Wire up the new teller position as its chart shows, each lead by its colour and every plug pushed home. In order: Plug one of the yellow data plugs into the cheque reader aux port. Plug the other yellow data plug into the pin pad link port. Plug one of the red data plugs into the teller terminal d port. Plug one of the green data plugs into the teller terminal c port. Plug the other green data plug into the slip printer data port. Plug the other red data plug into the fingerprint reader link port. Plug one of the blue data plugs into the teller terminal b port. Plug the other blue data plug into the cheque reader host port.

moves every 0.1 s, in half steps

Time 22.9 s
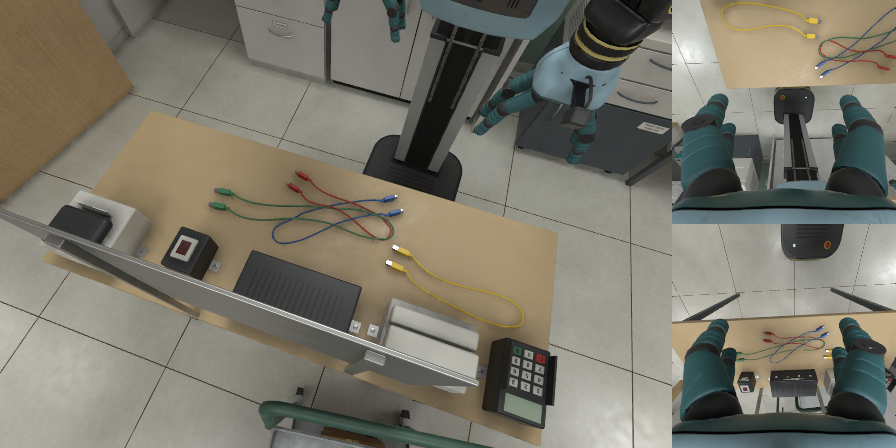C566 R516605402500600500593500464112t519434631i519566631m481566631r481434631e484551471 L573598333500600500407500536112t519566631i519434631m481434631r481566631e637557374

R502498501 L502500501
B504500501
B513500502
B525501503
B536501505
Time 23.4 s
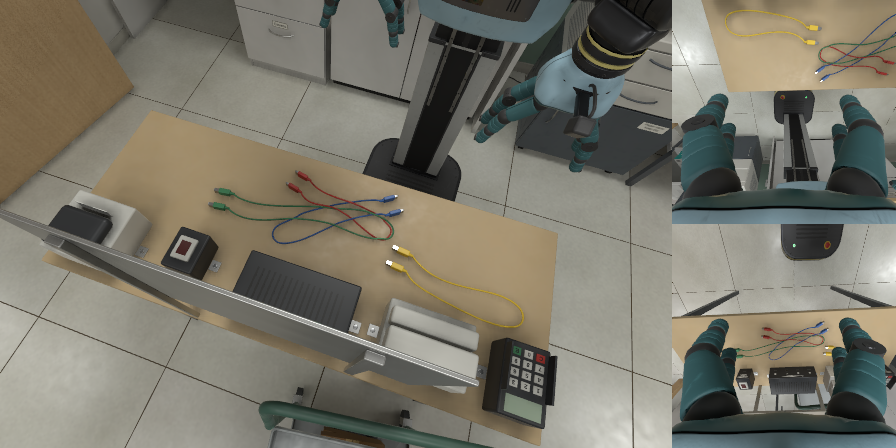C566 R514604395500600500593500464112t519434631i519566631m481566631r481434631e482551465 L572598328500600500407500536112t519566631i519434631m481434631r481566631e635558369

B543501507
B545502507
L502498501 B544502506
B538501505
B528501504
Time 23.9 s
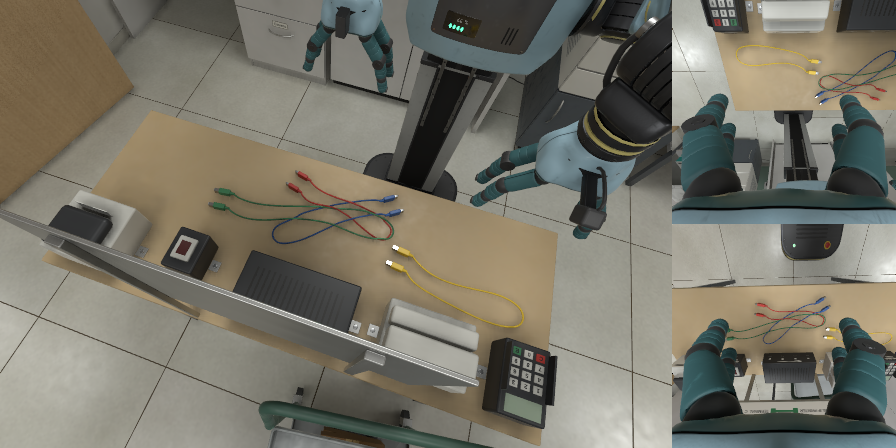C566 R508605370500600500594500467112t519434631i519566631m481566631r481434631e474551441 L567599303500600500406500533112t519566631i519434631m481434631r481566631e630557349

B516501503
hold
hold
hold
hold
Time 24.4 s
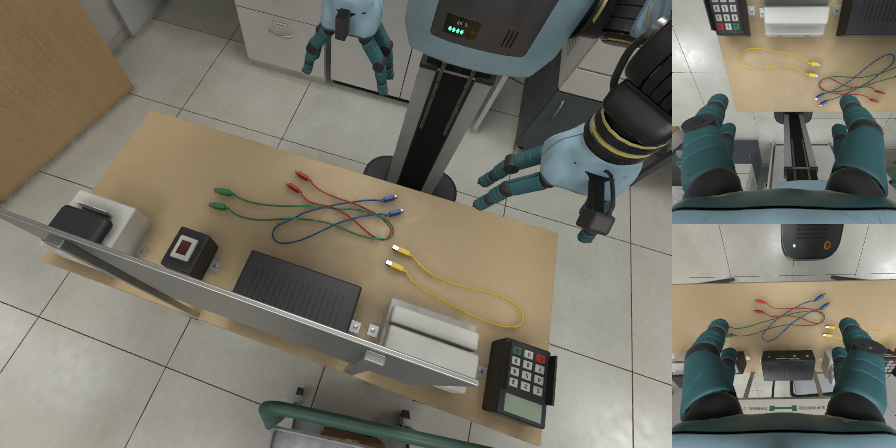C566 R508604369500600500594500467112t519434631i519566631m481566631r481434631e473551437 L568598303500600500406500533112t519566631i519434631m481434631r481566631e630557345

hold
R499502496
hold
hold
hold
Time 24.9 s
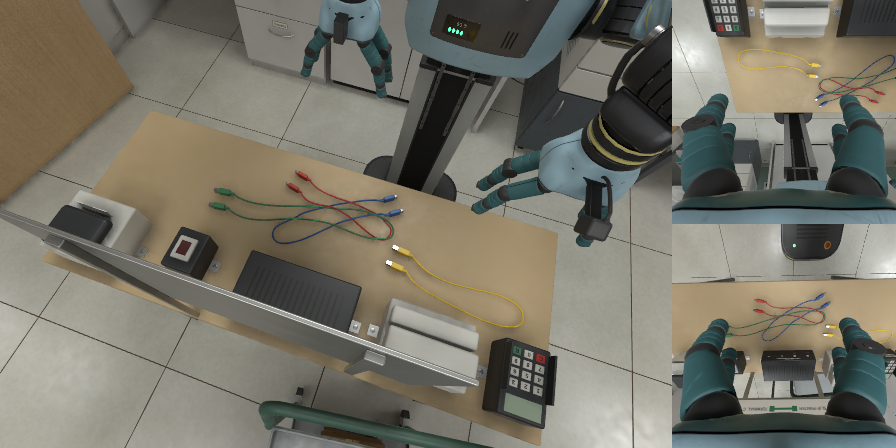C566 R508605368500600500594500467112t519434631i519566631m481566631r481434631e473551437 L567598302500600500406500533112t519566631i519434631m481434631r481566631e629557345

hold
hold
Rt500504500i500496500m500496500r500504500 L513522511499496511500t500495500i500505500m500505500r500495500
Rt500512500i500488500m500488500r500512500 L527546524495492522500t500488500i500512500m500512500r500488500
Rt500512500 L546576540493486535500t500488500i500512500m500512500r500488500
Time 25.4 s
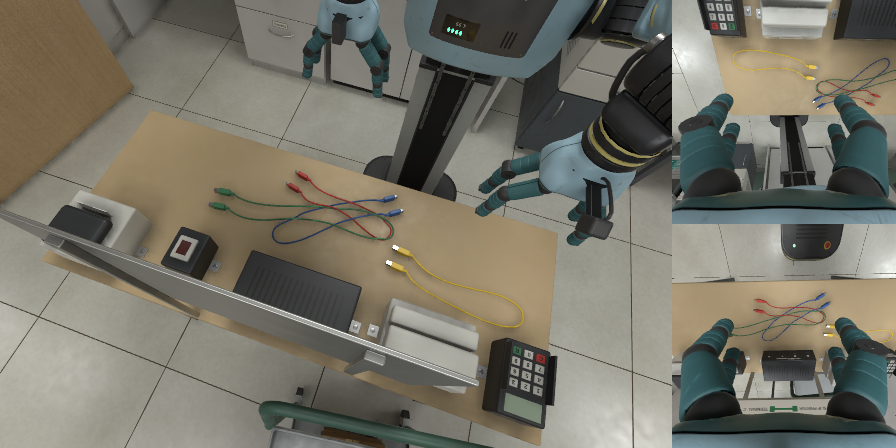C566 R507605368501600500594500467100t519442632i519559632m481559632r481441632e473551437 L569603304493600498405494530100t519558631i519442632m481442631r481559631e636558345

Rt500511500i500489500m500489500r500511500 L557596551491482544500t500489500i500511500m500511500r500489500
Rt500511500i500490500m500490500r500510500 L566614561494480553500t500489500i500511500m500511500r500489500
Rt500511500i500489500m500489500r500511500 L568628567495478559500t500489500i500511500m500511500r500489500e683584536
Rt500511500i500489500m500489500r500511500 L566634569498478563500t500489500i500511500m500511500r500489500e677612550
Rt500511500i500490500m500490500r500510500 L560634569498480563500t500489500i500511500m500511500r500489500e662640564
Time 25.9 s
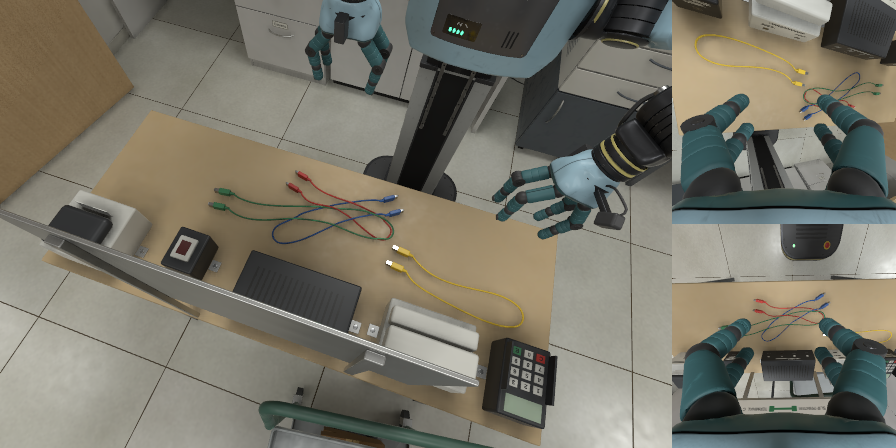C566 R508605368500600500594500467068t519459631i519543632m481543632r481457632e473551437 L582628315457590488410459517067t519541631i519457631m481457631r481543631e672570349

Rt500511500i500489500m500489500r500511500 L552626565499482558500t500489500i500511500m500511500r500489500e636652575
Rt500512500i500489500m500489500r500511500 L546614556502484553500t500488500i500511500m500511500r500489500e608640585
Rt500505499i500489499m500489499r500511499 L536596542502488545500t500488500i500512500m500512500r500488500
Rt500505499i500495499m500495499r500505499 L526578528501490535500t500494500i500512500m500512500r500488500
Rt500502500i500495500m500495500r500505500 L515550517501494520500t500494500i500506500m500506500r500494500
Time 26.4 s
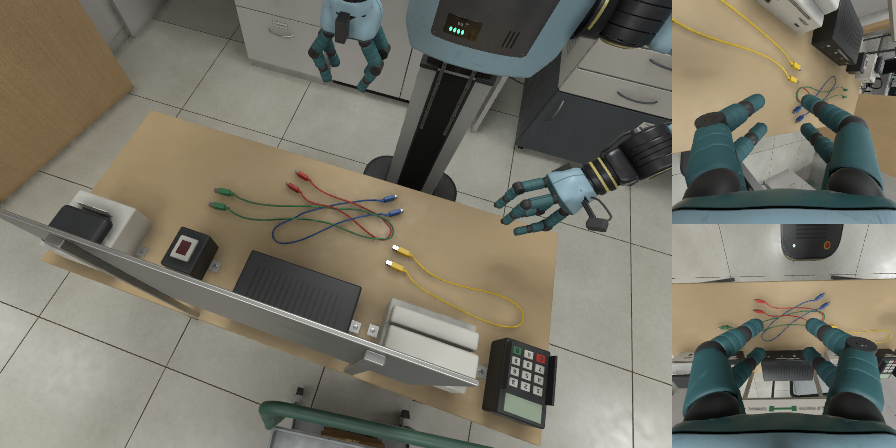C566 R508605368500600500594500467042t519472631i519530631m481530631r481470631e473551437 L589649324431570483428431509035t519525631i519474632m481474632r481526632e694596365

Rt500507499i500490498m500490498r500510498 L506526509501496510500i500506499m500506499r500494499
Rt500501500i500497500m500497500r500503500 Lt500492498i500510497m500510497r500490497
Lt500499500i500503500m500503500r500497500
Lt500501500
hold
Ri500501500m500501500r500499500
Lm500499500
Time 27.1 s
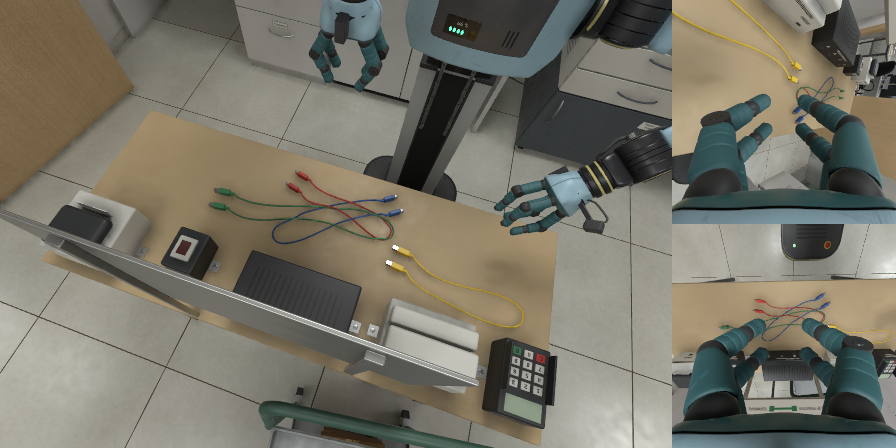C566 R508605368500600500594500467037t519474631i519527631m481527631r481473631e473551436 L589651325429568482430429508027t519522631i519478631m481478631r481522631e696598368

R499498504 L499498504
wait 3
R501500504 L501498502
hold
hold
R499498502
R490498503498502499500
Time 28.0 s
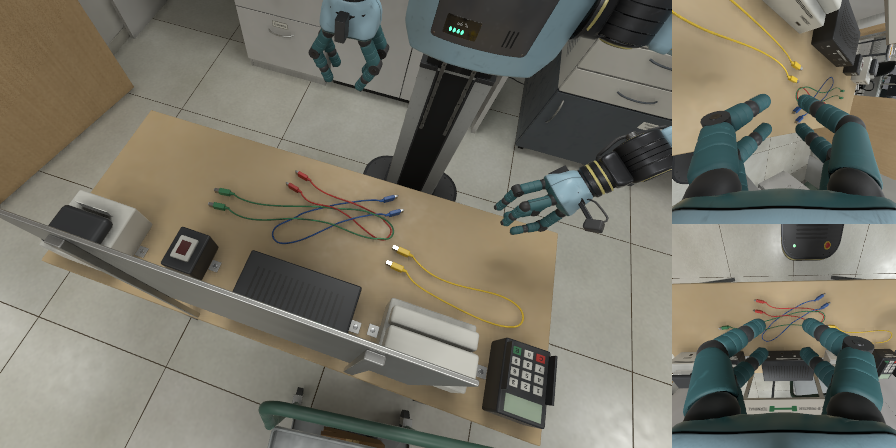C566 R508605369500600500594500467037t519474631i519527631m481527631r481473631e473551437 L589651325429568482430429508027t519522631i519478631m481478631r481522631e696598368

R475496500493504498500
R456496499489508497500e487514530
R437496498484512496500e483522546
R421496500480516493500e480532557
R407500502475516490500e472548567
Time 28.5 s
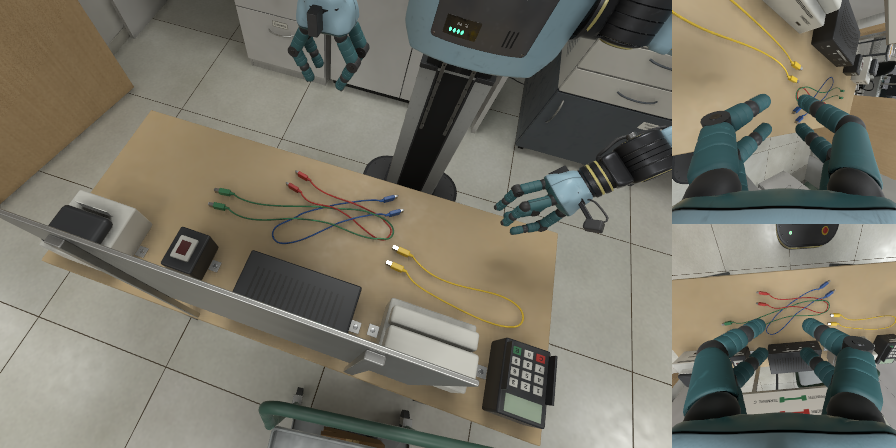C566 R499604368503600492592494461037t519473631i519527631m481527631r481473631e470555444 L589651325429568482430429508027t519522631i519478631m481478631r481522631e696598368

R398508505472516487500e467564571
R397522503469514485500e465580569
R404538499468510482500e463598562
R421554490466504480500e463614549
R444568476466496480500e464626528
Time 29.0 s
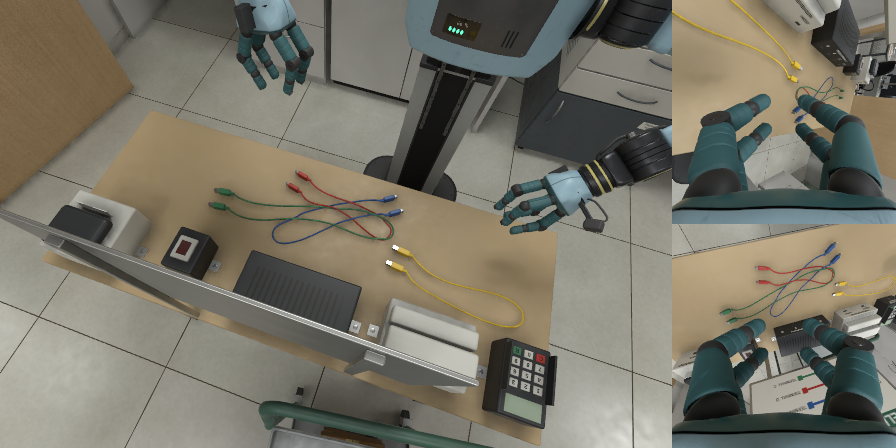C566 R478609367515594469586473457037t519473631i519527631m481527631r481473631e462573458 L589651325429568482430429508027t519522631i519478631m481478631r481522631e696598368

R478580456466484482500e465636501
R518588435469472484500e469638471
R560594416471460483500e475634436 Le499500498
R601598405477450483500e482626403
R639596399482438486500e493610373
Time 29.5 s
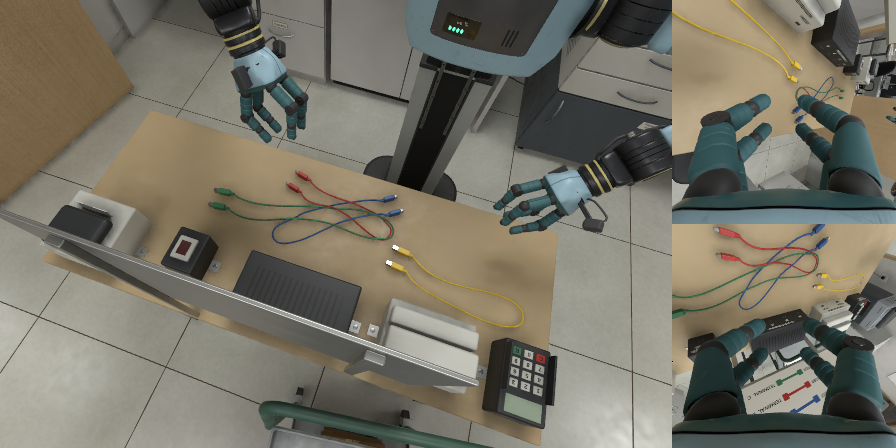C566 R482627353536582455586453483037t519473631i519527631m481527631r481473631e456602451 L589651325429568482430429508027t519522631i519478631m481478631r481522631e696598368

R670586399487426489500e506586345
R690574404490418494500e520552327
R698562418493414504500e536522318
R694558436494412516500e551488319
R676556455493414529500e564462330
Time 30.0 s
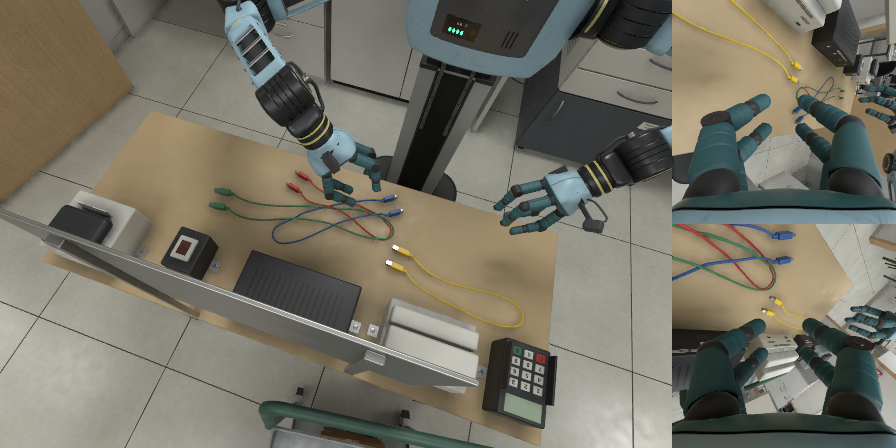C566 R520643334558579479580450535037t519473631i519527631m481527631r481473631e461613416 L589651325429568482430429508027t519522631i519478631m481478631r481522631e696599368

R647556469492418539500e575440346
R612554478492424548500e579422369
R576552482491432552500e584412387
R540546481490442554500e585410409
R511536478490450554500e581414431
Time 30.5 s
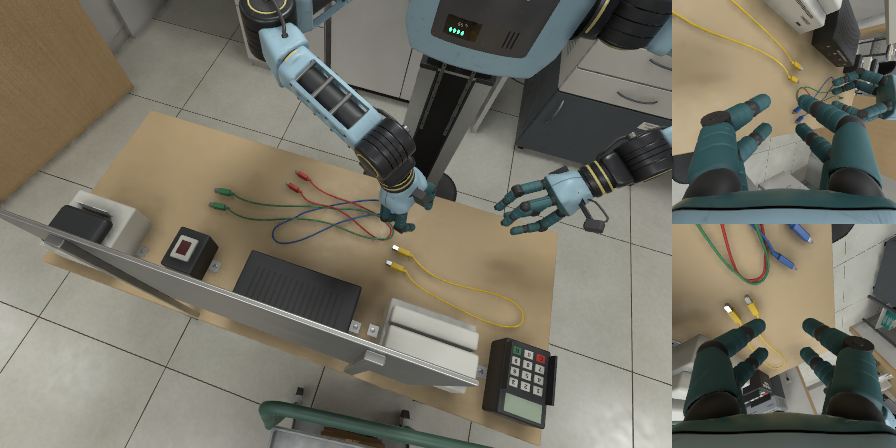C566 R543655329535594502561476576037t519473631i519527631m481527631r481473631e477598389 L590651325429568482430429508027t519522631i519478631m481478631r481522631e696599368

R492524477491460552500e577424446
R480512478491468546500e566434462
R476504480491476537500e553450473
R479500483493482529500e541462483
R485498490494490518500e528476488
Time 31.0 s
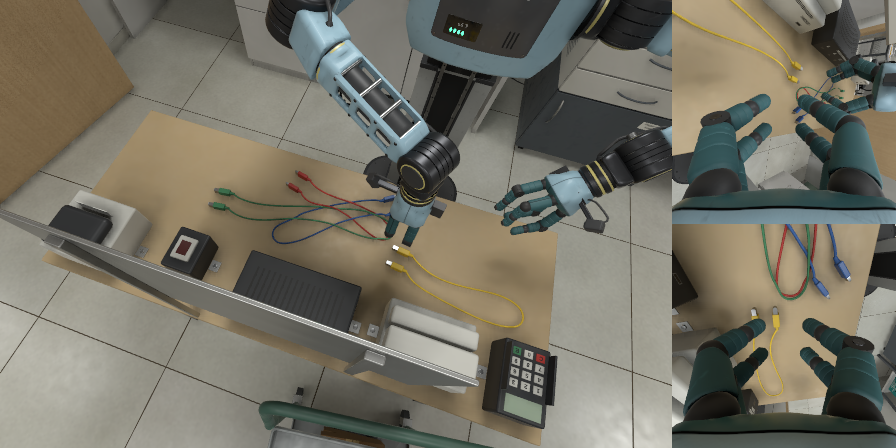C566 R539659324504600501545497589037t519473631i519527631m481527631r481473631e490585381 L590651325429568482430429508027t519522631i519478631m481478631r481522631e696599368

hold
R494498502499498504500
hold
hold
hold
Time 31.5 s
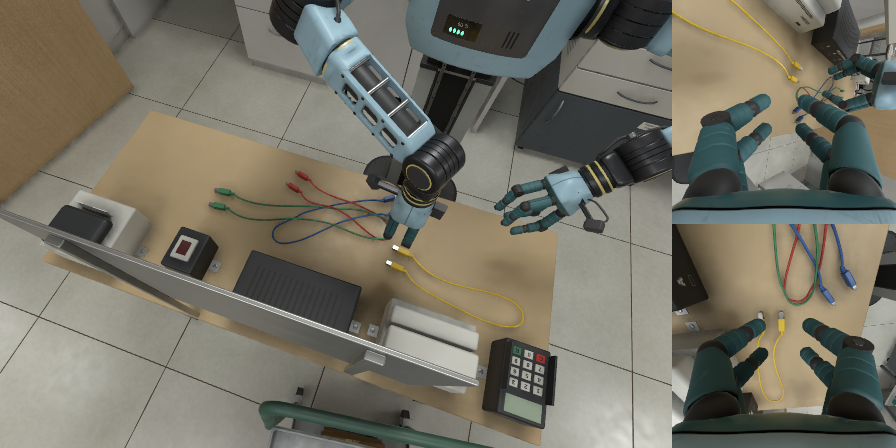C566 R538659323500600500543500590037t519473631i519527631m481527631r481473631e492583380 L589651325429568482430429508027t519522631i519478631m481478631r481522631e696599368

R501526502
R501552502
R499570502498502501500
R499568502 L497498503
R499548502
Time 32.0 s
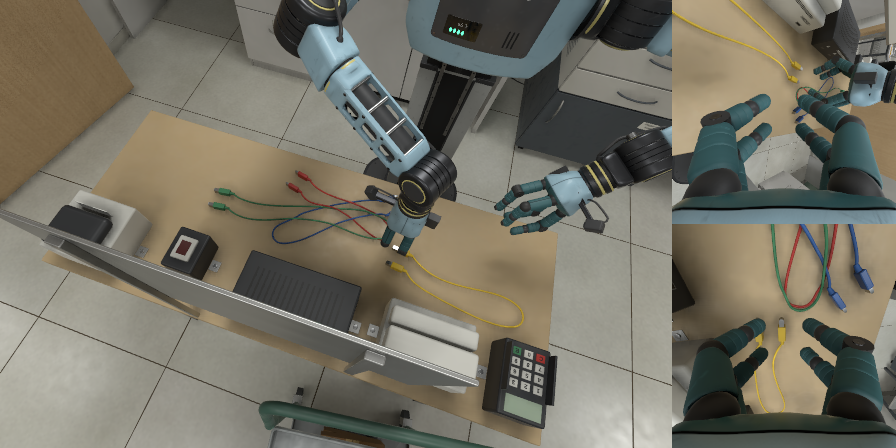C566 R538670323500600500544500590037t519473631i519527631m481527631r481473631e493588379 L589651325429568482430429508027t519522631i519478631m481478631r481522631e696599368

hold
hold
hold
hold
R499502502t500504500i500495500m500495500r500505500
R499506502
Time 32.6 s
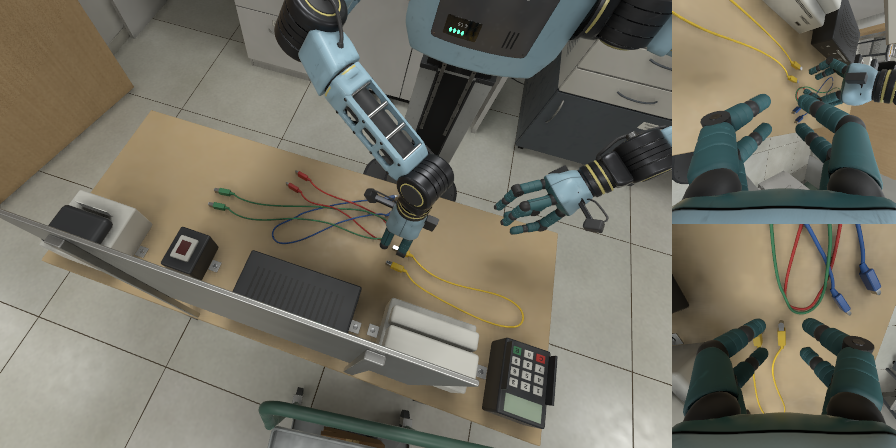C566 R538672323500600500544501590036t519474631i519526631m481526631r481474631e493590378 L589651325429568482430429508027t519522631i519478631m481478631r481522631e696599368

R497510503t500504500
R497512503i500496499m500496499r500504499
R498514501t500502500i500498500m500498500r500502500
R498514501t500509498i500486496m500486496r500514496
R498514501t500501501i500499501m500499501r500501501
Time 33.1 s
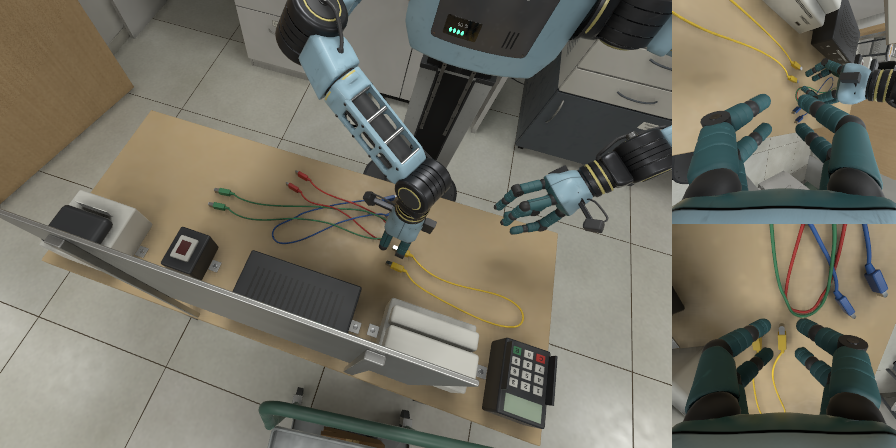C566 R538675323500600500544500590022t519481630i519519630m481518630r481482630e493591378 L589651325429568482430429508027t519522631i519478631m481478631r481522631e696599368

R499514502t500507498i500489497m500489497r500511497
R497514503499498498500t500497501i500506502m500506502r500494502
R497514503
R496514501i500507502m500507502r500493502
R498512501
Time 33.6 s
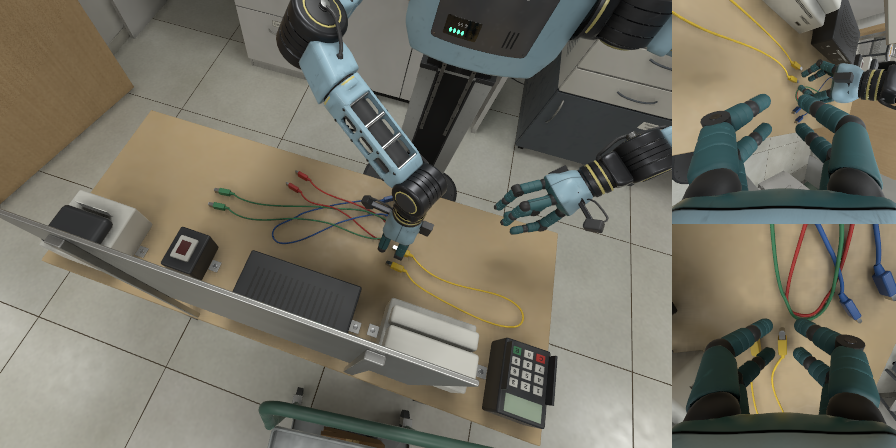C566 R538678322500600500543500590023t519481631i519519631m481519631r481481631e493593378 L589651325429568482430429508027t519522631i519478631m481478631r481522631e696599368

R498512501t500499500
R499512502
R499514502
R499514502
R499514502
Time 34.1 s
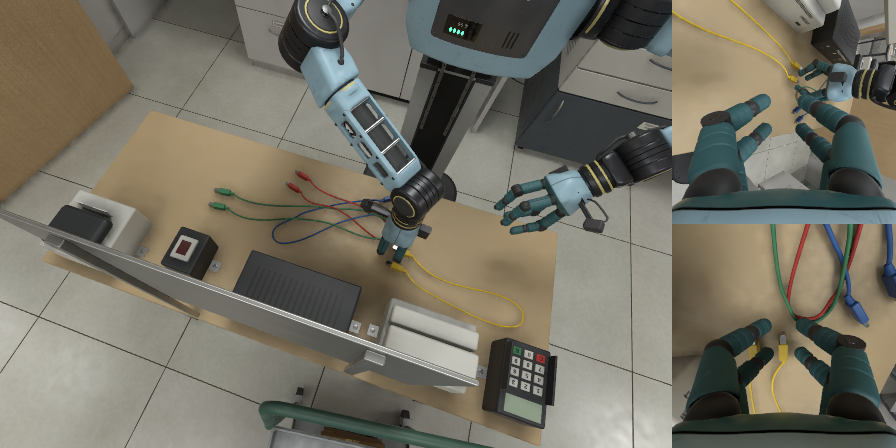C566 R538681322500600500543500590024t519480631i519520631m481520631r481480631e494595377 L589651325429568482430429508027t519522631i519478631m481478631r481522631e696599368

R499514502
R499512502
R499510502
R499510502
R499508502
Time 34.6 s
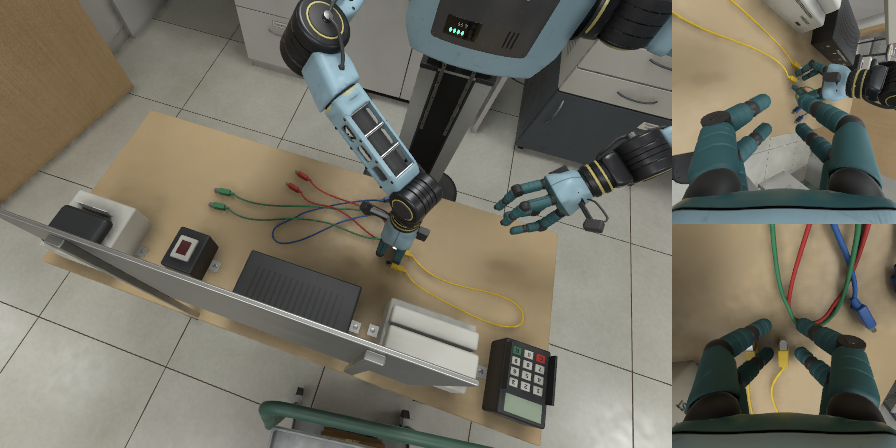C566 R538684322500600500543500590024t519480631i519520631m481520631r481480631e494596377 L589651325429568482430429508027t519522631i519478631m481478631r481522631e696599368

R499508502
R499498502
hold
hold
hold
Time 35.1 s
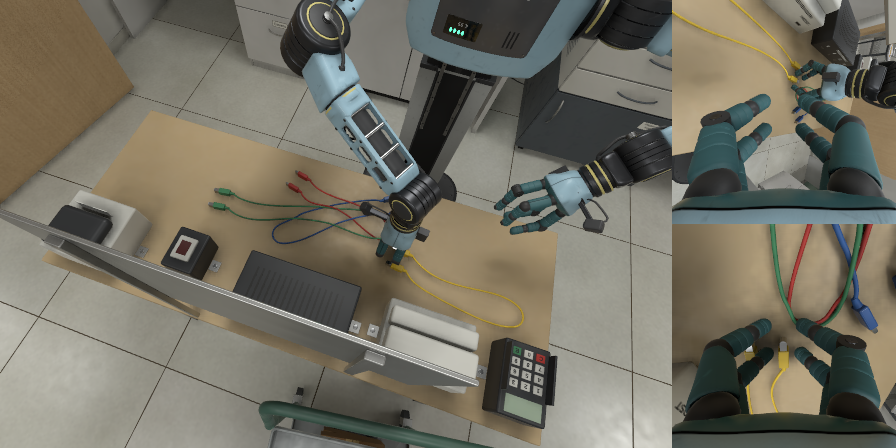C566 R538684322500600500543500590025t519480631i519520631m481520631r481480631e494597377 L589651325429568482430429508027t519522631i519478631m481478631r481522631e696599368

hold
hold
R497498503500498500500
R494498502500496500500t500505500i500495500m500495500r500505500
hold
Rt500505500i500495500m500495500r500505500
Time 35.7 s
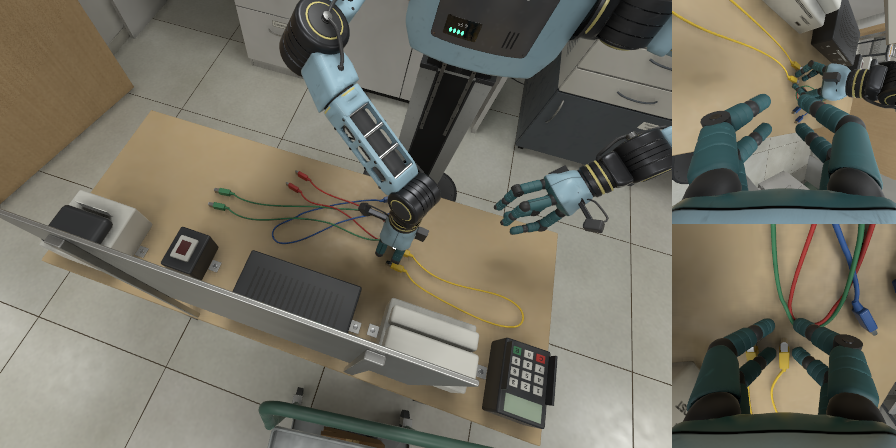C566 R537684322500600500542500591017t519484631i519517631m481516631r481484631e494596377 L589651325429568482430429508027t519522631i519478631m481478631r481522631e696599368

Rt500505500i500495500m500495500r500505500
Rt500505500i500495500m500495500r500505500
Rt500505500i500495500m500495500r500505500
Rt500505500i500495500m500499500r500501500
Rt500505500i500495500m500500499
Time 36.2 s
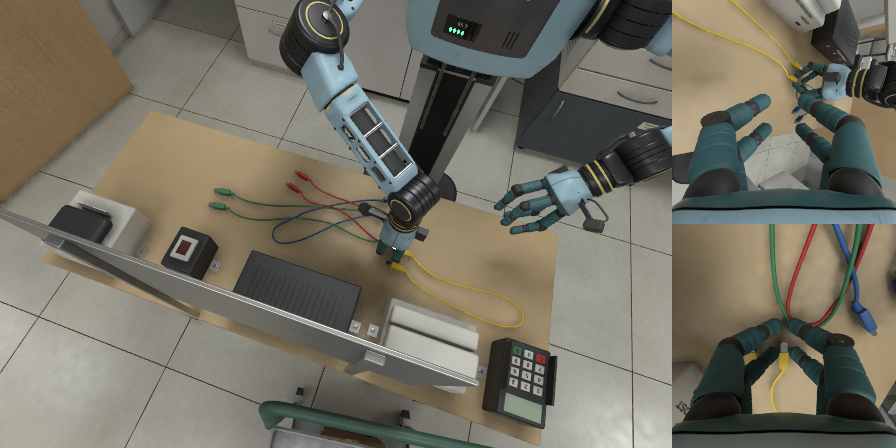C566 R537684322500600500542500591003t519491631i519510631m481514632r481487632e494596377 L589651325429568482430429508027t519522631i519478631m481478631r481522631e696599368

Rt500505500i500495500m500500499r500500499
Rt500505500i500495500
Rt500505500i500494500
Rt500506500i500493500
Rt500504499i500494499
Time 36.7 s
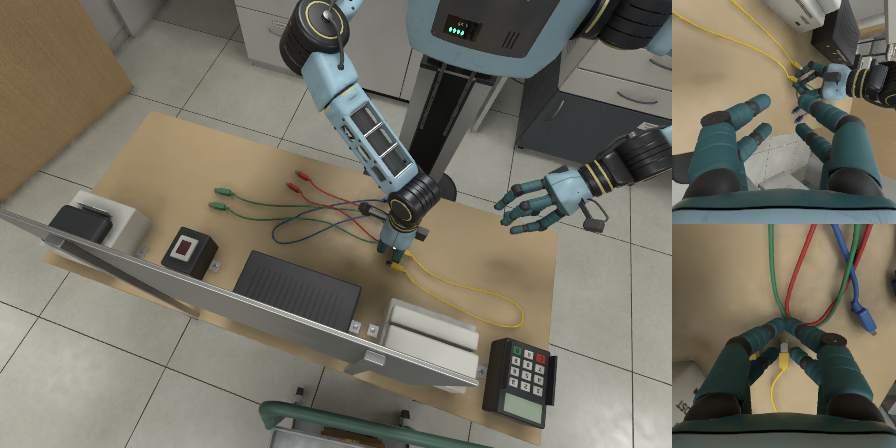C566 R537683322500600500542500591000t519495633i519507633m481514631r481486631e494596377 L589651325429568482430429508027t519522631i519478631m481478631r481522631e696599368

Rt500511495i500484492m500486495r500514495
Rt500521487i500469480m500471485r500529485
Rt500530478i500458464m500459471r500541471
Rt500531476i500456460m500458467r500542467
R499500502i500456459
R499498502
R501482502500498500500t500529478 L493500504
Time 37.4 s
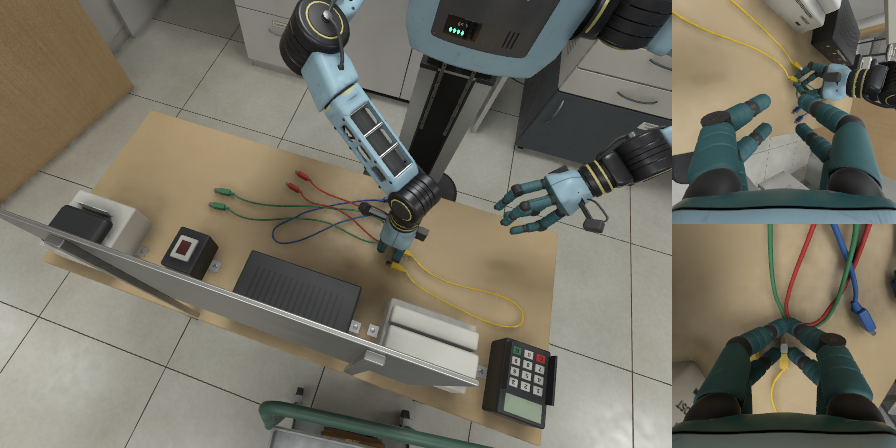C566 R537683322500600500542500591000t519498631i519507633m481511631r481489631e494596377 L589651325429568482430429508027t519522631i519478631m481478631r481522631e696599368

R502466501499492496500 L485500506
R506458498497478490500 L479502508
R506462498496462485500 L477502508
R510466497492444477500 L475504509
R511468495489434474500t500527480i500458463m500461470r500540470 L473504509
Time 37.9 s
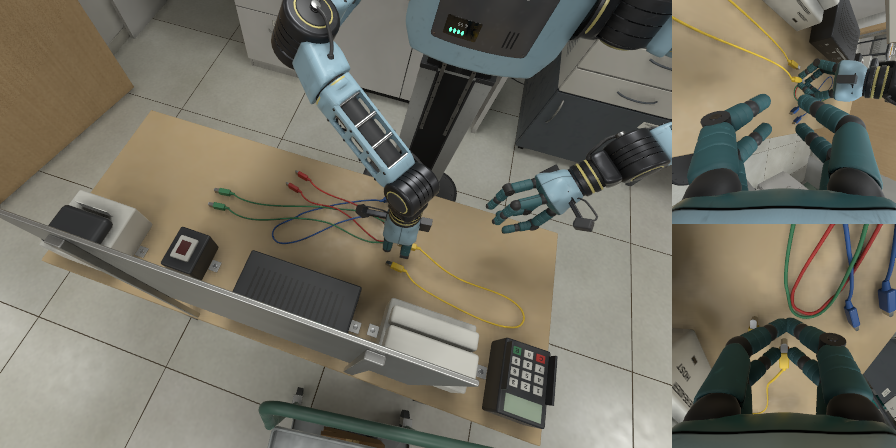C566 R539676321510600498519500598000t519498631i519507633m481511631r481489631e490594379 L585652326429568482430429508027t519522631i519478631m481478631r481522631e694598365

R515468494486428471500t500521485i500465472m500467478r500533478 L469506508
R518468491482426470500t500516490i500472481m500474486r500526486 L467506509
R522472488478426471500t500509494i500482489m500483492r500517492 L467508509
R524474488474426472500t500503497i500492495m500492497r500508497 L467508507
R526478489469426471500t500501498i500495497m500495498r500505498 L467508507
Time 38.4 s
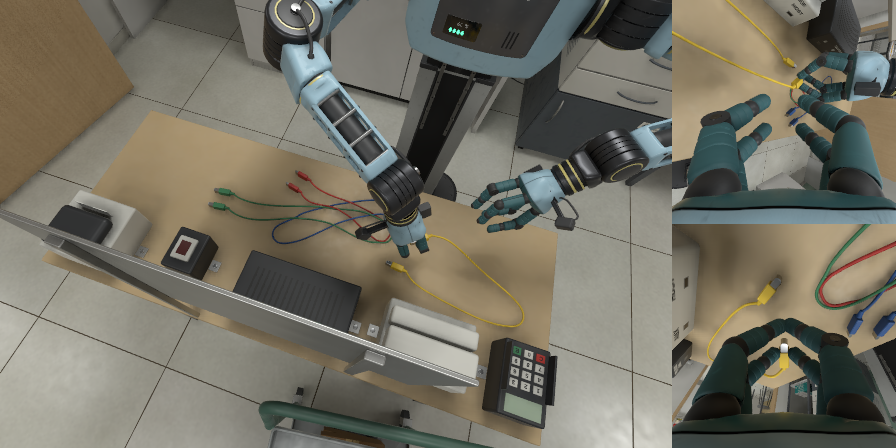C566 R544670319532595496467515593000t519495630i519507632m481512631r481488631e485598382 L578654327429568482430429508027t519522631i519478631m481478631r481522631e689597358

R526480489468428471500t500501499i500496497 L467508507
R527482486464430472500m500494498 L469510508
R529484486462432473500 L473510507
R529486484457434472500 L476510504
R531488485455434473500 L476510504
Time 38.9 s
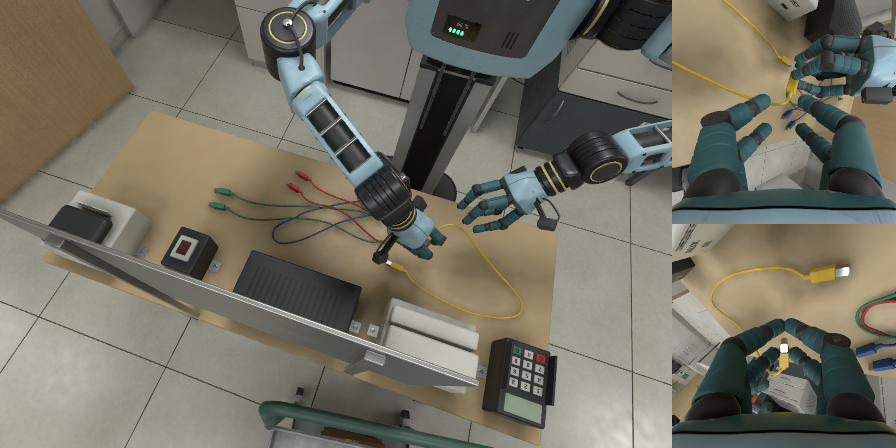C566 R551666315553585493433546559000t519495630i519507631m481513631r481487631e483606384 L573656327429568482430429508027t519522631i519478631m481478631r481522631e684597352

R529490486452438474500 L478510504
R529492486452442476500 L480510503
R526496487455450477500t500502499 L484510502
R522496490460460482500 L488508501e486496487
R515498494472474487500 L492506500
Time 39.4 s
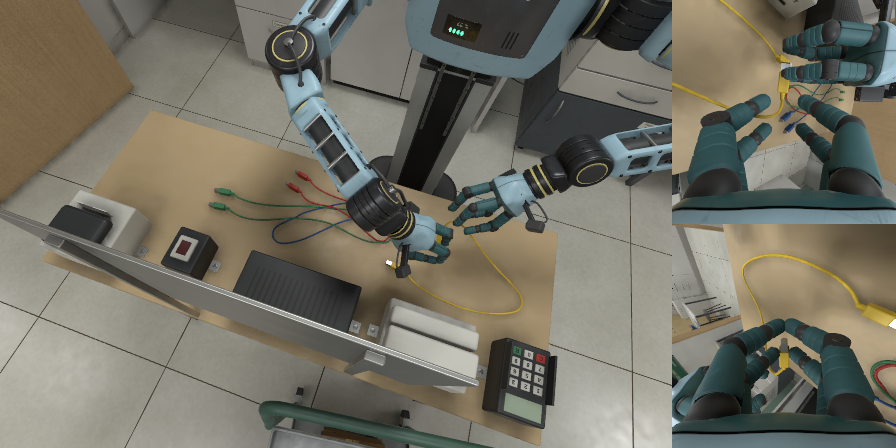C566 R557665312568572492429569513000t519495630i519507631m481513631r481487631e485614385 L569658327429568482430429508027t519522631i519478631m481478631r481522631e680597349

hold
Ri500496498
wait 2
Rt500501499
L497502503498502501500
L490516501494506500500
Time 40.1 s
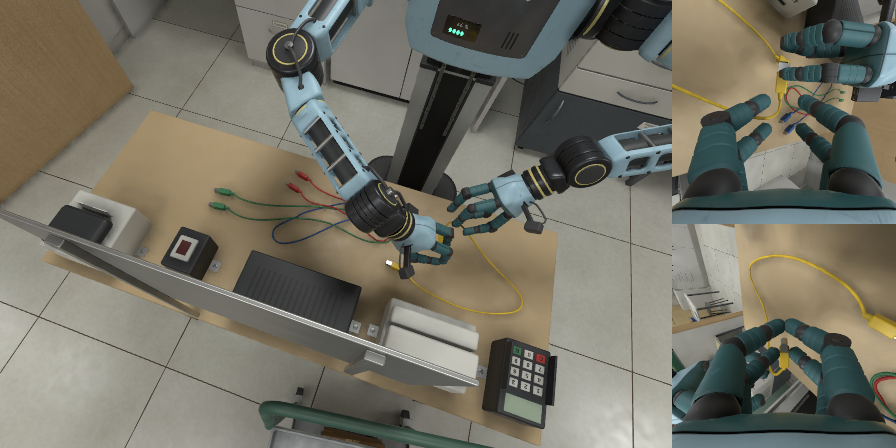C566 R557665312570571491430571508000t519494630i519507631m481513631r481487631e485616385 L569658327429568482430429508027t519522631i519478631m481478631r481522631e680597348

L481528499490510501500
L474538497488514501500
L472538495488512503500
L472532495492508502500
R501498504 L477522498t500495500i500506500m500506500r500494500
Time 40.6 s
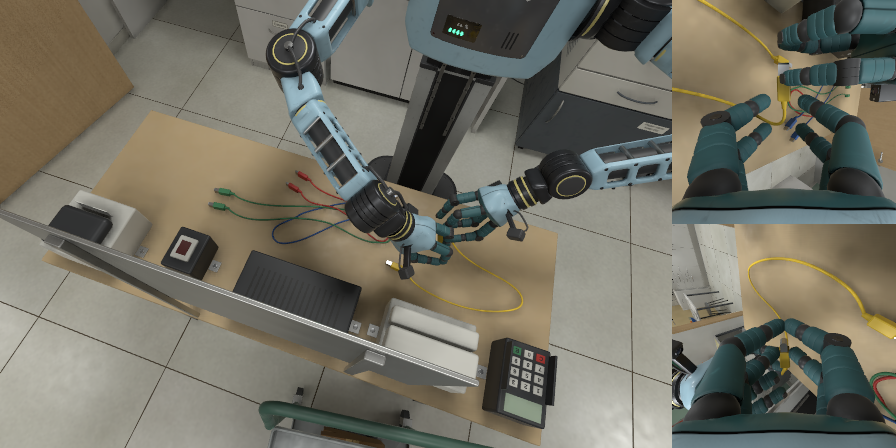C566 R557665312570571491430571508000t519494630i519507631m481513631r481487631e485616385 L564665326427566483432429519027t519522631i519478631m481478631r481522631e675600344

L485512500
Lt500495500i500506500r500494500
Lt500495500i500506500m500506500r500494500
Lt500495500i500506500m500505500r500494500
Lt500495500i500506500m500506500r500494500
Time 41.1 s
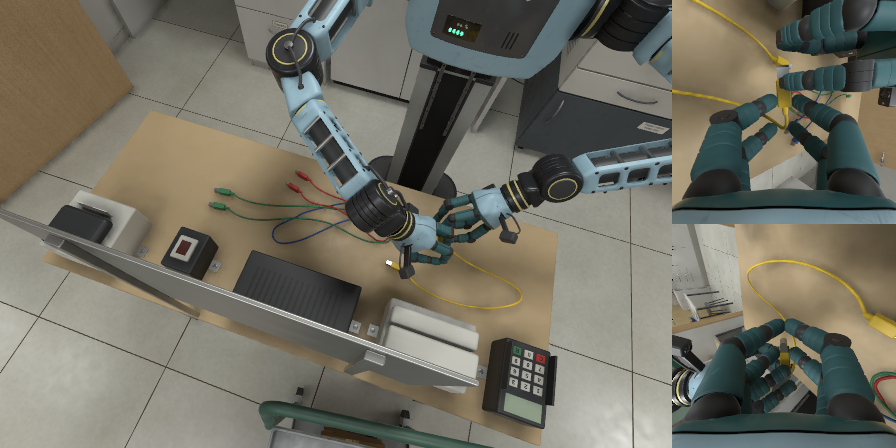C566 R557665312570571491430571508000t519494630i519507631m481513631r481487631e485616385 L562667326427566483432429519013t519515631i519486632m481485631r481513631e673602343

Lt500500499i500501500m500506500r500494500
Li500500499m500506500r500494500
Lm500506500r500494500
Li500501499m500507499r500494499
Lt500501500m500508499r500493499
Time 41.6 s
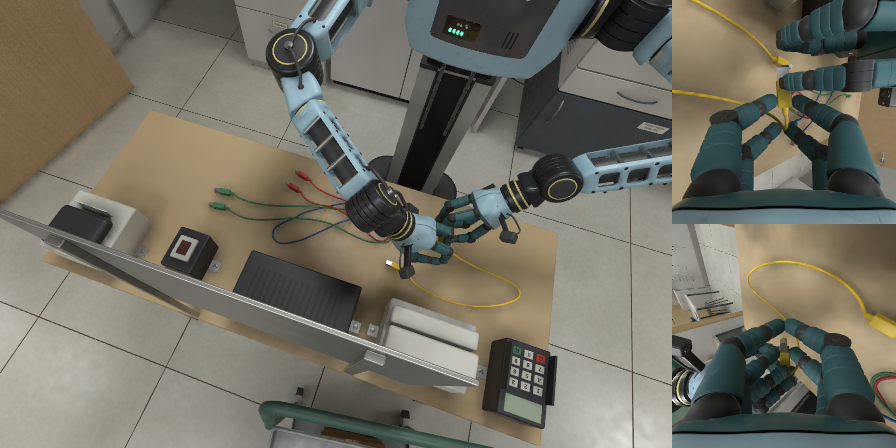C566 R557665312570571491430571508000t519494630i519507631m481513631r481487631e485616385 L562667325427566483432429519014t519515631i519486632m481490633r481507632e673602343

Lm500509498
Lt500498500i500505499m500507497r500494498
Lt500485494i500523489m500525485r500476486
Lt500475487i500537475m500540470r500462470
Lt500470482i500543466m500545460r500457460
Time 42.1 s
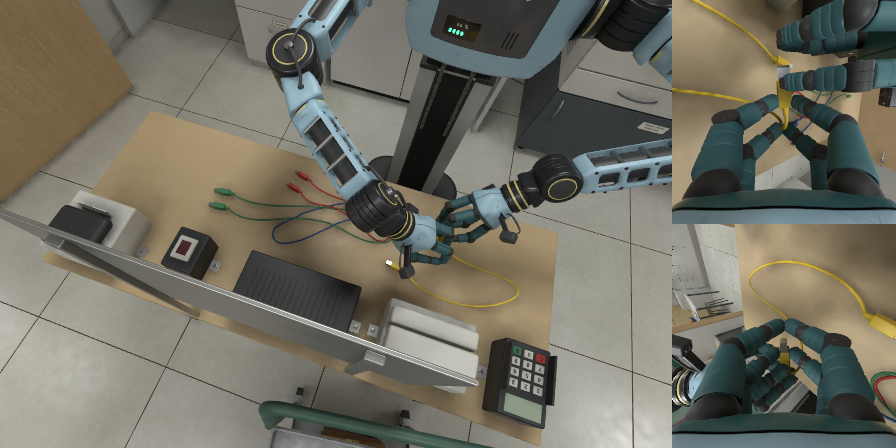C566 R557665312570571491430571508000t519494630i519507631m481513631r481487631e485616385 L562667325427566483432429519009t519513630i519488631m481493632r481504631e673602343

Lt500472483m500543462r500458462
Lr500459462
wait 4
Ri500497499r500506498
Rt500495501i500504500m500499499r500502499
Rt500485501i500514501m500505500r500495500
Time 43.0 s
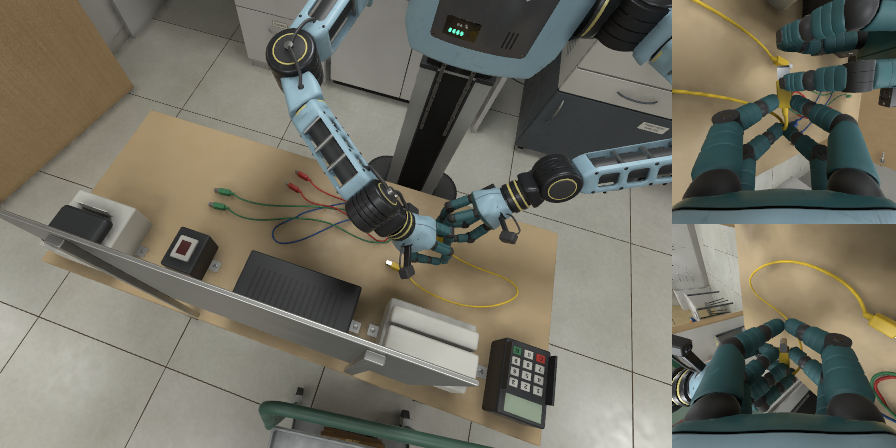C566 R557665312570571491430571508000t519493630i519508631m481513631r481487631e485616385 L562667325427566483432429519008t519513629i519489631m481494632r481503631e673602343

Rt500481501i500518501m500508500r500492500
Rt500486500i500514501m500508500r500492500
Rt500494500i500507500m500505500r500495500
Rt500499500i500501500r500498500
Rt500502500
R497496503i500498500
R489488505
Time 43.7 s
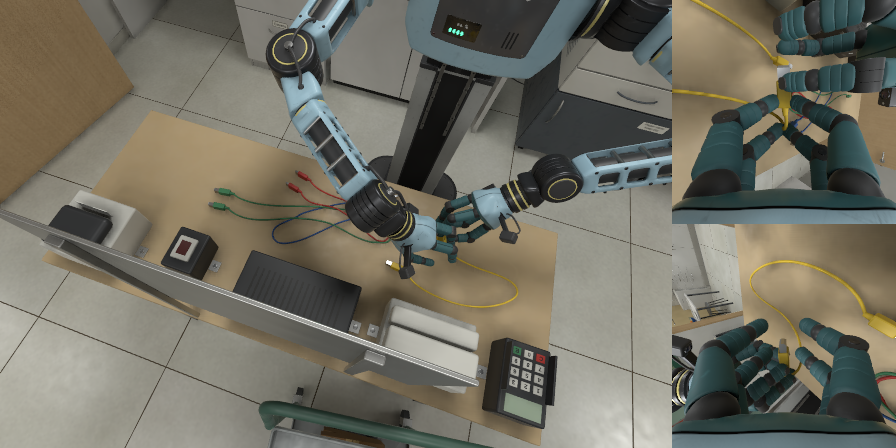C566 R557665312570571491430571508031t519477631i519523632m481521631r481479631e485616385 L562667325427566483432429519008t519513629i519489631m481494632r481503631e673602343

R481480505
R477476506t500501501
R476478504
R485484504t500501500i500499500
Rt500501500
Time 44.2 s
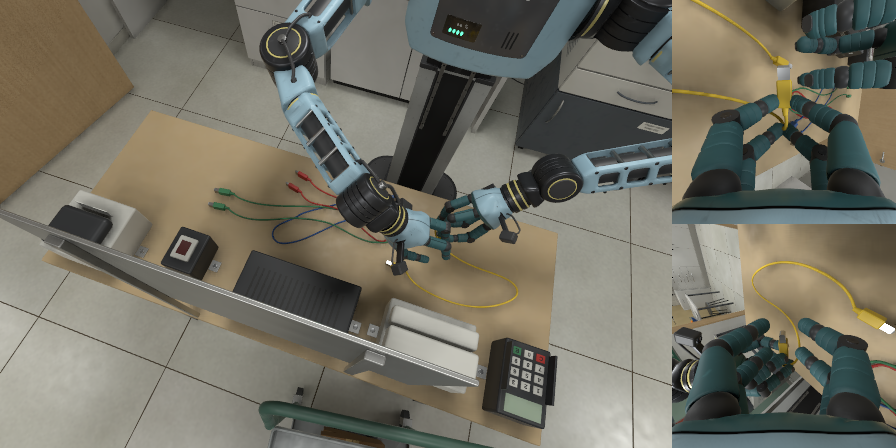C566 R553661312570571491430571508028t519478631i519522632m481521631r481479631e482614387 L562667326427566483432429519008t519513629i519489631m481494632r481503631e673602343

hold
hold
R479482508t500498500i500502500m500502500r500498500 L505502497497500490500
R460468513502502501500t500494500i500505500m500506500r500494500 L510504491495502483500
R453464517512512505500 L513506486493502475500
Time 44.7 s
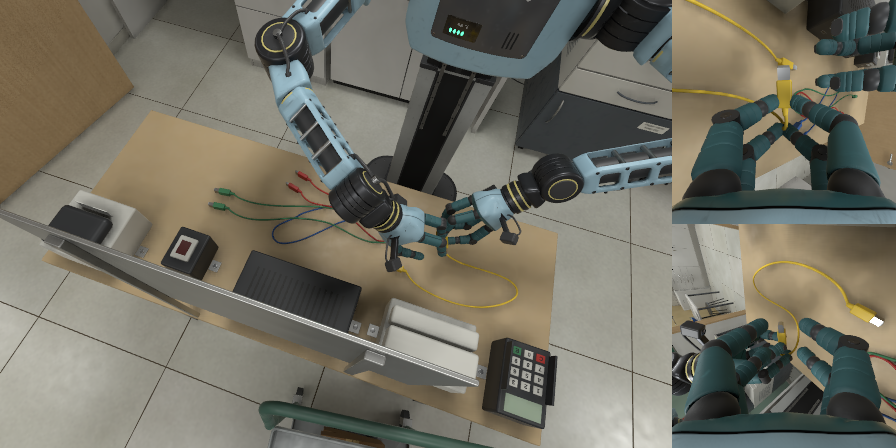C566 R549658313570571491430570509033t519475631i519524632m481524631r481476631e480613388 L563668324431570483428434521008t519513629i519489631m481494632r481503631e672601342

R457470518523524510500e478462510 L514508484494504469500e468462482
R462478520538538517500 L515510479493504465500e459458478
R464482522545550521500 L517512477492504461500
R463484524550558524500 L518514474491506457500
R462486527548564526500 L518514474490506455500
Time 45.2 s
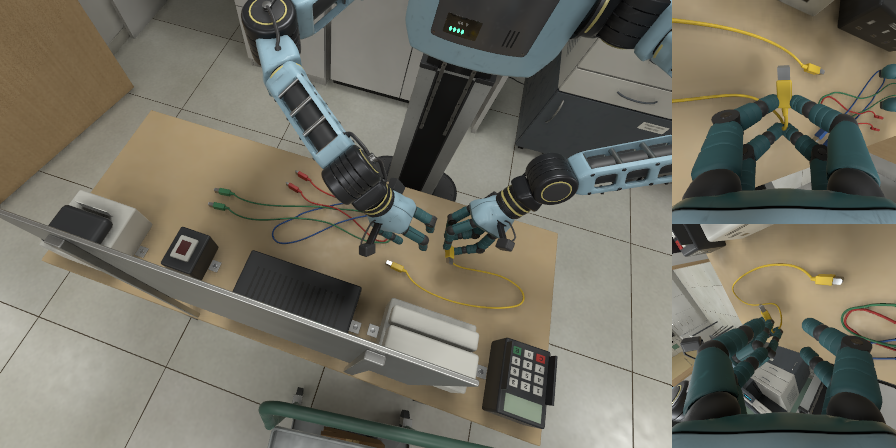C566 R541654317557582492431553550038t519473631i519527632m481527631r481473631e476604390 L567671319450585480414456526008t519512629i519489631m481494632r481503631e665593338

R460488527547566527500 L518514473492506455500
R458490528545570527500 L516516473492506455500
R458494530541572528500 L516516473494506454500
R461496531537572530500 L512516474494506456500
R463500531532574529500 L508516477495506460500
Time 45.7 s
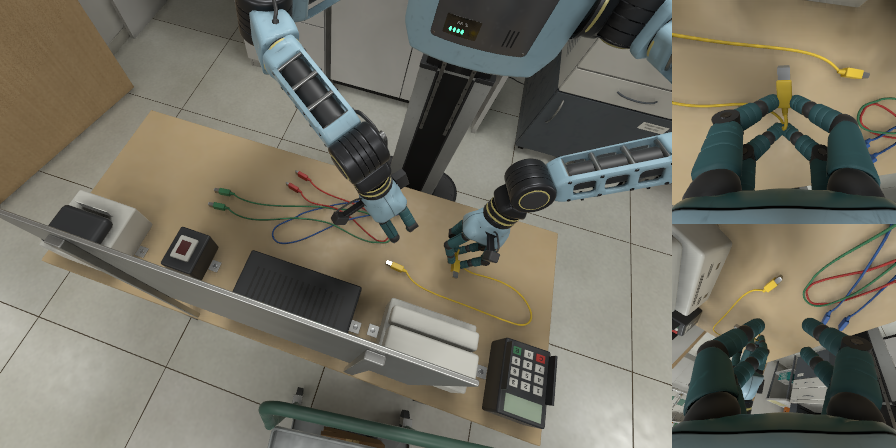C566 R532653323536593495461520590038t519473631i519527632m481527631r481473631e474594392 L571675313479595478406486532008t519512629i519488631m481494632r481503631e652589334

R463504531531576529500 L507516480495506466500
R463508533527578530500 L505516480496506470500
R465512532525578531500 L503514481498504476500e449498495
R469516531518578530500e510470497 L501516481498502484500
R472520528516576529500 L501516481
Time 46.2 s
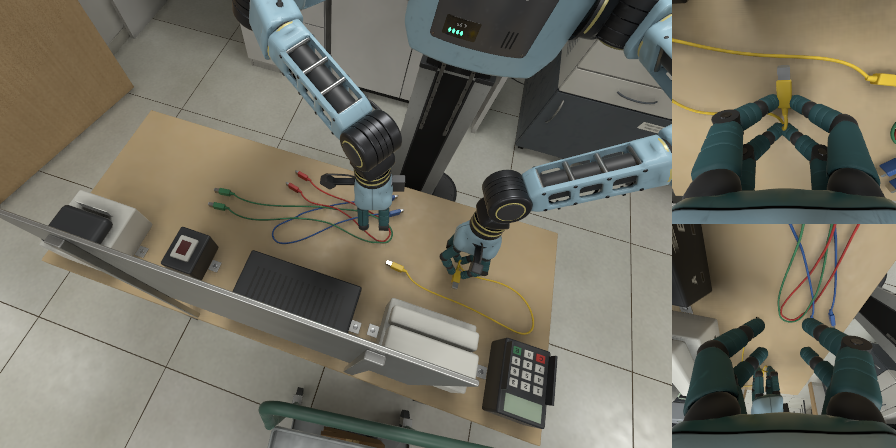C566 R524656329513599498514500599038t519473631i519527632m481527631r481473631e474588393 L572679308496597477406504535008t519512629i519488631m481494632r481503631e641588333

R479524522512568528500 L502516483
R488526516508556523500 L501514487
R494518510504536515500
hold
R499502504501506504500
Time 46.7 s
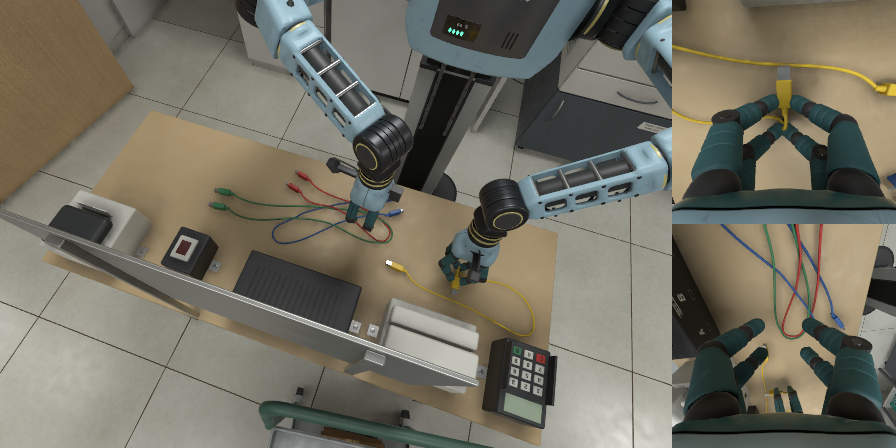C566 R521659331500600500544500590038t519473631i519527632m481527631r481473631e476585391 L572681306497597477406505535008t519512629i519488631m481494632r481503631e639590332

hold
hold
hold
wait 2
L498500494
L497500488
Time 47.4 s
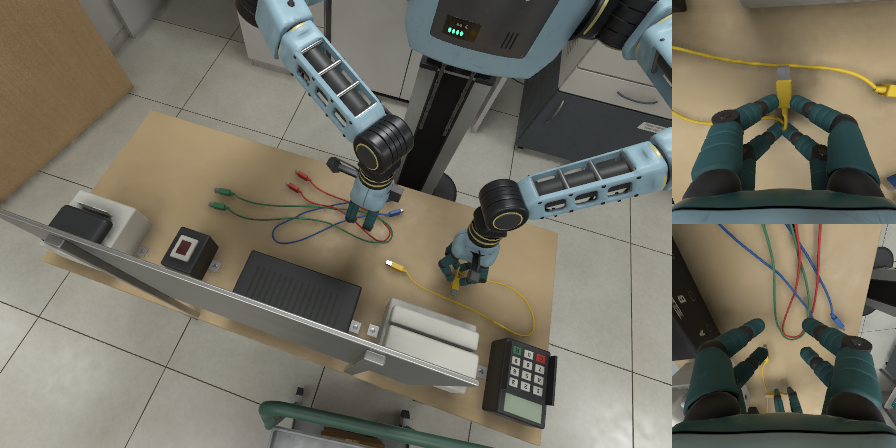C566 R521659332500600500544500590038t519473631i519527632m481527631r481473631e477585391 L572681306497597477406505535008t519512629i519488631m481494632r481503631e639590332

hold
hold
L500498500
hold
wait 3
L499498496
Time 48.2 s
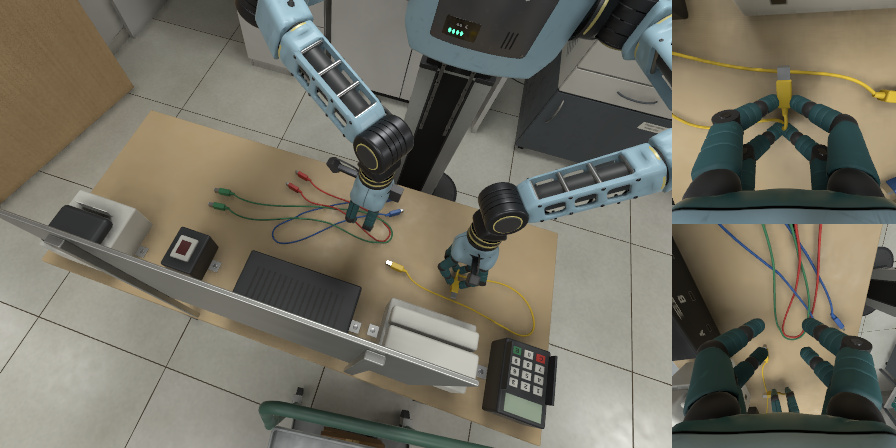C566 R521659331500600500544500590038t519473631i519527632m481527631r481473631e477585391 L571681304496597477406505535008t519512629i519488631m481494632r481503631e639590332

L496498493500502500500
L496498493
hold
hold
hold
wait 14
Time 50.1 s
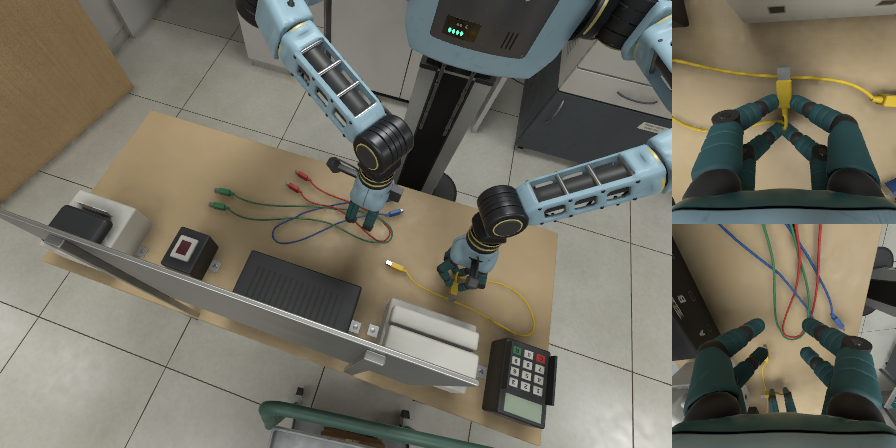C566 R521659331500600500544500590038t519473631i519527632m481527631r481473631e477585391 L570681303496597477407505536008t519512629i519488631m481494632r481503631e638590332

L500498485
L501498471500498500500
L501498473
hold
hold
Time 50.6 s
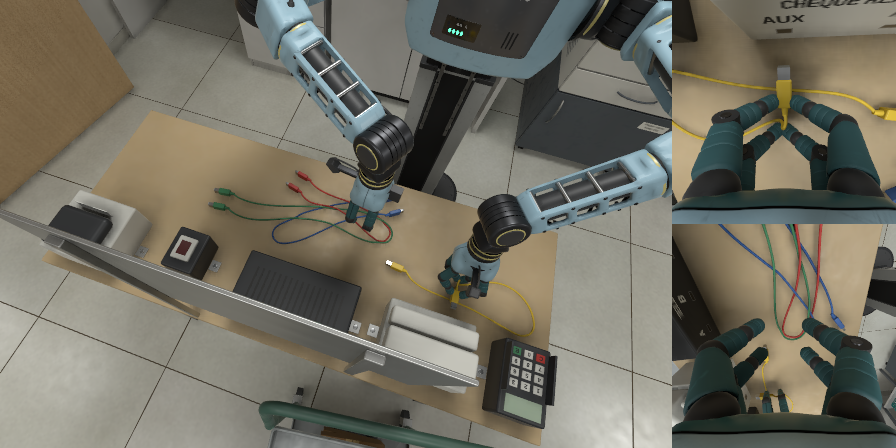C566 R521659331500600500544500590038t519473631i519527632m481527631r481473631e477585391 L570681299497597477406505535008t519512629i519488631m481494632r481503631e637591332

hold
hold
L500500500
L497500495
L495500491
L495498489
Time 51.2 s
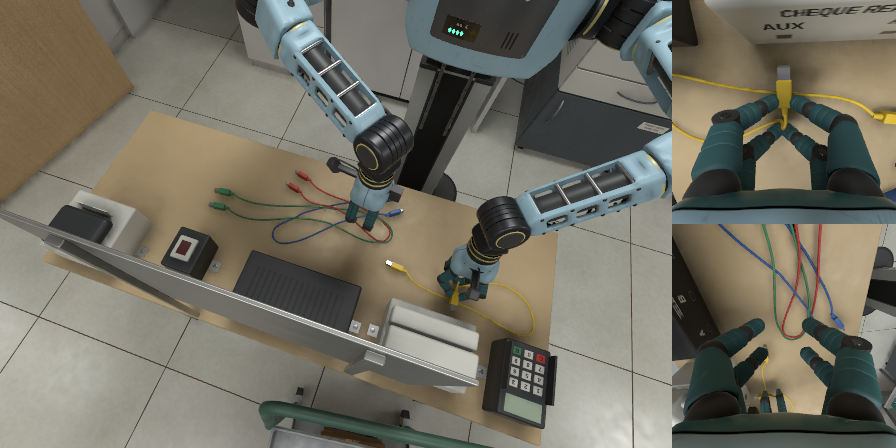C566 R521659331500600500544500590038t519473631i519527632m481527631r481473631e477585391 L570681298497597477406505535008t519512629i519488631m481494632r481503631e637592332

L495498489
L495498489
L495498489
L497498488498502501500
L497500488
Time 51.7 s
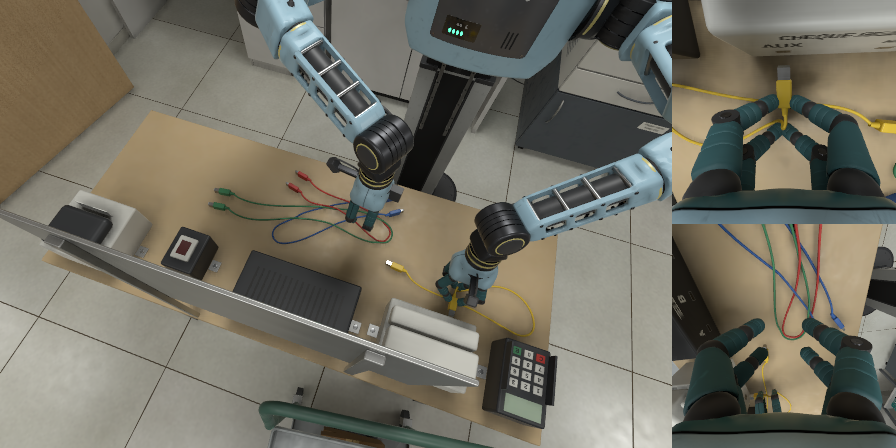C566 R521659331500600500544500590038t519473631i519527632m481527631r481473631e477585391 L569681295496597477407505535008t519512629i519488631m481494632r481503631e635593332

L497500488
L495500489
L495498489
L495500489
L497500488
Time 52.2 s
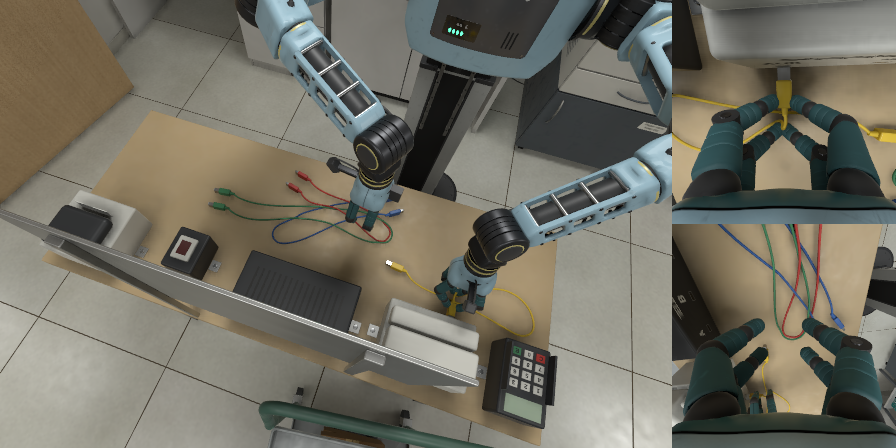C566 R521659331500600500544500590038t519473631i519527632m481527631r481473631e477585391 L568681292496597477407505536008t519512629i519488631m481494632r481503631e634594332

L497500488
L497500488
L494500487
R500500500 L494500485
L494500485
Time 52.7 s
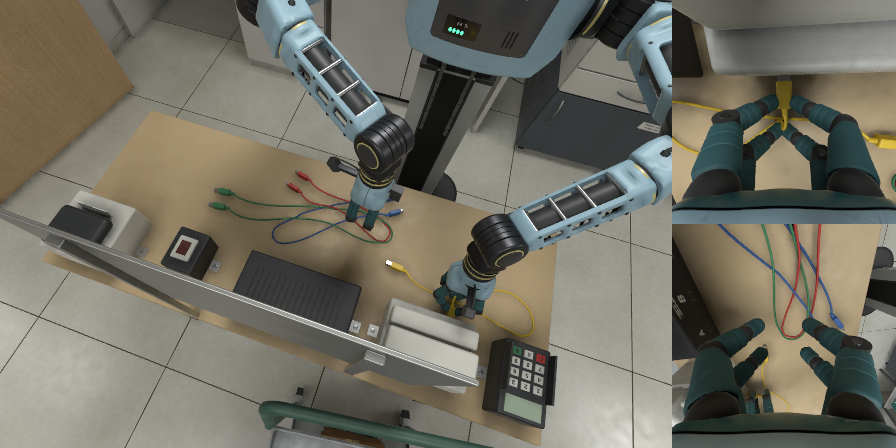C566 R521659332500600500544500590038t519473631i519527632m481527631r481473631e477585391 L567681290497597477407505536008t518512629i519488631m481494632r481503631e632595332

L495498483
L495498481
hold
L495500489
hold
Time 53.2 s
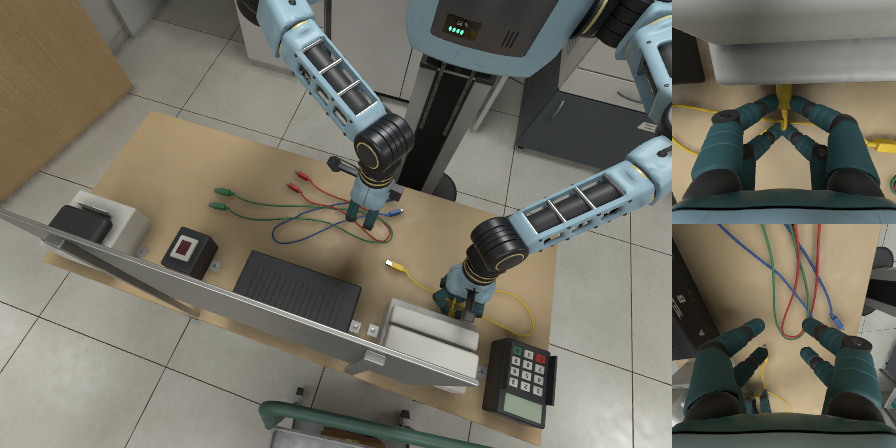C566 R521659332500600500544500590038t519473631i519527632m481527631r481473631e477585391 L567681289497597477407505536008t518512629i519488631m481494632r481503631e631596332

hold
hold
L499500496t501474484i500541467m500542463r500460464
L501500502t501482491i500531480m500530478r500472479
Lt500498499i500508495m500505494r500498495
Lt500508502i500492500m500486499r500517500
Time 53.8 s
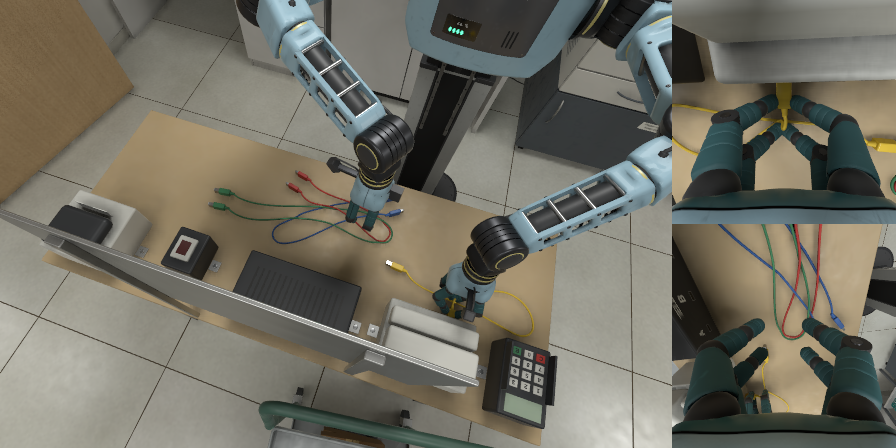C566 R521659331500600500544500590038t519473631i519527632m481527631r481473631e477585391 L567681289496597476407505536009t518513629i519488631m481493631r481504630e631595332

Lt500510502i500490500m500484500r500519500
Lt500509502i500490501m500483501
Lt500504501i500494501m500491501r500508501
R503498503 L503494505i500498500m500497500
R509500494 L507476512m500501500
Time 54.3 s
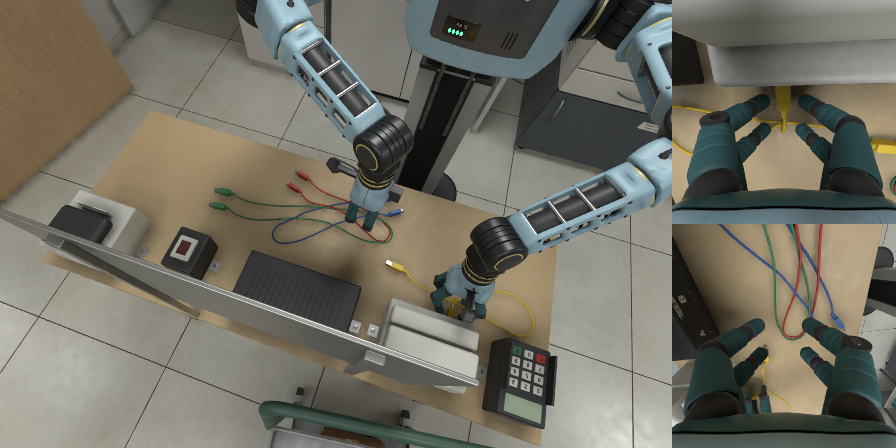C566 R521659331500600500544500590038t519473631i519527632m481527631r481473631e477585391 L567681289496597476407505536029t518523631i519478631m481477631r481522631e632595332

R516502481 L511454520501498502500
R523508469 L521434532501496512500
R527514462498502501500 L533422545503492526500e592452511
R532520456 L550412563506486546500
R535524453 L565406580511480563500
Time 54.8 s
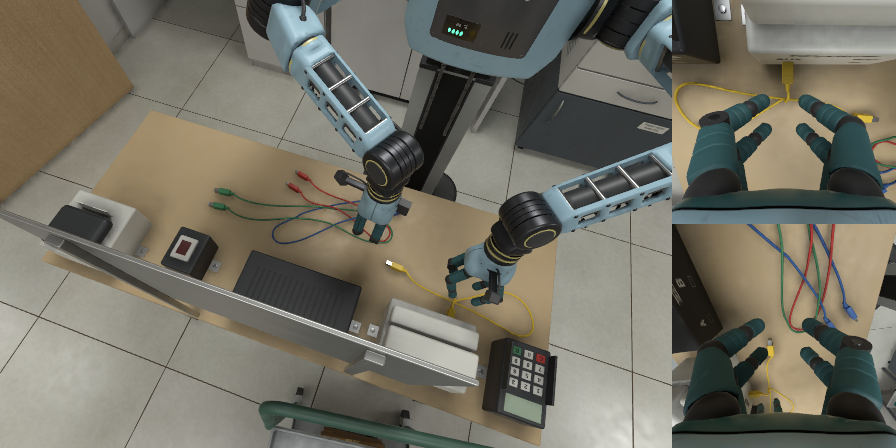C566 R525662325500600501545500589038t519473631i519527632m481527631r481473631e482587385 L571668295485596476405493532029t518523632i519478631m481478631r481522631e647587333

R535528453 L579408595516478574500
R534530456 L586414603519478580500
R528530459 L584428604520480575500
R524530467 L575446596519484570500
R518530473 L561472581516488554500
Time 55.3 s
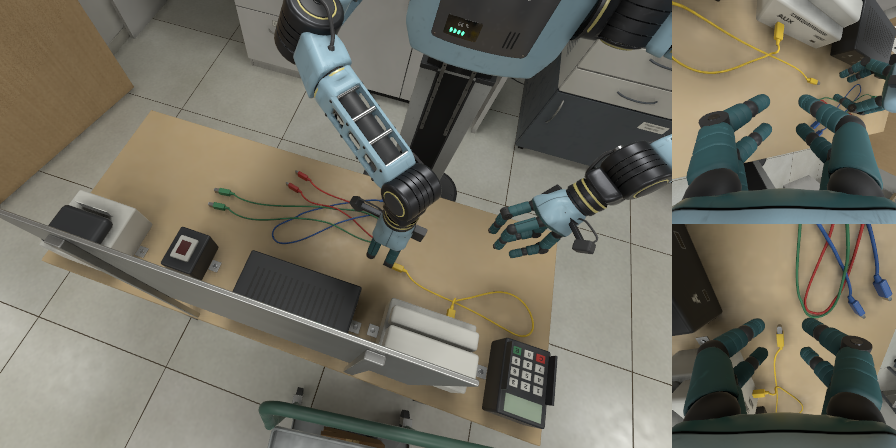C566 R532668315500600501545500589038t519473631i519527632m481527631r481473631e493592378 L587652315441578480419443515029t518523632i519478631m481478631r481522631e688594357

R511528480 L548496562512492538500
R505520488 L529504540
hold
L503502510503500503500
hold
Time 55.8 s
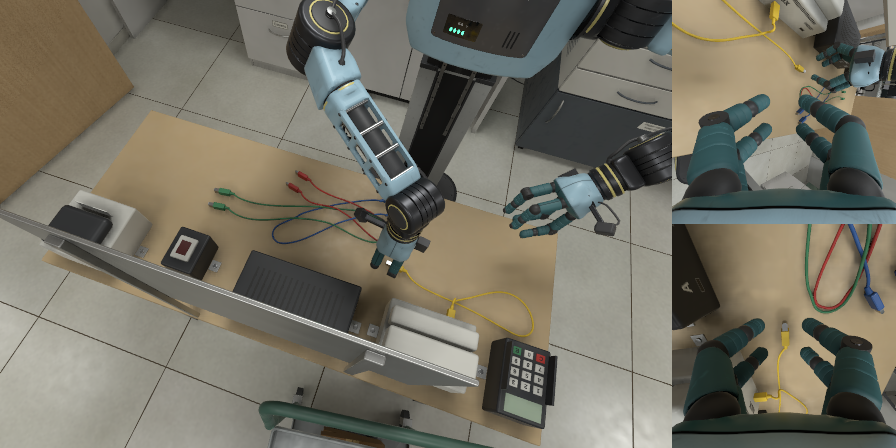C566 R533672312500600500545500589038t519473631i519527632m481527631r481473631e496595376 L593651323429568482430429509029t518523632i519478631m481478631r481522631e697600372

hold
hold
hold
R497514505499498498500t500506500i500494500m500495500r500506500
R497532505 L499498502
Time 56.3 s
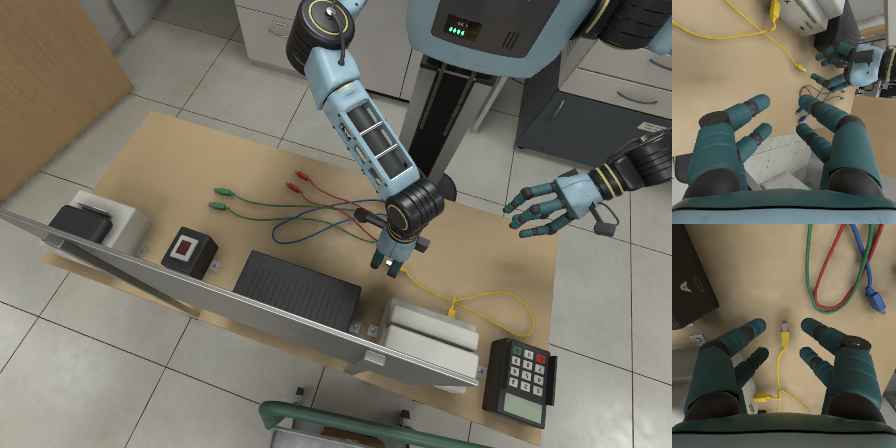C566 R533673313500600500544500590033t519476631i519524632m481525631r481475631e496595376 L594651323429568482430429508029t518523632i519478631m481478631r481522631e697600372

R497548505499496498500t500506500m500495500r500506500
R497552505t500504499i500494498m500494499r500506499
R499546504t500511496i500484494m500484495r500516495
R500536506500498500500t500505500i500495500m500495500r500505500
R499522504i500498501m500498501r500503501
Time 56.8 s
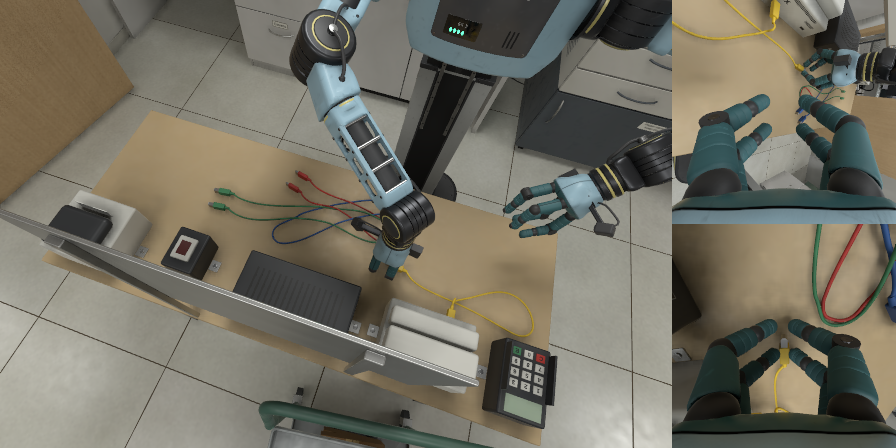C566 R533683313501600500543500590011t519485630i519513629m481514630r481487630e497601376 L593651323429568482430429508029t518523632i519478631m481478631r481522631e697600372

Rt500501502i500500502m500500502r500501502
Rt500504501i500498501m500497501r500498501
Rt500505500i500496500m500496500
Rt500506500i500496500m500501500
Rt500506500i500496500
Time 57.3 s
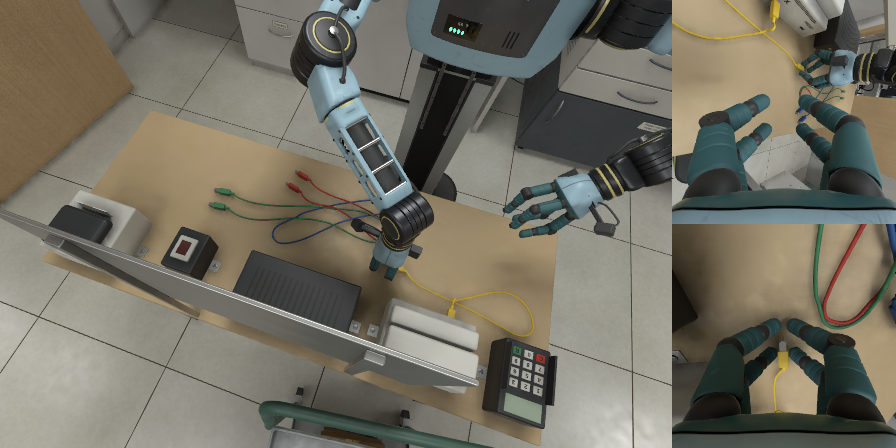C566 R533684313501600500543500590003t519491631i519510631m481514631r481484631e498602376 L593651323429568482430429508029t518523632i519478631m481478631r481522631e697600372

Rt500505500i500496501m500502500
Rt500504500i500496500
Rt500501500m500499500r500501500
Rt500509496i500488494m500487495r500514495
Rt500505498i500495497m500494498r500507498
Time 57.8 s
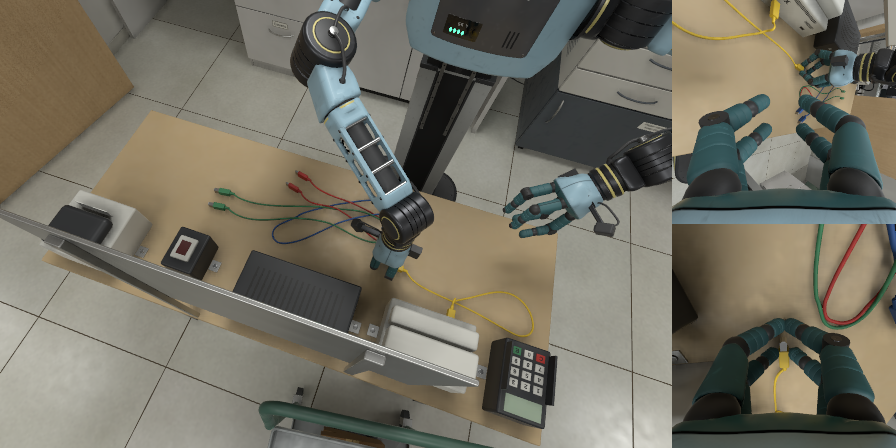C566 R533684313501600500543500590000t519495631i519507631m481513631r481487631e497602376 L593651323429568482430429508029t518523632i519478631m481478631r481522631e697600372

hold
Rm500496499
Ri500495498
hold
Rt500503498i500495498
hold
R501496502
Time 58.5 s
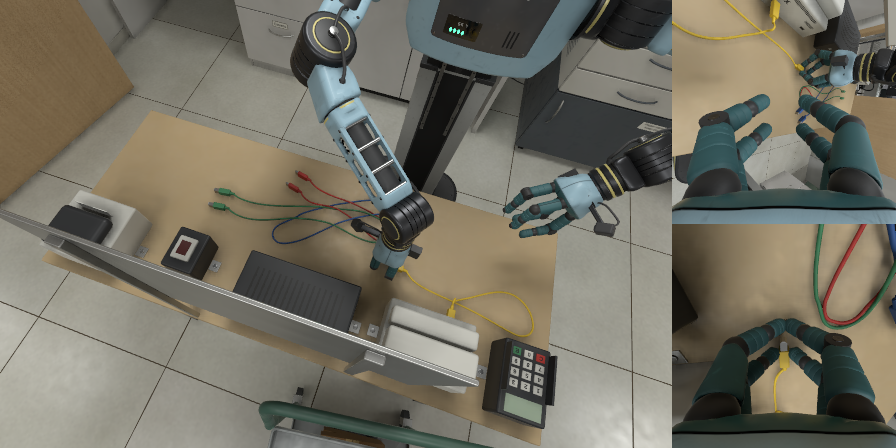C566 R533684313501600500543500590000t519495631i519508631m481513631r481487631e497602376 L593651323429568482430429508029t518523632i519478631m481478631r481522631e697600372

R502480501499498498500t500502499 L496502501
R509464502499492496500i500496498 L494504502
R515456500497478490500 L490506501
R520456499496460485500 L490506501
R529460499492444477500 L488506501
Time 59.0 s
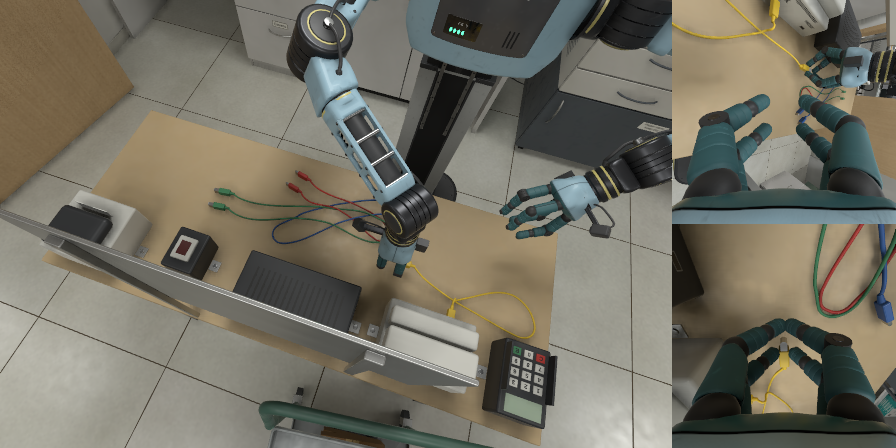C566 R536676312507600499529499596000t519495631i519508631m481513631r481487631e496599376 L592652323429568482430429508029t518523632i519478631m481478631r481522631e697599370

R536462497489434474500 L488506501
R544464494484428471500 L488508501
R548468493482426470500 L487510499
R550472493478426471500t500502499 L487510499
R552476492476426471500 L485508500
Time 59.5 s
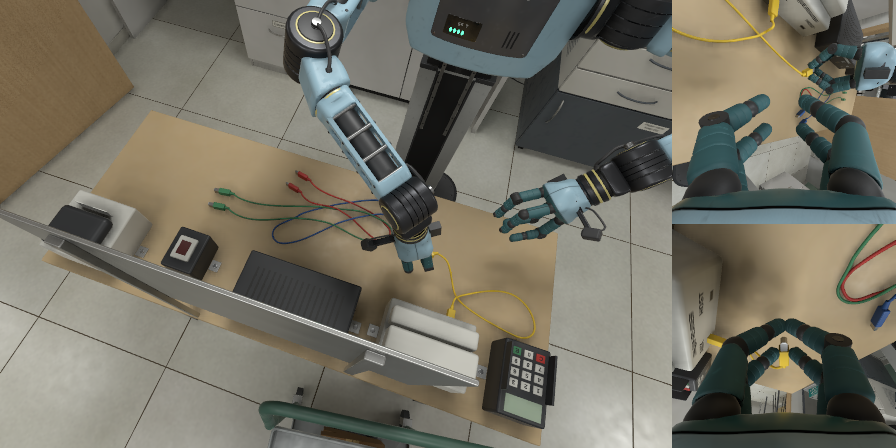C566 R546670311528596496478510597000t519495631i519508630m481513631r481487631e493601378 L590654322429568482430429508029t518523632i519478631m481478631r481522631e695599367

R554480492469426471500 L488508501
R556482493468428471500 L488508501
R556486493463430470500 L488508501
R556486493459432472500 L487508499
R558490493457432472500 L489508499
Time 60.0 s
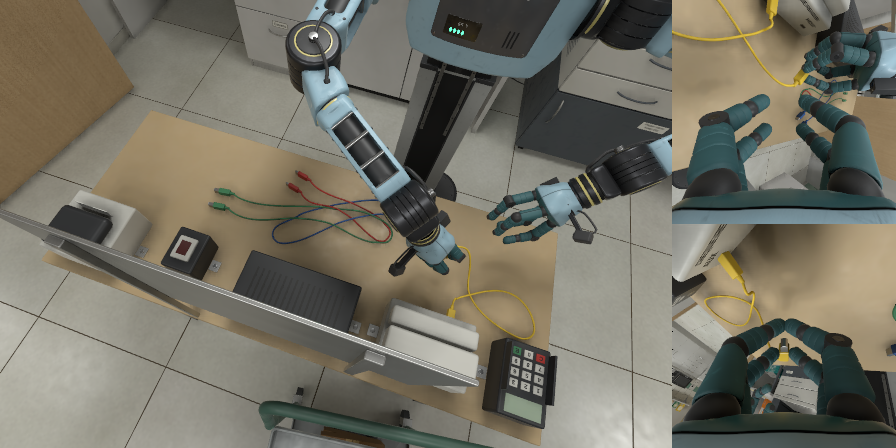C566 R559666309549587494438540568000t519495631i519508630m481513631r481487631e494607378 L587656322429568482430429508029t518523632i519478631m481478631r481522631e693598364

R558490493453434473500 L490506501
R556492491452438474500t500502499 L492506502
R554492492452442474500 L490506503
R548494493455450477500i500497499 L490506503
R540496495460460482500 L492504500
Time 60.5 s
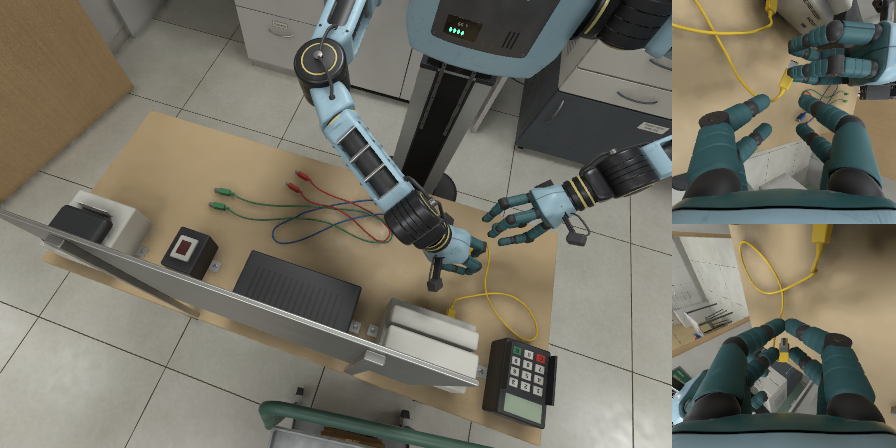C566 R571665306567574493428567520000t519495631i519508630m481513631r481487631e498615378 L585658321429568482430429508029t518523632i519478631m481478631r481522631e692598361

R526498497472474487500 L494502502
hold
hold
hold
hold
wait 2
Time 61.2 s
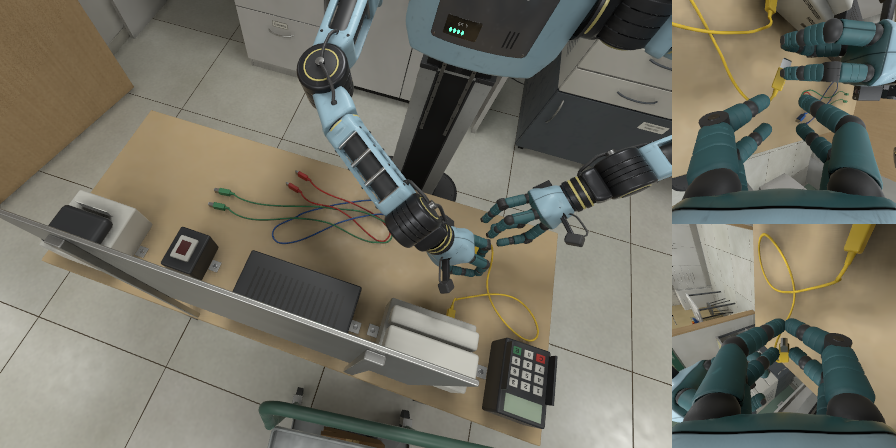C566 R574664306571570492430571508000t519495631i519508631m481513631r481487631e499618378 L585658321429568482430429508029t518523632i519478631m481478631r481522631e691598361

L497508497492512500500
L496518493484524502500
L493528489478534504500
L491530488473538507500
L489530489473536507500e483504476
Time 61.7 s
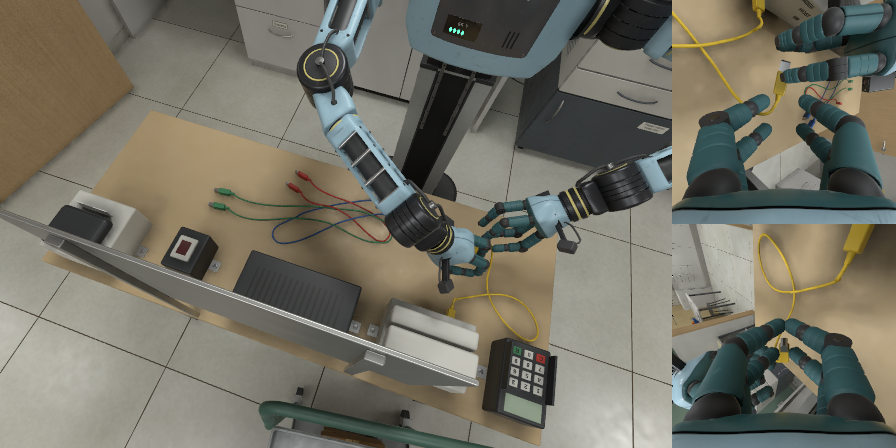C566 R574665306571570492430571508000t519495631i519508631m481513631r481487631e499618378 L584662320426566486433430524029t518523632i519478631m481478631r481522631e689599358

L485528490477532506500e476508473
R499498504 L483526492485520504500
L480524495t500494500i500504500m500505500r500495500
L484516500496504501500
Lt500494499i500504500m500505500r500495500
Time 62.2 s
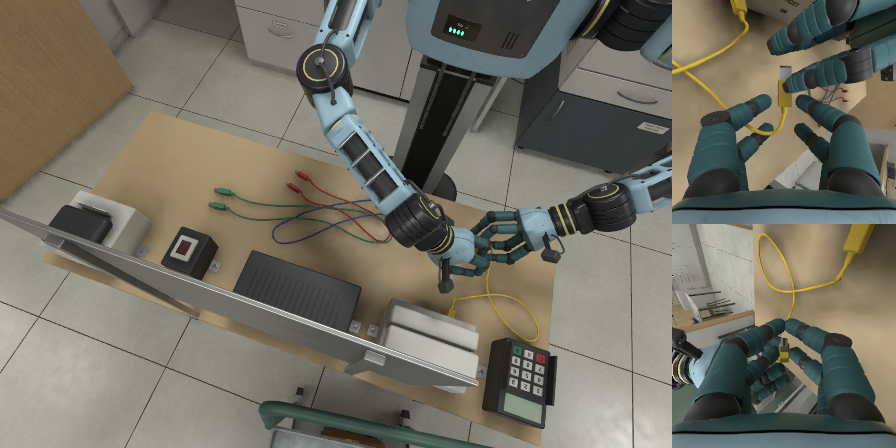C566 R574665306571570492430571508000t519495631i519508631m481513631r481487631e499618378 L581668318422561492442431543022t518518632i519480631m481481631r481519631e685601354

Lt500494499i500504500m500505500r500495500
Lt500494500i500504500m500505500r500495500
Li500504500m500505500r500495500
Lt500501500i500504500m500505500r500495500
Li500499500m500505500r500495500
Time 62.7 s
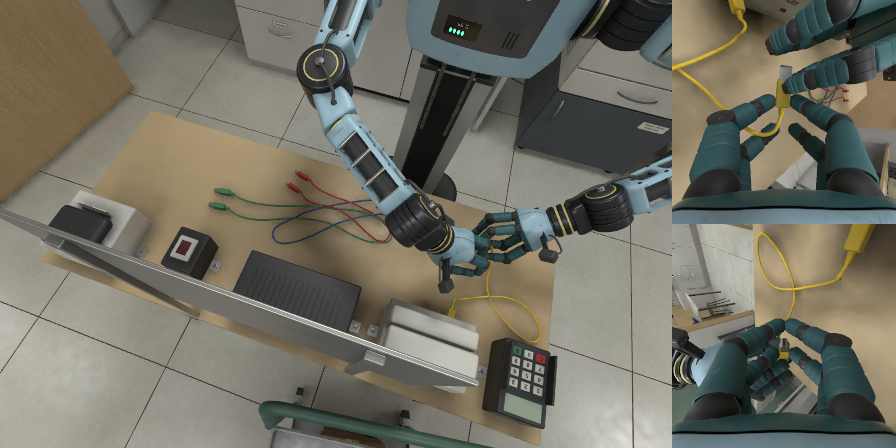C566 R574665306571570492430571508000t519495631i519508631m481513631r481487631e499618378 L580668318421561492442431544013t518513632i519484631m481487631r481513631e685601353

Li500499500m500505500r500495500
Lm500505500r500495500
Lm500505500r500495500
Lm500505500r500495500
Lm500505500r500494500
Lm500506499r500493499
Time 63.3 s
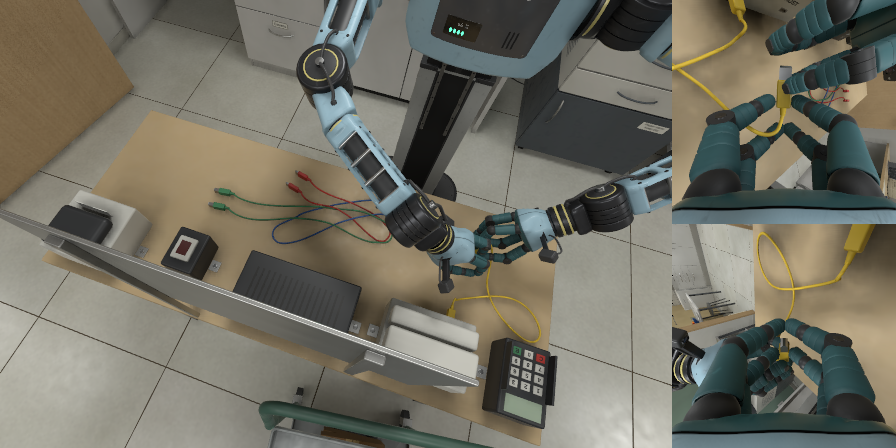C566 R574665306571570492430571508000t519495631i519508631m481513631r481487631e499618378 L580668318421561492442431544015t518515631i519483631m481493632r481507632e685601353

Lt500493497i500511496m500512494r500488494
Lt500481491i500528486m500529481r500471481
Lt500472484i500540473m500541466r500460465
Lt500471482i500541469m500542461r500458461
hold
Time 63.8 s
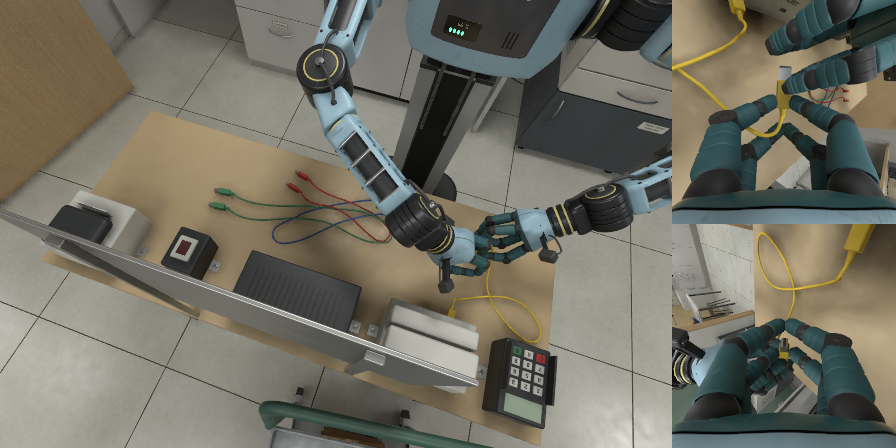C566 R574665306571570492430571508000t519495631i519508631m481513631r481487631e499618378 L580668318421561492442431544008t518511630i519487630m481495632r481504632e685601353

Lm500542462
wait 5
Rt500497500i500501499m500499499r500502499
Rt500489501i500509501m500504500r500496500
Rt500484500i500514500m500508500r500493500
Rt500487500i500512501m500508500r500493500
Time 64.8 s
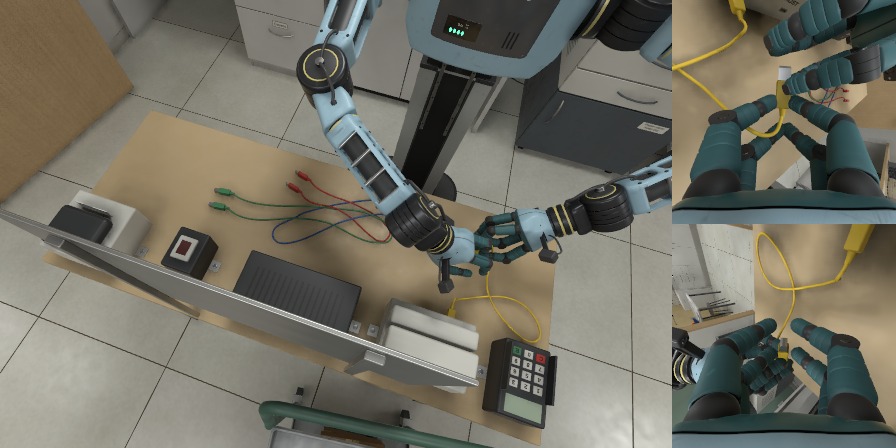C566 R574665306571570492430571508019t519482631i519517631m481517631r481482631e499618378 L580668318421561492442432544008t518511629i519487630m481495631r481504632e685601353

Rm500505500
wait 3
Rt500501500i500499500
R497498503
R491490505
R483482505
R477476506
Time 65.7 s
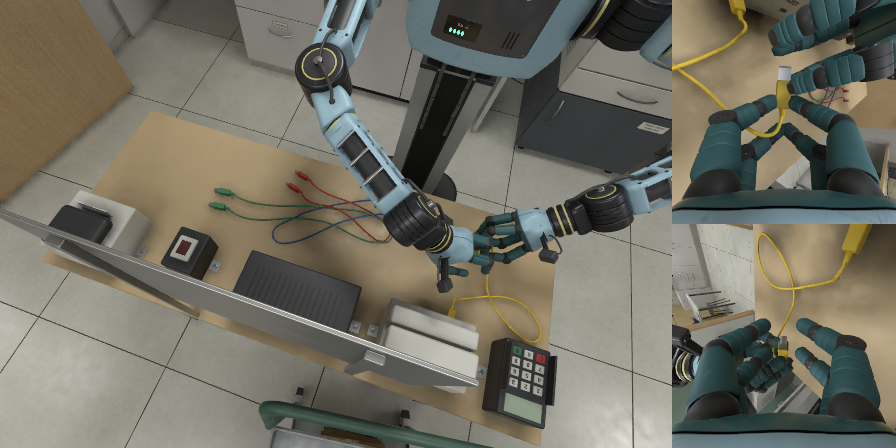C566 R573663306571570492430571508026t519479631i519521631m481521631r481479631e498617378 L580668318421561492442431544008t518511629i519487630m481495631r481504632e685601353

R475476507
R483482505
Ri500501500
R497496503
hold
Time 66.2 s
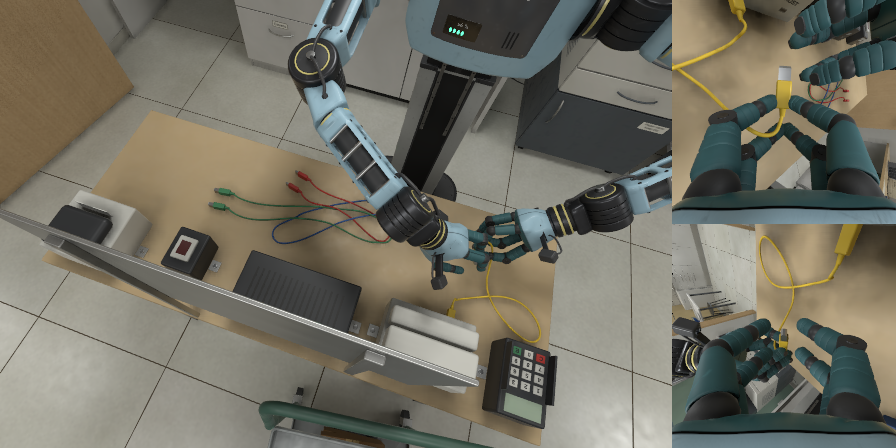C566 R570660306571570492430571508026t519479631i519521631m481521631r481479631e495616379 L580668318421561492442431544008t518511629i519487630m481495631r481504632e685601353

hold
hold
hold
R497498503
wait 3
R479480514t500494500i500506500m500506500r500494500 L507498494499498490500
R463464522502502501500 L515498486497496482500
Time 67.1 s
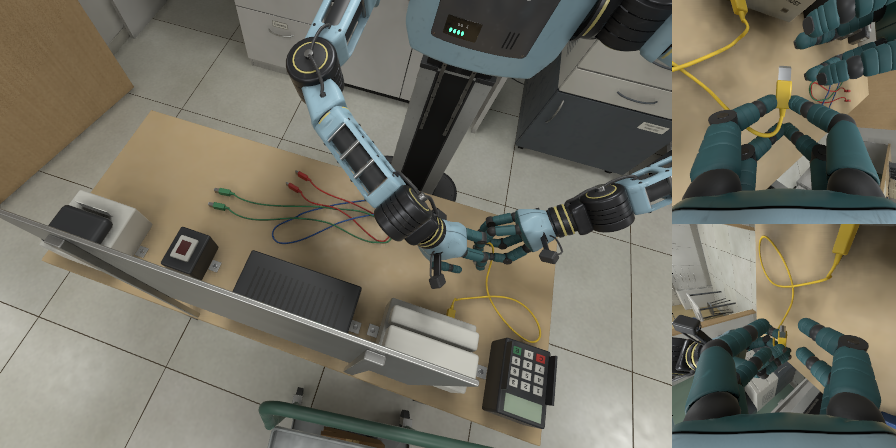C566 R568659307571570491430571508032t519476631i519524631m481523631r481476631e494616380 L581668317423563492440433544008t518511629i519487630m481495631r481504632e685600353

R460460529514514507500e458466513 L522500475497494474500
R468468529528526511500 L529500469496492470500e494486491
R479476530540542516500 L535502462497490464500
R485480535549554520500 L540504456495488460500
R488484539552562523500 L541506454494488456500
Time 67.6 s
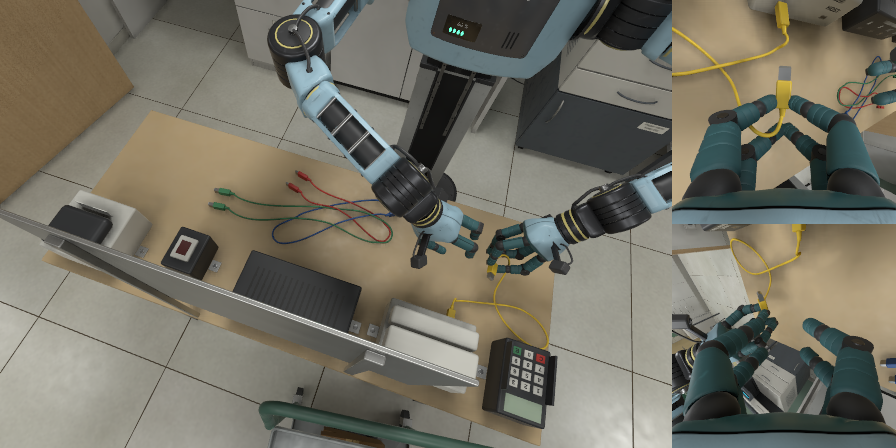C566 R562653313561579492430558542038t519473631i519527631m481527631r481473631e487607382 L588669309441579486423450541008t518511629i519487630m481495631r481504632e683596352

R489488542550566526500 L541508452494488456500
R491490544548570526500 L539510452494488454500
R491492546547572527500 L537510451492486455500
R494496547543574528500 L535514451490486455500e456490466
R496498547539576529500 L533516452491486457500e451494465
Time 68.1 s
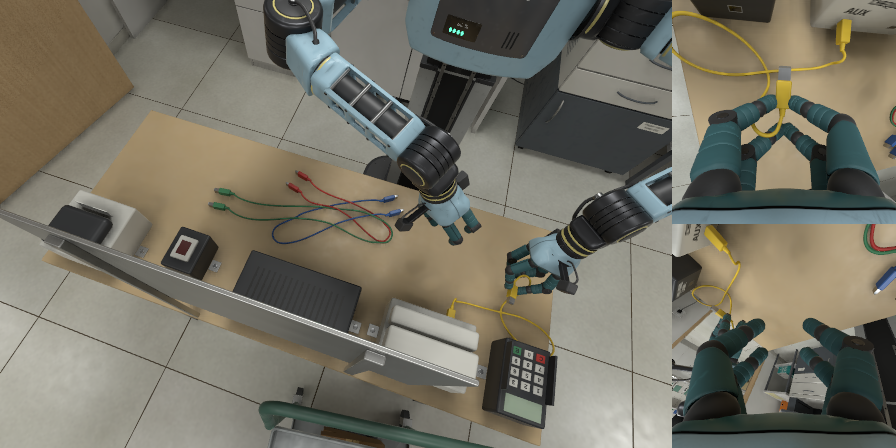C566 R560652321543590494452528583038t519473631i519527631m481527631r481473631e486596382 L596672300467592479410476535008t518511629i519487630m481495631r481504632e677592346

R498502546535578530500 L527518455491488459500
R500504546532578529500 L522518459492490463500
R502508545529580530500 L516522467494490469500
R504512545524580529500 L511522472493492473500
R503516541518582530500 L506522478
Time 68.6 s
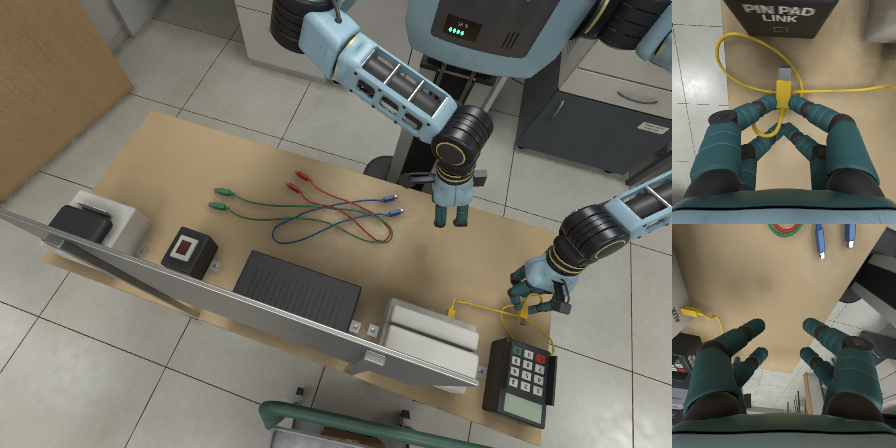C566 R560654331518598498510501600038t519473631i519527631m481527631r481473631e490586380 L602677290495596472404503528008t518511629i519487630m481495631r481504632e667592340

R503520536514580529500 L505522480497498490500
R503522528512572528500 L502520483
R501522520508560523500e544478486 L501518487
R501516512504540515500e532488489
hold
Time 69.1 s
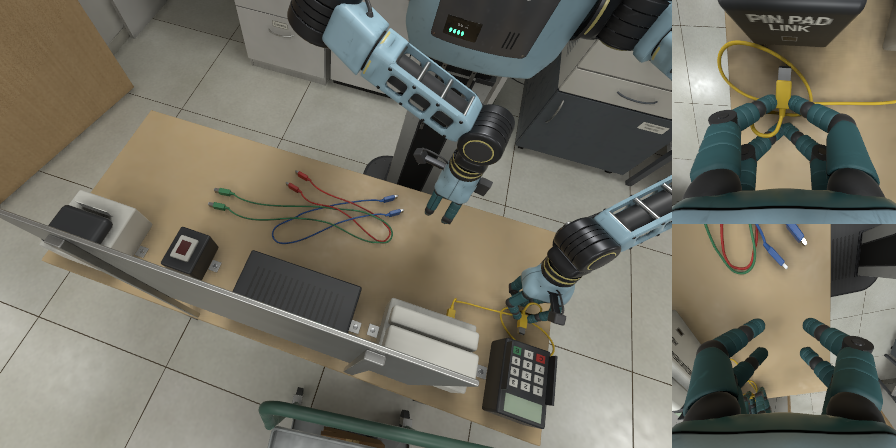C566 R560658335501600500552500586038t519473631i519527631m481527631r481473631e499581377 L603681287497596472404505527008t518511629i519487630m481495631r481504632e663593338

hold
hold
hold
hold
L498500501
L495500495
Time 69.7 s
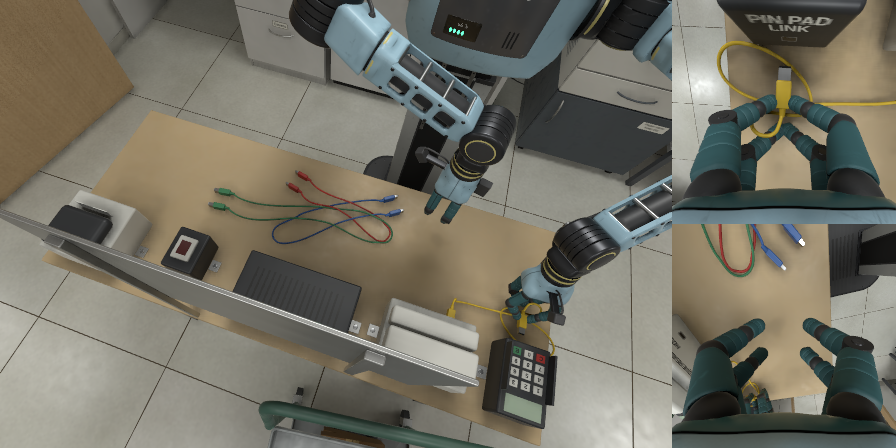C566 R560659335500600500553500585038t519473631i519527631m481527631r481473631e499581377 L603681286497596472404505527008t518511629i519487630m481495631r481504632e663593338

L492500492
L491500490
L493500489
L493498489
L493498489498500501500
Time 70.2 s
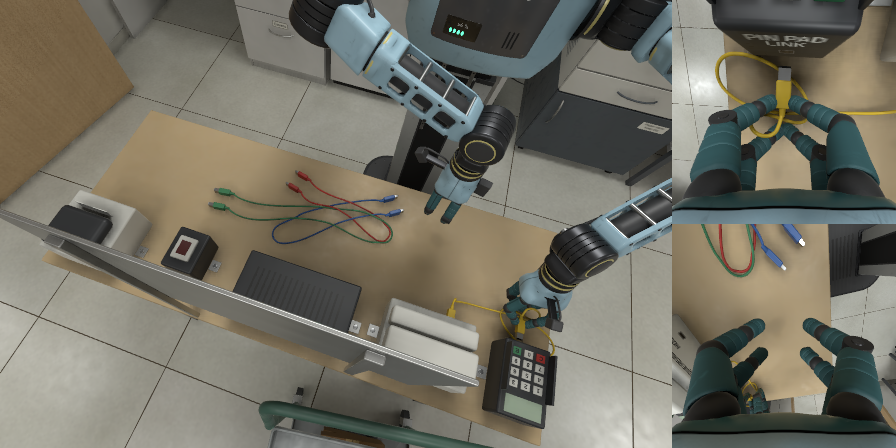C566 R560659335500600500553500585038t519473631i519527631m481527631r481473631e499581377 L601682284497596472404505527008t518511629i519487630m481495631r481504632e661594337

L493498489
L493498489
L493500489
L495500489
L495500489
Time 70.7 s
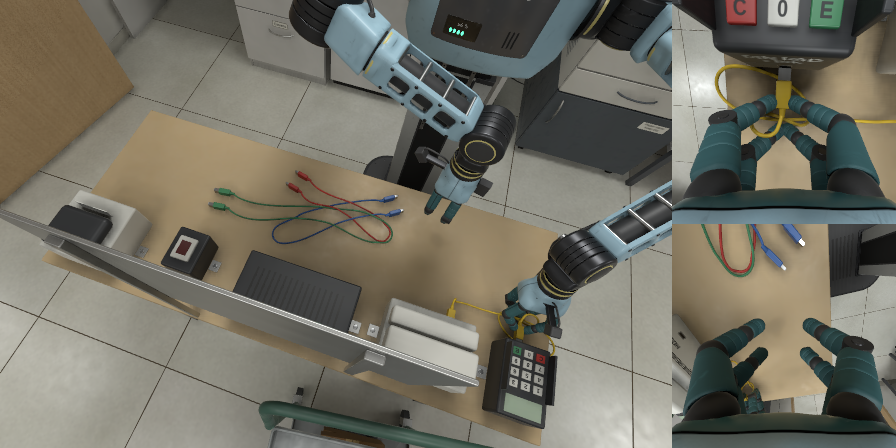C566 R560659336500600500553500585038t519473631i519527631m481527631r481473631e499581377 L600682281497596472404505527008t518511629i519487630m481495631r481504632e659595336

L495500491
L495500489
L493500488
L492498486
L491498484
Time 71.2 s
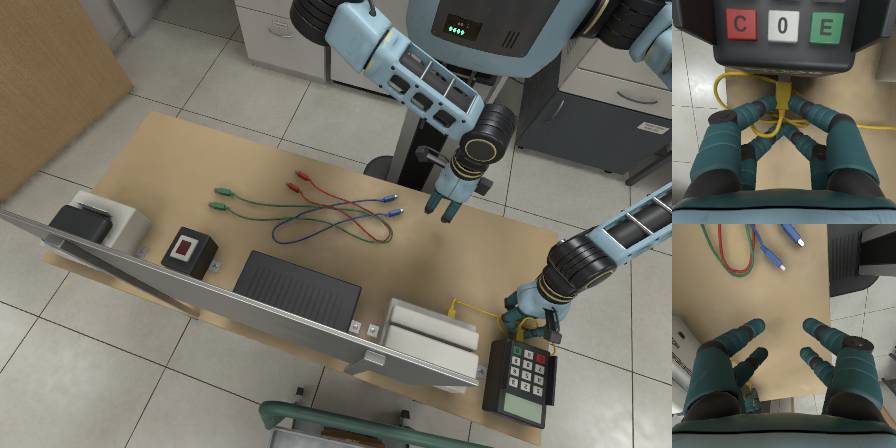C566 R560658336500600500553500585038t519473631i519527631m481527631r481473631e499581377 L600682279497596472404505527008t518510629i519487630m481495631r481504632e657596335

L491498484
L491500482
L490500480
hold
hold
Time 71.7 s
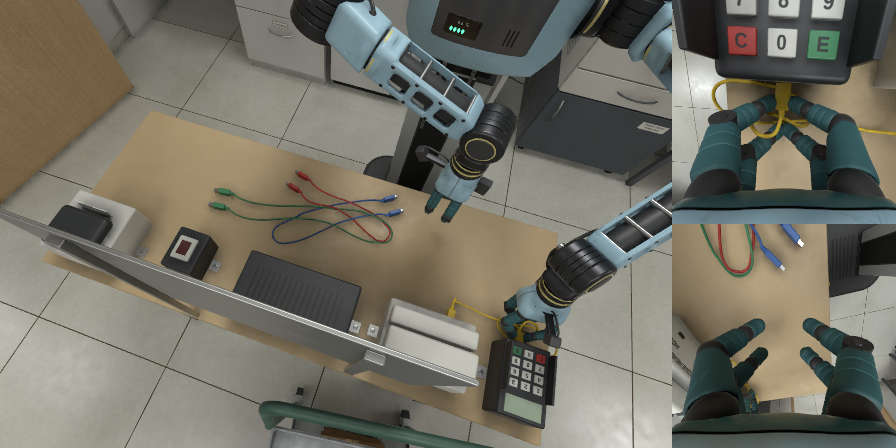C566 R560658336500600500553500585038t519473631i519527631m481527631r481473631e500581377 L599682278497596472404505527008t518510629i519486630m481495631r481504632e655596335

hold
hold
L497500495t501475485i500540471m500540465r500461465
L498500501t501486493i500527485m500525482r500476482
L499500502t501502500i500505497m500498496r500502496
Lt501511502i500493500m500484499r500516499
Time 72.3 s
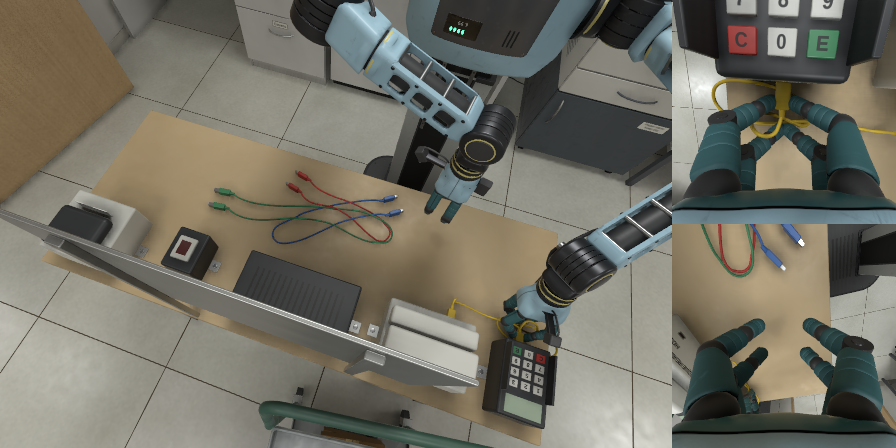C566 R560659336500600500553500585038t519473631i519527631m481527631r481473631e499581377 L599682278497596471404505527010t518511629i519486630m481495630r481506631e656596335

Lt501512503i500492501m500484501r500516501
Li500491501
Lt500503501i500496501r500507501
R502498506 L502494506m500497500r500504500
R510502499500502500500 L504476514
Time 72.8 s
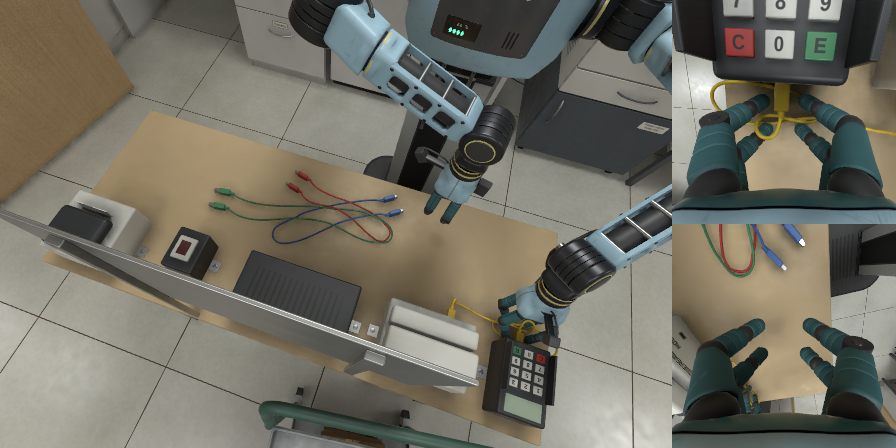C566 R560659335500600500553500585038t519473631i519527631m481527631r481473631e499581377 L599682277497596471404505527029t519523632i519478631m481479631r481521631e656596335

R521506494500504500500 L508456521501498502500r500501500
R535512491500508500500 L518434535501496512500t500500499
R543516489500510500500 L529422548505494526500e588470543
R550522487500512500500 L547410566508492545500
R554528486500512500500 L561406581513490563500
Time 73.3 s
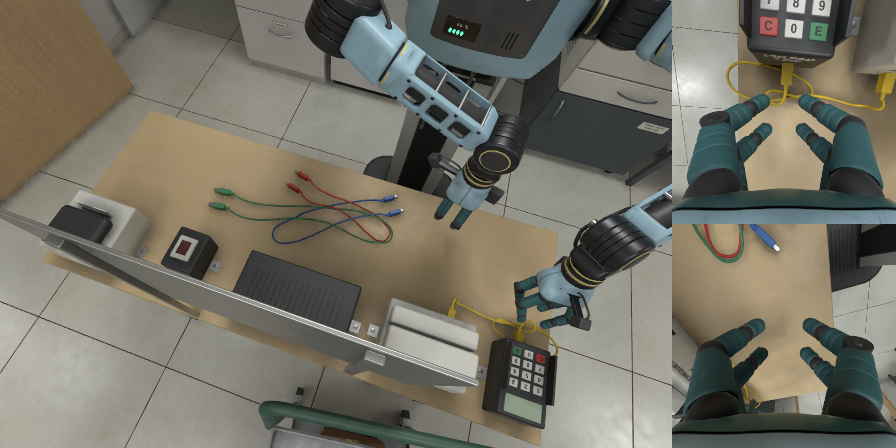C566 R567661333500600501557499582038t519473631i519527631m481527631r481473631e507584374 L603669285486595472403493524029t519522631i519478631m481478631r481522631e670591342

R554532484498512501500 L575406594516488574500
R552532484498512499500 L582412598519488578500
R544532486498510499500 L582426596520490575500
R536530488498510499500 L574442590518492568500
R527530491498508499500 L561470575516494552500
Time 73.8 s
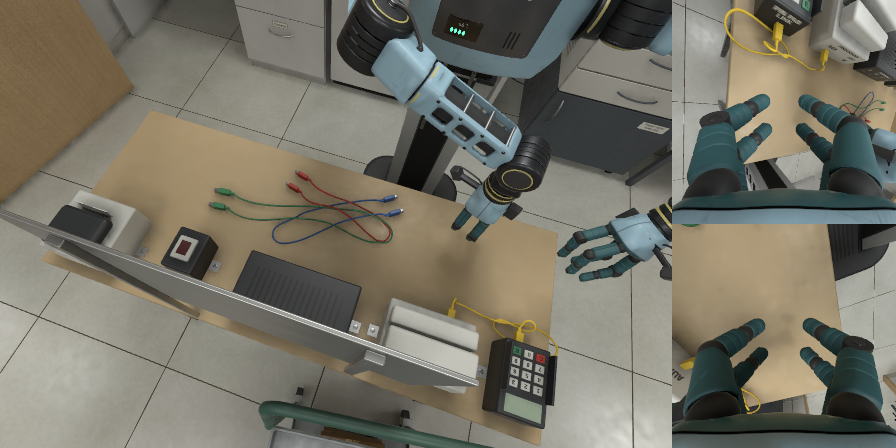C566 R578668330500600501564500577038t519473631i519527631m481527631r481473631e518590371 L619652304441578479419443513029t519522631i519478631m481478631r481522631e699600375

R521528494498508499500 L549492559512496538500
R512520497 L529504538
R506510500500502500500 L514504521
R501502502
hold
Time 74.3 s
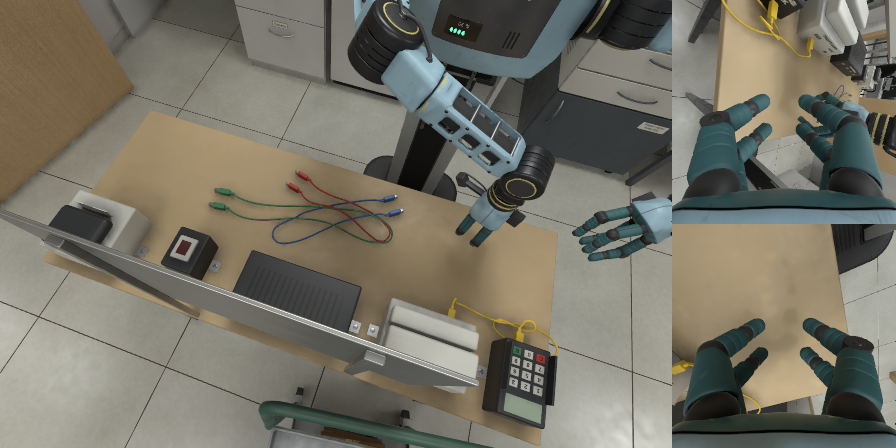C566 R581672329500600500566500575038t519473631i519527631m481527631r481473631e521593371 L625651312430569482429430509029t519522631i519478631m481478631r481522631e702604387

hold
hold
B500498500
B500492500
B500483500
B500473500
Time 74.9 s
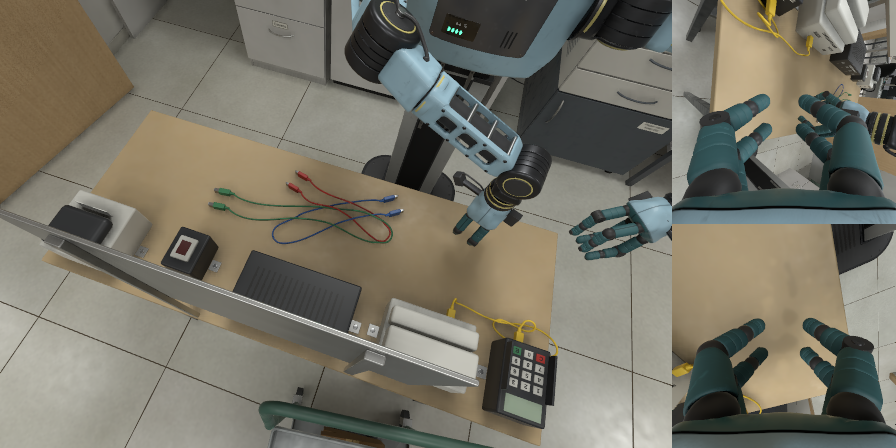C566 R578672329499600501566500575038t519473631i519527631m481527631r481473631e518592372 L623652313429568482430429508029t519522631i519478631m481478631r481522631e699604389

B500464500
B500457499
B500450499
B501444500
B501439500
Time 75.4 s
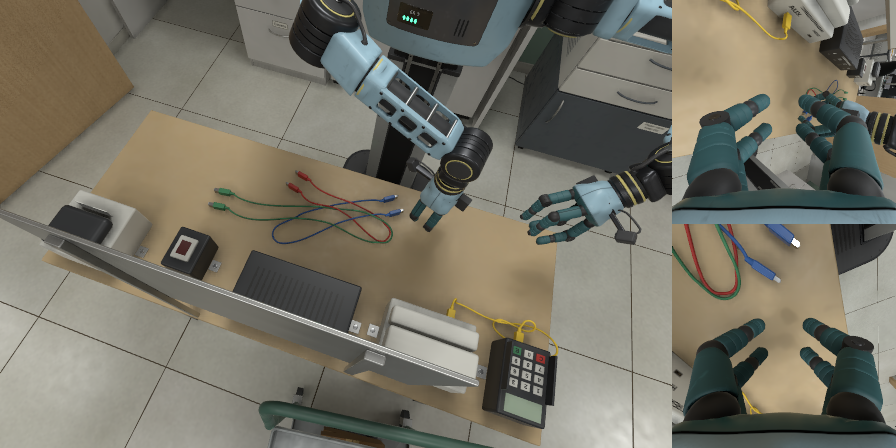C566 R554672338500600501566500575038t519473631i519527631m481527631r481473631e495592380 L599651321429569482430430509029t519522631i519478631m481478631r481522631e676604396

B500435500
B500432500
B500431500
B500431499
B500432499
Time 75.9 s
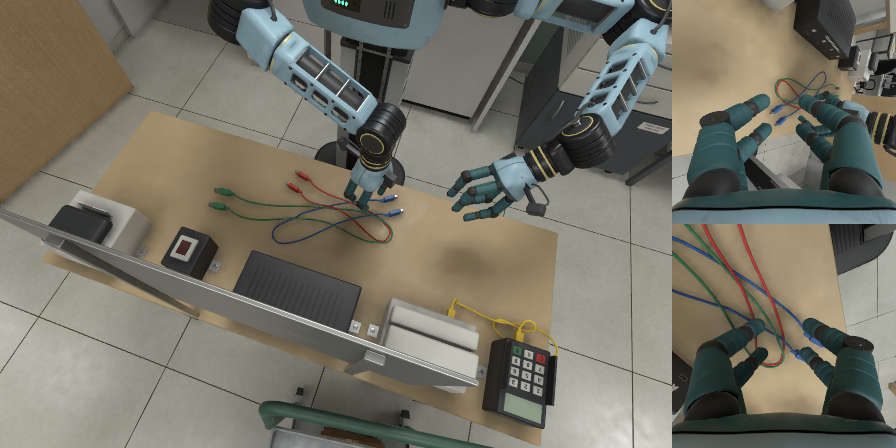C566 R523672349500600501566500575038t519473631i519527631m481527631r481473631e460592392 L567651332430569482429430509029t519522631i519478631m481478631r481522631e641604408

B501434500
B501437500
B500442500
B500448500
B500455500
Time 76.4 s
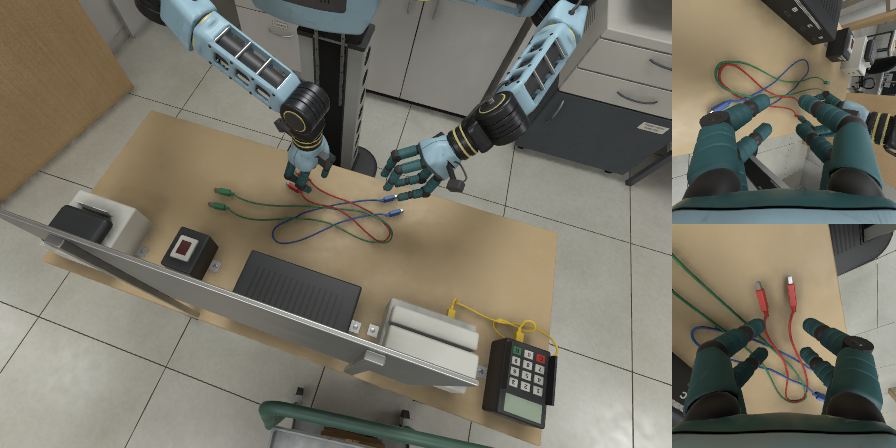C566 R488672361500600501566500575038t519473631i519527631m481527631r481473631e429593403 L532651344430569482429430509029t519522631i519478631m481478631r481522631e610604419

B500462499
B500471499
B500480500
B500489500
L504500501
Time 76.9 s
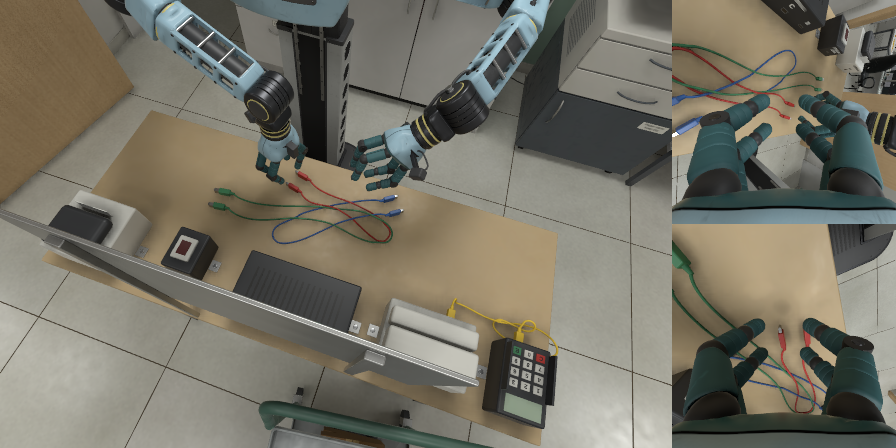C566 R474672365500600501567500575038t519473631i519527631m481527631r481473631e416593408 L518651348430569482429430509029t519522631i519478631m481478631r481522631e596604424

hold
hold
hold
hold
hold
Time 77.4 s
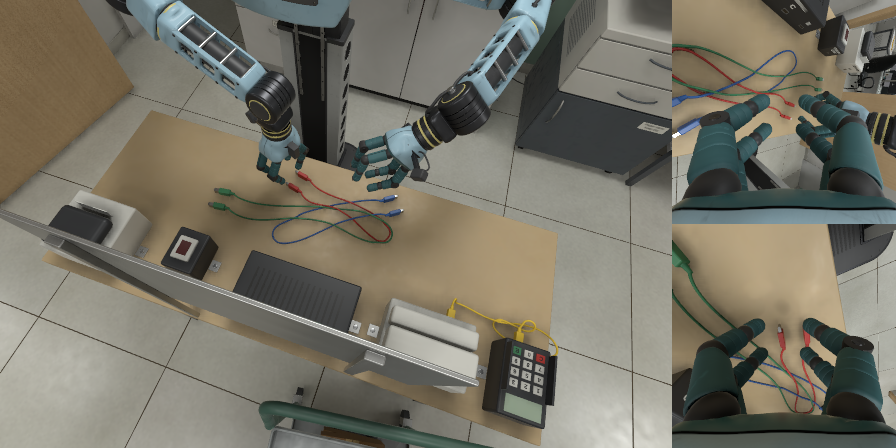C566 R475672365500600501567500575038t519473631i519527631m481527631r481473631e416592408 L519651348429569482429430509029t519522631i519478631m481478631r481522631e597604424

hold
hold
R498516499500490500500t500505500i500495500m500496500r500505500
R495532495498482501500m500495500
R492546494498476501500t500505500i500494500r500505500
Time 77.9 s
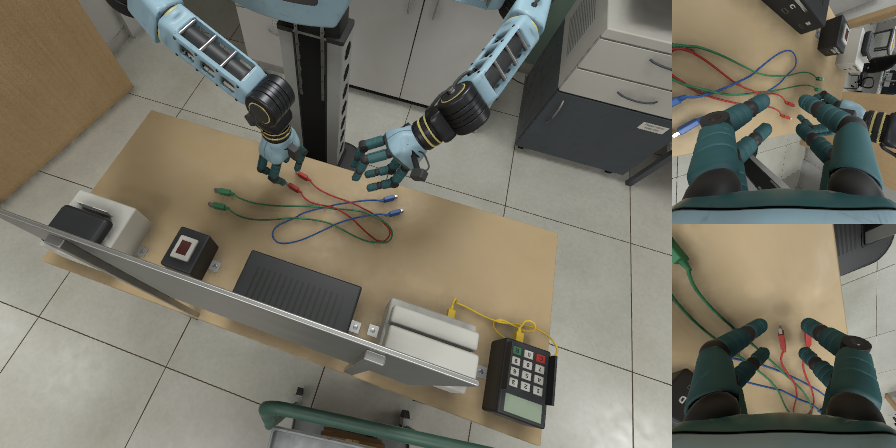C566 R474674365500600501563500577032t519476631i519524631m481524631r481476631e416594408 L519651348429569482429430509029t519522631i519478631m481478631r481522631e596604424

R495552495498478501500t500505500i500494500m500495500r500505500
R496548499498484501500t500504500m500495500r500505500
R498538501t500506498i500490497m500490497r500511497
R499522502t500504500i500495500m500496500r500504500
Rt500504500i500496500m500497500r500504500
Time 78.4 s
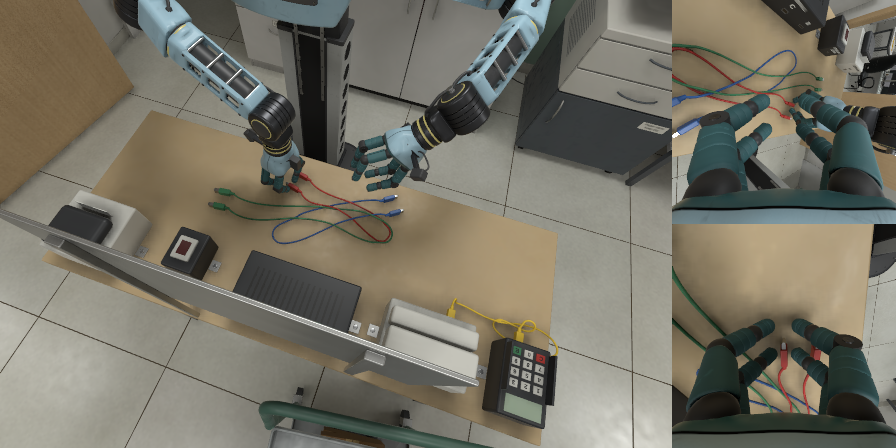C566 R474683364499600500555500584015t519484630i519515630m481515630r481485630e418600407 L519651348429569482429430509029t519522631i519478631m481478631r481522631e596604424

Ri500497501m500498501r500502501
Rt500504501i500496501m500497501r500503501
Ri500496500m500497500r500504500
Rt500504500i500495500m500496500r500505500
Rt500506500i500495500m500496500r500505500
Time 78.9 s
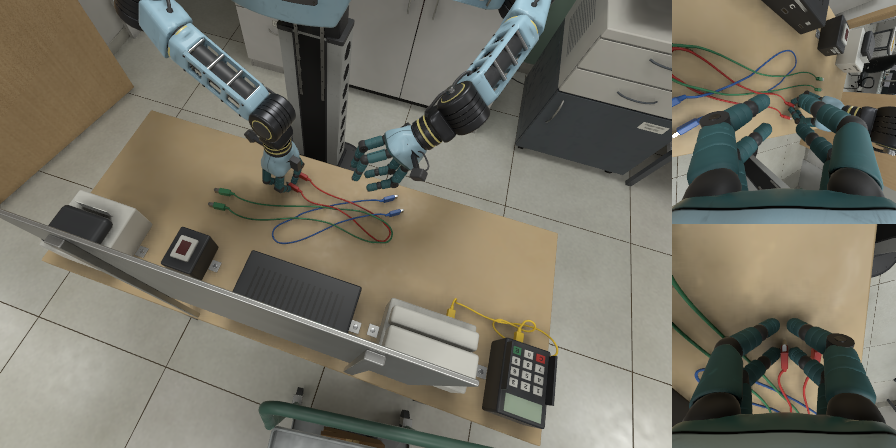C566 R474684364499600500555501584006t519488631i519511631m481513631r481488631e418600407 L519651348429569482429430509029t519522631i519478631m481478631r481522631e596604424

Rt500506500i500495500m500501500r500499500
Rt500505500i500496500m500501500r500499500
Rt500508496i500487493m500485494r500515493
Rt500511493i500481489m500479490r500522489
Rt500506497i500489495m500488496r500513496
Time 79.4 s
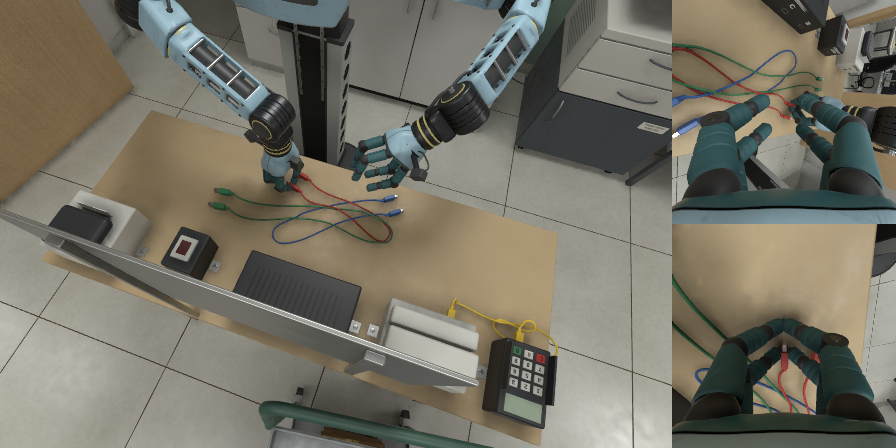C566 R474684364499600500555501584000t519494631i519505630m481511631r481491631e418600407 L519651348429569482429430509029t519522631i519478631m481478631r481522631e596604424

Rt500502499i500496498m500494498r500507498
Rt500501499i500497498
Ri500497498
Rt500502499
hold
R499496502 L497498503
R498480501499496498500 L489498507
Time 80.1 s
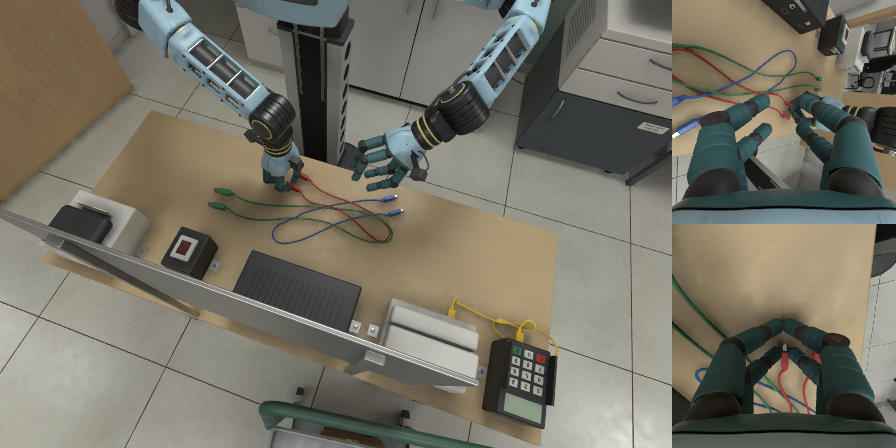C566 R474684364499600500555501584000t519493630i519506630m481511631r481490631e418600407 L519651348429569482429430509029t519522631i519478631m481478631r481522631e596604424

R497464497499490496500 L478498510
R495458495497474490500 L469498515
R494462493495456483500 L461498517
R493464489492440477500 L455498516
R492466486489428474500 L451498517
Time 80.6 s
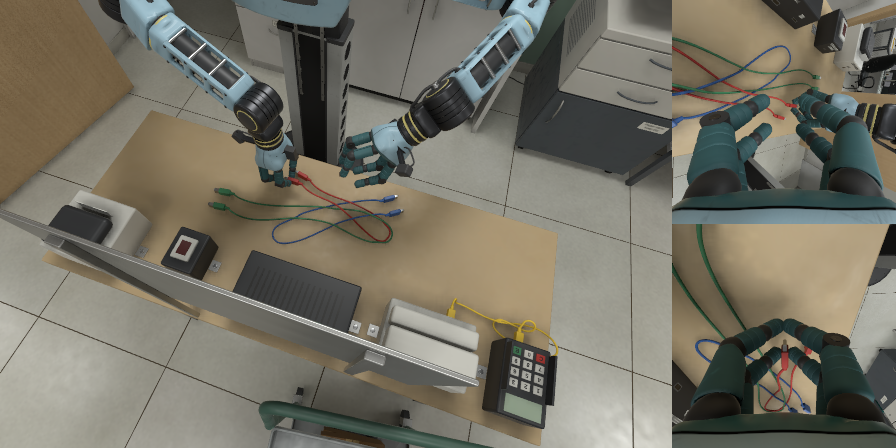C566 R473677362508600498535499594000t519493630i519506630m481511631r481490632e411597408 L513651350430569482429430509029t519522631i519478631m481478631r481522631e596603422

R493468481486422471500 L445498519
R492470477482420472500 L441500520
R491472475478420471500t500502499 L435504521
R489476474474422472500 L433506522
R490478472469422471500 L433506520
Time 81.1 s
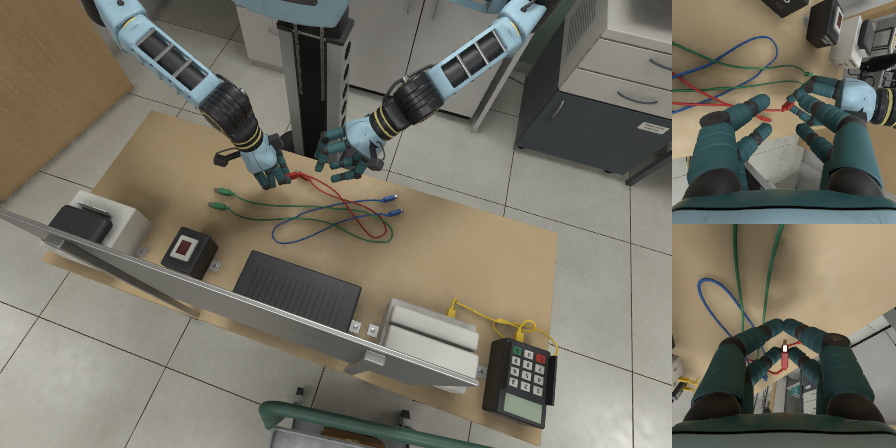C566 R472670356532595496474513596000t519493630i519506630m481511631r481490632e401600410 L499652354430569482429430509029t519522631i519478631m481478631r481522631e594601415

R490482470466424472500 L437508519
R489484468462424473500 L440510516501500502500
R489486466457426472500 L446512514
R489488466453428473500 L451514511
R489490466452430474500 L455514508
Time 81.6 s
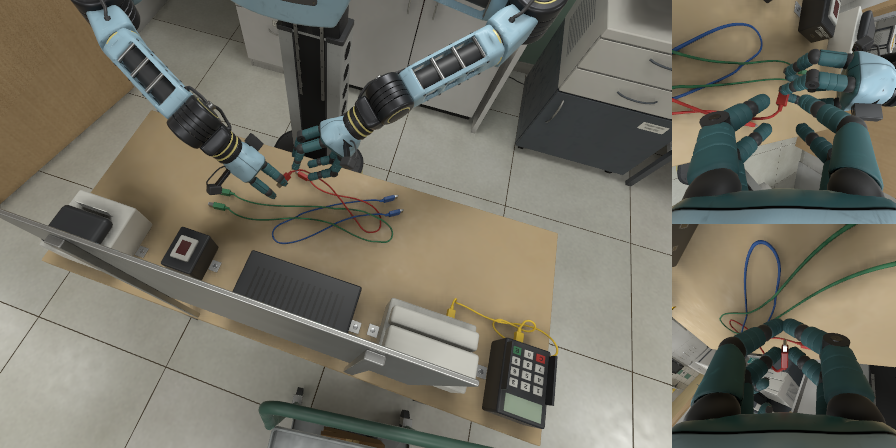C566 R471667349553585494436545562000t519493630i519506630m481511631r481490632e395608412 L487655356429568483430429508029t519522631i519478631m481478631r481522631e590600405

R489490466450434474500 L460514505
R489492468448438477500 L466516503
R490494472451446478500 L471516501
R491498475458456482500 L478514502
R494498485472472487500 L484508502
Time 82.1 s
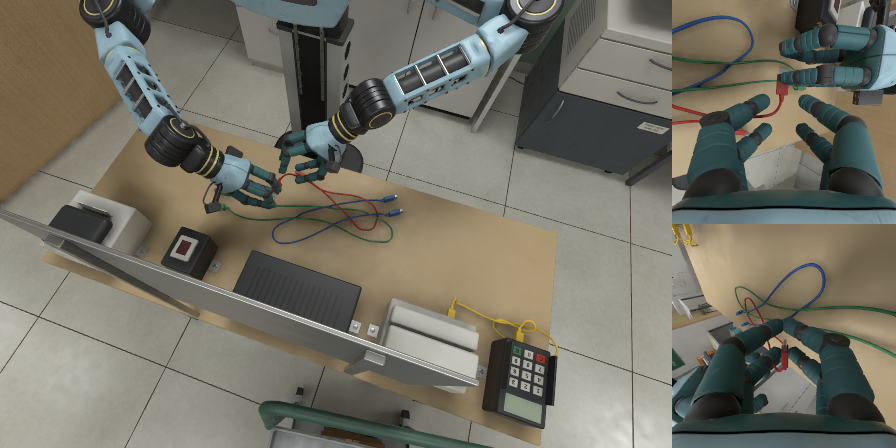C566 R469665342568572492429569514000t519493630i519506630m481511631r481490632e396616414 L481658356429568483430429508029t519522631i519478631m481478631r481522631e586599398

R497498495484486494500
hold
hold
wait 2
Ri500497499
hold
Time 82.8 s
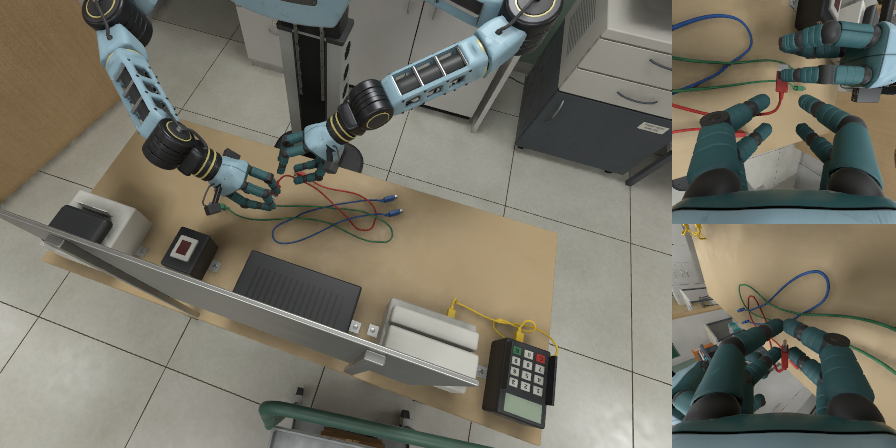C566 R469665341570571492430570508000t519493630i519506630m481511631r481490632e396617414 L480659356429568483430429509029t519522631i519478631m481478631r481522631e586599397

hold
L494506502498502501500e493496488
L485520498496506501500e486494477
L476530494494508502500
L469536492492510502500
L469536494494508502500
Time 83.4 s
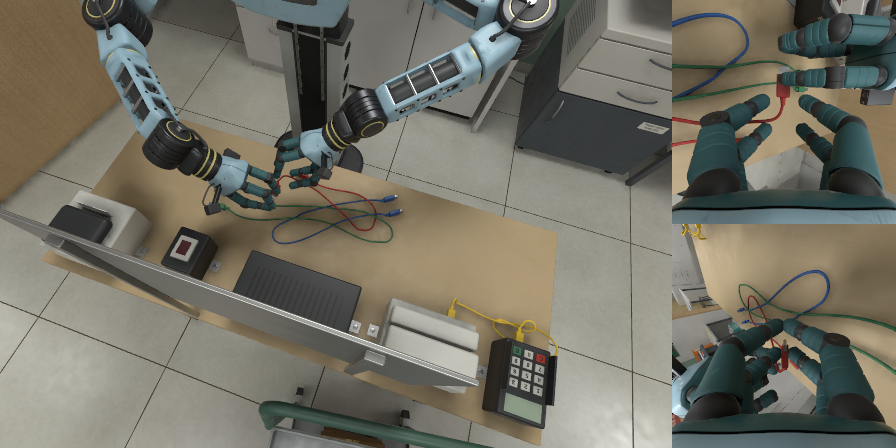C566 R469665341570571491429570508000t519493630i519506630m481511631r481490632e396617414 L478662355428567484431429512029t519522631i519478631m481478631r481522631e582599393

L472528497i500502500m500501500r500499500
L481518499t500496500i500505500m500505500r500495500
L488508501i500505500
Lt500496500i500505500m500505500r500495500
Lt500496500i500505500m500505500r500495500
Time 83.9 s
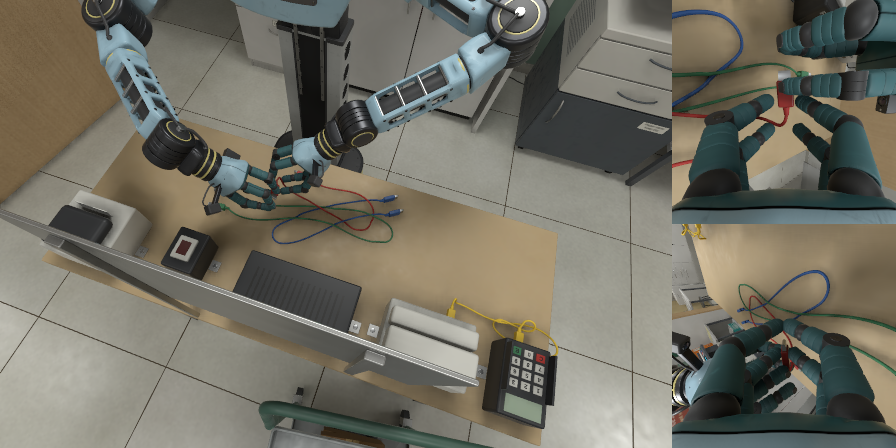C566 R469665341570571492429570508000t519493630i519506630m481511631r481490632e396617414 L473667354427567484432429516020t519519631i519483631m481482631r481518631e579599389

Lt500496500i500505500m500505500r500495500
Lt500498500i500505500m500505500r500495500
Lt500501500i500506500m500505500r500495500
Li500501500m500506500r500495500
Li500500499m500506500r500495500
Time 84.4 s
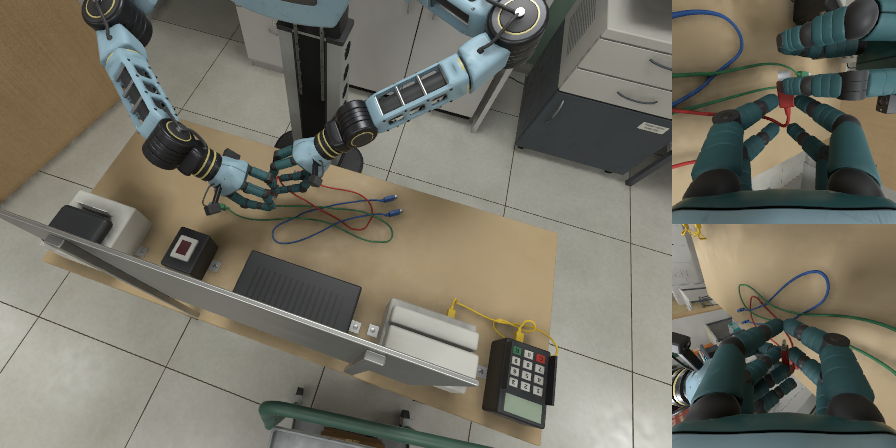C566 R469665341570571492429570508000t519493630i519506630m481511631r481490632e396617414 L473667354427567484432429516015t519518631i519487632m481488632r481510631e579600389

Lm500506500r500495500
Lm500507499r500495500
Lm500508499r500494500
Lm500508499r500494500
Lm500509498r500493499
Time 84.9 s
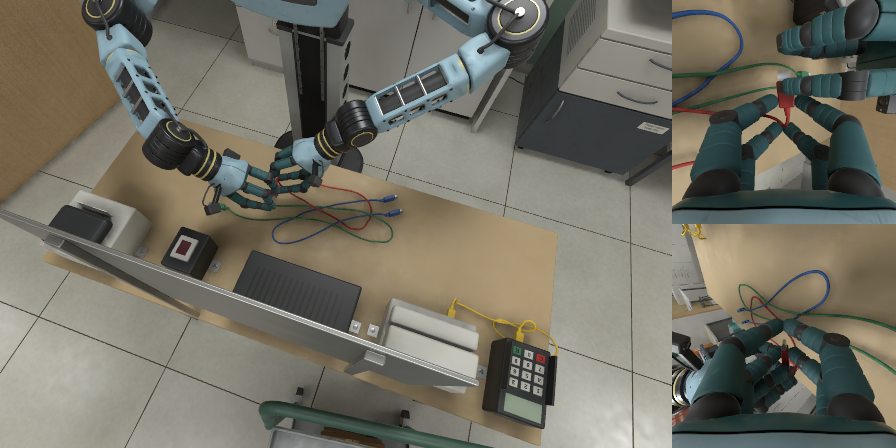C566 R469665341570571492430570508000t519493630i519506630m481511631r481490632e396617414 L473667354427567484432429516016t519518631i519486631m481491633r481506633e579600389

Lt500492497i500512495m500516492r500486493
Lt500480492i500529485m500532479r500470480
Lt500471484i500540470m500544462r500459463
Lt500471483i500541468m500544460r500458461
Li500541468
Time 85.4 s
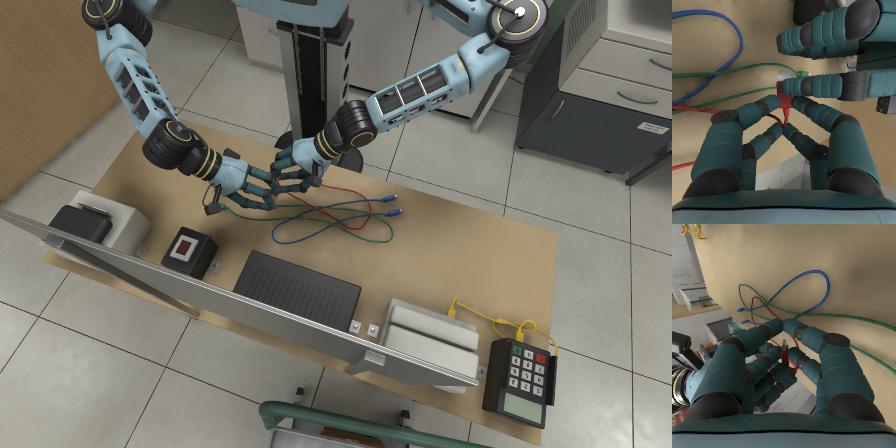C566 R469665341570571492430570508000t519493630i519506630m481511631r481490632e396617414 L473667354427567484432429515010t519515630i519488630m481494632r481503631e579600389

hold
Lm500543461
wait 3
Rt500500499i500498499m500495498r500505498
Rt500494500i500505500m500500499r500499499
Rt500489501i500512501m500506500r500493500
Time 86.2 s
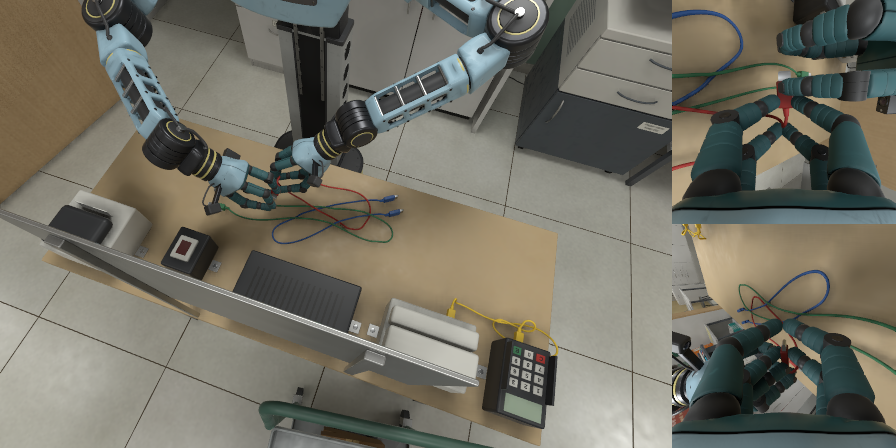C566 R469665341570571492430570508003t519490630i519508630m481512631r481489632e396617414 L473667354427567484432429516010t519514629i519488630m481494632r481503631e579600389

Rt500489501i500513501m500507500r500492499
Rm500507500r500492499
Rm500504500r500496500
hold
Rt500501500i500500499
Rt500501500i500499500
hold
R493494504
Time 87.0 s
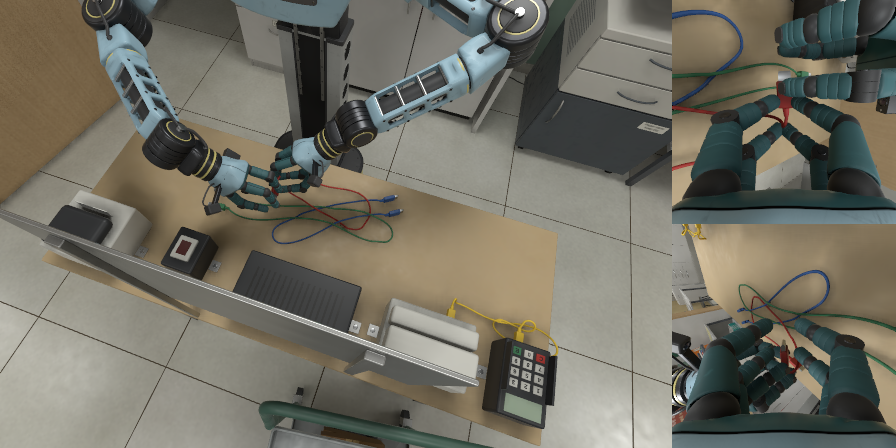C566 R469665341570571492430570508021t519481631i519519631m481519631r481481631e396617414 L473667354427567484432429516010t519514629i519488630m481494632r481503631e579600389

R485484504
R479478506
R474474505
R481480505
hold
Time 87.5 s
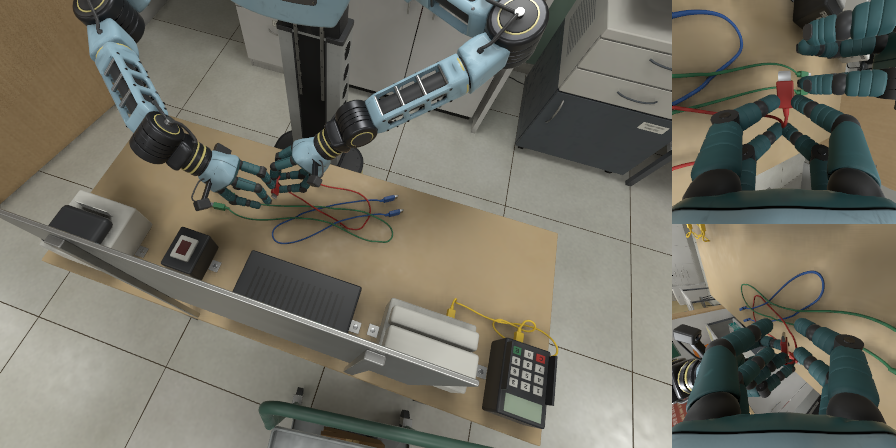C566 R466662341570571491430570508021t519481631i519518631m481519631r481481631e393616415 L473667354427567484432429516010t519514629i519488630m481494632r481503631e579600389

R495494503
hold
hold
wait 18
R477484508t500492500i500509500m500508500r500492500 L501502496497502490500
R456470514502502499500 L503506487495504481500
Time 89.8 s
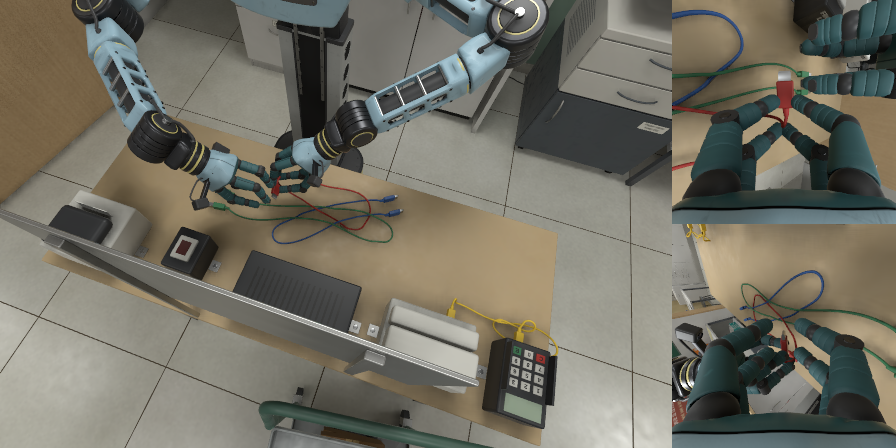C566 R465661341570571492430570508022t519481631i519519631m481519631r481481631e392615415 L473667354427567484432429516010t519514629i519488630m481494632r481503631e578599389

R447466518512510505500 L505508478492504471500
R447474520522522511500 L503510474490504463500
R450482522534536520500t500499500 L506512467489506459500
R448486524542548526500 L507514465488508456500e446474459
R445492527547556529500 L507516463487508452500e439470456
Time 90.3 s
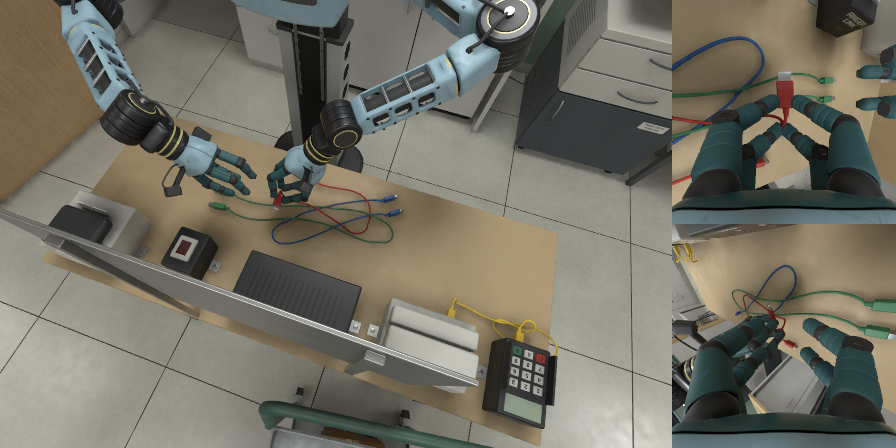C566 R453656345561578492427560533038t519473631i519527631m481527631r481473631e384609418 L475670348446582483417450523010t519514629i519488630m481494632r481503631e571596382

R442496532548560531500 L505518464489510449500e426470454
R440502532544564532500 L502518462489510449500
R441506534540566533500 L500518463491510451500
R443510534536570534500 L501518467491510453500
R445514535534570534500e495458503 L500518469493508456500
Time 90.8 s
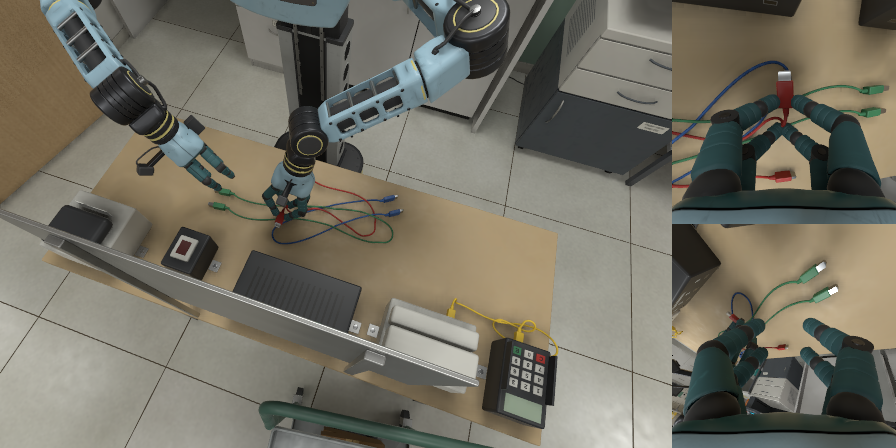C566 R441657351539592495444528578038t519473631i519527631m481527631r481473631e379600419 L477675339476595480407484532010t519514629i519488630m481494632r481503631e556591374

R447518535530572535500e500460500 L499516473494508462500
R449524534526572535500 L498514478496506468500
R452528531520574536500 L498516478496506478500
R458532530516572535500 L496516478498504486500
R469534523513564532500 L497516480
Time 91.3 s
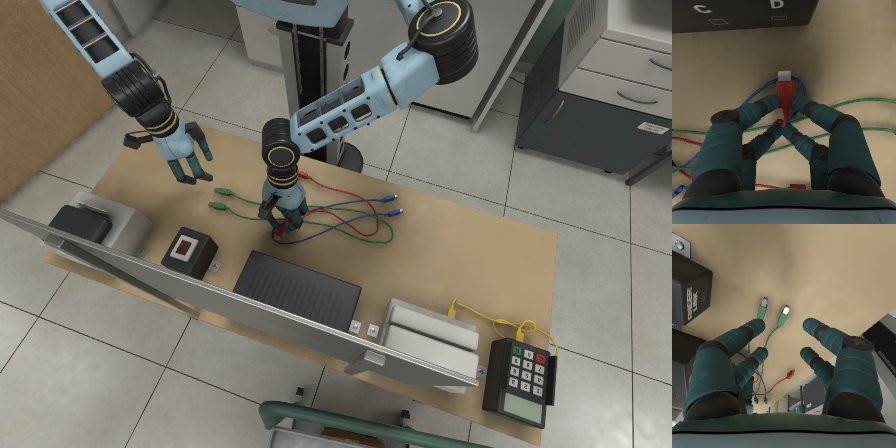C566 R430662358513599498489503599038t519473631i519527631m481527631r481473631e379593420 L477679334496597478407504537010t519514629i519488630m481494632r481503631e544591370

R478534518507554527500 L498514484
R489522511505536517500 L497508490498500501500
L499504496
hold
R499500502
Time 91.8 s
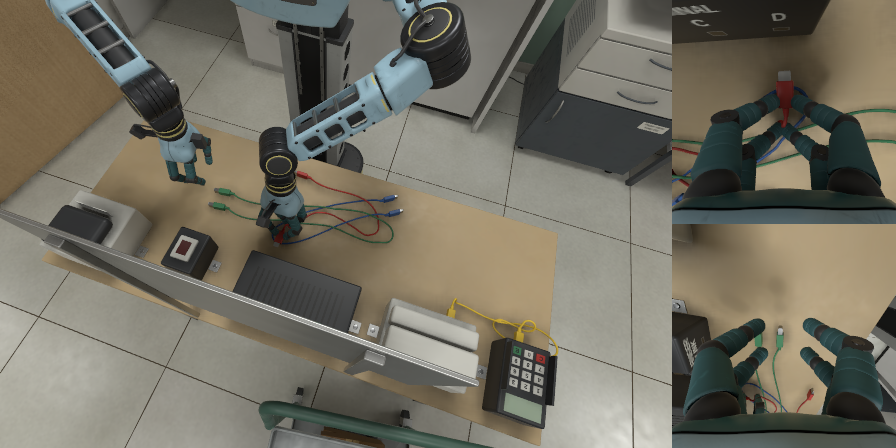C566 R427667360501600500514500599038t519473631i519527631m481527631r481473631e381592419 L476681331496597477407505537010t519514629i519488630m481494632r481503631e542592369

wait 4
R501500502 L502498501
hold
hold
R501498502
hold
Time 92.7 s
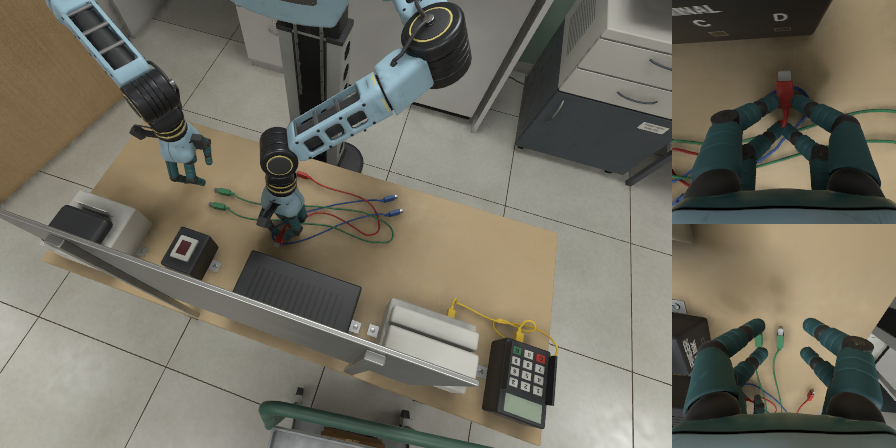C566 R427667360500600500514500599038t519473631i519527631m481527631r481473631e381592418 L477681331496597477407505537010t519514629i519488630m481494632r481503631e542592369

hold
L498500501
L497500497
L496500493
L497500488
L495500489
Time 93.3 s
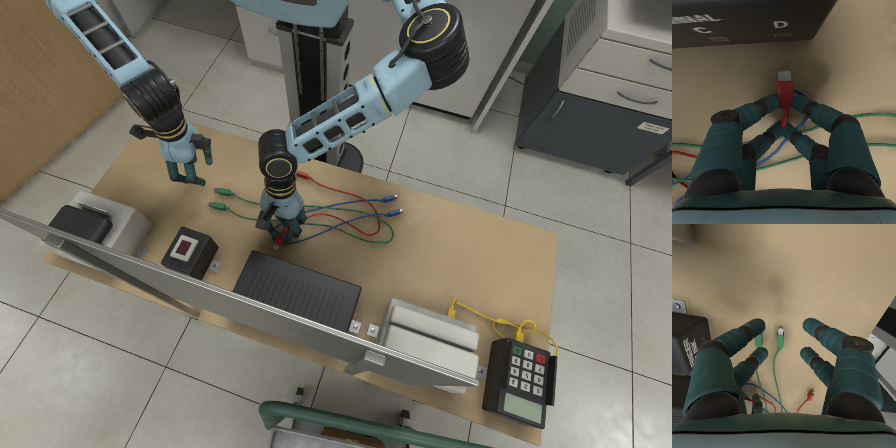C566 R427667360500600500514500599038t519473631i519527631m481527631r481473631e381592418 L476681330496597477407505537010t519514629i519488630m481494632r481503631e541593369

L495500489
L495498489
L495498489
L496498486
L497500488500500500500
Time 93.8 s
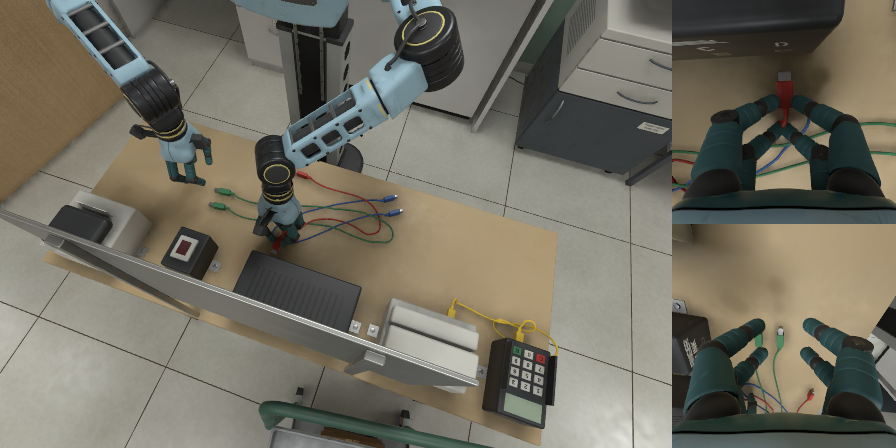C566 R427667360500600500514500599038t519473631i519527631m481527631r481473631e381592418 L475681327496597478407505537010t519514629i519488630m481494632r481503631e539594369

L495500489
L495500489
L495498489
L495498489
L495498491
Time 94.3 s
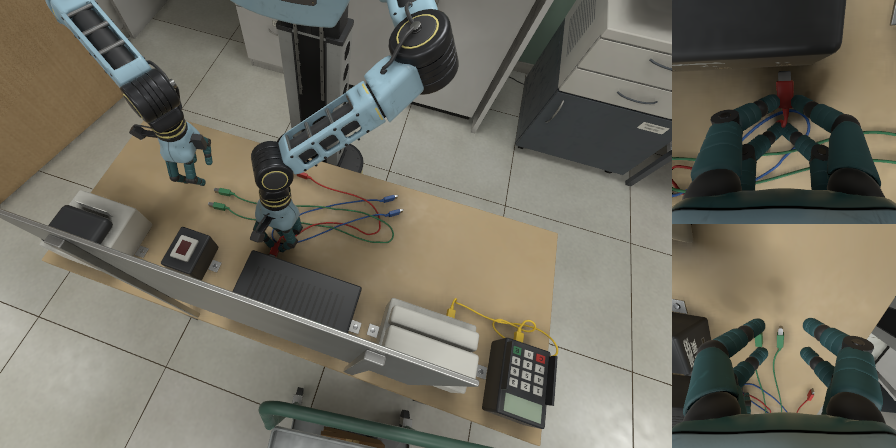C566 R427667360500600500514500599038t519473631i519527631m481527631r481473631e381592418 L474681324497597478407505537010t519514629i519488630m481494632r481503631e537595369

L497500490
L497500490
L495500491
R501500502 L495500491
L495502489
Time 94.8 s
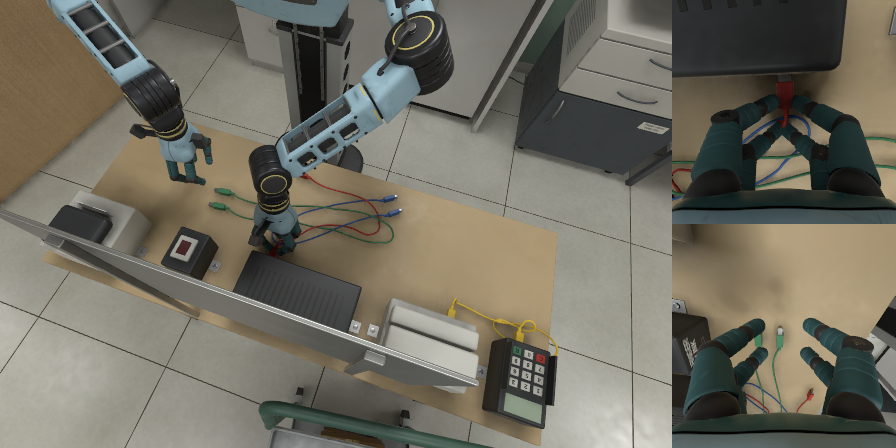C566 R427667360500600500514500599038t519473631i519527631m481527631r481473631e381592418 L474682322497597478407505537010t519514629i519488630m481494632r481503631e536595368

L494500485
L493500483
L493500481
L492500479
hold
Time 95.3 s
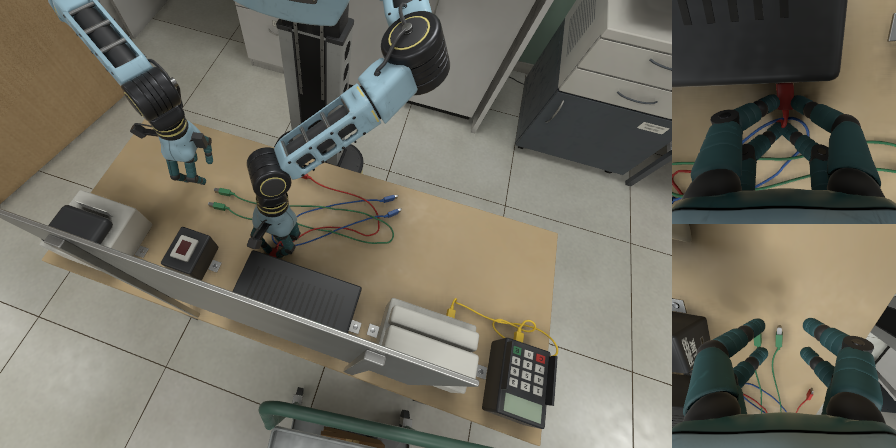C566 R427667360500600500514500599038t519473631i519527631m481527631r481473631e381592418 L473682320497597478407505537010t518514629i519488630m481494632r481503631e534596368

hold
hold
hold
R499504498t500501500i500498500m500499500r500502500 L497502490r500460463
R507524494500504500500t500505500i500494500m500495500r500506500 L499502496t500476487i500537473m500539467r500464469
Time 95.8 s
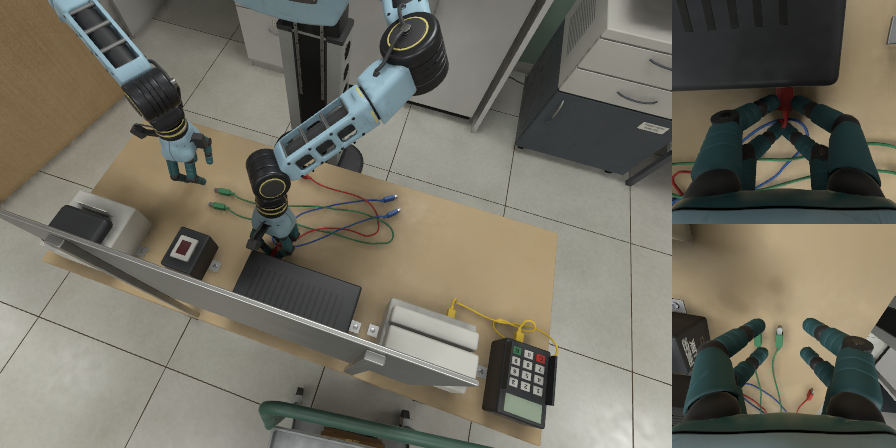C566 R427667360500600500514500599038t519473631i519527631m481527631r481473631e382593418 L473681320497597478407505537010t518514629i519488630m481494632r481503631e534597368

R514546490500508500500 L501502502t500489495i500520489m500519486r500485487
R517568487500510500500t500505500i500494500m500495500r500505500 Lt500503501i500498499m500493498r500510499
R518578489500512500500t500503499i500494498m500495499r500506498 Lt500507502i500490501m500485500r500518501
R515572494t500511497i500482494m500483495r500518494 Lt501507502i500489501m500483500r500519501
R508558500t500504499i500493498m500494498r500507498 Lt501506501m500485500r500512501
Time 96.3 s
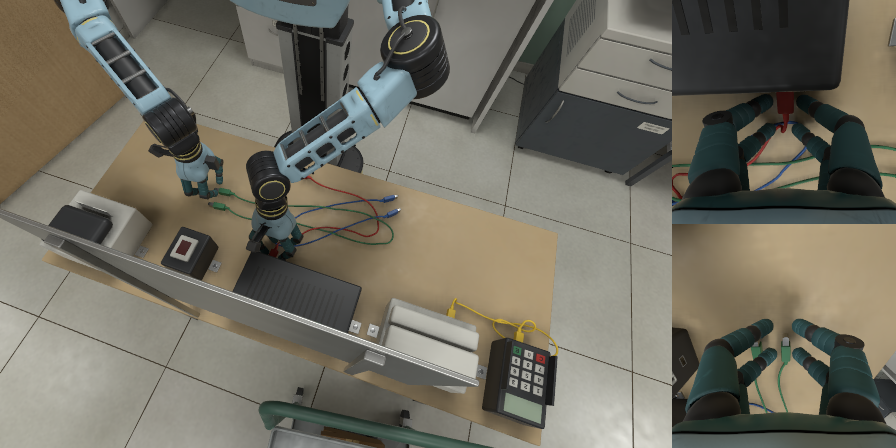C566 R430680357500600501520499598018t519482630i519516630m481517630r481484630e386599415 L473682319496597478407505537023t518520631i519481631m481483631r481517631e535596368

R505534503498502501500t500512496i500483493m500482493r500518493 Lt500502500i500497500m500494500
Rt500501502i500502503m500501503r500499503 L502496506m500499500r500501500
Ri500503503m500508504r500493503 Lt500499500m500502500
Rt500499503i500504505
Rt500503501i500500502
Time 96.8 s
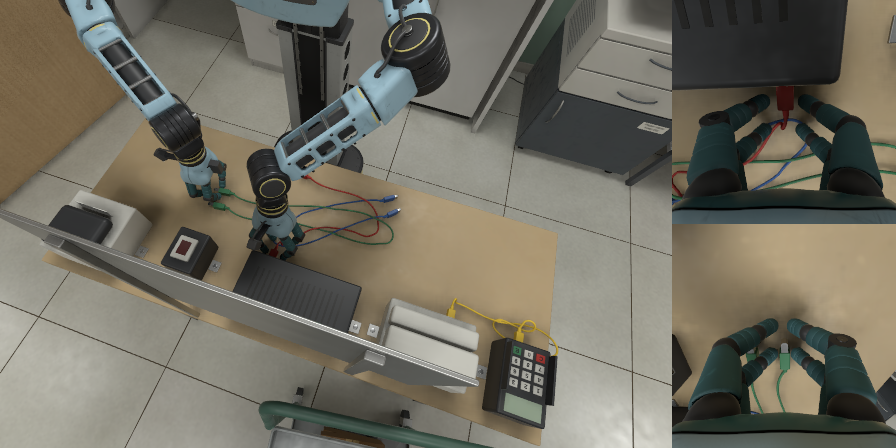C566 R431684357501600501521499598008t519487631i519511631m481517630r481484631e388602415 L473682320496597478407505537028t519522631i519478631m481478631r481522631e535596368

Rt500505500i500497501
Rt500505500i500495500
Rt500505500i500495500
Rt500504499i500494498m500495499r500505499
Rt500515492i500478487m500476490r500524490
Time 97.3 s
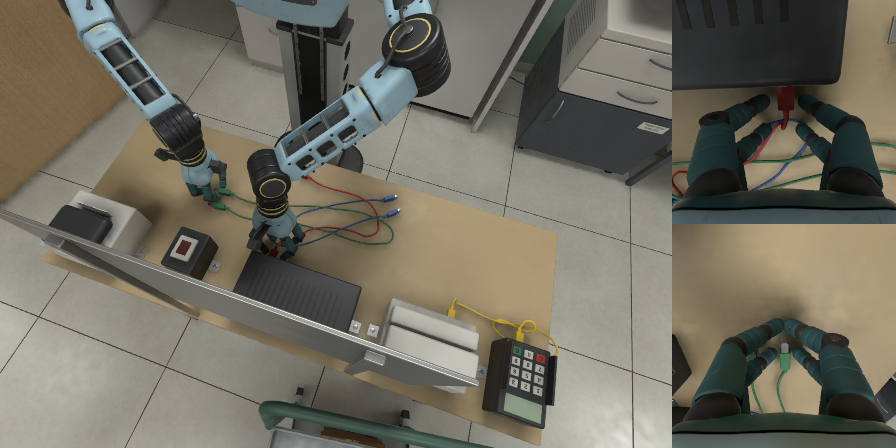C566 R431684357500600500521500598000t519493631i519506631m481516630r481486630e388602415 L473682320496597478407505537028t519522631i519478631m481478631r481522631e535596368

Rt500503500i500497500m500496501r500504501
Rt500501500i500499500m500502501r500498501
Rt500502499i500496498m500498499r500501499
hold
Rt500504498i500493497m500496498r500504498
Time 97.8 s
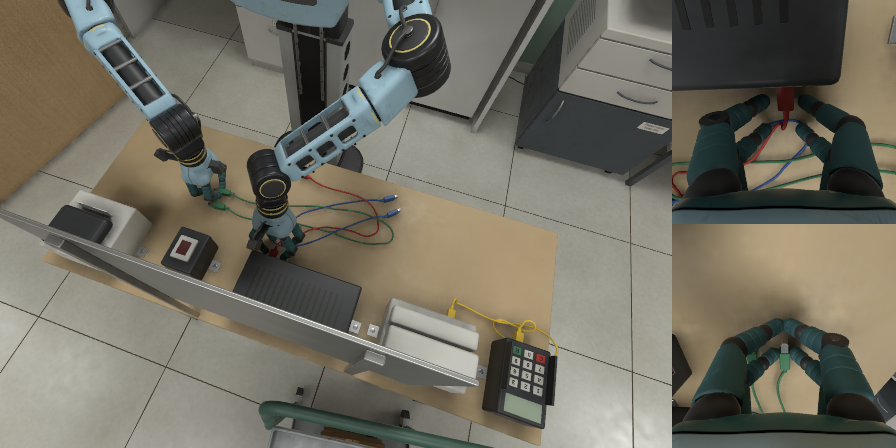C566 R431684357500600500521500598000t519494631i519506631m481514630r481487630e388602415 L473682320496597478407505537028t519522631i519478631m481478631r481522631e535596368

Ri500494498m500496499r500504499
hold
hold
hold
R501496502 L501496504
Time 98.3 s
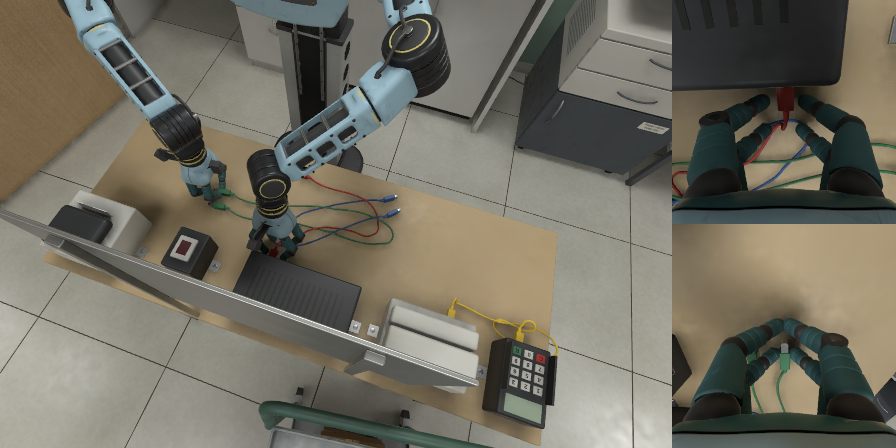C566 R431684357500600500521500598000t519494631i519506631m481514630r481488630e388602415 L473682320496597478407505537028t519522631i519478631m481478631r481522631e535596368

R502480501500498500500t500503499i500495498 L500484508
R508462498499492496500 L501470512
R514454496497476490500 L504458522
R519454495495460481500 L508452529501498504500
R525458491491444475500 L509450535501496512500
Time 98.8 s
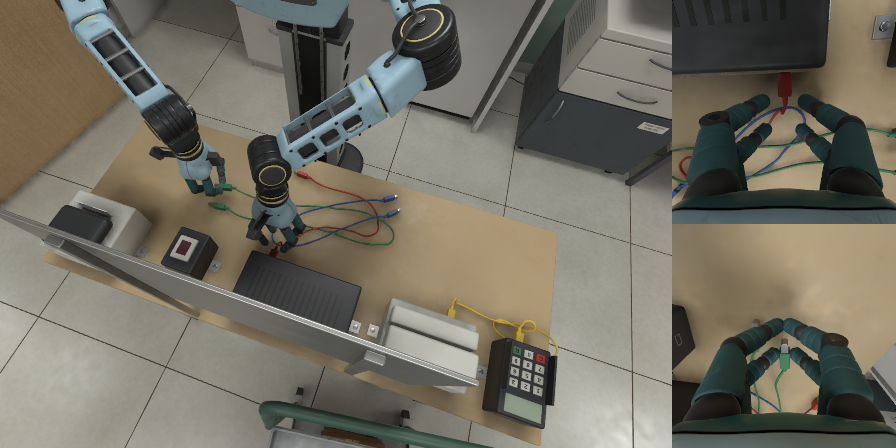C566 R433678356505600500510500600000t519493631i519506631m481514630r481488630e386599415 L473676323496597477407505537028t519522631i519478631m481478631r481522631e538593369

R533460485488434470500 L513450540502492524500e566474515
R541464483483428467500 L517450549503488534500
R546468479481426466500i500496498 L520448559506486544500
R548472479474426465500 L521448571509484549500
R552476478470428467500 L523448579511484555500
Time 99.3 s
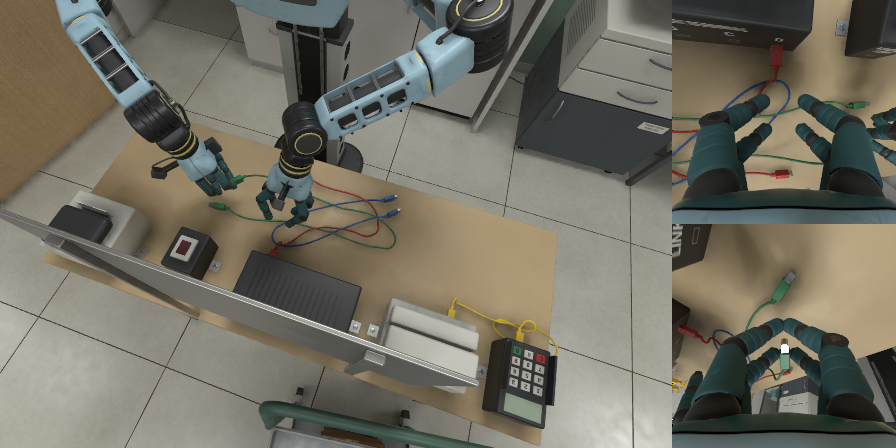C566 R443670352531595497457517589000t519494631i519506631m481514630r481488630e384603417 L477664334471593478407477528028t519522631i519478631m481478631r481522631e557589375

R552478478466428466500t500502499 L521452586513482557500
R552482478464430466500 L519458588513484557500
R552486478460432467500 L513466588514486552500
R552488476456434468500i500496498 L508476583515488550500
R552490476452438469500 L497490573514490544500
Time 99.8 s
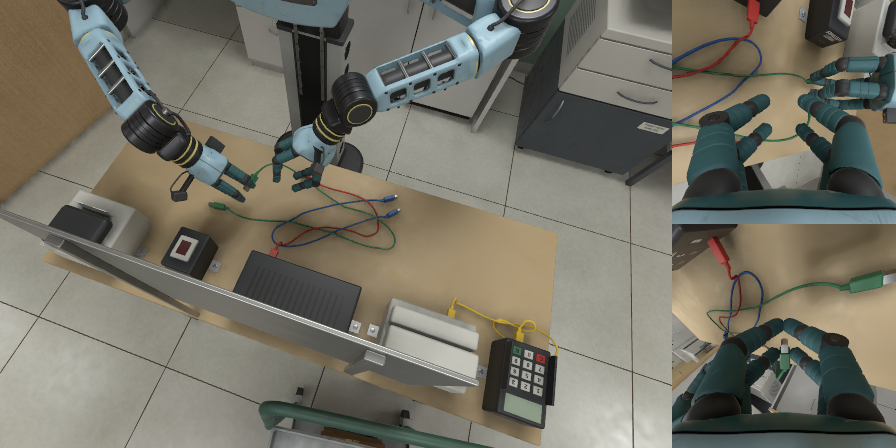C566 R455667346555583494429550549000t519493631i519506631m481514630r481488630e387610416 L479657352440578480420442514028t519522631i519478631m481478631r481522631e580595390

R552492478451442470500 L487504561512492538500
R546496479453450473500 L478514543509494527500
R537498484459460478500 L476520525507496517500
R524498489471474485500 L481516513
hold
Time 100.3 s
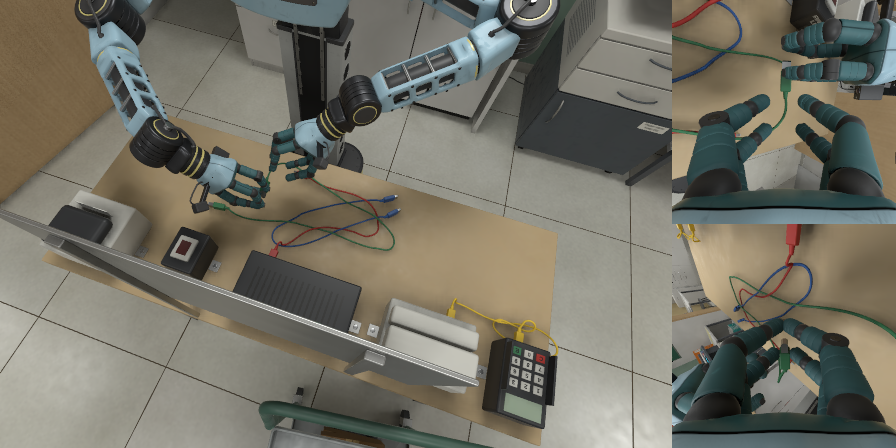C566 R463666342569572492429570511000t519493631i519506631m481514630r481488630e392618416 L476659358429568482429430508028t519522631i519478631m481478631r481522631e583598394

hold
hold
hold
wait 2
Ri500497498
R497498505 L496500501
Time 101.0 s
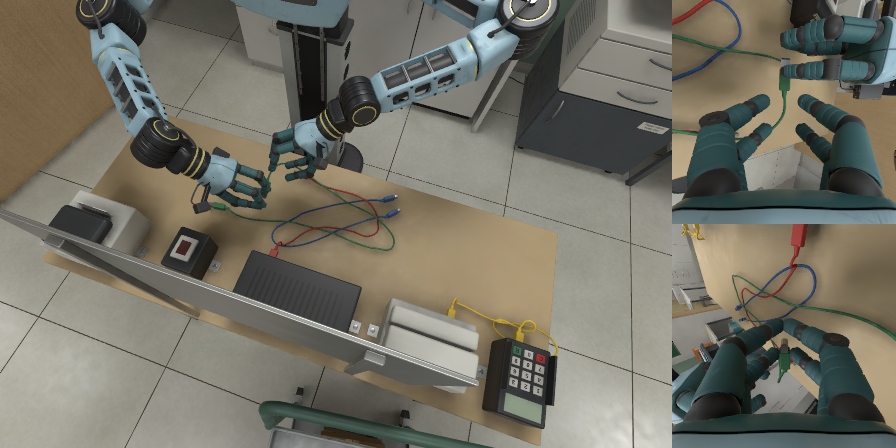C566 R464666342570571492430571508000t519493631i519506631m481514630r481488630e392618416 L475659358429568482430429508028t519522631i519478631m481478631r481522631e583598394

hold
hold
L499498502
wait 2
L488508501498502501500
L475520498
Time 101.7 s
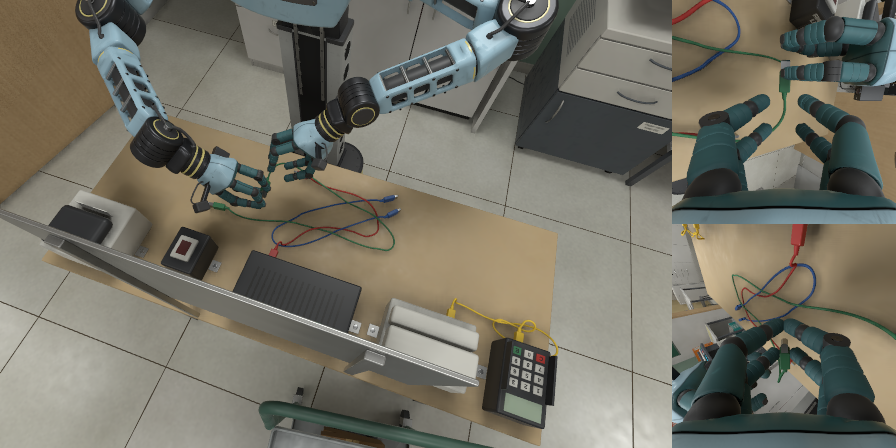C566 R464666342570571492430571508000t519493631i519507630m481514630r481488630e392618416 L474660358429568482430429509028t519522631i519478631m481478631r481522631e582598393

L465530495498504501500e462500458
L463532493e461500461
L467528494498502501500e464504466
L475524498t500495500i500505500m500504500r500495500e475506476
L484514500e483504484
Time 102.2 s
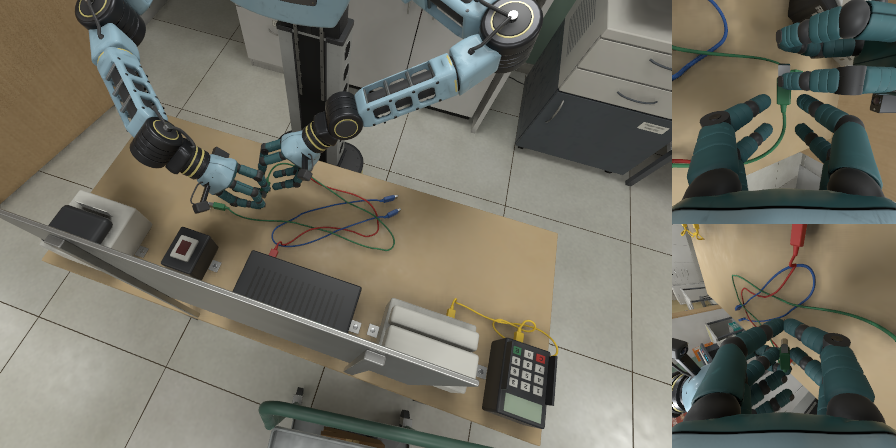C566 R464666342570571492430571508000t519493631i519507630m481514630r481488630e392618416 L468666356428568483430429510023t519519631i519480631m481480631r481520631e575599386

Lt500495500m500504500
Lt500495500i500504500m500504500r500495500
Lt500495500i500504500m500504500
Lt500495500i500504500m500504500r500495500
Lt500499500i500505500m500504500r500495500
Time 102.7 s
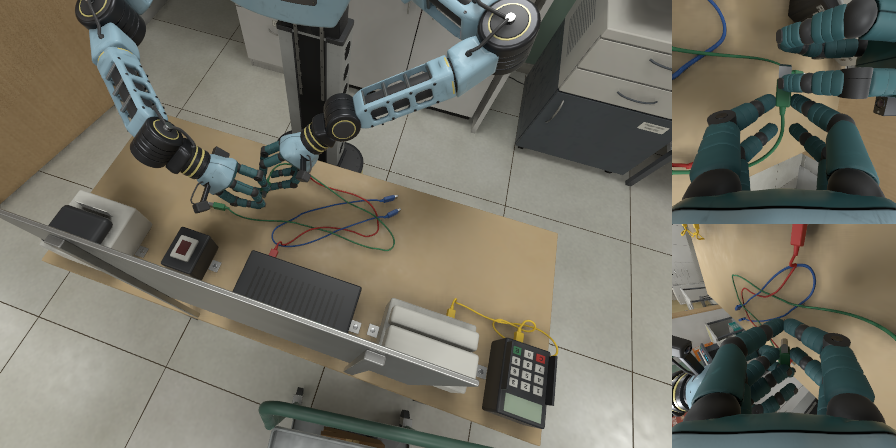C566 R464666342570571492430571508000t519493631i519507630m481514630r481488630e392618416 L467667356428568482430429511013t519513631i519484631m481486631r481513631e574599385

Li500499500m500504500r500495500
Lm500504500r500495500
Lm500504500r500495500
Lm500504500r500495500
Li500501500m500504500r500496500
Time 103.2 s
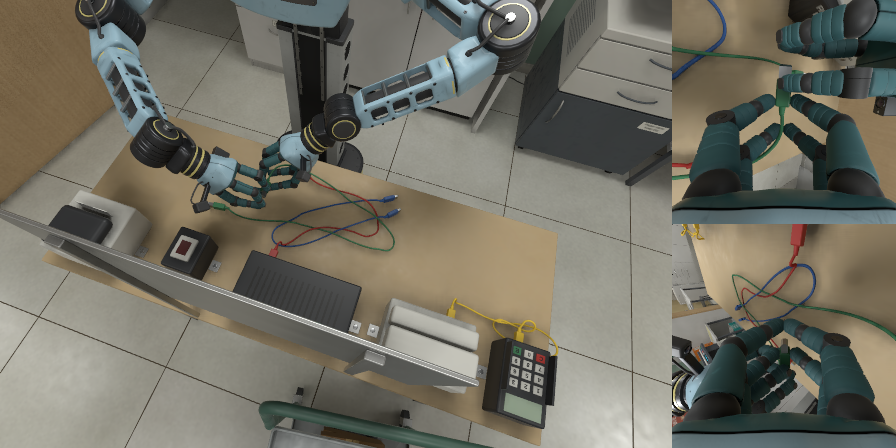C566 R464666342570571492430571508000t519493631i519507630m481514630r481488630e392618416 L467667356428568482430429511014t519514631i519483631m481491631r481506631e574599385

Lm500504500
Lm500505500
Lt500488495i500518493m500516492r500483491
Rt500502499 Lt500476487i500534480m500531478r500467476
Lt500469480i500543467m500540464r500458462
Li500542468m500539466r500460464
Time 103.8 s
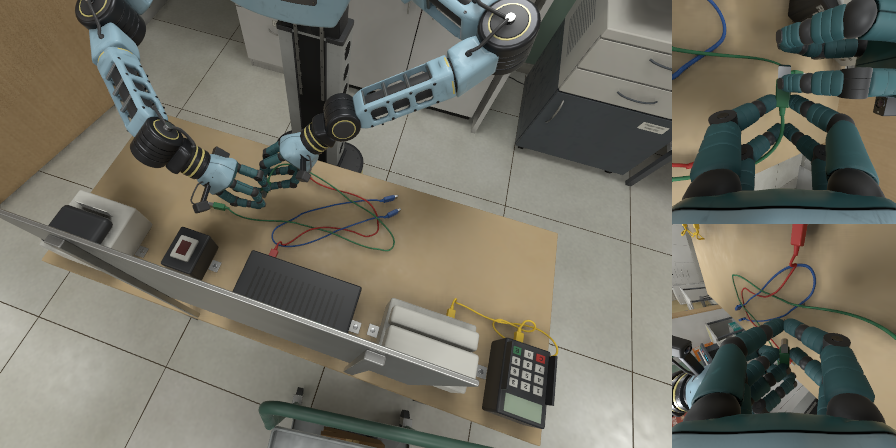C566 R464666342570571492430571508000t519494631i519507630m481514630r481487631e392618416 L467667356428568482430429511008t519511630i519486631m481495630r481504631e574599385

Lt500471482
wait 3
Rt500501499m500497499
Rt500497500i500502500m500499500r500501500
Rt500489500i500511500m500504500r500496500
Rt500484501i500517501m500507501r500492501
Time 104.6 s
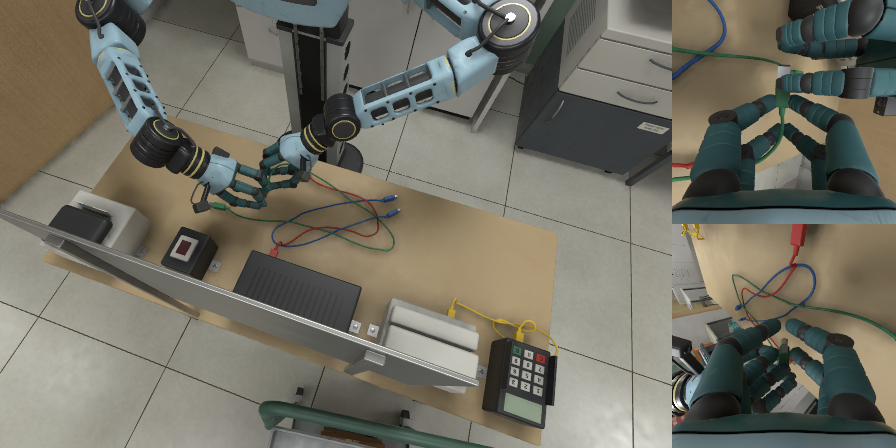C566 R464666342570571492430571508009t519487631i519512631m481515631r481485631e392618416 L467667356428568482430429511008t519510630i519486631m481495630r481504631e574599385

Rt500487500r500492500
Ri500508500r500495500
Rt500498500
Rt500501500
Ri500499500
hold
R497498503
R491490505
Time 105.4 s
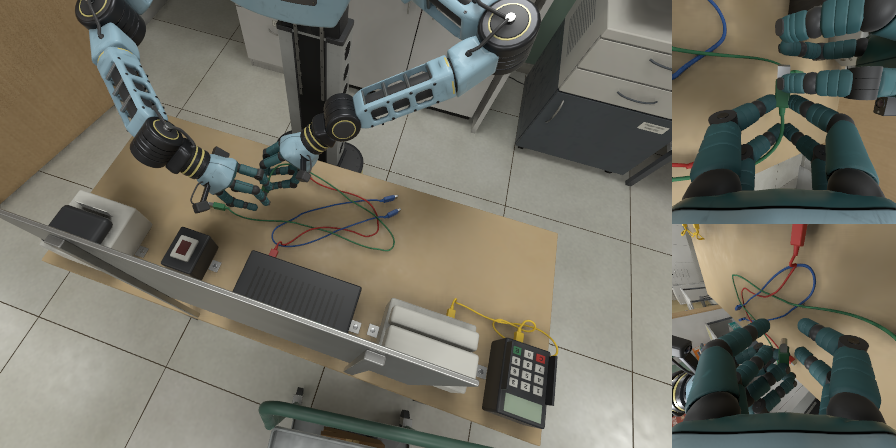C566 R464666342570571492430571508028t519478631i519522631m481520631r481479631e392618416 L467667356428568482430429511008t519510630i519486631m481495630r481504631e574599385

R483482505t500501500i500499500
R477476506
R477476506
R483482505
hold
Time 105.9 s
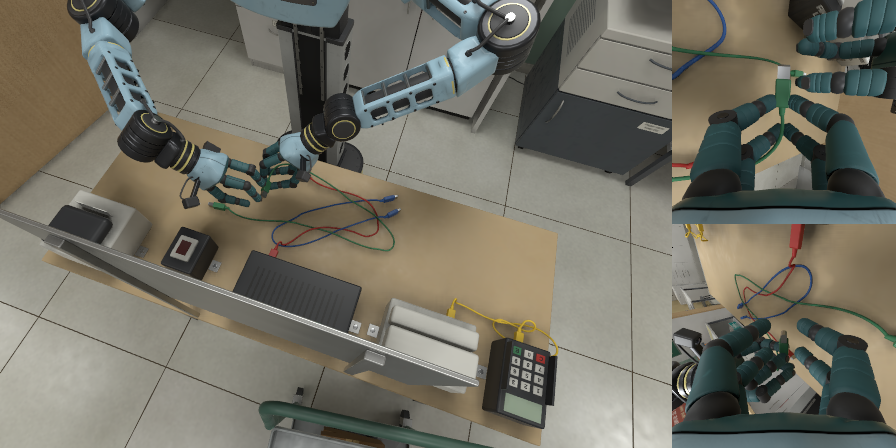C566 R460662343570571491430571508026t519479631i519521631m481520631r481479631e389617417 L467667356428568482430429511008t519510630i519486631m481495630r481504631e574599385

L499498502
hold
hold
R478484510t500499500i500501500m500502500r500499500 L510500491495500491500
R454470521 L522502480492502479500
R427458538499508502500 L534504464489504468500
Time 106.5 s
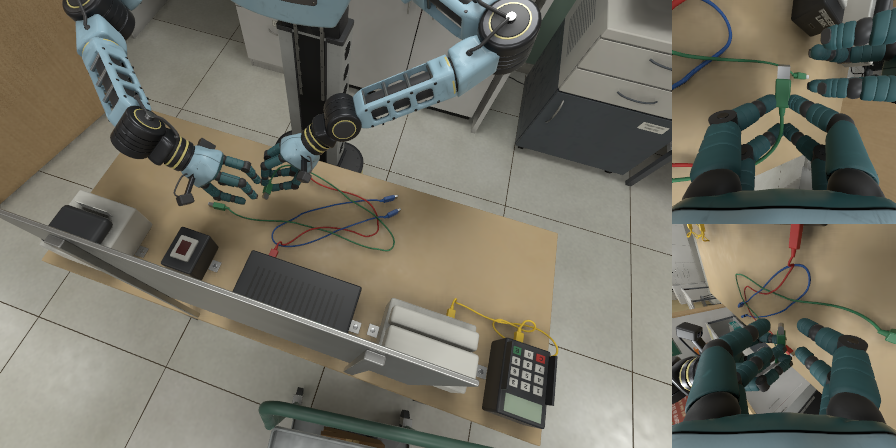C566 R457659344570571491430571508027t519478631i519522631m481522631r481479631e386616418 L469667354431570481427432512008t519510630i519486631m481495630r481504631e574599385

R409456555497516505500e399468564 L538506457489506459500
R391458573494526508500e382464592 L542508449488506454500
R382460585494530508500e383466612 L544512447487506452500
R378466595494532508500 L545514444489506449500
R377472599493534506500 L545516444489508449500
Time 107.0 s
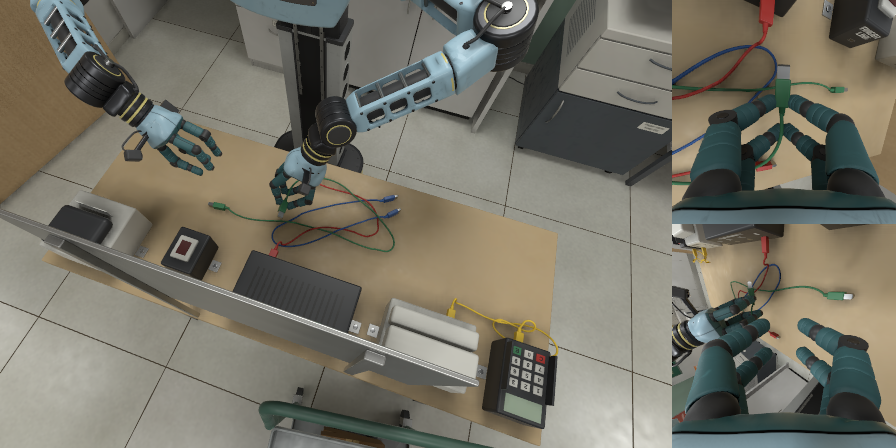C566 R435651357564573476429568518028t519478631i519522631m481522631r481478631e362609437 L478670344455587478411459520008t519510630i519486631m481495630r481504631e570594381

R378478601491534505500 L543520443490508449500e441474466
R378484603490534503500 L540524442490508449500
R380488602490532503500 L535528443491508451500
R384494601490532501500 L527528447490508455500
R395500594490528501500 L519530456493506465500
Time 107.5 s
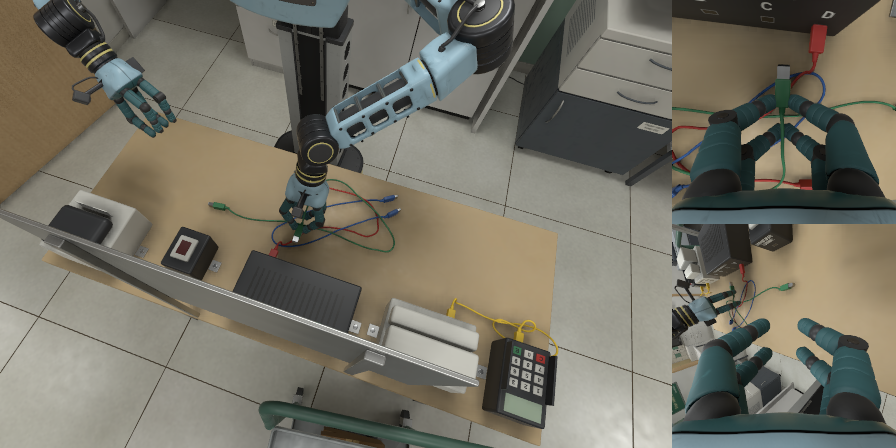C566 R409648377553572455433568530028t519478631i519522631m481522631r481478631e350604472 L487676332486596474404493527008t519510630i519486631m481495630r481504631e558590375

R407506585491526498500 L513530463496504476500
R425514570491522498500 L507528473496502486500
R444522552494518500500 L503524481
R465518532 L503514487
hold
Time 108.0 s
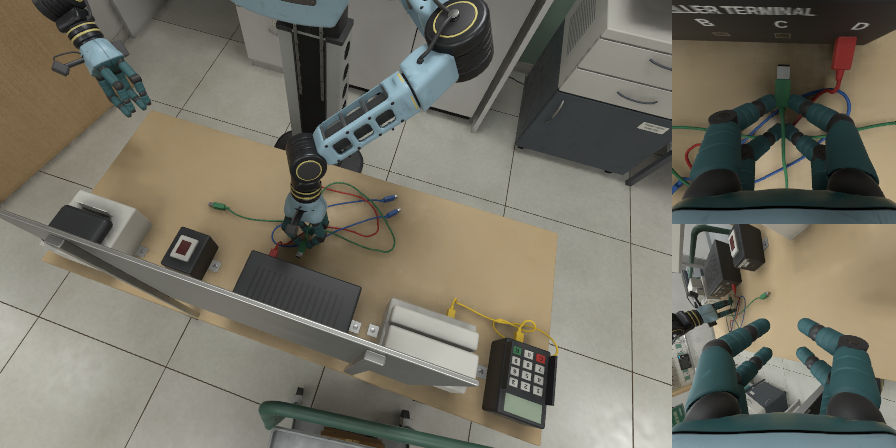C566 R393651390546569443439570536028t519478631i519522631m481522631r481478631e352599495 L488681326496596472404504529008t519510630i519486631m481495630r481504631e551592372

R495504505500502500500
hold
hold
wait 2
R502498501
R504498501 L502500501
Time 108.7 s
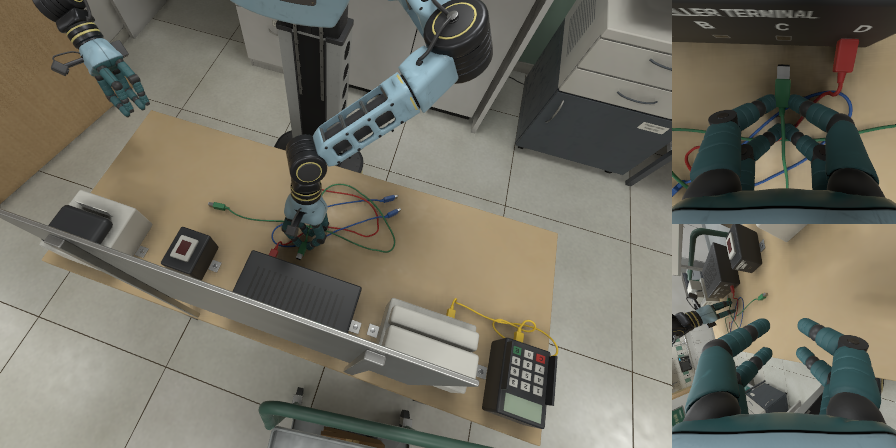C566 R392651391545569443439570536028t519478631i519522631m481522631r481478631e352598496 L489681325496596472404505529008t519510630i519486631m481495630r481504631e551592372

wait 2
L502498501
hold
R502500501 L502498501
hold
L502500499
L499500496
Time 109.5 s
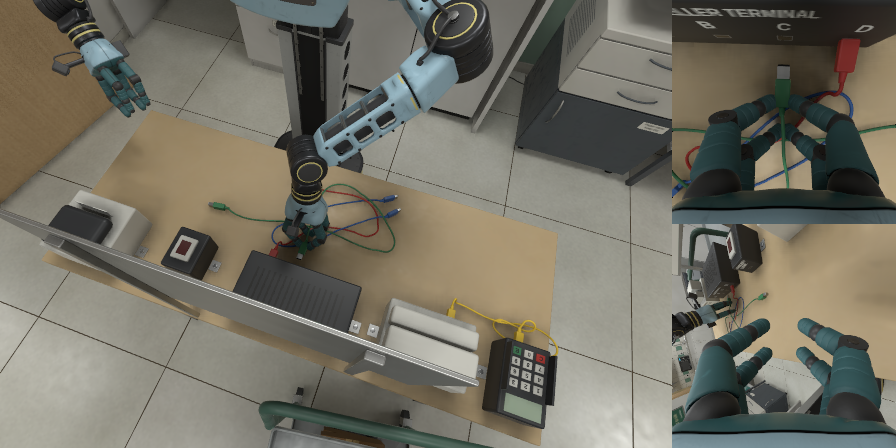C566 R393651391545569443439570536028t519478631i519522631m481522631r481478631e352599496 L489681325496596472404505529008t519510630i519486631m481495630r481504631e551592372

L498500492
L497500488
L496500486
L496498486500500500500
L497498488
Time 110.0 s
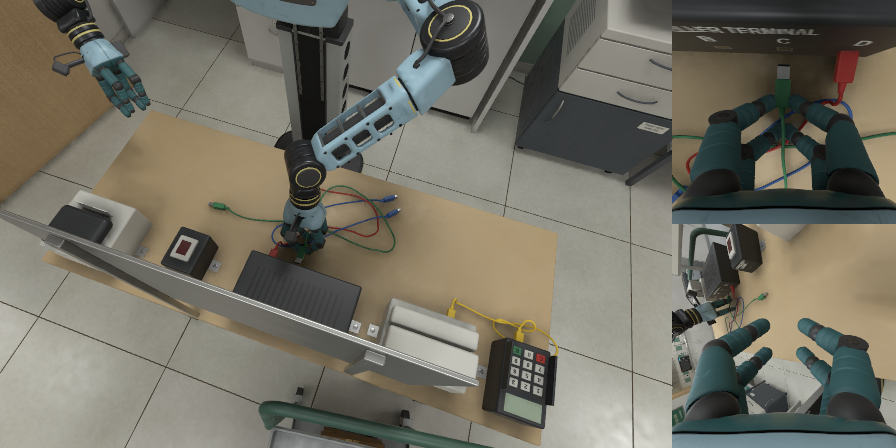C566 R393651391545569443439570536028t519478631i519522631m481522631r481478631e352599496 L488682323496596472404505529008t519510630i519486631m481495630r481504631e549593371

L497498488
L497500488
L497500488
L497500488
L497502488500498500500
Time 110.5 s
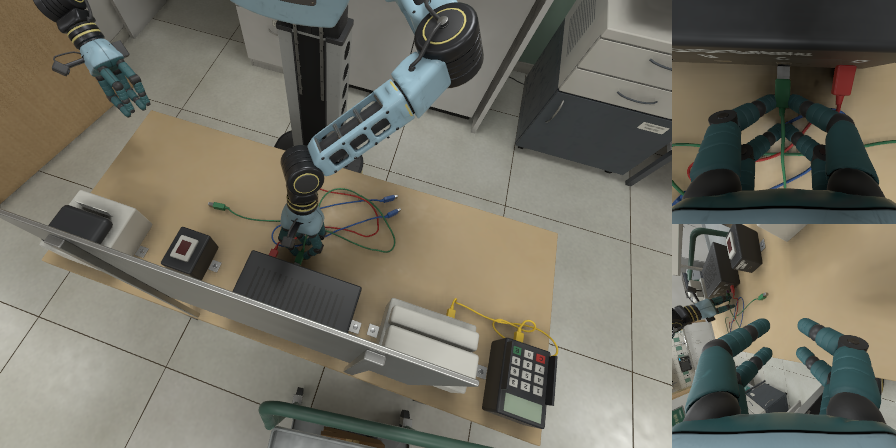C566 R393651391545569443439570536028t519478631i519522631m481522631r481478631e352599496 L487682320496596473404505529008t519510630i519486631m481495630r481504631e547594371

L497502488
L497500488500500500500
R502498501 L496500486
L496500485
L496500485
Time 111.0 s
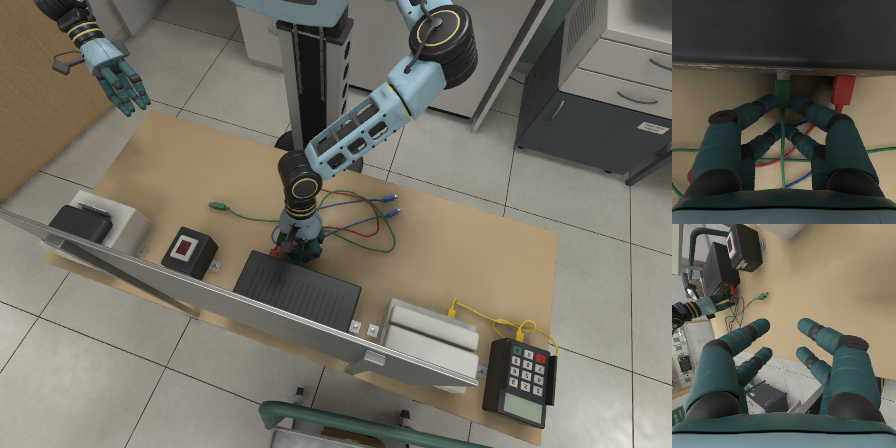C566 R393651391545569443439570536028t519478631i519522631m481522631r481478631e352599496 L486682318497596473404505529008t519510630i519486631m481495630r481504631e545595370

L495500481
L494500479
L495500481
hold
hold
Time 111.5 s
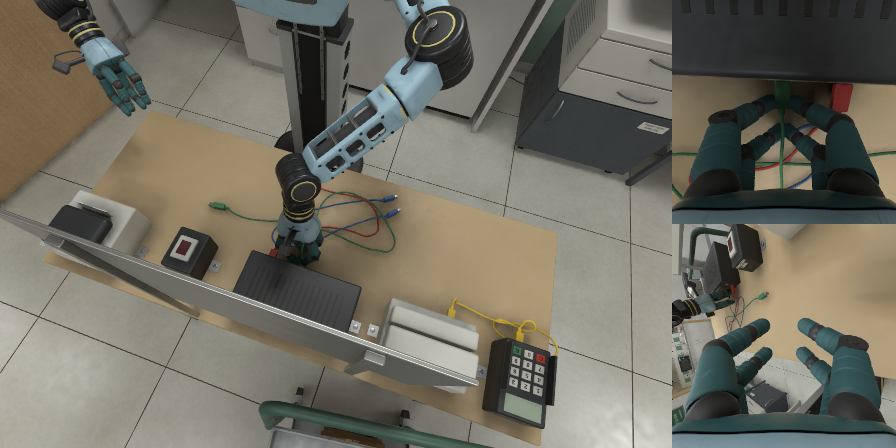C566 R393651391545568443439570536028t519478631i519522631m481522631r481478631e352599495 L486682316497596473404505529008t518510630i519486631m481495630r481504631e544595370

hold
hold
hold
hold
hold
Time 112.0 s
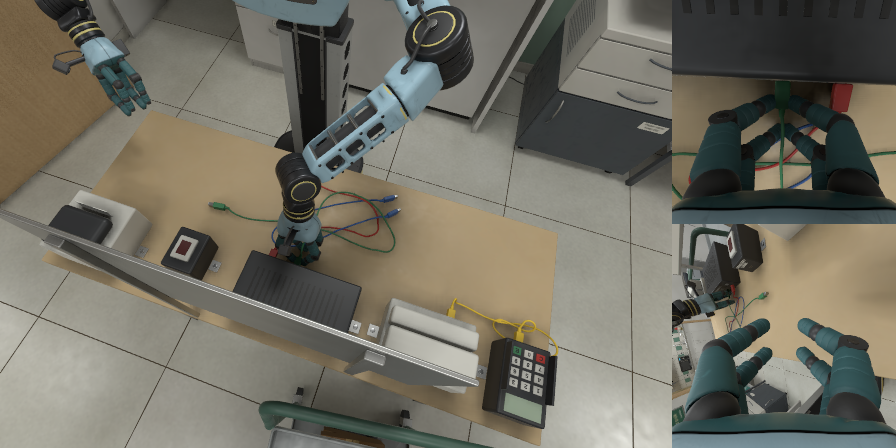C566 R393651391545568443439570536028t519478631i519522631m481522631r481478631e352599495 L486682316497596473404505528008t518510630i519486631m481495630r481504631e544595370

Lt500473483i500540470m500537468r500461466
L501502496t500486494i500522489m500520488r500478487
L502502499t500501500i500499500m500499500r500501500
L502502501t500502500i500498500m500498500r500502500
Lt500504500i500496500m500496500r500504500
Lt500510501i500491500m500487500r500515500
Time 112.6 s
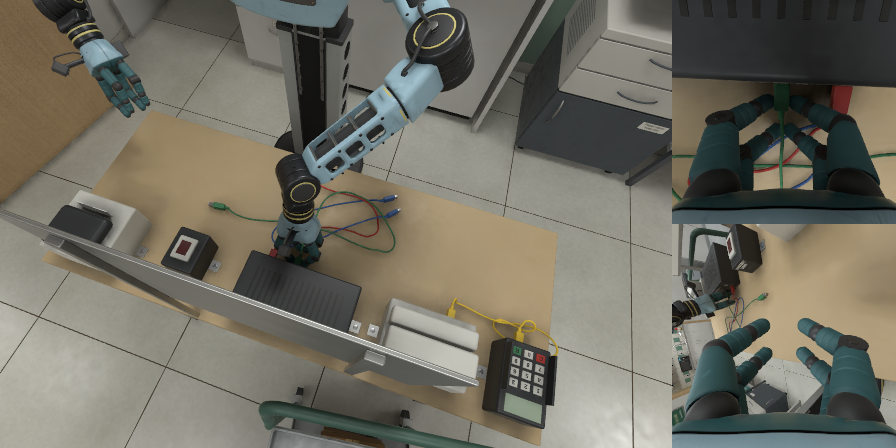C566 R392651390545569443439570536028t519478631i519522631m481522631r481478631e352599495 L485682316496596473404505529013t518512630i519483631m481492631r481507631e544595370

Lt501512501i500491500
Lt501506501i500496500m500490500
L501494504t500504500i500499500m500492500r500508500
L495478512t500504500i500497500m500492500r500508500
L487460520501498502500i500497500
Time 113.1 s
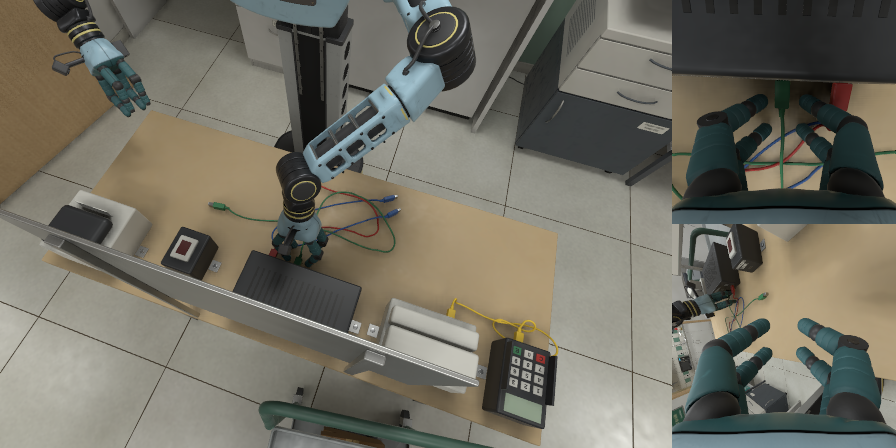C566 R393651391545569443439570536028t519478631i519522631m481522631r481478631e352599496 L486681317496596473404505529033t519524631i519475631m481477631r481523631e545594370

L473450532503488503500t500503500
R501500502 L460450537506474507500
L443456544511454510500e464476495
L430460548514438513500
L418466551516426514500
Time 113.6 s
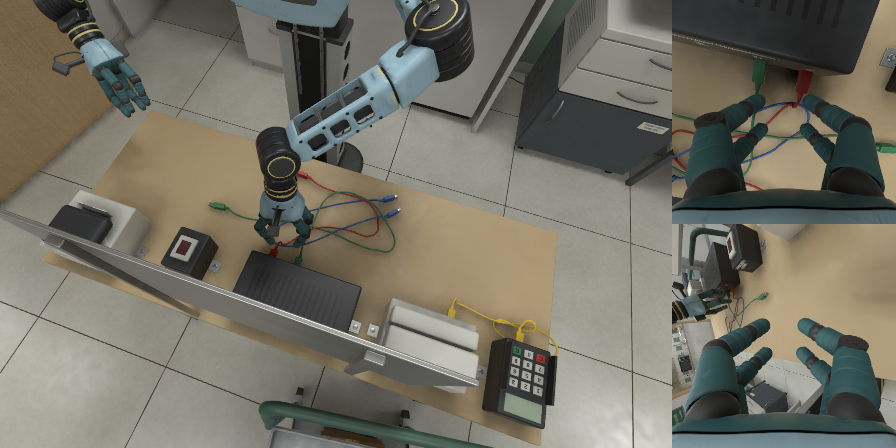C566 R393651391545569443439570536028t519478631i519522631m481522631r481478631e352598496 L478672323497597476401500512038t519527631i519473631m481473631r481527631e541589370

L411472555516420514500
L405478556516416514500
L405482556516416514500
L403488555516414512500
R502500499 L403492555515414510500
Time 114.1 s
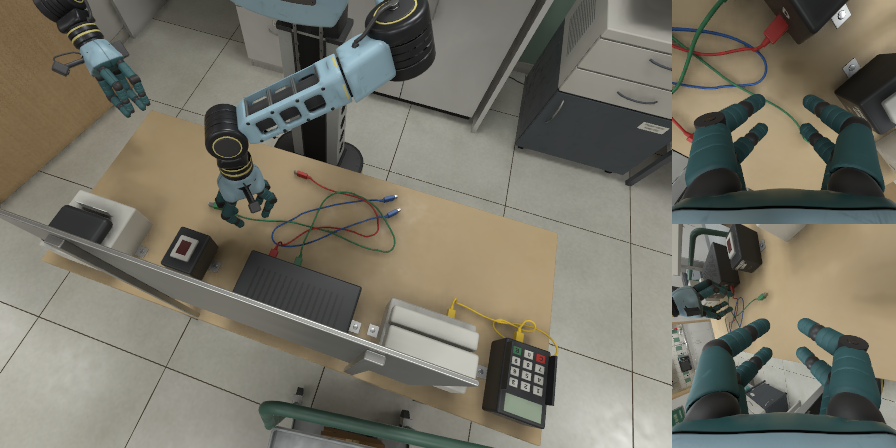C566 R392651391545569443439570536028t519478631i519522631m481522631r481478631e352598496 L456667335498599487415492448038t519527631i519473631m481473631r481527631e526589369

L402498553515414509500
L402502553514414507500
L410510549514418505500
L417514545513426503500
L433524536511442501500
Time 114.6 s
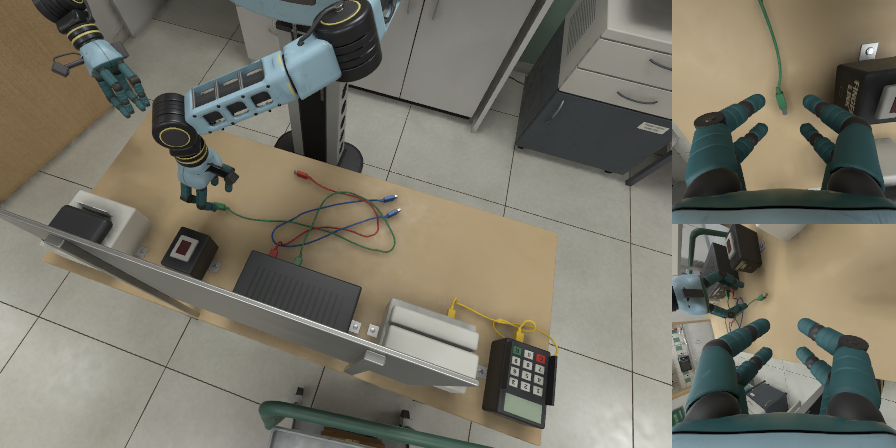C566 R392652390545569443439570536028t519478631i519522631m481522631r481478631e352599495 L436668346500600497460497408038t519527631i519473631m481473631r481527631e507593372

L449528528507460502500
L472522518502478501500
L488512509
hold
hold
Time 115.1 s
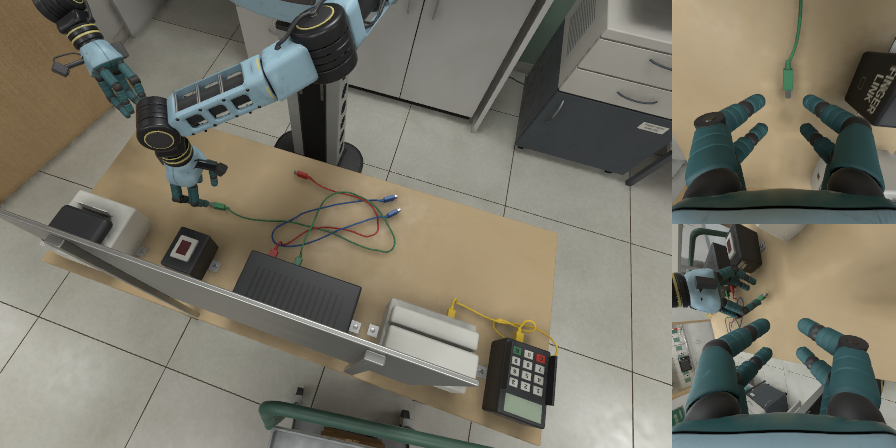C566 R392652390545569443439570536028t519478631i519522631m481522631r481478631e352599495 L429672349500600500477500403038t519527631i519473631m481473631r481527631e499597375

hold
L502516499498498501500t500496500i500505500m500505500r500494500
L501532496498496501500
L500548494t500496500i500505500m500505500r500494500
L501552496498496501500t500500501i500501500m500501500r500498500
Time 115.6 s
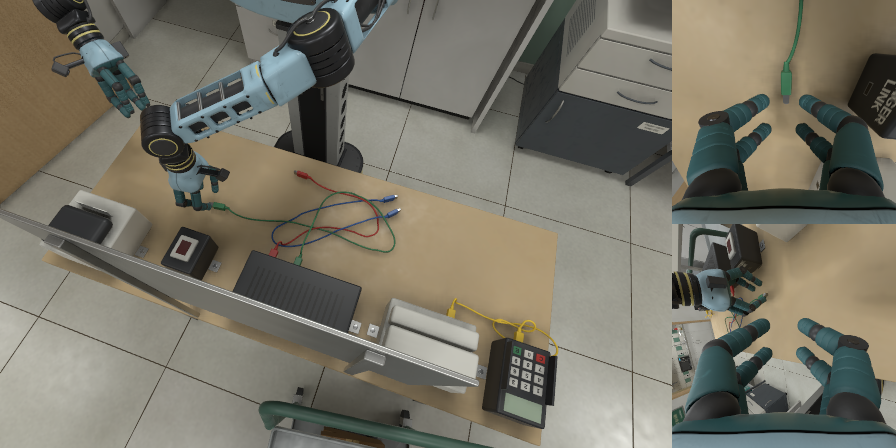C566 R392652390545569443439570536028t519478631i519522631m481522631r481478631e352599495 L429677349500600499479499402030t519523631i519477631m481477631r481522631e498600376

L501548498t500492498i500513496m500512496r500487496
L502538499t500496500i500505500m500504500r500495500
L502522501t500495500i500504500m500503500r500496500
L504510501t500497501i500501502m500501502r500498502
Lt500496501i500503501m500503501r500496501
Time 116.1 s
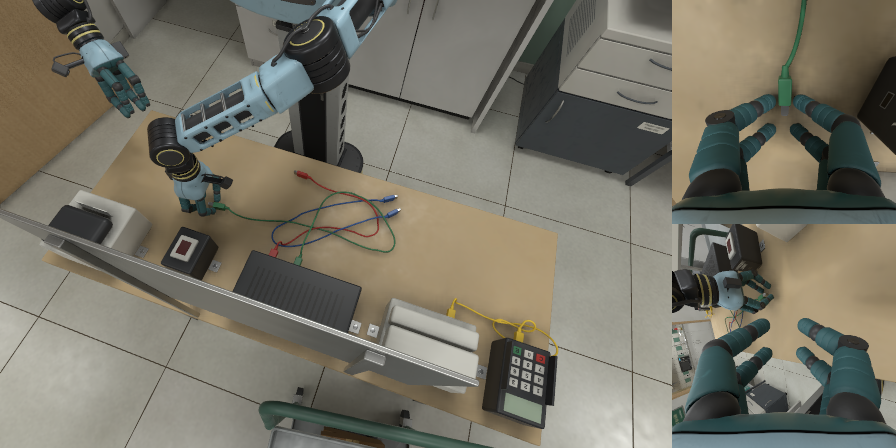C566 R392652390545569443439570536028t519478631i519522631m481522631r481478631e352599495 L429684348500600499480499402017t519517631i519484631m481483630r481515631e496604377

Lt500495500i500504500r500495500
Lt500495500i500505500m500505500r500494500
L502498501t500494500i500505500m500505500r500494500
Lt500500499i500500499m500505500r500495500
Lt500500499i500500499m500505500r500495500
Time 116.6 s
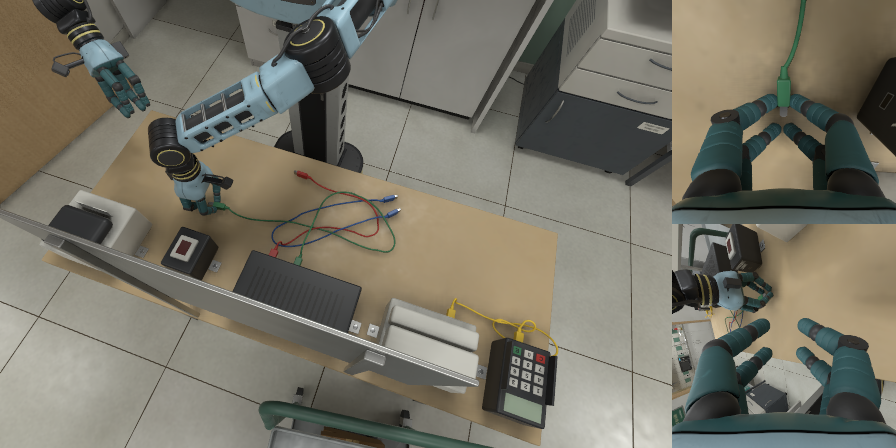C566 R392652390545569443439570536028t519478631i519522631m481522631r481478631e352599495 L429684348500600499480499402010t519513632i519486632m481489631r481507631e496604377

Lm500505500
Lm500505500
Lt500493497i500511496m500510495r500489494
Lt500481491i500528485m500526483r500472482
Lt500473483i500540471m500538468r500461466
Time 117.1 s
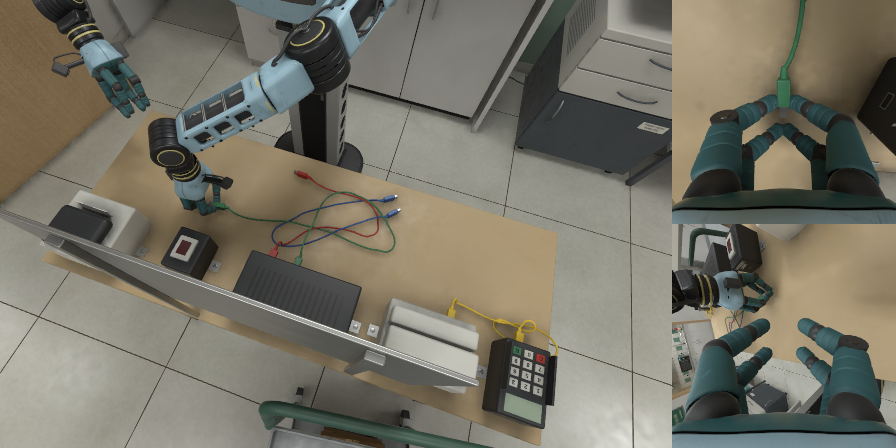C566 R392652390545569443439570536028t519478631i519522631m481522631r481478631e352599495 L429684348500600499480499402007t519511630i519488630m481494630r481504631e496604377

Lt500472482i500541468m500539466r500460463
Lr500460464
Lt500474484
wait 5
R504500501 L502496501
R514500496 L501478504502496501500
R525502491499500498500 L499460504503490505500
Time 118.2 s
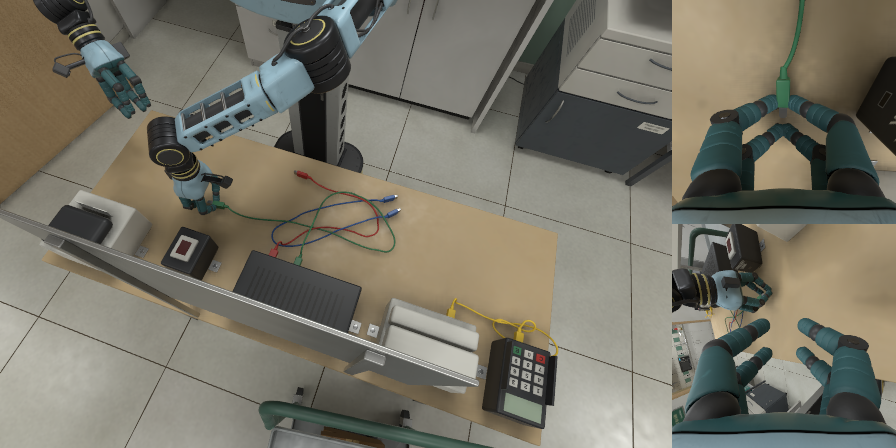C566 R393652390545569443439570536028t519478631i519522631m481522631r481478631e352599495 L429683348499600499481499402006t519510629i519488630m481494630r481503631e496604377

R534502489 L497452505510474514500
R542504487 L496454507518458522500e537474482
R547506483 L492456510526442528500e548486479
R553508480 L488456516533434531500e548492479
R554510477 L482460519539428531500
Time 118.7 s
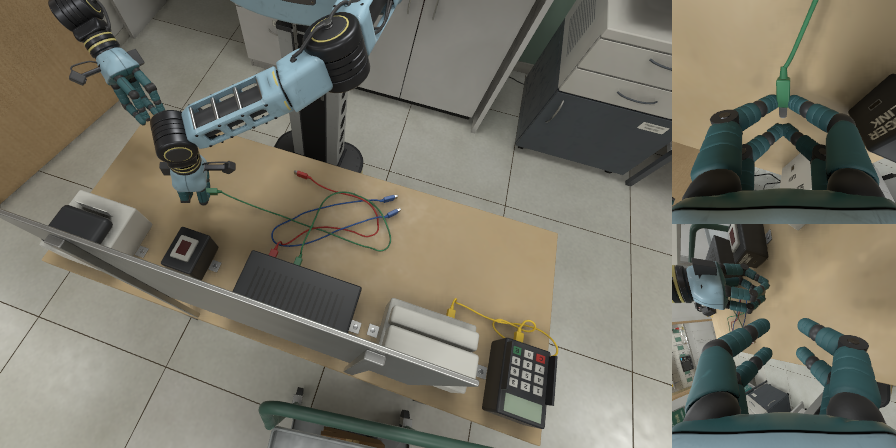C566 R402653386546568443440571536028t519478631i519522631m481522631r481478631e351601489 L426673350481598511515514402006t519510629i519488630m481494630r481503631e504599373

R553510475 L477462523546428531500
R550512476 L474468526551428528500
R546514477 L472472526555430527500
R540516479 L470478529558434524500
R534516481 L468482529560438521500
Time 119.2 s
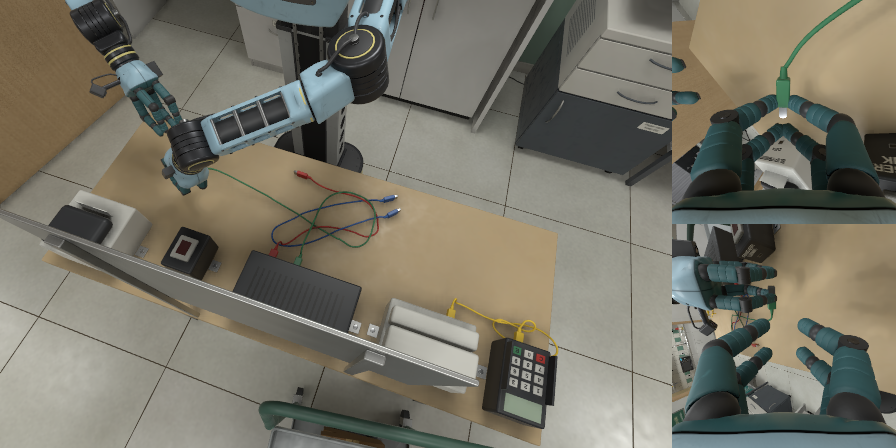C566 R411656381546568443440571536028t519478631i519522631m481522631r481478631e350605479 L419667356453584528553552433006t519510629i519488630m481494630r481503631e513603370

R529516484e500508463 L470488527557446518500
R521516486e500504469 L475492523549456514500i500541467
R514510492e501504479 L486496516534472510500
L494496508518486506500
L499498504
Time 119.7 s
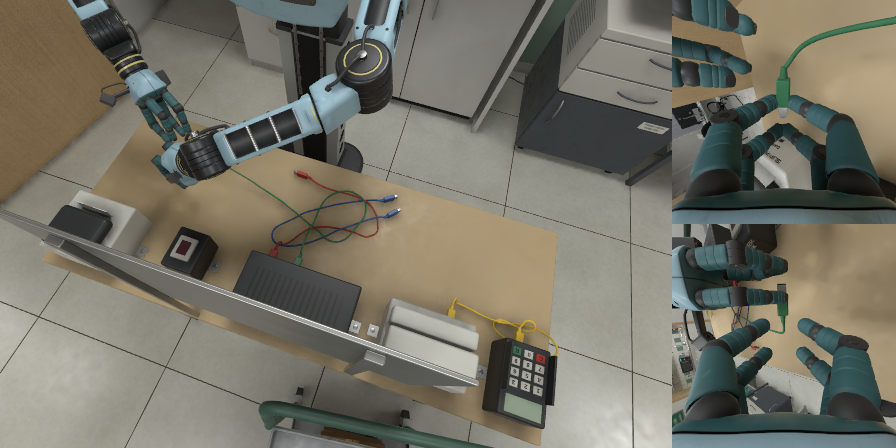C566 R414659379546568443440571536028t519478631i519522631m481522631r481478631e350607474 L414665359439571535561570463006t519510629i519488630m481494630r481503631e516609370

hold
hold
hold
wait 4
R510510491496498501500
R518520481494498502500
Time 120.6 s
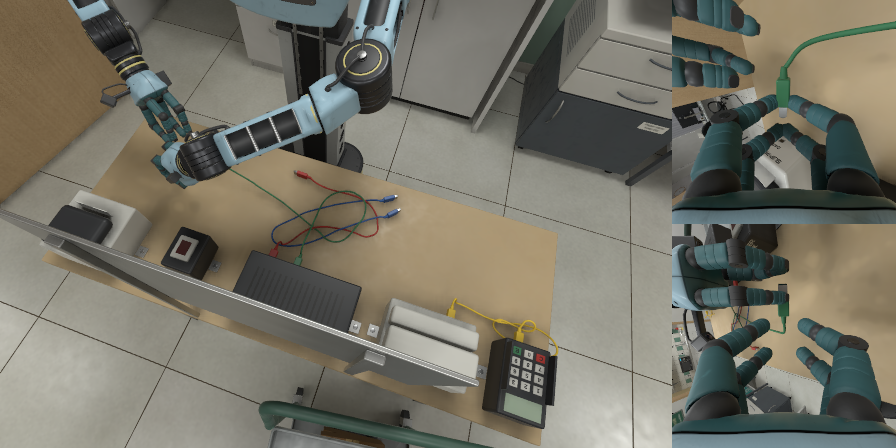C566 R415659378546568443439571536028t519478631i519522631m481522631r481478631e350607474 L414665359439571536561571464006t519510629i519488630m481494630r481503631e516609370

R524530473494498502500
R528532472494500502500
R524528475496500501500
R520522480t500505500i500495500m500494500r500505500
R511514489
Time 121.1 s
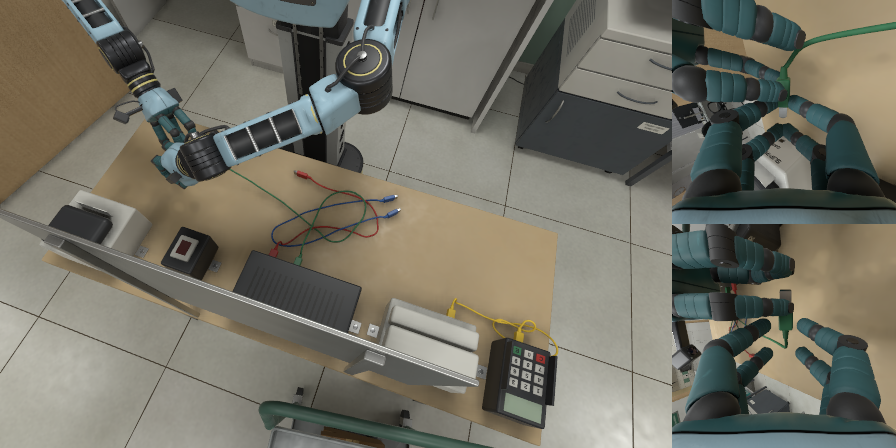C566 R419666372546566441439572533023t519480631i519520631m481520631r481480631e351612467 L414665359439571536561571464006t519510629i519488630m481494630r481503631e516609370

Rt500505500i500495500m500494500r500505500
Rt500505500i500495500m500494500r500505500
Rt500505500i500495500m500494500r500505500
Rt500505500i500495500m500494500r500505500 Lt500475485i500542466
Rt500505500i500501500m500494500r500505500
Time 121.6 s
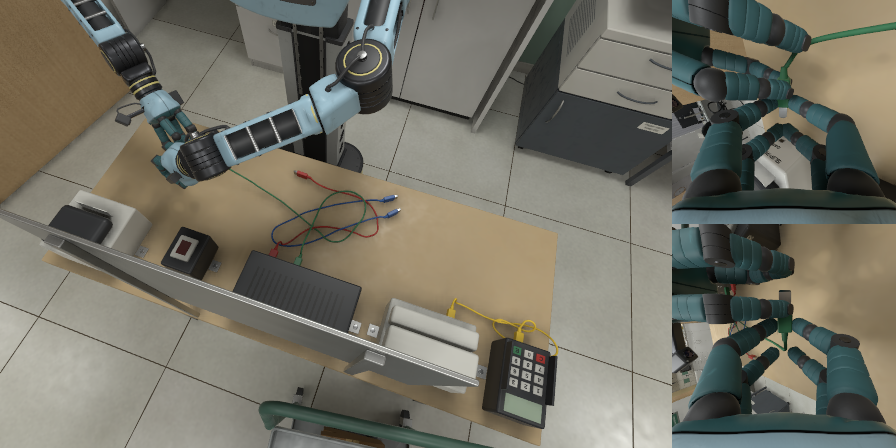C566 R420666372546566441439572533013t519487631i519515631m481512631r481487631e352612465 L414665359439571536561571464006t519510629i519488630m481494630r481503631e516609370

Rt500499500i500501500m500494500r500505500
Rm500494500r500505500
Rm500494500r500505500
Rm500493500r500505500
Rr500506500
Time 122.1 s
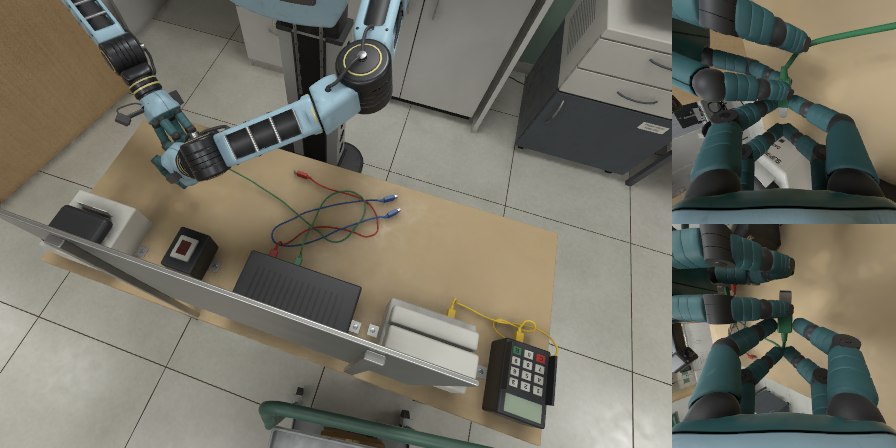C566 R420666372546566441439572533015t519486631i519517632m481506633r481492632e352612466 L414665359439571536561571464006t519510629i519488630m481494630r481503631e516609370

Rr500507499
Rt500501499i500498499m500494497r500505498
Rt500513495i500480492m500476487r500521488
Rt500505500i500494500m500494498r500508498
Rt500506498i500489496m500484492r500515493
Rt500518491i500472484m500467478r500532479
Rt500529482i500458469m500456461r500544462
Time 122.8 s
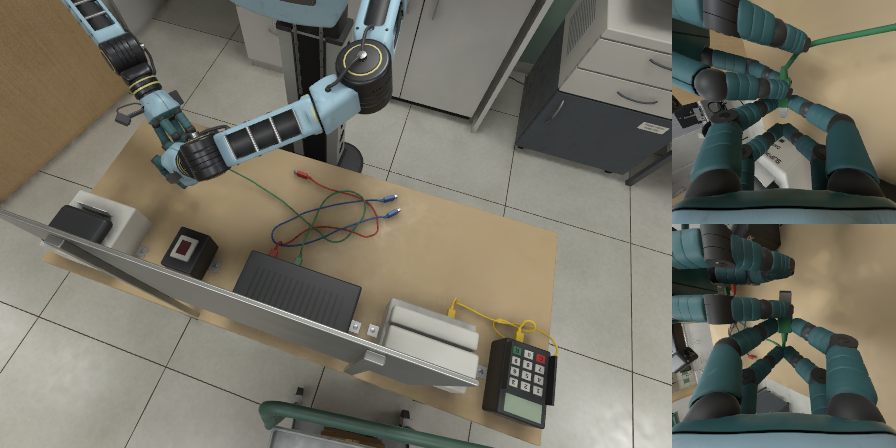C566 R420666372546566441439572533009t519489630i519513631m481504633r481494632e352612466 L414665359439571536561571464006t519510629i519488630m481494630r481503631e516609370

Rt500529481i500457467m500455458r500546459
hold
hold
Rm500455458
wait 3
Lt500481490i500534476m500531477r500468475
Lt500493497i500513494m500512494r500488493
Lt500501500i500499500m500499500r500501500
Lt500503500i500497500m500497500r500503500
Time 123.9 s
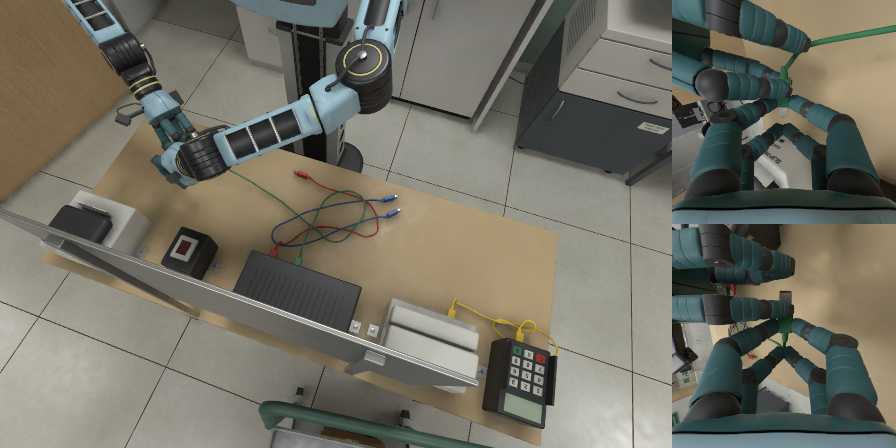C566 R420666372546566441439572533008t519489630i519513631m481504633r481495632e352612465 L414665359439571536561571464009t519511629i519487631m481493630r481505631e516609370

Lt500505500i500496500m500495500r500504500
Lt500511501i500491500m500488500r500514500
Lt500508501r500514500
Lt500504501i500497500
Lm500496500
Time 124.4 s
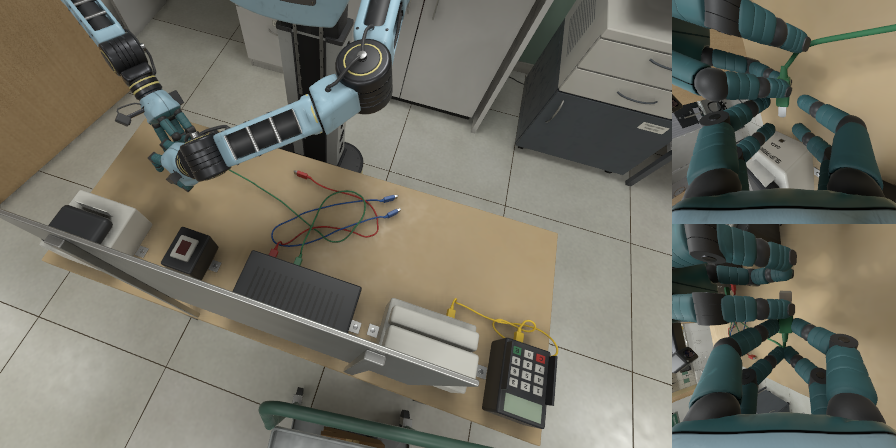C566 R420666372546566441439572533008t519490630i519513631m481504633r481495632e352612465 L414665359439571536561571464027t519521630i519478631m481481631r481519631e516609370

Li500501500
L504498501
L510490497
L517482493
L523476492
L522476490
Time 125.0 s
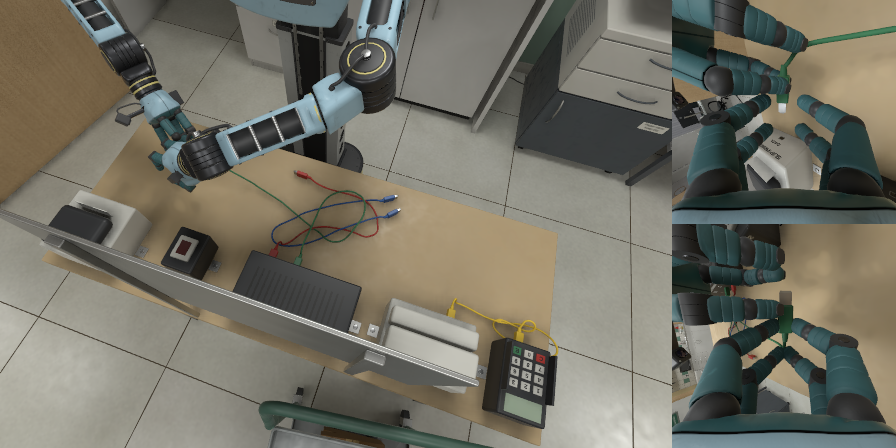C566 R420666372546566441439572533008t519490630i519513631m481504633r481495632e352612465 L415664359439571536561571464026t519521631i519479631m481480631r481521631e518608370

L517482493
hold
hold
hold
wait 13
R489500499503498510500 L523482500t500504500i500496500m500495500r500504500
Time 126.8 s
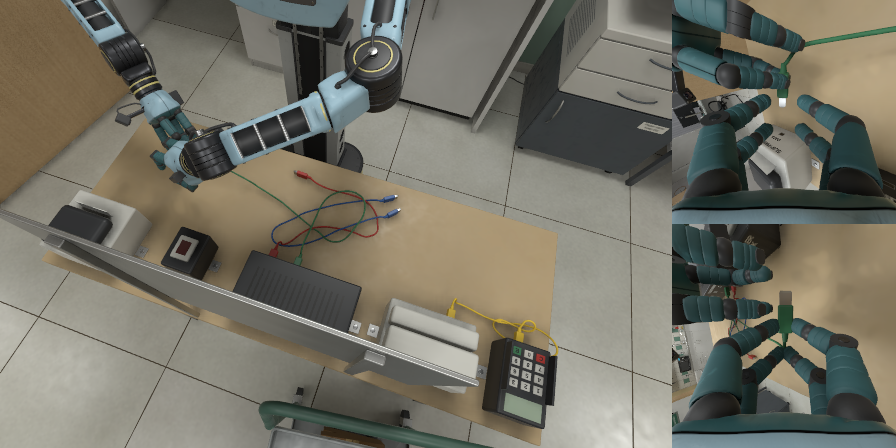C566 R420666372546566441439572533008t519490630i519513631m481504633r481495632e352612465 L418661357439571536561571464026t519521631i519479631m481480631r481521631e520607369

R476502496507496519500 L543466497498502501500t500506500i500494500m500493500r500506500
R465506493512496528500 L552460501487510499500
R458508490516494535500 L552466507474522497500
R451510486517494539500 L553474519461538494500
R444512486518492543500 L553478527452548492500
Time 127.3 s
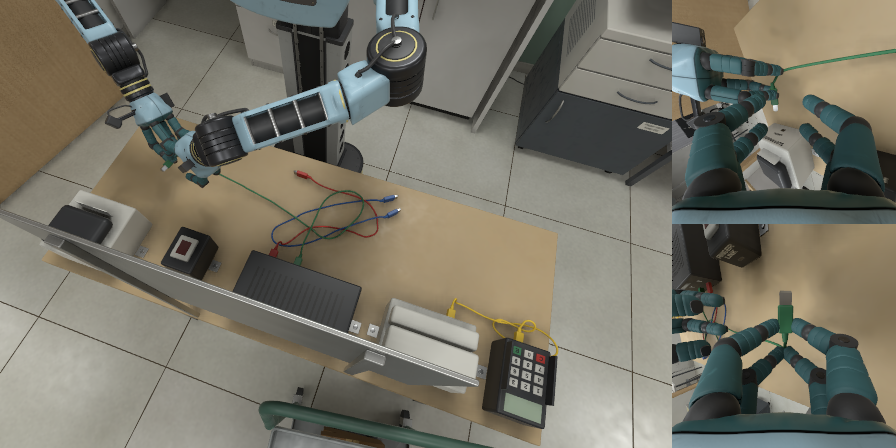C566 R412668370534578448425556535008t519490630i519513631m481504633r481495632e352610462 L427655358443576533557565449038t519527631i519473631m481473631r481527631e529601368

R442514484520492544500 L557482535448556491500
R442516482521490546500 L558484538447562489500
R443518480523490546500 L557490543449566487500
R447520479522490544500 L556494545450568484500
R451522478522490542500 L554498548454570483500
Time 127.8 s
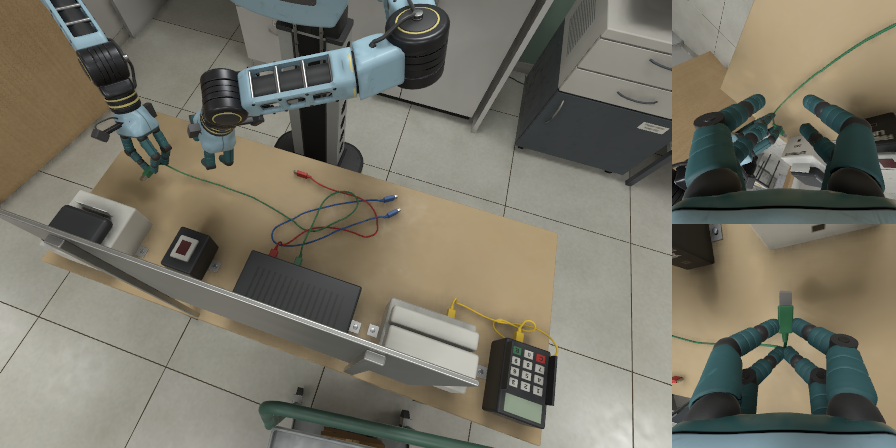C566 R399673366510592463410524535008t519490630i519514631m481504633r481495632e355609452 L439653365461590522530534411038t519527631i519473631m481473631r481527631e534591368

R455524479521490540500e527490439 L555500550457572480500e500458506
R461524479520492536500 L553504550461574477500
R468522480516492531500 L551508551465574476500
R476522481511494520500 L547514552468574473500
R481522484507496512500 L544518550472572472500
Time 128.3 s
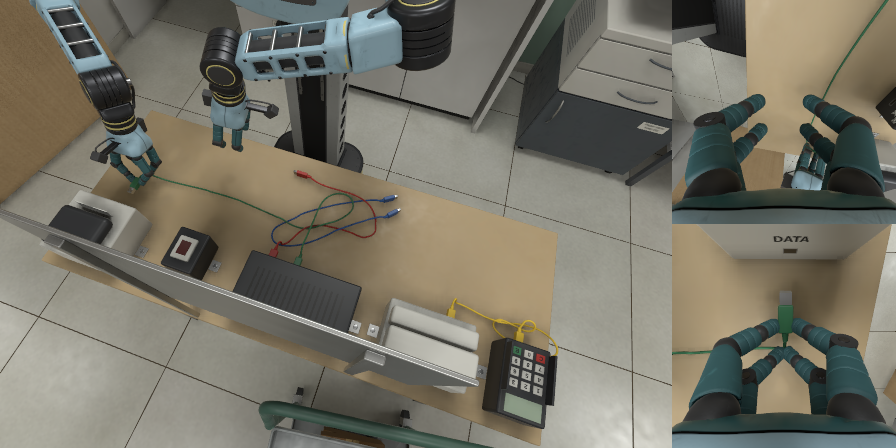C566 R391678362490596475405498531008t519490630i519514631m481504633r481495632e360608441 L450654375484598509482506402038t519527631i519473631m481473631r481527631e533584370

R486520487 L536524542477566475500
R491518488 L527528530484556477500
L515522519490536484500
hold
hold
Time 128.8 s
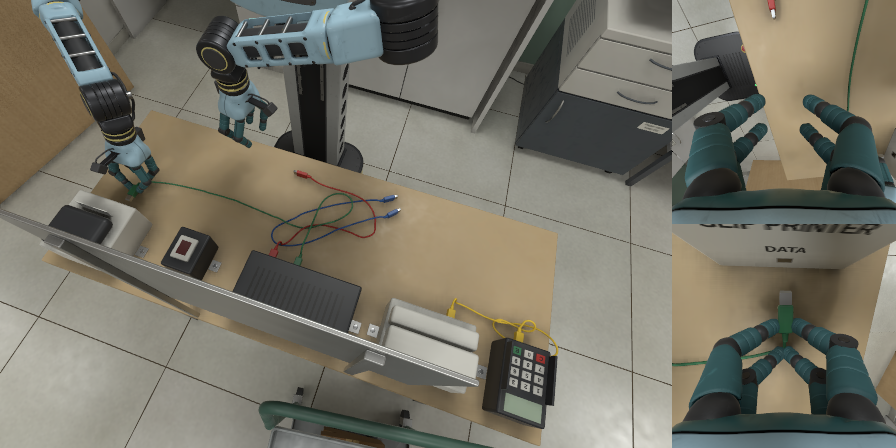C566 R388681359488597477405495530008t519490630i519514631m481504633r481495632e362609438 L455659381500600500449500414038t519527631i519473631m481473631r481527631e528582370

hold
hold
R500500500
R499500496
R500500492498502501500
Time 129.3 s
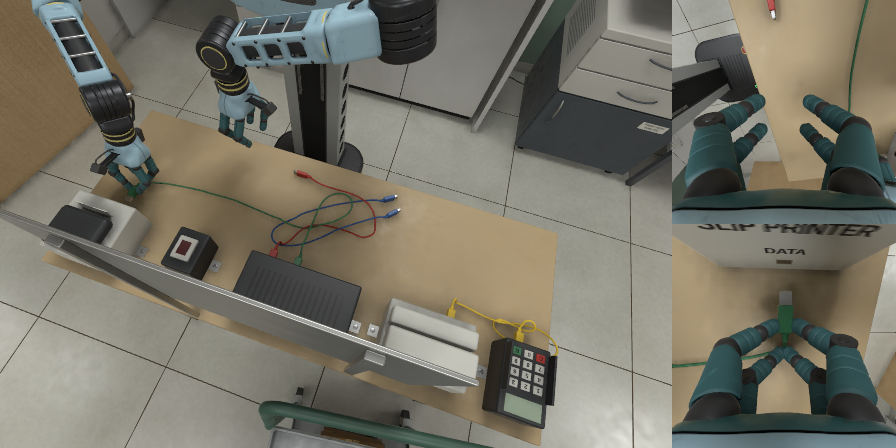C566 R388682359488597477405495530008t519490630i519514631m481504633r481495632e362609438 L455659381500600500449500414038t519527631i519473631m481473631r481527631e527582370

R499498490
R499498488
R499498488
R499498488
R497498488
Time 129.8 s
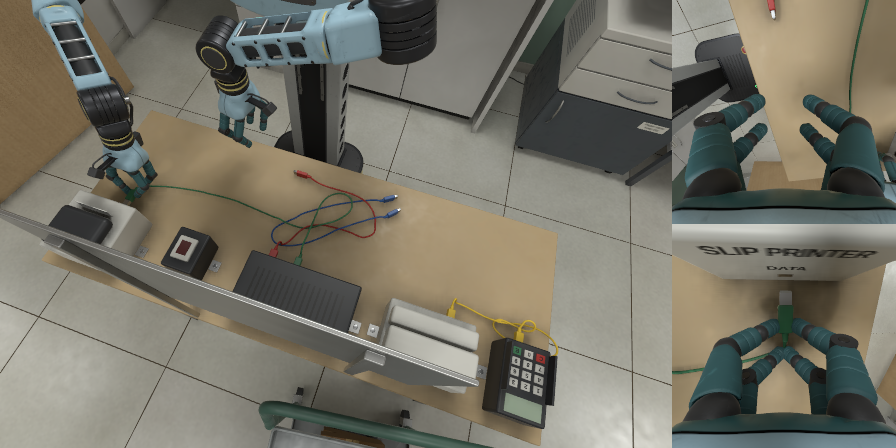C566 R388682356487596477405495531008t519490630i519514631m481504633r481495632e363609437 L455659381500600500449500414038t519527631i519473631m481473631r481527631e527582370

R496498486500502500500
R496498486
R497498488
R497498488
R497500488
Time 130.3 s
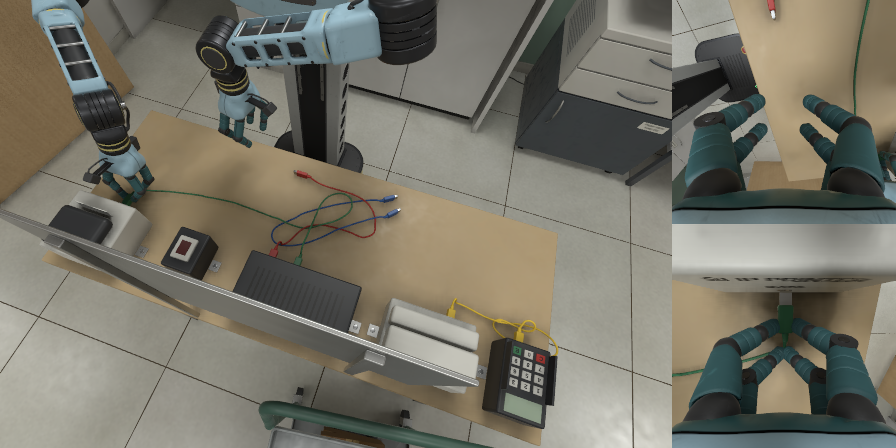C566 R387681353487596477405495532008t519490630i519514631m481504633r481495632e365610435 L455659381500600500449500414038t519527631i519473631m481473631r481527631e527582370

R497500488
R497502488
R496500486
R496500485
R493500483
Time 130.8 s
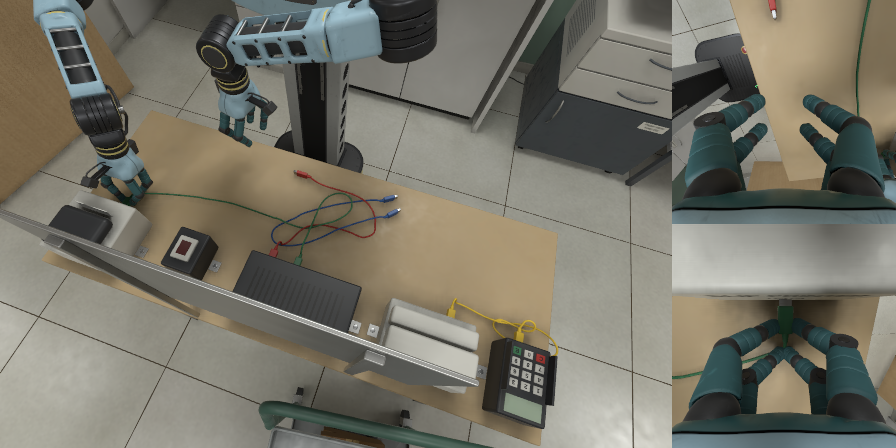C566 R386682351487597477405495532008t518490630i519514631m481504633r481495632e366610433 L455659381500600500449500414038t519527631i519473631m481473631r481527631e527582370

R493500483
R493500481
R492500479
hold
L501500498
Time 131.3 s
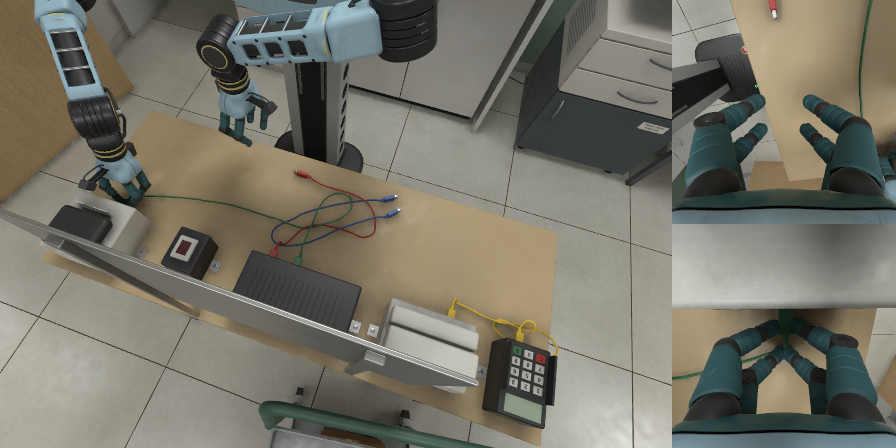C566 R386682350487597477405495532008t518490629i519514631m481504633r481495632e367610432 L455659382500600500449500414038t519527631i519473631m481473631r481527631e527583370

hold
hold
R498500494r500544460
R501500502t501523487i500462474m500461467r500538468
Rt501508496i500481490m500484487r500516488
Rt500493501i500502499m500510497r500490498
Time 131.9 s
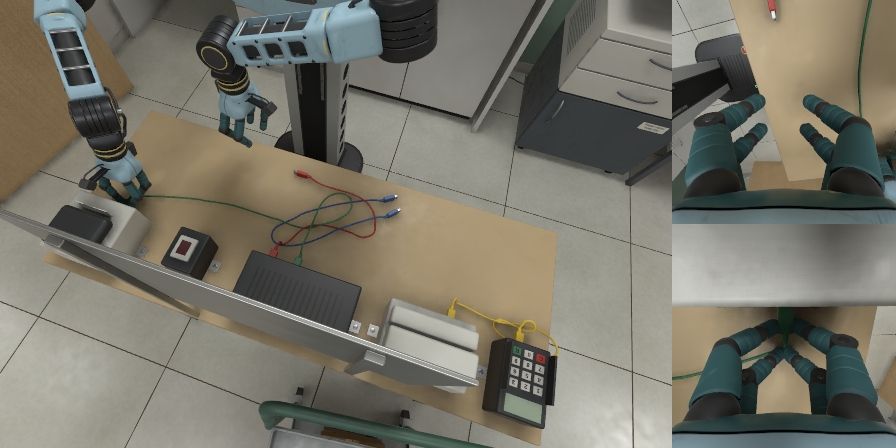C566 R386682350487596477405495532009t518489630i519514631m481505632r481495632e367610432 L455659381500600500449500414038t519527631i519473631m481473631r481527631e527582370

Rt500489501i500508500m500517498r500484499
Rt500488501i500509500m500519499r500482500
Rt500493501m500513501r500489501
R502494506i500503500m500505500 L499498504
R502478514t500501500 L486496510
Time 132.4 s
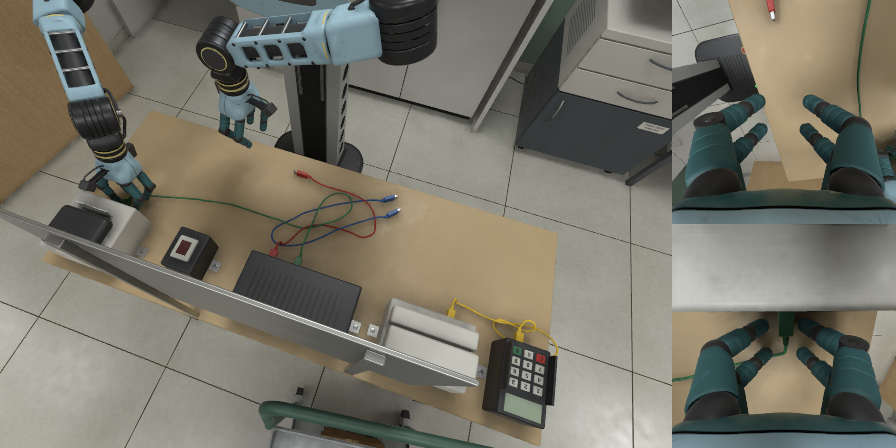C566 R386682349487596477405495532030t518477631i519523631m481523631r481478631e367610432 L455659381500600500449500414038t519527631i519473631m481473631r481527631e527582370

R500458523498500499500t500501500 L469496515
R496438538494502491500 L451500519
R486426557489506482500m500500501 L436506523
R474418579483510467500 L423512529
R463416601476512455500 L413516531
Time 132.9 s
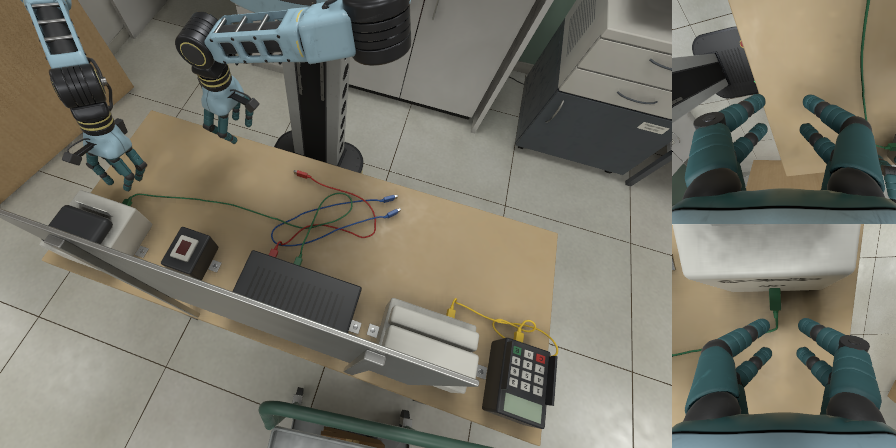C566 R384670358495596471406505534029t518478631i519523631m481523631r481478631e358606444 L445660384501600500449501414038t519527631i519473631m481473631r481527631e516584371

R454418616473514445500 L405522533
R450424623472514441500 L404526536
R447432626473514439500 L408528535
R446442624476514440500 L417530530
R448452615479512444500 L428530525
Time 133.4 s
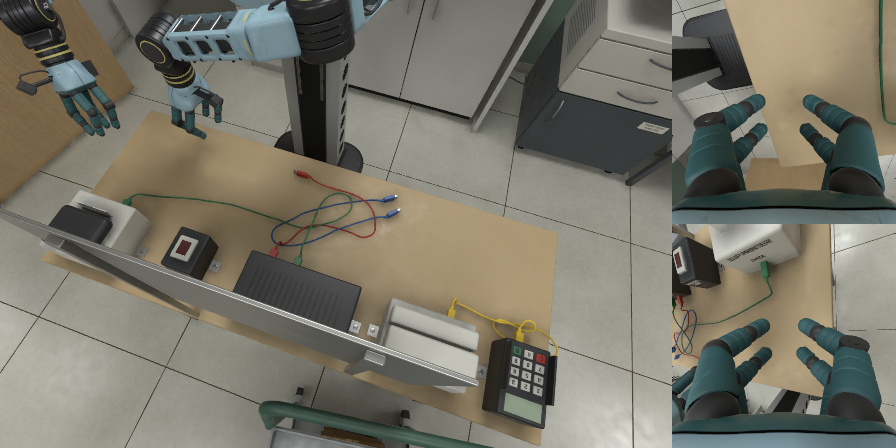C566 R374655382528583452421548538029t518478631i519523631m481522631r481478631e350601484 L425665391501600500449501414038t519527631i519473631m481473631r481527631e497590377

R451466604481510451500 L439532520
R460486583485508460500 L453534517499502502500
R468502565490506472500 L468534511
R481508538 L481524507
R493506519498500492500
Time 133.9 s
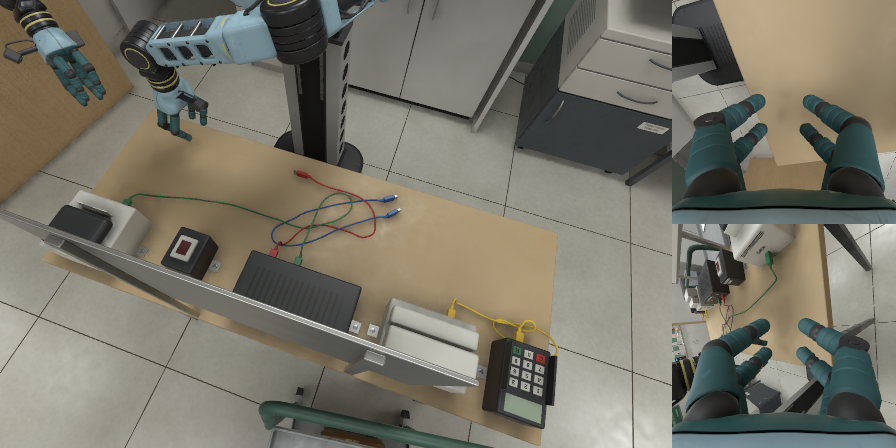C566 R366651398544569443438570536029t518478631i519523631m481522631r481478631e355596504 L415671394501600500448501414038t519527631i519473631m481473631r481527631e487595382

L501504502
hold
hold
hold
B500503500
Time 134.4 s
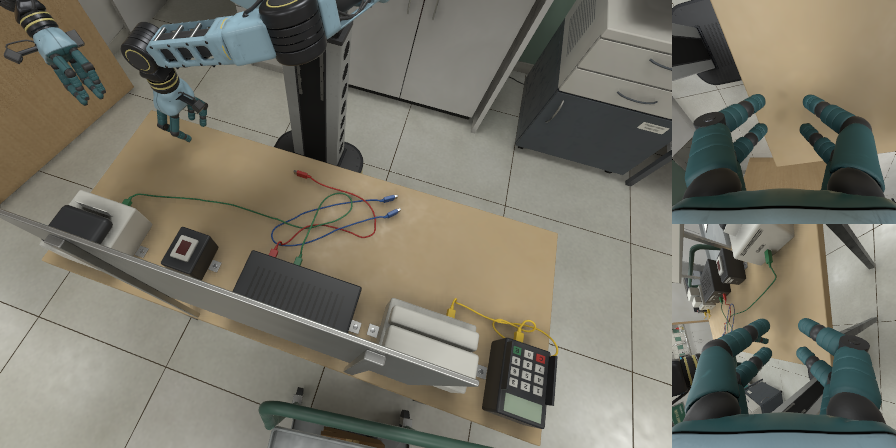C566 R365652400546568443439571535029t518478631i519523631m481522631r481478631e355596504 L414672394500600500448500414038t519527631i519473631m481473631r481527631e487596383

R502498501 B500511500
B500524500
B499536500
B499546500
B499554500
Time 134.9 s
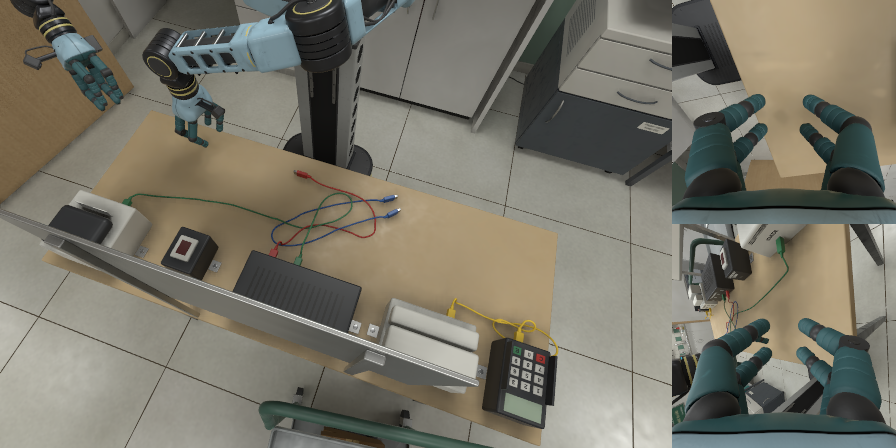C566 R379652395546568443439571535029t518478631i519523631m481522631r481478631e369596499 L428672390500600500448500414038t519527631i519473631m481473631r481527631e501595377

B499560499
B499564499
B499564500
B499562500
B499557500
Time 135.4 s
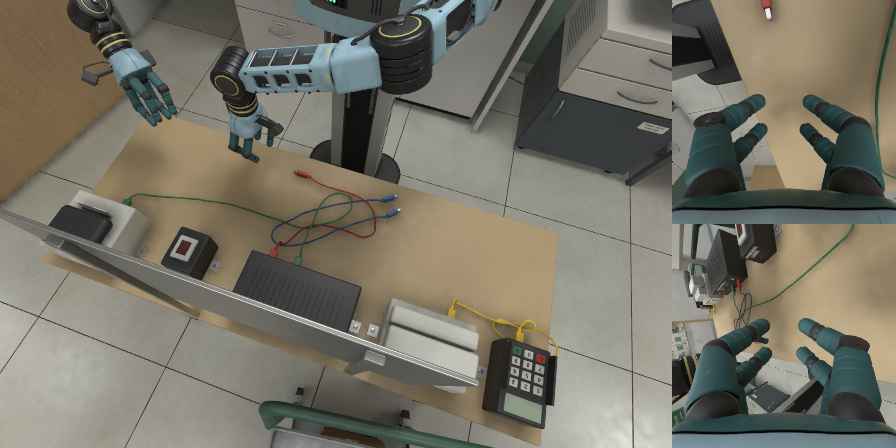C566 R408652385546568443439571535029t518478631i519523631m481522631r481478631e401596489 L457672380500600500448500414038t519527631i519473631m481473631r481527631e533596367

B499550499
B499540500
B499529500
B500517500
hold
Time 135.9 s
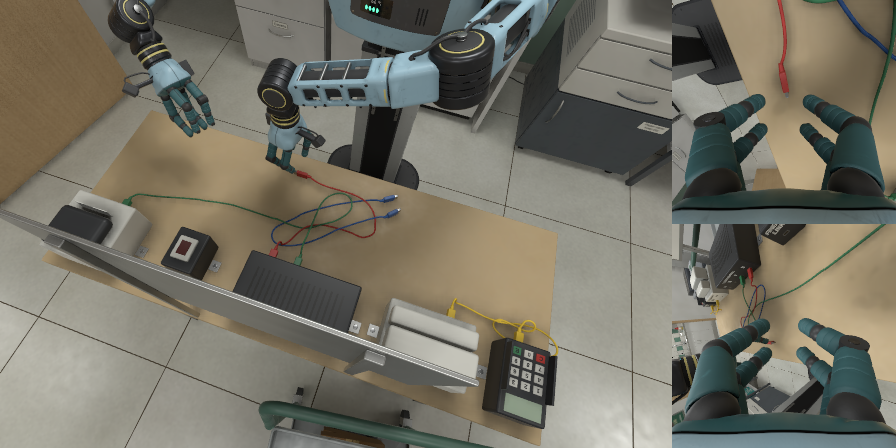C566 R430652378545568443439571536029t518478631i519523631m481522631r481478631e420596483 L479672373500600500448500415038t519527631i519473631m481473631r481527631e551596361

hold
hold
hold
hold
hold
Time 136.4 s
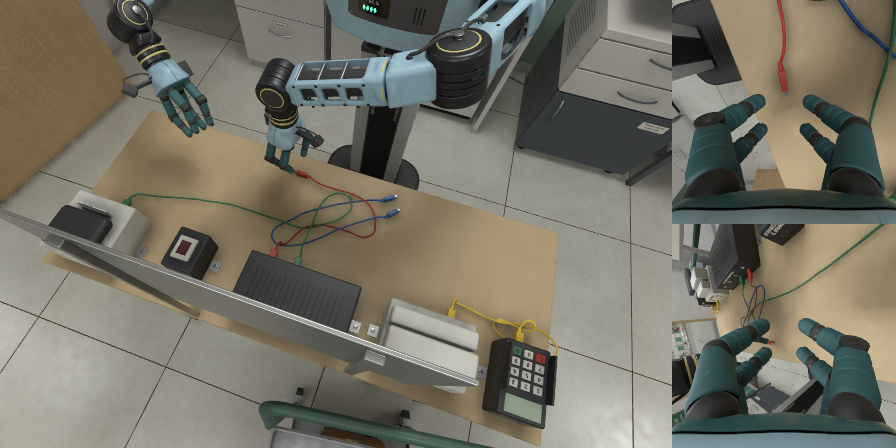C566 R429652378546568442439571536029t518478631i519523631m481522631r481478631e420596483 L478672373500600500448500415038t519527631i519473631m481473631r481527631e551596361

hold
hold
L498516501500486500500t500497500i500503500m500503500r500496500
L499534496500472500500t500496500i500505500m500504500r500495500
L499546496500464500500t500496500m500504500r500495500
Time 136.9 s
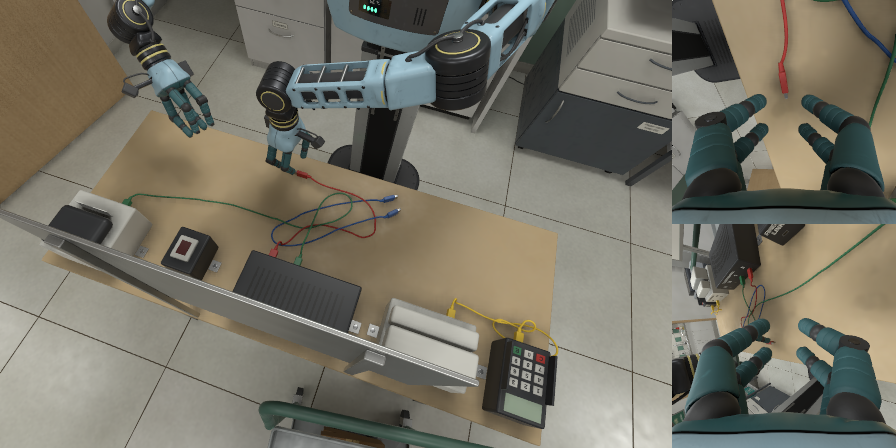C566 R429652378546568442439571536029t518478631i519523631m481522631r481478631e420596483 L478675373501600500454500411034t519525631i519475631m481475631r481524631e550597361

L499548496501466502500t500496500i500505500m500504500r500495500
L500544500501476502500t500496500i500505500m500504500r500495500
L500538500t500496500i500505500m500504500r500495500
L502524501t500496500i500505500m500504500r500495500
Lt500496500i500504500m500504500r500495500
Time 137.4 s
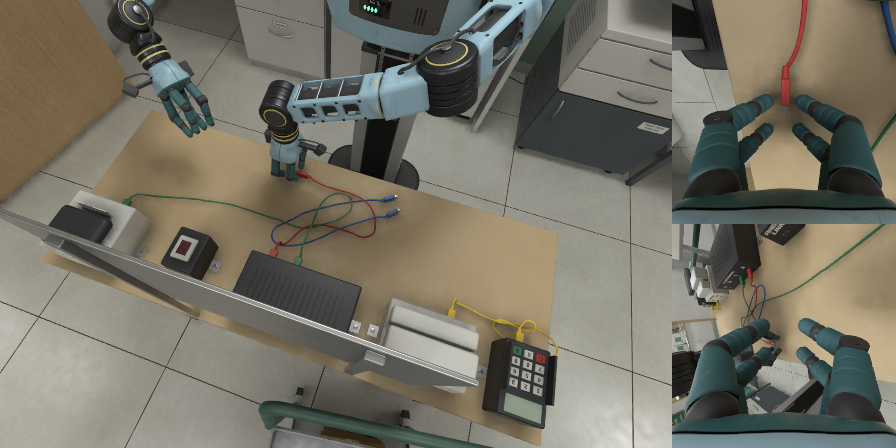C566 R429652378546568442439571536029t518478631i519523631m481522631r481478631e420596483 L477684372500600501469501405020t519519631i519482631m481480631r481517631e549602363

Lt500496500i500504500m500504500r500495500
Lt500496500i500504500m500504500r500495500
Lt500496500i500504500m500504500r500495500
Lt500496500i500504500m500504500r500495500
Lt500496500i500504500m500504500r500495500
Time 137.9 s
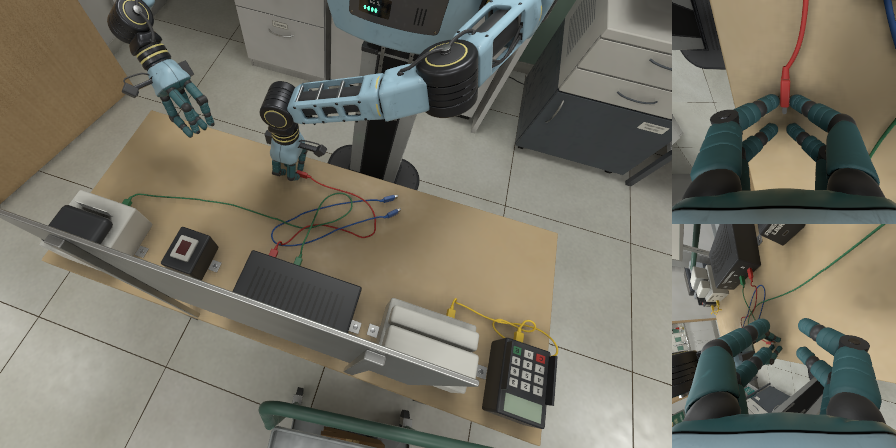C566 R429652378546568442439571536029t518478631i519523631m481522631r481478631e420596483 L477684372500600501469501405010t519513631i519487631m481485631r481511631e549602363

Lt500496500i500504500m500498500r500495500
Lt500499500i500501500m500501500r500499500
Lt500489494i500518491m500517492r500483491
Lt500478487i500533478m500534480r500469478
Lt500472481i500541466m500538469r500464467
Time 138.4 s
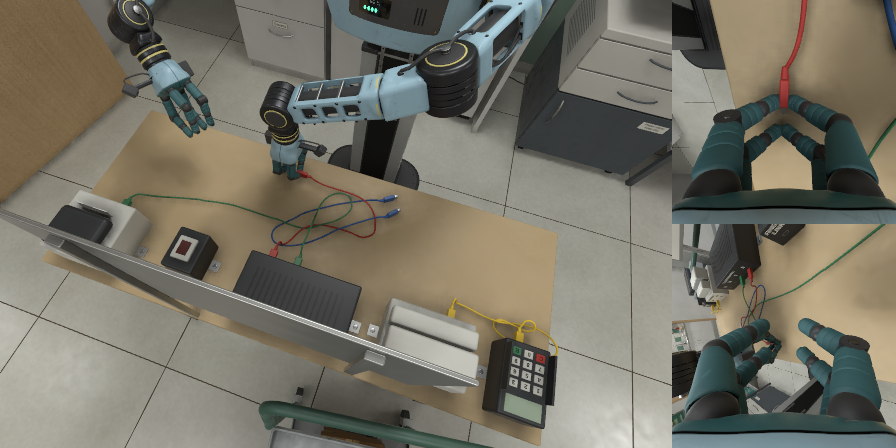C566 R429652378546568442439571536029t518478631i519523631m481522631r481478631e420596483 L477684372500600501469500405003t519509630i519490631m481492629r481502629e549602363

Lm500536471r500465469
Lt500474483i500541467m500536471
hold
Li500541466
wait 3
L502496499
L501480498500498500500
L502462493501494504500
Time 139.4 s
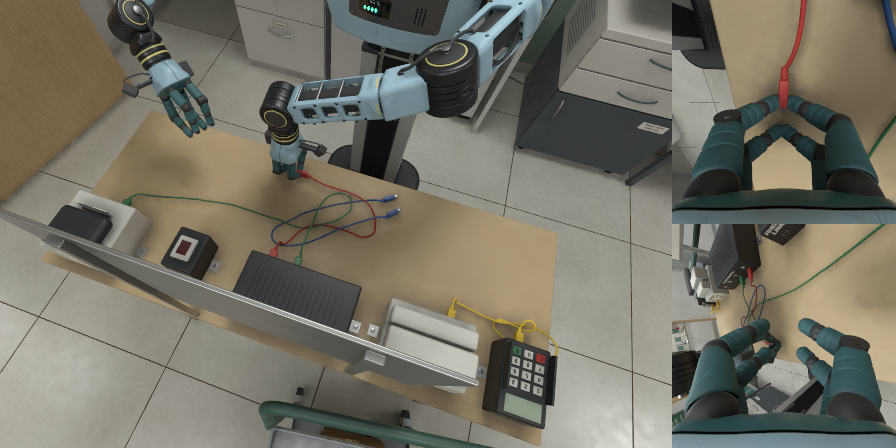C566 R429652378546568442439571536029t518478631i519523631m481522631r481478631e420596483 L477683372500600501469501405002t519508629i519490630m481493629r481502629e549602363

L500452485507480511500
R506498500 L500452477513464517500
R525496493 L499456467521448523500
R548496485 L499458457526436526500
R572496477 L497462449532432527500
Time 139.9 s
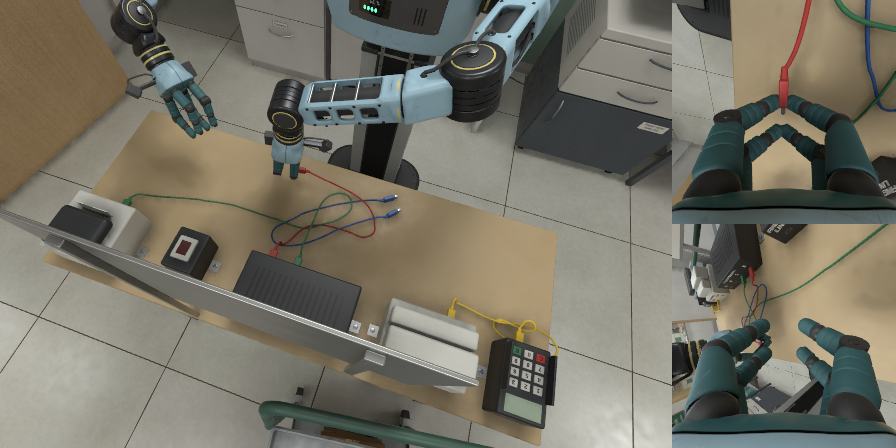C566 R432652377546568442439571536029t518478631i519523631m481522631r481478631e419596482 L476674367486599508495508400002t519508629i519490630m481493629r481502629e558598356

R592496471 L497466443536430526500
R607498465 L496472439540432525500
R617502458 L494476438544432524500
R620508453500500500500 L493480436549434520500
R616514453 L493484436550436518500
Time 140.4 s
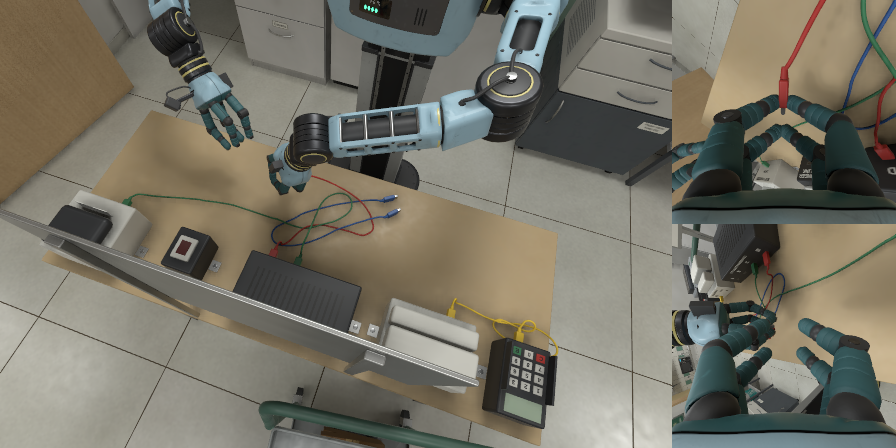C566 R454653369545568443439571536029t518478631i519523631m481522631r481478631e416598475 L474668354462590523538538416002t519508629i519490630m481493629r481502629e570603350

R603518452 L495488433552440517500
R586522456 L496490437554442515500
R566526462 L495492443551450511500
R549528468 L496494453544460509500
R530520480 L496498470529474507500
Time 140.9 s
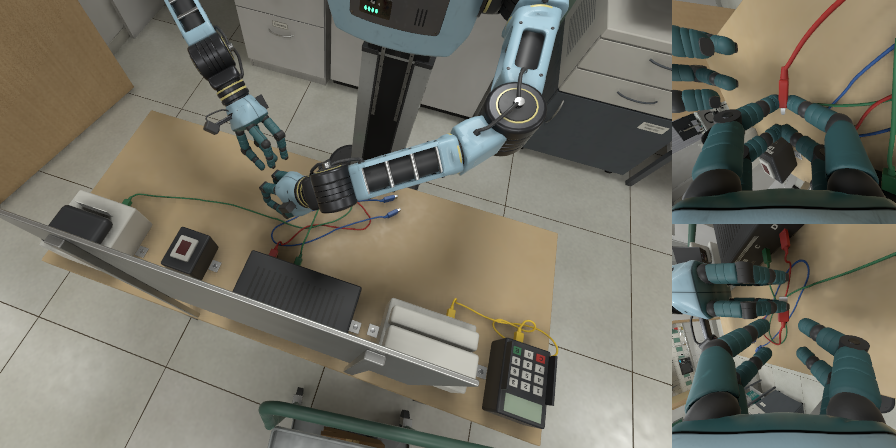C566 R471658360546568443439571536029t518478631i519523631m481522631r481478631e414605460 L472666342443574535560567456002t519508629i519490630m481493629r481502629e574611350

hold
hold
hold
Lt500475485i500541465
L504498501
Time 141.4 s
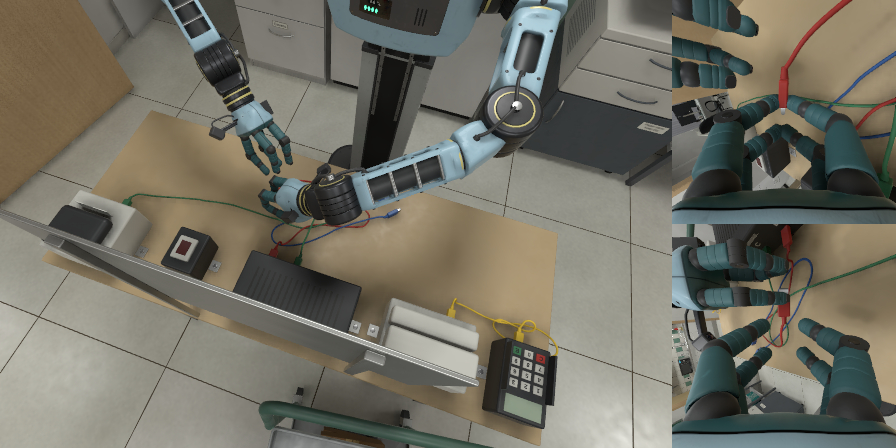C566 R472659359546568443439571536029t518478631i519523631m481522631r481478631e414606458 L471666340439571536561571464002t519508629i519490630m481493629r481502629e574613351

R507504496
R515514488498502501500
R522526482496502501500e501512467
R526532474494504502500
R526532474
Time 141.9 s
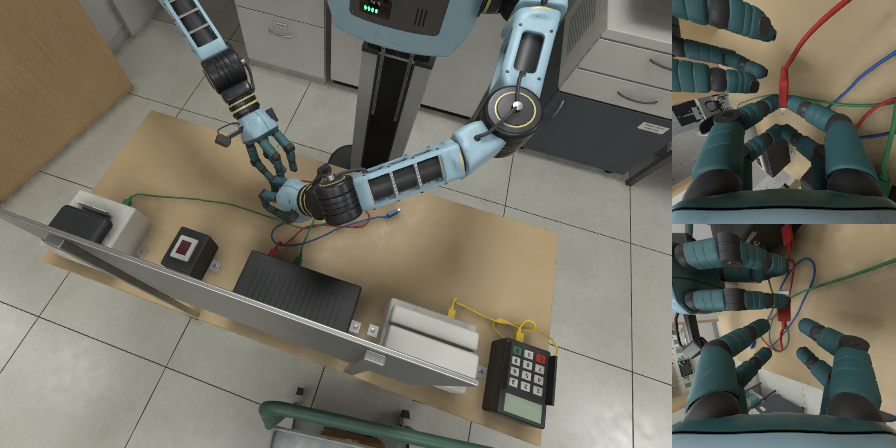C566 R474662356545567442439571536029t518478631i519523631m481522631r481478631e414608454 L472666340439571536561571464002t519508629i519490630m481493629r481502629e574613350

R523526477
R517518485t500505500i500496500m500494500r500505500
hold
Rt500505500i500496500m500494500r500505500
Rt500505500i500496500m500494500r500505500
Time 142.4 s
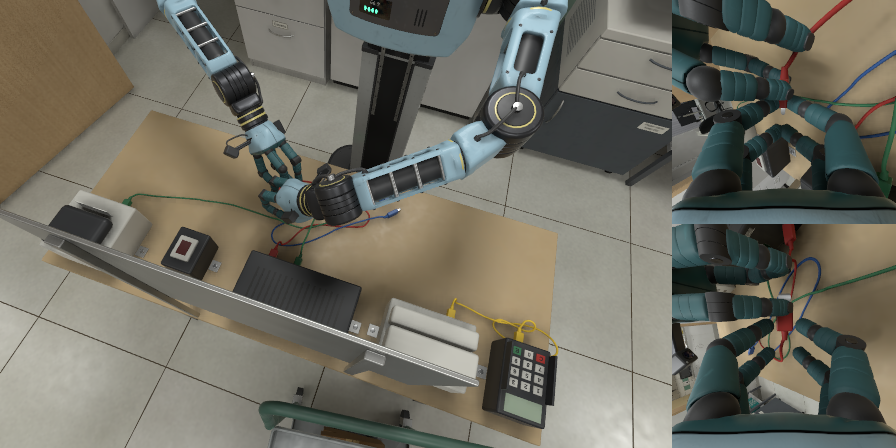C566 R478667352544567440440572535021t518482631i519520631m481518631r481482631e415611449 L472666340439571536561571464002t519508629i519490630m481493629r481502629e574613350

Rt500505500i500496500m500494500r500505500
Rt500505500i500496500m500494500r500505500
Rt500499500i500498500m500494500r500505500
Rt500499500i500501500m500494500r500505500
Rm500494500r500505500
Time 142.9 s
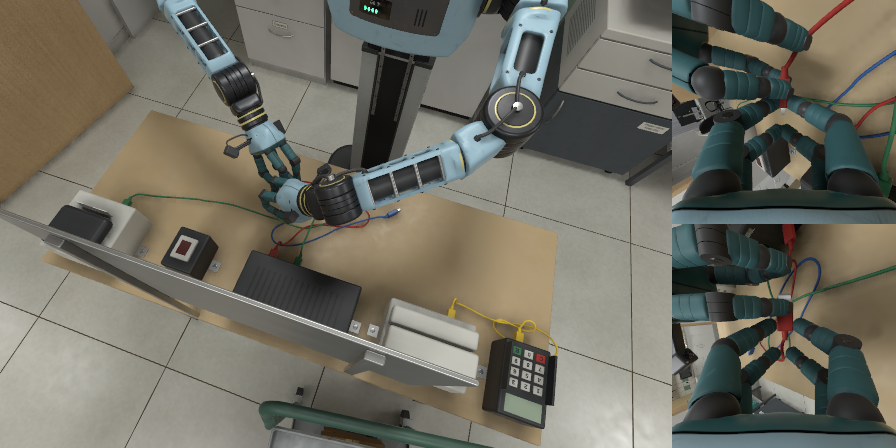C566 R478667352544567440440572535015t518485631i519517631m481510632r481488631e415611449 L472666340439571536561571464002t519508629i519490630m481493629r481502629e574613350

Rm500494500r500505500
Rm500494500r500506500 Li500542464
Rm500494499r500507499
Rr500508499
Rt500501500i500499500m500495498
Rt500513495i500482493m500478488r500522488
Rt500524487i500465480m500462472r500537473
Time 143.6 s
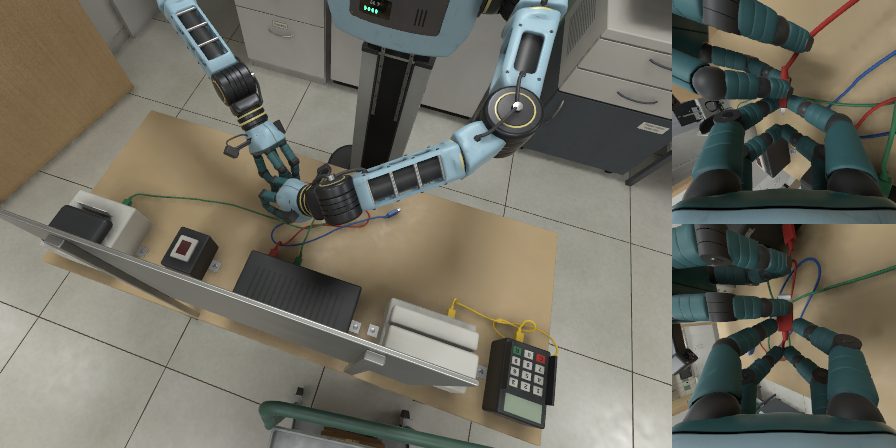C566 R478667352544567440440572535011t518488630i519515631m481505633r481493632e415611449 L472666340439571536561571464002t519508629i519490630m481493629r481502629e574613350

Rt500530481i500457469m500453458r500545459
hold
Rm500456459r500543461
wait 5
Lt500487494i500525485m500521488r500480487
Lt499500500i500501500m500500499r500501500
Lt500502500i500498500m500498500r500502500
Lt500504500i500496500m500496500r500504500
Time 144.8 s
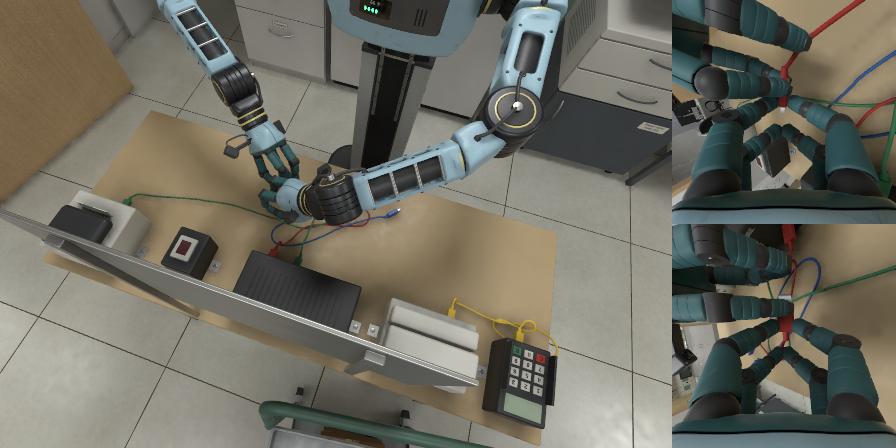C566 R478667352544567440440571535010t518489629i519515631m481504632r481494632e415611449 L472666340439571536561571464006t518510630i519488631m481491629r481504629e575613350

Lt500507500i500494499m500494500r500511500
Lt500508501i500493499m500494501r500512501
Lt500505501i500495500m500494502r500510502
hold
Li500500501m500497501r500503501
Lr500502500
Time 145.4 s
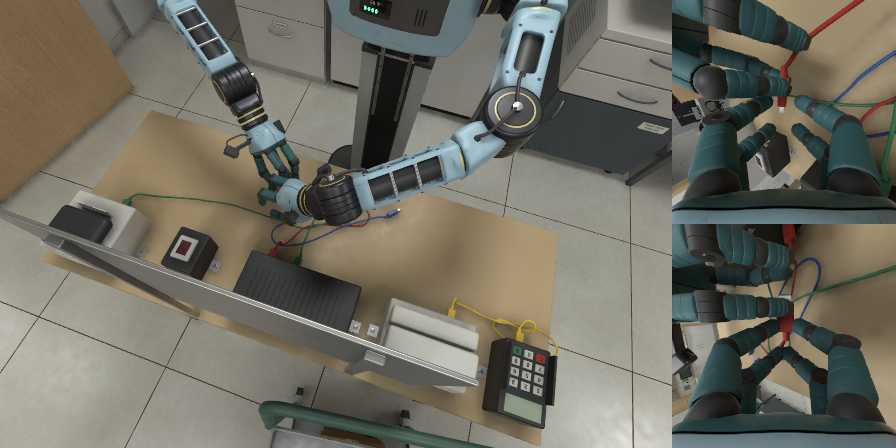C566 R478667352544567440440572535010t518489629i519515631m481504632r481494632e415611449 L472666340439571536561571464021t518518631i519481631m481483631r481517631e574613350

L506494500
L514486496m500499500r500501500
L521478492
L524474489
L520478490
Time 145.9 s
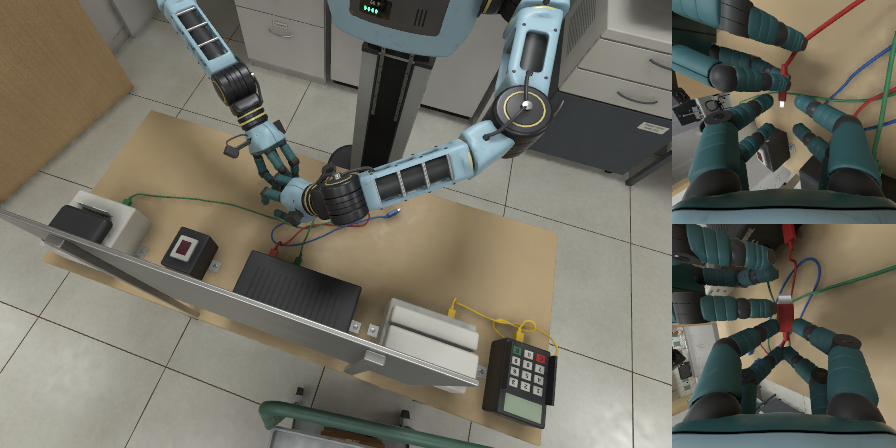C566 R478667352544567440440572535010t518489629i519515631m481504632r481494632e415611449 L474663338439571536561571464021t518518631i519481631m481481631r481518631e577612349

L513486494
hold
hold
hold
hold
hold
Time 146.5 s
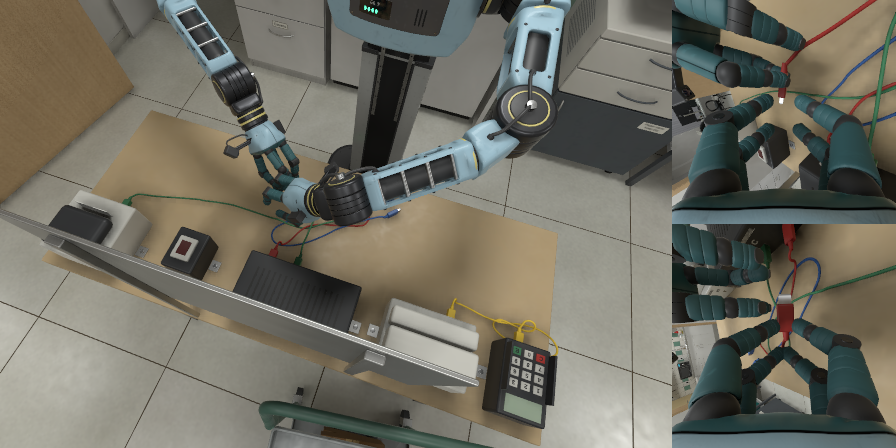C566 R478667352544567440440572535010t518489629i519515631m481504632r481495632e415611449 L475661338439571536561571464021t518518631i519481631m481481631r481518631e578611349

hold
hold
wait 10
R492500500502498508500 L527484493t500504500i500497499m500497500r500504500
R481500499506498513500 L550470487498502501500
R470500498508498521500 L572464483484512509500i500497500m500497500
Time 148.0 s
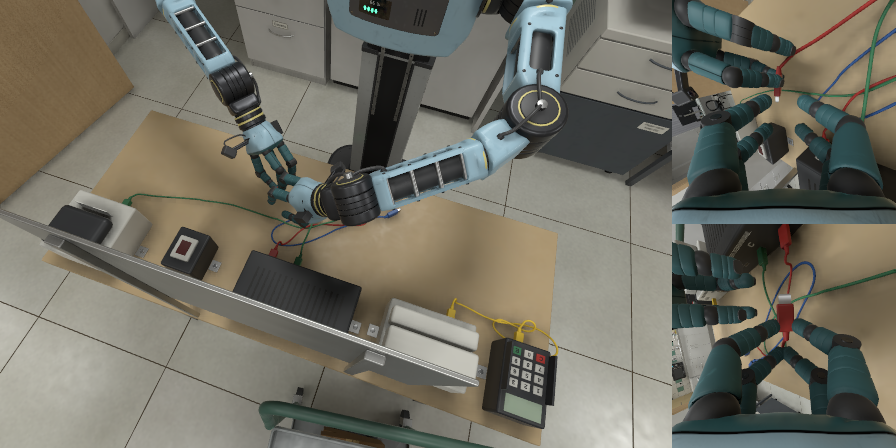C566 R475667352542570442436568536010t518489629i519515631m481504632r481495632e415610449 L480659336439571536560570463026t518522631i519479631m481479631r481521631e582610348

R464500497511496524500 L583468484469526515500
R456502497513496526500 L595470485452538521500
R451502496514494527500 L607472484441548526500
R449504497514494529500 L618474485432554526500
R451504494515494531500 L624478485428558525500
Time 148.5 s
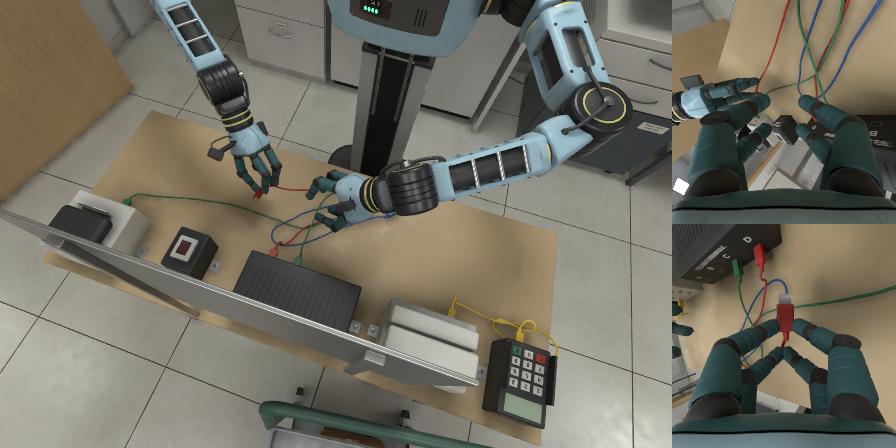C566 R465668351529581450423551538010t518489629i519515631m481504632r481495632e415609447 L500653332437573526533556424028t518522631i519478631m481478631r481522631e603607347

R451506494516494531500 L629480486426560524500
R450508493516494531500 L629482488425560522500
R448510493516494531500 L629484488425560520500
R448510491516494531500 L628486491424560518500
R450512493516494531500 L628490491423560514500
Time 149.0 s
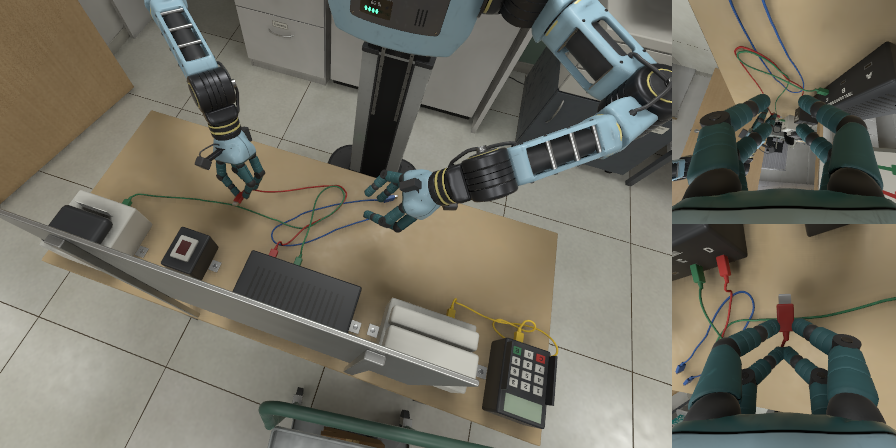C566 R454670350513591461413529539010t518489629i519515631m481504632r481495632e416608441 L527649329433573513489507401028t518522631i519478631m481478631r481522631e629606357

R452514490518494528500 L628490491423560512500
R452516490518492528500 L628492491424560510500
R453518488518492528500 L628494491423558508500
R457520487518492528500 L628494491423558506500
R461522486515494527500 L628496493422558502500
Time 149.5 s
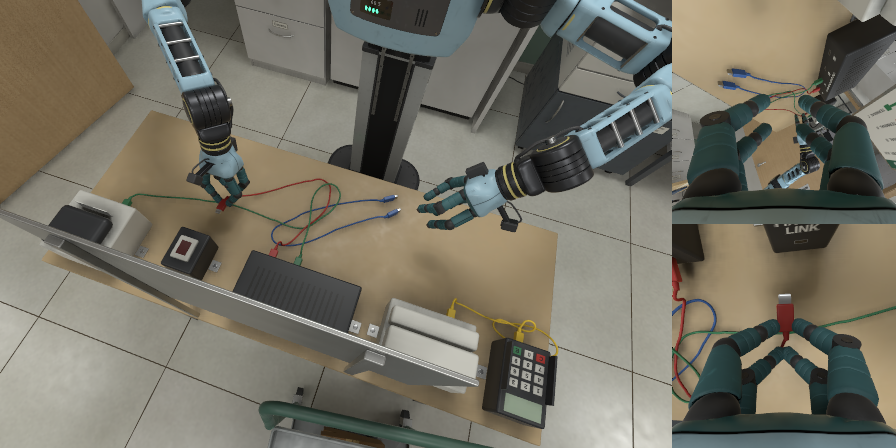C566 R444675347496596474407506536010t518489629i519515631m481504632r481495632e418608433 L553648327431572499452454425028t518522631i519478631m481478631r481522631e649603374

R467524486514494523500 L628498493421558500500
R474522488511496518500 L627500493421558498500
R478522489 L624504492423556498500
R485520490 L618508493424552495500
R489518490 L602514495432546493500e521484563
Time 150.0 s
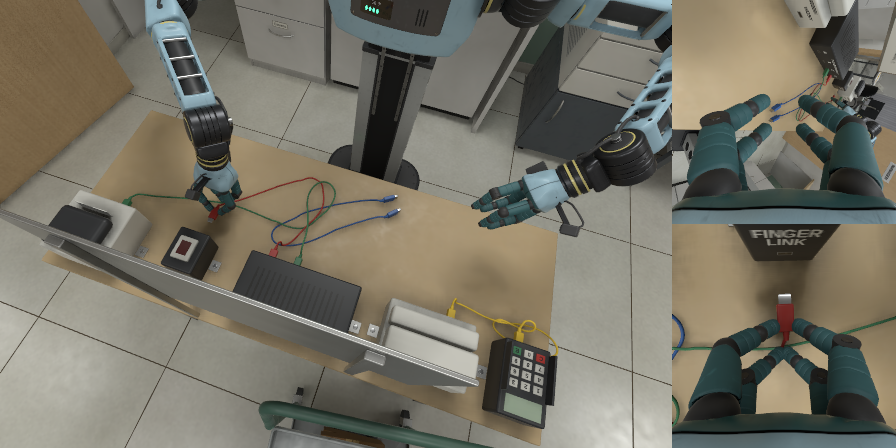C566 R439679345487597480406495534010t518489629i519515631m481504632r481495632e421609426 L577648325429570488433429477028t518522631i519478631m481478631r481522631e659596394

R492516494 L582520497443538495500
L551516499464526495500
R498504499
L509504502493504498500
hold
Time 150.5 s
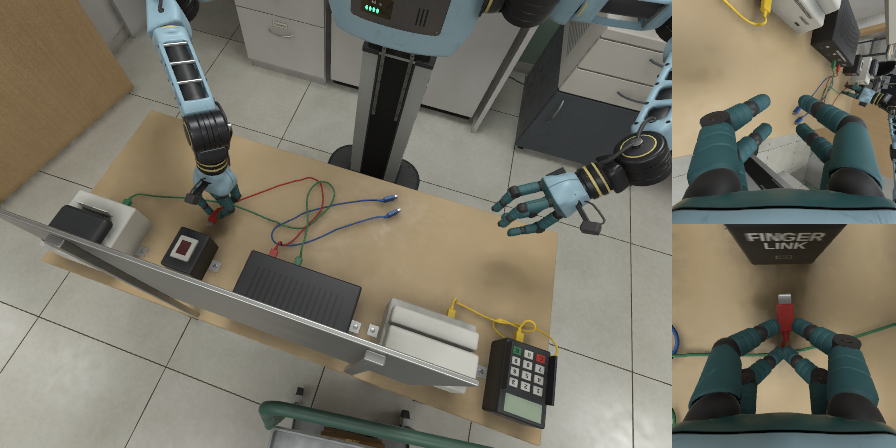C566 R438681343487597479406494534010t518489629i519515631m481504632r481495632e421610425 L588651324429568482430429508028t518522631i519478631m481478631r481522631e661595400

hold
L499498502
hold
hold
R497500503
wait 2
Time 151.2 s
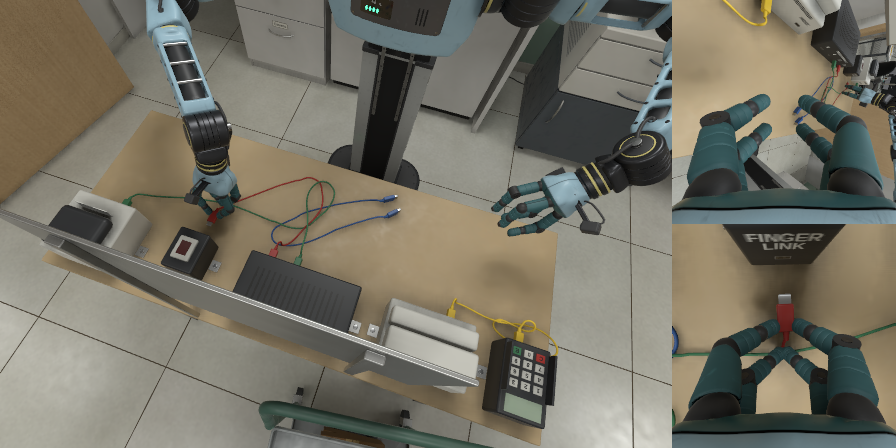C566 R438681343487597479406494534010t518489629i519515631m481504632r481495632e421610426 L588651324429568482430429508028t518522631i519478631m481478631r481522631e661595400

hold
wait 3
R499498498
R498500494
R497500490
R495500489
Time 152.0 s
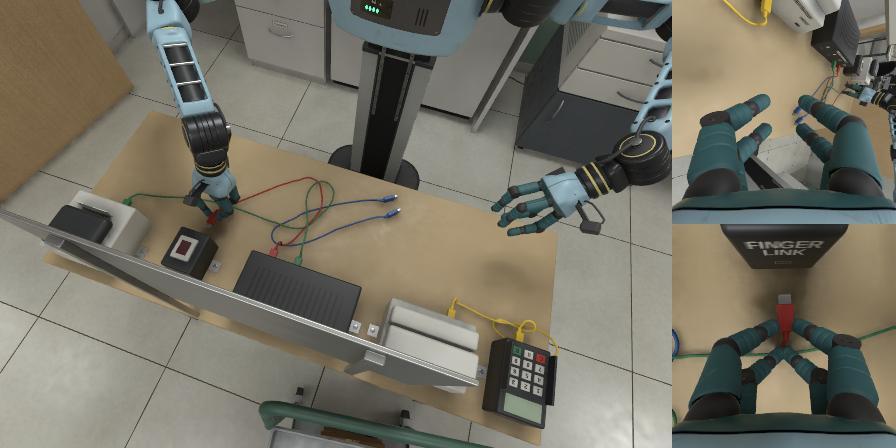C566 R437681342487597479406494534010t518489629i519515631m481504632r481495632e422610425 L588651324429568482430429508028t518522631i519478631m481478631r481522631e661595400

R495500489
R497500488
R497500488500502500500
R494500487
R494498487
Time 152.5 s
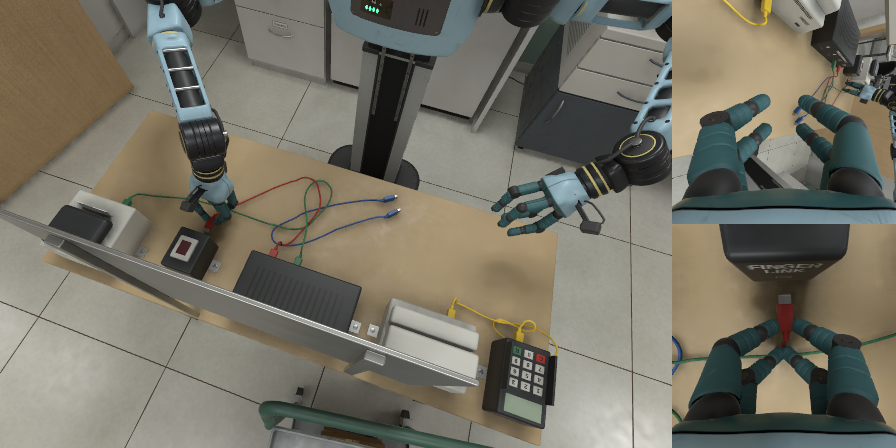C566 R436682339487597480407494535010t518489629i519515631m481504632r481495632e423610422 L588651324429568482430429508028t518522631i519478631m481478631r481522631e661595400

R494498487
R495500489
R495500489
R495500491
R495500491
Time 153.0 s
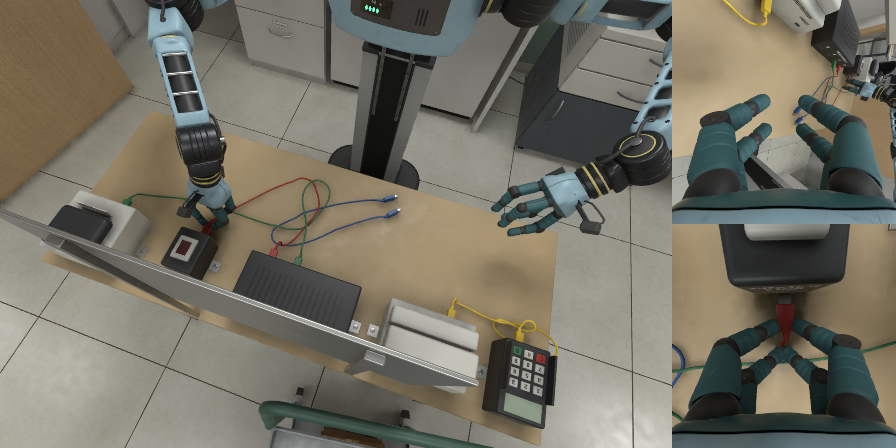C566 R435682336487597480407494535010t518489629i519515631m481504632r481495632e424611420 L588651324429568482430429508028t518522631i519478631m481478631r481522631e661595400

R495500491
R495500491
R495500491
R495500489
R494502487
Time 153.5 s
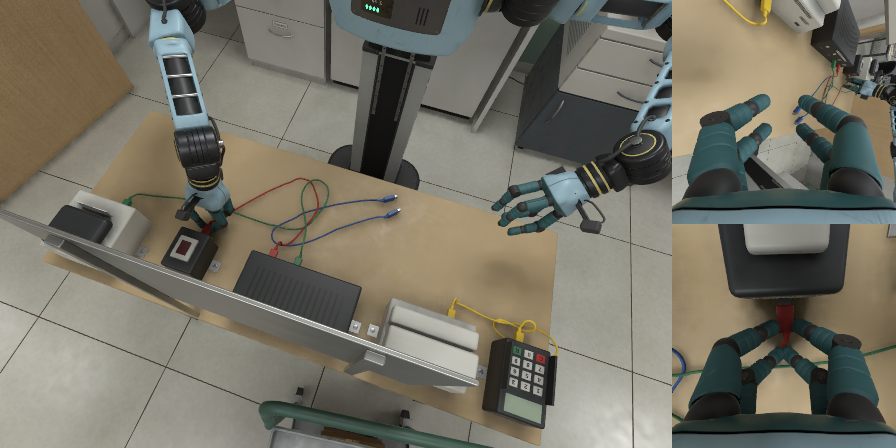C566 R435682335487597480407494535010t518489629i519515631m481504632r481495632e425611419 L588651324429568482430429508028t518522631i519478631m481478631r481522631e661595400

R493502483
R493500483
R493500481
R493500481
hold
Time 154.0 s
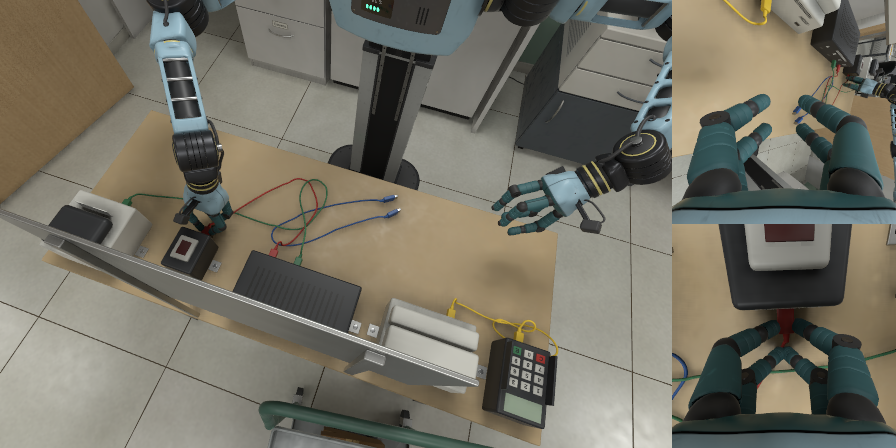C566 R435682333487597480407494535010t517489629i519515631m481504632r481495632e427611417 L588651324429568482430429508028t518522631i519478631m481478631r481522631e660595400

hold
hold
hold
R497502495t501526484i500458470m500457461r500541463
R498502501t501518491i500468482m500470476r500530478
R499502502t501501498i500490495m500497493r500504494
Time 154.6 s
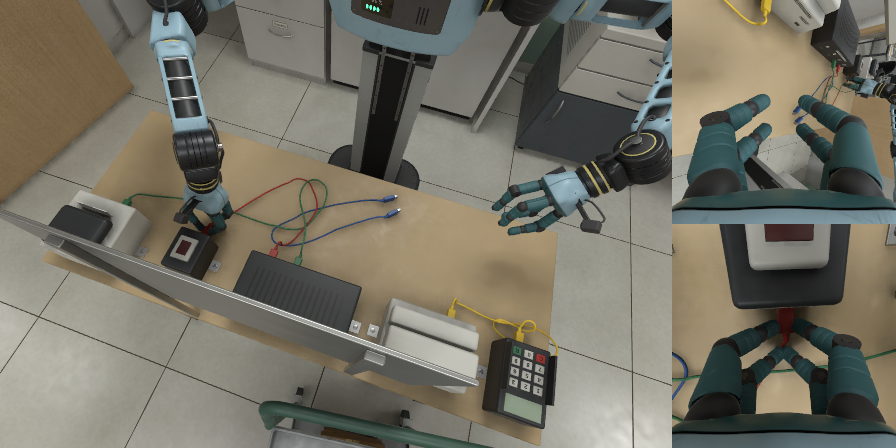C566 R435682333486597480407494535010t518489629i519515631m481504632r481494631e426611417 L588651324429568482430429508028t518522631i519478631m481478631r481522631e660595400

Rt501490502i500505500m500516499r500486499
Rt501489502i500507501m500517500r500483500
Rt501490502i500507501r500482501
Rt500496501i500504501r500491501
R503494505t500495500i500505500m500507500r500493500
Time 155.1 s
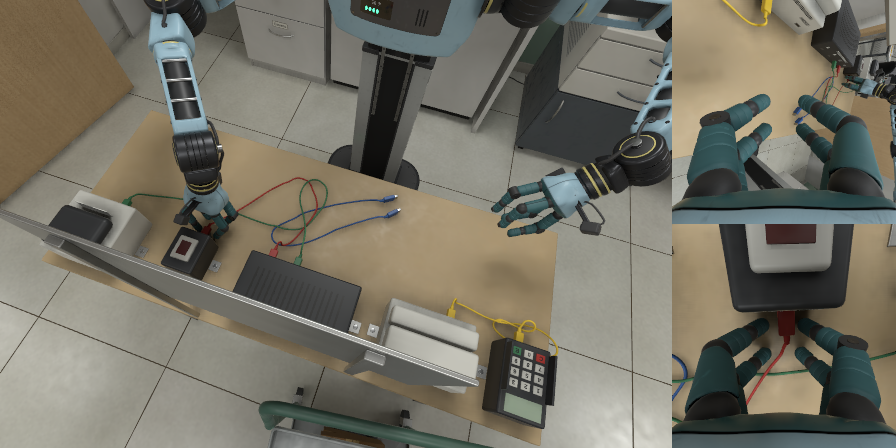C566 R435682333486597480407494535029t519477631i519522631m481521631r481477631e426611417 L588651324429568482430429508028t518522631i519478631m481478631r481522631e661595400

R513478509t500496500i500505500m500507500e498488499
R530462513e494476502
R560452517501506498500e498476494
R591450521503514495500
R622454521504522491500
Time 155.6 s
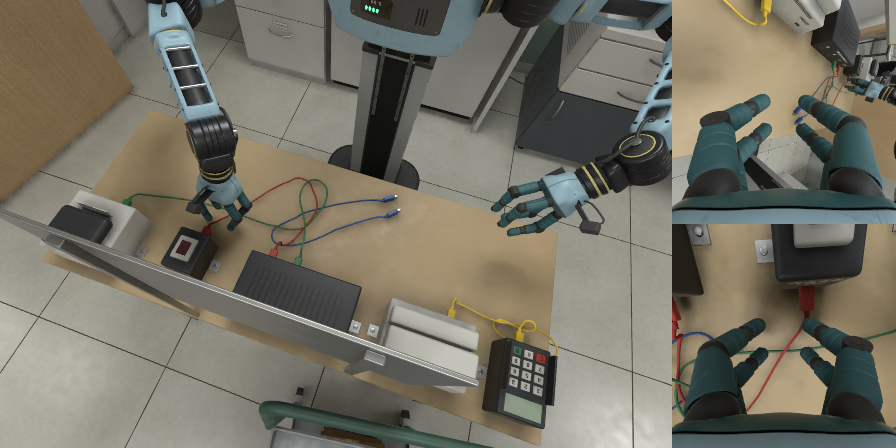C566 R445674336487597481408496539037t519473631i519527631m481527631r481473631e425607418 L588651324429568482430429508028t518522631i519478631m481478631r481522631e661595400

R642458522505528488500 L499500502
R655466523505530488500
R661474523507532488500
R663480523507534488500
R663484523507534488500 L498498501
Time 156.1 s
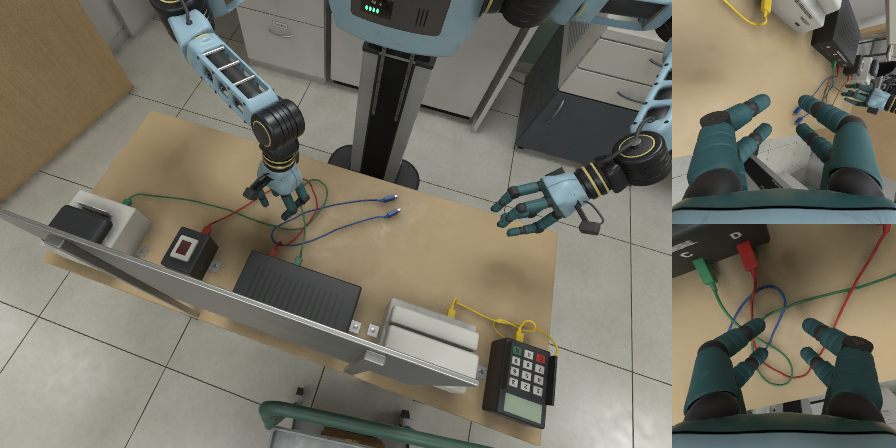C566 R478668340491599487419501559038t519473631i519527631m481527631r481473631e433607408 L588652324429568482430429508028t518522631i519478631m481478631r481522631e661595400

R663490523508534490500
R663492523508532490500
R663496521508532490500
R662498519508534490500
R660504519506534490500
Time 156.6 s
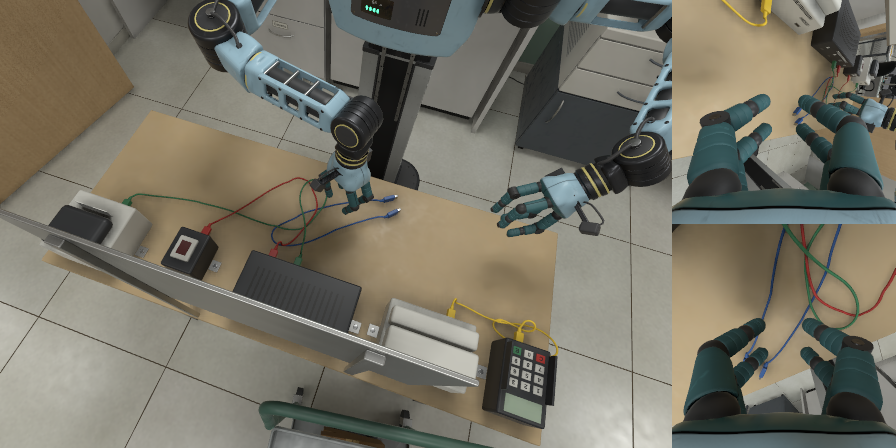C566 R513667344495600494436502577038t519473631i519527631m481527631r481473631e451610394 L588652324429568482430429508028t518522631i519478631m481478631r481522631e660595400

R657506520506532492500
R646512519506530492500 L497500503
R631514517506526492500
R605522513504520493500
R577526510501514496500
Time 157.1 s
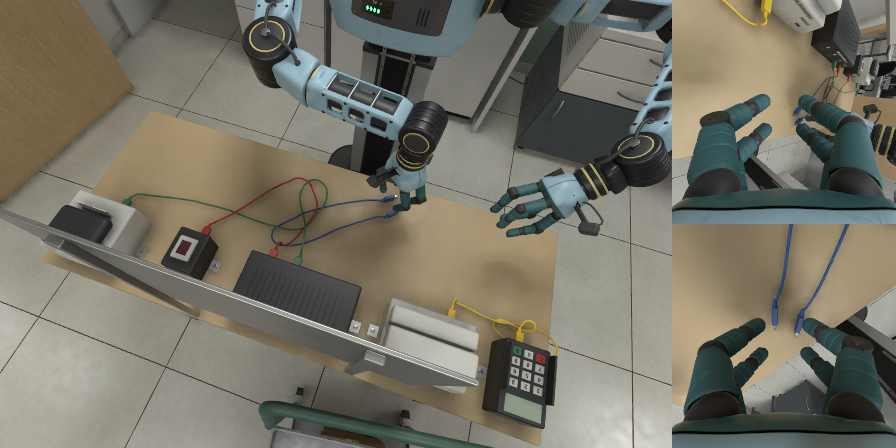C566 R541670347499600500453500588038t519473631i519527631m481527631r481473631e474613388 L588652324429568482430429508028t518522631i519478631m481478631r481522631e660595400

R545522507
R520512505499504498500
hold
hold
R499498502
hold
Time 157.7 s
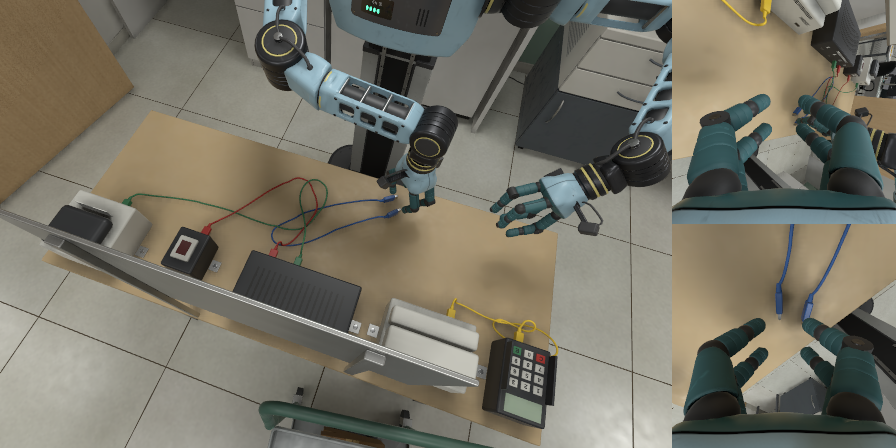C566 R545673348500600500455500589038t519473631i519527631m481527631r481473631e480614388 L587652324429568482430429508028t518522631i519478631m481478631r481522631e660595400

hold
hold
L497498503
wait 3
R499516498t500505500i500495500m500495500r500504500
R501532496500498500500
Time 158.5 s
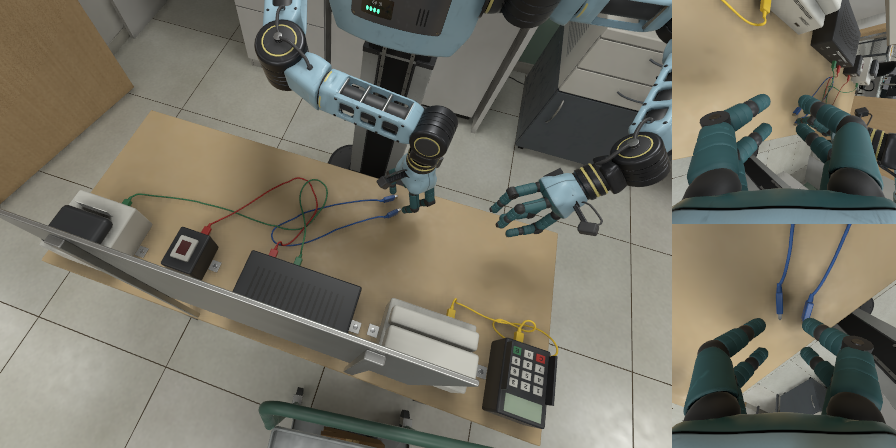C566 R545673348500600500455500589036t519474631i519526631m481527631r481474631e480614388 L587652324429568482430429508028t518522631i519478631m481478631r481522631e660595400

R500546494t500505500i500495500m500495500r500504500
R500550494501498502500t500505500i500495500m500495500r500504501
R499546498i500496500m500495500r500504501
R498536501t500506500i500495500m500495500r500505500
R499522502t500506500i500495500m500495500r500506500
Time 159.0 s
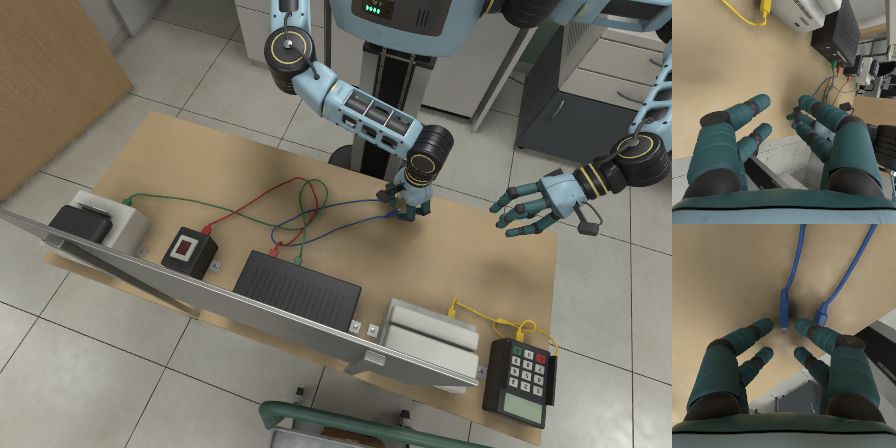C566 R545683346499600501454499589020t519482631i519519631m481519631r481480631e483618389 L587652324429568482430429508028t518522631i519478631m481478631r481522631e660595400

Rt500506500i500495500m500495500r500506500
Rt500506500i500495500m500495500r500506500
Rt500506500i500495500m500495500r500506500
Rt500506500i500495500m500495500r500506500
Rt500501500i500499500m500495500r500506500
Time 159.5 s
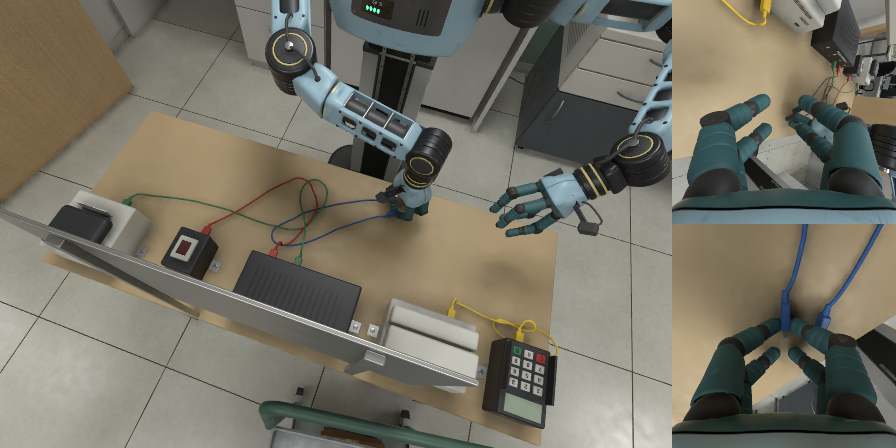C566 R545684346499600501454499589006t519491632i519513632m481512631r481489631e483619389 L587652324429568482430429508028t518522631i519478631m481478631r481522631e660595400

Rm500495500r500506500
Rm500495500r500506500
Rt500507497i500490496m500493497r500508496
Rt500519490i500473485m500476485r500524485
Rt500528482i500460472m500464471r500536471
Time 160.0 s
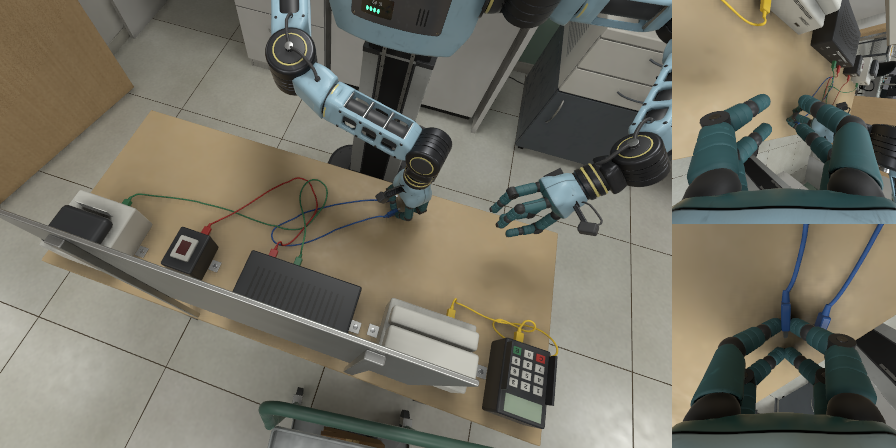C566 R545684346499600501454499589004t519492631i519512631m481506631r481495630e483619389 L587652324429568482430429508028t518522631i519478631m481478631r481522631e660595400

Rt500530480i500457466m500461466r500538466
hold
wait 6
R499496502
R496480499499502498500
R493464498499508496500
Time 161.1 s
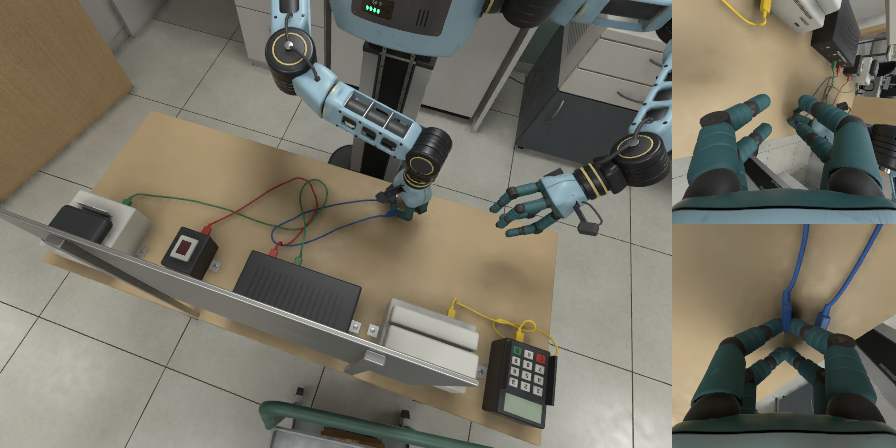C566 R545683346499600500454499589002t519493630i519511631m481505630r481496630e483618389 L587652324429568482430429508028t518522631i519478631m481478631r481522631e660595400

R488458495500522492500
R486460493500540485500 L495498505
R478464489501558479500 L484498509
R473466484503568474500 L467496515
R468468482507574471500 L450496522
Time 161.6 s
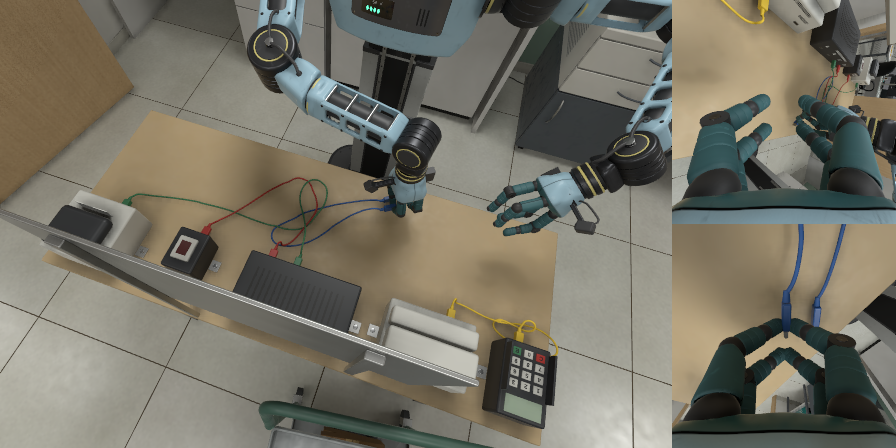C566 R543676344508600499477503597002t519493630i519511631m481505630r481496630e474617389 L586652324429568482430429508028t518522631i519478631m481478631r481522631e660595399

R467470478509576471500 L437496527
R465474476513578470500 L423498531
R465478476515576469500 L414498535
R462480475518576468500 L406498535
R462482475523574469500 L400500537
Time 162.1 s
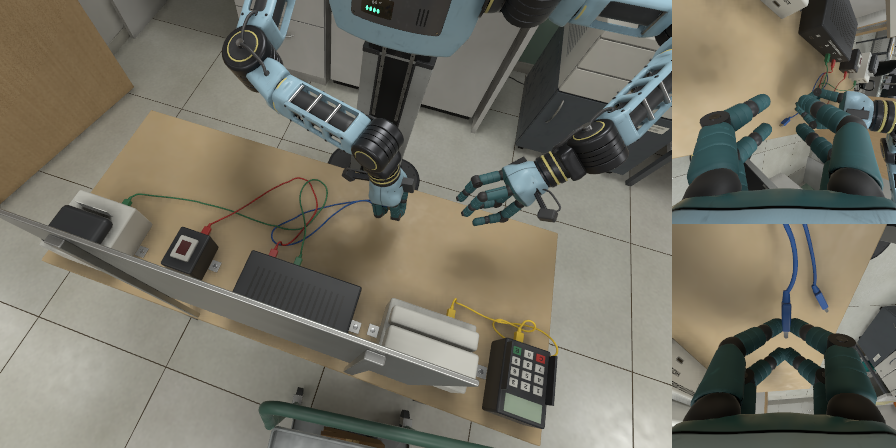C566 R536670338531595496537491592002t519493630i519511631m481505630r481496630e463621393 L570652330429569482429430508028t518522631i519478631m481478631r481522631e659596395

R460484473525572469500 L396502538
R459488472529572468500 L396504538
R459488472531570467500 L398506536
R460490473532568467500 L399508531
R460490473537566467500 L406512527
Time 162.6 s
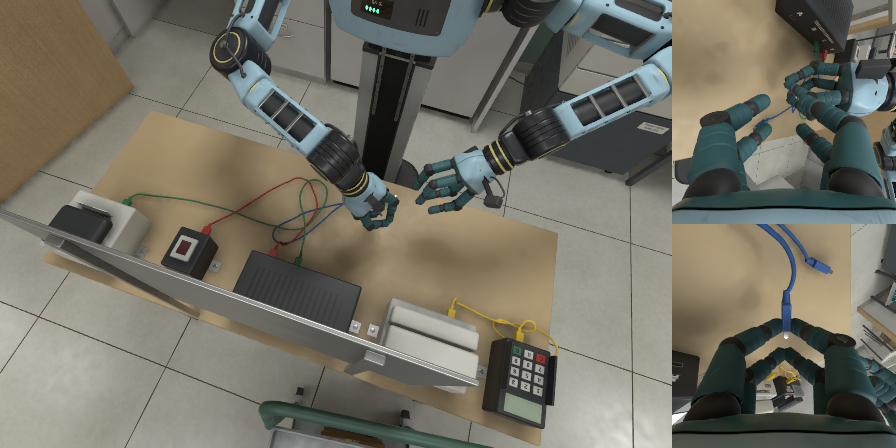C566 R528667332550586495572462558002t519493630i519511631m481505630r481496630e456625397 L548653337429569483430429508028t518522631i519478631m481478631r481522631e654602382

R459492472539566467500 L415514523e451534434
R461492471541562466500t500528482i500457465 L426518518e451528441
R462496473541560468500 L437520513
R465496478540552471500 L450522507
R471498483535542474500 L462522504
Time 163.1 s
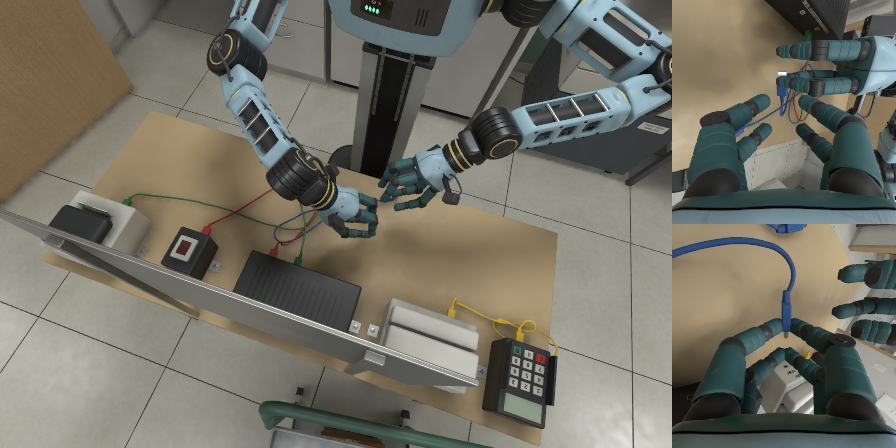C566 R521666326566575493575435508002t519493630i519511631m481505630r481496630e454628400 L533657340429568483430429508028t518522631i519478631m481478631r481522631e645608370

R480498489523526484500 L476514502
R490498494510514491500
R498498501
L499500502
hold
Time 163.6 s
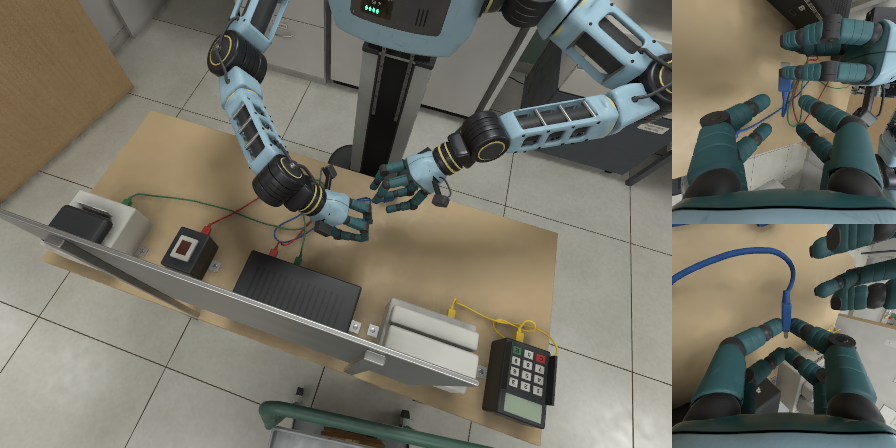C566 R519666324570570492570429492002t519493630i519511631m481505630r481496630e453629401 L530659340429568482430429508028t518522631i519478631m481478631r481522631e642610368

L499500502500502500500
hold
hold
hold
hold
L482514496499502502500
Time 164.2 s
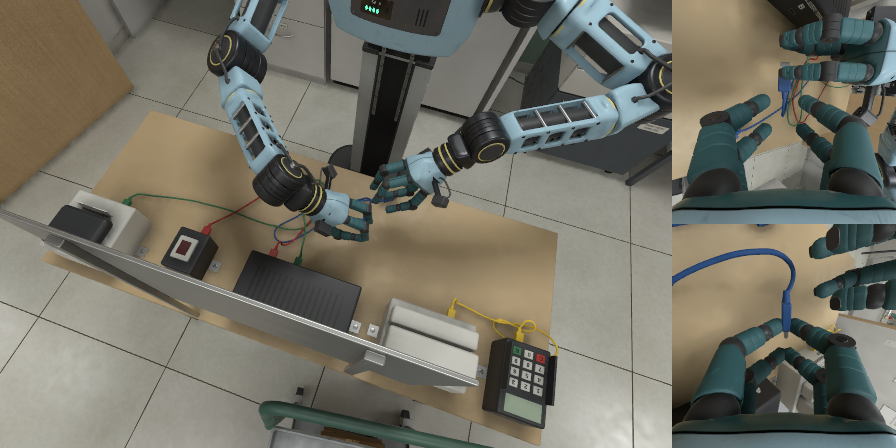C566 R519666324570570491570429492002t519493630i519511631m481505630r481496630e453629401 L530659340429568483430429509028t518522631i519478631m481478631r481522631e642610368

L466530490500502506500
L458540489500502506500
L460536490t500496500i500505500m500505500r500495500
L474524497
Lt500496500i500505500
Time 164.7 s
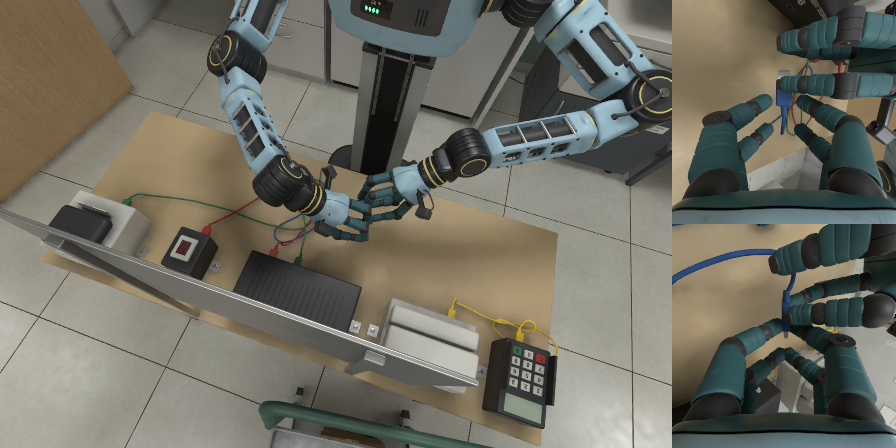C566 R518666324570571491570429492002t519493630i519511631m481505630r481496630e453629401 L523666337427566484432427509022t518520631i519481631m481481631r481519631e636615364

Lt500496500i500505500m500505500r500495500
Lt500496500i500505500m500505500r500495500
Lt500496500i500505500
Lt500501500i500501500m500505500r500495500
Lm500505500r500495500
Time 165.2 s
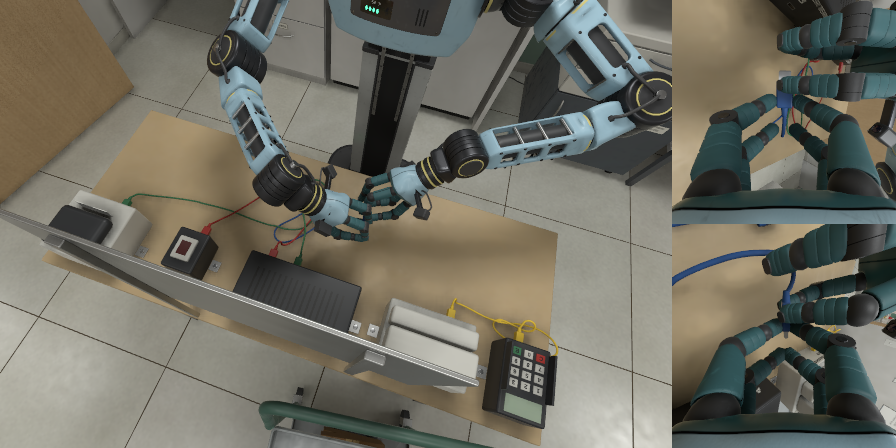C566 R519666324570571491570429492002t519493630i519511631m481505630r481496630e453629401 L522666337427566484432427509014t518516631i519485632m481487631r481514631e636615364

Lr500495500
L499498502m500505500r500495500
Lm500505500r500495500
Lm500505500r500496500
Lt500494498i500512496m500508496r500491496
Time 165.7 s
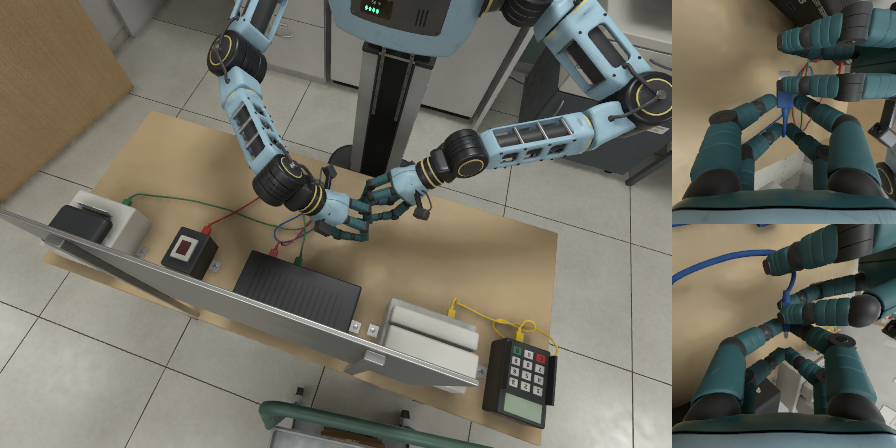C566 R519666324570570491570429492002t519493630i519511631m481505630r481496630e453629401 L522666337427566484432427509016t518517631i519485632m481493631r481507631e636615364

Lt500482492i500529485m500525484r500475484
Lt500472485i500541470m500537469r500462469
Lt500471483i500543466m500539466r500461465
Rt499527482i500457463
Lr500462466
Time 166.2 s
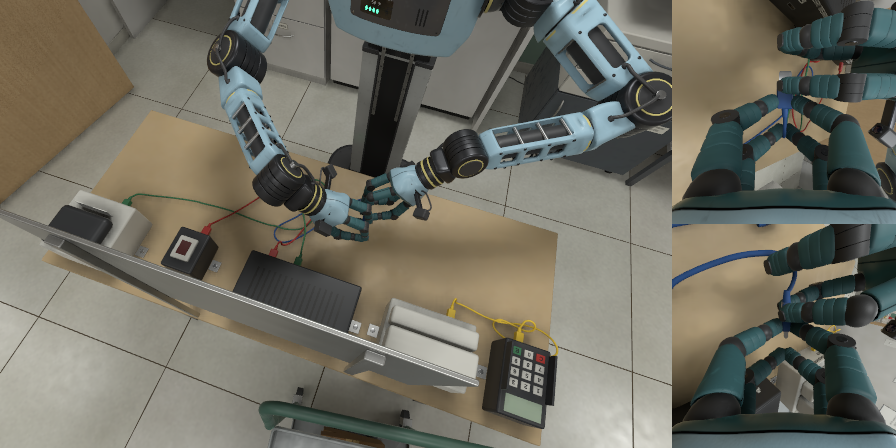C566 R519666324570570492570429492002t519493630i519511631m481505630r481496630e453629401 L522666337427566484432427509010t518514629i519488631m481495630r481505630e636615363

hold
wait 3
Rt500521488i500465475m500469477r500530477
Rt500508497i500486494m500488494r500512494
Rt500499500i500501500m500501500r500499500
Rt500497500i500503500m500503500r500497500
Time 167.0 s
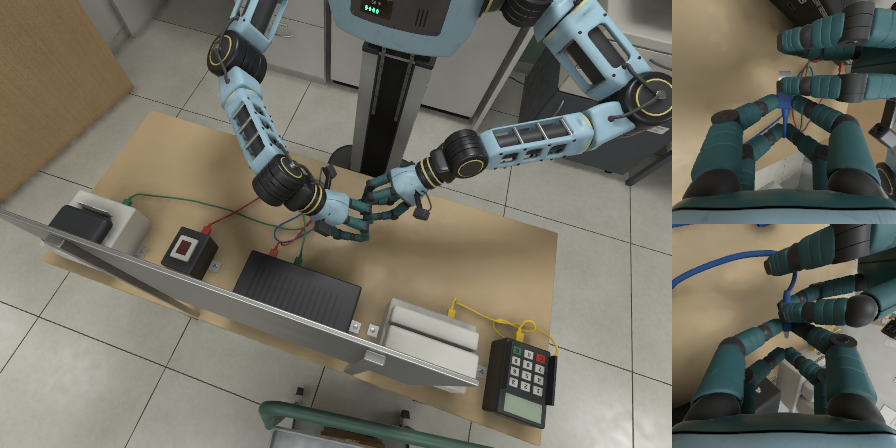C566 R518666324570571492570429492006t519492631i519514631m481507630r481494631e453629401 L522666337427566484432427509010t518514629i519488631m481495630r481505630e636615363

Rt500495500i500504500m500505500r500495500
Rt500489500i500509499m500510500r500489500
Rt500491500r500489500
Ri500503500m500507501
Ri500498500r500496500
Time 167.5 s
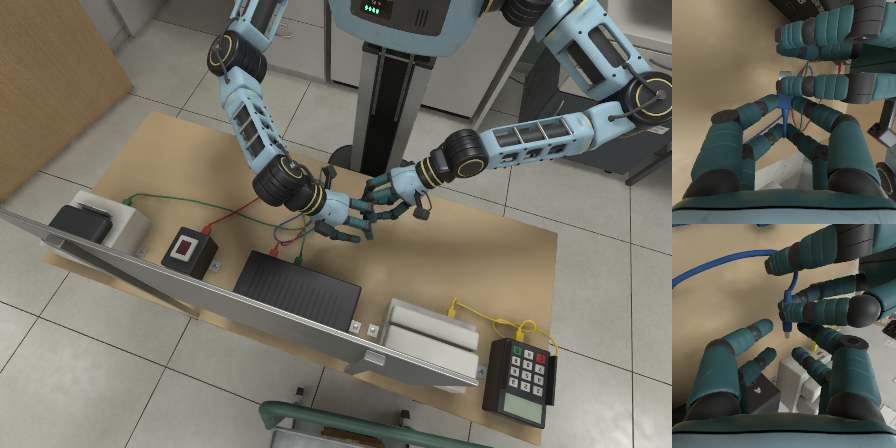C566 R519666324570570491570429492024t519481630i519521631m481517631r481482631e453629401 L522666337427566484432427509010t518514629i519488631m481495630r481505630e636615363

hold
Ri500498500
Rt500500501m500501500
R499498502
R491490505
R483482505
R477476506
R474476505
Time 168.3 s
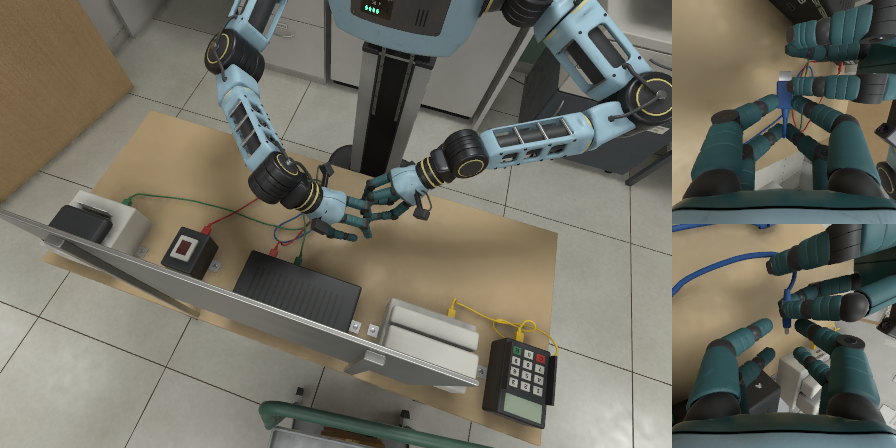C566 R516664324570571491570429492022t519481631i519519631m481519631r481482631e452629401 L522666337427566484432427509010t518514629i519488631m481495630r481505630e636615364

R483482505
hold
hold
hold
hold
R479484514t500492500i500508501m500508500r500491501 L491502498496502493500
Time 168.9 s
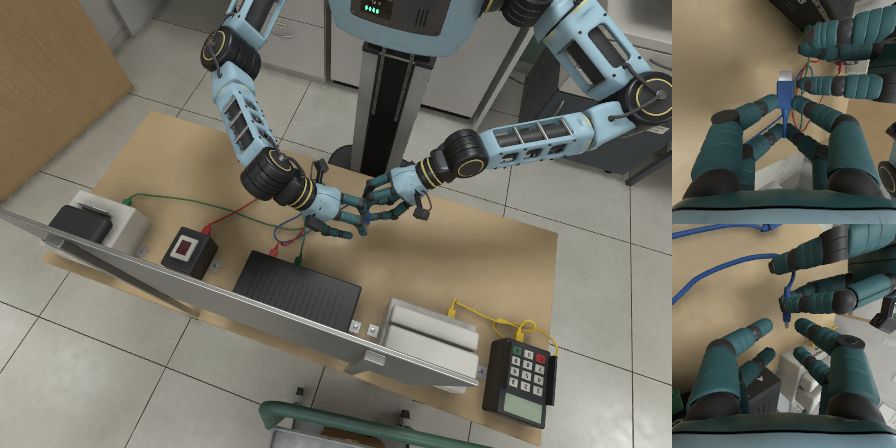C566 R514661324570571491570429492022t519481631i519519631m481519631r481482631e450628402 L522666337427566484432427509010t518514629i519488631m481495630r481505630e636615364

R459470525499498502500 L484506494493502483500
R445464535490486509500i500507500m500507500r500493500 L477508490491504473500
R442468545477474516500 L472510487490504470500
R441474557467458525500 L469512484488504464500
R439478568461446533500i500502500r500499500 L466516482487506460500
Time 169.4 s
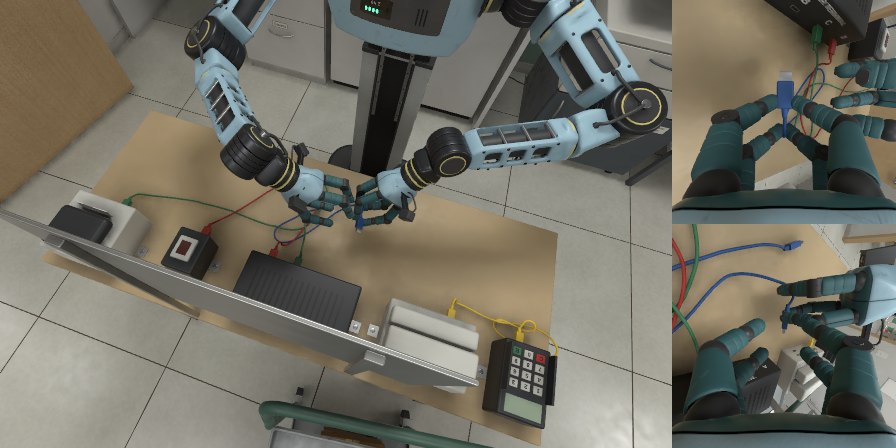C566 R504656331566575492576435508037t519473631i519526631m481527631r481474631e441626407 L518669334438577482421440515010t518514629i519488631m481495630r481505630e627616358

R437482575458438536500 L464516481487508458500
R434486580458432538500 L463518479486508456500e400486458
R435488583463428539500e454484545 L463520479488508454500
R436490585467426538500 L465520476488508454500
R438494587469424537500 L467520478488508456500
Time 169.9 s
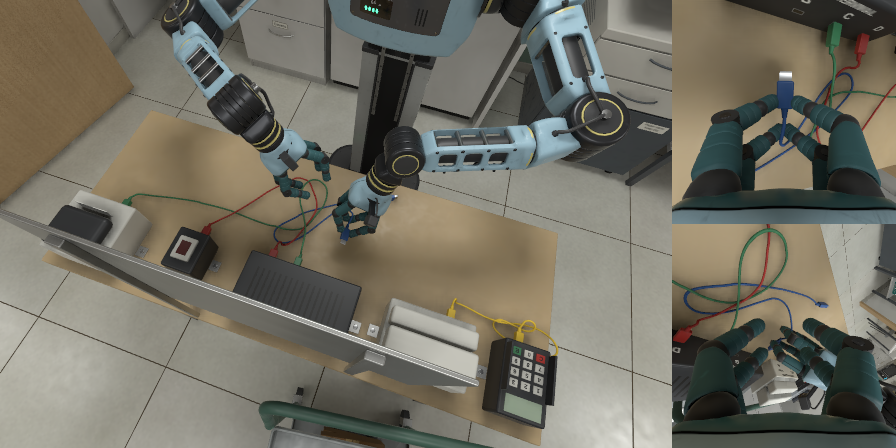C566 R490653347547588494573465559038t519473631i519527631m481527631r481473631e430622417 L511673329464591478408469524010t518514629i519488631m481495630r481505630e607614349

R438498587473424538500 L470518479491508457500
R441500588477422537500 L472516481492508461500
R443502588481420536500 L476516481493508465500
R443504588485418535500 L481516482494506469500
R445508587487418537500 L483516484495504474500
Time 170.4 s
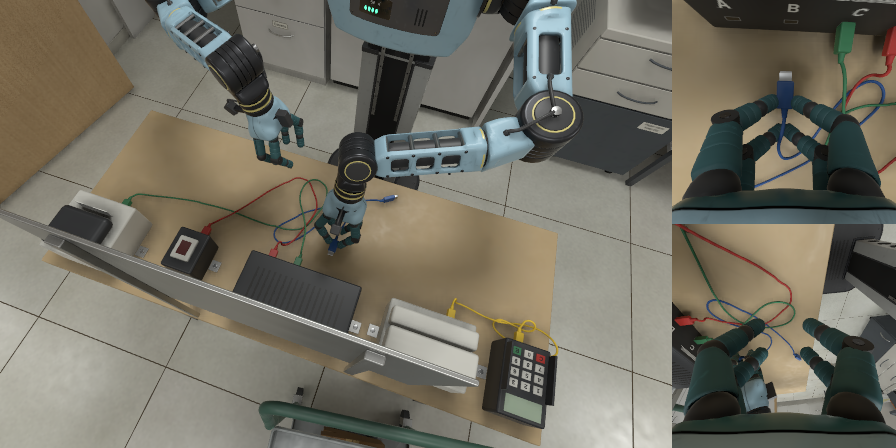C566 R477653365525597497533495594038t519473631i519527631m481527631r481473631e422617429 L506678325489596474405498531010t518514629i519488631m481495630r481505630e587612348

R447512587491420536500 L487514483495504483500
R450516584494422533500 L489514482
R457524573499428529500 L492514486
R468528558502438524500 L494514487
R481522536503460518500
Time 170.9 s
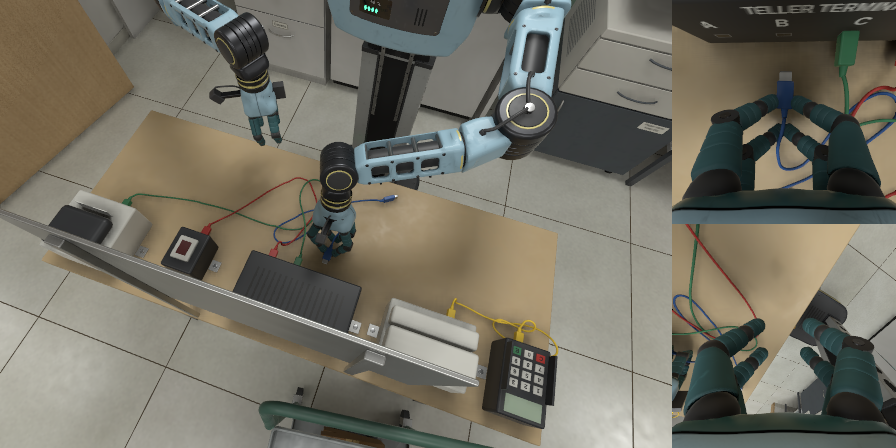C566 R466657381504600499481502598038t519473631i519527631m481527631r481473631e417613440 L503681321497596473406506532010t518514629i519488631m481495630r481505630e579612349

hold
R498504507501492504500
hold
hold
hold
hold
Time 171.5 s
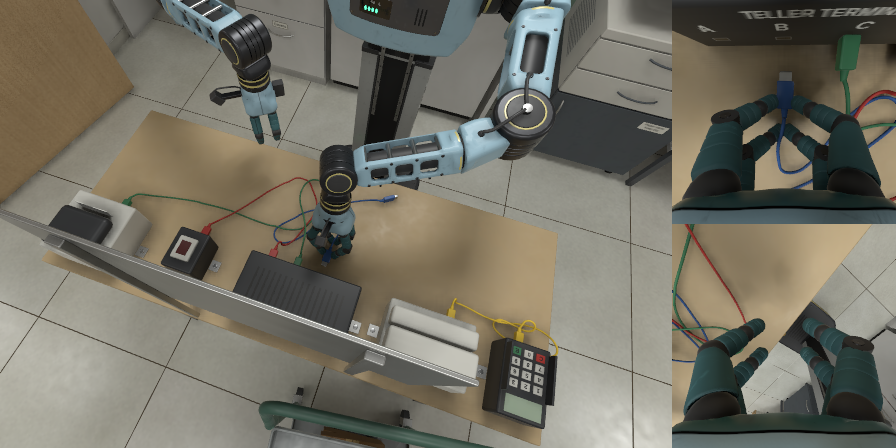C566 R464659383500600500472500596038t519473631i519527631m481527631r481473631e417613442 L503682320496596472406506532010t518514629i519488631m481495630r481505630e579613349

hold
R504498501 L504500499
R506498500
hold
L504498501
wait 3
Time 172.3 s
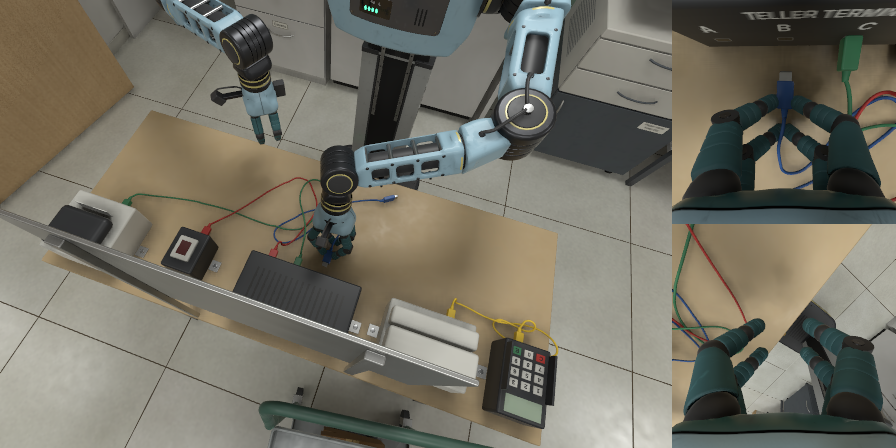C566 R465659383500600500472500596038t519473631i519527631m481527631r481473631e417613441 L503682320496596472406506532010t518514629i519488631m481495630r481505630e579613349

L502500499
L500500494500498500500
L497500490
L497498488501498502500
L497498488501498502500
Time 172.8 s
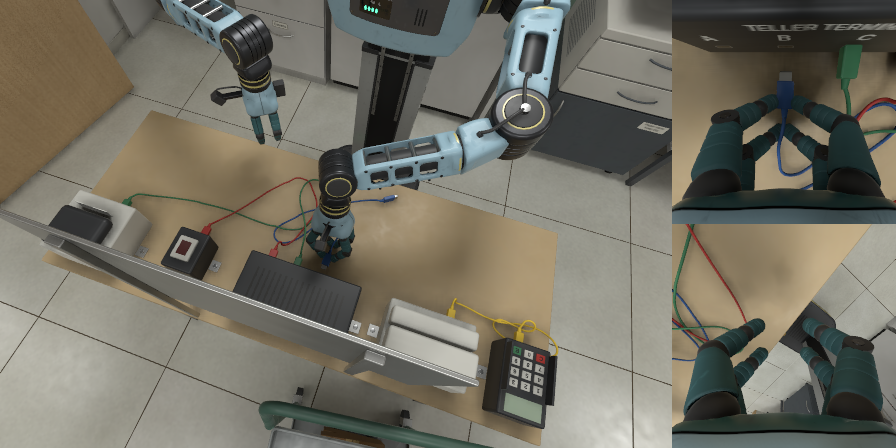C566 R465659383500600500472500596038t519473631i519527631m481527631r481473631e417613441 L502682318496596473405505531010t518514629i519488631m481495630r481505630e578613350

L499498488
L499500488500498500500
L499500488
L497500488500498500500
L497498488
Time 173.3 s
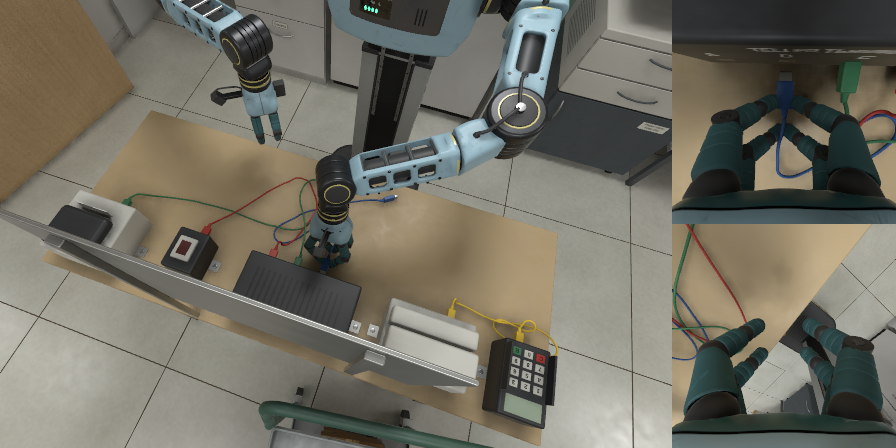C566 R465659383500600500472500596038t519473631i519527631m481527631r481473631e417613441 L502682316497596473405505530010t518514629i519488631m481495630r481505630e576613350

L497498490
L497498490
L497498490
L499500490
L499500490
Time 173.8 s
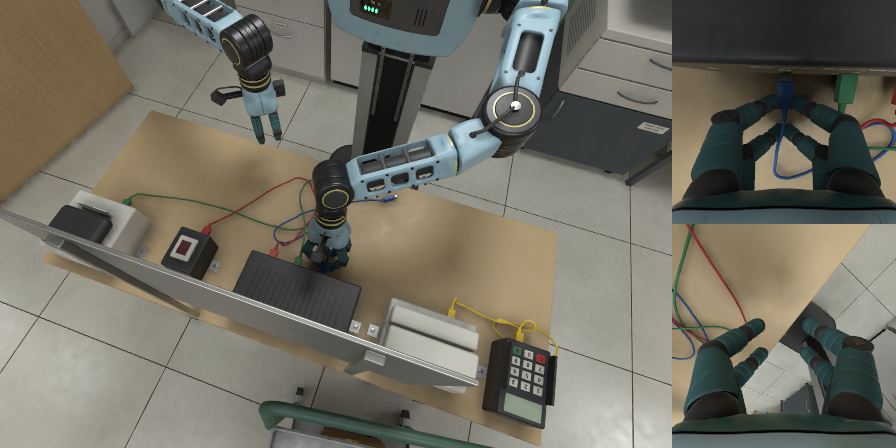C566 R465659383500600500472500596038t519473631i519527631m481527631r481473631e417613441 L501682313497596473405505530010t518514629i519488631m481495630r481505630e574613351

L499502488
L498502486
L498500486
L498500484
L497500482
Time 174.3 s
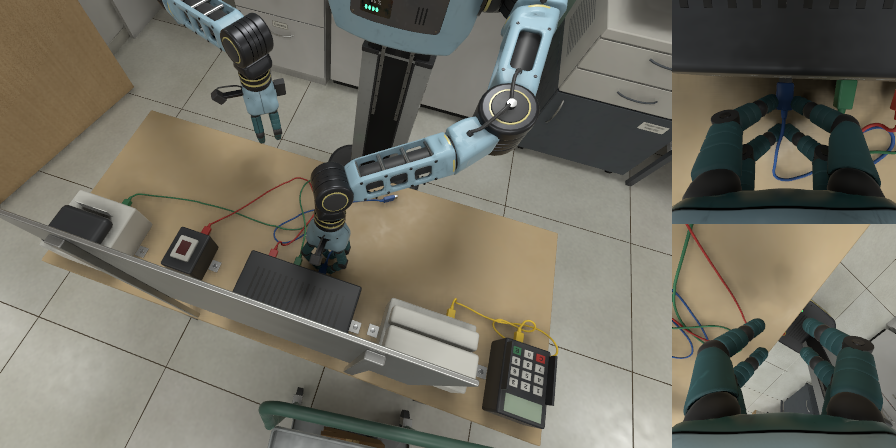C566 R465659383500600500472500596038t519473631i519527631m481527631r481473631e417614441 L500682312497596473405505530010t518514629i519488631m481495630r481505630e573613351

L495500481
hold
L499500488
hold
hold
L501502496t501475486i500541469m500536469r500464469
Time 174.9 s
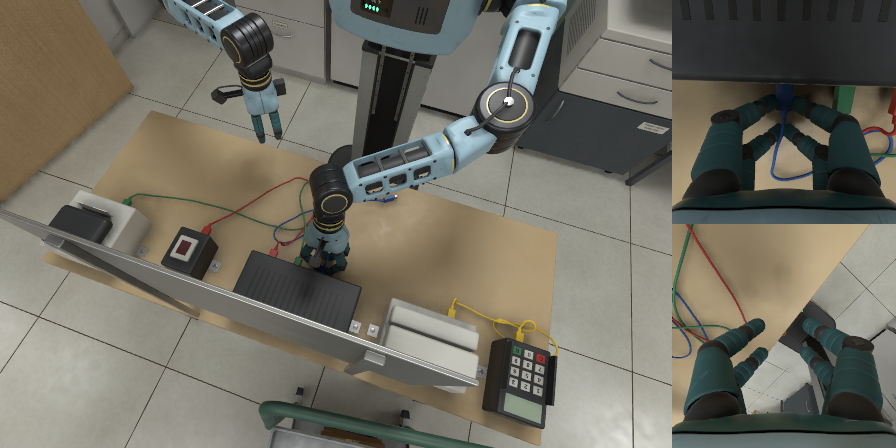C566 R465659383500600500472500596038t519473631i519527631m481527631r481473631e417614441 L500682311497596473405505530010t517513629i519488631m481495630r481505630e572613352

L504502501t501485493i500528483m500522484r500478484
L504502501t501500500i500504497m500497498r500503498
Lt501508502i500491500m500484501r500516501
Lt501508502i500490500m500484502r500516502
Lt501508502i500490501
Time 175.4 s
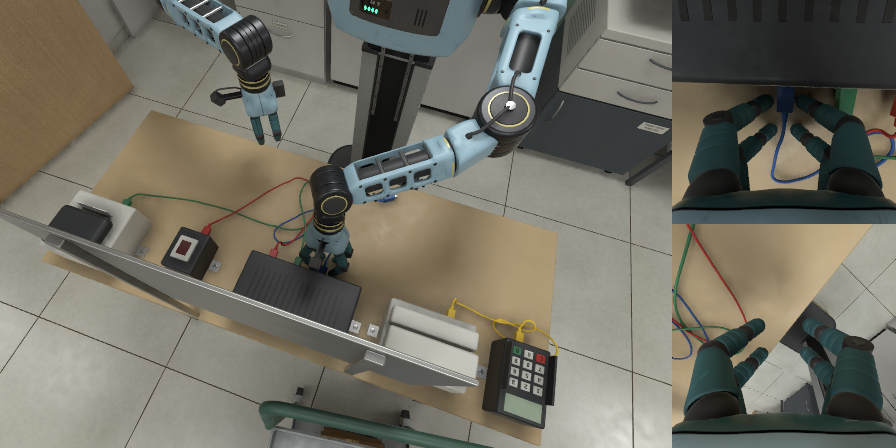C566 R465659383500600500472500596038t519473631i519527631m481527631r481473631e417614441 L500682311497596473405505530025t519521631i519480631m481482631r481518631e573613351

Lt500503501i500496501
R507498502 L505494505i500499500m500497500r500503500
R524496496 L513478509t500499500
R546494486 L522460513501500502500
R572496477 L546442519500498508500
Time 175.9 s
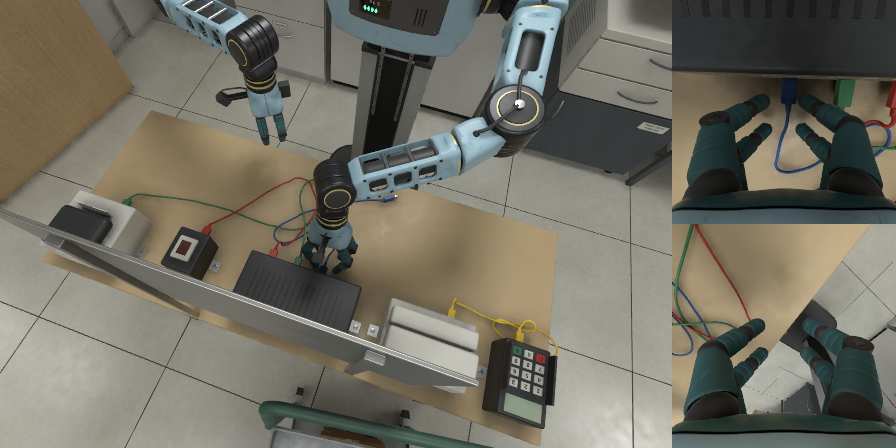C566 R468659382500600500472500596038t519473631i519527631m481527631r481473631e418614438 L501680312497596473405505530029t519522631i519478631m481478631r481522631e575612350

R591500469 L572432522502496516500
R611504464e551524397 L602428525505494526500
R624506459e559508389 L623430525507492535500
R632510459e573502385 L637434526509492541500
R633512456 L646438527509490543500
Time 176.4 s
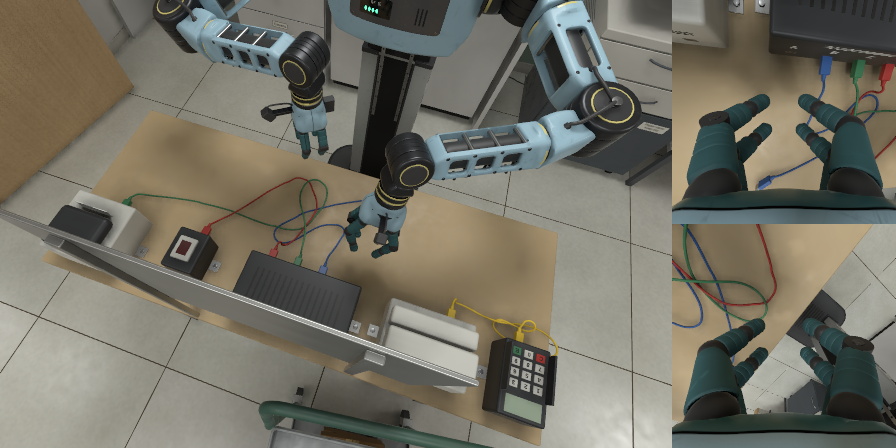C566 R493660373499600501472499596038t519473631i519527631m481527631r481473631e429618417 L524664317476594475405482525028t519522631i519478631m481478631r481522631e607607348

R634514458e591498399 L650444526509490543500
R633516456e597488406 L652450526511490543500
R631518457 L653456523511492543500
R629520457498502499500 L653460523511492543500
R625522458 L651464522511492543500
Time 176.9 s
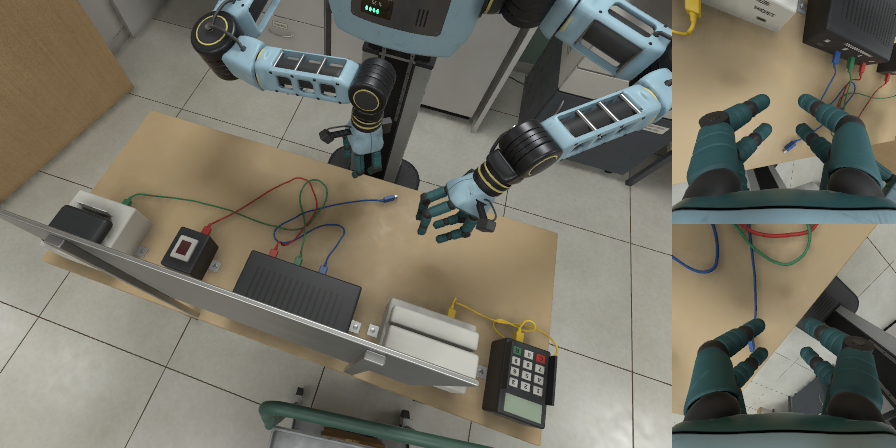C566 R518663365499600501472499596038t519473631i519527631m481527631r481473631e450617397 L552655321452585478412455518029t519522631i519478631m481478631r481522631e645603370

R620526462 L648468520513494542500
R607526465 L637476517512494538500
R593528469 L621484513511494534500
R572532475 L598498509507494527500
R553534482 L577508509505496519500
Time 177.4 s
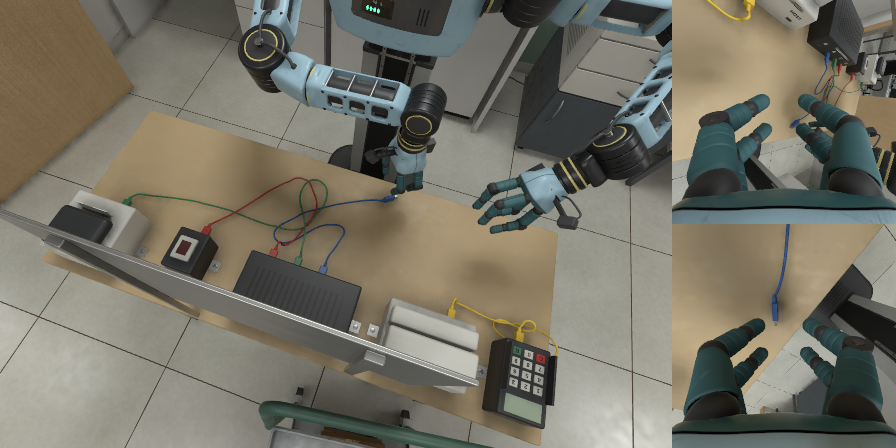C566 R541670357499600501472499596038t519473631i519527631m481527631r481473631e472618390 L580651325431570481428432509029t519522631i519478631m481478631r481522631e660595396

R530524490 L547510506
R514512496
L507502502501500502500
R499500502499500498500
R499500502
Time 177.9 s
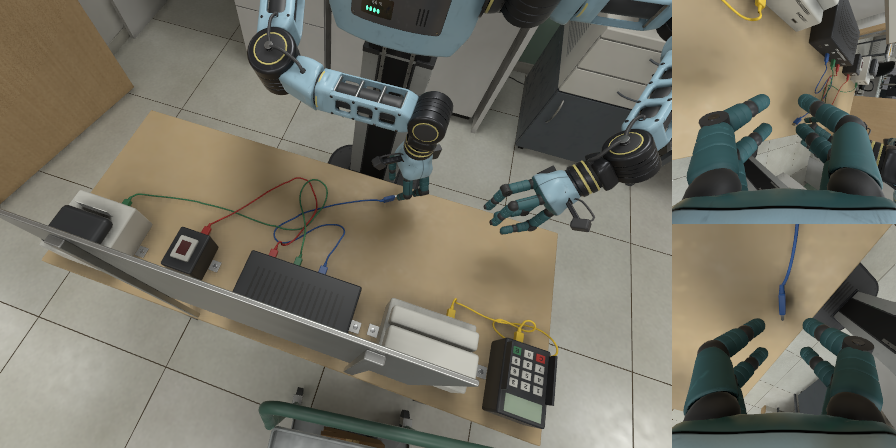C566 R544672356500600500472500596038t519473631i519527631m481527631r481473631e476619390 L585652325429568482430429508029t519522631i519478631m481478631r481522631e660594400

L499498502
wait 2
R497500503 L495498503
R495500503
L495498505
hold
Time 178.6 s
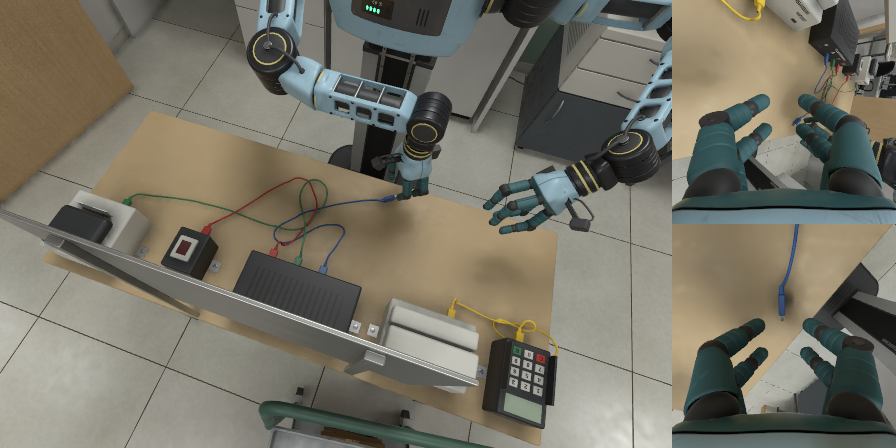C566 R544673356500600500472500596038t519473631i519527631m481527631r481473631e475619390 L584652326429568482430429509029t519522631i519478631m481478631r481522631e660594400

hold
L499498502
R499498502
R499506502t500506500i500495500m500494500r500505500
R501522502500498500500
R502538499t500506500i500495500m500494500r500505500
R502548499500496500500t500505500i500495500m500495500r500505500
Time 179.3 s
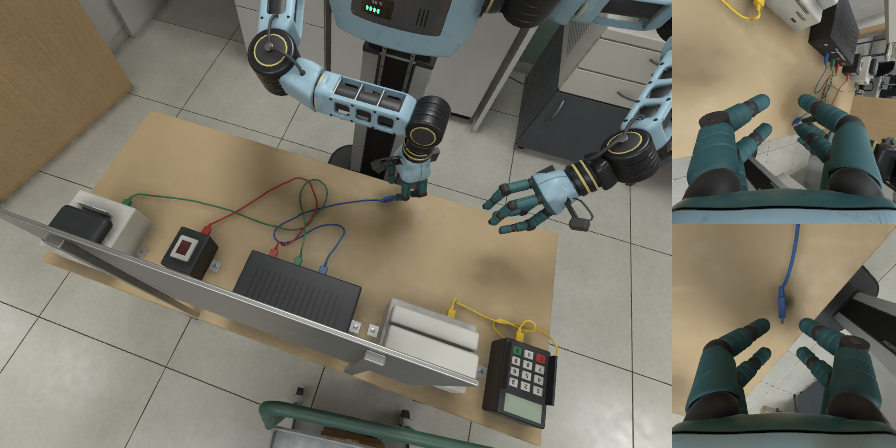C566 R544676356500600501472499596028t519479631i519523631m481522631r481477631e476620390 L584652326429568482430429509029t519522631i519478631m481478631r481522631e660594400

R500548500t500502500i500499500m500498500r500501500
R501542502t500507497i500490497m500490496r500510497
R499530502t500505500i500496500m500496500r500503500
Rt500504500i500496500m500496500r500504500
R499506502t500502501i500498501m500498501r500502501
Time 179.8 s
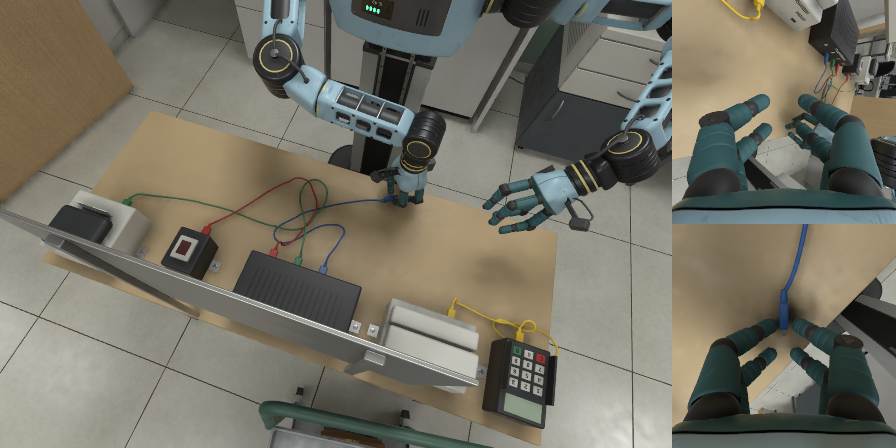C566 R544684355500600501470499596015t519486631i519516630m481515630r481484630e477623391 L584652326429568482430429508029t519522631i519478631m481478631r481522631e660594400

Rt500504501i500497501m500497501r500503501
R499500502t500505500i500496500m500496500r500504500
Rt500505500i500495500m500496500r500504500
Rt500506500i500495500m500495500r500505500
Rt500501500i500501500m500496500r500504500
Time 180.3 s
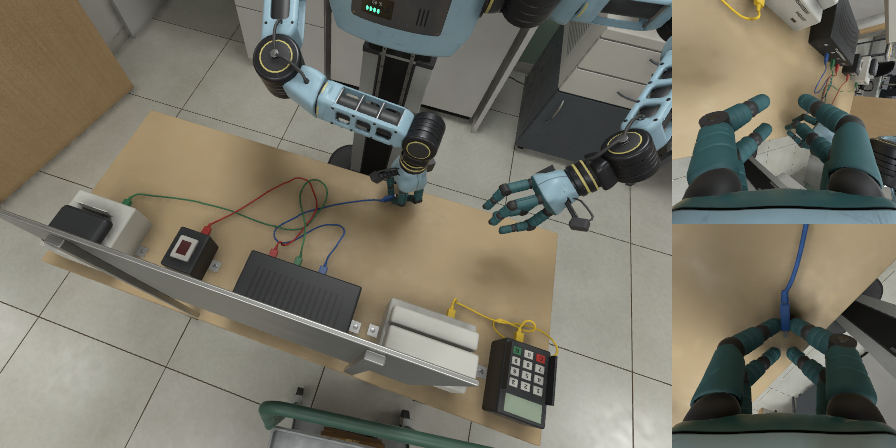C566 R544684355500600501471499596006t519490632i519513631m481510631r481488631e477623391 L584652326429568482430429508029t519522631i519478631m481478631r481522631e660594400

Rt500500499i500501499m500495500r500504500
Ri500500499m500496500r500505500
hold
Rt500508497i500489496m500491496r500509496
Rt500519490i500472485m500474483r500525484
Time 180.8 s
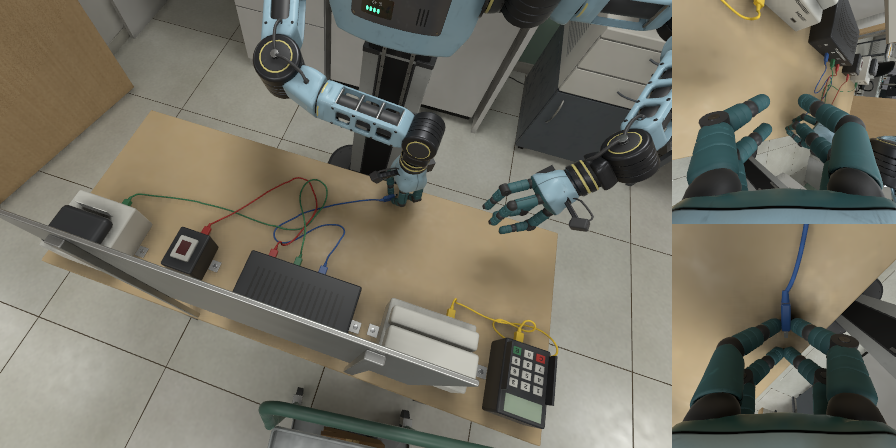C566 R544684355500600501471499596006t519491631i519513631m481506631r481493631e477623391 L584652326429568482430429508029t519522631i519478631m481478631r481522631e660594400

Rt500528482i500461472m500462468r500537469
Rt500528480i500459468m500461465r500538466
Rt500527481
Rt500527482r500537467
hold
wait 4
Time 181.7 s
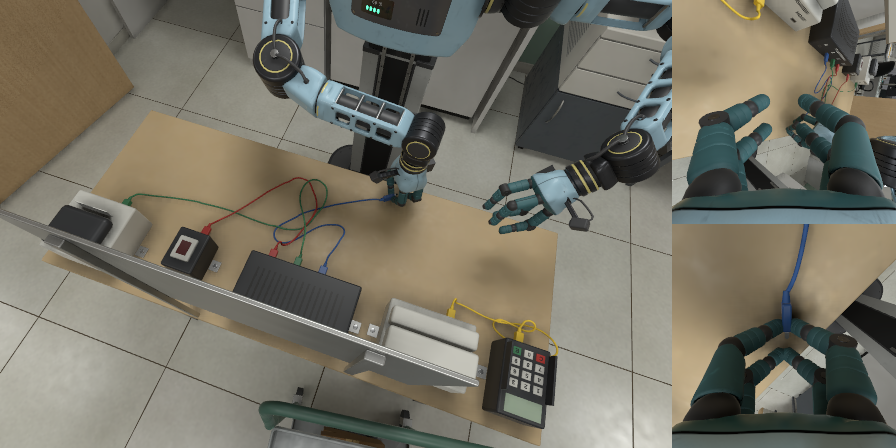C566 R544684355500600501471499596002t519494629i519512630m481504630r481495630e477623391 L584652326429568482430429508029t519522631i519478631m481478631r481522631e660594400

R498490501
R497472497499504498500
R495458491498514494500
R492456486499532488500
R490458480501550479500 L493498504
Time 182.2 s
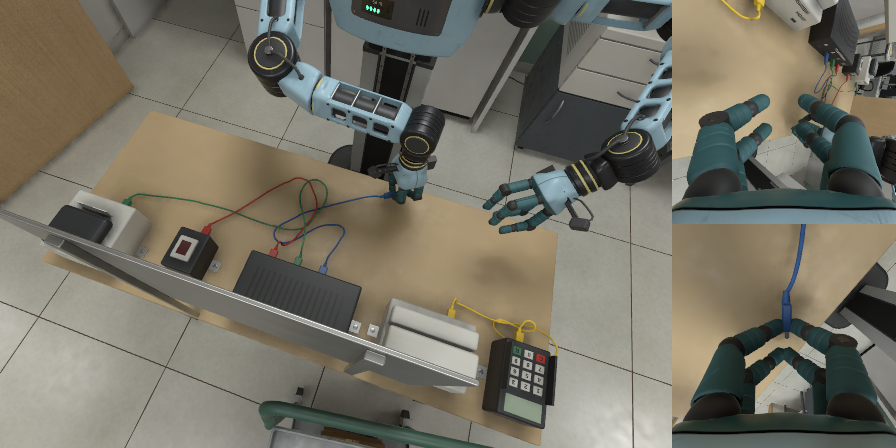C566 R544678353504600500481501598002t519494629i519512630m481504630r481495630e475622391 L584652326429568482430429508029t519522631i519478631m481478631r481522631e660594400

R486462473503564474500 L480498510
R484464465504572470500 L467498515
R483468459508578469500t500526483i500459467 L453496519
R482472455512578468500 L444496521
R481476453516578467500 L436498523
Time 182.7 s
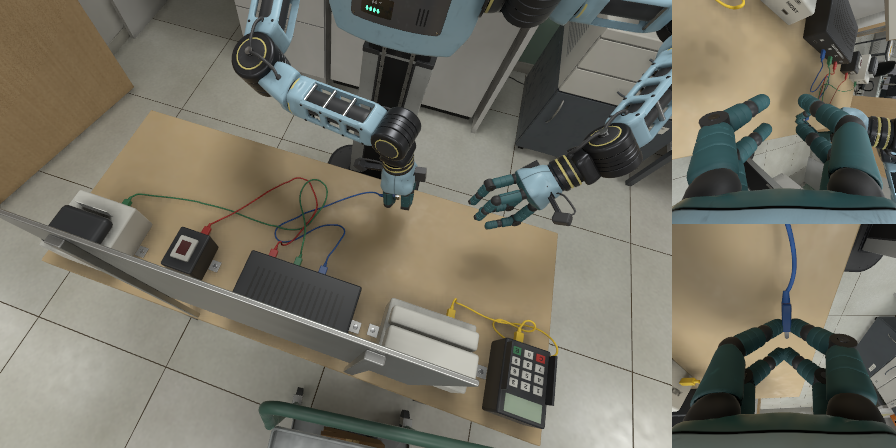C566 R541671345525597498534493594002t518494629i519512630m481504630r481495630e468624393 L576652328429568482430429508029t519522631i519478631m481478631r481522631e660595398

R481480451520576466500 L428500523502500499500
R480482449522576465500 L420502526
R480484449526574464500 L416506527
R480484447528574464500 L417508524
R480488449532572465500 L421510521
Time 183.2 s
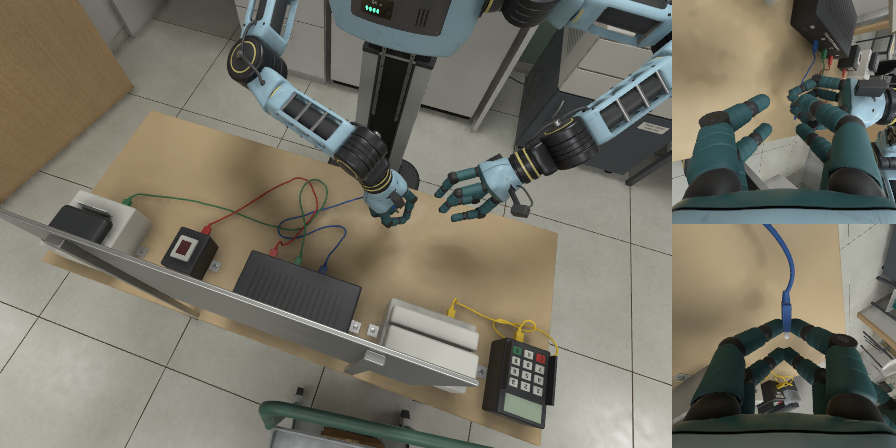C566 R538667333547588495572465560002t518494629i519512630m481504630r481495630e464628395 L560654333429568482430429508029t519522631i519478631m481478631r481522631e658598390

R480490447536570464500 L428512517
R480492449538566463500 L435516513
R480492449540564464500 L444518509
R481494453541558466500 L454520506
R485496459537550469500 L462520504e478514464
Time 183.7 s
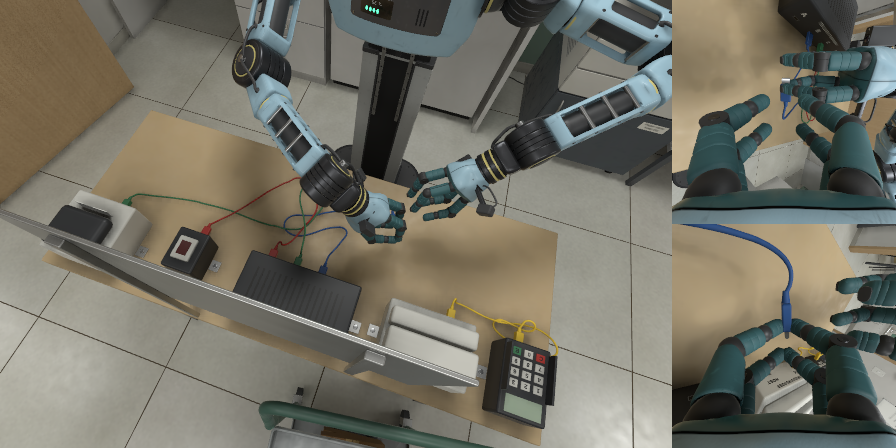C566 R535666322565576493576435509002t518494629i519512630m481504630r481495630e466630396 L547657334429568483430429508029t519522631i519478631m481478631r481522631e653603380

R490498470529538476500 L471516501
R493498483517524485500
R497498495
hold
hold
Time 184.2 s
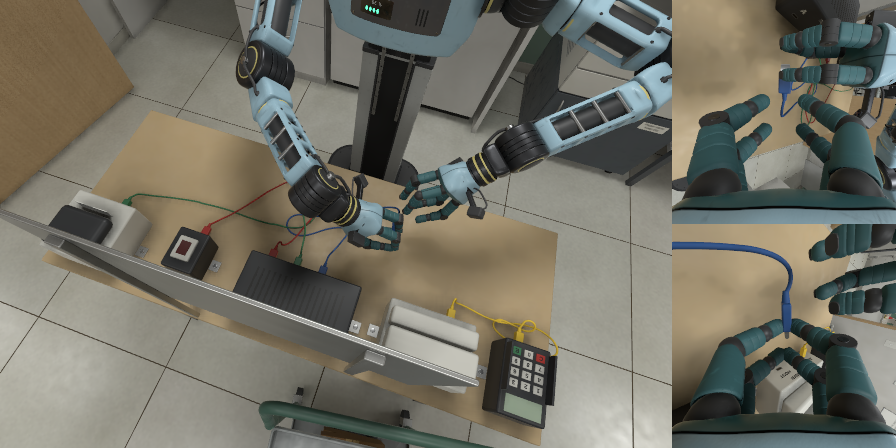C566 R534666319570571492570429492002t518494629i519512630m481504630r481495630e468630395 L545659334429568482430429508029t519522631i519478631m481478631r481522631e651604377

hold
L499500502
hold
L497500503
Rt500525484i500458466 L485512500497502503500
L470530496495502505500
L459538492495502505500
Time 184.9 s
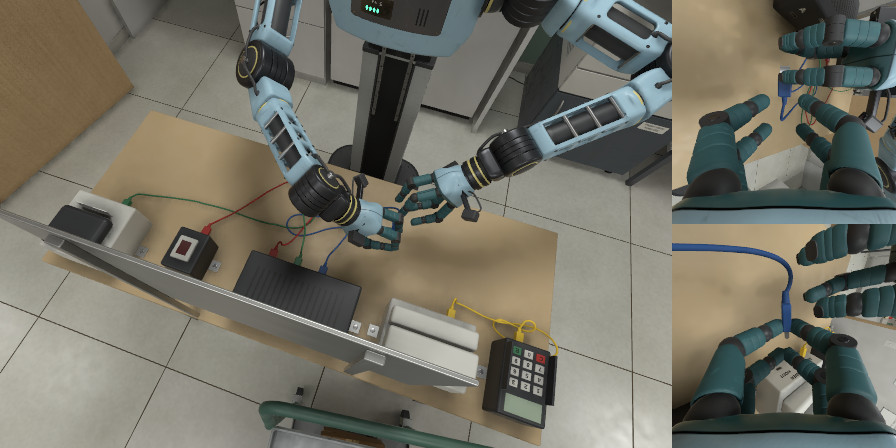C566 R534666319570571491570429492002t518494629i519512630m481504630r481495630e468630396 L543661334428567482431428509029t519522631i519478631m481478631r481522631e649605376

L459538492497500505500t500496500i500503500m500503500r500497500
L470526496t500494500i500505500m500504500r500495500
Lt500494500m500504500
L495504503498500501500t500494499i500505500m500504500r500495500
Lt500494499i500505500m500504500r500495500
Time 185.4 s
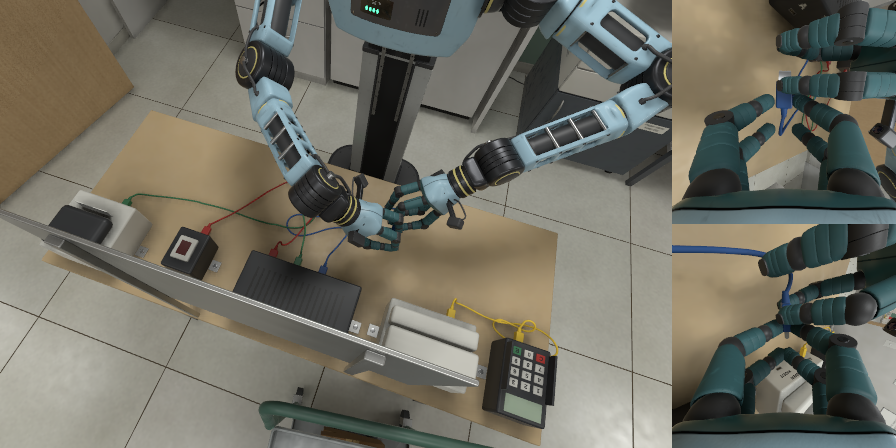C566 R534666319570571491570429492002t518494629i519512630m481504630r481495630e468630396 L537666332426565481433427510016t519515631i519483631m481483631r481516631e645609371

Lt500499500i500505500m500504500r500495500
Li500501500m500504500r500495500
Lm500504500r500495500
Li500499499m500504500r500495500
Lm500504500r500495500
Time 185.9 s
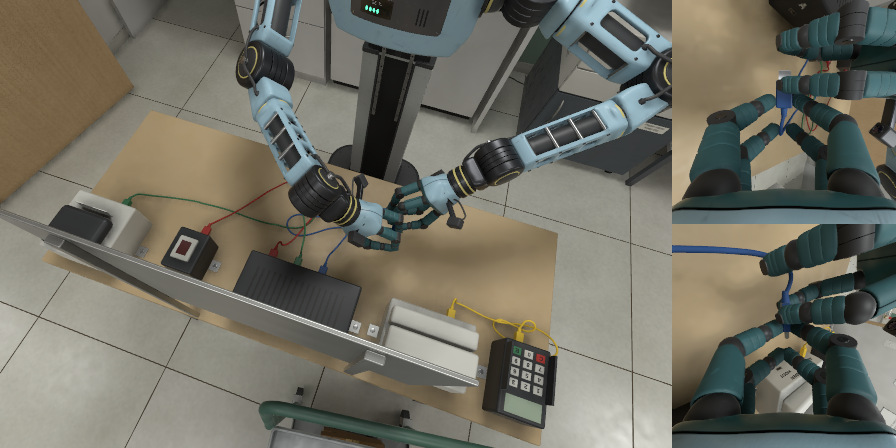C566 R534666319570571491570429492002t518494629i519512630m481504630r481495630e468630396 L537667332426565481433427510016t519516632i519484631m481488631r481510631e645609371

Lm500504500r500495500
Lm500504500r500495500
Li500499500m500505500r500495500
Lm500505500r500494500
Lm500506499r500494499
Lm500507499
Lm500508498
Lt500495498i500505499m500509496r500490495
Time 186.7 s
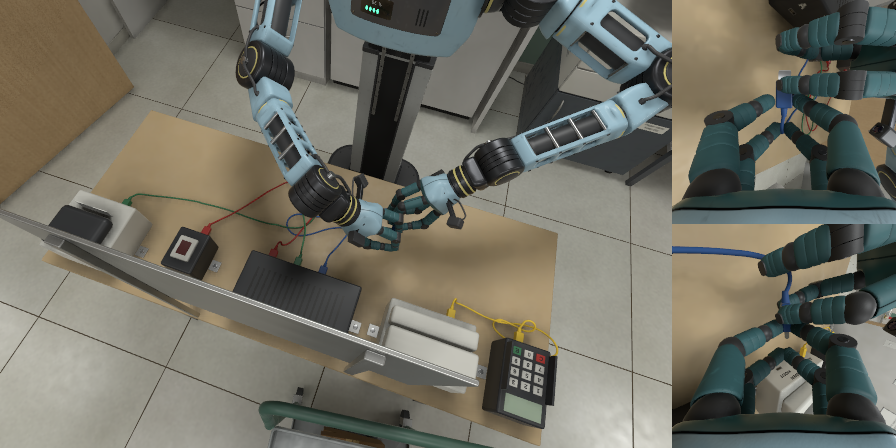C566 R534666319570571491570429492002t518494629i519512630m481504630r481495630e468630396 L537666332426565481433427510017t519516632i519483631m481492633r481506633e645609371

Lt500483492i500523490m500526484r500472483
Lt500473485i500537477m500540469r500459467
Rt500525485i500458465 Lt500470481i500540470m500544461r500456459
Lm500543462r500457460
Lt499471482
hold
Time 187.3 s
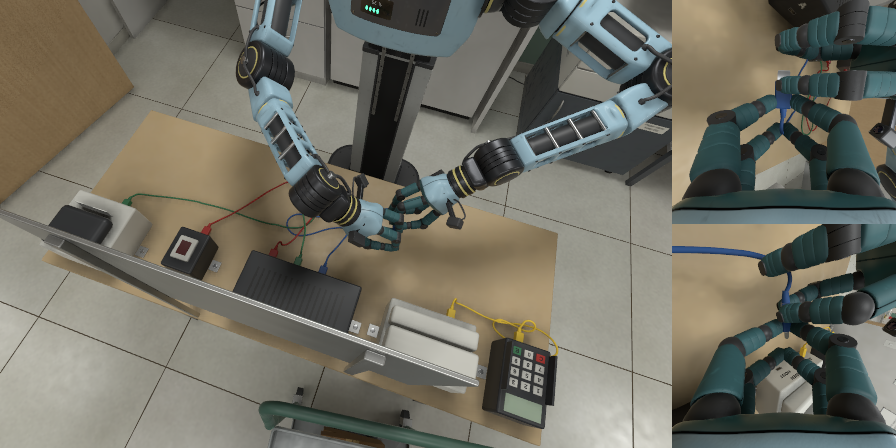C566 R534666319570571491570429492002t518493630i519512630m481504630r481495630e468630396 L537667332426565481433427511010t519512630i519486630m481493632r481503632e645609371

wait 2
Rt500522487i500462471m500466472r500533473
Rt500510495i500482491m500484491r500516491
Rt500499500i500501500m500501500r500499500
Rt500497500i500503500m500503500r500497500
Rt500496500i500504500m500504500r500496500
Rt500490500i500508500m500511500r500490500
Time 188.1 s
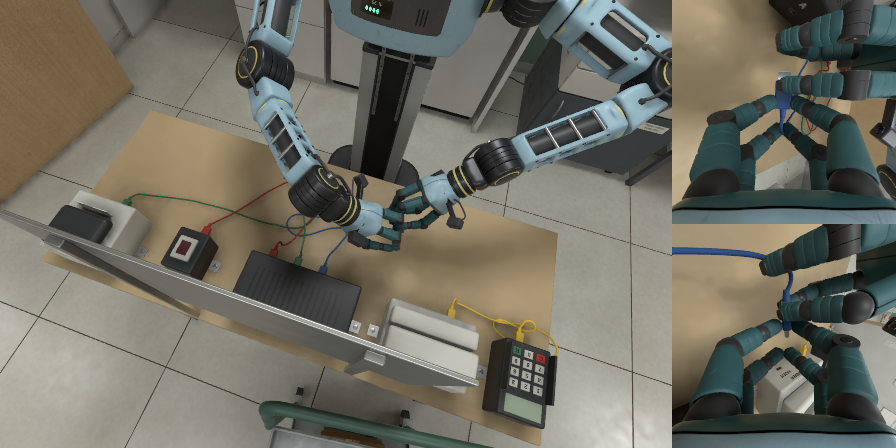C566 R534666319570571491570429492008t518491630i519515631m481507631r481492630e468630396 L537667332426565481433427510010t518512630i519486630m481493632r481503632e645609371

Rt500491501i500508500
Ri500504500m500509500r500492501
Ri500499500
hold
hold
R491492505
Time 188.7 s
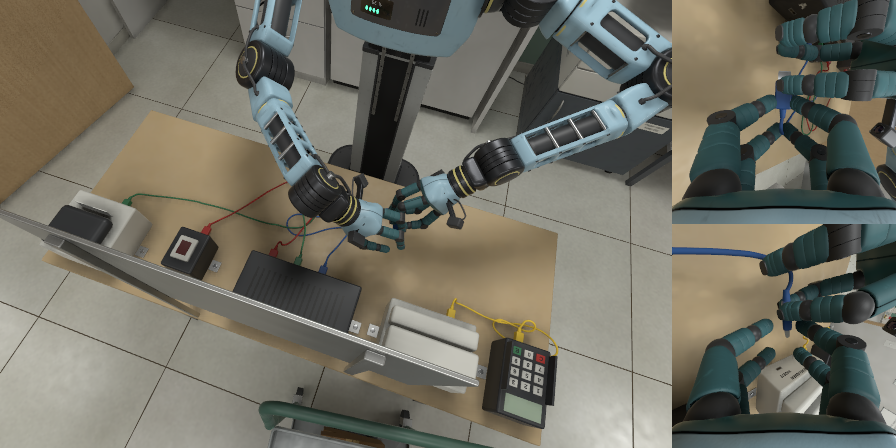C566 R534666319570571491570429492022t518481631i519520631m481519631r481482631e468630395 L537667332426565481433427510010t518512630i519486630m481493632r481503632e645609371

R483482505
R477476506
R475476507e490498501
R481482505
hold
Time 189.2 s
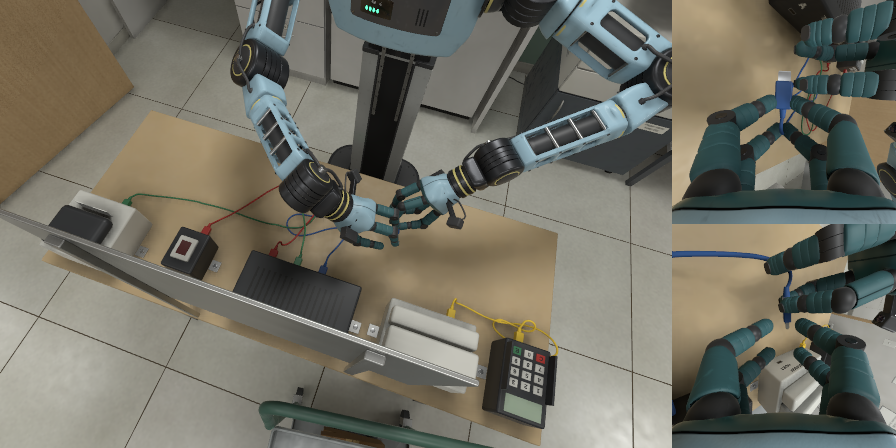C566 R530662319570571491570429492022t518481631i519519631m481519631r481482631e465630396 L537666332426565481433427510010t518512630i519486630m481493632r481503632e645609371

hold
hold
R478482510t500496500i500504500m500504500r500495500 L504500493497500490500
R456468520501500502500t500491500i500508500m500508500r500491500 L510504483495502481500
R428454534501500510500 L514508474492504469500
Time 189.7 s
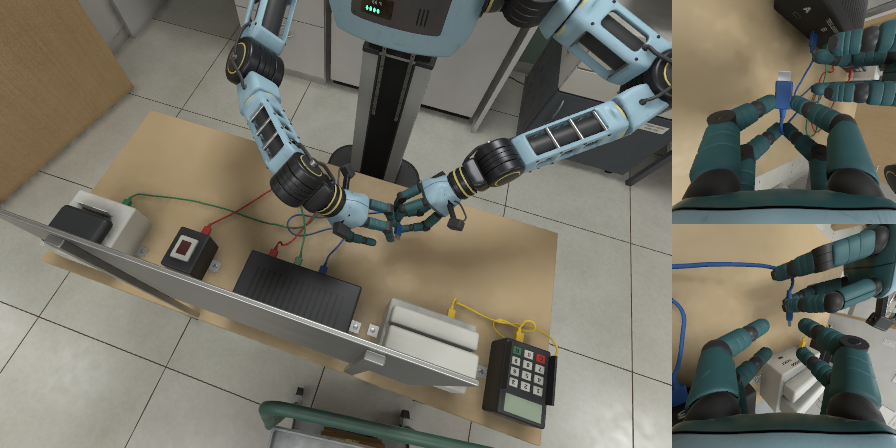C566 R525658321570571491571430492032t518476631i519524631m481524631r481476631e462630397 L539667330430569481428431512010t518512630i519486630m481493632r481503632e645609371

R410450549503498520500 L516510469490504463500
R393448564503498528500t500499500 L519512464489504457500
R383448575505498534500 L522514459490506453500
R377450581506500538500 L522516457489506451500
R376454585508500539500 L521518455489508449500
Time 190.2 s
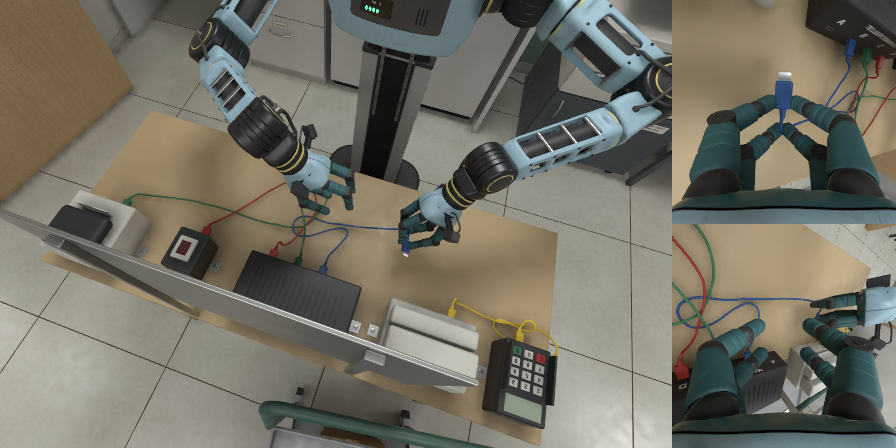C566 R505649332555583492583444491038t518473631i519527631m481527631r481473631e445625404 L543670323451584478413454519010t518512630i519486630m481493632r481503632e639609364

R374458587508498539500e429470546 L521520453490508449500
R375462589508498539500 L519520454490508449500
R375466591508498539500e430456556 L515522457491506451500
R375468591508498539500e426438565 L510522460492506455500
R375470591506500540500e426422573 L507520465493506458500
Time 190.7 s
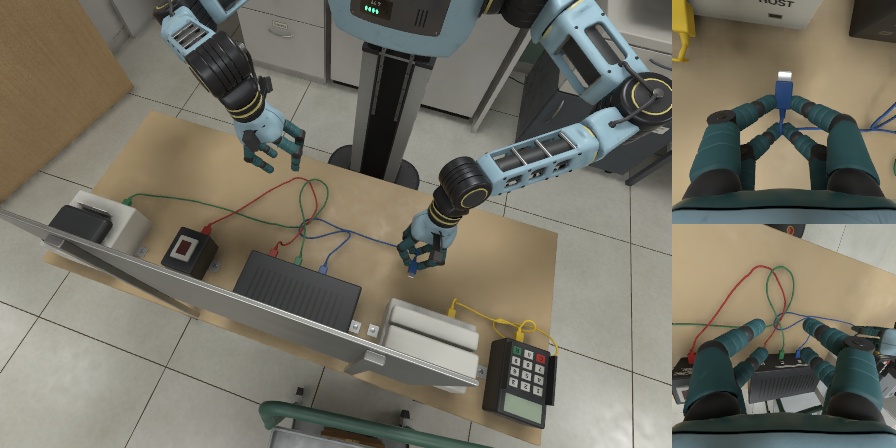C566 R476641352527596496595472489038t518473631i519527631m481527631r481473631e429617416 L547676312485595475404491526010t518512630i519486630m481493632r481503632e627609356

R379476590508500539500e434422580 L507520471495506464500
R390482585507500535500 L503520474498504476500
R403490578508500531500 L502520477498502486500
R421500562507500527500 L501520479
R439510549506500521500 L500518484
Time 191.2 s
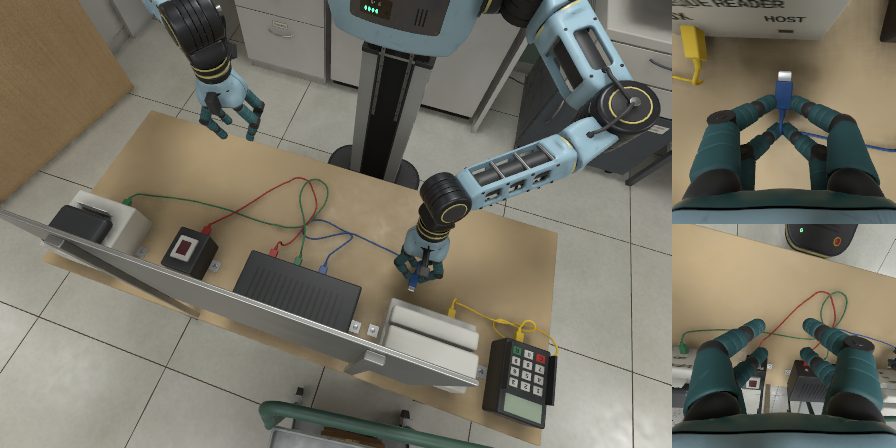C566 R454639368505600499599495488038t518473631i519527631m481527631r481473631e418606432 L548681306498596474404505528010t518512630i519486630m481493632r481503632e618610352

R463510531504498514500
hold
R494502508501500504500
hold
hold
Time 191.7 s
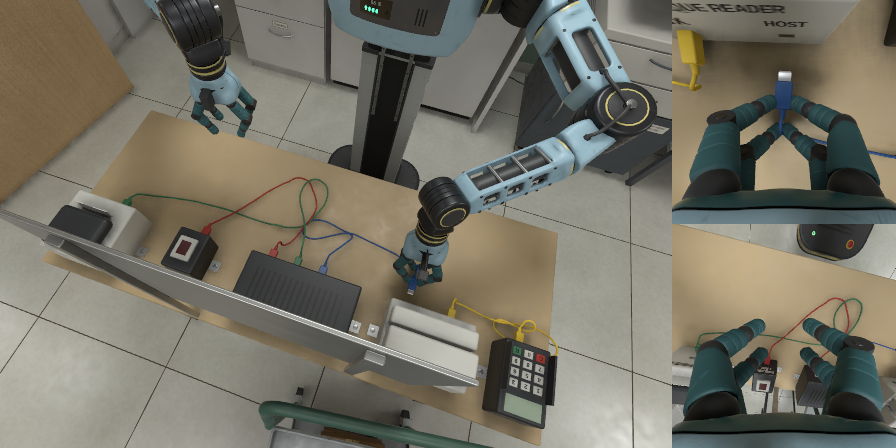C566 R450640370500600500599500488038t518473631i519527631m481527631r481473631e417606436 L548682305498596473404506528010t518512630i519486630m481493632r481503632e617611352

hold
hold
hold
R502498501 L504500501
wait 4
R502500501 L499498498
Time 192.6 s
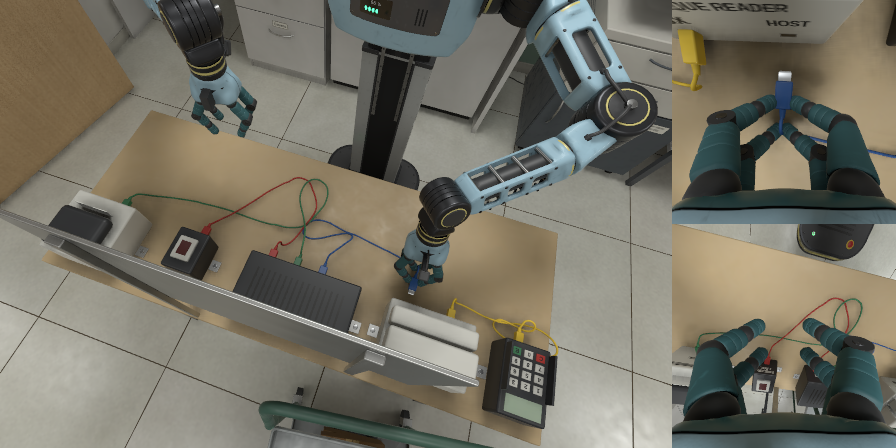C566 R450640370500600500599500489038t518473631i519527631m481527631r481473631e417606436 L548682305498596473404506528010t518512630i519486630m481493632r481503632e618611352

L498498494
L495498491
L495498489
R501498502 L493498489
L495500489500498500500
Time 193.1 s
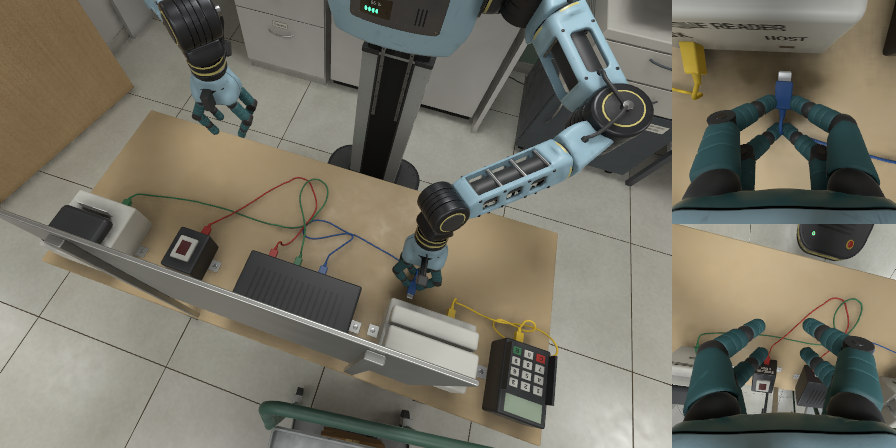C566 R451640370500600500599500489038t518473631i519527631m481527631r481473631e417606436 L547682303498596473404506528010t518512630i519486630m481493632r481503632e616611351

L495500489
L495500489
L495498489
L495498489
L497498488498498501500
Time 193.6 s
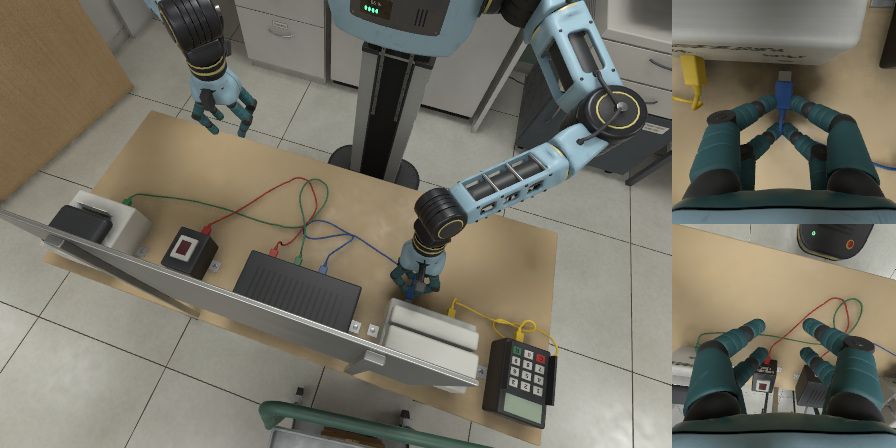C566 R450640370500600500599500489038t518473631i519527631m481527631r481473631e417606436 L546682300498596474404506527010t518512630i519486630m481493632r481503632e613611350

L497498488
L497500490
L497500490
L497500490
L497500490
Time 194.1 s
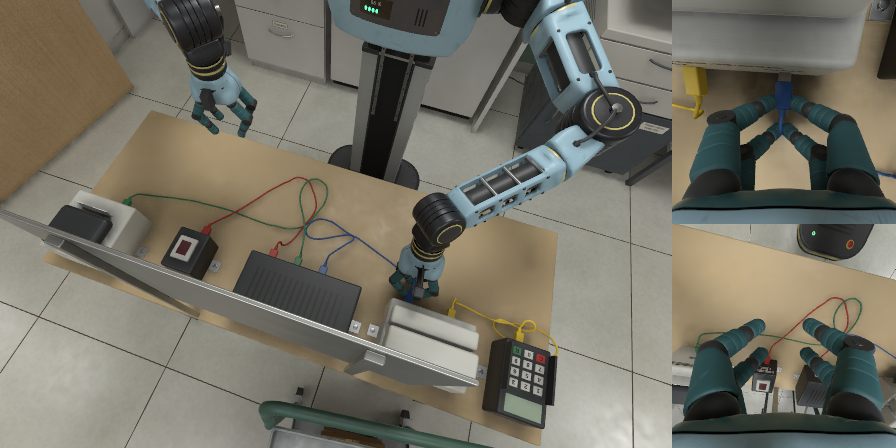C566 R450640370500600500599500489038t518473631i519527631m481527631r481473631e417606436 L545682298498596473404506527010t518512629i519486630m481493632r481503632e612611350

L497500488
L497500488
L496500485
L496500485
L493500483
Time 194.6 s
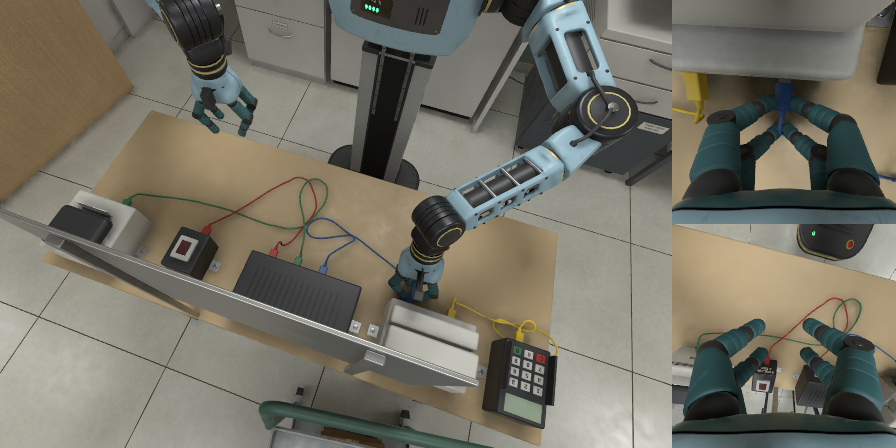C566 R451640371500600500599500489038t518473631i519527631m481527631r481473631e417606435 L545682297498596473404506527010t517512629i519486630m481493632r481503632e610612350

L495500481
hold
L497500488
hold
hold
L501502496t501473484i500540471m500542463r500458461
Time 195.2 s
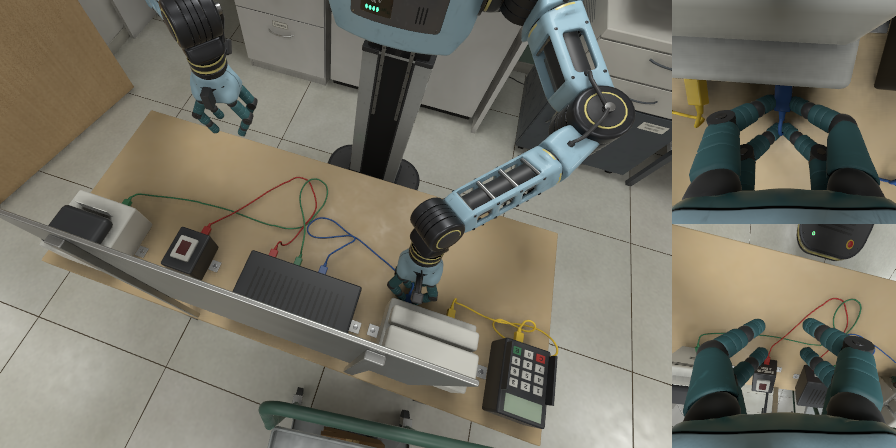C566 R451640371500600500599500489038t518473631i519527631m481527631r481473631e417606435 L545682296498596473404506527010t517512629i519486630m481493632r481503632e609612349

L502502499t501479489i500533480m500534474r500467473
L502502501t501495498i500513494m500510492r500492492
Lt501508502i500496501m500489499r500515499
Lt501510502i500493501m500484500r500519500
Lt501510502i500492502m500483501r500520501
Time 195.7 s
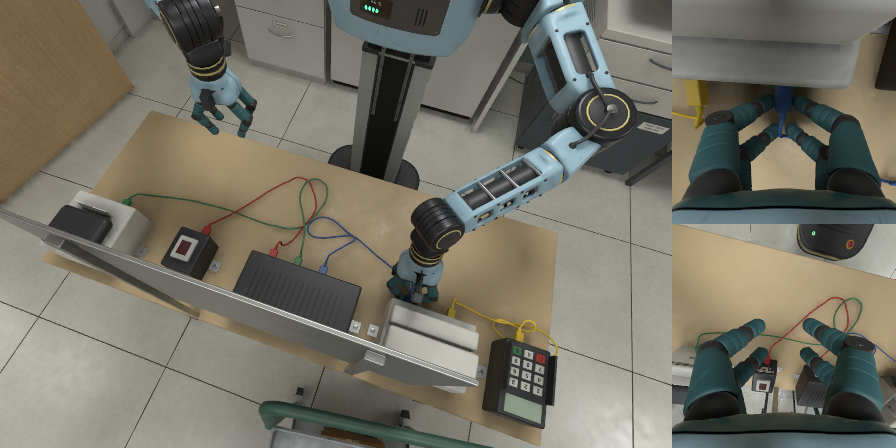C566 R450640370500600500599500488038t518473631i519527631m481527631r481473631e417606435 L545682295498596473404506527016t518516630i519484630m481490630r481509630e609612349

Lt501505501i500494501m500491501r500510501
L502492506t500505500i500494500m500494500r500506500
L503472512t500506500i500494500m500494500r500505500e506484498
L506450521e516474500
L512422538i500497500e534464503
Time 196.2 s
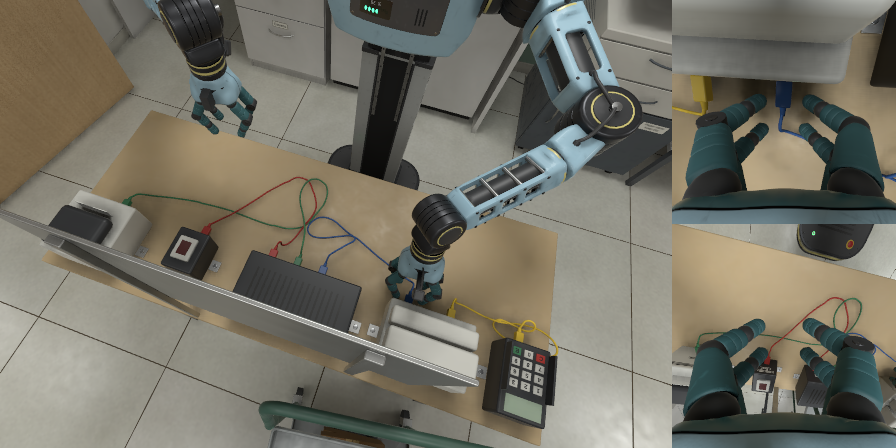C566 R450640370500600500599500488038t518473631i519527631m481527631r481473631e417606436 L545679297498596473404506527038t518527631i519474631m481473631r481526631e611610349

L517404556e546460509
L526390574e556458514
L531386585e557456518
L534396588502500499500
L532412582
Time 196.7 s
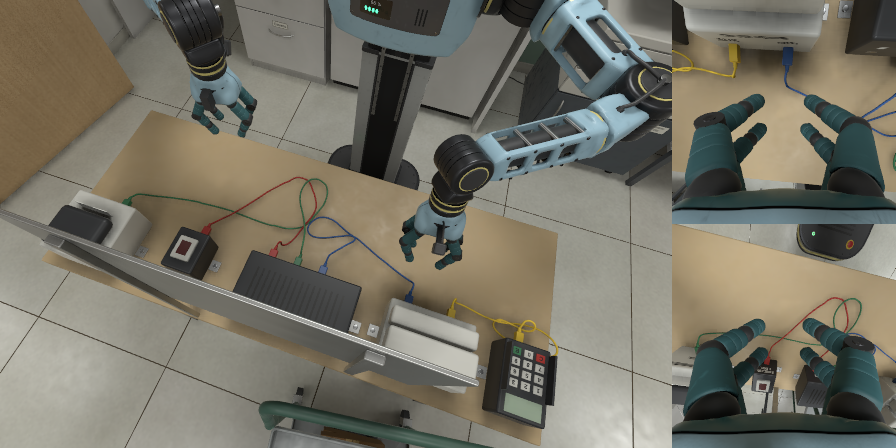C566 R451640370500600500599500489038t518473631i519527631m481527631r481473631e417606436 L550657311497596472404505527040t518528631i519472631m481472631r481528631e623601353

L527432569
L523450556
L516470535
hold
hold
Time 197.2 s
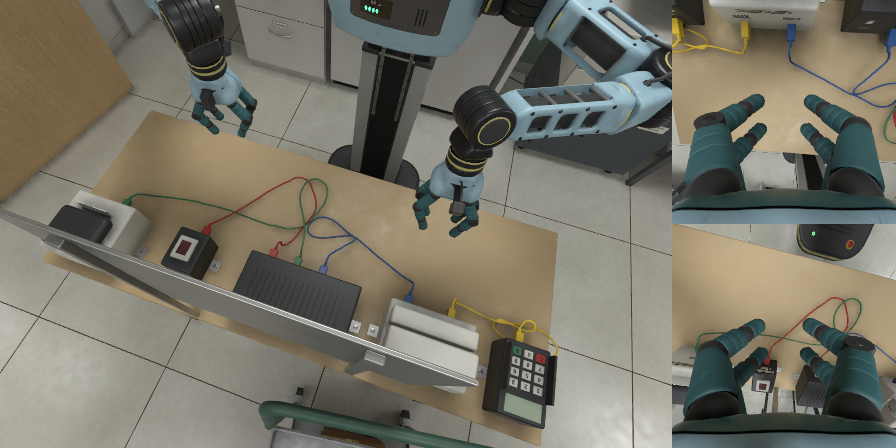C566 R451640370500600500599500489038t518473631i519527631m481527631r481473631e417606436 L554648321497596472404505527040t518528631i519472631m481472631r481528631e629598356

L501498504
hold
hold
hold
hold
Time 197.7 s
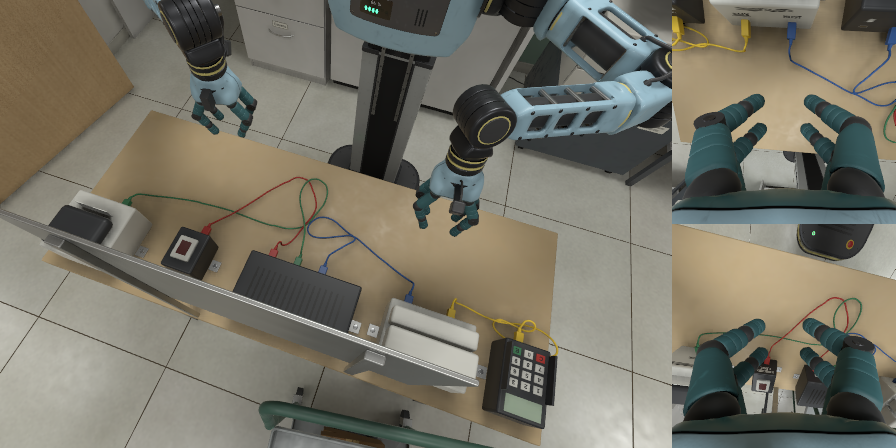C566 R451640370500600500599500489038t518473631i519527631m481527631r481473631e417606436 L554647322498596473404505527040t518528631i519472631m481472631r481528631e629598356

hold
hold
hold
hold
hold
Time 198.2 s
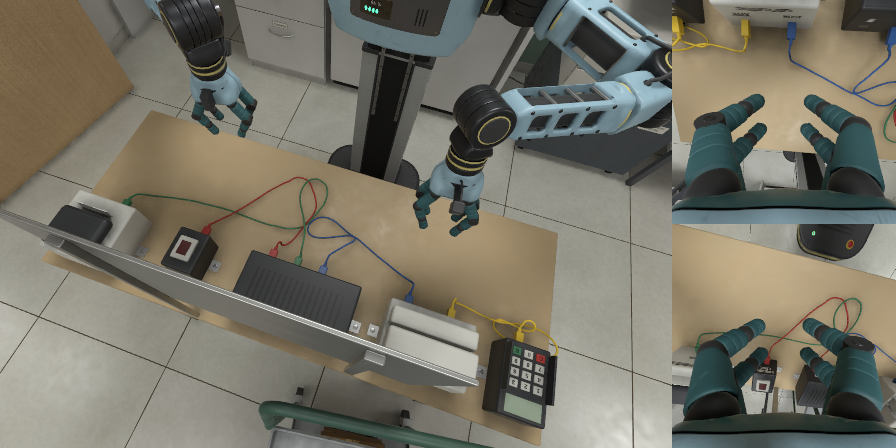C566 R451640370500600500599500489038t518473631i519527631m481527631r481473631e417606436 L554647322498596473404505527040t518528631i519472631m481472631r481528631e629598356

done
